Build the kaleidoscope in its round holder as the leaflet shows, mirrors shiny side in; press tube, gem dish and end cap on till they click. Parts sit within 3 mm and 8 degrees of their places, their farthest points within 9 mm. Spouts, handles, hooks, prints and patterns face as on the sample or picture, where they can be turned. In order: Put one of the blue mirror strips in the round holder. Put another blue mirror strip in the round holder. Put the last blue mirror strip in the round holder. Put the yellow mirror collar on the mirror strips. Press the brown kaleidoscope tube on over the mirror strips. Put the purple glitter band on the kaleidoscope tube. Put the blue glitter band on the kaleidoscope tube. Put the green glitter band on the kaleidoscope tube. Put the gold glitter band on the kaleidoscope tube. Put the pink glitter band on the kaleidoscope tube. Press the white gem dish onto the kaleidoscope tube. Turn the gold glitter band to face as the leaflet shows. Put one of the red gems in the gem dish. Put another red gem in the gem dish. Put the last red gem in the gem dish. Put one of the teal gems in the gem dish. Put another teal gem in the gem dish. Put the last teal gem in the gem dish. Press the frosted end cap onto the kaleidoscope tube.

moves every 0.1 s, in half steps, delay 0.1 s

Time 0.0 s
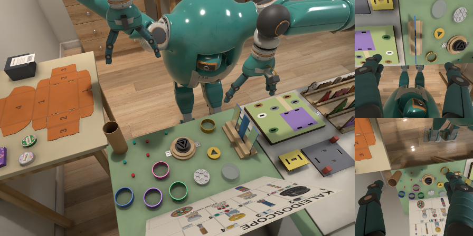C551 R465592385499600499597501524126t500425646i512574647m488574647e416555437 L554619370500600500403500476126t500575645i512426647m488426647e622573401

hold
R500494500e504490507 L500494500
R499480503e509468520 L500478500e498498497
R500462504497500499500e514446529 L499458503497500499500e496488497
R500448504e516432532 L499446503e495474503
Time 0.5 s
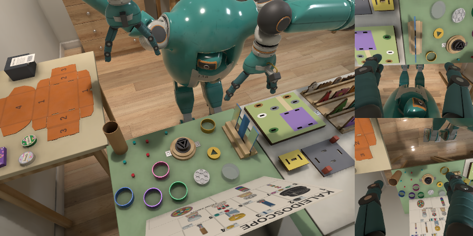C551 R465589385499600499597501524126t500425646i512574647m488574647e417553438 L554616370500600500403500476126t500575645i512426647m488426647e622573401

R499440503497500499500e519428530 L499438503497500499500e492464507
R499448503e515432523 L501448502e492462511
R501456502e511436519 L501456502e493460513
R500458500e513434518 L500458500e491460517
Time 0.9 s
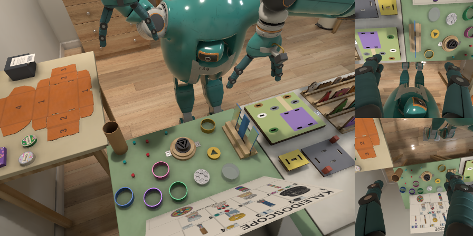C551 R465577386500600497597501524126t500425646i512574647m488574647e420538445 L554603370501600498403500476126t500575645i512426647m488426647e620566402

R500458500e515432519 L500460500e490460519
R501466497e519430517 L501468497e489464522
R502482492503500501500e523432512 L503486496503500501500e489474522
R503498489e522456502 L500506496e492496509
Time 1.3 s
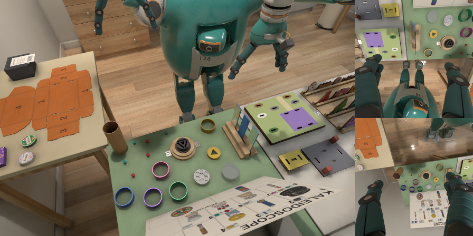C551 R464569386500600498597501524126t500425646i512574647m488574647e424523449 L554595370501600498403500476126t500575645i512426647m488426647e618557406

R502508492 L502512495503500501500
L501510497
hold
hold
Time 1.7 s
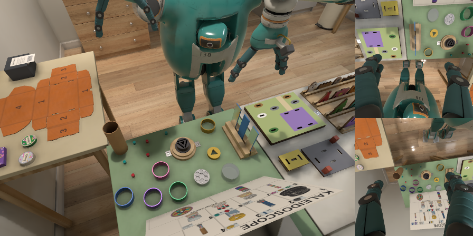C551 R465570384499600499597501524126t500425646i512574647m488574647e426518448 L554597369500600501403500476126t500575645i512426647m488426647e617557407

hold
R498500501502500499500
R491504505
R484510509501498497500
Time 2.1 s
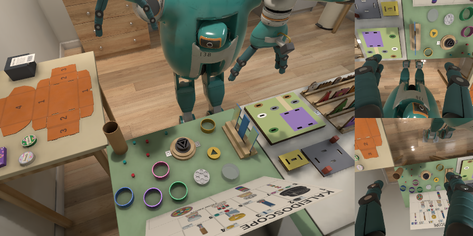C551 R465570385500600500597500524126t500425646i512574647m488574647e426518449 L554597369500600500403500476126t500575645i512426647m488426647e617557407

R477516513502494495500e457532501
R474526515502490495500e444546495
R475534516503488494500e441554492
R481540515503484494500e441558485 L500498500
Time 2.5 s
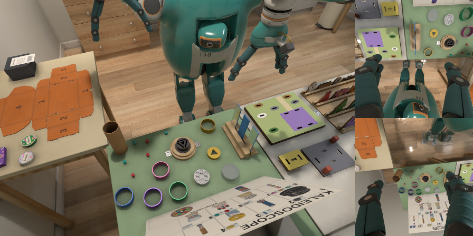C551 R460574387503600501596497529126t500425646i512574647m488574647e418524449 L554597370500600500403500476126t500575645i512426647m488426647e617557407

R492546514503478494500e444564474
R500550512503474496500e449570462
R509552508502470499500e459570452
R520548507500468500500e470566443
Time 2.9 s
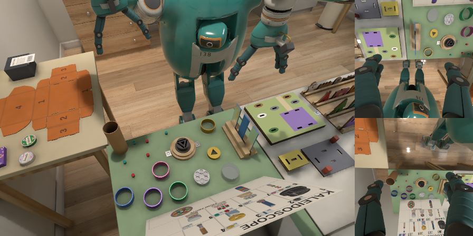C551 R459584390507600504589492545126t500425646i512574647m488574647e406538443 L554597370500600500403500476126t500575645i512426647m488426647e617557407

R528544505499466503500e480560436
R530536504496466505500e491550436
R531530503494468506500
R529522502494472506500
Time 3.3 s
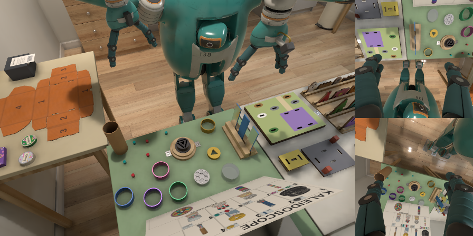C551 R465593391504600503575495566126t500425646i512574647m488574647e401551431 L554597370500600500403500476126t500575645i512426647m488426647e617557407

R524516502496478505500
R517512502497484504500
R510506501497492502500e506504485
R504502500498496501500e502494499
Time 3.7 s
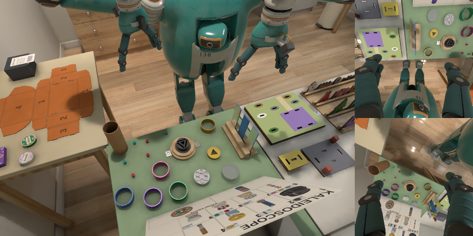C551 R469597391500600500565500576126t500425646i512574647m488574647e403556421 L554596370500600500403500476126t500575645i512426647m488426647e617557407

Re501494502
hold
hold
hold
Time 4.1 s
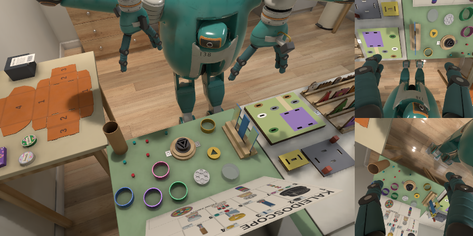C551 R470597391500600500564500577126t500425646i512574647m488574647e403555420 L554596370500600500403500476126t500575645i512426647m488426647e617557407

B500497501
B500493502
R498500501 B500488503
B500483504
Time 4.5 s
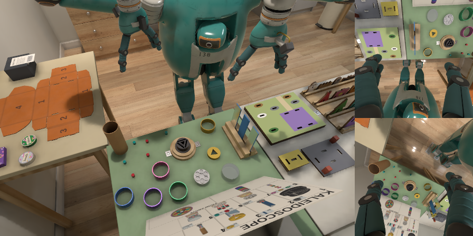C551 R469597391500600500564500577126t500425646i512574647m488574647e402556420 L553596369500600500403500476126t500575645i512426647m488426647e616557407

B501479505
B501475506
B501471507
R497500499 B500468507
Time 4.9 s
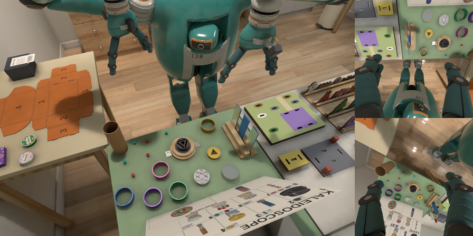C551 R461597387500600500562500578126t500425646i512574647m488574647e394556416 L546596367500600500403500474126t500575645i512426647m488426647e609557406

B500465508
B501464509
B501463509
B501463509
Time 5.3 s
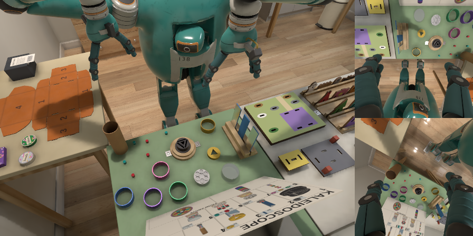C551 R448597382500600500560500580126t500425646i512574647m488574647e382555409 L533596364500600500404500472126t500575645i512426647m488426647e596557404

B501463509
B501464509
B501465508
B501468508
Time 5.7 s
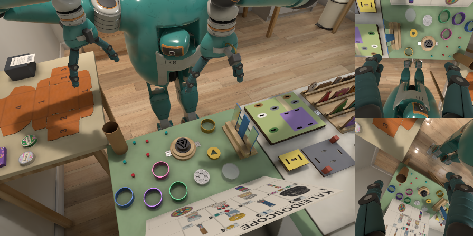C551 R435597375500600500558500581126t500425646i512574647m488574647e368555400 L521596359500600500405500469126t500575645i512426647m488426647e583557402

B500471507
B500474506
B500478505
B501483504
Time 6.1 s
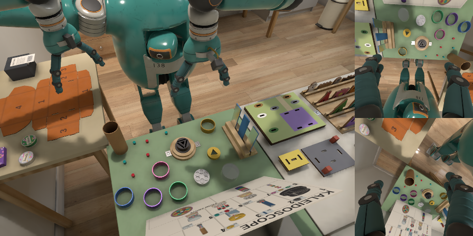C551 R425597370500600500557500582126t500425646i512574647m488574647e358555394 L512596356500600500405500468126t500575645i512426647m488426647e572557400

B501487503
B500492502
hold
hold
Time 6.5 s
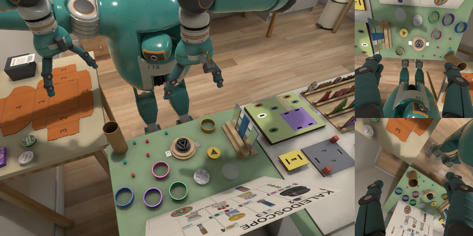C551 R422597368500600500556500583126t500425646i512574647m488574647e353555390 L508597354500600500406500467126t500575645i512426647m488426647e567557398

hold
hold
hold
hold
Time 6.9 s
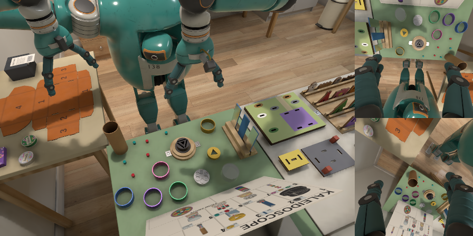C551 R422597368500600500556500583126t500425646i512574647m488574647e353555391 L508596355500600500406500467126t500575645i512426647m488426647e567557399

hold
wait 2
L503502501t500499500i500501500m500501500
L516508507t500491500i500509500m500509500e519494513
L535516517t500488500i500512500m500512500e537488525
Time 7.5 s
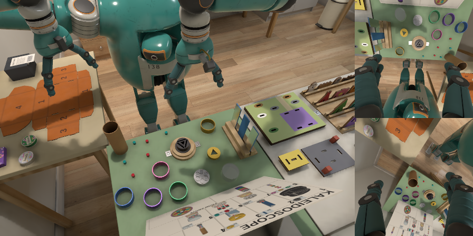C551 R422597368500600500556500583126t500425646i512574647m488574647e353555391 L508597355500600500406500467126t500575645i512426647m488426647e567557399

L563528531t500489500i500511500m500511500e561498539
L587540540t500491500i500511500m500511500
L602548546t500493500i500511500m500511500
L608552549500502500500t500494500i500511500m500511500
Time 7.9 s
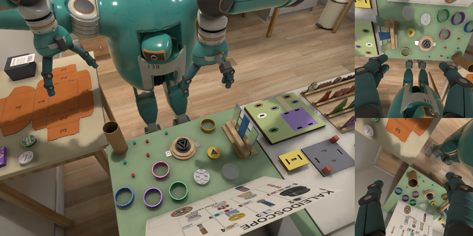C551 R422597368500600500556500583126t500425646i512574647m488574647e353555391 L521602360500600500406500467105t500562646i512440647m488440647e579557406

L605550549t500494500i500511500m500511500
L601546549t500494500i500511500m500511500
L582544539t500493500i500511500m500511500
L556542526t500492500i500511500m500511500
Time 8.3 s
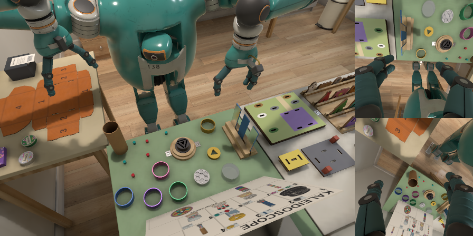C551 R422597368500600500556500583126t500425646i512574647m488574647e353555391 L543613371500600499405499468085t500555646i512453647m488453647e597564424

L527542512t500491500i500512500m500512500
L509540504t500491500i500512500m500512500
L500530500t500491500i500512500m500512500
L500516500t500491500i500513500m500513500
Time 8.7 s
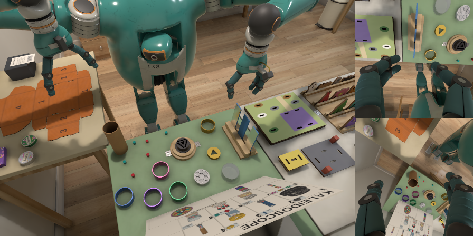C551 R422597368500600500556500583126t500425646i512574647m488574647e353555391 L551622374500600500405500468062t500545646i512466647m488466647e602568430

L500508500t500489500i500506500m500506500
Lt500488500i500506500m500506500
Lt500487500
Lt500498499i500504499m500504499
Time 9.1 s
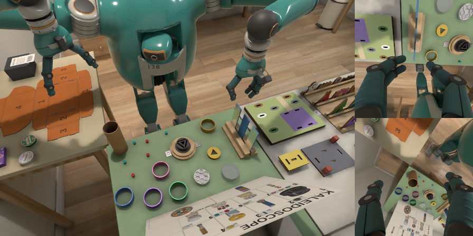C551 R422597368500600500556500583126t500425646i512574647m488574647e353555391 L551624374500600500405500468040t500533646i512476647m488476647e602569430

Lt500493498i500507498m500507498
Lt500497499i500502499m500502499
L500504500t500491498i500504499m500504499
L499522498t500497501i500503501m500503501
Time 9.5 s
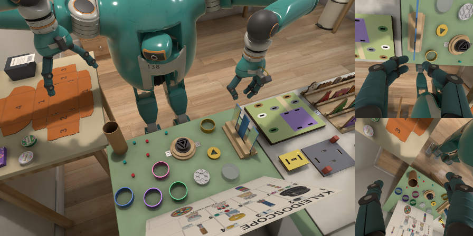C551 R422597368500600500556500583126t500425646i512574647m488574647e353555391 L551624374500600500405500468026t500525645i512482646m488482646e602569430

L498542497t500497501
L499554498t500498501i500503501m500503501e500518496
L500556500t500496500i500504500m500504500
L500546500t500495500i500505500m500505500
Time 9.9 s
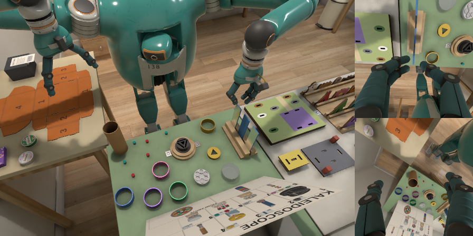C551 R422597368500600500556500583126t500425646i512574647m488574647e353555391 L551632374500600500405500468020t500521645i512484647m488484647e602572430

L498532501500502500500t500495500i500505500m500505500
L498516501t500495500i500505500m500505500
Lt500495500i500505500m500505500
Lt500495500i500505500m500505500
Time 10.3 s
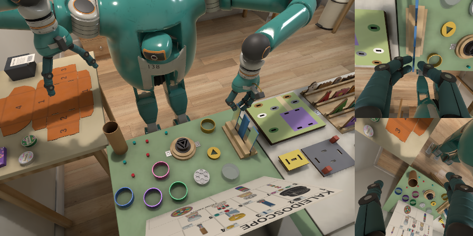C551 R422597368500600500556500583126t500425646i512574647m488574647e353555391 L551639374500600500405500468009t500515645i512489647m488489647e602575429

Lt500495500i500505500m500505500
Lt500495500
Lt500495498i500504498m500504498
Lt500489494i500508495m500508495
Lt500485491i500512493m500512493
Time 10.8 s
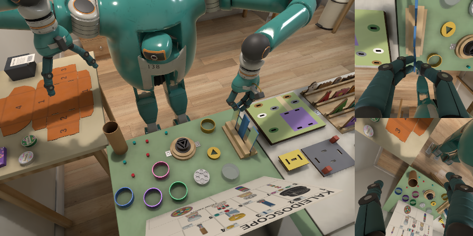C551 R422597368500600500556500583126t500425646i512574647m488574647e353555391 L551639374500600500405500468001t500511646i512493647m488493647e602575429

hold
Lt500485493i500512495m500512495
L500496500
L500480500
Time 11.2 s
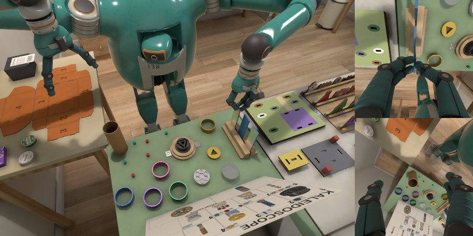C551 R422597368500600500556500583126t500425646i512574647m488574647e353555391 L551639374500600500405500468000t500510645i512494646m488494646e602575429

L500460500
L499448498500502500500
L493448495500508500500
L480460488500526500500
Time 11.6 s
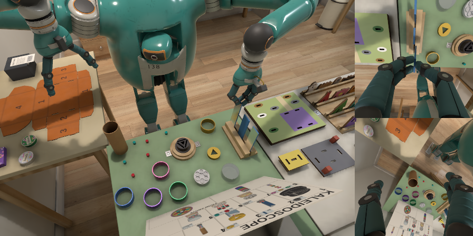C551 R422597368500600500556500583126t500425646i512574647m488574647e353555391 L550631374500600500405500470000t500510645i512494646m488494646e602572429

L464476481500544500500
L454486475500558500500
L448490472500566500500
L444492470498570501500
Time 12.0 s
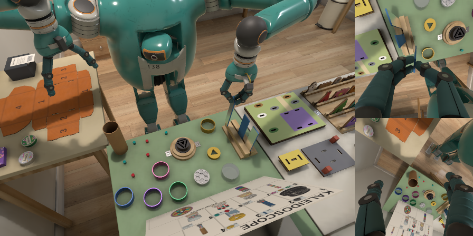C551 R422597368500600500556500583126t500425646i512574647m488574647e353555391 L542626370500600500400500504000t500510645i512494646m488494646e598571423

L442494471498570501500e462500453
L442496471498570501500e460498454
L443494472498568501500
L443496472498568501500
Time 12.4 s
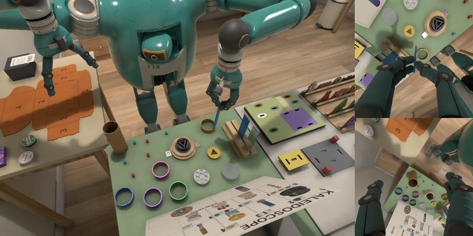C551 R422597368500600500556500583126t500425646i512574647m488574647e353555390 L530624363499600499415500553000t500510645i512494646m488494646e590571413

L442492471497570499500
L442494471497570499500
L442494471497570499500
L442496471497568499500
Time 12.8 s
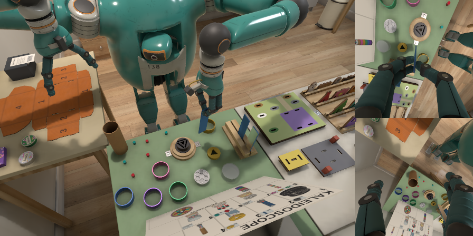C551 R422597368500600500556500583126t500425646i512574647m488574647e353555390 L518623357499600498452501588000t500510645i512494646m488494646e581572404

L443498468497568499500
L445502467497570499500
L447504468497570499500
L447506468497570499500
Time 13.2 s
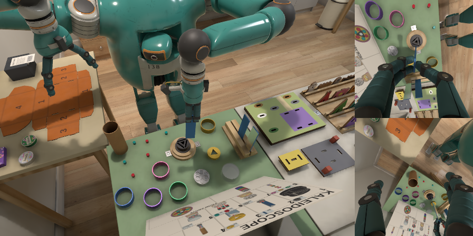C551 R422597368500600500556500583126t500425646i512574647m488574647e353556390 L505623350498600498502502600000t500510645i512494646m488494646e569573396

L450508468497570499500
L454510471497568499500
L461510476497560499500
L479510491497544499500
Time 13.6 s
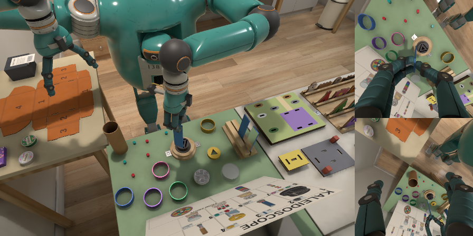C551 R422597368500600500556500583126t500425646i512574647m488574647e353556390 L495625344498600497550503587000t500510645i512494646m488494646e558574391

L499508510497530499500
L518508524498514501500
L527506531
L519508521
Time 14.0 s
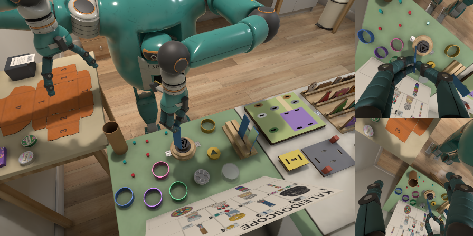C551 R422597368500600500556500583126t500425646i512574647m488574647e353555391 L496627346497600496565504576000t500510645i512494646m488494646e558575391

L507510508
L498510501
L497506499
L500502500
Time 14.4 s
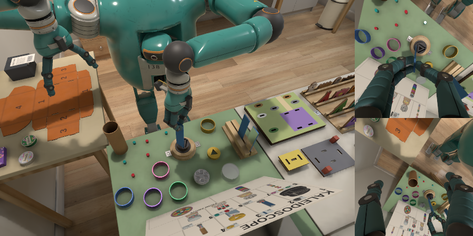C551 R422597368500600500556500583126t500425646i512574647m488574647e353555391 L497628348497600497565505576000t500510645i512494646m488494646e562576392

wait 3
L501502502
L501504506
L502506508
L501506506
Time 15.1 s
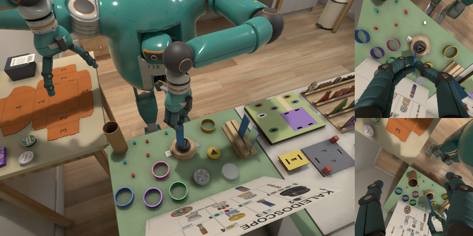C551 R422597368500600500556500583126t500425646i512574647m488574647e353555391 L497629349497600497565504576000t500510645i512494646m488494646e562577393

L500508504
L501506502
L501506502
L500506500
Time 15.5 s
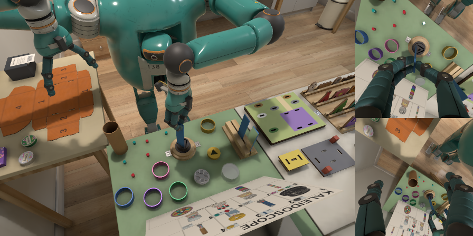C551 R422597368500600500556500583126t500425646i512574647m488574647e353555391 L497630350497600497564504576000t500510645i512494646m488494646e563578393

L500506500
L500506500
L500506500
L500508500
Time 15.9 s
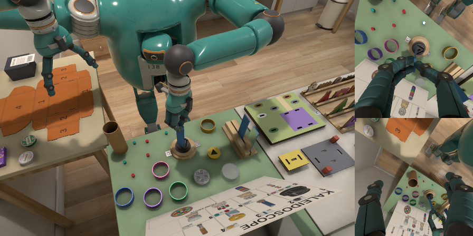C551 R422597368500600500556500583126t500425646i512574647m488574647e353555391 L498632350497600497564504576000t500510645i512494646m488494646e563578393

L500510500
L500512500
L500512500
L500512500
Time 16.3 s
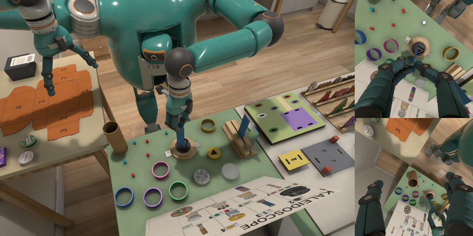C551 R422597368500600500556500583126t500425646i512574647m488574647e353555391 L498634350497600497564505576000t500510645i512494646m488494646e563579393

L500510500
L500510500
L500508500
hold
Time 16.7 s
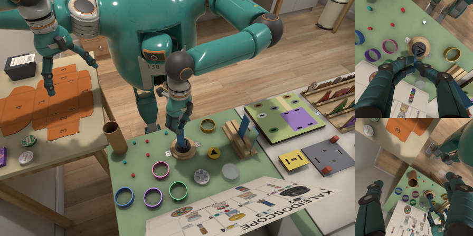C551 R422597368500600500556500583126t500425646i512574647m488574647e353555391 L498636350497600497564504576000t500510645i512494646m488494646e563581393

hold
L498502501t500490495i500509496m500509496
Lt500497499i500503499m500503499
Lt500501500i500499500m500499500
L500500500t500502500i500497500m500497500
Lt500502500i500497500m500497500
hold
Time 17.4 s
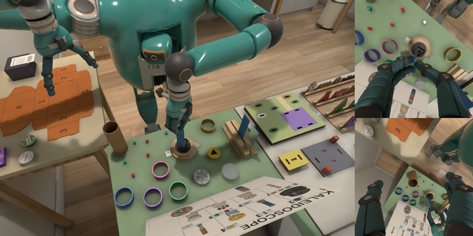C551 R422597368500600500556500583126t500425646i512574647m488574647e353555391 L497637350497600497564504576002t500512645i512493647m488493647e563581393

hold
Lt500499500i500497500m500497500
L500496500t500503500i500494500m500494500
L500480500t500509500i500488500m500488500
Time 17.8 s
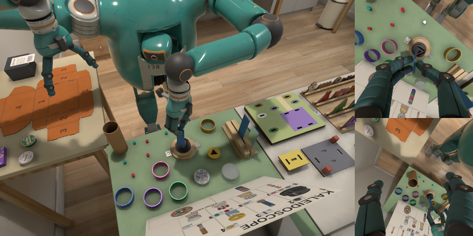C551 R422597368500600500556500583126t500425646i512574647m488574647e353555391 L497637350497600497564504576005t500513645i512490646m488490646e563581393

L502464499
L505464502502488499500t500507500
L511470503503472501500
L515478503501454502500
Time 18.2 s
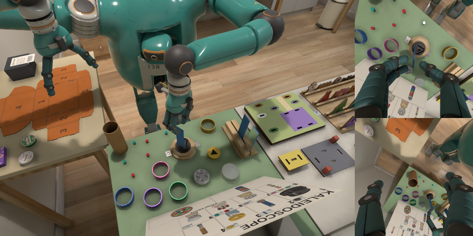C551 R422597368500600500556500583126t500425646i512574647m488574647e353555391 L498631350497600497562504578024t500521645i512480646m488480647e563578393

L521484504501442502500
L524490505503434501500
L525494504503430501500
L524496505504430503500
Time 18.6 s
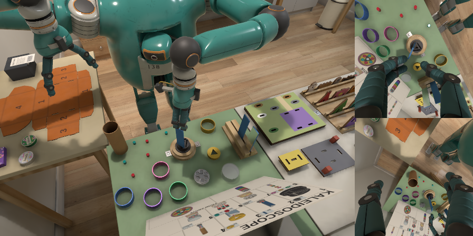C551 R422597368500600500556500583126t500425646i512574647m488574647e353555391 L502627351498600497526504596027t500522645i512479647m488479647e566576394

L525496507502428503500
L526496506501428502500
L526498506503430501500
L524498505503430501500
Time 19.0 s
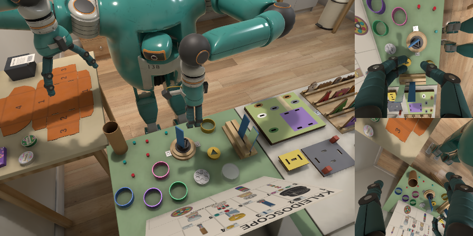C551 R422597368500600500556500583126t500425646i512574647m488574647e353555391 L507626352497600497474502597027t500522645i512479647m488479647e571575397

L524498505503430501500
L525498504503428501500
L526498506501428502500e520490514
L525498507501430502500e520488514
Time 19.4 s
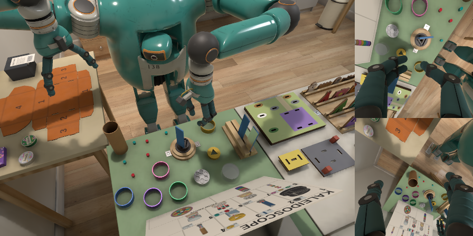C551 R422597368500600500556500583126t500425646i512574647m488574647e353555391 L513626353498600498429500571027t500522645i512479647m488479647e575574399

L524498505501430502500
L524498505503430501500
L525496504503430501500
L525496504503428501500
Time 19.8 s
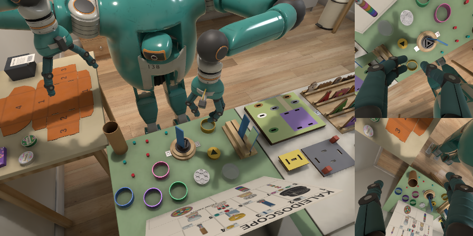C551 R422597368500600500556500583126t500425646i512574647m488574647e353555391 L518625354498600498403499526027t500522645i512479647m488479647e579573402

L525498507501428502500
L525496507501430502500
L524496505503430501500
L525496504503430501500
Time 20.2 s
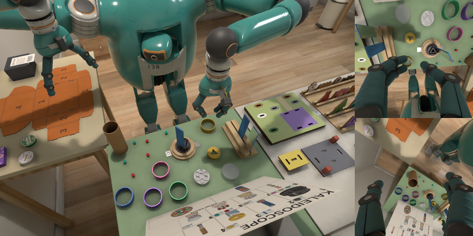C551 R422597368500600500556500583126t500425646i512574647m488574647e353555391 L523625356498600498404498474027t500522645i512479647m488479647e582572405

L525496504500428500500
L526494506500428500500
L522494506503434501500
L514496504503458501500
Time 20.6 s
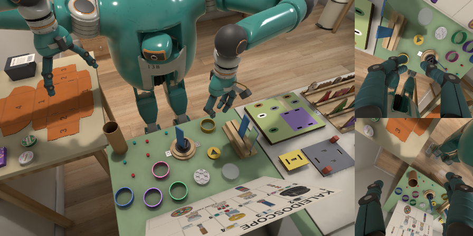C551 R422597368500600500556500583126t500425646i512574647m488574647e353555391 L529623357499600498430498429027t500522645i512479647m488479647e586570408

hold
hold
L500500500
L503500501500496500500e501492502
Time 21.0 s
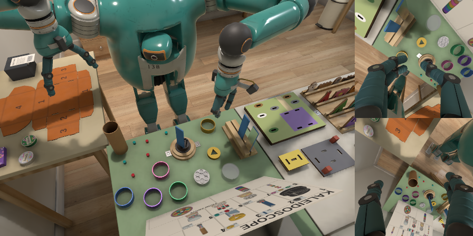C551 R422597368500600500556500583126t500425646i512574647m488574647e353555391 L530623357499600499444498417027t500522645i512479647m488479647e587570409

L511498503500472500500
L520494503500444500500
L524492505500430500500
L525494507500430500500
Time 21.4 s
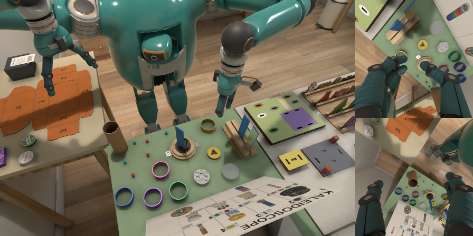C551 R422597368500600500556500583126t500425646i512574647m488574647e353556391 L533622357499600499463498407027t500522645i512479647m488479647e588568411

L526494506501430502500
L525494504503428501500
L524494505503428501500
L524492505500430500500
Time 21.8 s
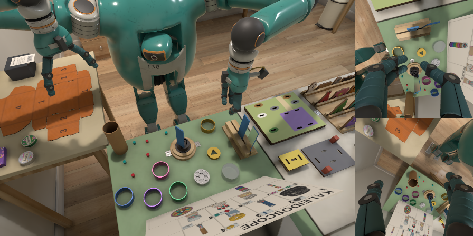C551 R422597368500600500556500583126t500425646i512574647m488574647e353556391 L538621359499600499514499401027t500522645i512479647m488479647e591567414

L525492507500430500500e510484517
L526492506502430499500
L524492505500430500500
L524496505500428500500
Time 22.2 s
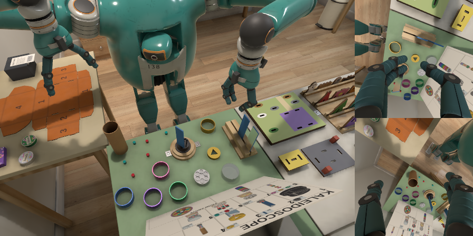C551 R422597368500600500556500583126t500425646i512574647m488574647e353555391 L543619360500600499562500421027t500522645i512479647m488479647e593564418

L524494505500428500500
L526494506503430501500
L526494506501430502500
L525494504500430500500
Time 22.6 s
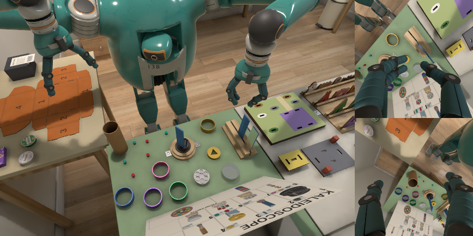C551 R422597368500600500556500583126t500425646i512574647m488574647e353555391 L548618361500600500593500463027t500522645i512479647m488479647e595563421

L524496505500430500500
L522498506502434499500e506486515
L519502505502446499500
L514508504500458500500
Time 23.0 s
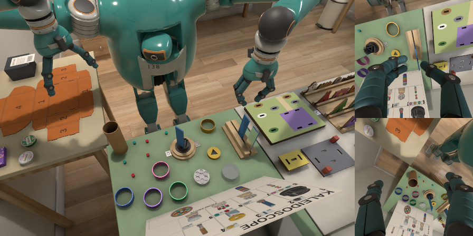C551 R422597368500600500556500583126t500425646i512574647m488574647e353555391 L554617362500600500599500513027t500522645i512479647m488479647e597561424

L508524502500478500500
L503536501
L500530500
L499516498500500500500
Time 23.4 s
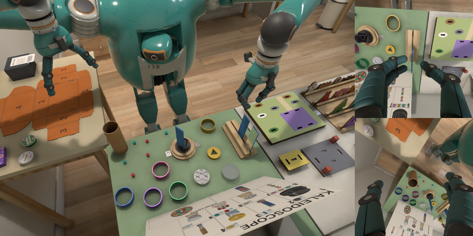C551 R422597368500600500556500583126t500425646i512574647m488574647e353555391 L556622363500600500595500532027t500522645i512479647m488479647e598562425

L499508498
L500506500
hold
hold
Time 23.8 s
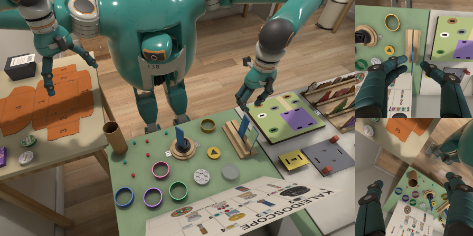C551 R422597368500600500556500583126t500425646i512574647m488574647e353555391 L556624362500600500595500532027t500522645i512479647m488479647e598563425

hold
L499520498t500496500i500505500m500505500
L500542496
L499556498t500496500i500505500m500505500
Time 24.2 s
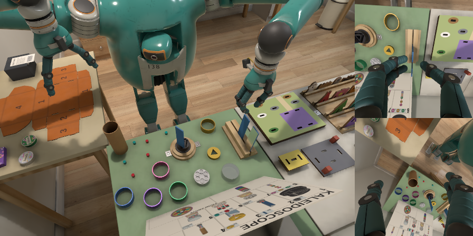C551 R422597368500600500556500583126t500425646i512574647m488574647e353555391 L556627362500600500595500532023t500521645i512480647m488480647e598564425

L499556498t500496500i500505500m500505500
L499546498t500496500i500505500m500505500
L500534500t500496500i500505500m500505500
L500516500t500496500i500505500m500505500
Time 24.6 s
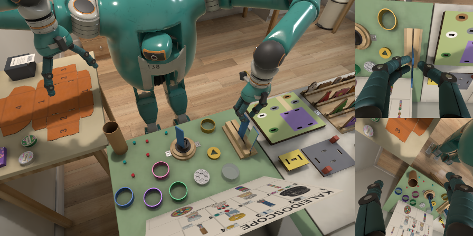C551 R422597368500600500556500583126t500425646i512574647m488574647e353555391 L555638362500600500595500532013t500516645i512486647m488486647e598569423

Lt500496500i500505500m500505500
L500500500t500496500i500505500m500505500
Lt500496500i500505500m500505500
Lt500496500i500505500m500505500
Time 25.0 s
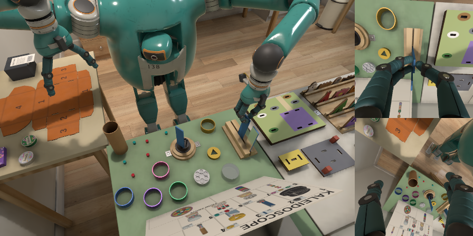C551 R422597368500600500556500583126t500425646i512574647m488574647e353555391 L555639362500600500595500532003t500511645i512491647m488491647e598570423

Lt500498499i500502499m500502499
Lt500492496i500506497m500506497
Lt500486493i500510494m500510494
Lt500485492i500512494m500512494
Lt500485493
L500496500
L500480500
L500462500
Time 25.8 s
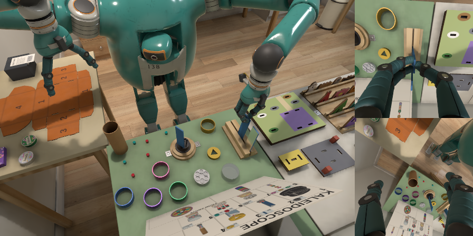C551 R422597368500600500556500583126t500425646i512574647m488574647e353555391 L555639362500600500595500532000t500509645i512493646m488493646e598570423

L499450498500504500500
L497448499500510500500
L490462499500524500500
L483480498502542499500
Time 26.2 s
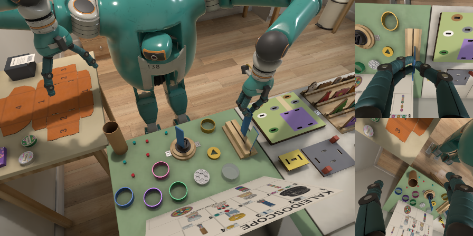C551 R422597368500600500556500583126t500425646i512574647m488574647e353555391 L555630362500600500596500529000t500509645i512493646m488493646e598566424

L476490495502558499500
L474492494500566500500e488496484
L471496493500568500500e488496484
L472498495500570500500
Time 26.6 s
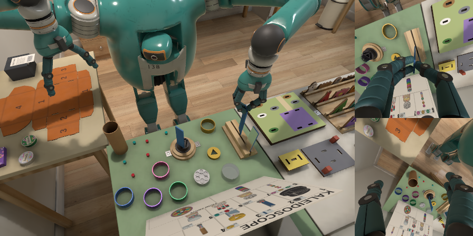C551 R422597368500600500556500583126t500425646i512574647m488574647e353556390 L551626361500600500600500490000t500509645i512493646m488493646e596565421

L472498495500570500500
L471500493500570500500
L471500493502570499500
L473500492502570499500
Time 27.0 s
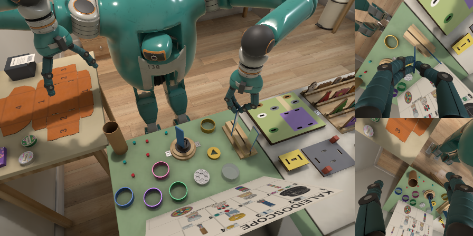C551 R422597368500600500556500583126t500425646i512574647m488574647e353556391 L545626360501600500582500442000t500509645i512493646m488493646e593566417

L473500492500568500500
L473500492500568500500
L472500491499570498500
L472500491499572498500
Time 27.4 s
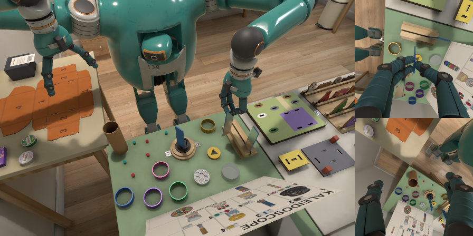C551 R422597368500600500556500583126t500425646i512574647m488574647e353556390 L539626358501600500543500410000t500509645i512493646m488493646e590567413

L472500491502570499500
L474498490502568499500
L471498489502570499500
L474500490500570500500e480498484
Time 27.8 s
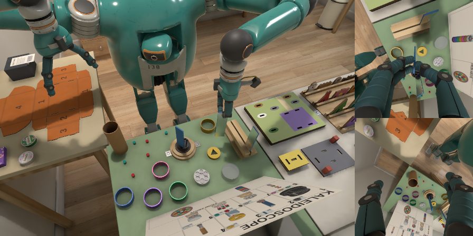C551 R422597368500600500556500583126t500425646i512574647m488574647e353556390 L533626356502600500492500400000t500509645i512493646m488493646e586569409

L474500490502570499500
L475498489502570499500
L474502491502570499500
L476500490500570500500
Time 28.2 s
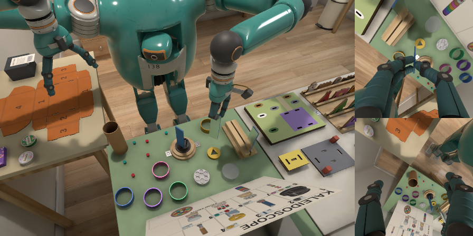C551 R422597368500600500556500583126t500425646i512574647m488574647e353555391 L527626354503600500444501417000t500509645i512493646m488493646e581569405

L476498490502570499500
L474498491502570499500
L474498490502570499500
L472498491502570499500
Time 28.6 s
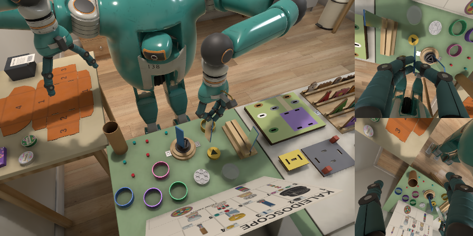C551 R422597368500600500556500583126t500425646i512574647m488574647e353555391 L522626352503600500410503456000t500509645i512493646m488493646e577570402

L468500493502568499500
L467500494502564499500
L458502499502550499500
L452504504500532500500
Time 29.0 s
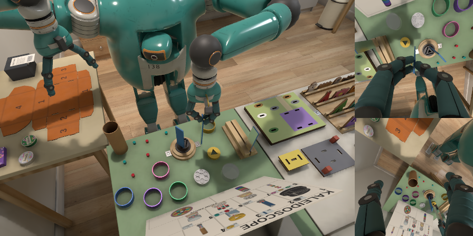C551 R422597368500600500556500583126t500425646i512574647m488574647e353555390 L515625350504600499400504504000t500509645i512493646m488493646e572571398

L451506507500514500500
L458506507
L475508505
L491510500500500500500
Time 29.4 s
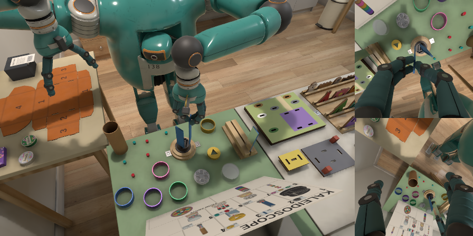C551 R422597368500600500556500583126t500425646i512574647m488574647e353555391 L505627352504600499402504519000t500509645i512493646m488493646e566571395

L498510501
L500506500
hold
hold
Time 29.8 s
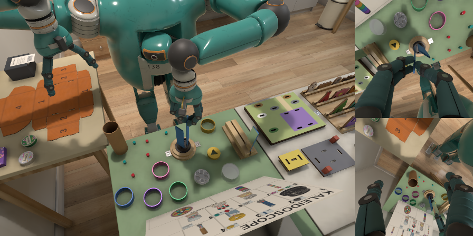C551 R422597368500600500556500583126t500425646i512574647m488574647e353555391 L504628352504600499402504519000t500509645i512493646m488493646e565572394

L500500500
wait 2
L496502500
L492506498
L492508498
L495506498
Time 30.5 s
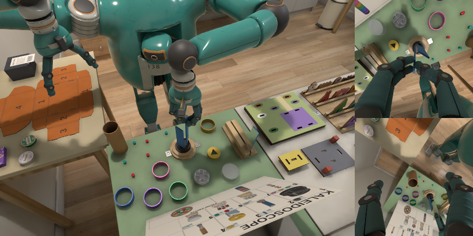C551 R422597368500600500556500583126t500425646i512574647m488574647e353555391 L503629352504600499402504519000t500509645i512493646m488493646e564573394

L497504499
L500506500
L500506500
L500506500
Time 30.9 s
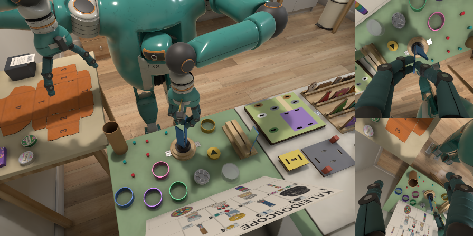C551 R422597368500600500556500583126t500425646i512574647m488574647e353555391 L503630351504600499402504519000t500509645i512493646m488493646e563573393

L500506500
L500508500
L500508500
L500510500
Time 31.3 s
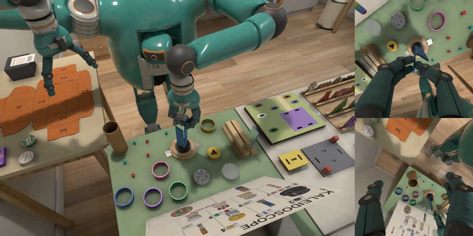C551 R422597368500600500556500583126t500425646i512574647m488574647e353555391 L503632351504600499402504519000t500509645i512493646m488493646e564574393

L500512500
L501512502
L500510500
L500510500
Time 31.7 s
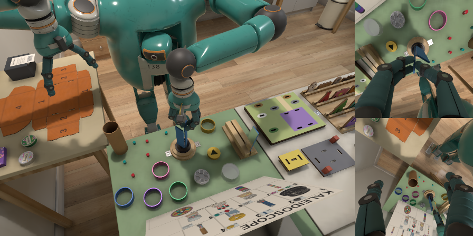C551 R422597368500600500556500583126t500425646i512574647m488574647e353555391 L503634351504600499402504519000t500509645i512493646m488493646e564575393

L498510501
L498508501
L500504500
hold
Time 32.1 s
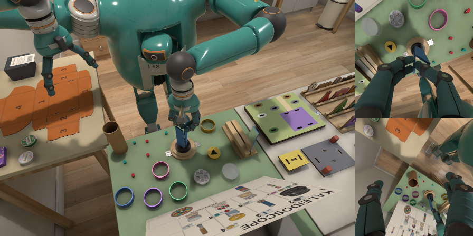C551 R422597368500600500556500583126t500425646i512574647m488574647e353555391 L502636351504600499402504519000t500509645i512493646m488493646e564576393

hold
hold
L500502500t500492496i500506497m500506497
Lt500499500i500501500m500501500
Lt500501500i500499500m500499500
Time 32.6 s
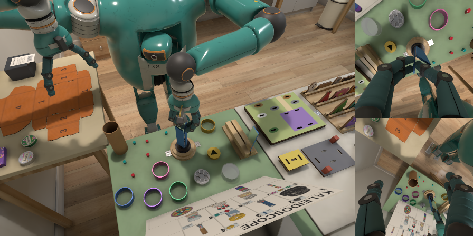C551 R422597368500600500556500583126t500425646i512574647m488574647e353555391 L503636351504600499402504519000t500509645i512493646m488493646e564577393

L500498500t500503500i500498500m500498500
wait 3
Li500498500m500498500
L502496499t500504500i500494500m500494500
L502482499t500510500i500488500m500488500
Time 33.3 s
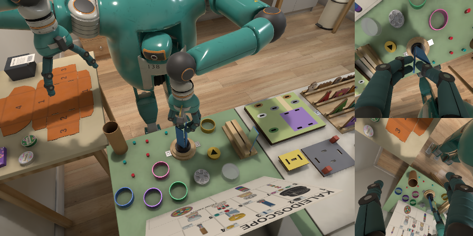C551 R422597368500600500556500583126t500425646i512574647m488574647e353555391 L503636351504600499402504519005t500512645i512491646m488491646e564577393

L502466499
L513458499500496500500
L534460499500490500500
L568472498498482501500
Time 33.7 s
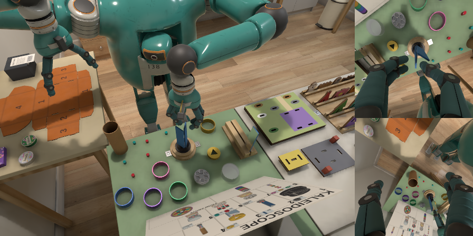C551 R422597368500600500556500583126t500425646i512574647m488574647e353555391 L504630351504600499402504518025t500521645i512480646m488480646e564573394

L595480497499476503500
L613484496501472502500
L617484496501470502500
L617478496501470502500t500500501
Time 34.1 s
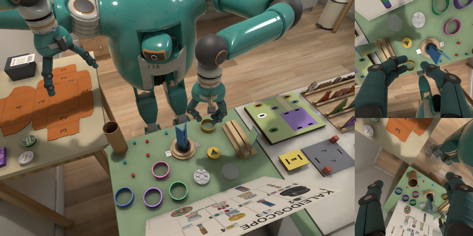C551 R422597368500600500556500583126t500425646i512574647m488574647e353555391 L522625351503600499400503502026t500522645i512479646m488479646e577571401

L615474497501470502500
L611472497499470503500
L602476498499472503500e537482541
L581486498500478500500
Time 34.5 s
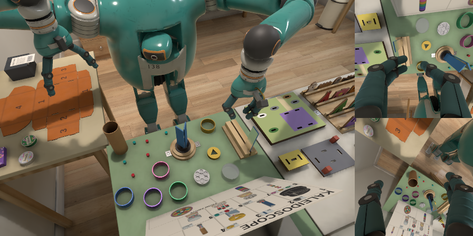C551 R422597368500600500556500583126t500425646i512574647m488574647e353555391 L546620350500600500402500479027t500522646i512479646m488479646e589569412

L556502498500486500500
L531520498
L511532499
L499528498
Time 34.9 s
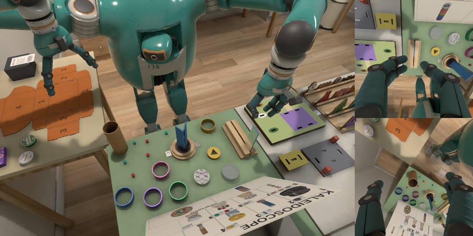C551 R422597368500600500556500583126t500425646i512574647m488574647e353555391 L560620349499600500405499468027t500522646i512479646m488479646e593568417

L497516499
L498508501
L498506501
hold
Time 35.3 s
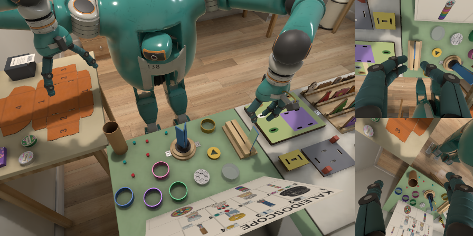C551 R422597368500600500556500583126t500425646i512574647m488574647e353555391 L560624349500600500405500468027t500522646i512479646m488479646e594570417

hold
hold
L500522496t500494500i500504500m500504500
L499544494
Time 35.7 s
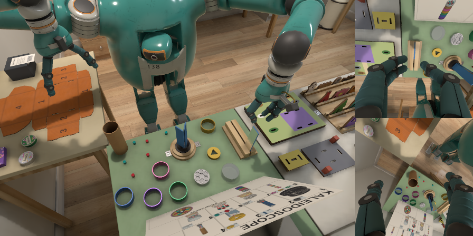C551 R422597368500600500556500583126t500425646i512574647m488574647e353555391 L559625349500600500405499468026t500522646i512479646m488479646e594571417

L499558494i500504500m500504500
L500558496t500494500i500504500m500504500
L501548497t500494500i500504500m500504500
L500532500i500504500m500504500
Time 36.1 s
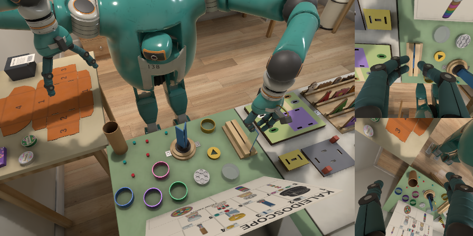C551 R422597368500600500556500583126t500425646i512574647m488574647e353555390 L559637348500600500405500468015t500515646i512483646m488483646e593576416

L500514500t500494500i500504500m500505500
L500506500t500494500i500504500m500504500
Lt500494500i500504500m500505500
Li500505500m500505500
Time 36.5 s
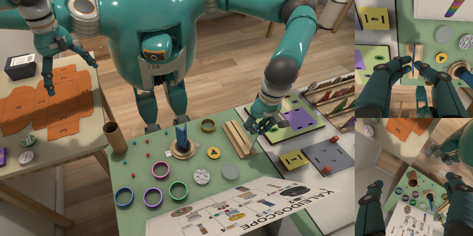C551 R422597368500600500556500583126t500425646i512574647m488574647e353555391 L559640348500600500405499468003t500508646i512488646m488488646e593578416

Lt500499499i500502500m500499500
Lt500493496i500504498m500504498
Lt500487493i500508496m500508496
Lt500483491i500511494m500513494
L500496500i500511495m500512495
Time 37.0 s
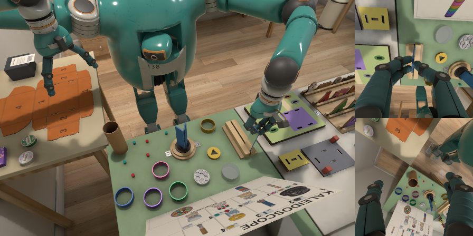C551 R422597368500600500556500583126t500425646i512574647m488574647e353555391 L559640348500600500405499468000t500506645i512489646m488489646e593578416

L500480500
L498460501
L496448500500498500500
L489446501502492499500
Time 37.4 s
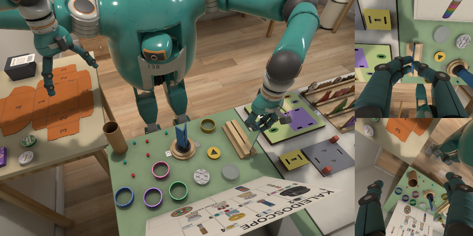C551 R422597368500600500556500583126t500425646i512574647m488574647e353555391 L559634348500600500405500468000t500505645i512490646m488490646e593576416

L471460510502478499500
L446476519500464500500
L427490525503452501500
L415494529503442501500
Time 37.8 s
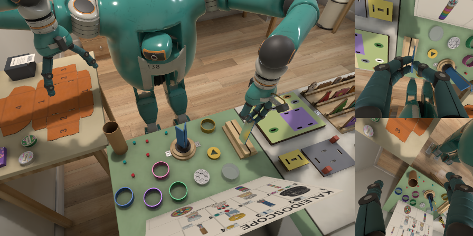C551 R422597368500600500556500583126t500425646i512574647m488574647e353555391 L551627351500600500413500450000t500505645i512490646m488490646e592572415

L415498532503438501500
L415500536503438501500e477488479
L414500539504438500500e473486476
L413498537504440500500t500486493e469488474
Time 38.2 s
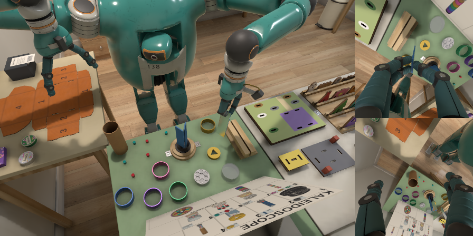C551 R422597368500600500556500583126t500425646i512574647m488574647e353555390 L533626358500600502443502418000t500505645i512490646m488490646e588570411

L413498533504438500500
L414496530502438499500
L411496525502438499500
L410498516502438499500
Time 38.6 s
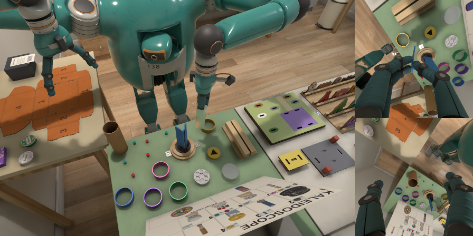C551 R422597368500600500556500583126t500425646i512574647m488574647e353555390 L514626365499600504485504401000t500505645i512490646m488490646e580568404

L415498504502440499500
L426500491500444500500
L455502473500460500500
L484506456500476500500
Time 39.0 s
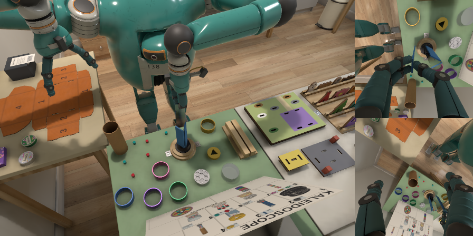C551 R422597368500600500556500583126t500425646i512574647m488574647e353555390 L497626366499600504526504404000t500505645i512490646m488490646e568566397

L506508449
L514508455
L510508474
L502508492
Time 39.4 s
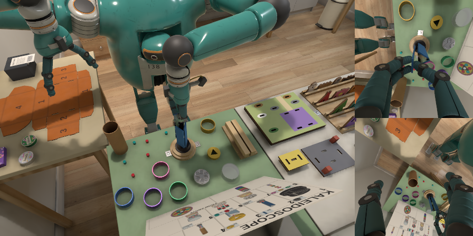C551 R422597368500600500556500583126t500425646i512574647m488574647e353555391 L498627356498600504533505406000t500505645i512490646m488490646e563567394

L499508498
L500506500
hold
hold
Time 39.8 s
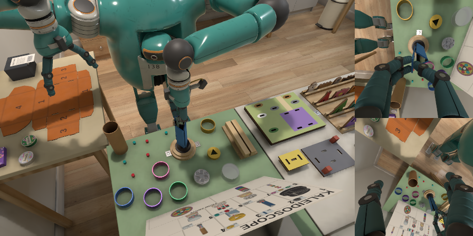C551 R422597368500600500556500583126t500425646i512574647m488574647e353555391 L498629355498600504533504406000t500505645i512490646m488490646e563568394

hold
L503502501
L504506500
L506508499
L506508499
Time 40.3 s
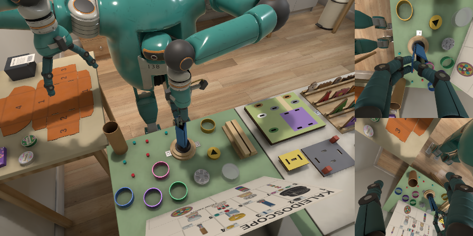C551 R422597368500600500556500583126t500425646i512574647m488574647e353555391 L499629355498600504533504406000t500505645i512490646m488490646e563569394

L504508500
L501506502
L500506500
L500506500
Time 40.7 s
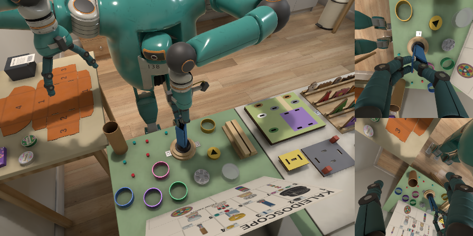C551 R422597368500600500556500583126t500425646i512574647m488574647e353555391 L499631355498600504533504406000t500505645i512490646m488490646e564570394

L500506500
L500506500
L500506500
L500508500
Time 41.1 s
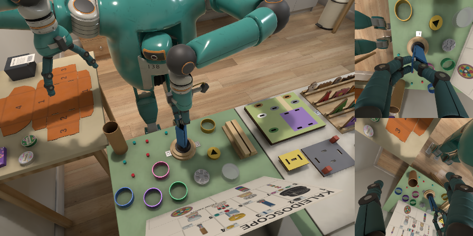C551 R422597368500600500556500583126t500425646i512574647m488574647e353555391 L500632355498600504533504406000t500505645i512490646m488490646e564570394

L498508501
L498510501
L500510500
L500512500
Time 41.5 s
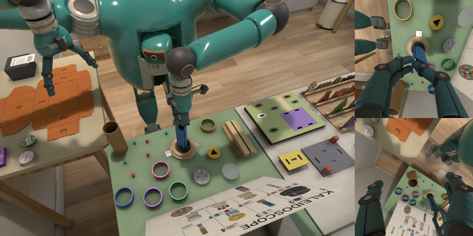C551 R422597368500600500556500583126t500425646i512574647m488574647e353555391 L499634355498600504533504406000t500505645i512490646m488490646e564571394

L500512500
L500510500
L500508500
L500506500
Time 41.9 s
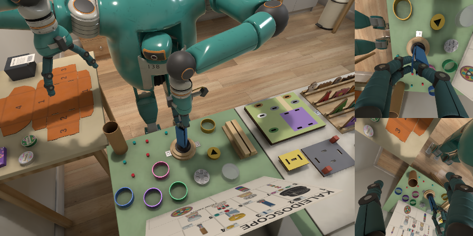C551 R422597368500600500556500583126t500425646i512574647m488574647e353555391 L499636355498600504533504406000t500505645i512490646m488490646e564573394

hold
hold
hold
L500502500t500492496i500507497m500508497
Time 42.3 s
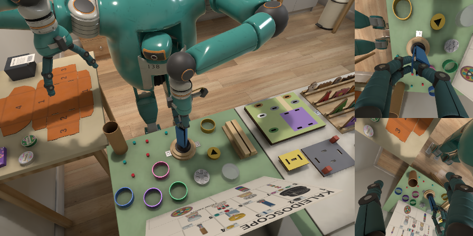C551 R422597368500600500556500583126t500425646i512574647m488574647e353555391 L499637355498600504533504406000t500505645i512490646m488490646e564573394

L500504500t500499500i500501500m500501500
L500502500t500501500i500499500m500499500
L501500502t500502500i500497500m500497500
hold
Lt500501500
Lt500501500
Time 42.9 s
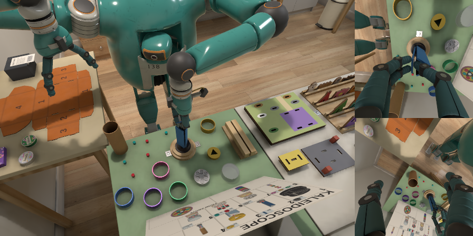C551 R422597368500600500556500583126t500425646i512574647m488574647e353555390 L499637356498600504533504406004t500508645i512487646m488487646e564573394

Lt500504500i500501500m500501500
Lt500505500i500502500m500502500
L500488500t500512500i500494500m500494500
L500470500t500518500i500485500m500485500
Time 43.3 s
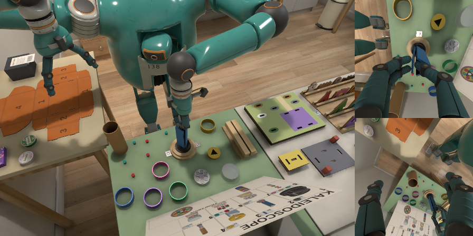C551 R422597368500600500556500583126t500425646i512574647m488574647e353555391 L499637356498600504533504406006t500511645i512487646m488487646e564573394

L510458497499502498500t500524500i500477500m500477500
L529456495499508498500t500523500i500476500m500476500
L557474491498516501500i500483500
L586506486497524499500m500491500
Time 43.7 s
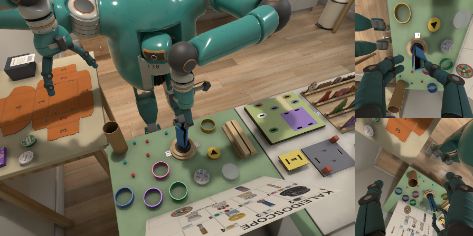C551 R422597368500600500556500583126t500425646i512574647m488574647e353555391 L502629355499600504530504405048t500534645i512468646m488468646e566569395

L597542480497528499500
L588570473497530499500
L573586470497530499500
L558586472496526497500
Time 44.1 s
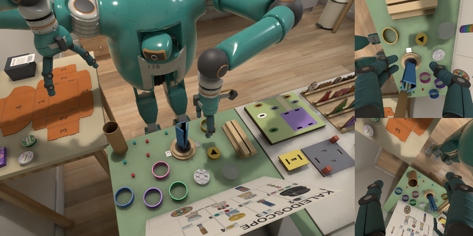C551 R422597368500600500556500583126t500425646i512574647m488574647e353555391 L520636351499600502511502401065t500541645i512459646m488460646e577573401

L539572480496516497500
L518558492
L503540498
L498524501500500500500
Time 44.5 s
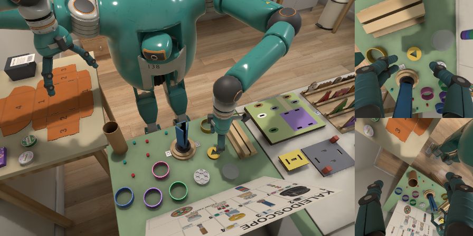C551 R422597368500600500556500583126t500425646i512574647m488574647e353555391 L529652346500600500498500400065t500542645i512459646m488460646e579582402

L500512500
L500506500
hold
hold
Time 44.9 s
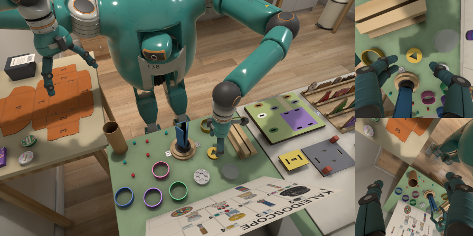C551 R422597368500600500556500583126t500425646i512574647m488574647e353555391 L529656346500600500498500400065t500542645i512459646m488460646e579584402

L500500500
hold
hold
L499522498t500496500i500504500m500504500
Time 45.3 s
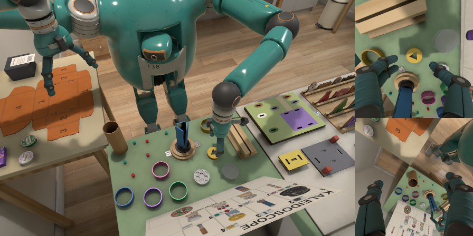C551 R422597368500600500556500583126t500425646i512574647m488574647e353555391 L529656346500600500498500400065t500542645i512459646m488460646e579584402

L498546497t500495500i500505500m500505500e492518493
L496558497t500495500m500505500
L496556497t500495500i500505500m500505500
L499546498t500495500i500505500m500505500
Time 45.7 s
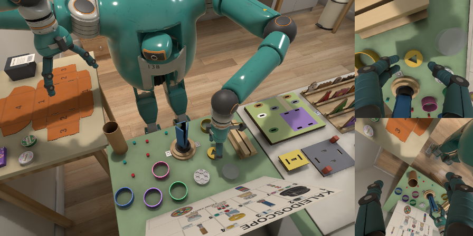C551 R422597368500600500556500583126t500425646i512574647m488574647e353556390 L529664346500600500498500400057t500538645i512463646m488463646e577587401

L500534500t500495500i500505500m500505500
L500516500t500495500i500505500m500505500
Lt500495500i500504500m500505500
Lt500495500i500504500m500505500
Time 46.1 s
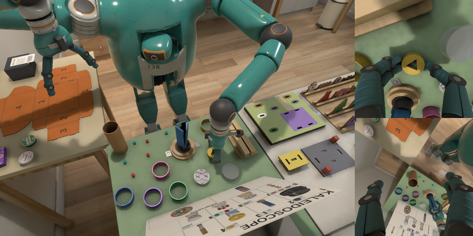C551 R422597368500600500556500583126t500425646i512574647m488574647e353555391 L529671346500600500498500400047t500532645i512468646m488469647e576592401

Lt500501500i500504500m500499500
Lt500501500i500501500m500499500
Lt500494499i500503500m500504499
Lt500488497i500505499m500509498
Lt500484496i500509498m500511498
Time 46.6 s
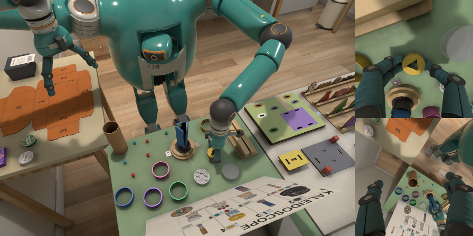C551 R422597368500600500556500583126t500425646i512574647m488574647e353555391 L529671346500600500498500400045t500532646i512471646m488469647e576592401

Lt500486496m500511498
Li500510498m500512498
L500498500
L500482500
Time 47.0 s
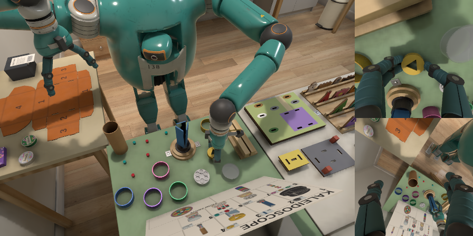C551 R422597368500600500556500583126t500425646i512574647m488574647e353555391 L529671346500600500498500400041t500529645i512471646m488470647e576592401

L498460501500502500500
L496430500500506500500
L489408504500512500500
L479394507500526500500
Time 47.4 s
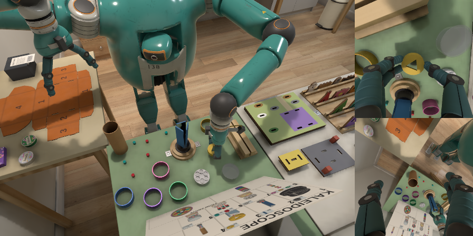C551 R422597368500600500556500583126t500425646i512574647m488574647e353556391 L528663346500600500496500400041t500529645i512471646m488470647e577587401

L468396513501540502500
L463400516501546502500
L458402519500548500500
L451406523502548499500
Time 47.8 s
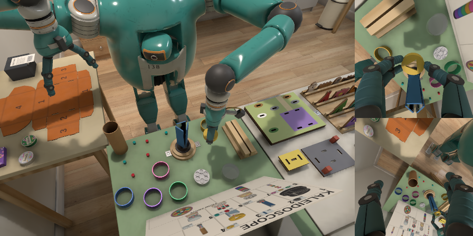C551 R422597368500600500556500583126t500425646i512574647m488574647e353555391 L523640348500600500471500404041t500529645i512471646m488470647e577575401

L442412523500548500500
L429422524500546500500
L417434524500540500500
L417452519500532500500
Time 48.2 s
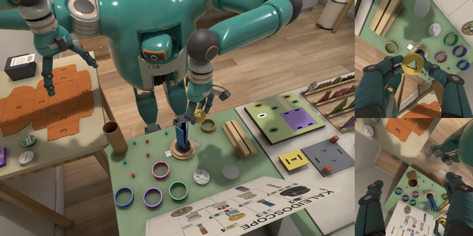C551 R422597368500600500556500583126t500425646i512574647m488574647e353556390 L510622354500600499440500420041t500529645i512471646m488470647e571566398

L430472514500526500500
L457500508501516502500
L481522504501506502500
L496524500
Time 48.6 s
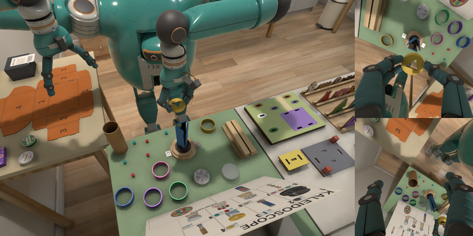C551 R422597368500600500556500583126t500425646i512574647m488574647e353555390 L496615357500600500425500434041t500529645i512471646m488470647e562563394

L500516500500500500500
L500510500
L500506500
hold
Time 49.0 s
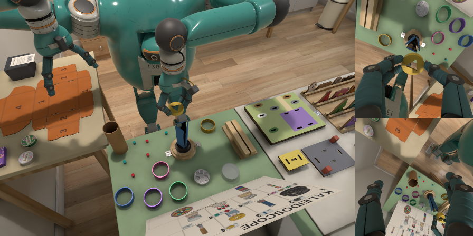C551 R422597368500600500556500583126t500425646i512574647m488574647e353555391 L495619357500600500425500434041t500529645i512471646m488470647e562565394

hold
hold
L512514484505500502500
L523528471509500504500
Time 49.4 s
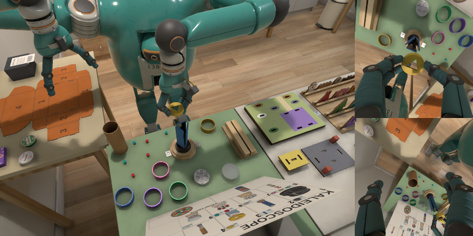C551 R422597368500600500556500583126t500425646i512574647m488574647e353555391 L495620357500600500425500434041t500529645i512471646m488470647e562565394

L526538469514500504500
L522540474515500506500
L513538483512500505500
L507530492508500502500
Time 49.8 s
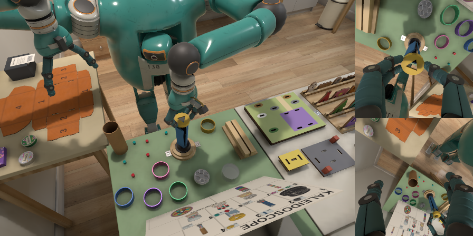C551 R422597368500600500556500583126t500425646i512574647m488574647e353555391 L500628351496599510425504434041t500529645i512471646m488470647e561571393

L503518496
L502510499
L500504500
L500500500500500500500
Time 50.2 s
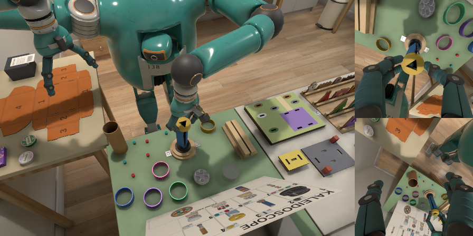C551 R422597368500600500556500583126t500425646i512574647m488574647e353555391 L501631350495599513425505434041t500529645i512471646m488470647e561574392

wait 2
L500502500
L500506500
L500508500
L500506500
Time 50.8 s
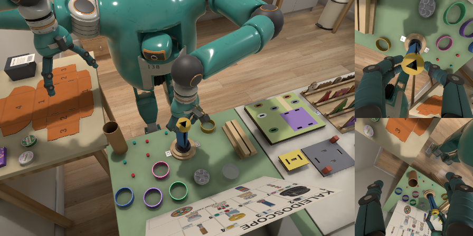C551 R422597368500600500556500583126t500425646i512574647m488574647e353555391 L501632350495599513425505434041t500529645i512471646m488470647e561574392

L498504501
L497504504
L497502506
L498500508497500499500
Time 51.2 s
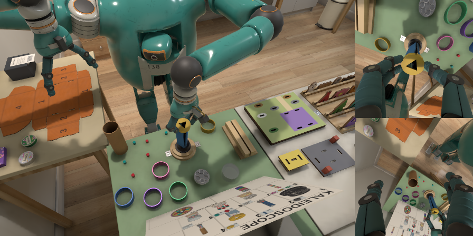C551 R422597368500600500556500583126t500425646i512574647m488574647e353555391 L501633351496599513425505434041t500529645i512471646m488470647e561575392

L498500508492500498500
L498500505486500496500
L498502505484500495500
L499502503485500494500
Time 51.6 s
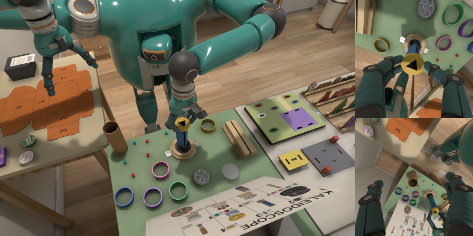C551 R422597368500600500556500583126t500425646i512574647m488574647e353555391 L500633352498600506425502434041t500529645i512471646m488470647e563574393

L499504503491500496500
L500508500
L500510500
L500498500
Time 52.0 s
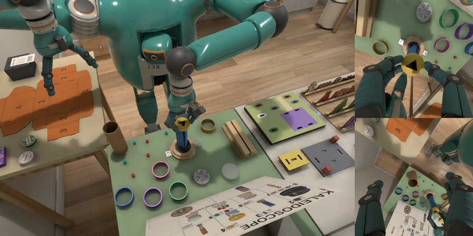C551 R422597368500600500556500583126t500425646i512574647m488574647e353555391 L500633352500600500425500434041t500528645i512471646m488470647e564573394

hold
hold
Lt500488498i500511498m500513497
hold
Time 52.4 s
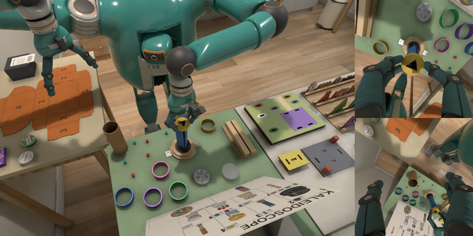C551 R422597368500600500556500583126t500425646i512574647m488574647e353556390 L500633352500600500425500434041t500528645i512471646m488470647e564573393

hold
L500496500
L500488500
L496472505
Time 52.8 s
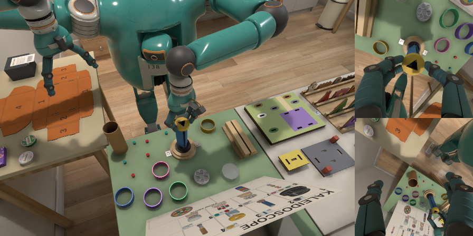C551 R422597368500600500556500583126t500425646i512574647m488574647e353555391 L500632352500600500425500434041t500530646i512472647m488471647e564573393

L489456513
L481442522t500486496i500509497m500511497
L475438528
L482462521
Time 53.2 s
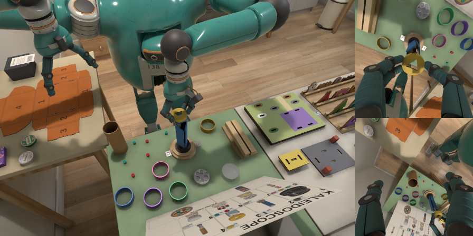C551 R422597368500600500556500583126t500425646i512574647m488574647e353555391 L497622356500600500425500434041t500530646i512472646m488471646e563568394

L493490508
L500504500
hold
L500502500
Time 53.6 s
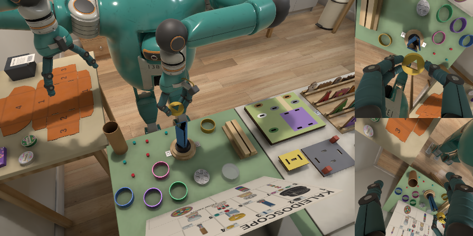C551 R422597368500600500556500583126t500425646i512574647m488574647e353556390 L496620358500600500425500434041t500529646i512472646m488471646e562565394

hold
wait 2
L507512487503500496500
L511526475508500493500
L514538472511500491500
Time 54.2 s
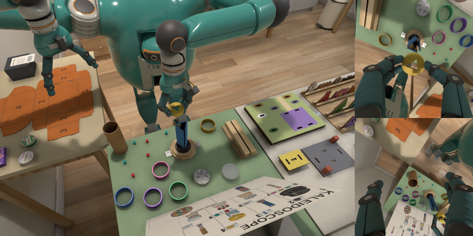C551 R422597368500600500556500583126t500425646i512574647m488574647e353555391 L496621357501600501425501434041t500529646i512472646m488471646e561566394

L513542474512500489500
L511536482510500490500
L506528490506500494500
L503518496
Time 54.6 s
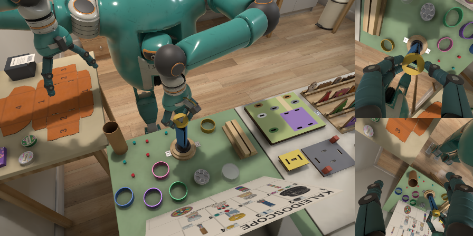C551 R422597368500600500556500583126t500425646i512574647m488574647e353556390 L499629352508599509425512435041t500529646i512472646m488471646e556570391

L500510500
hold
hold
hold
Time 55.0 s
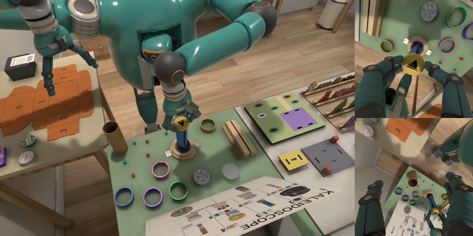C551 R422597368500600500556500583126t500425646i512574647m488574647e353555391 L499631351509599510425513435041t500529646i512472646m488471646e555571390

L500502500502500499500
L500506500
L500508500
L500508500
L500506500
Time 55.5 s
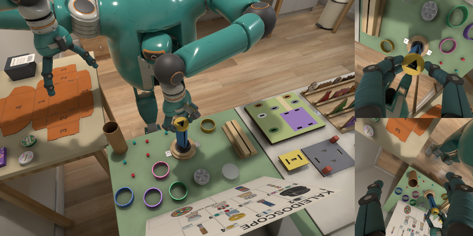C551 R422597368500600500556500583126t500425646i512574647m488574647e353555391 L499632351509599511426514435041t500529646i512472646m488471646e554572390

L501504502
L504500503498500501500
L505500504
L503500505494500506500
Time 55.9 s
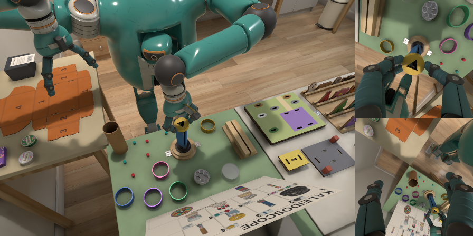C551 R422597368500600500556500583126t500425646i512574647m488574647e353555391 L499633352509599510425514435041t500529646i512472646m488471646e555572390

L503502505488500511500
L505502504486500512500
L504500503489500509500
L501502502492500507500
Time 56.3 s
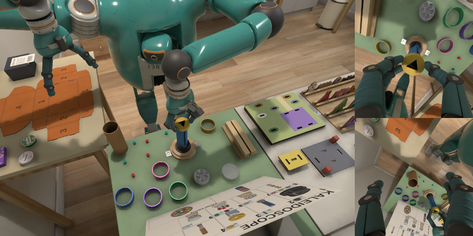C551 R422597368500600500556500583126t500425646i512574647m488574647e353555391 L500633352503600503425504434041t500529646i512472646m488471646e561573393

L500506500
L500510500
L500510500
L500510500
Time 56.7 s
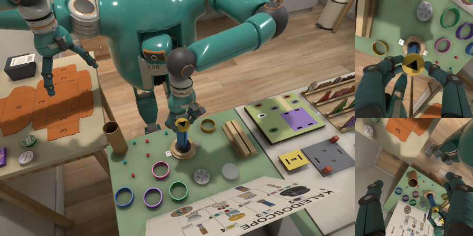C551 R422597368500600500556500583126t500425646i512574647m488574647e353555391 L500634353500600500425500434041t500529646i512472646m488471646e564574394

L500508500
L500498500
L500498500
hold
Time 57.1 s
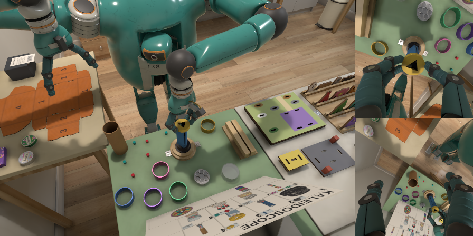C551 R422597368500600500556500583126t500425646i512574647m488574647e353555391 L500635353500600500425500434041t500529646i512472646m488471646e564574393

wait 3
L500502500t500492498i500505499m500506499
Lt500499500i500501500m500501500
Lt500501500i500499500m500499500
L500500500t500502500i500498500m500498500
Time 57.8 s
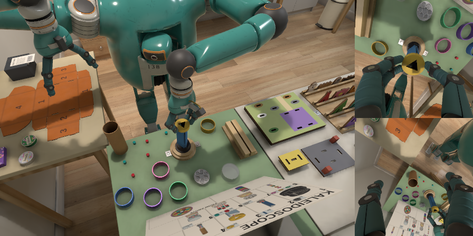C551 R422597368500600500556500583126t500425646i512574647m488574647e353555391 L500635353500600500425500434043t500531646i512471646m488470646e564574393

Lt500503500i500496500m500496500
Lt500505500i500495500m500495500
Lm500496500
Lm500498500
R502502499t500504500i500496500m500496500 L500496500i500499501
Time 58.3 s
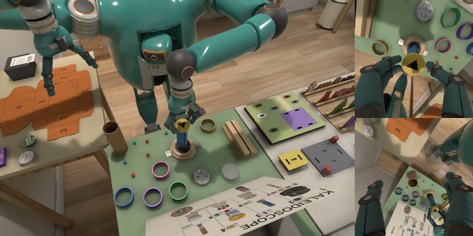C551 R422597368500600500556500583126t500425646i512574647m488574647e353555391 L500635353500600500425500434052t500535646i512467646m488466646e564574393

R509512492t500512500i500488500m500488500 L500482500i500499501
R519526485500498500500 L503464501
R532546471t500510499i500489499m500489499 L512456509
R543562462500496500500t500507499i500490499m500490499 L525458525
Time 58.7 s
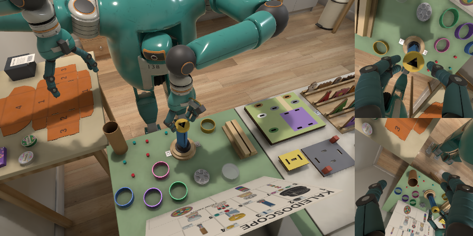C551 R424599367500600500555500583112t500435646i512564647m488564647e354557387 L500631353500600500425500434054t500536646i512465647m488465646e564572394

R554574453500494500500t500506500i500489500m500489500 L547460547
R559578453t500506500i500488500m500488500 L570460566
R549574461500496500500t500506500i500489500m500489500 L584462579
R534564471t500507500i500495500m500495500 L585464585
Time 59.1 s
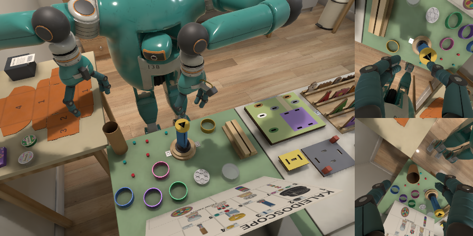C551 R435614358500600501553500585092t500442646i512552647m488552647e362568372 L510622362500600500425499434054t500536646i512465647m488465646e575567401

R517554486t500508500i500496500m500496500 L585464585
R505542497497500499500t500509500 L585466585
R498528501t500500501i500496500m500496500 L586464587
R498516501t500499500i500499500m500499500 L585462585502500499500e562474610
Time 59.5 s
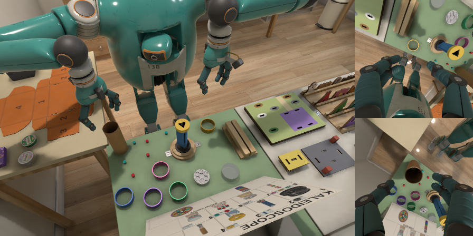C551 R439626354500600500552500586077t500451646i512545647m488545647e366576367 L528614380499600499425499434054t500536646i512465647m488465646e593563419

R500508500t500498500i500499500m500499500 L587460584e551472618
R500504500t500506499i500497500m500497500 L587460584e543476630
Rt500504500i500501500m500501500 L585462585502500499500e533482635
Rt500504500i500498500m500498500 L582464585e519484641
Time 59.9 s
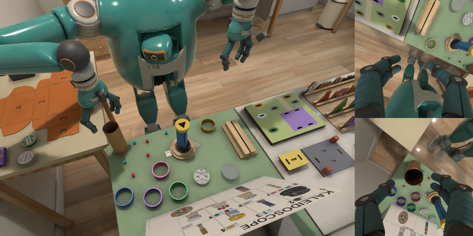C551 R439629354500600500552500586075t500451646i512543647m488543647e366577367 L547606398500600499425499434054t500536646i512465647m488465646e605557445

Rt500501500i500502500m500502500 L577464580501500497500e507486638
Ri500501500m500501500 L572468574e493486630
L556478555
L539482537
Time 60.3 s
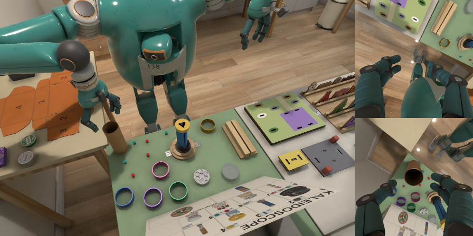C551 R439629354500600500552500586071t500455646i512543647m488543647e366577367 L563599415500600499425499434054t500536646i512465647m488465646e607554475

L519492517
hold
L500500500
hold
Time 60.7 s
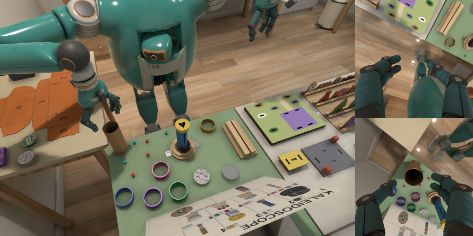C551 R439629354500600500552500586071t500455645i512543647m488543647e366577367 L568596420500600499425500434054t500536646i512465647m488465646e605553484

R500504500t500504500i500496500m500496500
R503524496t500505500i500495500m500495500
R505546493t500505500i500495500m500495500
R505558493t500505500i500495500m500495500
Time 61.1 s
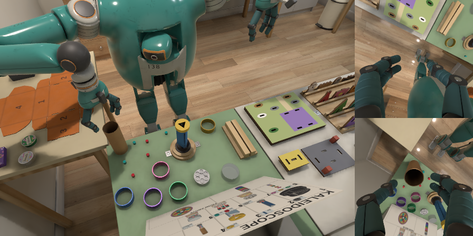C551 R440631354500600500552500586066t500458645i512541647m488541647e366577367 L568596420500600499425500434054t500536646i512465647m488465646e605553484

R503558496t500505500i500495500m500495500
R502546499t500505500i500495500m500495500
R500532500t500505500i500495500m500495500
R500516500t500505500i500495500m500495500
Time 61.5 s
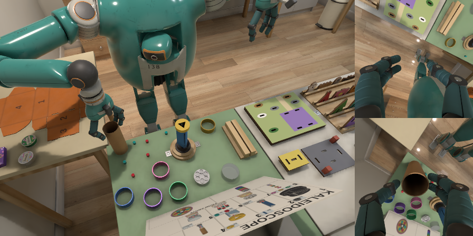C551 R440642353500600500552500586055t500463646i512536647m488536647e367583366 L568596420500600499425500434054t500536646i512465647m488465646e605553484

Rt500505500i500495500m500495500
Rt500501500i500495500m500499500
Rt500504499i500498499m500498499
Rt500508498i500495499m500495499
Rt500512497i500493498m500492498
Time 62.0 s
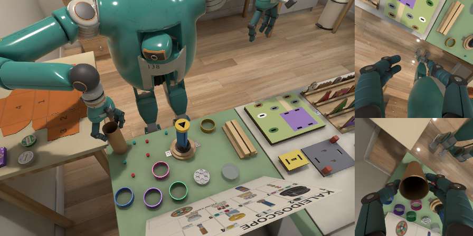C551 R440644353500600500552500586049t500466646i512532647m488532646e366584366 L568596420500600499425500434054t500536646i512465647m488465646e605553484

Ri500492499
Rt500511498i500491499m500491499
R500500500
hold
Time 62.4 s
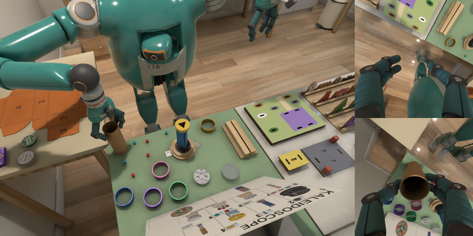C551 R440644353500600500552500586046t500468645i512532647m488532646e366584366 L568596420500600499425500434054t500536646i512465647m488465646e605553484

R500496500i500491498
R500480500
R504456500e504474495
R527432494
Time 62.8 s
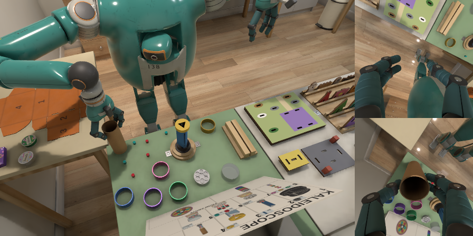C551 R440641353500600500552500586046t500468645i512531647m488531647e366584366 L568596420500600499425500434054t500536646i512465647m488465646e605553484

R554414490501502502500
R581410484
R597414484e603470442
R600416490501500502500e606442452
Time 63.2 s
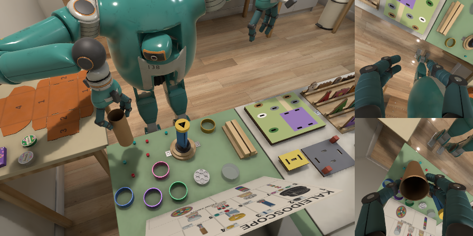C551 R453624350499600500553500585046t500468645i512531646m488531647e377579358 L568596420500600499425500434054t500536646i512465647m488465646e605554484

R599412497501498502500e604412469
R602418502501496502500e605418478
R607418502499494498500e605418491 L500498500
R611434502499492498500e608440496
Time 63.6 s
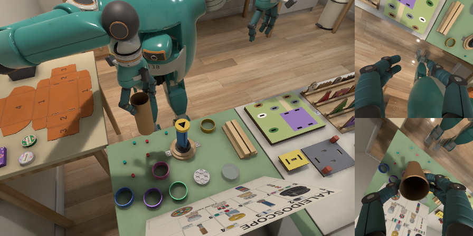C551 R475605350498600501551501586046t500468645i512531646m488531647e400564351 L568596420500600499425500434054t500536646i512465647m488465646e605554484

R616438501498490497500e613446505
R607458502500490496500e603456511
R591472502500492496500e583470513
R557498500
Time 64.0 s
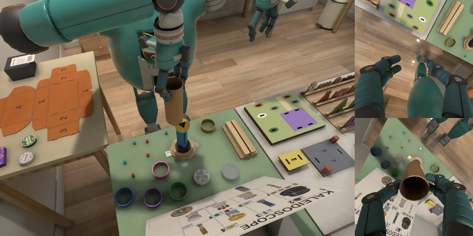C551 R498594350499600500545500589046t500468645i512531646m488531647e423552352 L568597420500600499425500434054t500536646i512465647m488465646e605553484

R527520499499498498500
R506524499
R500516500
R500508500
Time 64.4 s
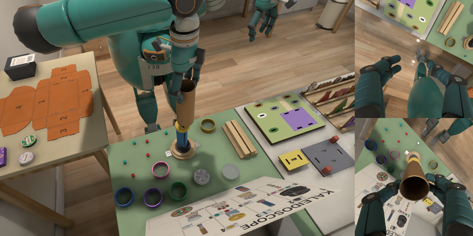C551 R504597350500600500544500590046t500468645i512531646m488531647e431552352 L568596420500600499425500434054t500536646i512465647m488465646e605554484

R500506500
hold
hold
hold
R498502501
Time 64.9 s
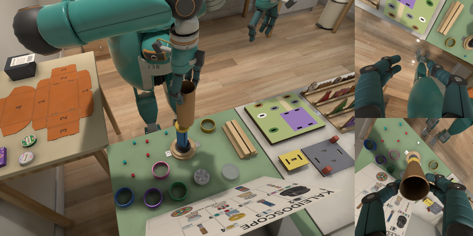C551 R504598350500600500544500590046t500468645i512531646m488531647e430553352 L568596420500600499425500434054t500536646i512465647m488465646e605554484

R495504503
R492508502
R492508502
R493508504
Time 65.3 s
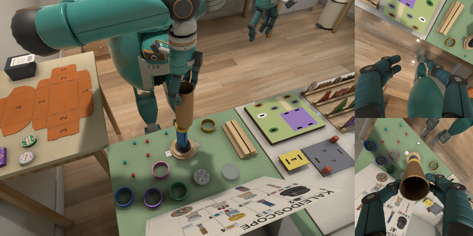C551 R503599351500600500544500590046t500468645i512531646m488531647e429553352 L568596420500600499425500434054t500536646i512465647m488465646e605554484

R493508504
R495510503
R497510502
R497510502
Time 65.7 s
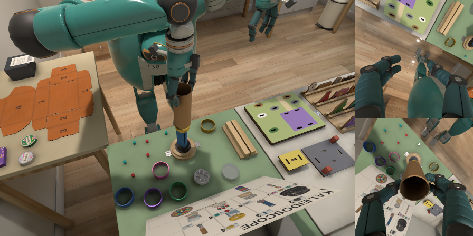C551 R502601351500600500544500590046t500468645i512531646m488531647e427554351 L568596420500600499425500434054t500536646i512465647m488465646e605554484

R498510501
R498510501
R500510500
R500510500
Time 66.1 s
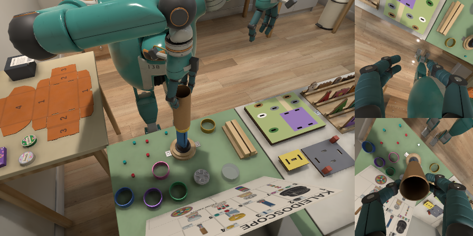C551 R501604352500600500544500590046t500468645i512531646m488531647e427555351 L568596420500600499425500434054t500536646i512465647m488465646e605554484

R500510500
R500508500
R500508500
R500510500
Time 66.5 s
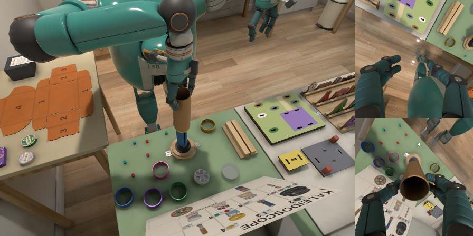C551 R501606351500600500544500590046t500468645i512531646m488531647e427556350 L568596420500600499425500434054t500536646i512465647m488465646e605554484

R500508500
hold
hold
R500526500
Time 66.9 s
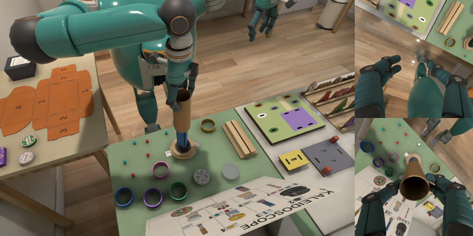C551 R501607351500600500544500590046t500468645i512531646m488531647e427557350 L568596420500600499425500434054t500536646i512465647m488465646e605554484

R500554500
R500578500
R501586497
R500578500
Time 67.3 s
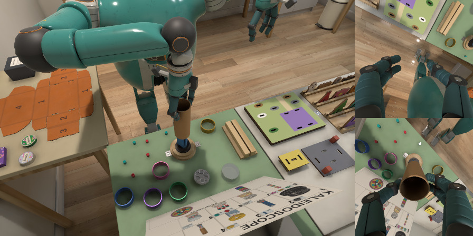C551 R501619351500600500543500590046t500468645i512531646m488531647e426562349 L568596420500600499425500434054t500536646i512465647m488465646e605554484

R500558500
R500534500
R500518500
R500506500
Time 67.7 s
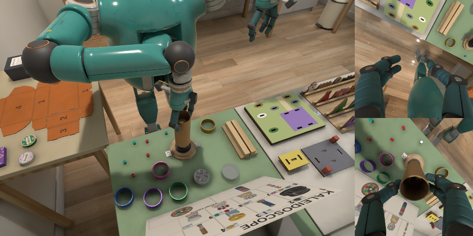C551 R501630351500600500543500590046t500468645i512531646m488531647e426569348 L568596420500600499425500434054t500536646i512465647m488465646e605554484

hold
R500502500
R500500500
hold
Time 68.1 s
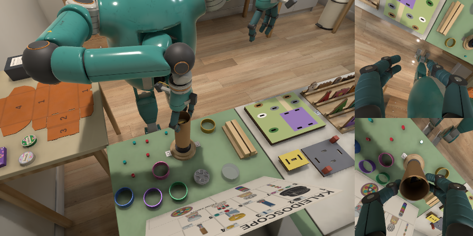C551 R501631351500600500543500590046t500468645i512531646m488531647e426569347 L568596420500600499425500434054t500536646i512465647m488465646e605554484

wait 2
R500500500
R500504500
R500510500
R500510500
R500508500
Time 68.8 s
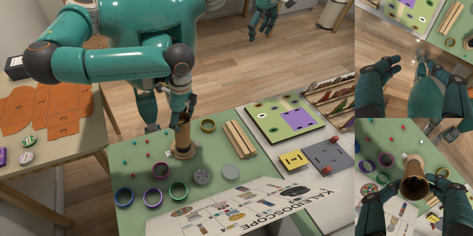C551 R501632351500600500543500590046t500468645i512531646m488531647e426570347 L568596420500600499425500434054t500536646i512465647m488465646e605554484

R500508500
R500510500
R500510500
R500510500
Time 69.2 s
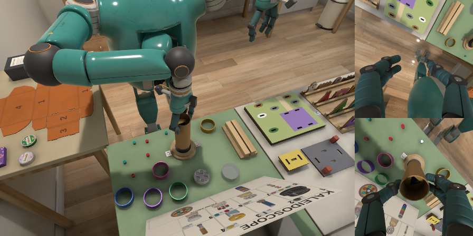C551 R501634351500600500543500590046t500468645i512531646m488531647e426571347 L568596420500600499425500434054t500536646i512465647m488465646e605554484

R500512500
R500512500
R500512500
R500512500
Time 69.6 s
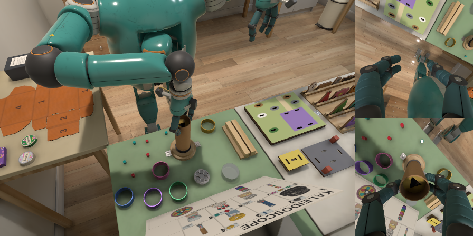C551 R501636352500600500543500590046t500468645i512531646m488531647e426572347 L568596420500600499425500434054t500536646i512465647m488465646e605554484

R500512500
R500510500
R500506500
R500500500
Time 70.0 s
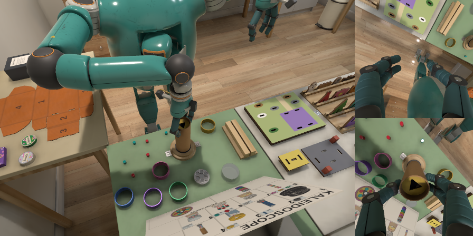C551 R501638352501600500543500590046t500468645i512531646m488531647e426573347 L568596420500600499425500434054t500536646i512465647m488465646e605554484

hold
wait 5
R499504498t500518496i500486497m500486497
R499508498t500527491i500479494m500478494
R497512499t500528491
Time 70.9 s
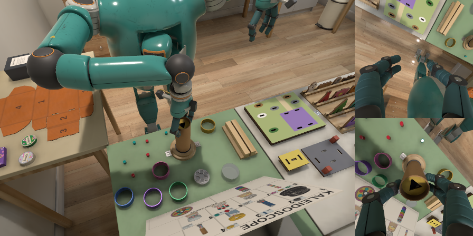C551 R501638351500600500543500590045t500469645i512531646m488531646e427573347 L568596420500600499425500434054t500536646i512465647m488465646e605554484

R497514499t500528490i500477493m500477493
R497516499i500477494m500477493
R497518499
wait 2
R496520497t500537483i500470490m500470490
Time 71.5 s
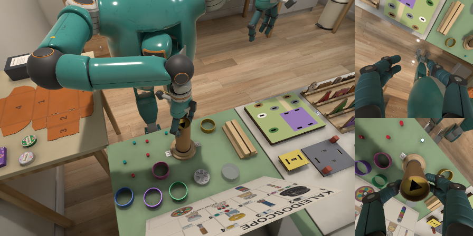C551 R501639352501600500543500590044t500470645i512530646m488530646e426574347 L568597420500600499425500434054t500536646i512465647m488465646e605554484

R496524497t500540481i500468489m500468489
R496528497499502503500i500467489m500467489
R496528497
hold
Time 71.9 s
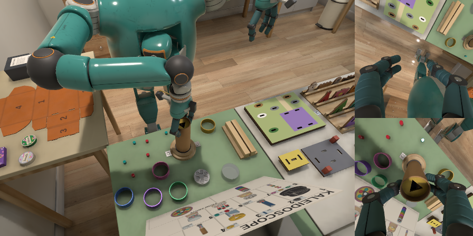C551 R501639352501600500544500590043t500471644i512531646m488531646e426574347 L568596420500600499425500434054t500536646i512465647m488465646e605554484

hold
R496514497t500521493i500483496m500482496
R496504497t500499500i500499500m500499500
R496502497t500499500i500501500m500501500
Rt500498500i500502500m500502500
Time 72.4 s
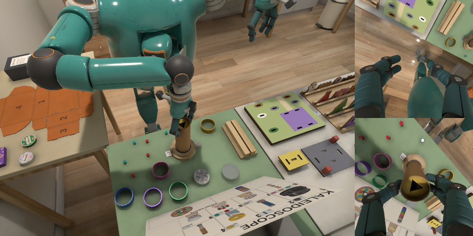C551 R501639351501600500544500590045t500470644i512532646m488532646e426574347 L568597420500600499425500434054t500536646i512465647m488465646e606554484

Rt500498500i500503500m500503500
R500502500500500500500t500494500i500505500m500505500
R500502500t500493501i500505501m500505501
hold
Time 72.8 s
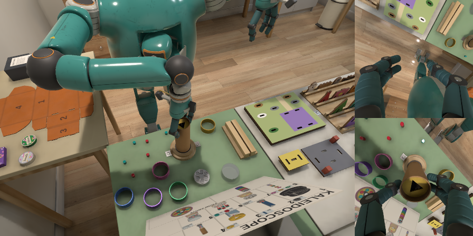C551 R501639351500600500544500590052t500466644i512535646m488535646e426574347 L568596420500600499425500434054t500536646i512465647m488465646e605554484

R500498500t500495501i500503501m500503501
R500480500t500489501i500510500m500510500
R500458500t500490500
R499440498
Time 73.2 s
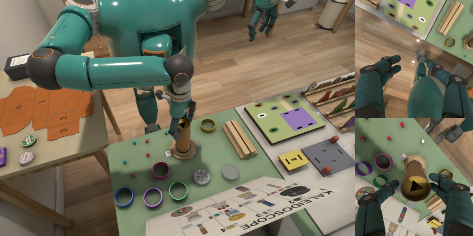C551 R501637351500600500544500590065t500458646i512541647m488541647e426573347 L568596420500600499425500434054t500536646i512465647m488465646e605554484

R496436493500496500500
R485450474502482499500i500501500m500501500
R472470449502466499500
R459492427502452499500
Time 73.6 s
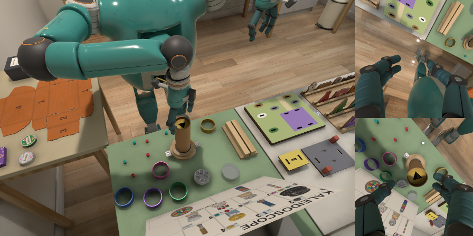C551 R500625349501600500539500592080t500451645i512548647m488548647e424567348 L568596420500600499425500434054t500536646i512465647m488465646e605554484

R452508415502444499500
R453526412499440498500
R456540414497438499500
R461552419497438499500
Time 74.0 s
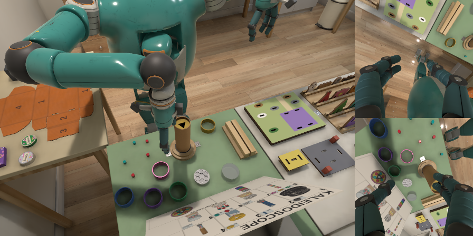C551 R490626332501600501501499600080t500451645i512548647m488548647e416570347 L568596420500600499425500434054t500536646i512465647m488465646e605554484

R463560422497438499500
R465560426497438499500
R465556426497438499500
R469556433497446499500
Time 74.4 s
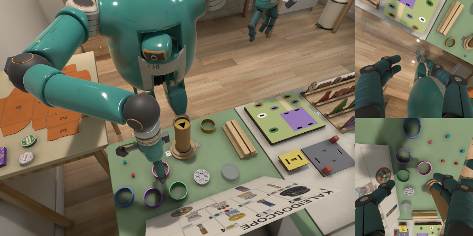C551 R482638315500600501457500590080t500451645i512548647m488548647e414577347 L568596420500600499425500434054t500536646i512465647m488465646e605554484

R475560448497458499500
R486558471497474499500
R494550490
R500534500
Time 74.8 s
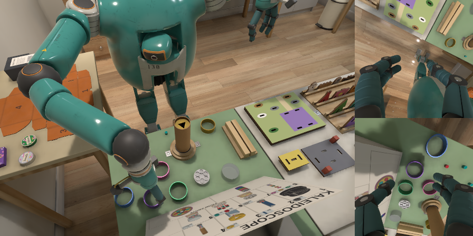C551 R477650304500600500431500573080t500451645i512548647m488548647e415584347 L568596420500600499425500434054t500536646i512465647m488465646e605554484

R501518502
R501508502
R500504500
hold
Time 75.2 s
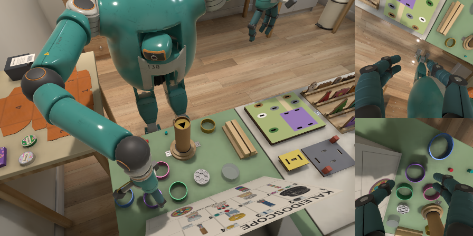C551 R476655304500600499431501572080t500451645i512548647m488548647e415586347 L568596420500600499425500434054t500536646i512465647m488465646e605554484

R500502500
hold
hold
R499522503t500505500i500496500m500496500
R498546505i500495500m500495500
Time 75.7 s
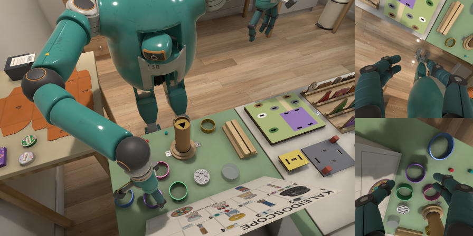C551 R476655304500600499431501572080t500451645i512548647m488548647e415586347 L568596420500600499425500434054t500536646i512465647m488465646e605554484

R497560504t500505500
R498558501i500495500m500495500
R500546500t500504500i500495500m500495500
R501532502t500504500i500495500m500495500
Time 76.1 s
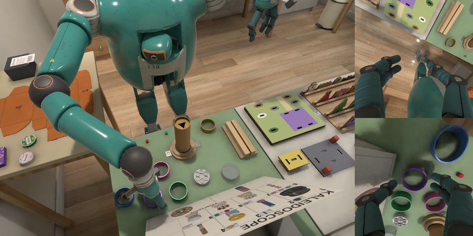C551 R476668304500600499431501572069t500456645i512542647m488543647e416592347 L568596420500600499425500434054t500536646i512465647m488465646e605554484

R500516500t500505500i500495500m500495500
Rt500505500i500495500m500495500
Rt500505500i500495500m500495500
Rt500505500i500495500m500495500
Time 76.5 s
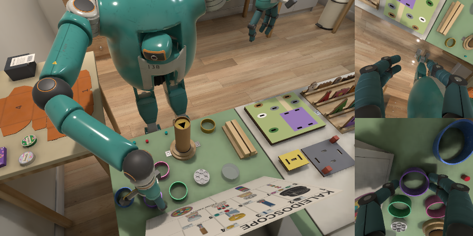C551 R476671305500600499431501572058t500461645i512537647m488537647e417594348 L568596420500600499425500434054t500536646i512465647m488465646e605554484

Rt500505500i500495500m500495500
Rt500499500i500495500m500500499
Rt500503500i500498500m500498500
Rt500506499i500496499m500496499
Rt500511498i500495499m500493499
Ri500494499
R500498500i500493499m500492499
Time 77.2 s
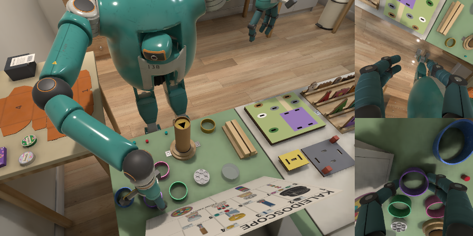C551 R476671305500600499431501572053t500464645i512534647m488535646e417594348 L568596420500600499425500434054t500536646i512465647m488465646e605554484

R500482500
R501460502
R506432510
R514412524e489446497
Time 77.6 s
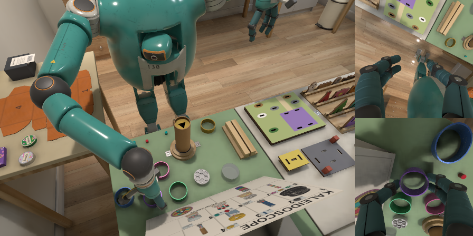C551 R476667305500600499431501572052t500465645i512533647m488534646e416592347 L568596420500600499425500434054t500536646i512465647m488465646e605554484

R525406548
R533410571503500501500
R534414580503498501500
R536408581501496502500
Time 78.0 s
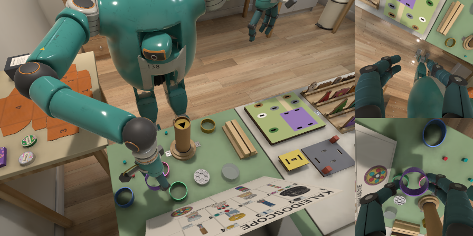C551 R481648314500600499431501572052t500465645i512533647m488534646e413581347 L568596420500600499425500434054t500536646i512465647m488465646e605553484

R537410582501496502500
R541416585503494501500
R547428588502492499500
R554440591500492500500
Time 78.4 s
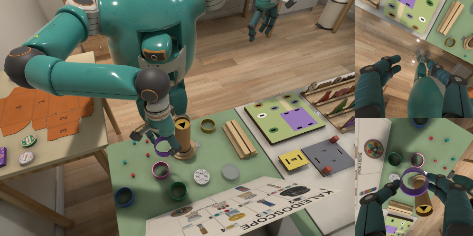C551 R489629332500600499429500570052t500465645i512533647m488534646e415571347 L568596420500600499425500434054t500536646i512465647m488465646e605553484

R552460583501494502500
R545474568501494502500
R527502540
R513522518502498499500
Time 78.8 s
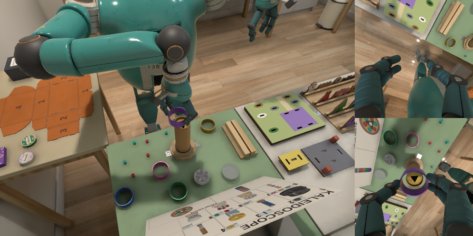C551 R500619349500600499425500566052t500465645i512533647m488534646e425566348 L568596420500600499425500434054t500536646i512465647m488465646e605553484

R502526503
R500516500
R500508500
R500506500
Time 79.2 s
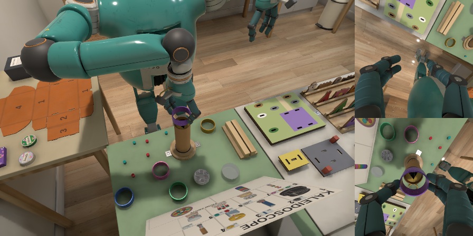C551 R501623352500600500425500566052t500465645i512533647m488534646e426568348 L568596420500600499425500434054t500536646i512465647m488465646e605553484

hold
hold
hold
R502508499t500508499m500493499
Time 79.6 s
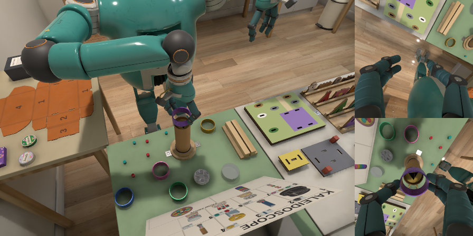C551 R501624352500600500425500566052t500465645i512533647m488534646e426569348 L568596420500600499425500434054t500536646i512465647m488465646e605553484

R503516498t500507499i500494499m500494499
R502520499i500495499
R501516497m500495499
R499514498t500506499
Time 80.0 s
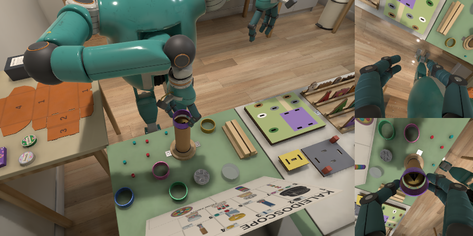C551 R501627351500600500425500566052t500464645i512533647m488534646e426570348 L568596420500600499425500434054t500536646i512465647m488465646e605553484

R500512500
R500514500
R500514500
R500510500
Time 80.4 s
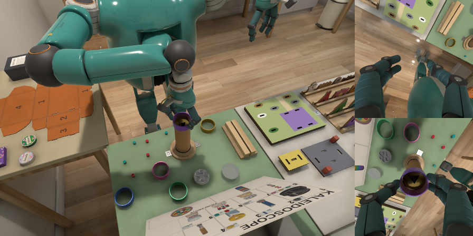C551 R501630351500600500425500566052t500464645i512533647m488534646e426572347 L568596420500600499425500434054t500536646i512465647m488465646e605553484

Ri500496499
hold
hold
R500512500t500505500m500496500
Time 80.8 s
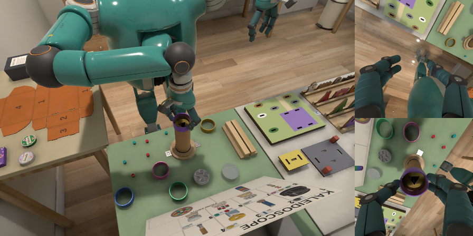C551 R501631351500600500425500566052t500464645i512534646m488534646e426572347 L568596420500600499425500434054t500536646i512465647m488465646e605553484

R500526500
R499534498506500494500t500504500i500497500
R499532498514500488500
R497528495523500480500
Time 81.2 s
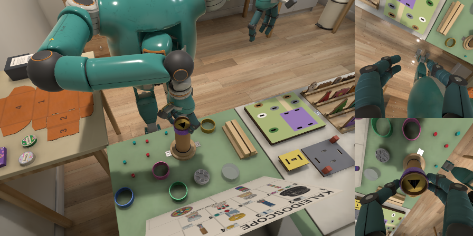C551 R502636351503600503425500566053t500464646i512534647m488535647e425575347 L568597420500600499425500434054t500536646i512465647m488465646e605553484

R496526493530500472500m500496499
R494526494538502465500
R494524494543502462500
R496524493543500462500
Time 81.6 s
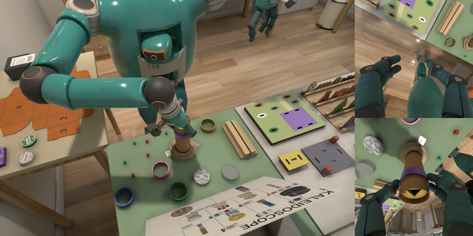C551 R501642351523593527425500566054t500464646i512534647m488535647e415585347 L568596420500600499425500434054t500536646i512465647m488465646e605553484

R496526493541500463500
R496528493538500465500m500496500
R497530495530500472500
R501534497516500484500
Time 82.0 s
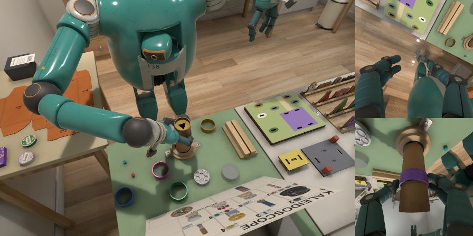C551 R500647350545573552425500566054t500463646i512535647m488535647e406600350 L568596420500600499425500434054t500536646i512465647m488465646e605553484

R502540499
R501544502497500504500
R501546502492500507500
R503546501492500507500
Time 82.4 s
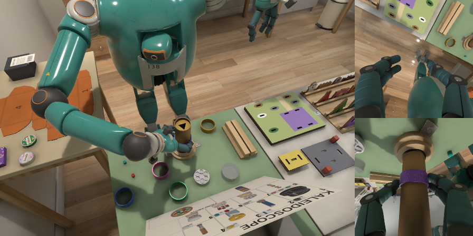C551 R501655351547570554424500566054t500464646i512535647m488535647e406607352 L568596420500600499425500434054t500536646i512465647m488465646e605553484

R500542500494500506500
R502532499
R502524499
R501516497
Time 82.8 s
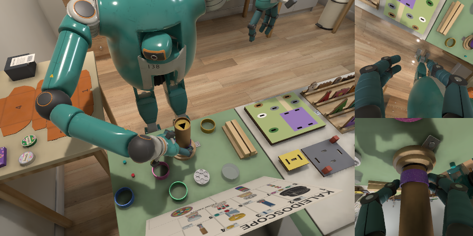C551 R501663351544573552424500565054t500464646i512535647m488536647e408610353 L568596420500600499425500434054t500536646i512465647m488465646e605553484

R501510497
hold
hold
hold
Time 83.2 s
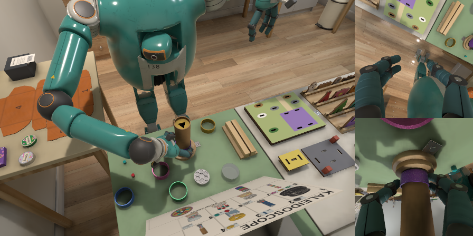C551 R501665351544573552424500565054t500464646i512535647m488536647e408611353 L568596420500600499425500434054t500536646i512465647m488465646e605553484

R501500497t500501500i500498500m500497500
R501502497t500501500i500500501m500500501
R501500497500502500500t500498500i500502500m500502500
Rt500497500i500503500m500503500
R500498500t500495500i500504499m500503499
Rt500495500i500504500m500504500
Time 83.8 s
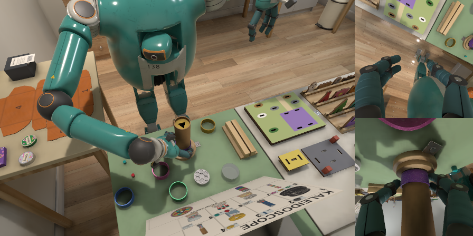C551 R501665350545573551425500566058t500463646i512538647m488539648e408611353 L568596420500600499425500434054t500536646i512465647m488465646e605553484

R500498500m500502500
Ri500501500m500501500
R499496498t500495500i500504500m500503499
R491484489t500492500i500507500m500506499
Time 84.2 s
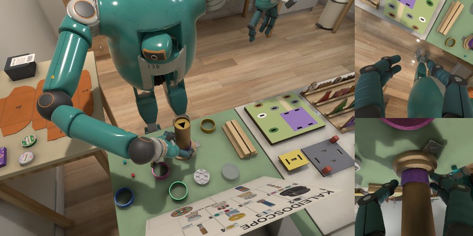C551 R501665350545573551425500566066t500458646i512541647m488542647e408611353 L568596420500600499425500434054t500536646i512465647m488465646e605553484

R480466477t500493500
R465444462
R454432450
R444440442492500507500
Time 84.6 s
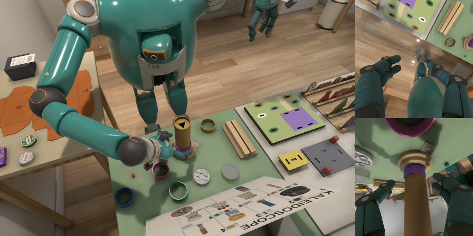C551 R495656344545573551425500566079t500451646i512547647m488547646e405607352 L568596420500600499425500434054t500536646i512465647m488465646e605553484

R439460440484500516500m500501500
R429482435474504526500
R421498430469506534500
R417502425465506536500
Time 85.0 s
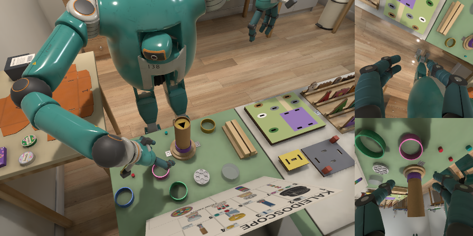C551 R481649330535586539426499568080t500451646i512548647m488548646e400596351 L568596420500600499425500434054t500536646i512465647m488465646e605553484

R416498424464504534500
R417496425464504534500e482454501
R419494429466506533500
R432500440470506528500
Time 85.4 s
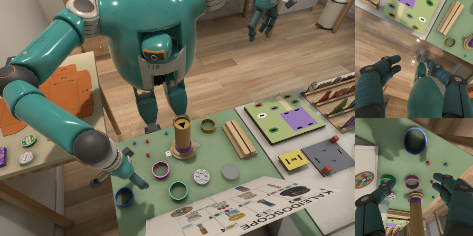C551 R462649313512598513429499571080t500451646i512548647m488548646e396587350 L568597420500600499425500434054t500536646i512465647m488465646e605553484

R449510455477504520500
R476528477488502511500
R492538493
R500532500
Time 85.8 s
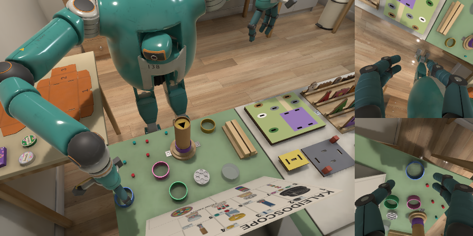C551 R453653305500600500431500572080t500451646i512548647m488548646e394584351 L568596420500600499425500434054t500536646i512465647m488465646e605553484

R500518500
R500508500
R500504500
hold
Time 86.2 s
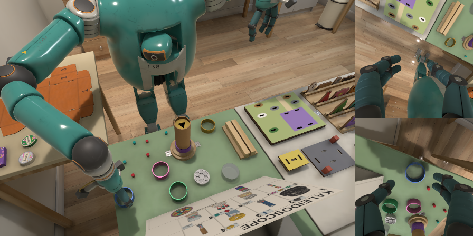C551 R453656305500600500431500572080t500451646i512548647m488548646e395586351 L568596420500600499425500434054t500536646i512465647m488465646e605553484

hold
hold
R499524503t500505500i500496500m500495500
R497546504
R497560502m500495500
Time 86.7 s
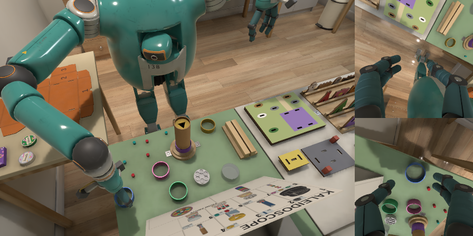C551 R453658305500600500431500572079t500451646i512547647m488547646e395587351 L568596420500600499425500434054t500536646i512465647m488465646e605553484

R497558499i500496500m500495500
R500546500t500502500i500496500m500495500
R500532500t500503500i500496500m500495500
R501516502t500504500i500495500m500495500
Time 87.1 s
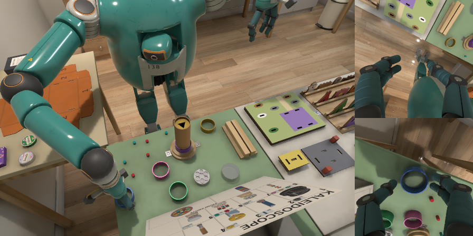C551 R452670305500600500431500572069t500456646i512543647m488541646e396593351 L568596420500600499425500434054t500536646i512465647m488465646e605554484

Rt500504500i500495500m500495500
R500500500t500505500i500495500m500495500
Rt500505500i500495500m500495500
Rt500505500i500495500m500495500
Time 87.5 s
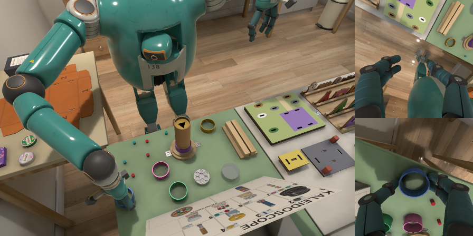C551 R452672305500600500431500572059t500460646i512537647m488536647e396594351 L568596420500600499425500434054t500536646i512465647m488465646e605553484

R500500500t500501500i500494500m500499500
Ri500494500
Rt500503499i500498499m500498499
Rt500507499i500497499m500496499
Rt500511498i500495498m500494499
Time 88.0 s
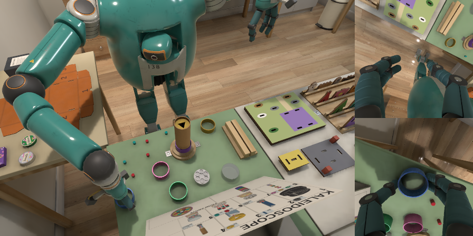C551 R452672305500600500431500572055t500461646i512533647m488534647e396594351 L568596420500600499425500434054t500536646i512465647m488465646e605553484

R500496500m500493499
R500482500i500493499
R501462502m500492499
R508438507
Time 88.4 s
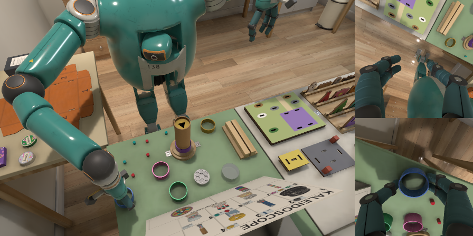C551 R452670305500600500431500572052t500464645i512533646m488533646e396593351 L568596420500600499425500434054t500536646i512465647m488465646e605554484

R519420517
R541416536
R559420556500502500500
R568424567
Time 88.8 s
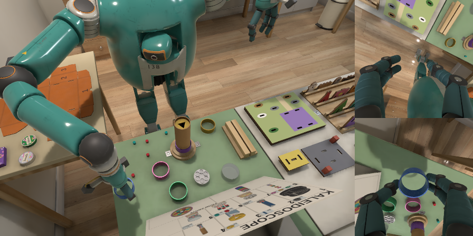C551 R457655309500600499431501572052t500464645i512533647m488533646e395586351 L568596420500600499425500434054t500536646i512465647m488465646e605553484

R569428574
R567430575503498501500
R567430575503496501500e542462490
R571432577501494502500
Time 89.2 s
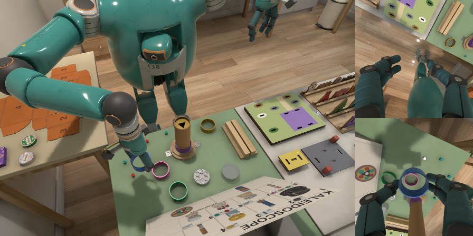C551 R471639325500600499431501573052t500464645i512533647m488533646e400579349 L568596420500600499425500434054t500536646i512465647m488465646e605554484

R575438577501494502500
R580444572502492499500
R583450570502490499500
R576464561500492500500
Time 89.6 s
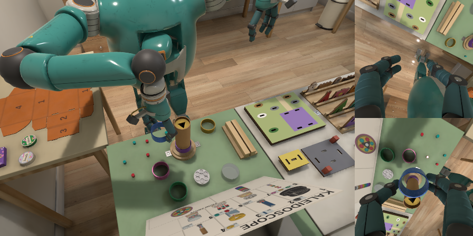C551 R488625341500600499428501570052t500464645i512533647m488533646e413572347 L568596420500600499425500434054t500536646i512465647m488465646e606554484

R562478550500494500500
R539502529
R519520513
R504524503
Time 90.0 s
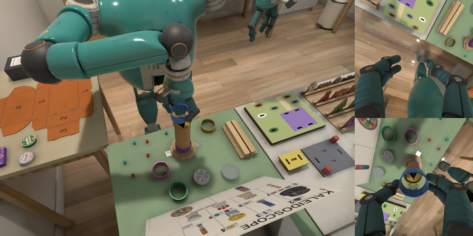C551 R501621351500600499425500566052t500464645i512533647m488533646e426570347 L569596420500600499425500434054t500536646i512465647m488465646e606554484

R500516500
R500510500
R500506500
hold
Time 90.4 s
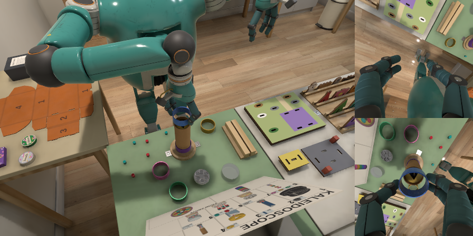C551 R501624352500600500425500566052t500464645i512533647m488533646e427572347 L568596420500600499425500434054t500536646i512465647m488465646e605554484

hold
R500510500
R500520500t500508499i500494499m500494499
R500522500t500507499i500495499
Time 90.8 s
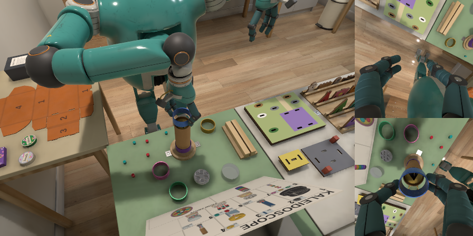C551 R501626352500600500425500566052t500464645i512533647m488533646e426572347 L568596420500600499425500434054t500536646i512465647m488465646e605554484

R499516498m500495499
R500514500
R500512500t500506499
R502514499
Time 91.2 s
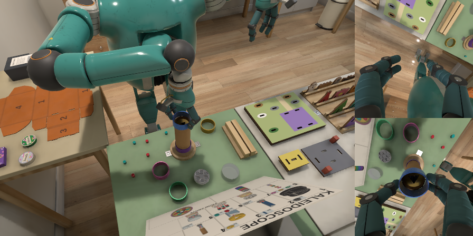C551 R501630352500600500425500566052t500464645i512533647m488533646e426574347 L568596420500600499425500434054t500536646i512465647m488465646e605554484

R502514499i500496499
R500510500
hold
hold
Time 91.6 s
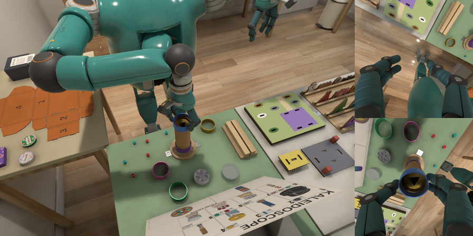C551 R501632352500600500425500566052t500463645i512533646m488533646e426576347 L568596420500600499425500434054t500536646i512465647m488465646e605554484

Ri500496500
R500502500m500496500
R500512500t500505500
R500524500502500499500
R499532498506500494500t500504500i500497500
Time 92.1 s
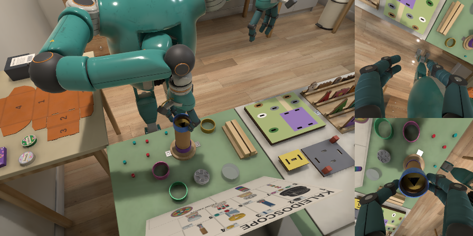C551 R501633352500600500425500566053t500463645i512533647m488534646e426576347 L568596420500600499425500434054t500536646i512465647m488465646e605554484

R499532498512500489500m500496499
R497530495523500480500
R496526493532500471500m500497499
R494524494538500465500
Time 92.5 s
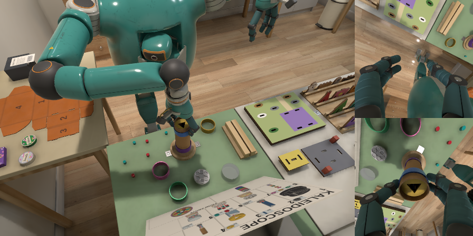C551 R501640352508599509425500566053t500463646i512534647m488533646e421583346 L568596420500600499425500434054t500536646i512465647m488465646e605554484

R494524494541500463500
R496524493543500462500
R496526493543500462500t500504499m500496500
R496526493538500465500
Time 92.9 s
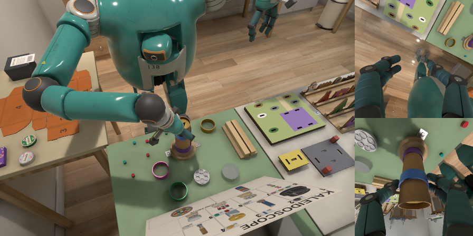C551 R501645351532587538425500566054t500463646i512534647m488534646e409596348 L568596420500600499425500434054t500536646i512465647m488465646e605554484

R497530495530500472500
R501534497516500484500
R501540502503500496500
R501540502496500505500
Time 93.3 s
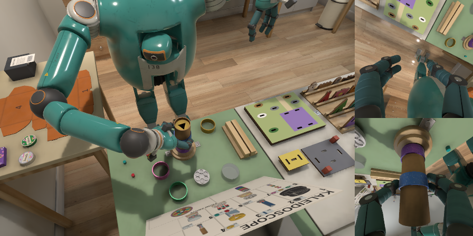C551 R500651351548568555425500566054t500463645i512534647m488535647e405608352 L568596420500600499425500434054t500536646i512465647m488465646e605554484

R500538500492500507500
R502530499492500507500
R503522501
R502514499
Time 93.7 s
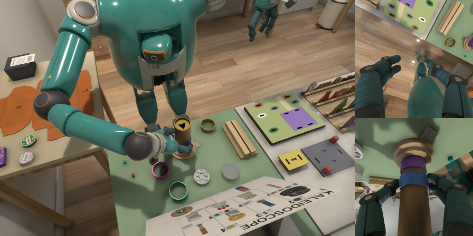C551 R500659351545572552424500565055t500463645i512534647m488535647e406610353 L568596420500600499425500434054t500536646i512465647m488465646e605554484

R501510497498502501500
hold
hold
R499502498500500500500
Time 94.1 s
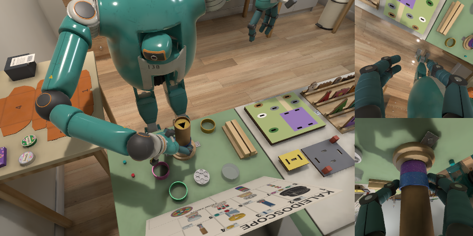C551 R501661351545573551425500566055t500463645i512535647m488535647e407611353 L568596420500600499425500434054t500536646i512465647m488465646e605554484

Rt500502500i500497499m500497499
R501504497t500501500i500499500m500499500
Rt500499500i500501500m500501500
R500500500t500497500i500502500m500502500
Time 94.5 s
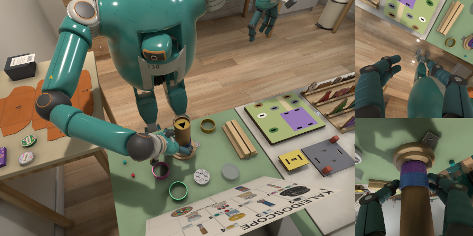C551 R501661351545573551425500566056t500463645i512535647m488536647e407611353 L568596420500600499425500434054t500536646i512465647m488465646e605554484

R500498500t500496500i500504500m500503500
Rt500495500i500504500m500504500
R500498500t500497500i500504500m500504500
Ri500503500
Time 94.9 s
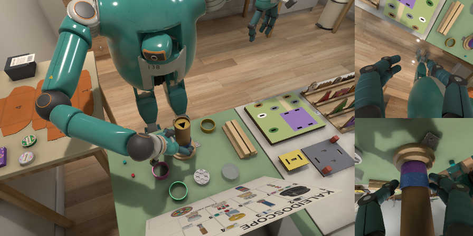C551 R501661351545573551425500566063t500459645i512539647m488539647e407611353 L568596420500600499425500434054t500536646i512465647m488465646e606554484

Rm500501500
R498496497t500495500i500506500m500505500
R489482488t500493500i500507500m500507500
R479464475
R467444461
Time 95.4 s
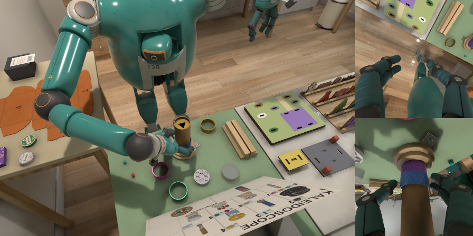C551 R500659350545573551425500566072t500455645i512544647m488544647e406610352 L568596420500600499425500434054t500536646i512465647m488465646e605554484

R463438454498498501500
R471448457494496501500
R485468458487494505500
R501490449470486512500
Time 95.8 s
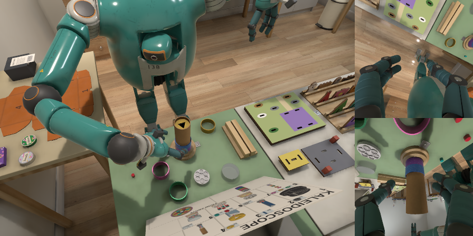C551 R493648341544575550424501565079t500451645i512547647m488548647e403603351 L568596420500600499425500434054t500536646i512465647m488465646e605554484

R513502438458478519500
R521504431451474523500
R520504425448472527500
R519502423450470530500
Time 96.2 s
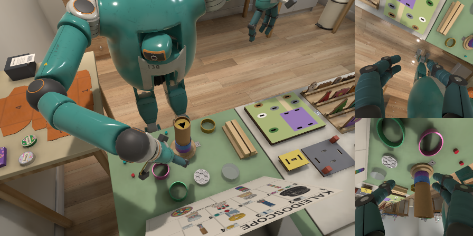C551 R494647327528590532415507552079t500451645i512547647m488548647e414594348 L568596420500600499425500434054t500536646i512465647m488465646e606554484

R517502428455470530500
R515508446465476524500
R509518463476484518500
R503532480
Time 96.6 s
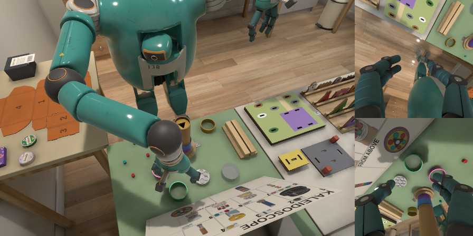C551 R497648312504600505405502531079t500451645i512547647m488548647e430587347 L568596420500600499425500434054t500536646i512465647m488465646e606554484

R502536495495498503500
R500530500
R501516502
R500508500
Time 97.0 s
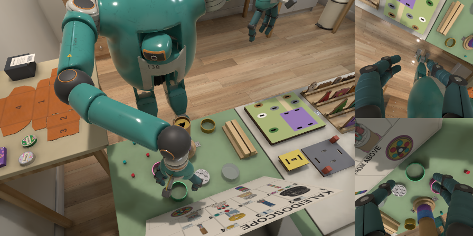C551 R498654309500600500404500528079t500451645i512547647m488548647e434589348 L568596420500600499425500434054t500536646i512465647m488465646e606554484

R500504500
R500502500
hold
hold
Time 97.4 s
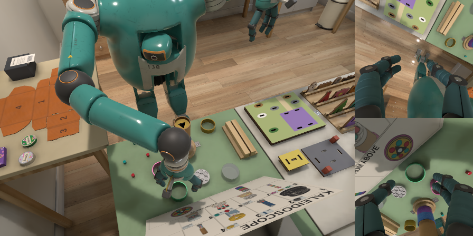C551 R498655309500600500404500528079t500451645i512547647m488548647e434590348 L568596420500600499425500434054t500536646i512465647m488465646e605554484

R498522501t500506500i500496500m500496500
R494544501
R494558501i500496500
R497556499t500505500i500495500m500495500
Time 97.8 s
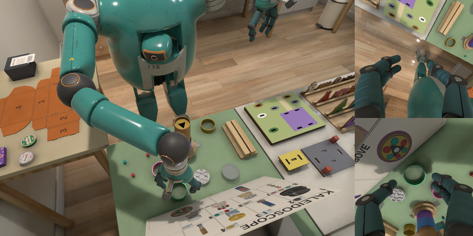C551 R497661310500600500404500528071t500456645i512544647m488545647e433592348 L568597420500600499425500434054t500536646i512465647m488465646e605554484

R500546500t500504500i500495500
R501532502t500504500i500495500m500495500
R500516500t500505500i500495500m500495500
Rt500505500i500495500m500495500
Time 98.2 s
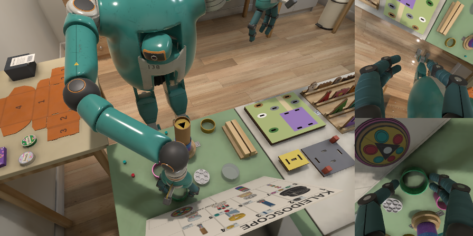C551 R497670310500600500404500528062t500460645i512539647m488540647e435597349 L568596420500600499425500434054t500536646i512465647m488465646e605554484

Rt500505500i500495500m500495500
Rt500505500i500495500m500495500
Rt500499500i500499500m500499500
Rt500503499i500498499m500498499
Rt500507499i500495499m500495499
Rt500510499i500494499m500493499
Ri500494499
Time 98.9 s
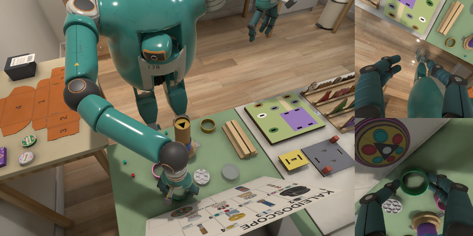C551 R497670310500600500404500528054t500465645i512535647m488536647e435597349 L568596420500600499425500434054t500536646i512465647m488465646e605554484

Rt500509498i500493499m500492499
R500496500t500509498i500492499
R500478500
R499454503
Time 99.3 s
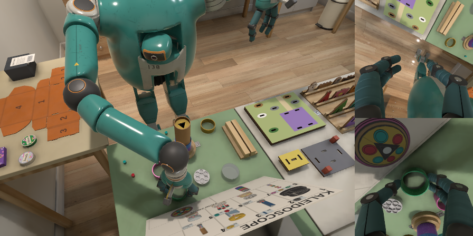C551 R497670310500600500404500528052t500466645i512535646m488536647e435597349 L568596420500600499425500434054t500536646i512465647m488465646e605554484

R501424513
R501400530
R499388551
R498390570502498499500
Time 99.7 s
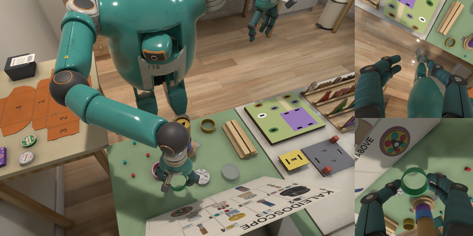C551 R497652314500600499404501528052t500466645i512535646m488536647e431589347 L568596420500600499425500434054t500536646i512465647m488465646e605554484

R498392577503496501500
R500394581503496501500
R507406590503494501500
R515420600501494502500
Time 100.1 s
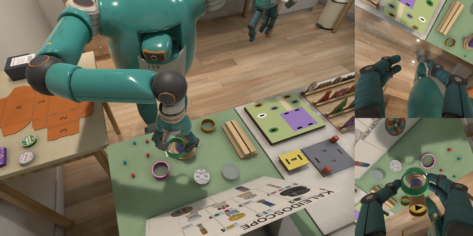C551 R497629331501600499403501526052t500466645i512535646m488536647e424578347 L568596420500600499425500434054t500536646i512465647m488465646e605554484

R519444599501494502500
R520468588501494502500
R515498556
R508520526
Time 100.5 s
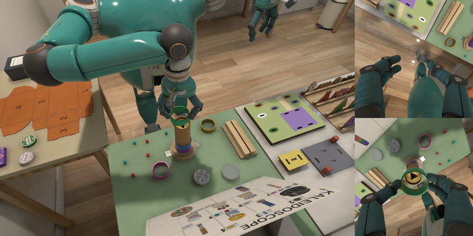C551 R501619350500600499402500521052t500466645i512535646m488536647e426571347 L568596420500600499425500434054t500536646i512465647m488465646e605554484

R501526506
R501518502
R500510500
R500506500
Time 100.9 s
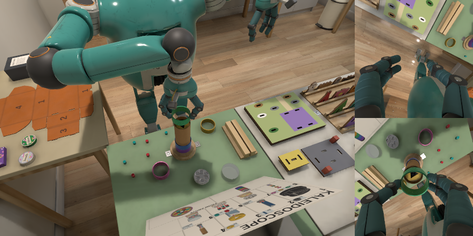C551 R501623352500600500402500521052t500466645i512535646m488536647e427573347 L568596420500600499425500434054t500536646i512465647m488465646e606554484

hold
hold
hold
R504508495t500508499i500494499m500493499
R508514493t500507499m500494499
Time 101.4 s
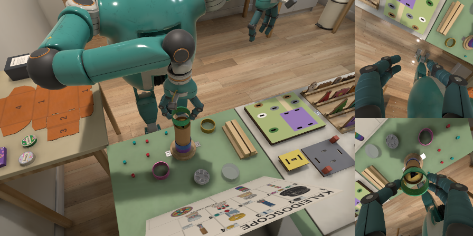C551 R501624352500600500402500521052t500466645i512535646m488536647e427573347 L568596420500600499425500434054t500536646i512465647m488465646e605554484

R504518495
R501516497t500507499i500495500
R500516500t500506499m500495500
R500514500
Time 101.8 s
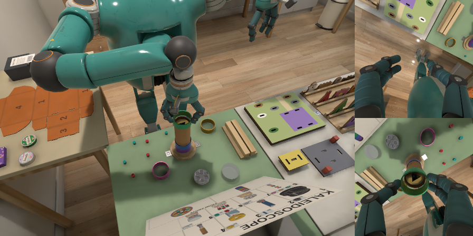C551 R502627351500600500402500521053t500465645i512535647m488536647e427575347 L568596420500600499425500434054t500536646i512465647m488465646e605554484

R500514500
R500514500i500495499m500495499
hold
hold
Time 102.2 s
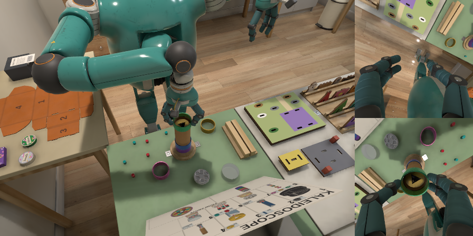C551 R502630351500600500402500521053t500465645i512535647m488536647e427577347 L568596420500600499425500434054t500536646i512465647m488465646e605554484

hold
R500518500
R500536500
R499552498
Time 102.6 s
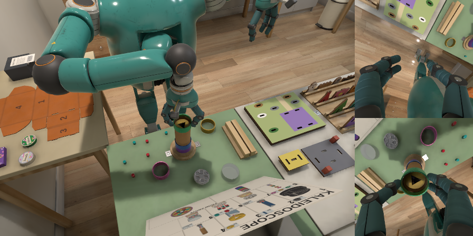C551 R502633351500600500402500521053t500465645i512535647m488536647e427578347 L568596420500600499425500434054t500536646i512465647m488465646e605554484

R499558498
R502562499
R500560500e501526502
R500552500e499520503
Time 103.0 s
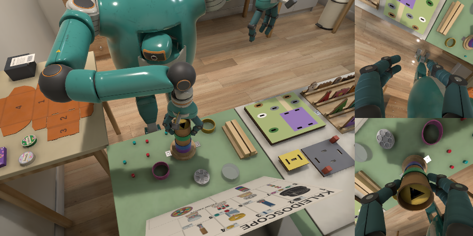C551 R502645351500600500402500521053t500465645i512535647m488536647e427584347 L568596420500600499425500434054t500536646i512465647m488465646e605554484

R500538500
R500522500
hold
hold
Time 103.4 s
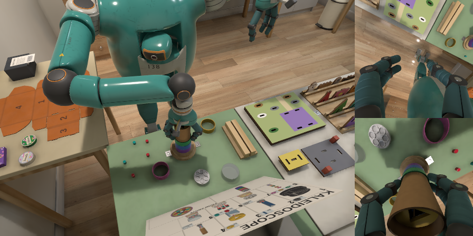C551 R502652351500600500402500521053t500465645i512535647m488536647e427588347 L568597420500600499425500434054t500536646i512465647m488465646e605553484

hold
Rt500503500i500497500m500497500
R502502499t500501500i500499500m500499500
Rt500498500i500502500m500502500
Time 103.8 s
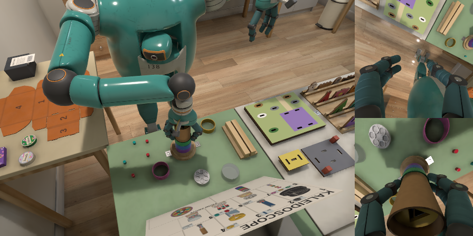C551 R502652351500600500402500521054t500465646i512535647m488536647e427588347 L568596420500600499425500434054t500536646i512465647m488465646e605553484

R500500500t500497500i500503500m500503500
Rt500496500i500504500m500504500
Rt500494500i500505500m500505500
Ri500503500
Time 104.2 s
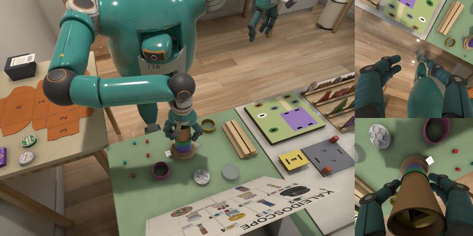C551 R502652351500600500402500521060t500462646i512538647m488540647e427588347 L568596420500600499425500434054t500536646i512465647m488465646e605553484

Rt500497500
R500496500m500501500 L499502498t500504500i500496500m500496500
R500478500 L490512490t500512500i500488500m500487500
R500454500m500499500 L478524478t500512500i500487500
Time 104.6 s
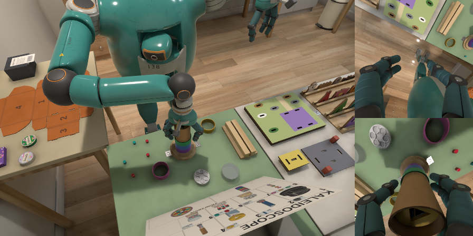C551 R502651351500600500402500521066t500458646i512541647m488542647e427588347 L568597420500600499425500434057t500538646i512464647m488464646e606553484

R500424500 L463542459500498500500
R499402498 L451560445
R497400499m500499500 L440572435
R490416503 L436576431498498501500
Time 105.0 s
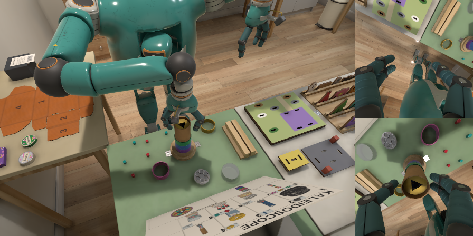C551 R502634351500600499402500521066t500458646i512541647m488542647e427580347 L559607410501600500425500433079t500548646i512452647m488453646e608556470

R461434508 L436578431
R426446516 L436578431498498501500e484544385
R397454521 L434576432e471544388
R383458525 L431574431498498501500e462548393
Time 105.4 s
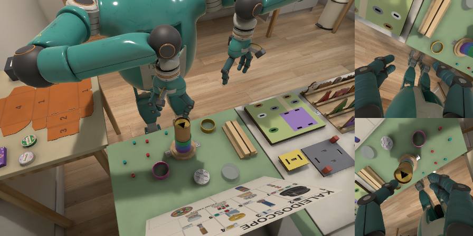C551 R491620353500600499402501521066t500458646i512541647m488542647e419572347 L546624395500600500426500432079t500549646i512452647m488453646e607566443

R375460527 L430576429498496501500e454552398
R375460527 L436576431
R377456526 L448578444
R378456528503498501500 L461578460498498501500
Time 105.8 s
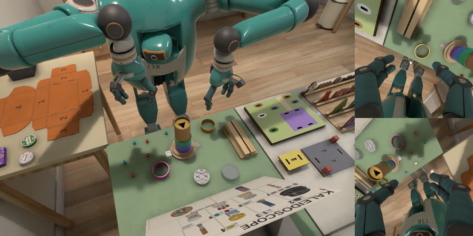C551 R465611359501600499402501521066t500458646i512541647m488542647e394566352 L531640381500600500428500431079t500549646i512452647m488453646e598576421

R379456529 L478566478
R379456529 L492550493
R384460526500500500500 L500530500
R392464524 L501516502
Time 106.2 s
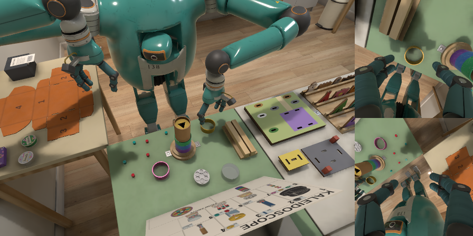C551 R439601364501600500402501521066t500458646i512541647m488542647e368560369 L527653377500600499428500430079t500549646i512452647m488453646e592586414

R419470518 L501508502
R445480513
R473490506 L502502499
hold
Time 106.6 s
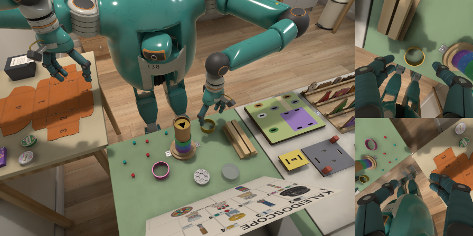C551 R423596368501600499402501521066t500458646i512541647m488542647e353555390 L527655377500600499428499430079t500549646i512452647m488453646e592587415

hold
hold
L496522500t500494500i500505500m500505500
L492544502
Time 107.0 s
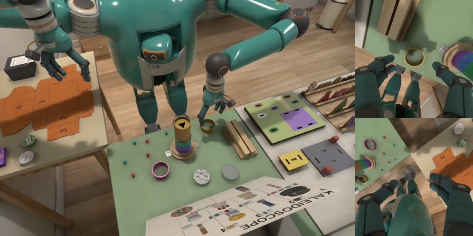C551 R422596368500600500402501521066t500458646i512541647m488542647e353554391 L527655377500600499428499430079t500548646i512452647m488453646e592587415

L492558502m500505500
L496558500i500505500m500505501
L498546501t500496500i500505500m500505501
L501532502i500505500m500505500
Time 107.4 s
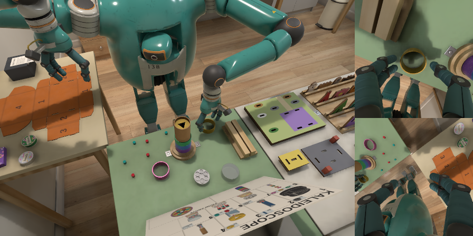C551 R422596368500600500402500521066t500458646i512541647m488542647e353554391 L526667377500600499428499430068t500543646i512458647m488458647e591594414

L500516500t500496500i500505500m500505500
Lt500495500i500505500m500505500
Lt500495500i500505500m500505500
Lt500495500i500505500m500505500
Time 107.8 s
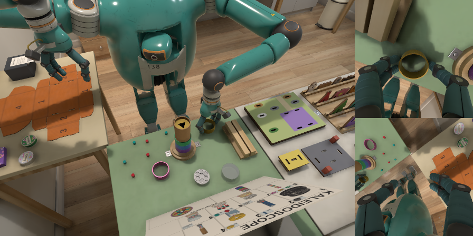C551 R423596368500600500402500521066t500458646i512541647m488542647e353554391 L526670377500600499428499430057t500538646i512463647m488464647e590597414

Lt500500499i500505500m500501500
Li500505500
Lt500496499i500502499m500503499
Lt500491499i500503499m500505499
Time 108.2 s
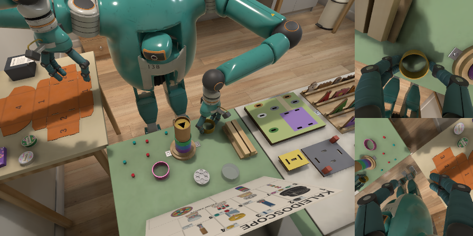C551 R423596368500600500402500521066t500458646i512541647m488542647e353554391 L526670377500600499428499430055t500538645i512467647m488465647e590597414

Lt500487499i500505499m500507499
Lt500489498
L500498500i500507499m500508499
L500480500
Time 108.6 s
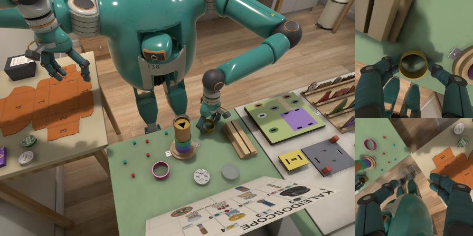C551 R423596368500600500402500521066t500458646i512541647m488542647e353554391 L526670377500600499428499430052t500535645i512466647m488465647e590596414

L499456498e502468495
L498422492
L493398483
L485386469500502500500
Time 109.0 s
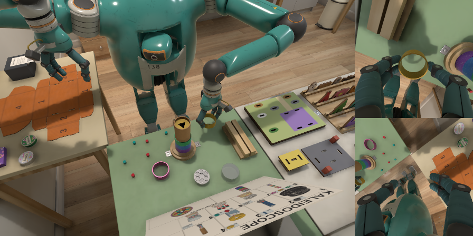C551 R423596368500600500402500521066t500458646i512541647m488542647e353554391 L526658376500600499428499430052t500535645i512466647m488465647e591590413

L478384457
L472380449
L465386446500498500500
L446406441500494500500
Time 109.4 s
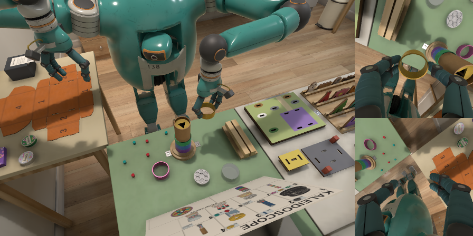C551 R423596368500600500402500521066t500458646i512541647m488542647e353554391 L520632367500600499428499431052t500535645i512466647m488465647e586577408

L423426438500490500500
L417454443502490499500
L425476453500490500500
L454504471500494500500
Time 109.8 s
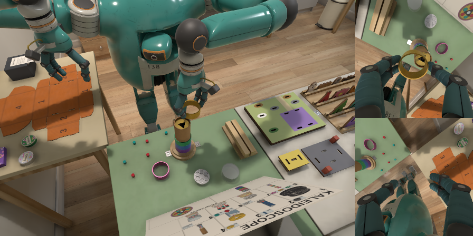C551 R422596368500600500402500521066t500458646i512541647m488542647e353554391 L505619354501600500432500426052t500535645i512466647m488465647e570569397

L480522486
L495526496
L500518500
L500510500
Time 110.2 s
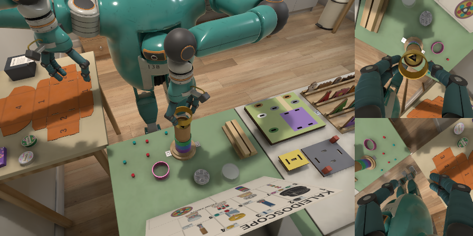C551 R423596368500600500402500521066t500458646i512541647m488542647e353554391 L500622352501600500434500425052t500535645i512466647m488465647e563570393

L500506500
hold
hold
hold
L499508503t500493499
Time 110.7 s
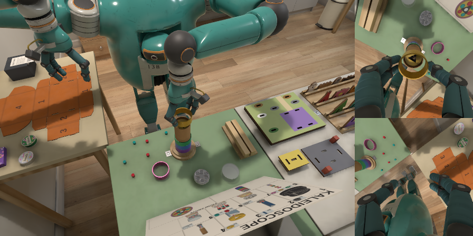C551 R423596368500600500402500521066t500458646i512541647m488542647e353554391 L500623352500600499434500425052t500535645i512466647m488465647e563571393

L497516504i500506499m500507499
L497520504t500494499
L498518501i500505499
L499514498m500506499
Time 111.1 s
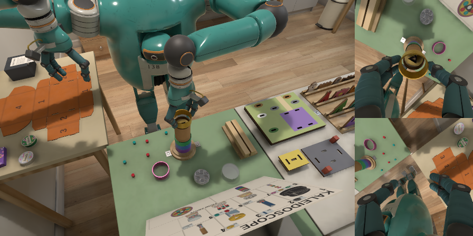C551 R423596368500600500402500521066t500458646i512541647m488542647e353554391 L500627352500600500434500425052t500535645i512466647m488466647e563573393

L499512498
L500514500t500494499
L500514500
L500510500
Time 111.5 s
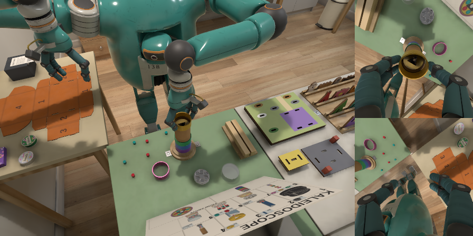C551 R422596368500600500402500521066t500458646i512541647m488542647e353554391 L500630352500600499434500425052t500535645i512466646m488466647e563574393

Li500504499
Lm500505499
hold
L500502500
L500518500
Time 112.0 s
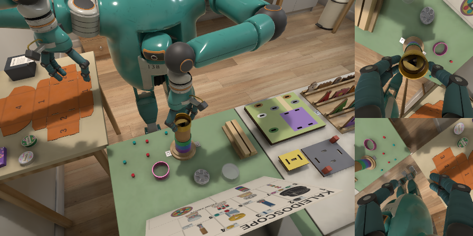C551 R423596368500600500402500521066t500458646i512541647m488542647e353554391 L500630352500600499434500425052t500536645i512466646m488466647e563575393

L500538500
L500554500
L500560500
L501554502
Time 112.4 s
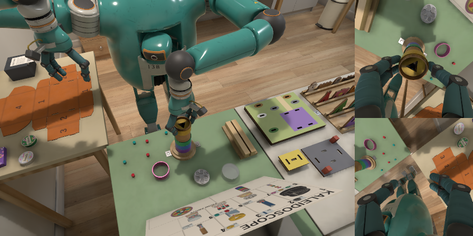C551 R423596368500600500402500521066t500458646i512541647m488542647e353554391 L500637352500600500434500425053t500536645i512466646m488465647e564579393

L501542502
L500522500
L500508500
hold
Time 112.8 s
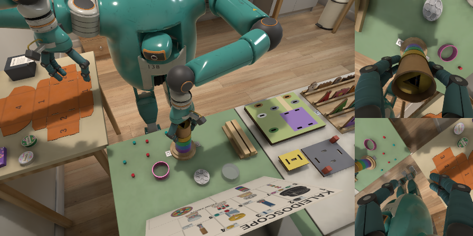C551 R423596368500600500402500521066t500458646i512541647m488542647e353554391 L500646352500600500434500425053t500536645i512466646m488465646e564584393

hold
L500502500t500497500i500502500m500503500
Lt500499500i500500501m500500501
Lt500502500i500498500m500498500
L500500500t500503500i500497500m500497500
Lt500504500i500496500m500496500
Lt500505500i500495500m500496500
hold
Lt500502500
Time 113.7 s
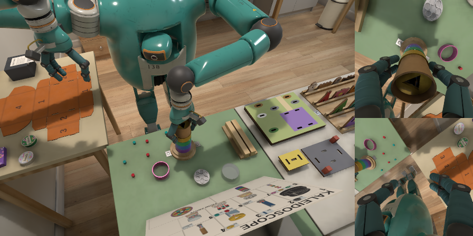C551 R423596368500600500402500521066t500458646i512541647m488542647e353554391 L500647352500600499434500425061t500540645i512462647m488461647e564584393

R502502499t500496500i500505500m500504500 L500496500
R513512490t500493500i500507500m500506500 L500478500
R529528479500502500500i500507500m500506500 L500456500
R554546461e539524427 L501430497
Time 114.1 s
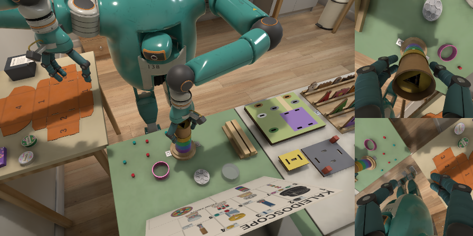C551 R424597367500600500402500521072t500455646i512544647m488544647e354555389 L500645352500600499434500425065t500542645i512460647m488460647e564583393

R572562448500502500500e557530410 L502412499
R584572441500504500500 L505420504
R587578439 L512438514
R589580438500504500500 L536450535
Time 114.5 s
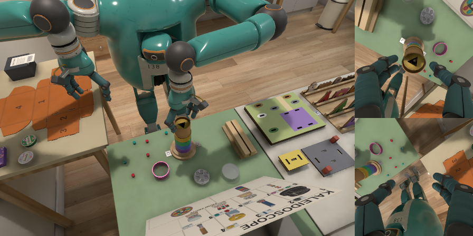C551 R438609357500600500403500523079t500451646i512548647m488547647e365562372 L500629353500600499434500425065t500542645i512460647m488460647e564574394

R589580438 L560460558e569472541
R592580439497504499500 L580468577e587474557
R592576439497504499500 L587468584
R593576436497504499500 L590468590
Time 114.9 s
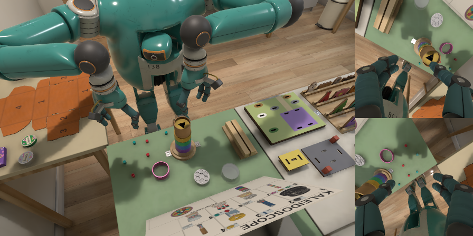C551 R457626344500600501403500525079t500451646i512548647m488547647e383574356 L512619363500600499434499425065t500542645i512460647m488460647e577568402

R590576436497504499500 L590466590
R578580447 L590466590
R563582457499502498500 L590466590
R534572474 L589464588
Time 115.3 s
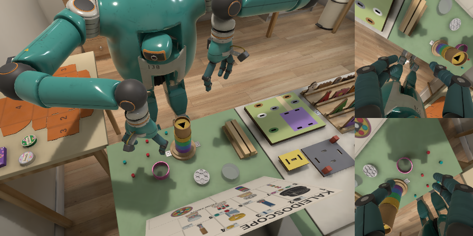C551 R476643332500600501404500527079t500451646i512548647m488547647e403585348 L531612382500600499434499425065t500542645i512460647m488460647e596564421

R510556490 L587464589
R499534498 L587464589502500499500
R498518501 L587466589
R500508500 L583468586
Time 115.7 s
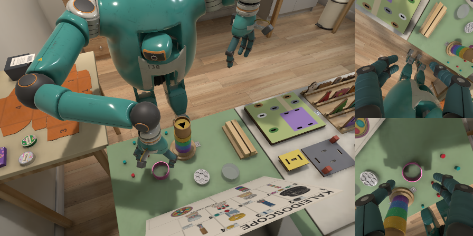C551 R480655329500600500404500528079t500451646i512548647m488547647e408591348 L550604401500600499434499425065t500542645i512460647m488460647e607560449

R500504500 L576470579502500499500
L558476559
L539484540
L520492519
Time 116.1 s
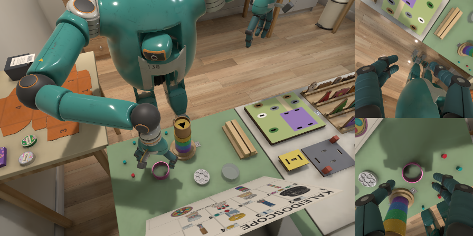C551 R480656329501600500404501528079t500451646i512548647m488547647e408592348 L566598418500600499434499425065t500542645i512460647m488460647e607555480

R499500498 L507498505
hold
hold
R503520498t500505500i500496500m500496500
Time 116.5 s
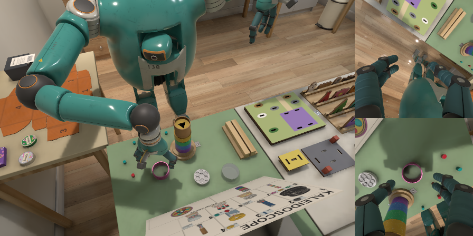C551 R480657329501600500404501528079t500451646i512548647m488547647e407592348 L568597420500600499434499425065t500542645i512460647m488460647e605554484

R507542496t500506500m500495500
R507556496i500496500
R505554497i500495500m500495500
R502548499t500504500i500495500m500495500
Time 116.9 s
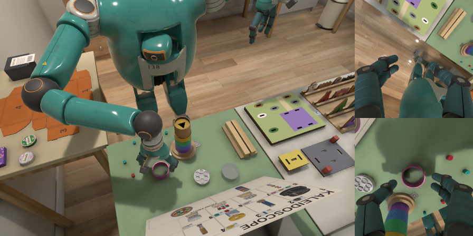C551 R481664328500600500404500528071t500456646i512545647m488544647e409596348 L568597420500600499434499425065t500542645i512460647m488460647e606554484

R500534500t500504500m500495500
R500516500t500504500i500495500m500495500
Rt500505500i500495500m500495500
Rt500505500i500495500m500495500
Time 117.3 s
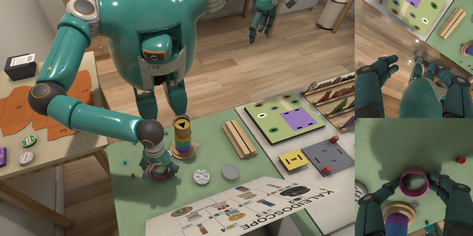C551 R481671328500600500404500528062t500460646i512540647m488539647e410600349 L568597420500600499434499425065t500542645i512460647m488460647e606554484

Rt500505500i500495500m500495500
R500500500t500500499i500495500m500499500
Rt500499500i500495500
Rt500502500i500499500m500498500
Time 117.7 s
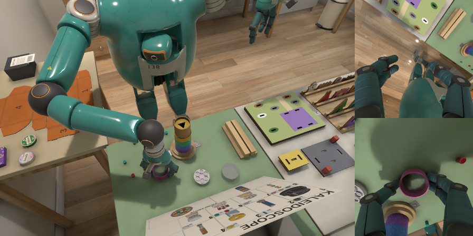C551 R481671328501600500404501528055t500463645i512534647m488536647e410600349 L568597420500600499434499425065t500542645i512460647m488460647e606554484

Rt500508499i500498499m500496499
Rt500512498i500496499m500493499
Ri500494499
R500496500i500493499m500492499
R500480500
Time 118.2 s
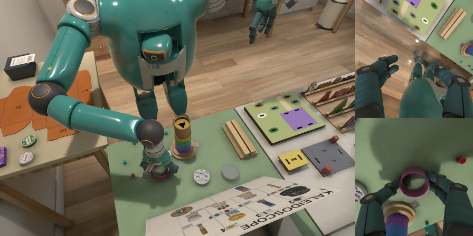C551 R481671328501600500404501528053t500465645i512534647m488535647e410600349 L568597420500600499434499425065t500542645i512460647m488460647e606554484

R500458500
R502428503500502500500i500493499e496456493
R505402509
R511384519500504500500
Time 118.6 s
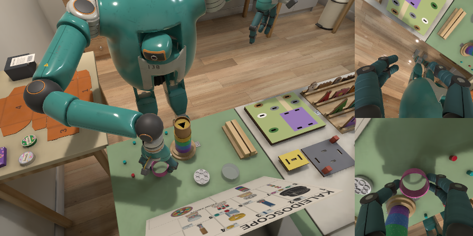C551 R482663329501600500404501528052t500465645i512534647m488535647e409595348 L568597420500600499434499425065t500542645i512460647m488460647e606554484

R515380531
R517382539
R522386547501498502500
R541402557501494502500
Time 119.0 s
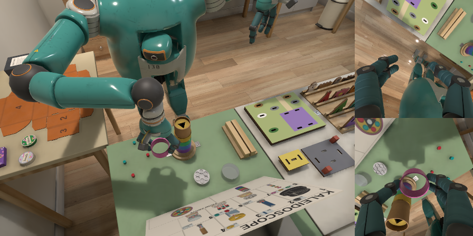C551 R484637334501600499405501530052t500465645i512534647m488535647e410582347 L568597420500600499434499425065t500542645i512460647m488460647e606554484

R561424567501490502500
R569452565500488500500
R562476552500490500500
R539504533
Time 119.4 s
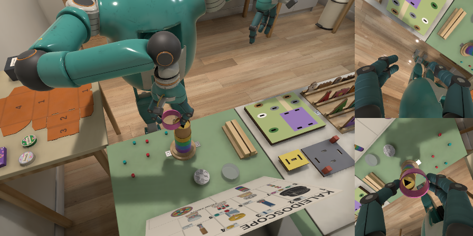C551 R496620347500600499403501524052t500465645i512534647m488535647e421574347 L568597420500600499434499425065t500542645i512460647m488460647e606554484

R517524513
R504526503
R500516500
R500510500
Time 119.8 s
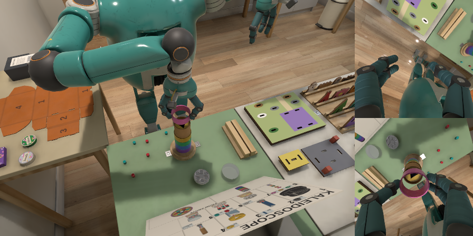C551 R501623352500600499402500522052t500465645i512534647m488535647e427575347 L568597420500600499434499425065t500542645i512460647m488460647e606554484

R502506499
hold
hold
hold
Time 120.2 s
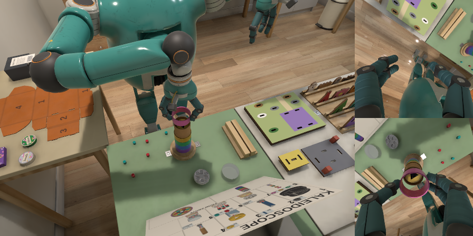C551 R501625352500600500402500522052t500465645i512534647m488535647e427576347 L568597420500600499434499425065t500542645i512460647m488460647e606554484

R503508496t500508499i500494499
R504516495t500507499m500493499
R503518496i500495499m500494499
R501516497t500506499
R500514500
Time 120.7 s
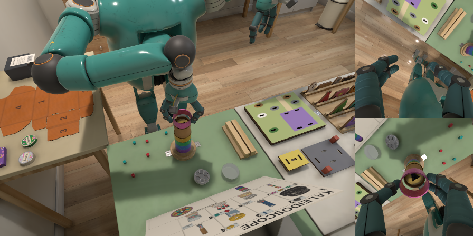C551 R502627351500600500402500522052t500465645i512534647m488535647e427577347 L568597420500600499434499425065t500542645i512460647m488460647e606554484

R500512500
R500514500i500496499m500495499
R500514500
R500510500
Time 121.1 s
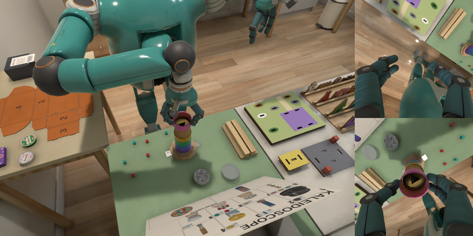C551 R502630351500600500402500522053t500464645i512534647m488535646e427579347 L568597420500600499434499425065t500542645i512460647m488460647e606554484

hold
hold
hold
R500522500
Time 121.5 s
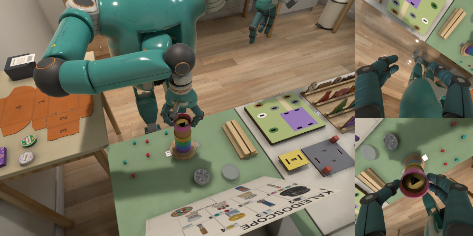C551 R502631351500600500402500522053t500465645i512534646m488535646e427579347 L568597420500600499434499425065t500542645i512460647m488460647e606554484

R500542500
R500550500
R502540499
R500524500
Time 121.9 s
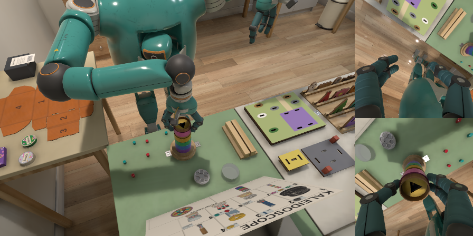C551 R502639351500600500402500522053t500465645i512534646m488535646e427583347 L568597420500600499434499425065t500542645i512460647m488460647e606554484

R500510500
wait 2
R500502500t500504500i500497500m500496500
Rt500501500i500499500m500498500
Rt500499500i500501500m500501500
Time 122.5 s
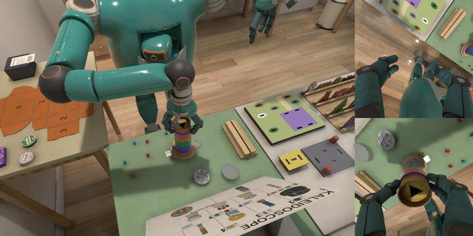C551 R502642351500600500402501522054t500464645i512534646m488536647e427585347 L568597420500600499434499425065t500542645i512460647m488460647e606554484

R500500500t500498500i500502500m500502500
Rt500497500i500504500m500504500
Rt500496500i500505500m500504500
Rt500496500m500504500
Ri500503500
R500496500t500496500i500504500m500503500
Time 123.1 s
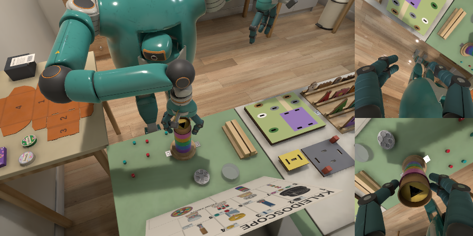C551 R502642351500600500402500522063t500459645i512540646m488540647e427585347 L568597420500600499434499425065t500542645i512460647m488460647e606554484

R500478500t500496500i500504500m500503500
R500456500m500503500
R500436500
R501428497
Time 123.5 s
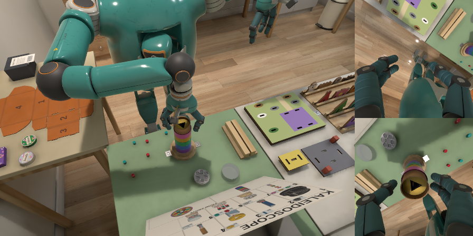C551 R502635351500600499402501522070t500456645i512543646m488543647e427583347 L568597420500600499434499425065t500542645i512460647m488460647e606554484

R505442476
R511468450501500502500
R521500419
R535528402501502502500
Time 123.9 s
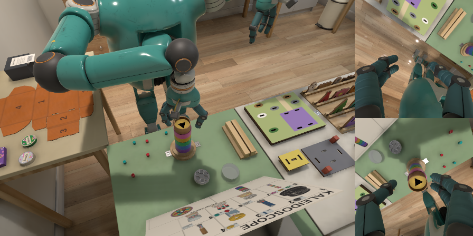C551 R503625344500600500402500522071t500455645i512543646m488544647e428576347 L568597420500600499434499425065t500542645i512460647m488460647e606554484

R547562409500506500500
R556588427499508498500
R554602445498508497500
R544598459496506497500
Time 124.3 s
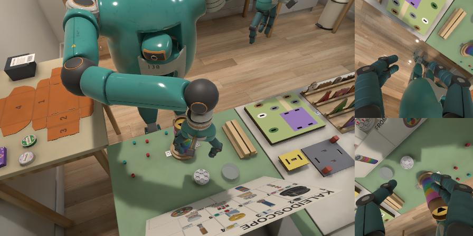C551 R513639326499600501403499526071t500455645i512543646m488544647e441582349 L568597420500600499434499425065t500542645i512460647m488460647e606554484

R526584476
R509560492
R502536499
R500520500
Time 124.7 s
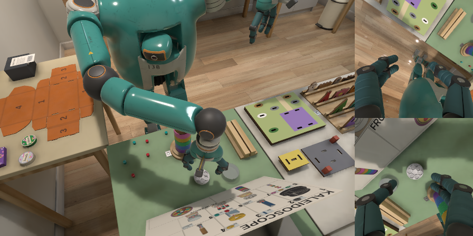C551 R518655322500600500404500528071t500455645i512543646m488544647e450590353 L568597420500600499434499425065t500542645i512460647m488460647e606554484

R501510502
R501506502
hold
hold
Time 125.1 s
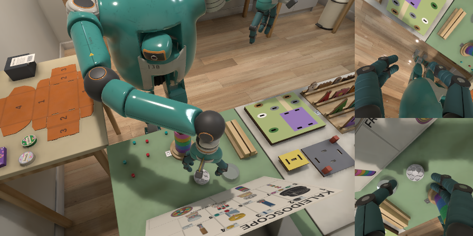C551 R518657322500600500404500528071t500455645i512543646m488544647e450591353 L568597420500600499434499425065t500542645i512460647m488460647e606554484

hold
R498524501t500505500i500495500m500495500
R497546502
R497558502t500505500i500495500m500495500
R497554499t500505500i500495500m500495500
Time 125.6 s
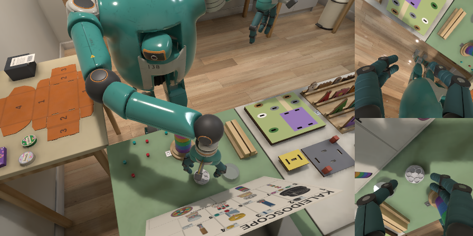C551 R517662323500600500404500528065t500458645i512541646m488541647e450594353 L568597420500600499434499425065t500542645i512460647m488460647e606554484

R497548499t500505500i500495500m500495500
R500534500t500505500i500495500m500495500
R500518500t500505500i500495500m500495500
Rt500505500i500495500m500495500
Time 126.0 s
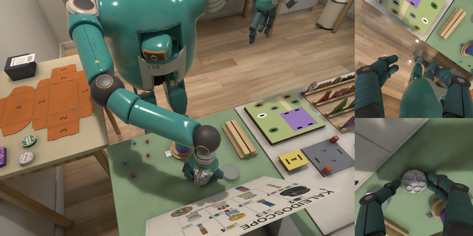C551 R517671322500600500404500528055t500464645i512535646m488536647e451599355 L568597420500600499434499425065t500542645i512460647m488460647e606554484

Rt500505500i500495500m500495500
Rt500501500i500495500m500499500
Rt500502500i500499500m500498500
Rt500507498i500496499m500495499
Rt500511498i500493499m500492499
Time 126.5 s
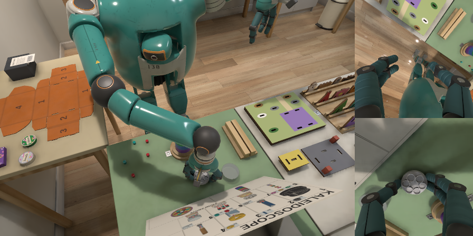C551 R517672322500600500404500528049t500466646i512532647m488533647e451599355 L568597420500600499434499425065t500542645i512460647m488460647e606554484

Rt500512497i500492498m500491498
Ri500491498m500490498
Rt500511497
R500496500
R500478500t500511498
R500454500500502500500
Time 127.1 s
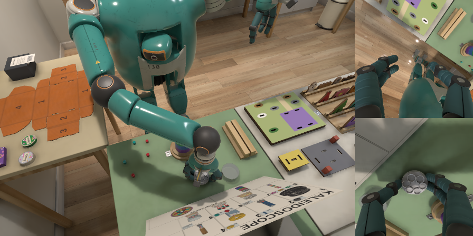C551 R517672322500600500404500528047t500468645i512531646m488532647e451599355 L568597420500600499434499425065t500542645i512460647m488460647e606554484

R498420505
R497394511500504500500
R493378520500508500500
R486374533503510501500
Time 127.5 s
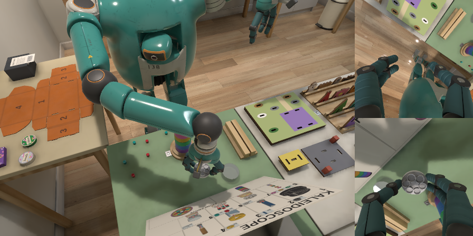C551 R517656323500600499404500530047t500468645i512531646m488532646e447591352 L568597420500600499434499425065t500542645i512460647m488460647e606554484

R480378546503512501500
R474384560501514502500
R467406580501516502500
R461428598501518502500
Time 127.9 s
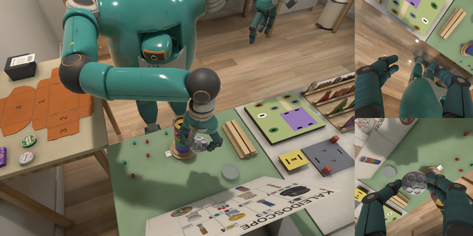C551 R513630333500600499408500538047t500468645i512531646m488532646e440578349 L568597420500600499434499425065t500542645i512460647m488460647e606554484

R458454597501516502500
R464476582501514502500
R477502552
R491522526503504501500
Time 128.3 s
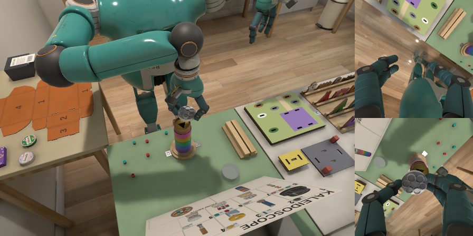C551 R505619352500600499413501549047t500468645i512531646m488532646e431572348 L568597420500600499434499425065t500542645i512460647m488460647e606554484

R498526508
R499518503
R500510500
R502506499
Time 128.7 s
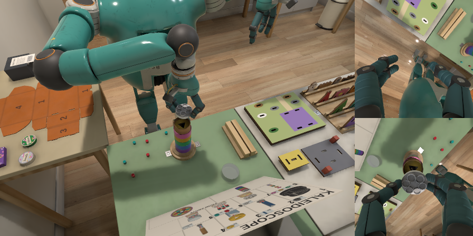C551 R503623355500600500414500550047t500468645i512531646m488532646e429574347 L568597420500600499434499425065t500542645i512460647m488460647e606554484

R502504499
hold
hold
hold
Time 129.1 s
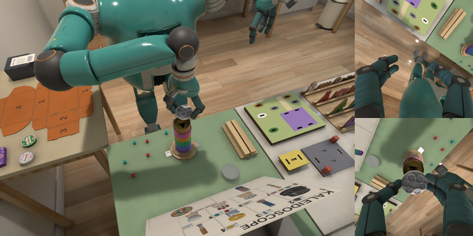C551 R503624355500600500414500550047t500468645i512531646m488532646e429575347 L568597420500600499434499425065t500542645i512460647m488460647e606554484

R499502498
R497504495
R496506493
R496508493
R497508490
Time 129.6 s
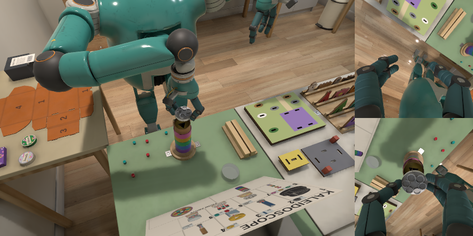C551 R503625354500600500413500550047t500468645i512531646m488532646e429575347 L568597420500600499434499425065t500542645i512460647m488460647e606554484

R497508490
R496508493
R497510495
R498510497
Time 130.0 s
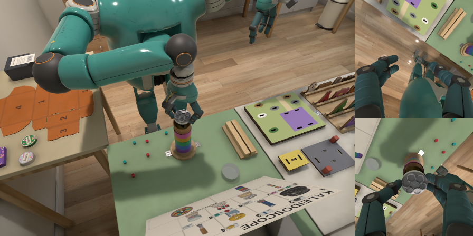C551 R502627352500600500414500550047t500468645i512531646m488532646e428576347 L568597420500600499434499425065t500542645i512460647m488460647e606554484

R500510496
R500508496
R499508498
R499508498
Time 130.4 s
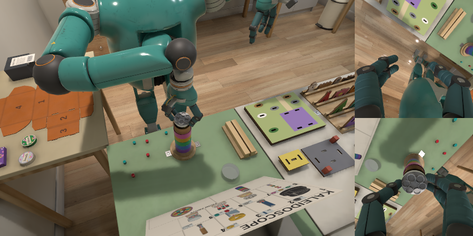C551 R502629352500600500413500550047t500468645i512531646m488532646e428578347 L568597420500600499434499425065t500542645i512460647m488460647e606554484

R500508500
R500506500
R500506500
R500508500
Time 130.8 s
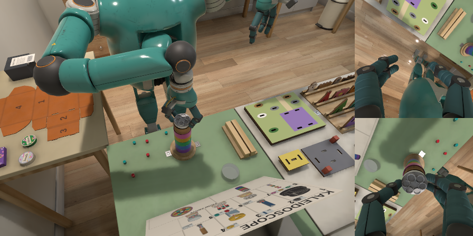C551 R502630352500600500413500550047t500468645i512531646m488532646e427578347 L568597420500600499434499425065t500542645i512460647m488460647e606554484

R500508500
R500506500
R500506500
R500508500
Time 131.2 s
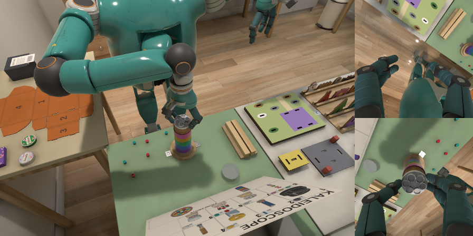C551 R502631351500600500413500550046t500468645i512531646m488532646e427579347 L568597420500600499434499425065t500542645i512460647m488460647e606554484

R500500500
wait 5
R500504500t500515497i500490499m500489498
R500508500t500523493i500483497m500482496
R500512500t500528490i500479495m500478494
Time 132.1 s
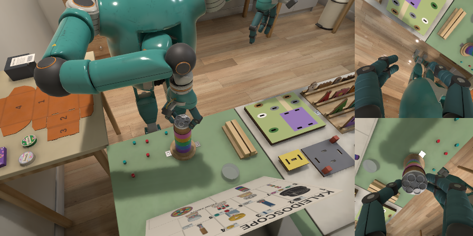C551 R502631352500600500413500550046t500468645i512531646m488532646e427579347 L568597420500600499434499425065t500542645i512460647m488460647e606554484

R497514499500500500500t500529490i500478494m500477494
R497516499t500528490i500477494m500476494
R497518499
hold
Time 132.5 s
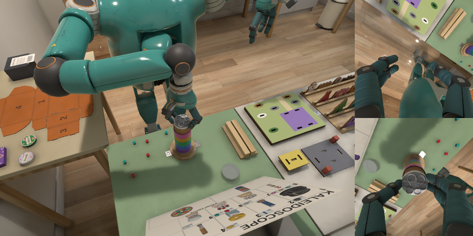C551 R502632351500600499413501550045t500469645i512531646m488532646e427579347 L568597420500600499434499425065t500542645i512460647m488460647e606554484

hold
R500522500t500538483i500470490m500469490
R500526500t500540481i500468489m500467489
R497528499i500467489
R497530499
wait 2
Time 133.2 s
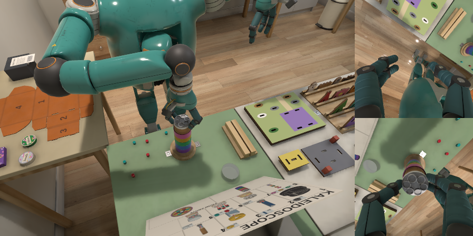C551 R502632351501600499413501550044t500471644i512531646m488532646e427580347 L568597420500600499434499425065t500542645i512460647m488460647e606554484

hold
R496532500t500541479i500465487m500464487
R496536500t500542478i500464487m500463487
R496536500m500463486
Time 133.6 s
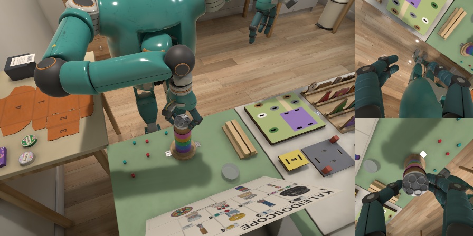C551 R502633351501600499413502550043t500471644i512531646m488532646e427580347 L568597420500600499434499425065t500542645i512460647m488460647e606554484

Rt500542478
hold
hold
R496538500
R497540499
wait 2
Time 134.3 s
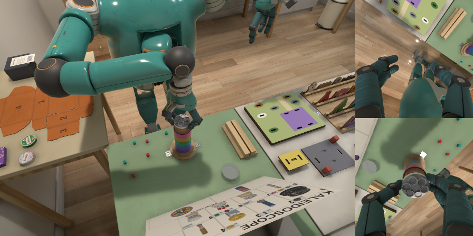C551 R502634351500600499413501550042t500472643i512529645m488532646e427581347 L568597420500600499434499425065t500542645i512460647m488460647e606554484

hold
hold
R500514504t500533486i500473492m500471492
R501504506t500512497i500490499m500490499
R502502503t500499500i500501500m500501500
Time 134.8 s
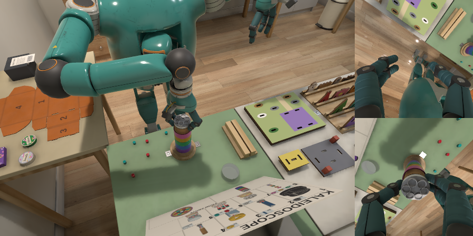C551 R502634351500600500413500550042t500472643i512529645m488532646e427581347 L568597420500600499434499425065t500542645i512460647m488460647e606554484

Rt500498500i500502500m500502500
R501508502t500497500i500503500m500502500
R501512502t500497500i500503500m500503500
R501514502t500488501i500511500m500510500
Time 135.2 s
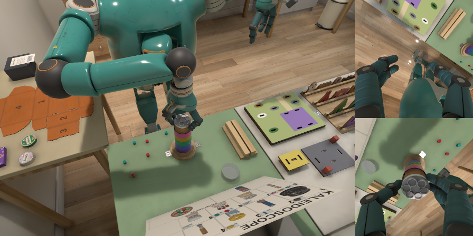C551 R502634351500600500413500550048t500468644i512532646m488535646e427581347 L568597420500600499434499425065t500542645i512460647m488460647e605554484

R501516502t500486501i500513500
R500538500t500490501i500510500m500506500
R500562500t500496501i500503501
R500568500
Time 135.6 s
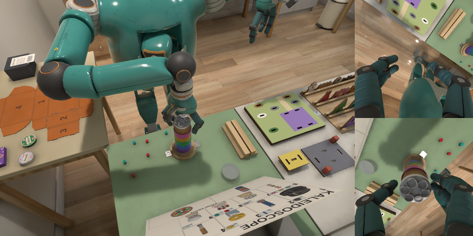C551 R502638352500600500413500550070t500456645i512543646m488543646e427583347 L568597420500600499434499425065t500542645i512460647m488460647e605554484

R500554500
R500530500
R498512501
hold
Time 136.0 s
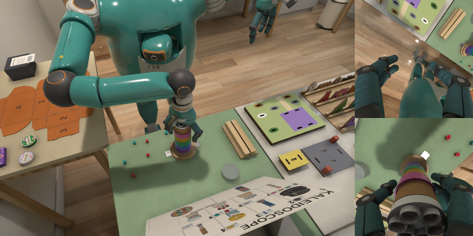C551 R502649352500600500413500550071t500456645i512543647m488543646e427589347 L568597420500600499434499425065t500542645i512460647m488460647e605554484

hold
hold
hold
R500506500
R500510500
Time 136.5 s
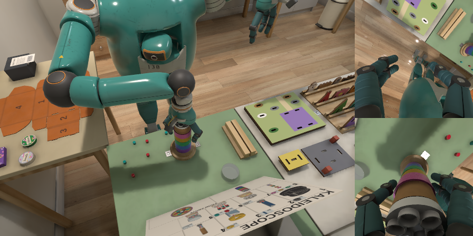C551 R502650352500600500413500550071t500456645i512543647m488543646e427589347 L568597420500600499434499425065t500542645i512460647m488460647e605554484

R500514500
R499514498
R499518498
R499520498
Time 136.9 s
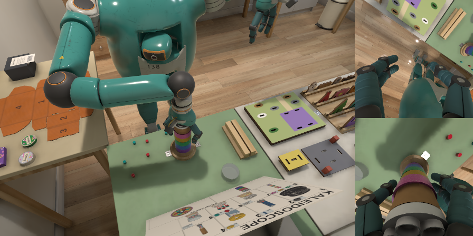C551 R502651352500600499413501550071t500456645i512543647m488543646e427590347 L568597420500600499434499425065t500542645i512460647m488460647e605554484

R497522499m500499501
R497526499t500501500
R496526497
R496528497
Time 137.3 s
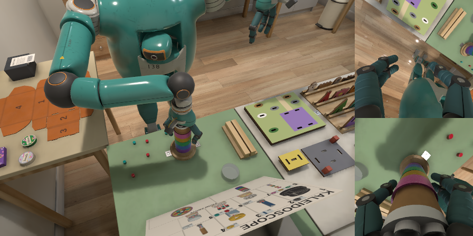C551 R502652352501600499413501550070t500456645i512543647m488543647e427591347 L568597420500600499434499425065t500542645i512460647m488460647e606554484

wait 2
R499508498
R500490500m500500499
R500490500
R500492500
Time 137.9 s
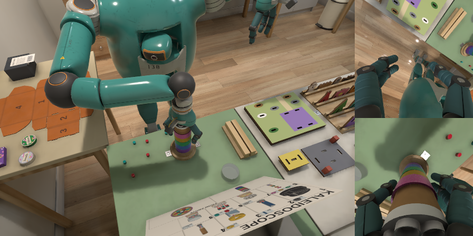C551 R502652352500600500413500550070t500456645i512543647m488543647e427590347 L568598420500600499434499425065t500542645i512460647m488460647e606554484

Rm500501500
hold
R500498500t500504500i500496500m500496500
R500482500t500512500i500488500m500488500
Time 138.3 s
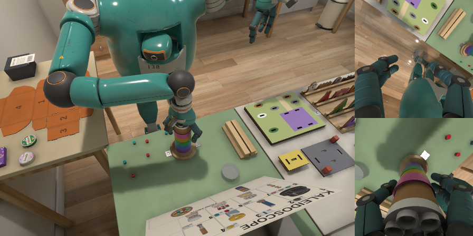C551 R502650352500600500413500550070t500456645i512543647m488543646e427590347 L568597420500600499434499425065t500542645i512460647m488460647e605554484

R500460500t500512500m500488500
R500432500t500512500i500488500m500488500
R500410500t500501500i500499500m500499500
R500402500t500505499i500498499m500498499
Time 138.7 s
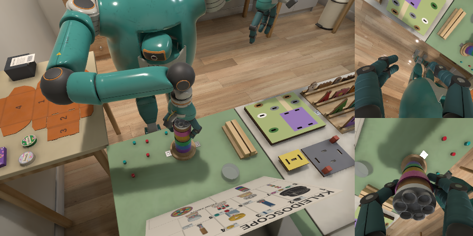C551 R502642352500600500413500550054t500464646i512535647m488535647e427585347 L568597420500600499434499425065t500542645i512460647m488460647e605554484

R498412501t500509498i500495499m500495499
R485436502500506500500t500510498i500493499m500493499
R465460504500512500500i500493499
R435484507500522500500t500510498i500492499m500492499
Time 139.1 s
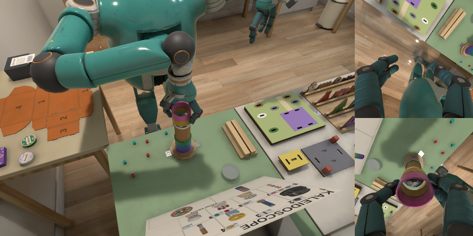C551 R501624352500600499414501551054t500465646i512535647m488535647e426575347 L568597420500600499434499425065t500542645i512460647m488460647e605554484

R412506511500530500500
R408540515500536500500
R415566520500538500500
R426584523501538502500
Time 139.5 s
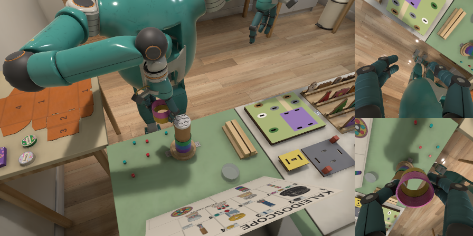C551 R484625354501600499427502568053t500465645i512535647m488535647e409576347 L568597420500600499434499425065t500542645i512460647m488460647e605554484

R437592526504536503500
R449596524504530503500
R461590517501524502500
R478574510
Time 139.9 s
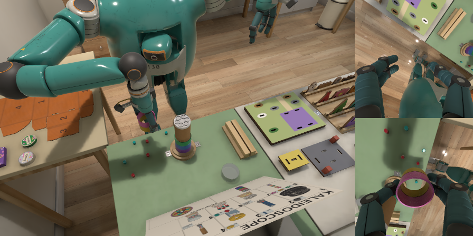C551 R470643359500600500446500584053t500465645i512535647m488535647e396585350 L568597420500600499434499425065t500542645i512460647m488460647e605554484

R493552504500504500500
R500532500
R500518500
R500508500
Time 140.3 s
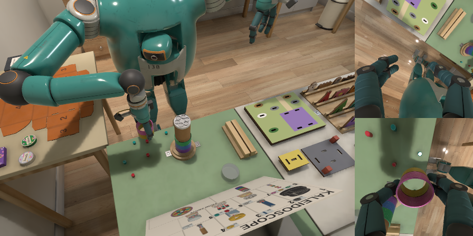C551 R467656361500600500452500588053t500465645i512535647m488535647e393591352 L568597420500600499434499425065t500542645i512460647m488460647e605554484

R500504500
hold
hold
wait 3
R493492499500506500500
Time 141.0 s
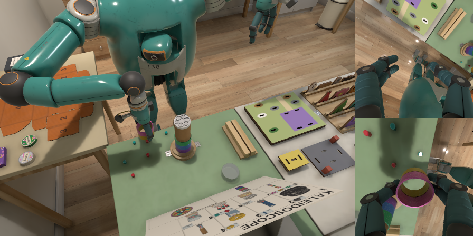C551 R467657361500600500452500587053t500465645i512535647m488535647e393592352 L568597420500600499434499425065t500542645i512460647m488460647e606554484

R486482499500514500500
R483472498500526500500
R482470496500532500500e484474504
R489482497500528500500
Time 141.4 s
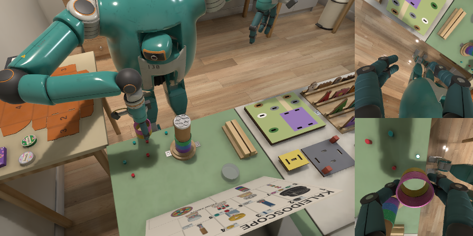C551 R465653360500600500461500592053t500465645i512535647m488535647e390590352 L568597420500600499434499425065t500542645i512460647m488460647e606554484

R496500500500520500500
R500518500500510500500
R500530500
R500526500
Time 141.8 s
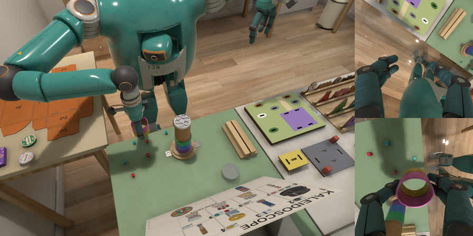C551 R464653360500600500476500597053t500465645i512535647m488535647e389589353 L568597420500600499434499425065t500542645i512460647m488460647e606554484

R500516500
R500508500
R500504500
hold
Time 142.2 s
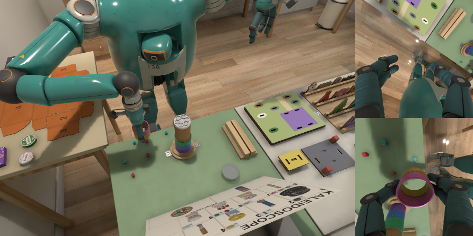C551 R464657360500600500476500597053t500465645i512535647m488535647e389591353 L568597420500600499434499425065t500542645i512460647m488460647e606554484

hold
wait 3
R499500498500490500500
R497498495500476500500
R497494490500458500500
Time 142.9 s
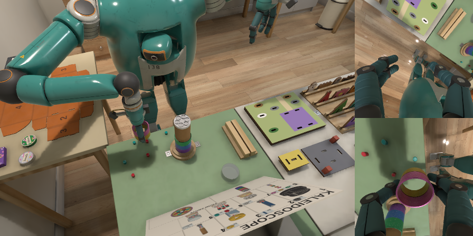C551 R464657360500600500473500596053t500465645i512535647m488535647e389591353 L568597420500600499434499425065t500542645i512460647m488460647e606554484

R496490489500444500500
R495488487500436500500
R494488485500430500500
R494490485500428500500e492480502
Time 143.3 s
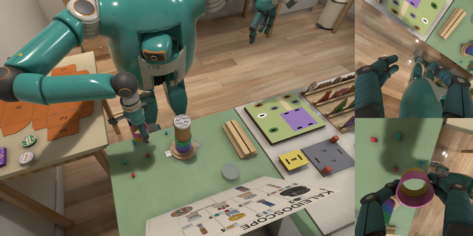C551 R463655358500600500439500579053t500465645i512535647m488535647e388589353 L568597420500600499434499425065t500542645i512460647m488460647e606554484

R494490485502426499500
R496490484501428497500
R496494484500428500500
R498494485500428500500
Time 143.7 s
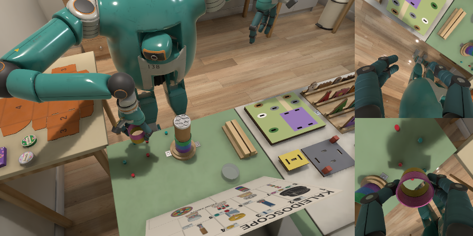C551 R461653354500600500407500537053t500465645i512535647m488535647e387586354 L568597420500600499434499425065t500542645i512460647m488460647e606554484

R503494485500426500500
R503494485499428498500
R503494485499428498500
R502494483500428500500e503488498
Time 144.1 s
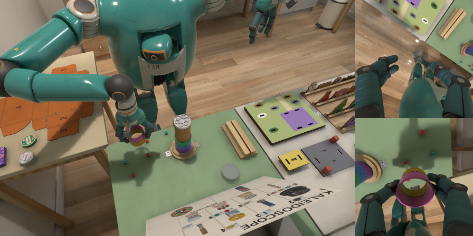C551 R462652351500600500401500484053t500465645i512535647m488535647e387585354 L568597420500600499434499425065t500542645i512460647m488460647e606554484

R503494485500428500500e505488497
R504494486502428499500e503492498
R504494486502426499500
R504492486499428498500
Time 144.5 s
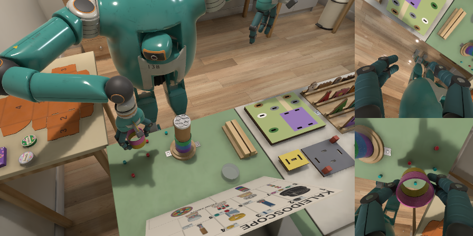C551 R462650348500600500423500436053t500465645i512535647m488535647e388583353 L568597420500600499434499425065t500542645i512460647m488460647e606554484

R502496487499432498500
R501502490500444500500
R501512493500456500500
R500526496500476500500
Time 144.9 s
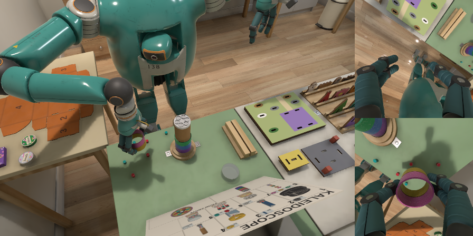C551 R463650345500600500462500407053t500465645i512535647m488535647e388583353 L568597420500600499434499425065t500542645i512460647m488460647e606554484

R501536497
R502530499
R501518502
R498508501
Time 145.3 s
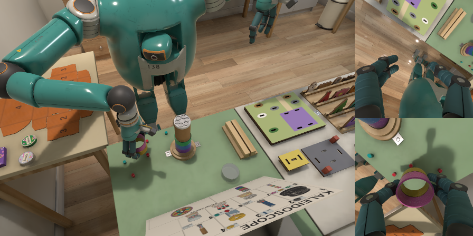C551 R463656344500600500472500404053t500465645i512535647m488535647e389586353 L568597420500600499434499425065t500542645i512460647m488460647e606554484

R500504500
hold
hold
hold
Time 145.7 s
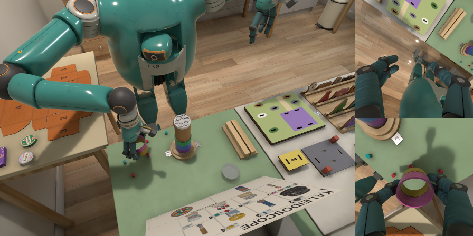C551 R463657344500600500472500404053t500465645i512535647m488535647e389587353 L568597420500600499434499425065t500542645i512460647m488460647e606554484

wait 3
R500500516
R502500536
R505498554
R507498565
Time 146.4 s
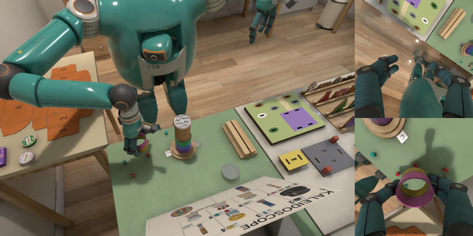C551 R463657349500600500472500404053t500465645i512535647m488535647e389587353 L568597420500600499434499425065t500542645i512460647m488460647e606554484

R505498562e507498496
R502500545
R504500523
R501500506
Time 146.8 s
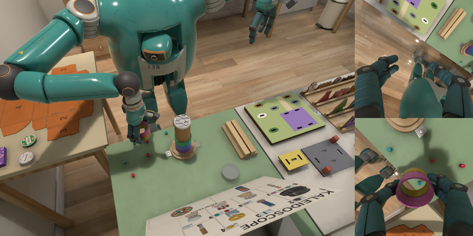C551 R464656361500600500472500404053t500465645i512535647m488535647e390587352 L568597420500600499434499425065t500542645i512460647m488460647e606554484

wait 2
R500500500
hold
R500498500500498500500
R496494500500488500500
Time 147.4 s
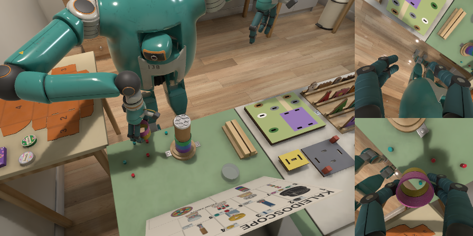C551 R464656361500600500472500404053t500465645i512535647m488535647e390587352 L568597420500600499434499425065t500542645i512460647m488460647e606554484

R492488498500474500500
R486482496500456500500
R484476495500440500500
R490476494500430500500
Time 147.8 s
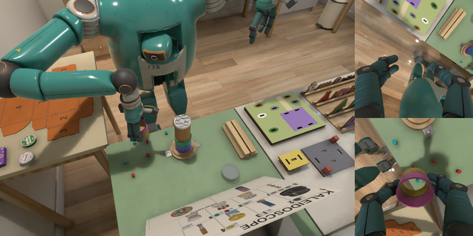C551 R462653360500600500496500400053t500465645i512535647m488535647e388585353 L568597420500600499434499425065t500542645i512460647m488460647e606554484

R496480493500430500500
R499488494502440499500
R498500497502456499500e498492501
R500520500500476500500
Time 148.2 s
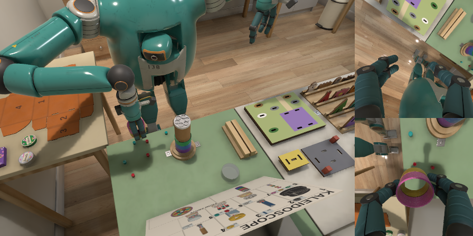C551 R461650359500600500542500409053t500465645i512535647m488535647e387582353 L568597420500600499434499425065t500542645i512460647m488460647e606554484

R500536500
R500532500500498500500
R500518500
R500508500
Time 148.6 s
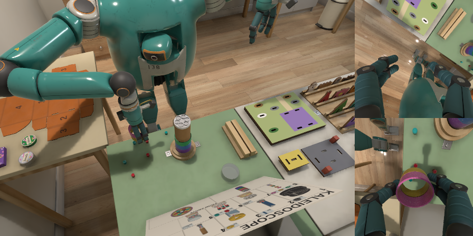C551 R461656359500600500549501413053t500465645i512535647m488535647e387584353 L568597420500600499434499425065t500542645i512460647m488460647e606554484

hold
R500502500
hold
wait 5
R511524503t500508499i500493499m500493499
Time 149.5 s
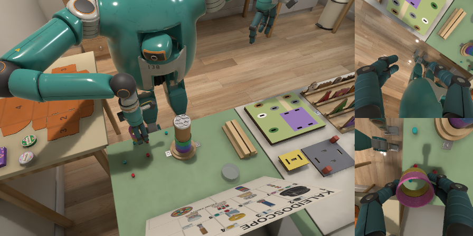C551 R461657359500600500548500413053t500465645i512535647m488535647e387585353 L568597420500600499434499425065t500542645i512460647m488460647e606554484

R521548504t500507499i500494499m500494499
R518560504t500506499
R512556500i500495499
R505542502t500505499m500495499
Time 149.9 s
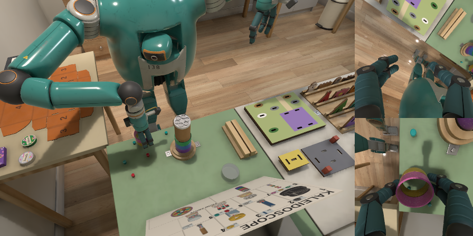C551 R464666360500600501548501413054t500464645i512535647m488535647e391591352 L568597420500600499434499425065t500542645i512460647m488460647e606554484

R501524502i500496499
R500510500
hold
Rm500496500
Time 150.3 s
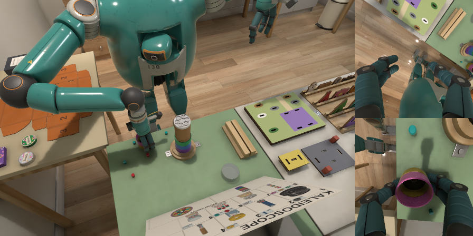C551 R465671360500600500549500413054t500464645i512535646m488535646e392595352 L568597420500600499434499425065t500542645i512460647m488460647e606554484

R500500500
hold
hold
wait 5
R500494500
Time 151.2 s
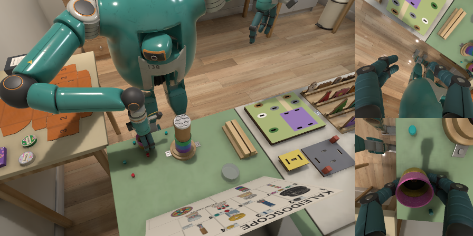C551 R465671360500600500549500413054t500464645i512535646m488535647e392595352 L568597420500600499434499425065t500542645i512460647m488460647e606554484

R500486500
R500470500
R500454500
R500448500
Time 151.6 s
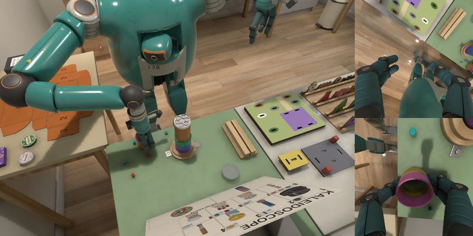C551 R465668360500600500549500413054t500464645i512535646m488535647e392593352 L568597420500600499434499425065t500542645i512460647m488460647e606554484

R500450500
R500460500
R500474500
R500488500
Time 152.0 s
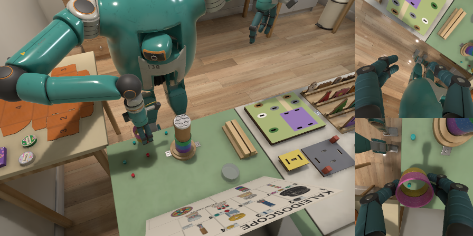C551 R465658360500600500548500413054t500464645i512535646m488535647e391587352 L568597420500600499434499425065t500542645i512460647m488460647e606554484

hold
hold
hold
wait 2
R500484500t500507499i500495500m500494499
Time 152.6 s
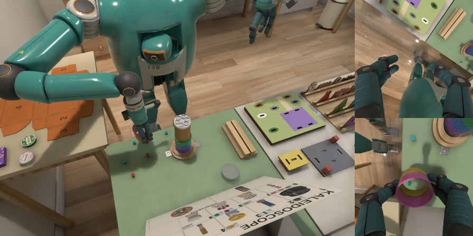C551 R465656360500600500548500413054t500464645i512535646m488535647e391586352 L568597420500600499434499425065t500542645i512460647m488460647e606554484

R500466500t500508499
R506446499e503464498
R513434495e511458496
R530430488498502501500
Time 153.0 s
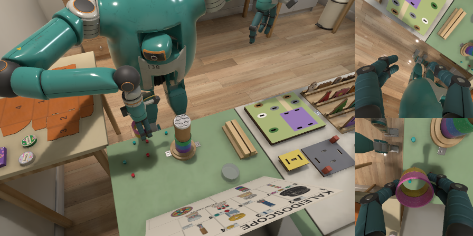C551 R465650360500600500548500413054t500464645i512535647m488535647e391582352 L568597420500600499434499425065t500542645i512460647m488460647e606554484

R547430481498504501500
R556430478498504501500
R557432479
R559432483
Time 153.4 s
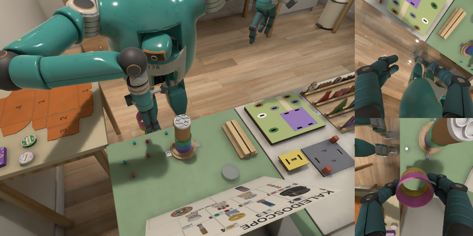C551 R474635356499600499546499411054t500464645i512535647m488535647e399575349 L568597420500600499434499425065t500542645i512460647m488460647e606554484

R561436486498500501500
R568444487
R575454487498498501500
R575470490498496501500
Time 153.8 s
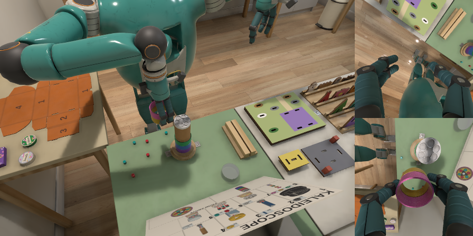C551 R487621353499600498546499411054t500464645i512535647m488535647e413569347 L568597420500600499434499425065t500542645i512460647m488460647e606554484

R564486491498496501500
R538508495
R514522497499498498500
R502524499
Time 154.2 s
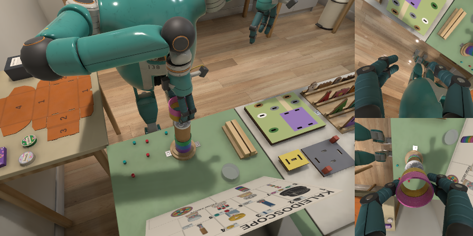C551 R500618351497600498548499412054t500464645i512535647m488535647e427568348 L568597420500600499434499425065t500542645i512460647m488460647e606554484

R500516500
R500508500
R500506500
hold
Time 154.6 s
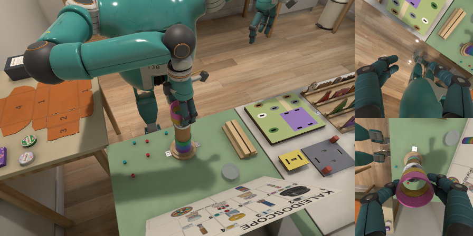C551 R500621351498600497549499413054t500464645i512535647m488535647e427570347 L568597420500600499434499425065t500542645i512460647m488460647e606554484

hold
hold
R502508503501500497500e498498501
R506516506
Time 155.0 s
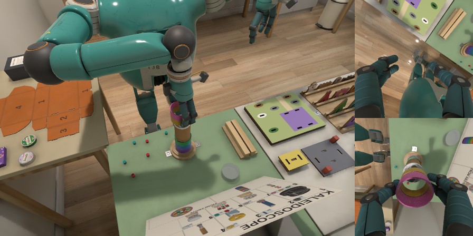C551 R501622351499600497549498413054t500464645i512535647m488535647e427570347 L568597420500600499434499425065t500542645i512460647m488460647e606554484

R506520506501500497500
R505520504t500506499
R501516502
R500512500
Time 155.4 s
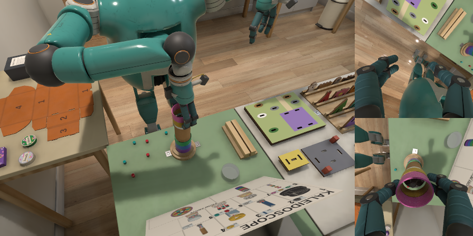C551 R502626352500600498549498413054t500464645i512535647m488535647e427571347 L568597420500600499434499425065t500542645i512460647m488460647e606554484

R500510500
R500510500
R500512500
R500514500
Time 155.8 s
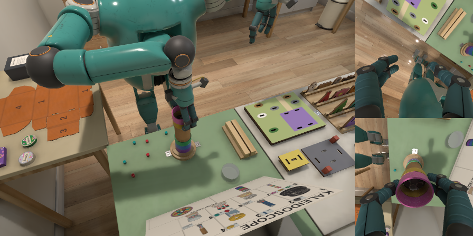C551 R501628352500600498549498413054t500464645i512535647m488535647e427573347 L568597420500600499434499425065t500542645i512460647m488460647e606554484

R500510500
hold
hold
R500508500
R500516500
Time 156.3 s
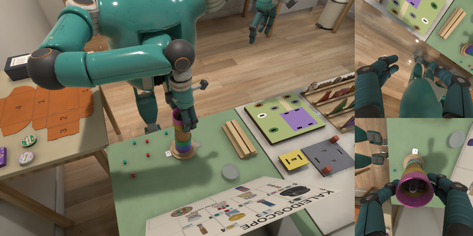C551 R501630352500600498549498413054t500464645i512535647m488535647e426574347 L568597420500600499434499425065t500542645i512460647m488460647e606554484

R500518500
R501514502
R501510502
R500508500
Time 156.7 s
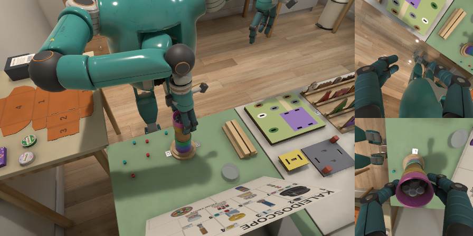C551 R502633352500600498549498413054t500464645i512535647m488535647e427575347 L568597420500600499434499425065t500542645i512460647m488460647e606554484

R500510500
R500512500
R500508500
hold
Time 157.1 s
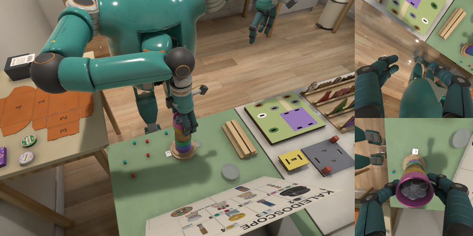C551 R502635352500600498549498413054t500464645i512535647m488535647e427577347 L568597420500600499434499425065t500542645i512460647m488460647e606554484

hold
R500524500
R499550498
R499560498
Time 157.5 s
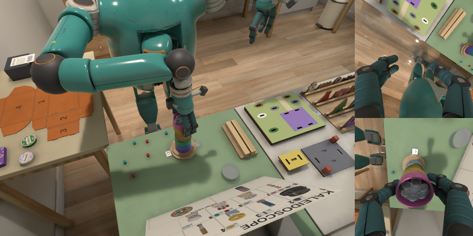C551 R502637352500600498549498413054t500464645i512535647m488535647e427578347 L568597420500600499434499425065t500542645i512460647m488460647e605554484

R500550500
R500530500
R500510500
hold
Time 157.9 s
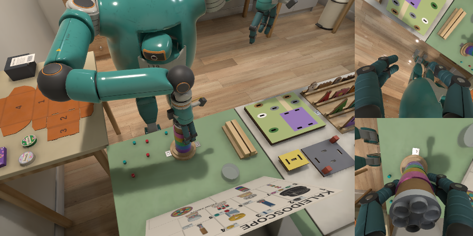C551 R502648352500600498549498413054t500464645i512535647m488535646e427583347 L568597420500600499434499425065t500542645i512460647m488460647e606554484

hold
Rt500505499i500497499m500496499
Rt500502500i500499500m500498500
Rt500499500i500501500m500501500
Rt500498500i500502500m500502500
Rt500497500i500503500m500503500
Rt500496500i500505500m500504500
Rt500494500i500507500m500506500
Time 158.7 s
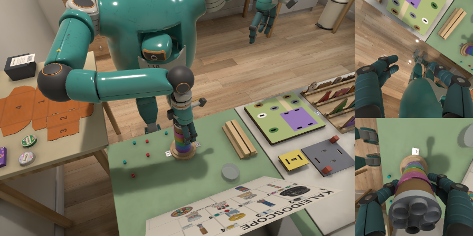C551 R501648352500600498549498413058t500462645i512536647m488537646e427584347 L568597420500600499434499425065t500542645i512460647m488460647e606554484

hold
hold
hold
hold
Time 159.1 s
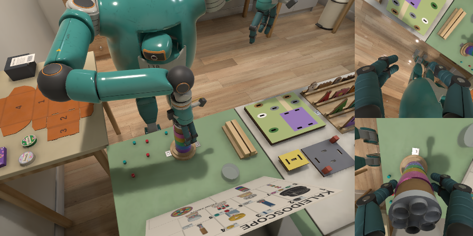C551 R501648352500600498549498413069t500456645i512543647m488542646e427584347 L568597420500600499434499425065t500542645i512460647m488460647e606554484

hold
R500496500
R500484500
R500466500
R500444500
R500426500
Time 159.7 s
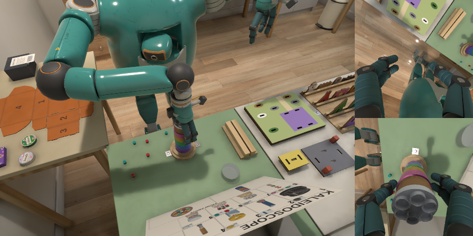C551 R501644352500600498549498413069t500456645i512543647m488542646e427582347 L568597420500600499434499425065t500542645i512460647m488460647e606554484

R500432500
R500450500
R501474502
hold
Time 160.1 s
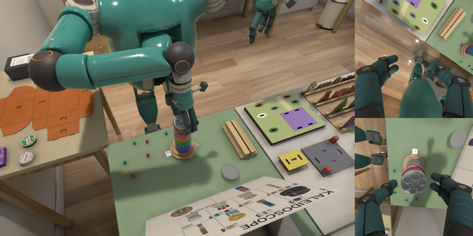C551 R501631352501600498549498413070t500456645i512543647m488542646e426575347 L568597420500600499434499425065t500542645i512460647m488460647e606554484

hold
hold
R500484500t500508500i500493500m500492500
R497466499t500512500i500488500m500488500
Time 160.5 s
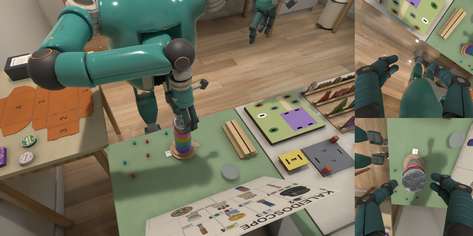C551 R502630352500600498549498413070t500456645i512543647m488542646e427574347 L568597420500600499434499425065t500542645i512460647m488460647e606554484

R484456500t500512500i500488500m500488500
R464462504500502500500t500512500i500488500m500488500
R431480509m500493500
R406502512t500504499i500497499m500497499
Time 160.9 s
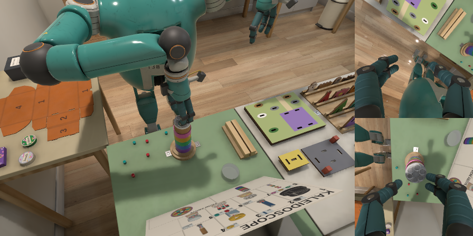C551 R498622353500600498548498412045t500468646i512531647m488531646e423570347 L568597420500600499434499425065t500542645i512460647m488460647e606554484

R400536515t500503500i500497500m500498500e399510509
R405564519503500501500m500499500
R418584521t500505499i500496499m500497500
R429594521504500503500t500500501i500499500m500499500
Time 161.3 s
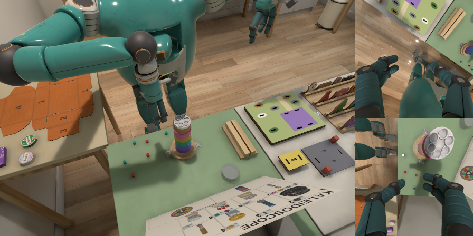C551 R478628356501600498548498412036t500474645i512527647m488526646e403572349 L568597420500600499434499425065t500542645i512460647m488460647e605554484

R445596517t500503500i500497500m500498500
R461592513503500501500t500501500m500498500
R481574506t500503499i500498500
R494550501t500501500
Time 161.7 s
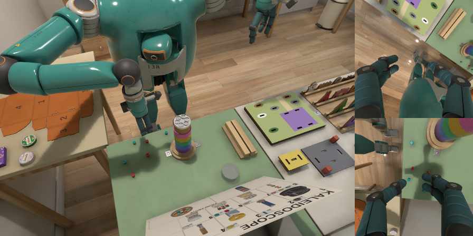C551 R466648360500600500548500412031t500476645i512524647m488524646e391582352 L568597420500600499434499425065t500542645i512460647m488460647e606554484

R500530500t500503500i500498500
R502516499t500499500i500499500
R500508500t500499500
R500504500
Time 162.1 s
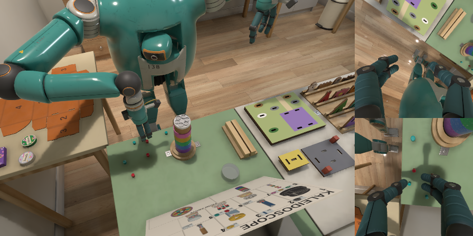C551 R465656360500600500548500412027t500478645i512522646m488523646e391586352 L568597420500600499434499425065t500542645i512460647m488460647e606554484

hold
hold
hold
R500526500t500504500i500495500m500496500
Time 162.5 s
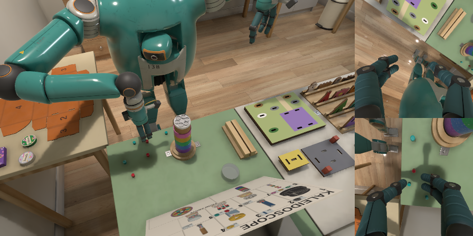C551 R465656360500600500548500412029t500477645i512522646m488523646e391587352 L568597420500600499434499425065t500542645i512460647m488460647e606554484

R498550501
R498562501t500504500e506528499
R499556498t500504500i500495500m500496500e507524501
R502542499t500504500i500495500m500496500
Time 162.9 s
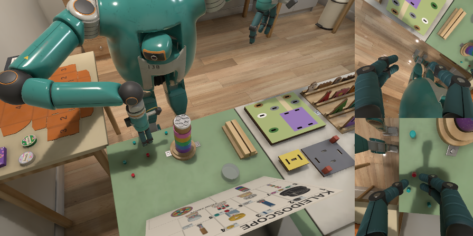C551 R465667360500600501548501412021t500481645i512518646m488520646e392591352 L568597420500600499434499425065t500542645i512460647m488460647e606554484

R500524500t500504500
R498512501t500504500i500495500m500496500
R500504500t500504500i500495500m500496500
Rt500504500i500495500
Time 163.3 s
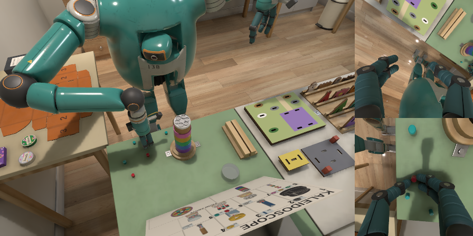C551 R465671360500600501548500412011t500485645i512513647m488516646e392594352 L568597420500600499434499425065t500542645i512460647m488460647e606554484

Rt500504500i500495500m500496500
R500500500t500499500i500500499m500496500
Ri500500499m500496500
Rm500496500
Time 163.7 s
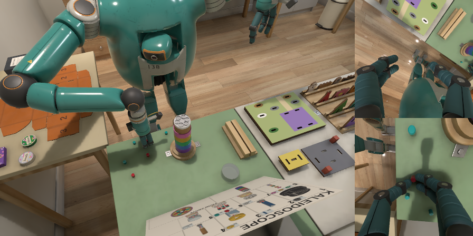C551 R465671360500600500548500412007t500487646i512511647m488511646e392594352 L568597420500600499434499425065t500542645i512460647m488460647e606554484

Rm500496500
Rm500496500
Rm500496500
Rt500502500i500499500m500499500
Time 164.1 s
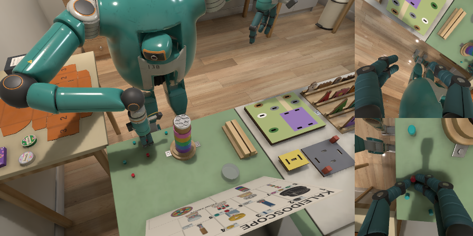C551 R465671360500600500548500412006t500486645i512511646m488507646e392594352 L568597420500600499434499425065t500542645i512460647m488460647e606554484

Rt500505498i500497499m500499499
hold
Ri500496499m500499499
hold
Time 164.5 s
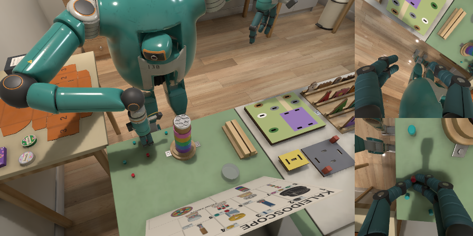C551 R465671360500600500548500412003t500488644i512511646m488505645e392594352 L568597420500600499434499425065t500542645i512460647m488460647e606554484

R500498500t500502500i500495499
R500482500i500495498
R502462499
R509436495
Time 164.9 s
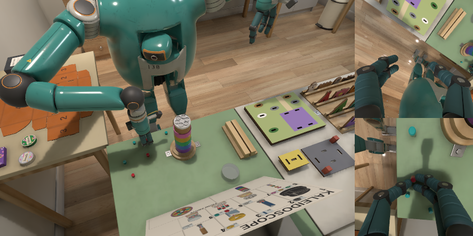C551 R465669360500600500548500412003t500488645i512511647m488505645e392594352 L568597420500600499434499425065t500542645i512460647m488460647e606554484

R516416488500502500500
R534404479500504500500
R548400471501506502500
R553396472501506502500
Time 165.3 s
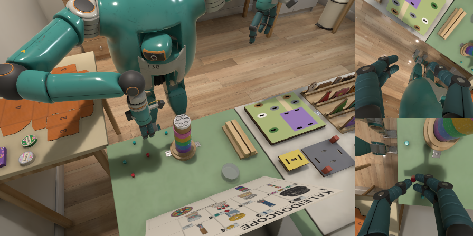C551 R470651356500600500546500411003t500487645i512510646m488505645e394585351 L568597420500600499434499425065t500542645i512460647m488460647e606554484

R553396477500504500500
R556400482
R565402484
R576414485500496500500e578454495
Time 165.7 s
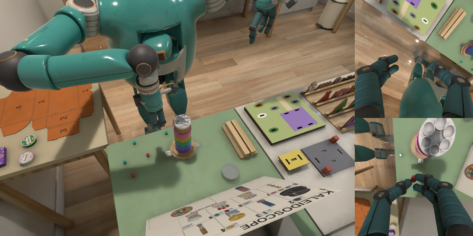C551 R482629352500600500544500410003t500487645i512510646m488505645e405575348 L568597420500600499434499425065t500542645i512460647m488460647e606554484

R586432486500494500500e587460499
R580454487500494500500
R565476489500494500500
R539502492
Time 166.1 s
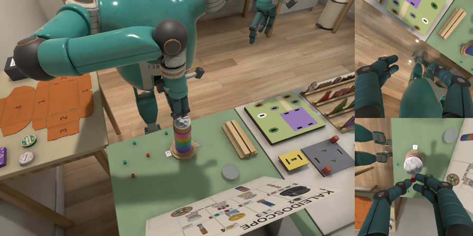C551 R499616349499600501548501412003t500487645i512510646m488505645e423567348 L568597420500600499434499425065t500542645i512460647m488460647e606554484

R517522497
R503526498
R500516500
R500508500
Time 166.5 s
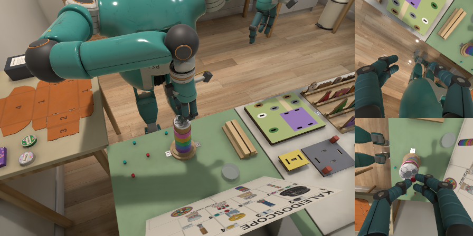C551 R502619348499600500548501412003t500487645i512510646m488505645e428569348 L568597420500600499434499425065t500542645i512460647m488460647e606554484

R500506500
hold
hold
hold
R503512501
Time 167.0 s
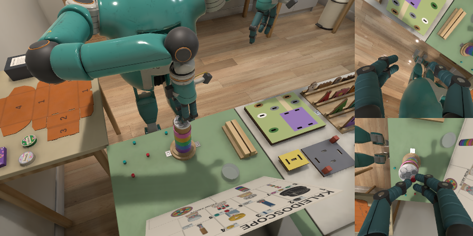C551 R502620348500600500548500413003t500487645i512510646m488505645e428569348 L568597420500600499434499425065t500542645i512460647m488460647e606554484

R504524500
R503530501
R500526500
R500518500
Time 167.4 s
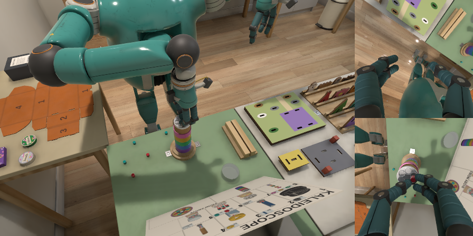C551 R503625348500600500548501413003t500487645i512510646m488505645e428572347 L568597420500600499434499425065t500542645i512460647m488460647e606554484

R502512499
R500508500
R500506500
hold
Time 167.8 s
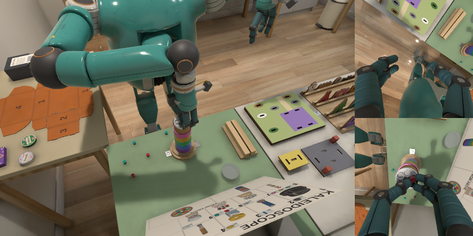C551 R503627348500600500548500413003t500487645i512510646m488505645e428573347 L568597420500600499434499425065t500542645i512460647m488460647e606554484

hold
Ri500497499
Rt500501500i500499500
Rt500499500i500501500m500501500
Rt500498500i500502500m500503500
Rt500497500i500502500
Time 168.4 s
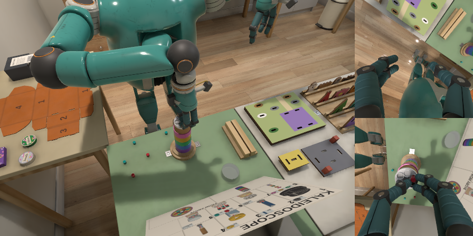C551 R503627348500600500548500413004t500487645i512511647m488505645e428573347 L568597420500600499434499425065t500542645i512460647m488460647e606554484

Rt500498500
Rt500499500
R500498500t500501500m500503501
R500492500
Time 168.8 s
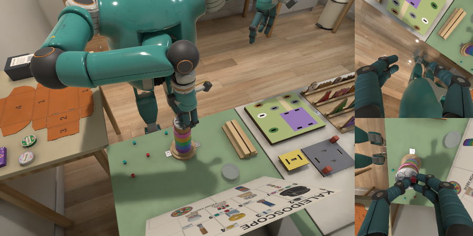C551 R503628348500600500549500413008t500485645i512513647m488506644e428573347 L568597420500600499434499425065t500542645i512460647m488460647e606554484

R500484500
R500478500m500504501
R500480500i500501500m500505501
R500484500
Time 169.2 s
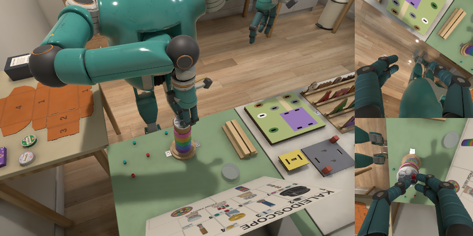C551 R503624348500600500548500413008t500486645i512513647m488509645e428572347 L568597420500600499434499425065t500542645i512460647m488460647e606554484

Rm500503501
Rt500499500
hold
R500500500
R499498498t500496500i500504500m500505500
R496486497500502500500t500491500i500509500m500509500
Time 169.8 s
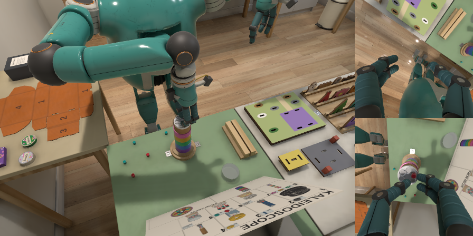C551 R503623348500600500548500412011t500485645i512514647m488513646e428571348 L568597420500600499434499425065t500542645i512460647m488460647e606554484

R488478495500506500500t500492500
R465484487500520500500
R442500475500532500500
R424516467500544500500
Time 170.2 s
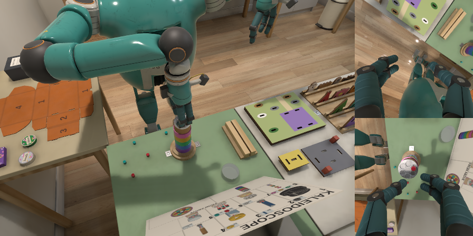C551 R498619346500600500539500408028t500477645i512522647m488521646e425569348 L568597420500600499434499425065t500542645i512460647m488460647e605554484

R415532463501550502500
R416548460501552502500
R421558462500552500500
R424564463500552500500
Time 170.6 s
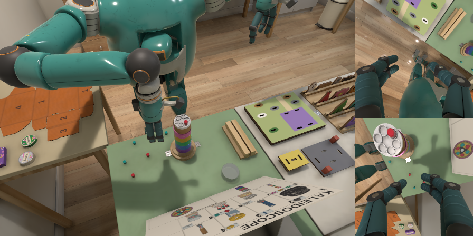C551 R481627338500600501504501400029t500476645i512523647m488522646e408572348 L568597420500600499434499425065t500542645i512460647m488460647e605554484

R426564462500552500500e437518515
R423562461500552500500
R426558462498550501500
R437560469498542501500
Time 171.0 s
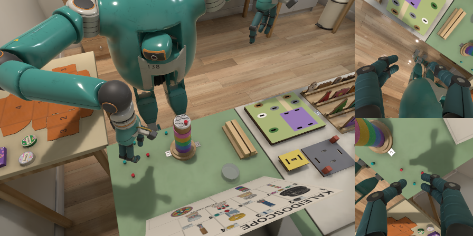C551 R464641330500600501466501406029t500476645i512523647m488522646e394577351 L568597420500600499434499425065t500542645i512460647m488460647e605554484

R452560476500532500500
R474554487500516500500
R491546496
R500530500500500500500
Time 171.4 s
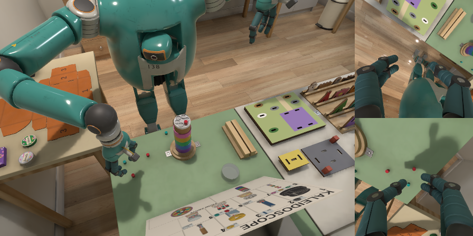C551 R456653325500600500449501414029t500476645i512523647m488522646e387582354 L568597420500600499434499425065t500542645i512460647m488460647e606554484

R500518500
R502508499
hold
hold
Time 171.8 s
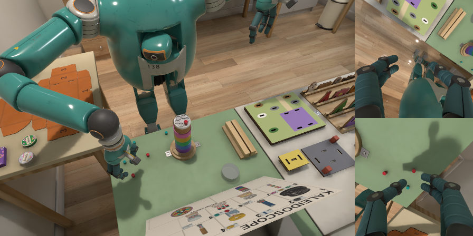C551 R456656325500600501449501414029t500476645i512523647m488522646e387584353 L568597420500600499434499425065t500542645i512460647m488460647e606554484

hold
R501526502t500505500i500494500m500496500
R501552502
R498566501t500505500m500496500
R499558498t500505500i500494500m500496500
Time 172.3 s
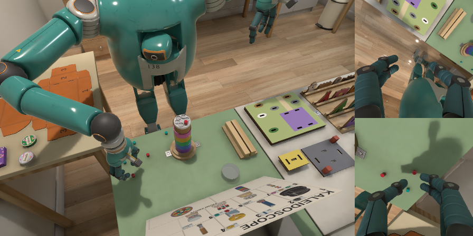C551 R456662326500600501449501414023t500480645i512519647m488520646e388587353 L568597420500600499434499425065t500542645i512460647m488460647e606554484

R500544500t500505500i500494500m500496500
R500524500t500505500i500494500m500496500
R500510500t500505500i500494499m500496500
R500504500t500505500i500494499m500496500
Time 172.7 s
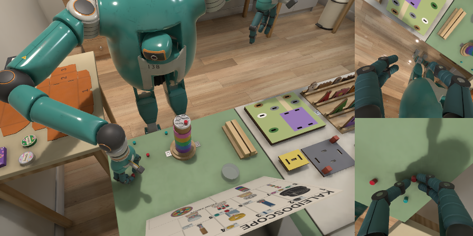C551 R456671326500600501449501414012t500485645i512513647m488515646e389592353 L568597420500600499434499425065t500542645i512460647m488460647e606554484

Rt500503500i500499500m500496500
Rt500499500m500496500
Rm500496500
Rm500496500
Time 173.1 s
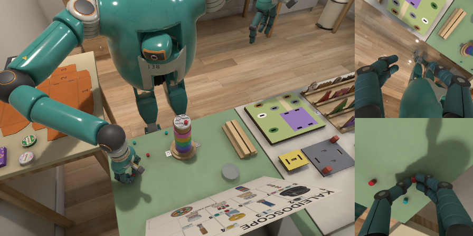C551 R456672326500600501449501414007t500487646i512511647m488511646e389592353 L568597420500600499434499425065t500542645i512460647m488460647e605554484

Rm500496500
Rm500495500
Rt500503499i500497499m500499500
Rt500505498i500496498m500499499
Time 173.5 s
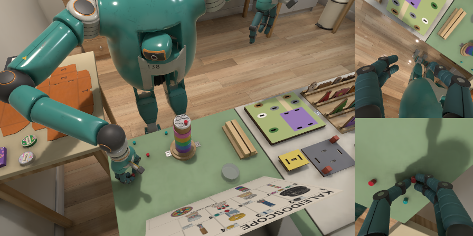C551 R456672326500600501449501414006t500486646i512511647m488507646e389592353 L568597420500600499434499425065t500542645i512460647m488460647e606554484

Rm500501499
Rt500504499i500496499m500500499
hold
Ri500495499
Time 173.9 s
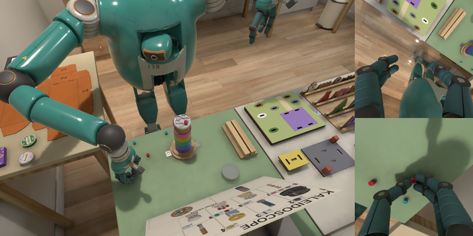C551 R456672326500600501449501414003t500488645i512511647m488506645e389592353 L568597420500600499434499425065t500542645i512460647m488460647e606554484

Rt500502499
R500496500
R500482500
R503462501
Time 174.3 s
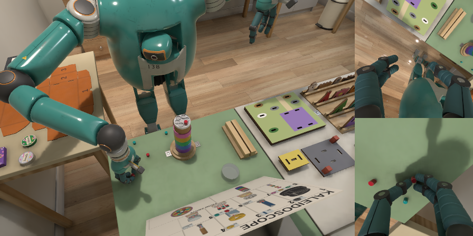C551 R456672326500600501449501414003t500488645i512511647m488506645e389592353 L568597420500600499434499425065t500542645i512460647m488460647e606554484

R514438508498502501500
R529420518e511458491
R552412531501504502500
R569416541501506502500
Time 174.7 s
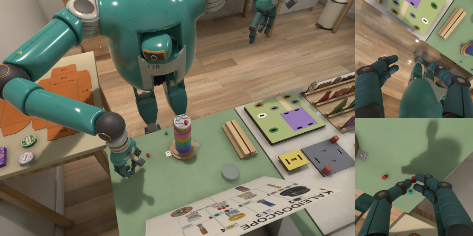C551 R459659327500600499448500415003t500488645i512510647m488506645e389585353 L568597420500600499434499425065t500542645i512460647m488460647e606554484

R579414543501506502500
R574412541501506502500
R569408541500506500500
R566408543500506500500
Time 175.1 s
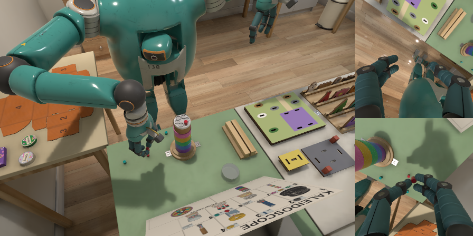C551 R474641336499600500444499417003t500488645i512510647m488506645e400578349 L568597420500600499434499425065t500542645i512460647m488460647e606554484

R568410547500506500500
R567418550
R560434549502502499500
R550456543t500503499i500495498
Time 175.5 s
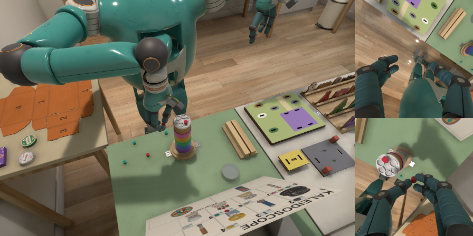C551 R488621346499600499441499419003t500488645i512510647m488506645e414569347 L568597420500600499434499425065t500542645i512460647m488460647e606554484

R531490526502502499500
R513516511
R503524501m500499500e500504500
R500516500e498500501
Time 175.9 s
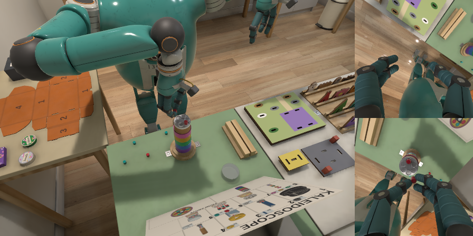C551 R496618352500600500440500420003t500488645i512510647m488506645e421567347 L568597420500600499434499425065t500542645i512460647m488460647e606554484

R500508500
R500508500t500504499
hold
hold
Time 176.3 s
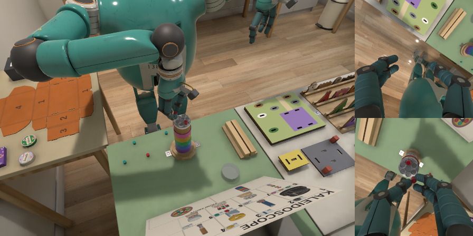C551 R496620352500600500440500420003t500488645i512510647m488505645e421568348 L568597420500600499434499425065t500542645i512460647m488460647e606554484

R500500500
hold
R500502500
R504510495
R508518493
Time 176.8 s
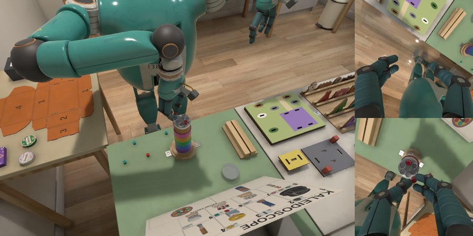C551 R496621352500600500440500420002t500488646i512510647m488505645e421568348 L568597420500600499434499425065t500542645i512460647m488460647e606554484

R506524494
R503522496
R500518500
R500514500
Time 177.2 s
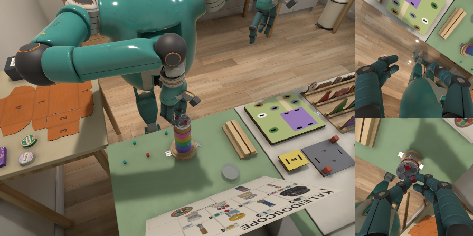C551 R497625351500600500440500420002t500488646i512510647m488505645e422570347 L568597420500600499434499425065t500542645i512460647m488460647e606554484

R500510500
hold
R500502500
hold
Rt500503499i500494497
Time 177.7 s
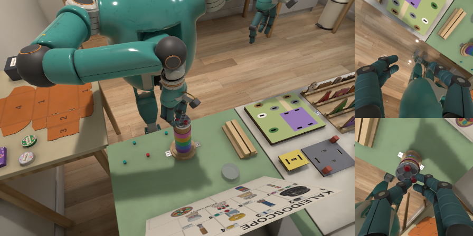C551 R497627351500600500440500420002t500488645i512511647m488505645e422571347 L568597420500600499434499425065t500542645i512460647m488460647e605554484

hold
Rt500502499i500495498
Rt500501500i500498500
Rt500499500i500501500m500501500
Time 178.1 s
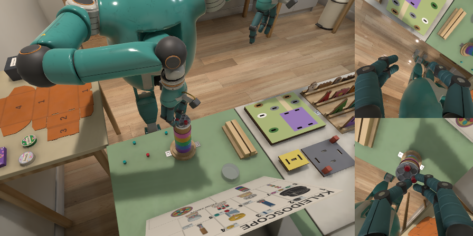C551 R497627351500600500440501420002t500488645i512511647m488505645e422571347 L568597420500600499434499425065t500542645i512460647m488460647e606554484

Rt500498500i500502500m500503500
Rt500496500i500503500m500504500
R500502500
hold
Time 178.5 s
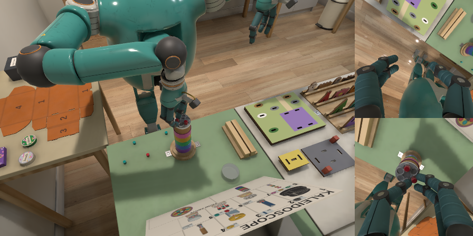C551 R497627351500600500440500420006t500487645i512514647m488508645e422571347 L568597420500600499434499425065t500542645i512460647m488460647e606554484

Rt500497501
Rt500496501
R500498500
R500492500
R500486500m500501500
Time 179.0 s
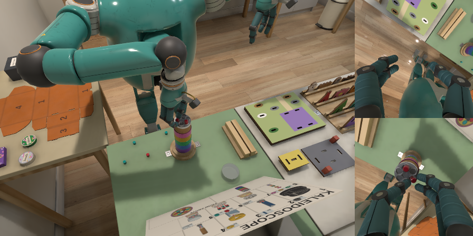C551 R497627351500600500440500420010t500485645i512514648m488509645e422571347 L568597420500600499434499425065t500542645i512460647m488460647e606554484

R500480500t500501500i500500499m500503500
R500480500t500502500m500504501
R500484500
R500490500
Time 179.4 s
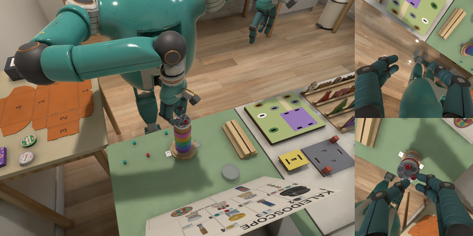C551 R497623351500600500440500420012t500484645i512514647m488511645e422570347 L568597420500600499434499425065t500542645i512460647m488460647e606554484

Rm500502501
Ri500499500
hold
R500498500t500496500i500504500m500505500
R494488501500502500500t500492500i500509500m500509500
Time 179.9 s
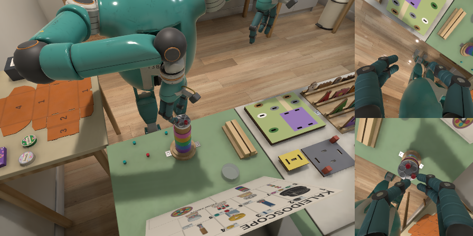C551 R497622351500600500440500420012t500485645i512514647m488514647e422569347 L568597420500600499434499425065t500542645i512460647m488460647e606554484

R484478500500508500500t500492500
R455486498500522500500
R429506496502534499500
R418538493502544499500
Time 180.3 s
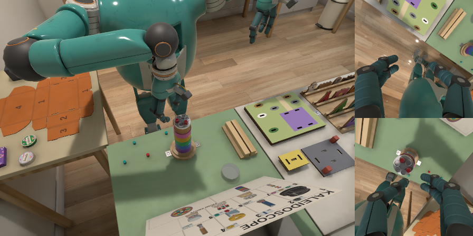C551 R490619351500600500431500427028t500477646i512522647m488522647e417567348 L568597420500600499434499425065t500542645i512460647m488460647e605554484

R421566490500550500500
R432586485501552502500
R443596484499550503500
R455600486499542503500
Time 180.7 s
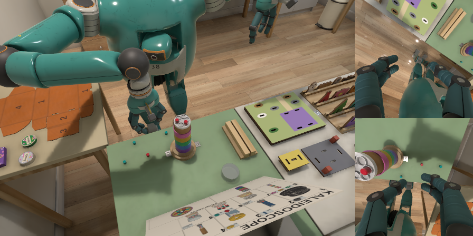C551 R474634349501600501410501457029t500476646i512523647m488522647e400573349 L568597420500600499434499425065t500542645i512460647m488460647e605554484

R464598488499534503500
R480580493500520500500e486532503
R494558497
R499534498
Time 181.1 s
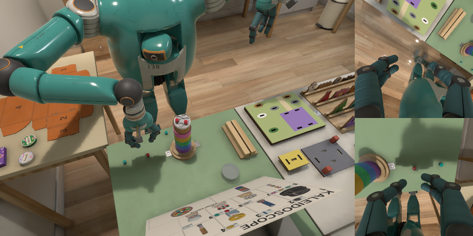C551 R468653346500600500403501476029t500476646i512523647m488522647e394582351 L568597420500600499434499425065t500542645i512460647m488460647e606554484

R500518500
R500506500
R500504500
hold
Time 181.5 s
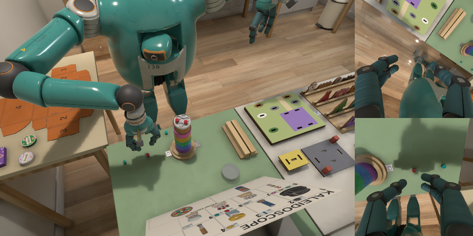C551 R468656346501600500403501476029t500476646i512523647m488522647e394584351 L568597420500600499434499425065t500542645i512460647m488460647e605554484

hold
hold
R500524500t500505500i500495500m500495500
R500550500
R500562500t500505500i500495500m500495500
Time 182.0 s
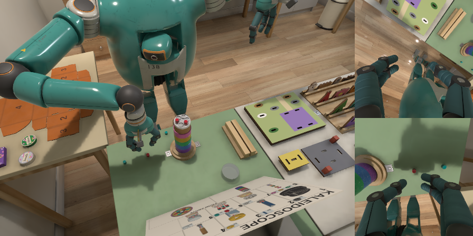C551 R468658346501600500403501476028t500477646i512522647m488522647e394585351 L568597420500600499434499425065t500542645i512460647m488460647e606554484

R499558498t500505500i500495500m500494500
R500542500t500505500i500495500m500495500
R500526500t500505500i500495500m500494500
R500510500t500505500i500495500m500494500
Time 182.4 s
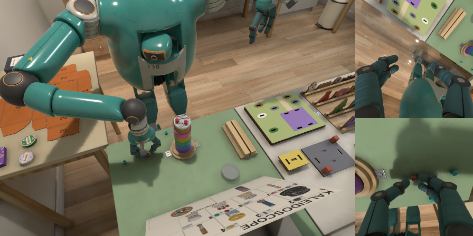C551 R468670346500600500403501476015t500484646i512516647m488515647e395592351 L568597420500600499434499425065t500542645i512460647m488460647e606554484

R500504500t500505500i500495500m500494500
Rt500505500i500495500m500494500
Rt500500499i500499500m500494500
Rt500502499i500498499m500498499
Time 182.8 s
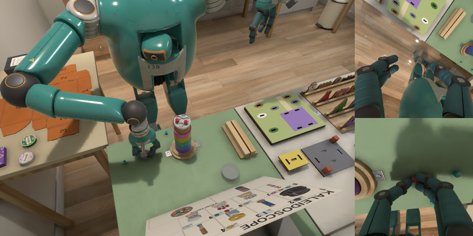C551 R468671346501600500403501476005t500489646i512512647m488509647e396592351 L568597420500600499434499425065t500542645i512460647m488460647e606554484

Rt500505498i500496498m500498498
hold
Ri500495498
R500496500t500503499
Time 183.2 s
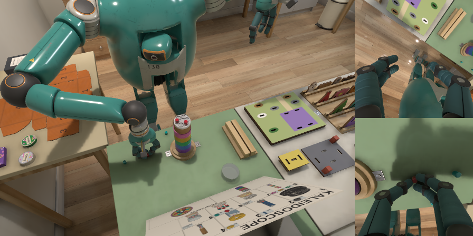C551 R468671346501600500403501476002t500490645i512512647m488505645e396592351 L568597420500600499434499425065t500542645i512460647m488460647e606554484

R500480500i500494498
R500458500500502500500
R507432501500514500500
R517412502500528500500
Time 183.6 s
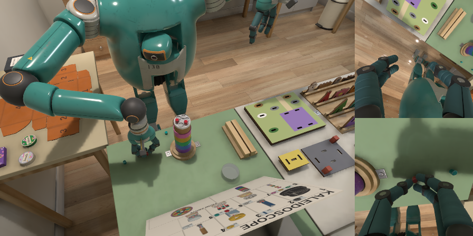C551 R468667346501600500403501476001t500490645i512512647m488505645e395590351 L568597420500600499434499425065t500542645i512460647m488460647e606554484

R525410504501544502500
R530418504501558502500e527456491
R533422506501564502500
R533420509500564500500
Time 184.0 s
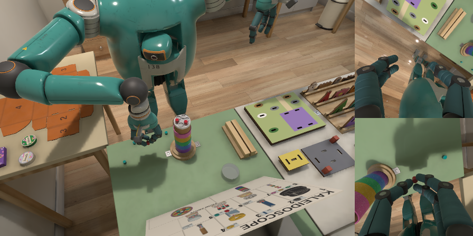C551 R473649347500600500400500507001t500490645i512512647m488505645e398581350 L568597420500600499434499425065t500542645i512460647m488460647e606554484

R531418515500562500500
R533414518501562502500
R544420521501560502500
R558426522500560500500
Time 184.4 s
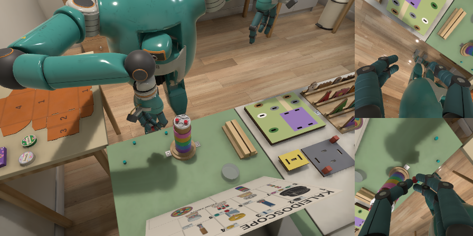C551 R480631350500600500414500551001t500490645i512512647m488505645e404573348 L568597420500600499434499425065t500542645i512460647m488460647e606554484

R573438523500558500500
R582450523501556502500
R580466519501548502500
R570482514500540500500
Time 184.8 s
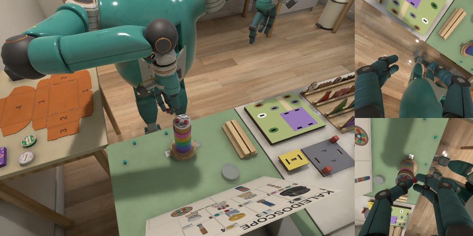C551 R494617355500600500443500582001t500490645i512512647m488505645e420565348 L568597420500600499434499425065t500542645i512460647m488460647e606554484

R543506508500526500500
R520524503
R504526500499502498500
R500516500
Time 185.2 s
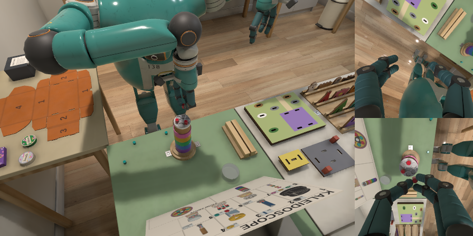C551 R505618357499600500461500592001t500490645i512512647m488505645e430564349 L568597420500600499434499425065t500542645i512460647m488460647e606554484

R500508500
R500506500
hold
hold
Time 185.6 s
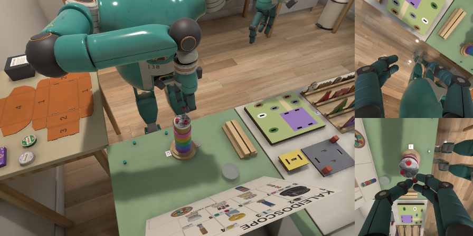C551 R505620357500600500461500592001t500490645i512512647m488505645e430566348 L568597420500600499434499425065t500542645i512460647m488460647e606554484

hold
R495510496
R492522493
R494526494
R499524498
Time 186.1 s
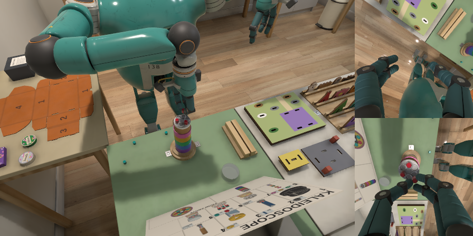C551 R504622356500600500461500592001t500490645i512512647m488505645e429567348 L568597420500600499434499425065t500542645i512460647m488460647e606554484

R500518500
R500514500
R500508500
R500506500
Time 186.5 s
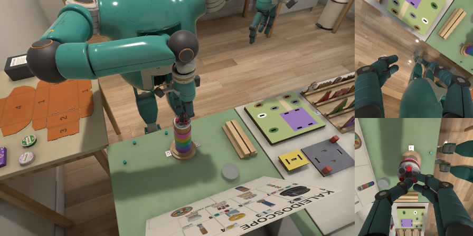C551 R504626356500600500461500592001t500490645i512512647m488505645e429569348 L568597420500600499434499425065t500542645i512460647m488460647e606554484

hold
hold
R500500500
hold
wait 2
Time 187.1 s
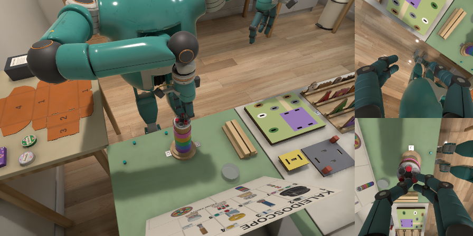C551 R504627356500600500461500592001t500490645i512512647m488505645e429569348 L568597420500600499434499425065t500542645i512460647m488460647e606554484

Rt500502499i500497499
Rt500501500i500499500
Rt500499500i500501500m500501500
Rt500497500i500503500m500503500
Rt500497500i500503500m500504500
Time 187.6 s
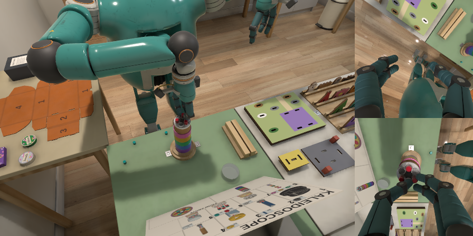C551 R504627356500600500461500592003t500489645i512513647m488505645e429569348 L568597420500600499434499425065t500542645i512460647m488460647e606554484

Rt500497500
Ri500501500
Rt500498500i500499500
hold
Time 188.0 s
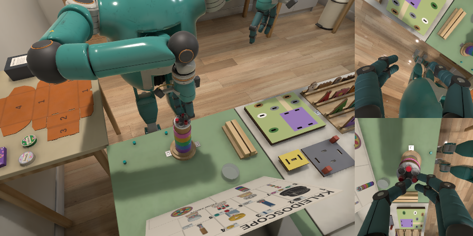C551 R504627356500600500461500592008t500486645i512515647m488509645e429569348 L568597420500600499434499425065t500542645i512460647m488460647e606554484

R500498500
R500492500t500499500
R500484500m500502500
R500480500m500503501
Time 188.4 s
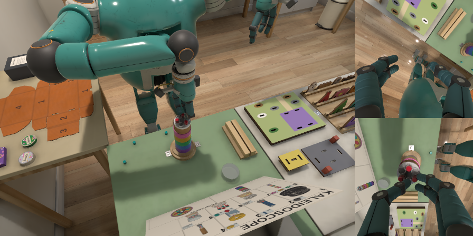C551 R504626356500600500461501592009t500485645i512514647m488509645e429569348 L568597420500600499434499425065t500542645i512460647m488460647e606554484

R500482500m500504501
R500488500
R500494500m500502501
hold
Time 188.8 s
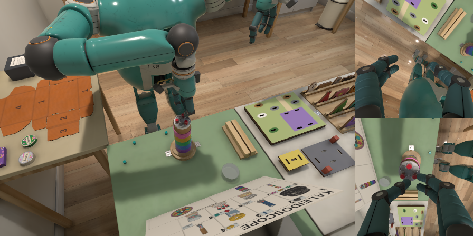C551 R504622356500600500461500592011t500485645i512514647m488513646e429567348 L568597420500600499434499425065t500542645i512460647m488460647e606554484

hold
hold
R494488501500504500500t500493500i500507499m500507500
R484476504500510500500t500491500i500508499m500509500
R458480515498524501500i500508500
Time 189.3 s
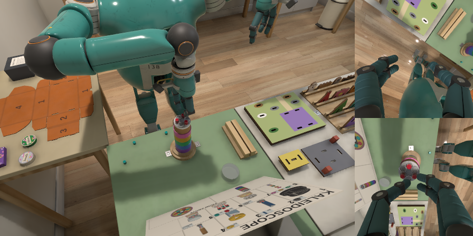C551 R503621356500600500462500592013t500484645i512515647m488514647e428566348 L568597420500600499434499425065t500542645i512460647m488460647e606554484

R434498526498538501500
R426526532498548501500
R435554535500554500500
R458584535501554502500
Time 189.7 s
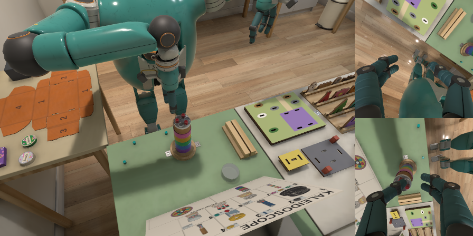C551 R491621360500600498486502599029t500476645i512522647m488522647e417565348 L568597420500600499434499425065t500542645i512460647m488460647e606554484

R483602535503548501500
R499612531503538501500
R503608521501528502500
R502586512500516500500
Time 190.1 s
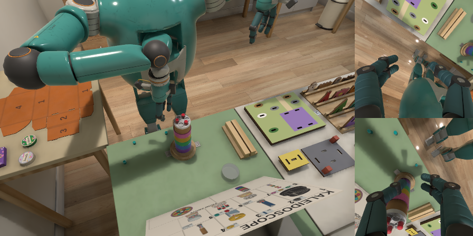C551 R486641368500600499521501598029t500476645i512522647m488522647e414575347 L568597420500600499434499425065t500542645i512460647m488460647e606554484

R502558503
R500534500
R499518498
R500508500
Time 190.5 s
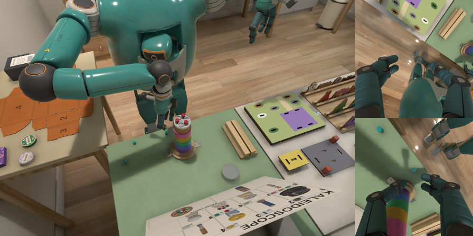C551 R486655369500600500528500596029t500476645i512522647m488522647e416583347 L568597420500600499434499425065t500542645i512460647m488460647e606554484

R500504500
R500502500
hold
hold
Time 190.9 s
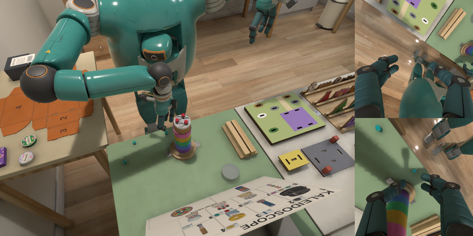C551 R486657369500600500527500596029t500476645i512522647m488522647e416584347 L568597420500600499434499425065t500542645i512460647m488460647e606554484

R500524500
R500550500e505524502
R498562501
R498556501
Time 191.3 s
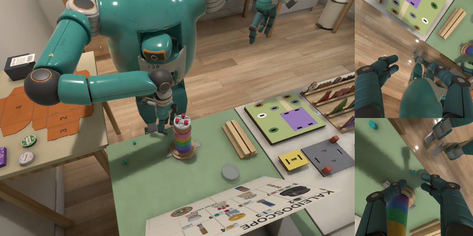C551 R486663369500600500527500596029t500476645i512522647m488522647e417587347 L568597420500600499434499425065t500542645i512460647m488460647e606554484

R498544501
R500526500
R502510499
R500504500
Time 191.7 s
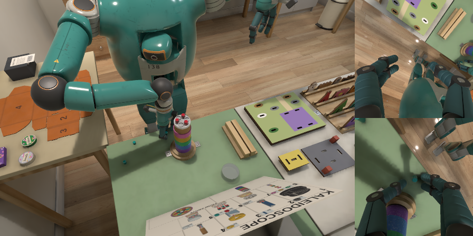C551 R486671370500600500527500596029t500476645i512522647m488522647e417592347 L568597420500600499434499425065t500542645i512460647m488460647e606554484

hold
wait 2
Rt500503501i500496500
hold
hold
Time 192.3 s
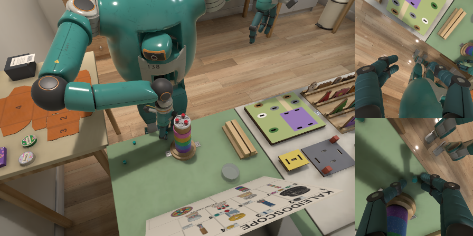C551 R486672370500600500527500596028t500477646i512521647m488522647e417593347 L568597420500600499434499425065t500542645i512460647m488460647e606554484

Rt500504501i500496500
Rt500505500i500496500
Rt500505500i500496500
Rt500506499i500495499
Rt500505499i500495499
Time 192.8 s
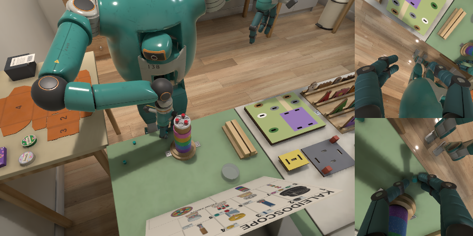C551 R486671370500600500527500596019t500483646i512516647m488522647e417593347 L568597420500600499434499425065t500542645i512460647m488460647e606554484

Ri500495499
Ri500495499
Ri500495499
Rt500502500i500495499
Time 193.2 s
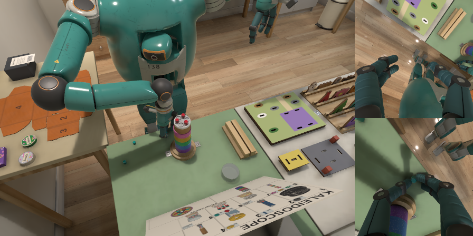C551 R486671369500600500527500596013t500487646i512511646m488522647e417593347 L568597420500600499434499425065t500542645i512460647m488460647e606554484

R500496500i500494498
R500480500t500504499i500494498
R500456500i500493497
R501424497500496500500t500505497
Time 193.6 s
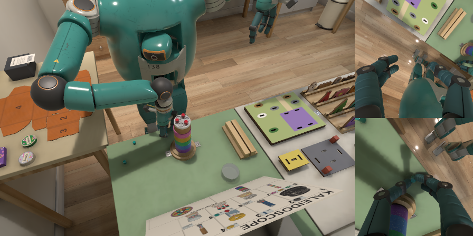C551 R486670370500600500527500596012t500487646i512509646m488522647e417592347 L568597420500600499434499425065t500542645i512460647m488460647e606554484

R503398496500488500500t500506497
R503386494500476500500e495424498
R504382491500468500500e497422502
R508380486500462500500e498428505
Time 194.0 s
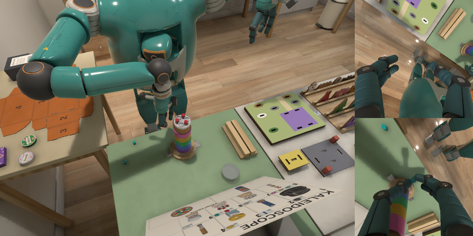C551 R486650369500600499518501598011t500488645i512509646m488522647e415579347 L568597420500600499434499425065t500542645i512460647m488460647e606554484

R517382481501460502500
R533392470501458502500
R547408462502458499500
R555432455502460499500
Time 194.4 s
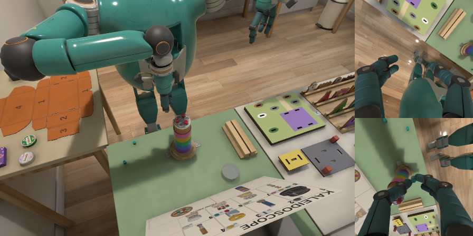C551 R490625364500600499490501599011t500488645i512509646m488522647e417566348 L568597420500600499434499425065t500542645i512460647m488460647e606554484

R552458457500466500500
R533494470500480500500
R514520485500492500500
R504526495
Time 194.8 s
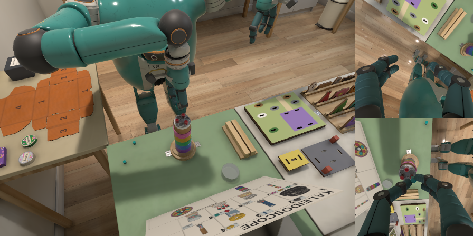C551 R500616356500600500467500594011t500488645i512509646m488522647e426563349 L568597420500600499434499425065t500542645i512460647m488460647e606554484

R500516500
R500510500497500499500
R500506500
hold
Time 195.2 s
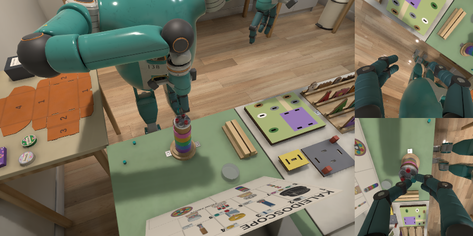C551 R501620355500600500466500594011t500488645i512509646m488522647e426565348 L568597420500600499434499425065t500542645i512460647m488460647e606554484

hold
hold
R497512499
R496524500
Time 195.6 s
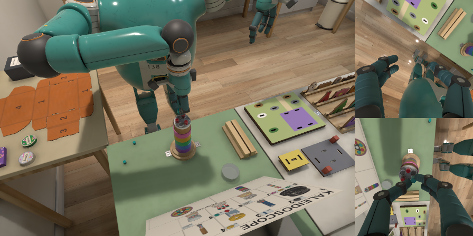C551 R501620355500600499466501594011t500488645i512509646m488522647e426565348 L568597420500600499434499425065t500542645i512460647m488460647e606554484

R496528500
R499524498
R500518500
R501514502
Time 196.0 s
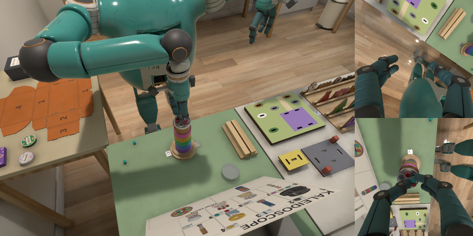C551 R500626355500600499466501594011t500488645i512509646m488522647e425568348 L568597420500600499434499425065t500542645i512460647m488460647e606554484

R500508500
R500506500
hold
hold
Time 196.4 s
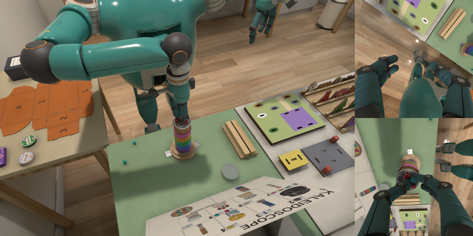C551 R500627355500600499466501594011t500488645i512509646m488522647e425569347 L568597420500600499434499425065t500542645i512460647m488460647e606554484

hold
Rt500497501i500503500
Rt500495501
Rt500494501
Rt500497500i500503499
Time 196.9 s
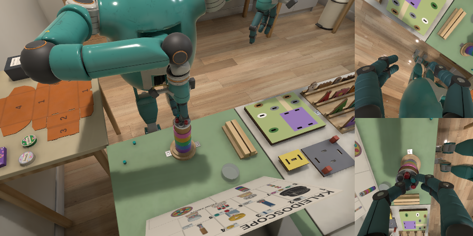C551 R500627355500600499466501594015t500485646i512512646m488522647e425569347 L568597420500600499434499425065t500542645i512460647m488460647e606554484

Rt500501500i500504500
Rt500504499
Rt500506499
Rt500503499
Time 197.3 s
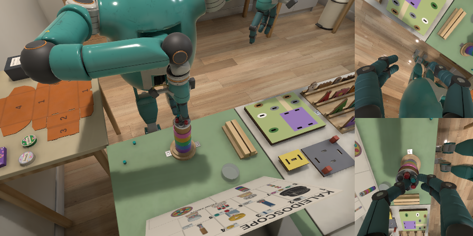C551 R500627355500600499466501594017t500485646i512515646m488522647e425569347 L568597420500600499434499425065t500542645i512460647m488460647e606554484

Rt500501500i500501501
Rt500499500
hold
Rt500499500
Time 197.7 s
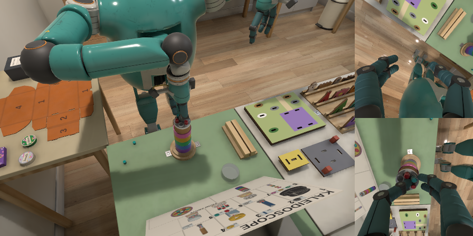C551 R500627355500600499466501594015t500487645i512516647m488522647e425569347 L568597420500600499434499425065t500542645i512460647m488460647e606554484

hold
R500498500
R500494500
R500488500
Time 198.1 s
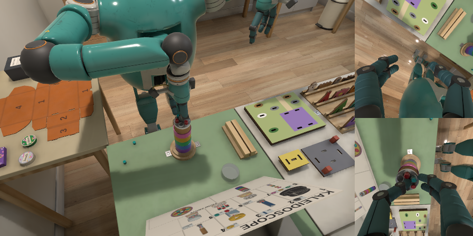C551 R500627355500600499466501594016t500486645i512516647m488522647e425569347 L568597420500600499434499425065t500542645i512460647m488460647e606554484

R500482500
R500480500
R500482500
R500488500
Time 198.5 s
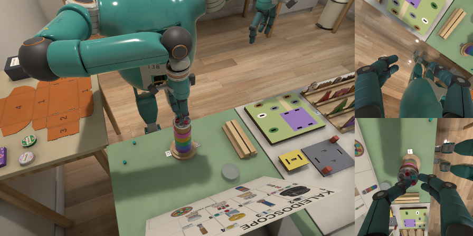C551 R500624355500600499466501594016t500486645i512516647m488522647e425567348 L568597420500600499434499425065t500542645i512460647m488460647e606554484

hold
hold
hold
R495488498500498500500t500490500i500506500
R486476499500496500500
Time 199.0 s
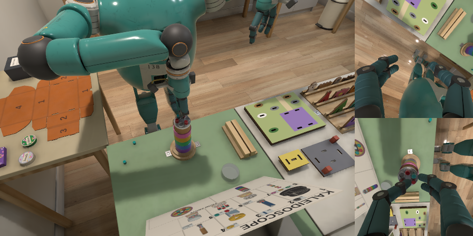C551 R500622355500600499466501594016t500486645i512516647m488522647e425567348 L568597420500600499434499425065t500542645i512460647m488460647e606554484

R459482500500490500500
R430500503500484500500
R408526504500480500500
R401548508500476500500e399518509
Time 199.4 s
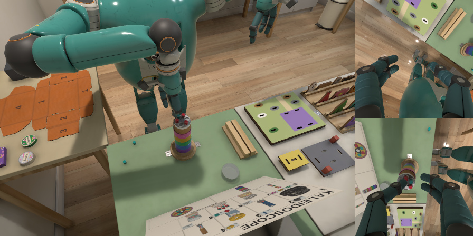C551 R492620355500600499460501591028t500477645i512522647m488522647e417565348 L568597420500600499434499425065t500542645i512460647m488460647e606554484

R407568511500474500500e407524514
R413578512500474500500
R413580512503474501500
R413576512503476501500
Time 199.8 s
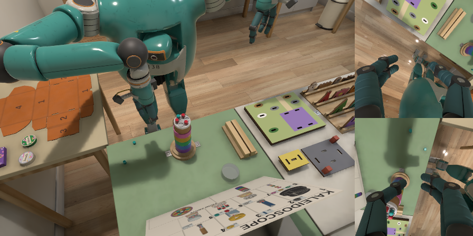C551 R472633357501600499443501582029t500476645i512522647m488522647e397571351 L568597420500600499434499425065t500542645i512460647m488460647e605554484

R427574509500480500500
R447570507500486500500
R471560505501492502500
R491546500
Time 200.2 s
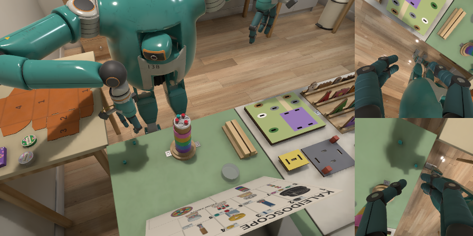C551 R456649360501600500432501573029t500476645i512522647m488522647e382577356 L568597420500600499434499425065t500542645i512460647m488460647e605554484

R501530497
R500516500
R500506500
R500504500
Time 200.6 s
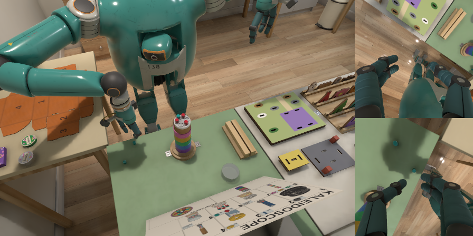C551 R455656360500600500431500572029t500476645i512522647m488522647e381581356 L568597420500600499434499425065t500542645i512460647m488460647e606554484

hold
hold
hold
R500526500
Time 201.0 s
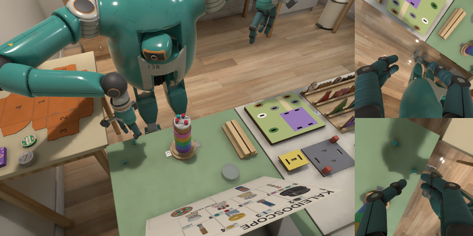C551 R455657360500600500431500572029t500476645i512522647m488522647e381582356 L568597420500600499434499425065t500542645i512460647m488460647e606554484

R500550500
R500562500e508530498
R500558500e508526498
R500544500
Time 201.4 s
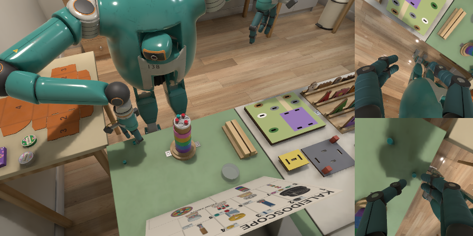C551 R455666359500600500431500572029t500476645i512522647m488522647e382586356 L568597420500600499434499425065t500542645i512460647m488460647e606554484

R498526501
R501508497
R500504500
hold
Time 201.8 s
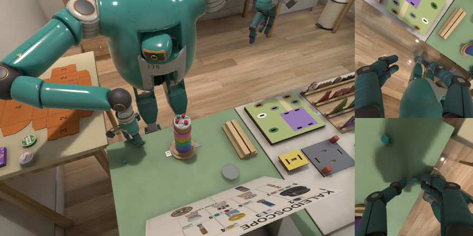C551 R455671359500600500431500572029t500476645i512522647m488522647e383590356 L568597420500600499434499425065t500542645i512460647m488460647e606554484

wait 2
Rt500503501i500497500
hold
Rt500503501i500497500
Rt500504500i500496500
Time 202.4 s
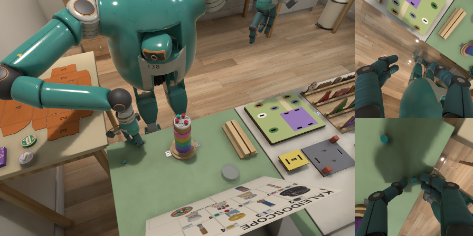C551 R455672360500600500431500572026t500479646i512520647m488522647e383590356 L568597420500600499434499425065t500542645i512460647m488460647e606554484

Rt500505500i500496500
Rt500505500i500496500
Rt500506500i500496500
Rt500505499i500495499
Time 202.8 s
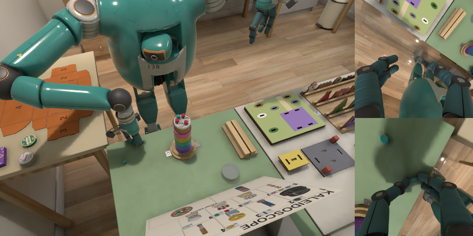C551 R455672360500600500431500572019t500484646i512516647m488522647e383590356 L568597420500600499434499425065t500542645i512460647m488460647e606554484

Ri500495499
Ri500495499
Ri500495499
Ri500495499
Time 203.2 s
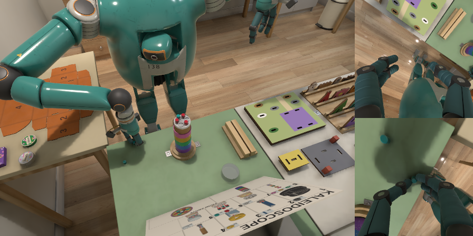C551 R455672360500600500431500572013t500487645i512512646m488522647e383590356 L568597420500600499434499425065t500542645i512460647m488460647e606554484

Ri500495499
Ri500495498
Rt500502500i500494498
Rt500503500i500493497
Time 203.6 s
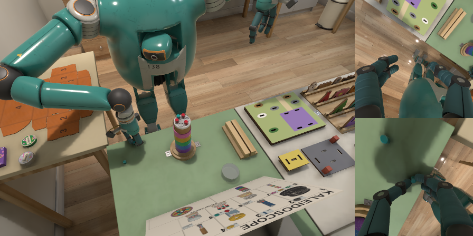C551 R455672360500600500431500572012t500486646i512510646m488522647e383590356 L568597420500600499434499425065t500542645i512460647m488460647e606554484

Rt500505499
hold
hold
R500480500
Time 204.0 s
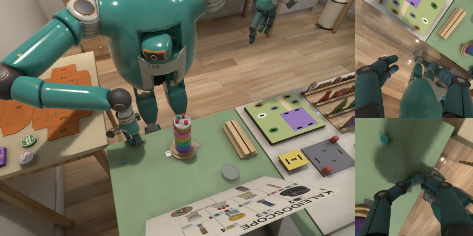C551 R455672360500600500431500572012t500487646i512509646m488522647e383590356 L568597420500600499434499425065t500542645i512460647m488460647e605554484

R502458499500498500500
R512434493500488500500
R525420491500472500500
R537418484500456500500
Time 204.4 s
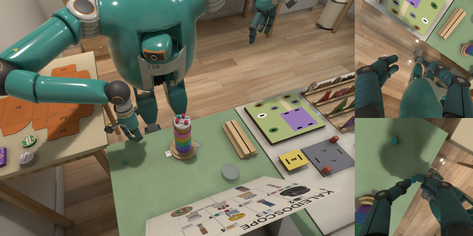C551 R456661359500600500426500568012t500487646i512509646m488522647e383585355 L568597420500600499434499425065t500542645i512460647m488460647e606554484

R547426481500446500500
R551432480502440499500e543466483
R550432483502438499500e544466484
R548432484499438498500e543468487
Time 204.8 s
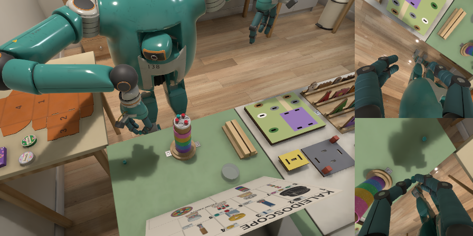C551 R466645355500600500406500533012t500487646i512509646m488522647e390578352 L568597420500600499434499425065t500542645i512460647m488460647e606554484

R549432489499438498500
R550432490500438500500
R552436491500438500500
R557440491500438500500
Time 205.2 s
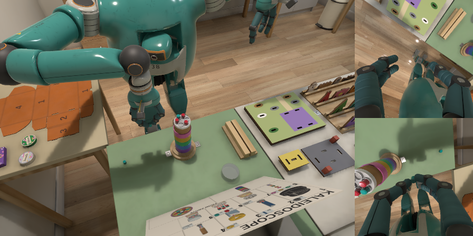C551 R477631352500600500401500488012t500487646i512509646m488522647e400571350 L568597420500600499434499425065t500542645i512460647m488460647e606554484

R561444491501436497500
R564450491501436497500
R566456490499438498500
R560468492500446500500
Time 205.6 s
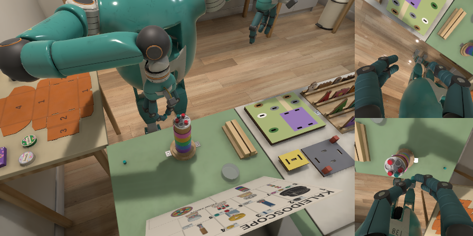C551 R490619350501600500417501444012t500487646i512509646m488522647e413568348 L568597420500600499434499425065t500542645i512460647m488460647e606554484

R551480492500456500500
R529502495499474498500
R512520498499488498500
R502524499500496500500
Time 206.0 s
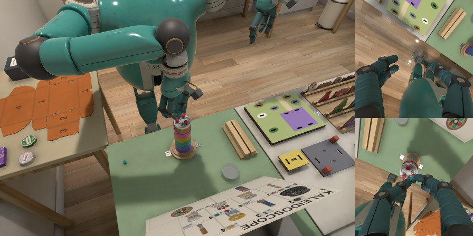C551 R499617349500600500435500424012t500487646i512509646m488522647e424567348 L568597420500600499434499425065t500542645i512460647m488460647e606554484

R502516499
R500510500
hold
hold
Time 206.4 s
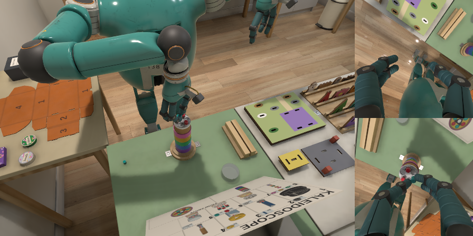C551 R499620349500600500436500423012t500487646i512509646m488522647e424569348 L568597420500600499434499425065t500542645i512460647m488460647e606554484

R499502498
hold
hold
R503510498
R504522495
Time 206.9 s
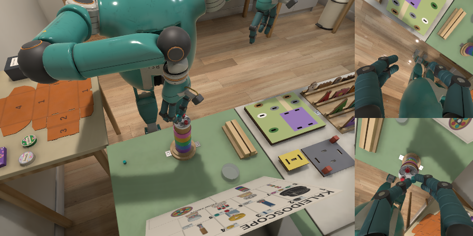C551 R499620349500600500436500423012t500487646i512509646m488522647e424569347 L568597420500600499434499425065t500542645i512460647m488460647e605554484

R503528498e502506499
R502524499
R500516500
R500512500
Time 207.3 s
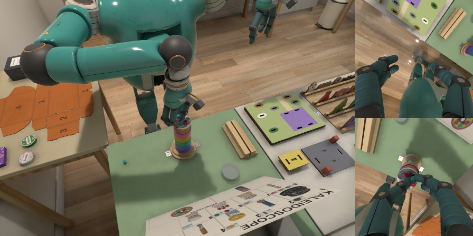C551 R500625348500600500436500423012t500487646i512509646m488522647e424571347 L568597420500600499434499425065t500542645i512460647m488460647e606554484

R500508500
R500506500
R500504500
hold
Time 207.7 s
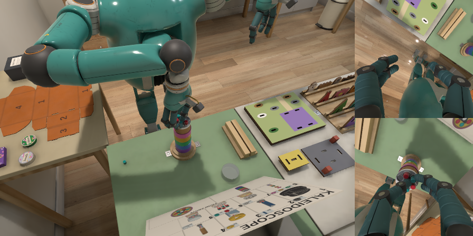C551 R499627348500600500436500423012t500487646i512509646m488522647e424572347 L568597420500600499434499425065t500542645i512460647m488460647e606554484

hold
hold
Rt500496500i500503500
Rt500497499
Rt500497499
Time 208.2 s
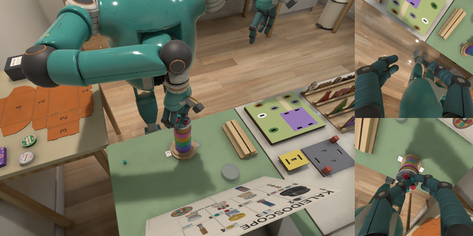C551 R499627348500600500436500423012t500486646i512509646m488522647e424572347 L568597420500600499434499425065t500542645i512460647m488460647e606554484

Rt500497499i500503499
Rt500499500i500504500
Rt500501500i500504501
Rt500503500
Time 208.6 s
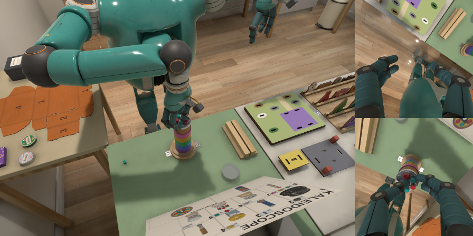C551 R499627348500600500436500423018t500483645i512513645m488522647e424572347 L568597420500600499434499425065t500542645i512460647m488460647e606554484

Ri500502501
hold
hold
hold
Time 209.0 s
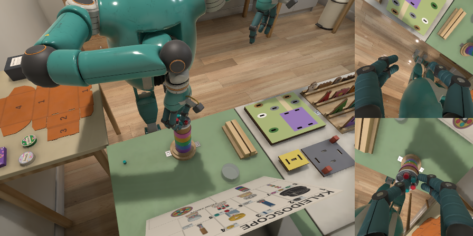C551 R499627348500600500436500423017t500485645i512516646m488522647e424572347 L568597420500600499434499425065t500542645i512460647m488460647e606554484

R500496500
R500492500
R500484500
R500480500
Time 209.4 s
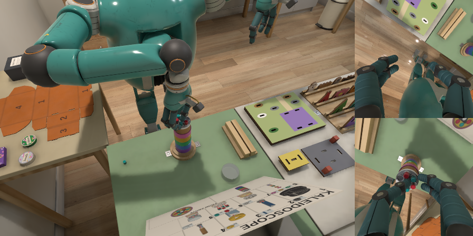C551 R499627348500600500436500423016t500486645i512516646m488522647e424571347 L568597420500600499434499425065t500542645i512460647m488460647e606554484

R500480500
R500484500
hold
R500498500
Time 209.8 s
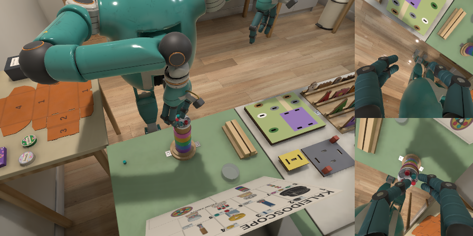C551 R500623349500600500436500423016t500486645i512516646m488522647e424569347 L568597420500600499434499425065t500542645i512460647m488460647e606554484

hold
hold
R493486499500498500500t500491500i500507500
R480476497500492500500
R450484489500482500500
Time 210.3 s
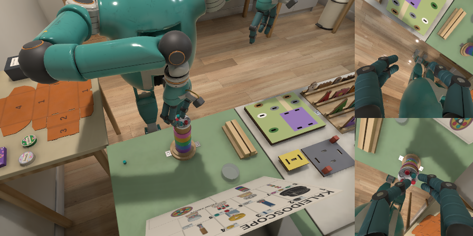C551 R499622348500600500436500423018t500484645i512517646m488522647e424569347 L568597420500600499434499425065t500542645i512460647m488460647e606554484

R419506483502472499500
R397530480502464499500
R391546479499460498500
R393564478499462498500
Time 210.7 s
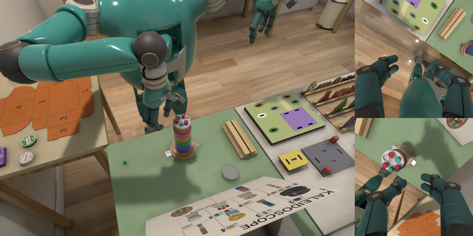C551 R484622345500600501452501412029t500477645i512523646m488522647e409570348 L568597420500600499434499425065t500542645i512460647m488460647e605554484

R397574480500462500500
R399576479501462502500e409522533
R398572477498462501500e414514539
R410570482498466501500e427514537
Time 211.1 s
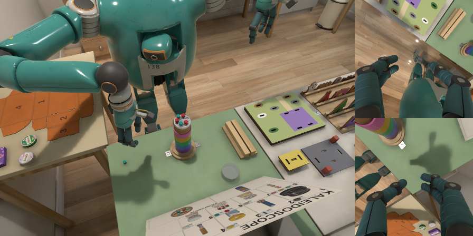C551 R461637341500600501478501402029t500477645i512523646m488522647e387576354 L568597420500600499434499425065t500542645i512460647m488460647e605554484

R429570487500472500500e448518529
R461562492e474520515
R487550493500496500500
R500536500
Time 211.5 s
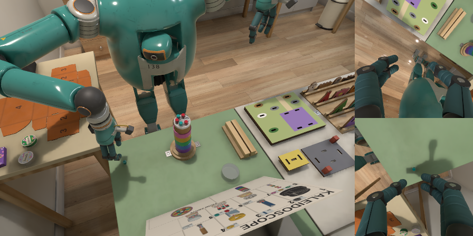C551 R446651338500600500498500400029t500477645i512523646m488522647e375579360 L568597420500600499434499425065t500542645i512460647m488460647e605554484

R502516499
R500508500
hold
R500502500
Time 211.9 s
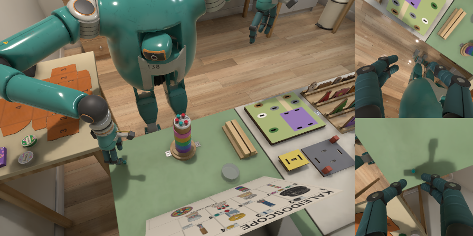C551 R446656337500600501498501400029t500477645i512523646m488522647e376582359 L568597420500600499434499425065t500542645i512460647m488460647e606554484

hold
hold
hold
R499526503
R499550503
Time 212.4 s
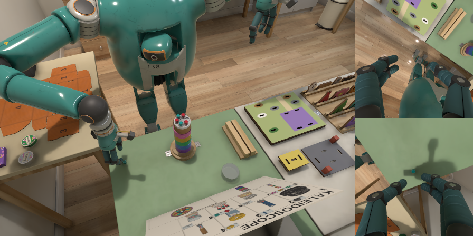C551 R446657337500600500498500400029t500477645i512523646m488522647e376582359 L568597420500600499434499425065t500542645i512460647m488460647e606554484

R499562503
R498558501
R498542501
R500526500
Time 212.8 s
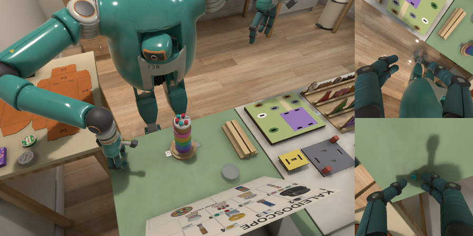C551 R446669338500600501498501400029t500477645i512523646m488522647e377588359 L568597420500600499434499425065t500542645i512460647m488460647e606554484

R500512500
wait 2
Rt500503501i500497501
hold
Rt500503501
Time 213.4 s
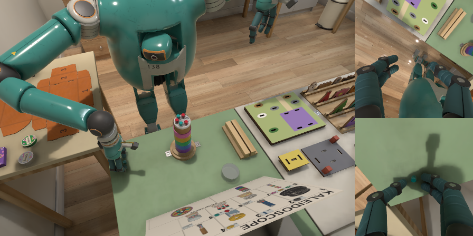C551 R446672338500600501498501400028t500477645i512522647m488522647e377590359 L568597420500600499434499425065t500542645i512460647m488460647e606554484

Rt500505500i500496500
Rt500505500i500495499
Rt500506499i500495499
Rt500505499i500495499
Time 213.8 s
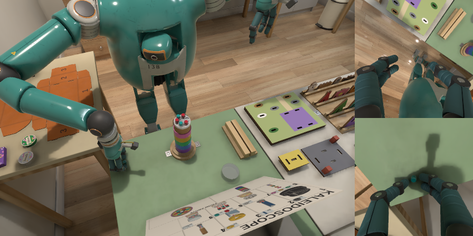C551 R446672338500600501498501400021t500482646i512518647m488522647e377590359 L568597420500600499434499425065t500542645i512460647m488460647e606554484

Ri500495499
Ri500496499
Ri500496499
Rt500501500i500496499
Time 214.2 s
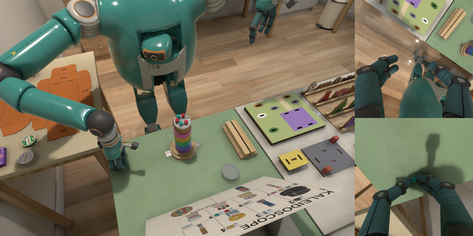C551 R446672338500600501498501400014t500487645i512513646m488522647e377590359 L568597420500600499434499425065t500542645i512460647m488460647e606554484

Ri500496499
Rt500502500i500496500
Rt500503500
Rt500504500
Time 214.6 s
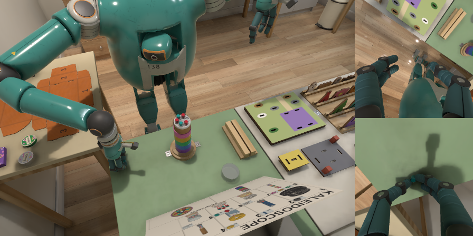C551 R446672338500600501498501400013t500487646i512511646m488522647e377590359 L568597420500600499434499425065t500542645i512460647m488460647e606554484

Ri500495499
Rt500504499i500494498
Rt500504498
hold
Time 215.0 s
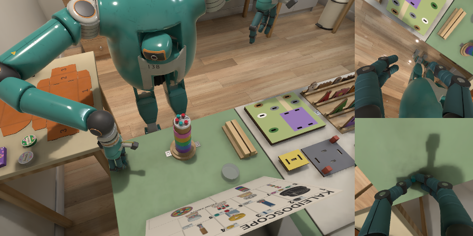C551 R446671338500600501498501400012t500488646i512510647m488522647e377590359 L568597420500600499434499425065t500542645i512460647m488460647e606554484

R500498500
R500482500
R503462501498498501500
R515436503500490500500
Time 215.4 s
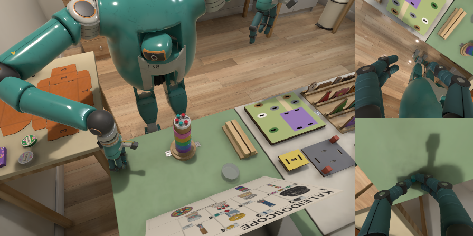C551 R446670338500600501498501400011t500488646i512510647m488522647e377589359 L568597420500600499434499425065t500542645i512460647m488460647e606554484

R531418506500478500500
R550418506500464500500
R565424509500454500500e549470473
R571428513502448499500
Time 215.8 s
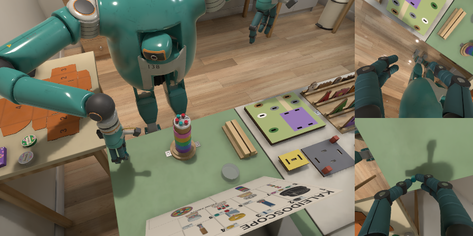C551 R452655339500600500514500401011t500488646i512510647m488522647e380583357 L568597420500600499434499425065t500542645i512460647m488460647e606554484

R570428514502446499500
R568426515500448500500
R566426516500448500500
R570424518500448500500
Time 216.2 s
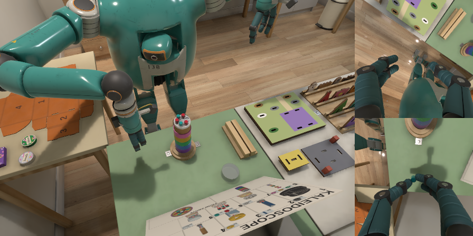C551 R466639342500600500550500413011t500488646i512510647m488522647e392578351 L568597420500600499434499425065t500542645i512460647m488460647e606554484

R571430520500448500500
R575438520502448499500
R580446519502448499500
R584454519499448498500
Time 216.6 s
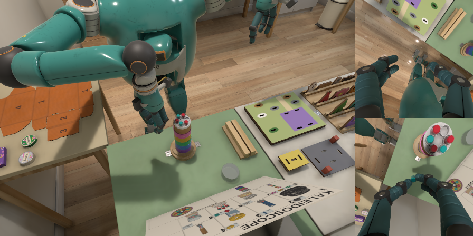C551 R482624346500600501579501439011t500488646i512510647m488522647e407572348 L568597420500600499434499425065t500542645i512460647m488460647e606554484

R587462520499448498500e588478501
R579476518500454500500e580482503
R562488513500462500500
R538510506500478500500
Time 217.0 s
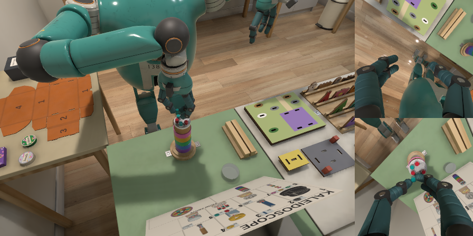C551 R500615350500600500596500472011t500488646i512510647m488522647e426568348 L568597420500600499434499425065t500542645i512460647m488460647e606554484

R517520502499490498500
R503524501
R498518501
R500510500
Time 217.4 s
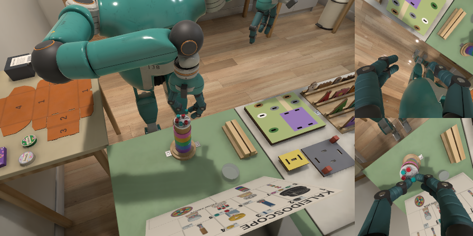C551 R505619351499600500599501483011t500488646i512510647m488522647e431570348 L568597420500600499434499425065t500542645i512460647m488460647e606554484

R500506500
hold
hold
hold
R503512501
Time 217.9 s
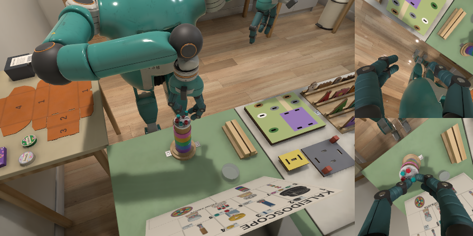C551 R505620351500600500599500483011t500488646i512510647m488522647e431571348 L568597420500600499434499425065t500542645i512460647m488460647e606554484

R504522503
R504526503
R501522502
R500518500
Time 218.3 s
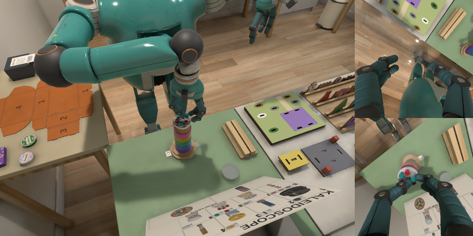C551 R505624351500600500599500483011t500488646i512510647m488522647e431573347 L568597420500600499434499425065t500542645i512460647m488460647e606554484

R500514500
R500510500
hold
R500502500
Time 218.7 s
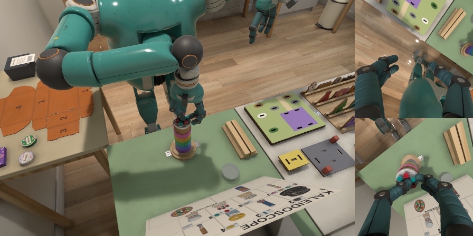C551 R505627351500600500599500483011t500488646i512510647m488522647e431574347 L568597420500600499434499425065t500542645i512460647m488460647e606554484

hold
hold
hold
Rt500496500i500503500
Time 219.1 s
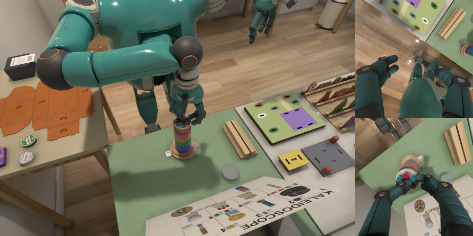C551 R505627351500600500599500483011t500488646i512510647m488522647e431574347 L568597420500600499434499425065t500542645i512460647m488460647e606554484

Rt500497499
Rt500497499
Rt500497500i500503500
Rt500499500i500504500
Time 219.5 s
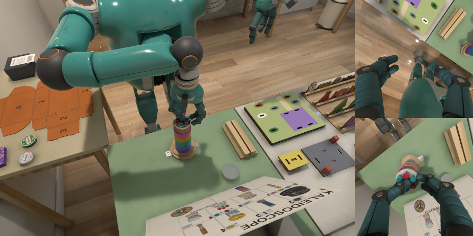C551 R505627351500600500599500483016t500485645i512513647m488522647e431574347 L568597420500600499434499425065t500542645i512460647m488460647e606554484

Rt500501501i500503500
Rt500502500
hold
hold
R500496500
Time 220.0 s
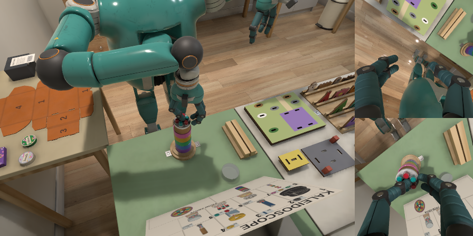C551 R505627351500600500599500483017t500485645i512516647m488522647e431574347 L568597420500600499434499425065t500542645i512460647m488460647e606554484

R500490500
R500476500
R500464500
R500448500
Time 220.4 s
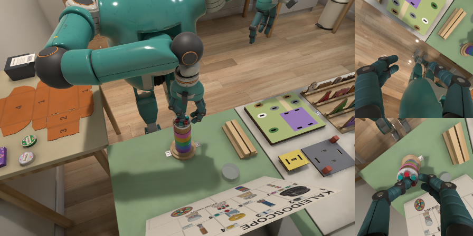C551 R505624352500600500599500483017t500486645i512516647m488522647e431573347 L568597420500600499434499425065t500542645i512460647m488460647e606554484

R500442500
R500448500
R500462500
R500480500
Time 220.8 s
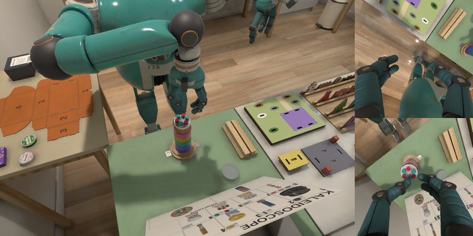C551 R505613352500600500599500483017t500486645i512516647m488522647e432567348 L568597420500600499434499425065t500542645i512460647m488460647e606554484

R500492500
R500498500
hold
hold
R486498503500508500500 L495508482t500504500i500496500m500496500
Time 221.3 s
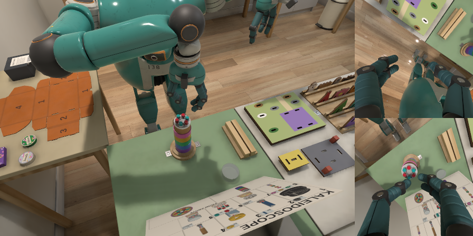C551 R505611351500600500598500483017t500486645i512516647m488522647e432566349 L568597420500600499434499425065t500542645i512460647m488460647e606554484

R469494506500518500500 L489520460t500507500i500492500m500492500
R448492509500532500500 L482534432500502500500i500493500
R429488512500542500500 L477542410
R417484515501550502500 L471550395500504500500
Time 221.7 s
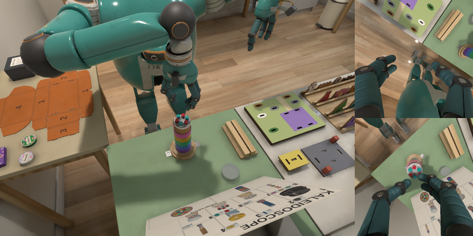C551 R499610353500600500595500470017t500486645i512516647m488522647e426565348 L566601412500600499433499426076t500547645i512454647m488454647e608557473

R411484518501554502500 L468554390e496538374
R408484520501556502500 L468556387498502501500e483540381
R408484520501556502500 L469556389498502501500e475542390
R407484518501556502500 L469560389498504501500
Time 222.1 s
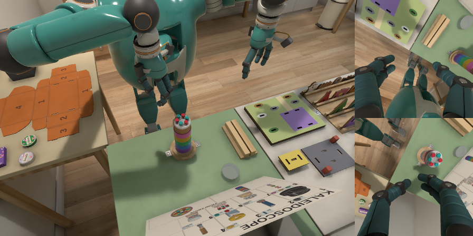C551 R481606356500600500577500436017t500486645i512516647m488522647e407562350 L560612389500600500432500427079t500549645i512452647m488452647e608566446

R409486517501554502500 L469560389
R410484519501556502500 L468558387497502499500
R410484519501556502500 L469556384499504498500
R410484519500556500500e408478561 L469552384
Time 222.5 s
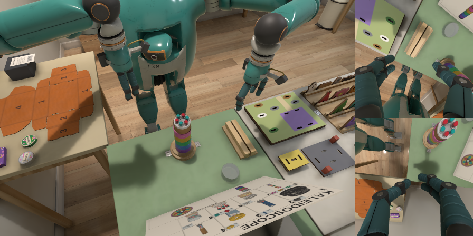C551 R461603360500600500545500411017t500486645i512516647m488522647e387559357 L553625365499600500430499428079t500549645i512452647m488452647e599575424

R410484519500554500500e413478570 L468552387497502499500
R410484519501556502500 L468554387497502499500
R412482520501554502500 L470554390497502499500
R416484518500552500500 L477558410497502499500
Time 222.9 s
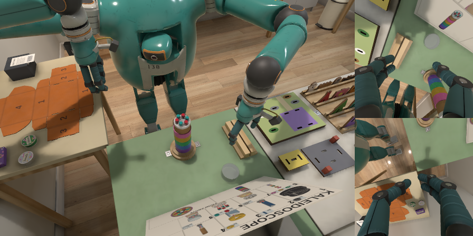C551 R441599364500600500504500400017t500486645i512516647m488522647e368555372 L545637341500600500429500430079t500549645i512452647m488452647e584583406

R422488516500548500500 L483560434
R441490513503536501500 L493556463
R462492510503524501500 L499548487
R483496503 L503532498
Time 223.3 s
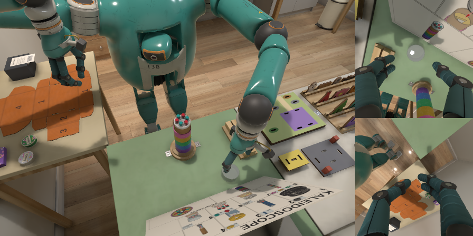C551 R425597367501600500471500404017t500486645i512516647m488522647e354553389 L541649326500600500428500430079t500549645i512452647m488452647e569588396

L503518501
L502508499
R500500500
hold
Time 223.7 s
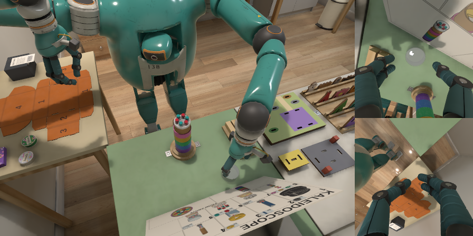C551 R423596368500600501466501406017t500486645i512516647m488522647e353553391 L541654326500600499428499430079t500549645i512452647m488452647e569591396

hold
L496524497t500494500i500505500m500504500
L492548498
L490560499i500505500m500504500
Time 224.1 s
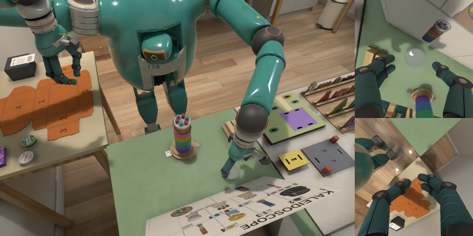C551 R423596368500600501466501406017t500486645i512516647m488522647e353553391 L541658325500600499428499430076t500546645i512454647m488453647e569592396

L495556498t500496500i500505500m500505500
L499546498t500496500i500505500m500505500
L500532500t500496500i500505500m500505500
L500516500t500495500i500505500m500505500
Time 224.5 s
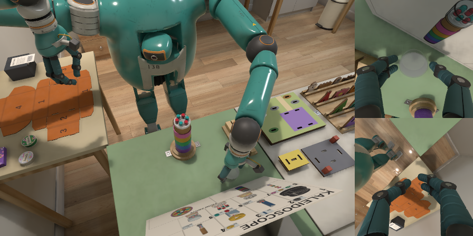C551 R423596368500600501466501406017t500486645i512516647m488522647e353553391 L540668325500600499428499430065t500541645i512460647m488459647e565598396

Lt500495500i500505500m500505500
Lt500495500i500505500m500505500
Lt500495500i500505500m500505500
Lt500499500i500505500m500505500
Lt500497500i500502500m500502500
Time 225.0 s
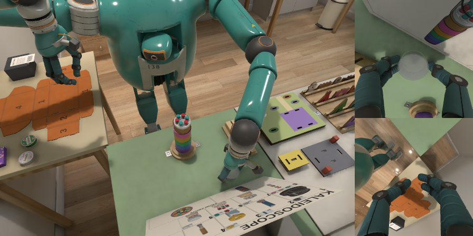C551 R423596368500600501466501406017t500486645i512516647m488522647e353553391 L540670325500600499428499430054t500536646i512465647m488464647e565599396

Lt500492499i500504499m500505499
Lt500487498i500507499m500507499
Lm500508498
Lt500487497i500509498m500510498
L500496500i500510498
L500480500
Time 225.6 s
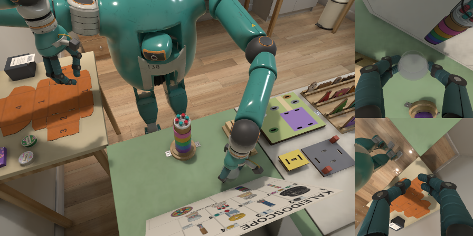C551 R423596368500600501466501406017t500486645i512516647m488522647e353553391 L540670325500600499428499430052t500534646i512466646m488465647e565599396

L497456499
L491424505500502500500
L479402512
L461392524
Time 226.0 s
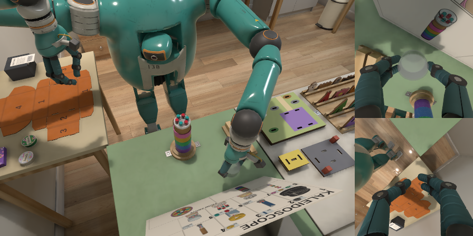C551 R423596368500600501466501406017t500486645i512516647m488522647e353553391 L539658326500600499428499431052t500534645i512466646m488465647e567594396

L445392538
L440394545
L439396546501500502500
L436396550501498502500
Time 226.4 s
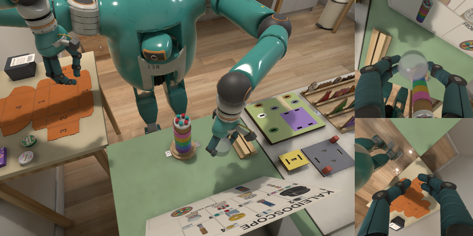C551 R423596368500600501466501406017t500486645i512516647m488522647e353553391 L527635334500600499428499431052t500534645i512466646m488465647e571583397

L431402553501496502500
L419422555503494501500
L405438556503492501500
L408462552500492500500
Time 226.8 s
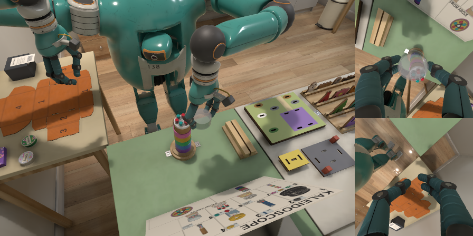C551 R423596368500600501466501406017t500486645i512516647m488522647e353553391 L511616346500600499430499429052t500534645i512466646m488465647e569573396

L419480543500492500500
L451506527
L479524512
L497526502
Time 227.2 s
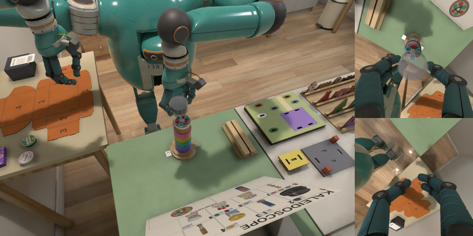C551 R422596368500600501466501406017t500486645i512516647m488522647e353553391 L497614354500600499433499425052t500534645i512466646m488465647e561569393

L500516500
L500508500
L500506500
hold
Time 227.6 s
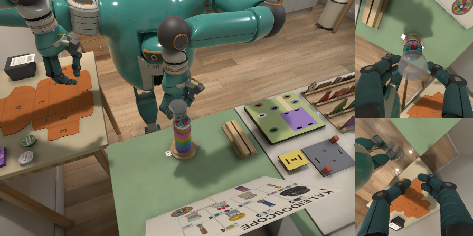C551 R423596368500600501466501406017t500486645i512516647m488522647e353553391 L497617354500600499433499425052t500534645i512466646m488465647e561572393

hold
hold
L502502499
L504506495
L506508494
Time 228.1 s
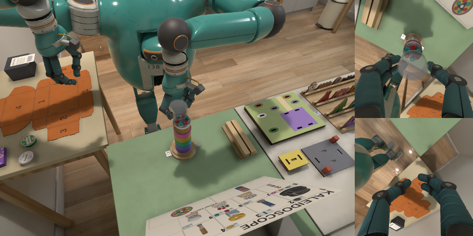C551 R423596368500600501466501406017t500486645i512516647m488522647e353553391 L497618354500600499433499426052t500534645i512466646m488465647e561572393

L507508496
L507508496
L507508496
L507508496
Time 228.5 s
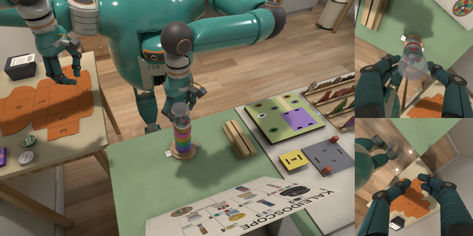C551 R423596368500600501466501406017t500486645i512516647m488522647e353553391 L499619353500600499433499426052t500534645i512466646m488465647e562573393

L505510497
L505510497
L503510498
L502512499
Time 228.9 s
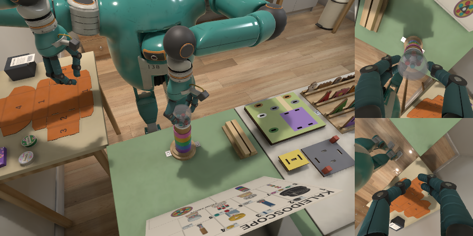C551 R423596368500600501466501406017t500486645i512516647m488522647e353553391 L500621352500600499433499425052t500534645i512466646m488465647e563574393

L500512500
L500510500
L500510500
L500512500
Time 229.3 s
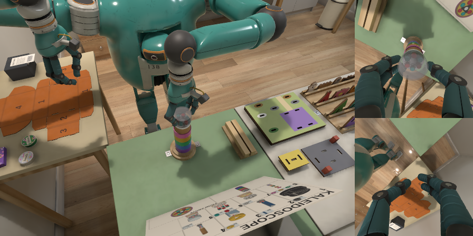C551 R423596368500600501466501406017t500486645i512516647m488522647e353553391 L500624352500600499433499425052t500534645i512466646m488465647e563575393

L498512501
L500510500
L500510500
L500512500
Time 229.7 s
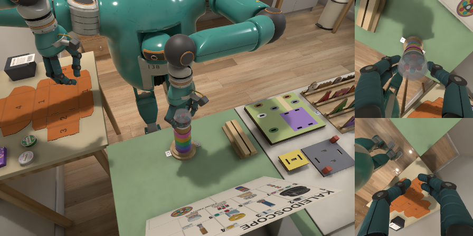C551 R423596368500600501466501406017t500486645i512516647m488522647e353553391 L500626352500600499433499426052t500534645i512466646m488465647e563577393

L500512500
L500510500
L500508500
L500506500
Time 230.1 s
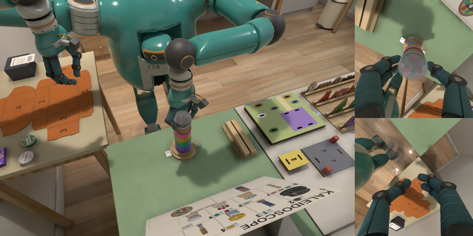C551 R423596368500600501466501406017t500486645i512516647m488522647e353553391 L500628352500600499433499426052t500534645i512466646m488465647e564578393

L500508500
L500500500
hold
hold
hold
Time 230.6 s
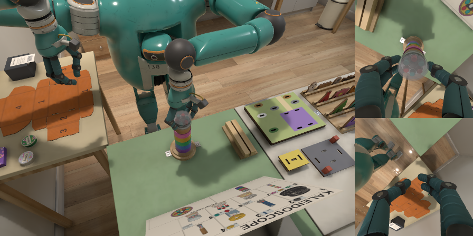C551 R423596368500600501466501406017t500486645i512516647m488522647e353553391 L500628352500600499433499426052t500534645i512466646m488465646e564578393

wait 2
L502504499
L502508499t500481495i500515497m500515497
L502512499t500471491i500522495m500522495
L502514499t500471490i500523495m500523495
L503516501
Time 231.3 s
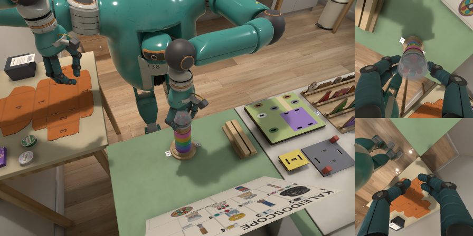C551 R422596368500600501466501406017t500486645i512516647m488522647e353553391 L500629352500600499433499426051t500534645i512466646m488465646e564578393

L503518501
hold
hold
L501508502t500478494i500518497m500518497
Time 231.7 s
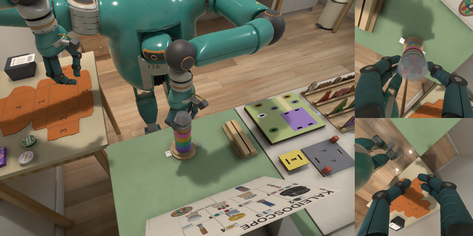C551 R422596368500600501466501406017t500486645i512516647m488522647e353553391 L500629352500600499433499426051t500533645i512466646m488465646e564579393

L501502502t500493499i500506500m500506500
Lt500501500i500499500m500499500
L500502500t500502500i500498500m500498500
Lt500502500i500497500m500497500
Lt500503500i500496500m500496500
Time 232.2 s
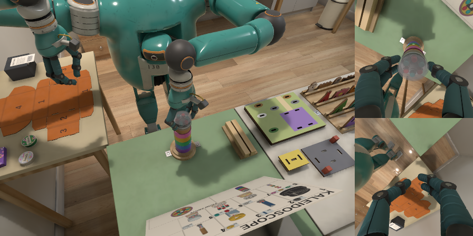C551 R423596368500600501466501406017t500486645i512516647m488522647e353553391 L500629352500600499433499426055t500536645i512465646m488463646e564578393

Lt500506500i500495500m500495500
Lm500497500
hold
L500490500t500507500i500493500m500494500
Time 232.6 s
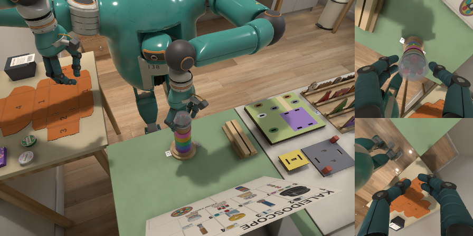C551 R423596368500600501466501406017t500486645i512516647m488522647e353553391 L500629352500600499433499426064t500541645i512460646m488459646e564578393

L502470499t500512500i500487500m500488500
L504452503
L507448508t500508501i500492500
L523454524
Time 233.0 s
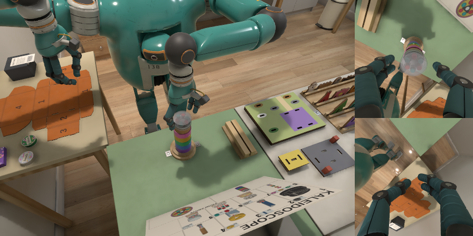C551 R423596368500600501466501406017t500486645i512516647m488522647e353553391 L500623352500600499433499425084t500551645i512450647m488450647e564575393

L547464547
L572472570
L586472583e593468567
L586468587e590458578
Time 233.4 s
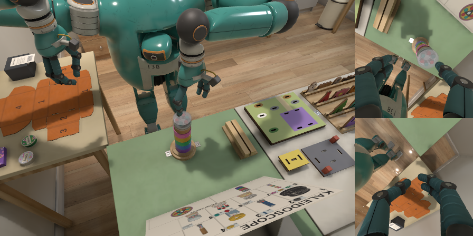C551 R422596368500600501466501406017t500486645i512516647m488522647e353553391 L510615362500600499433499426090t500555646i512447647m488448646e574571399

L582468585e580468581
L570476571
L551482549
L528490530502500499500
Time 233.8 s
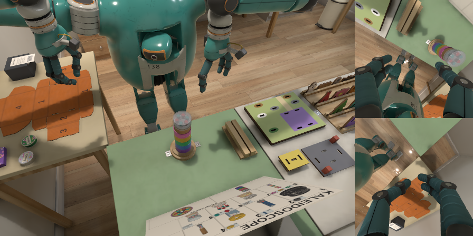C551 R423596368500600501466501406017t500486645i512516647m488522647e353553391 L527609379500600498433499425090t500555646i512447647m488448646e592565416

L511496512
hold
hold
hold
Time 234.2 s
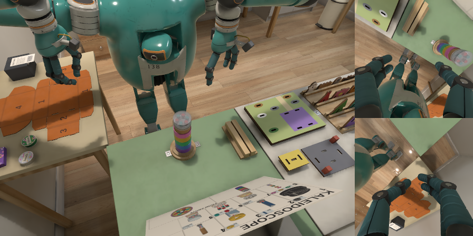C551 R422596368500600501466501406017t500486645i512516647m488522647e353553391 L531607383500600499433499425090t500555646i512447647m488448646e595564421

hold
hold
hold
hold
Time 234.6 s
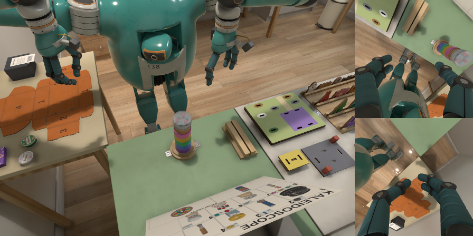C551 R423596368500600501466501406017t500486645i512516647m488522647e353553391 L531607383500600499433499425090t500555646i512447647m488448646e595564420

hold
hold
hold
hold
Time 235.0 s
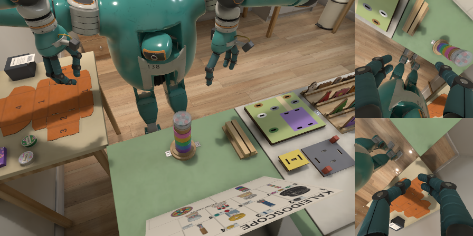C551 R423596368500600501466501406017t500486645i512516647m488522647e353553391 L531607383500600499433499425090t500555646i512447647m488448646e595564420

done
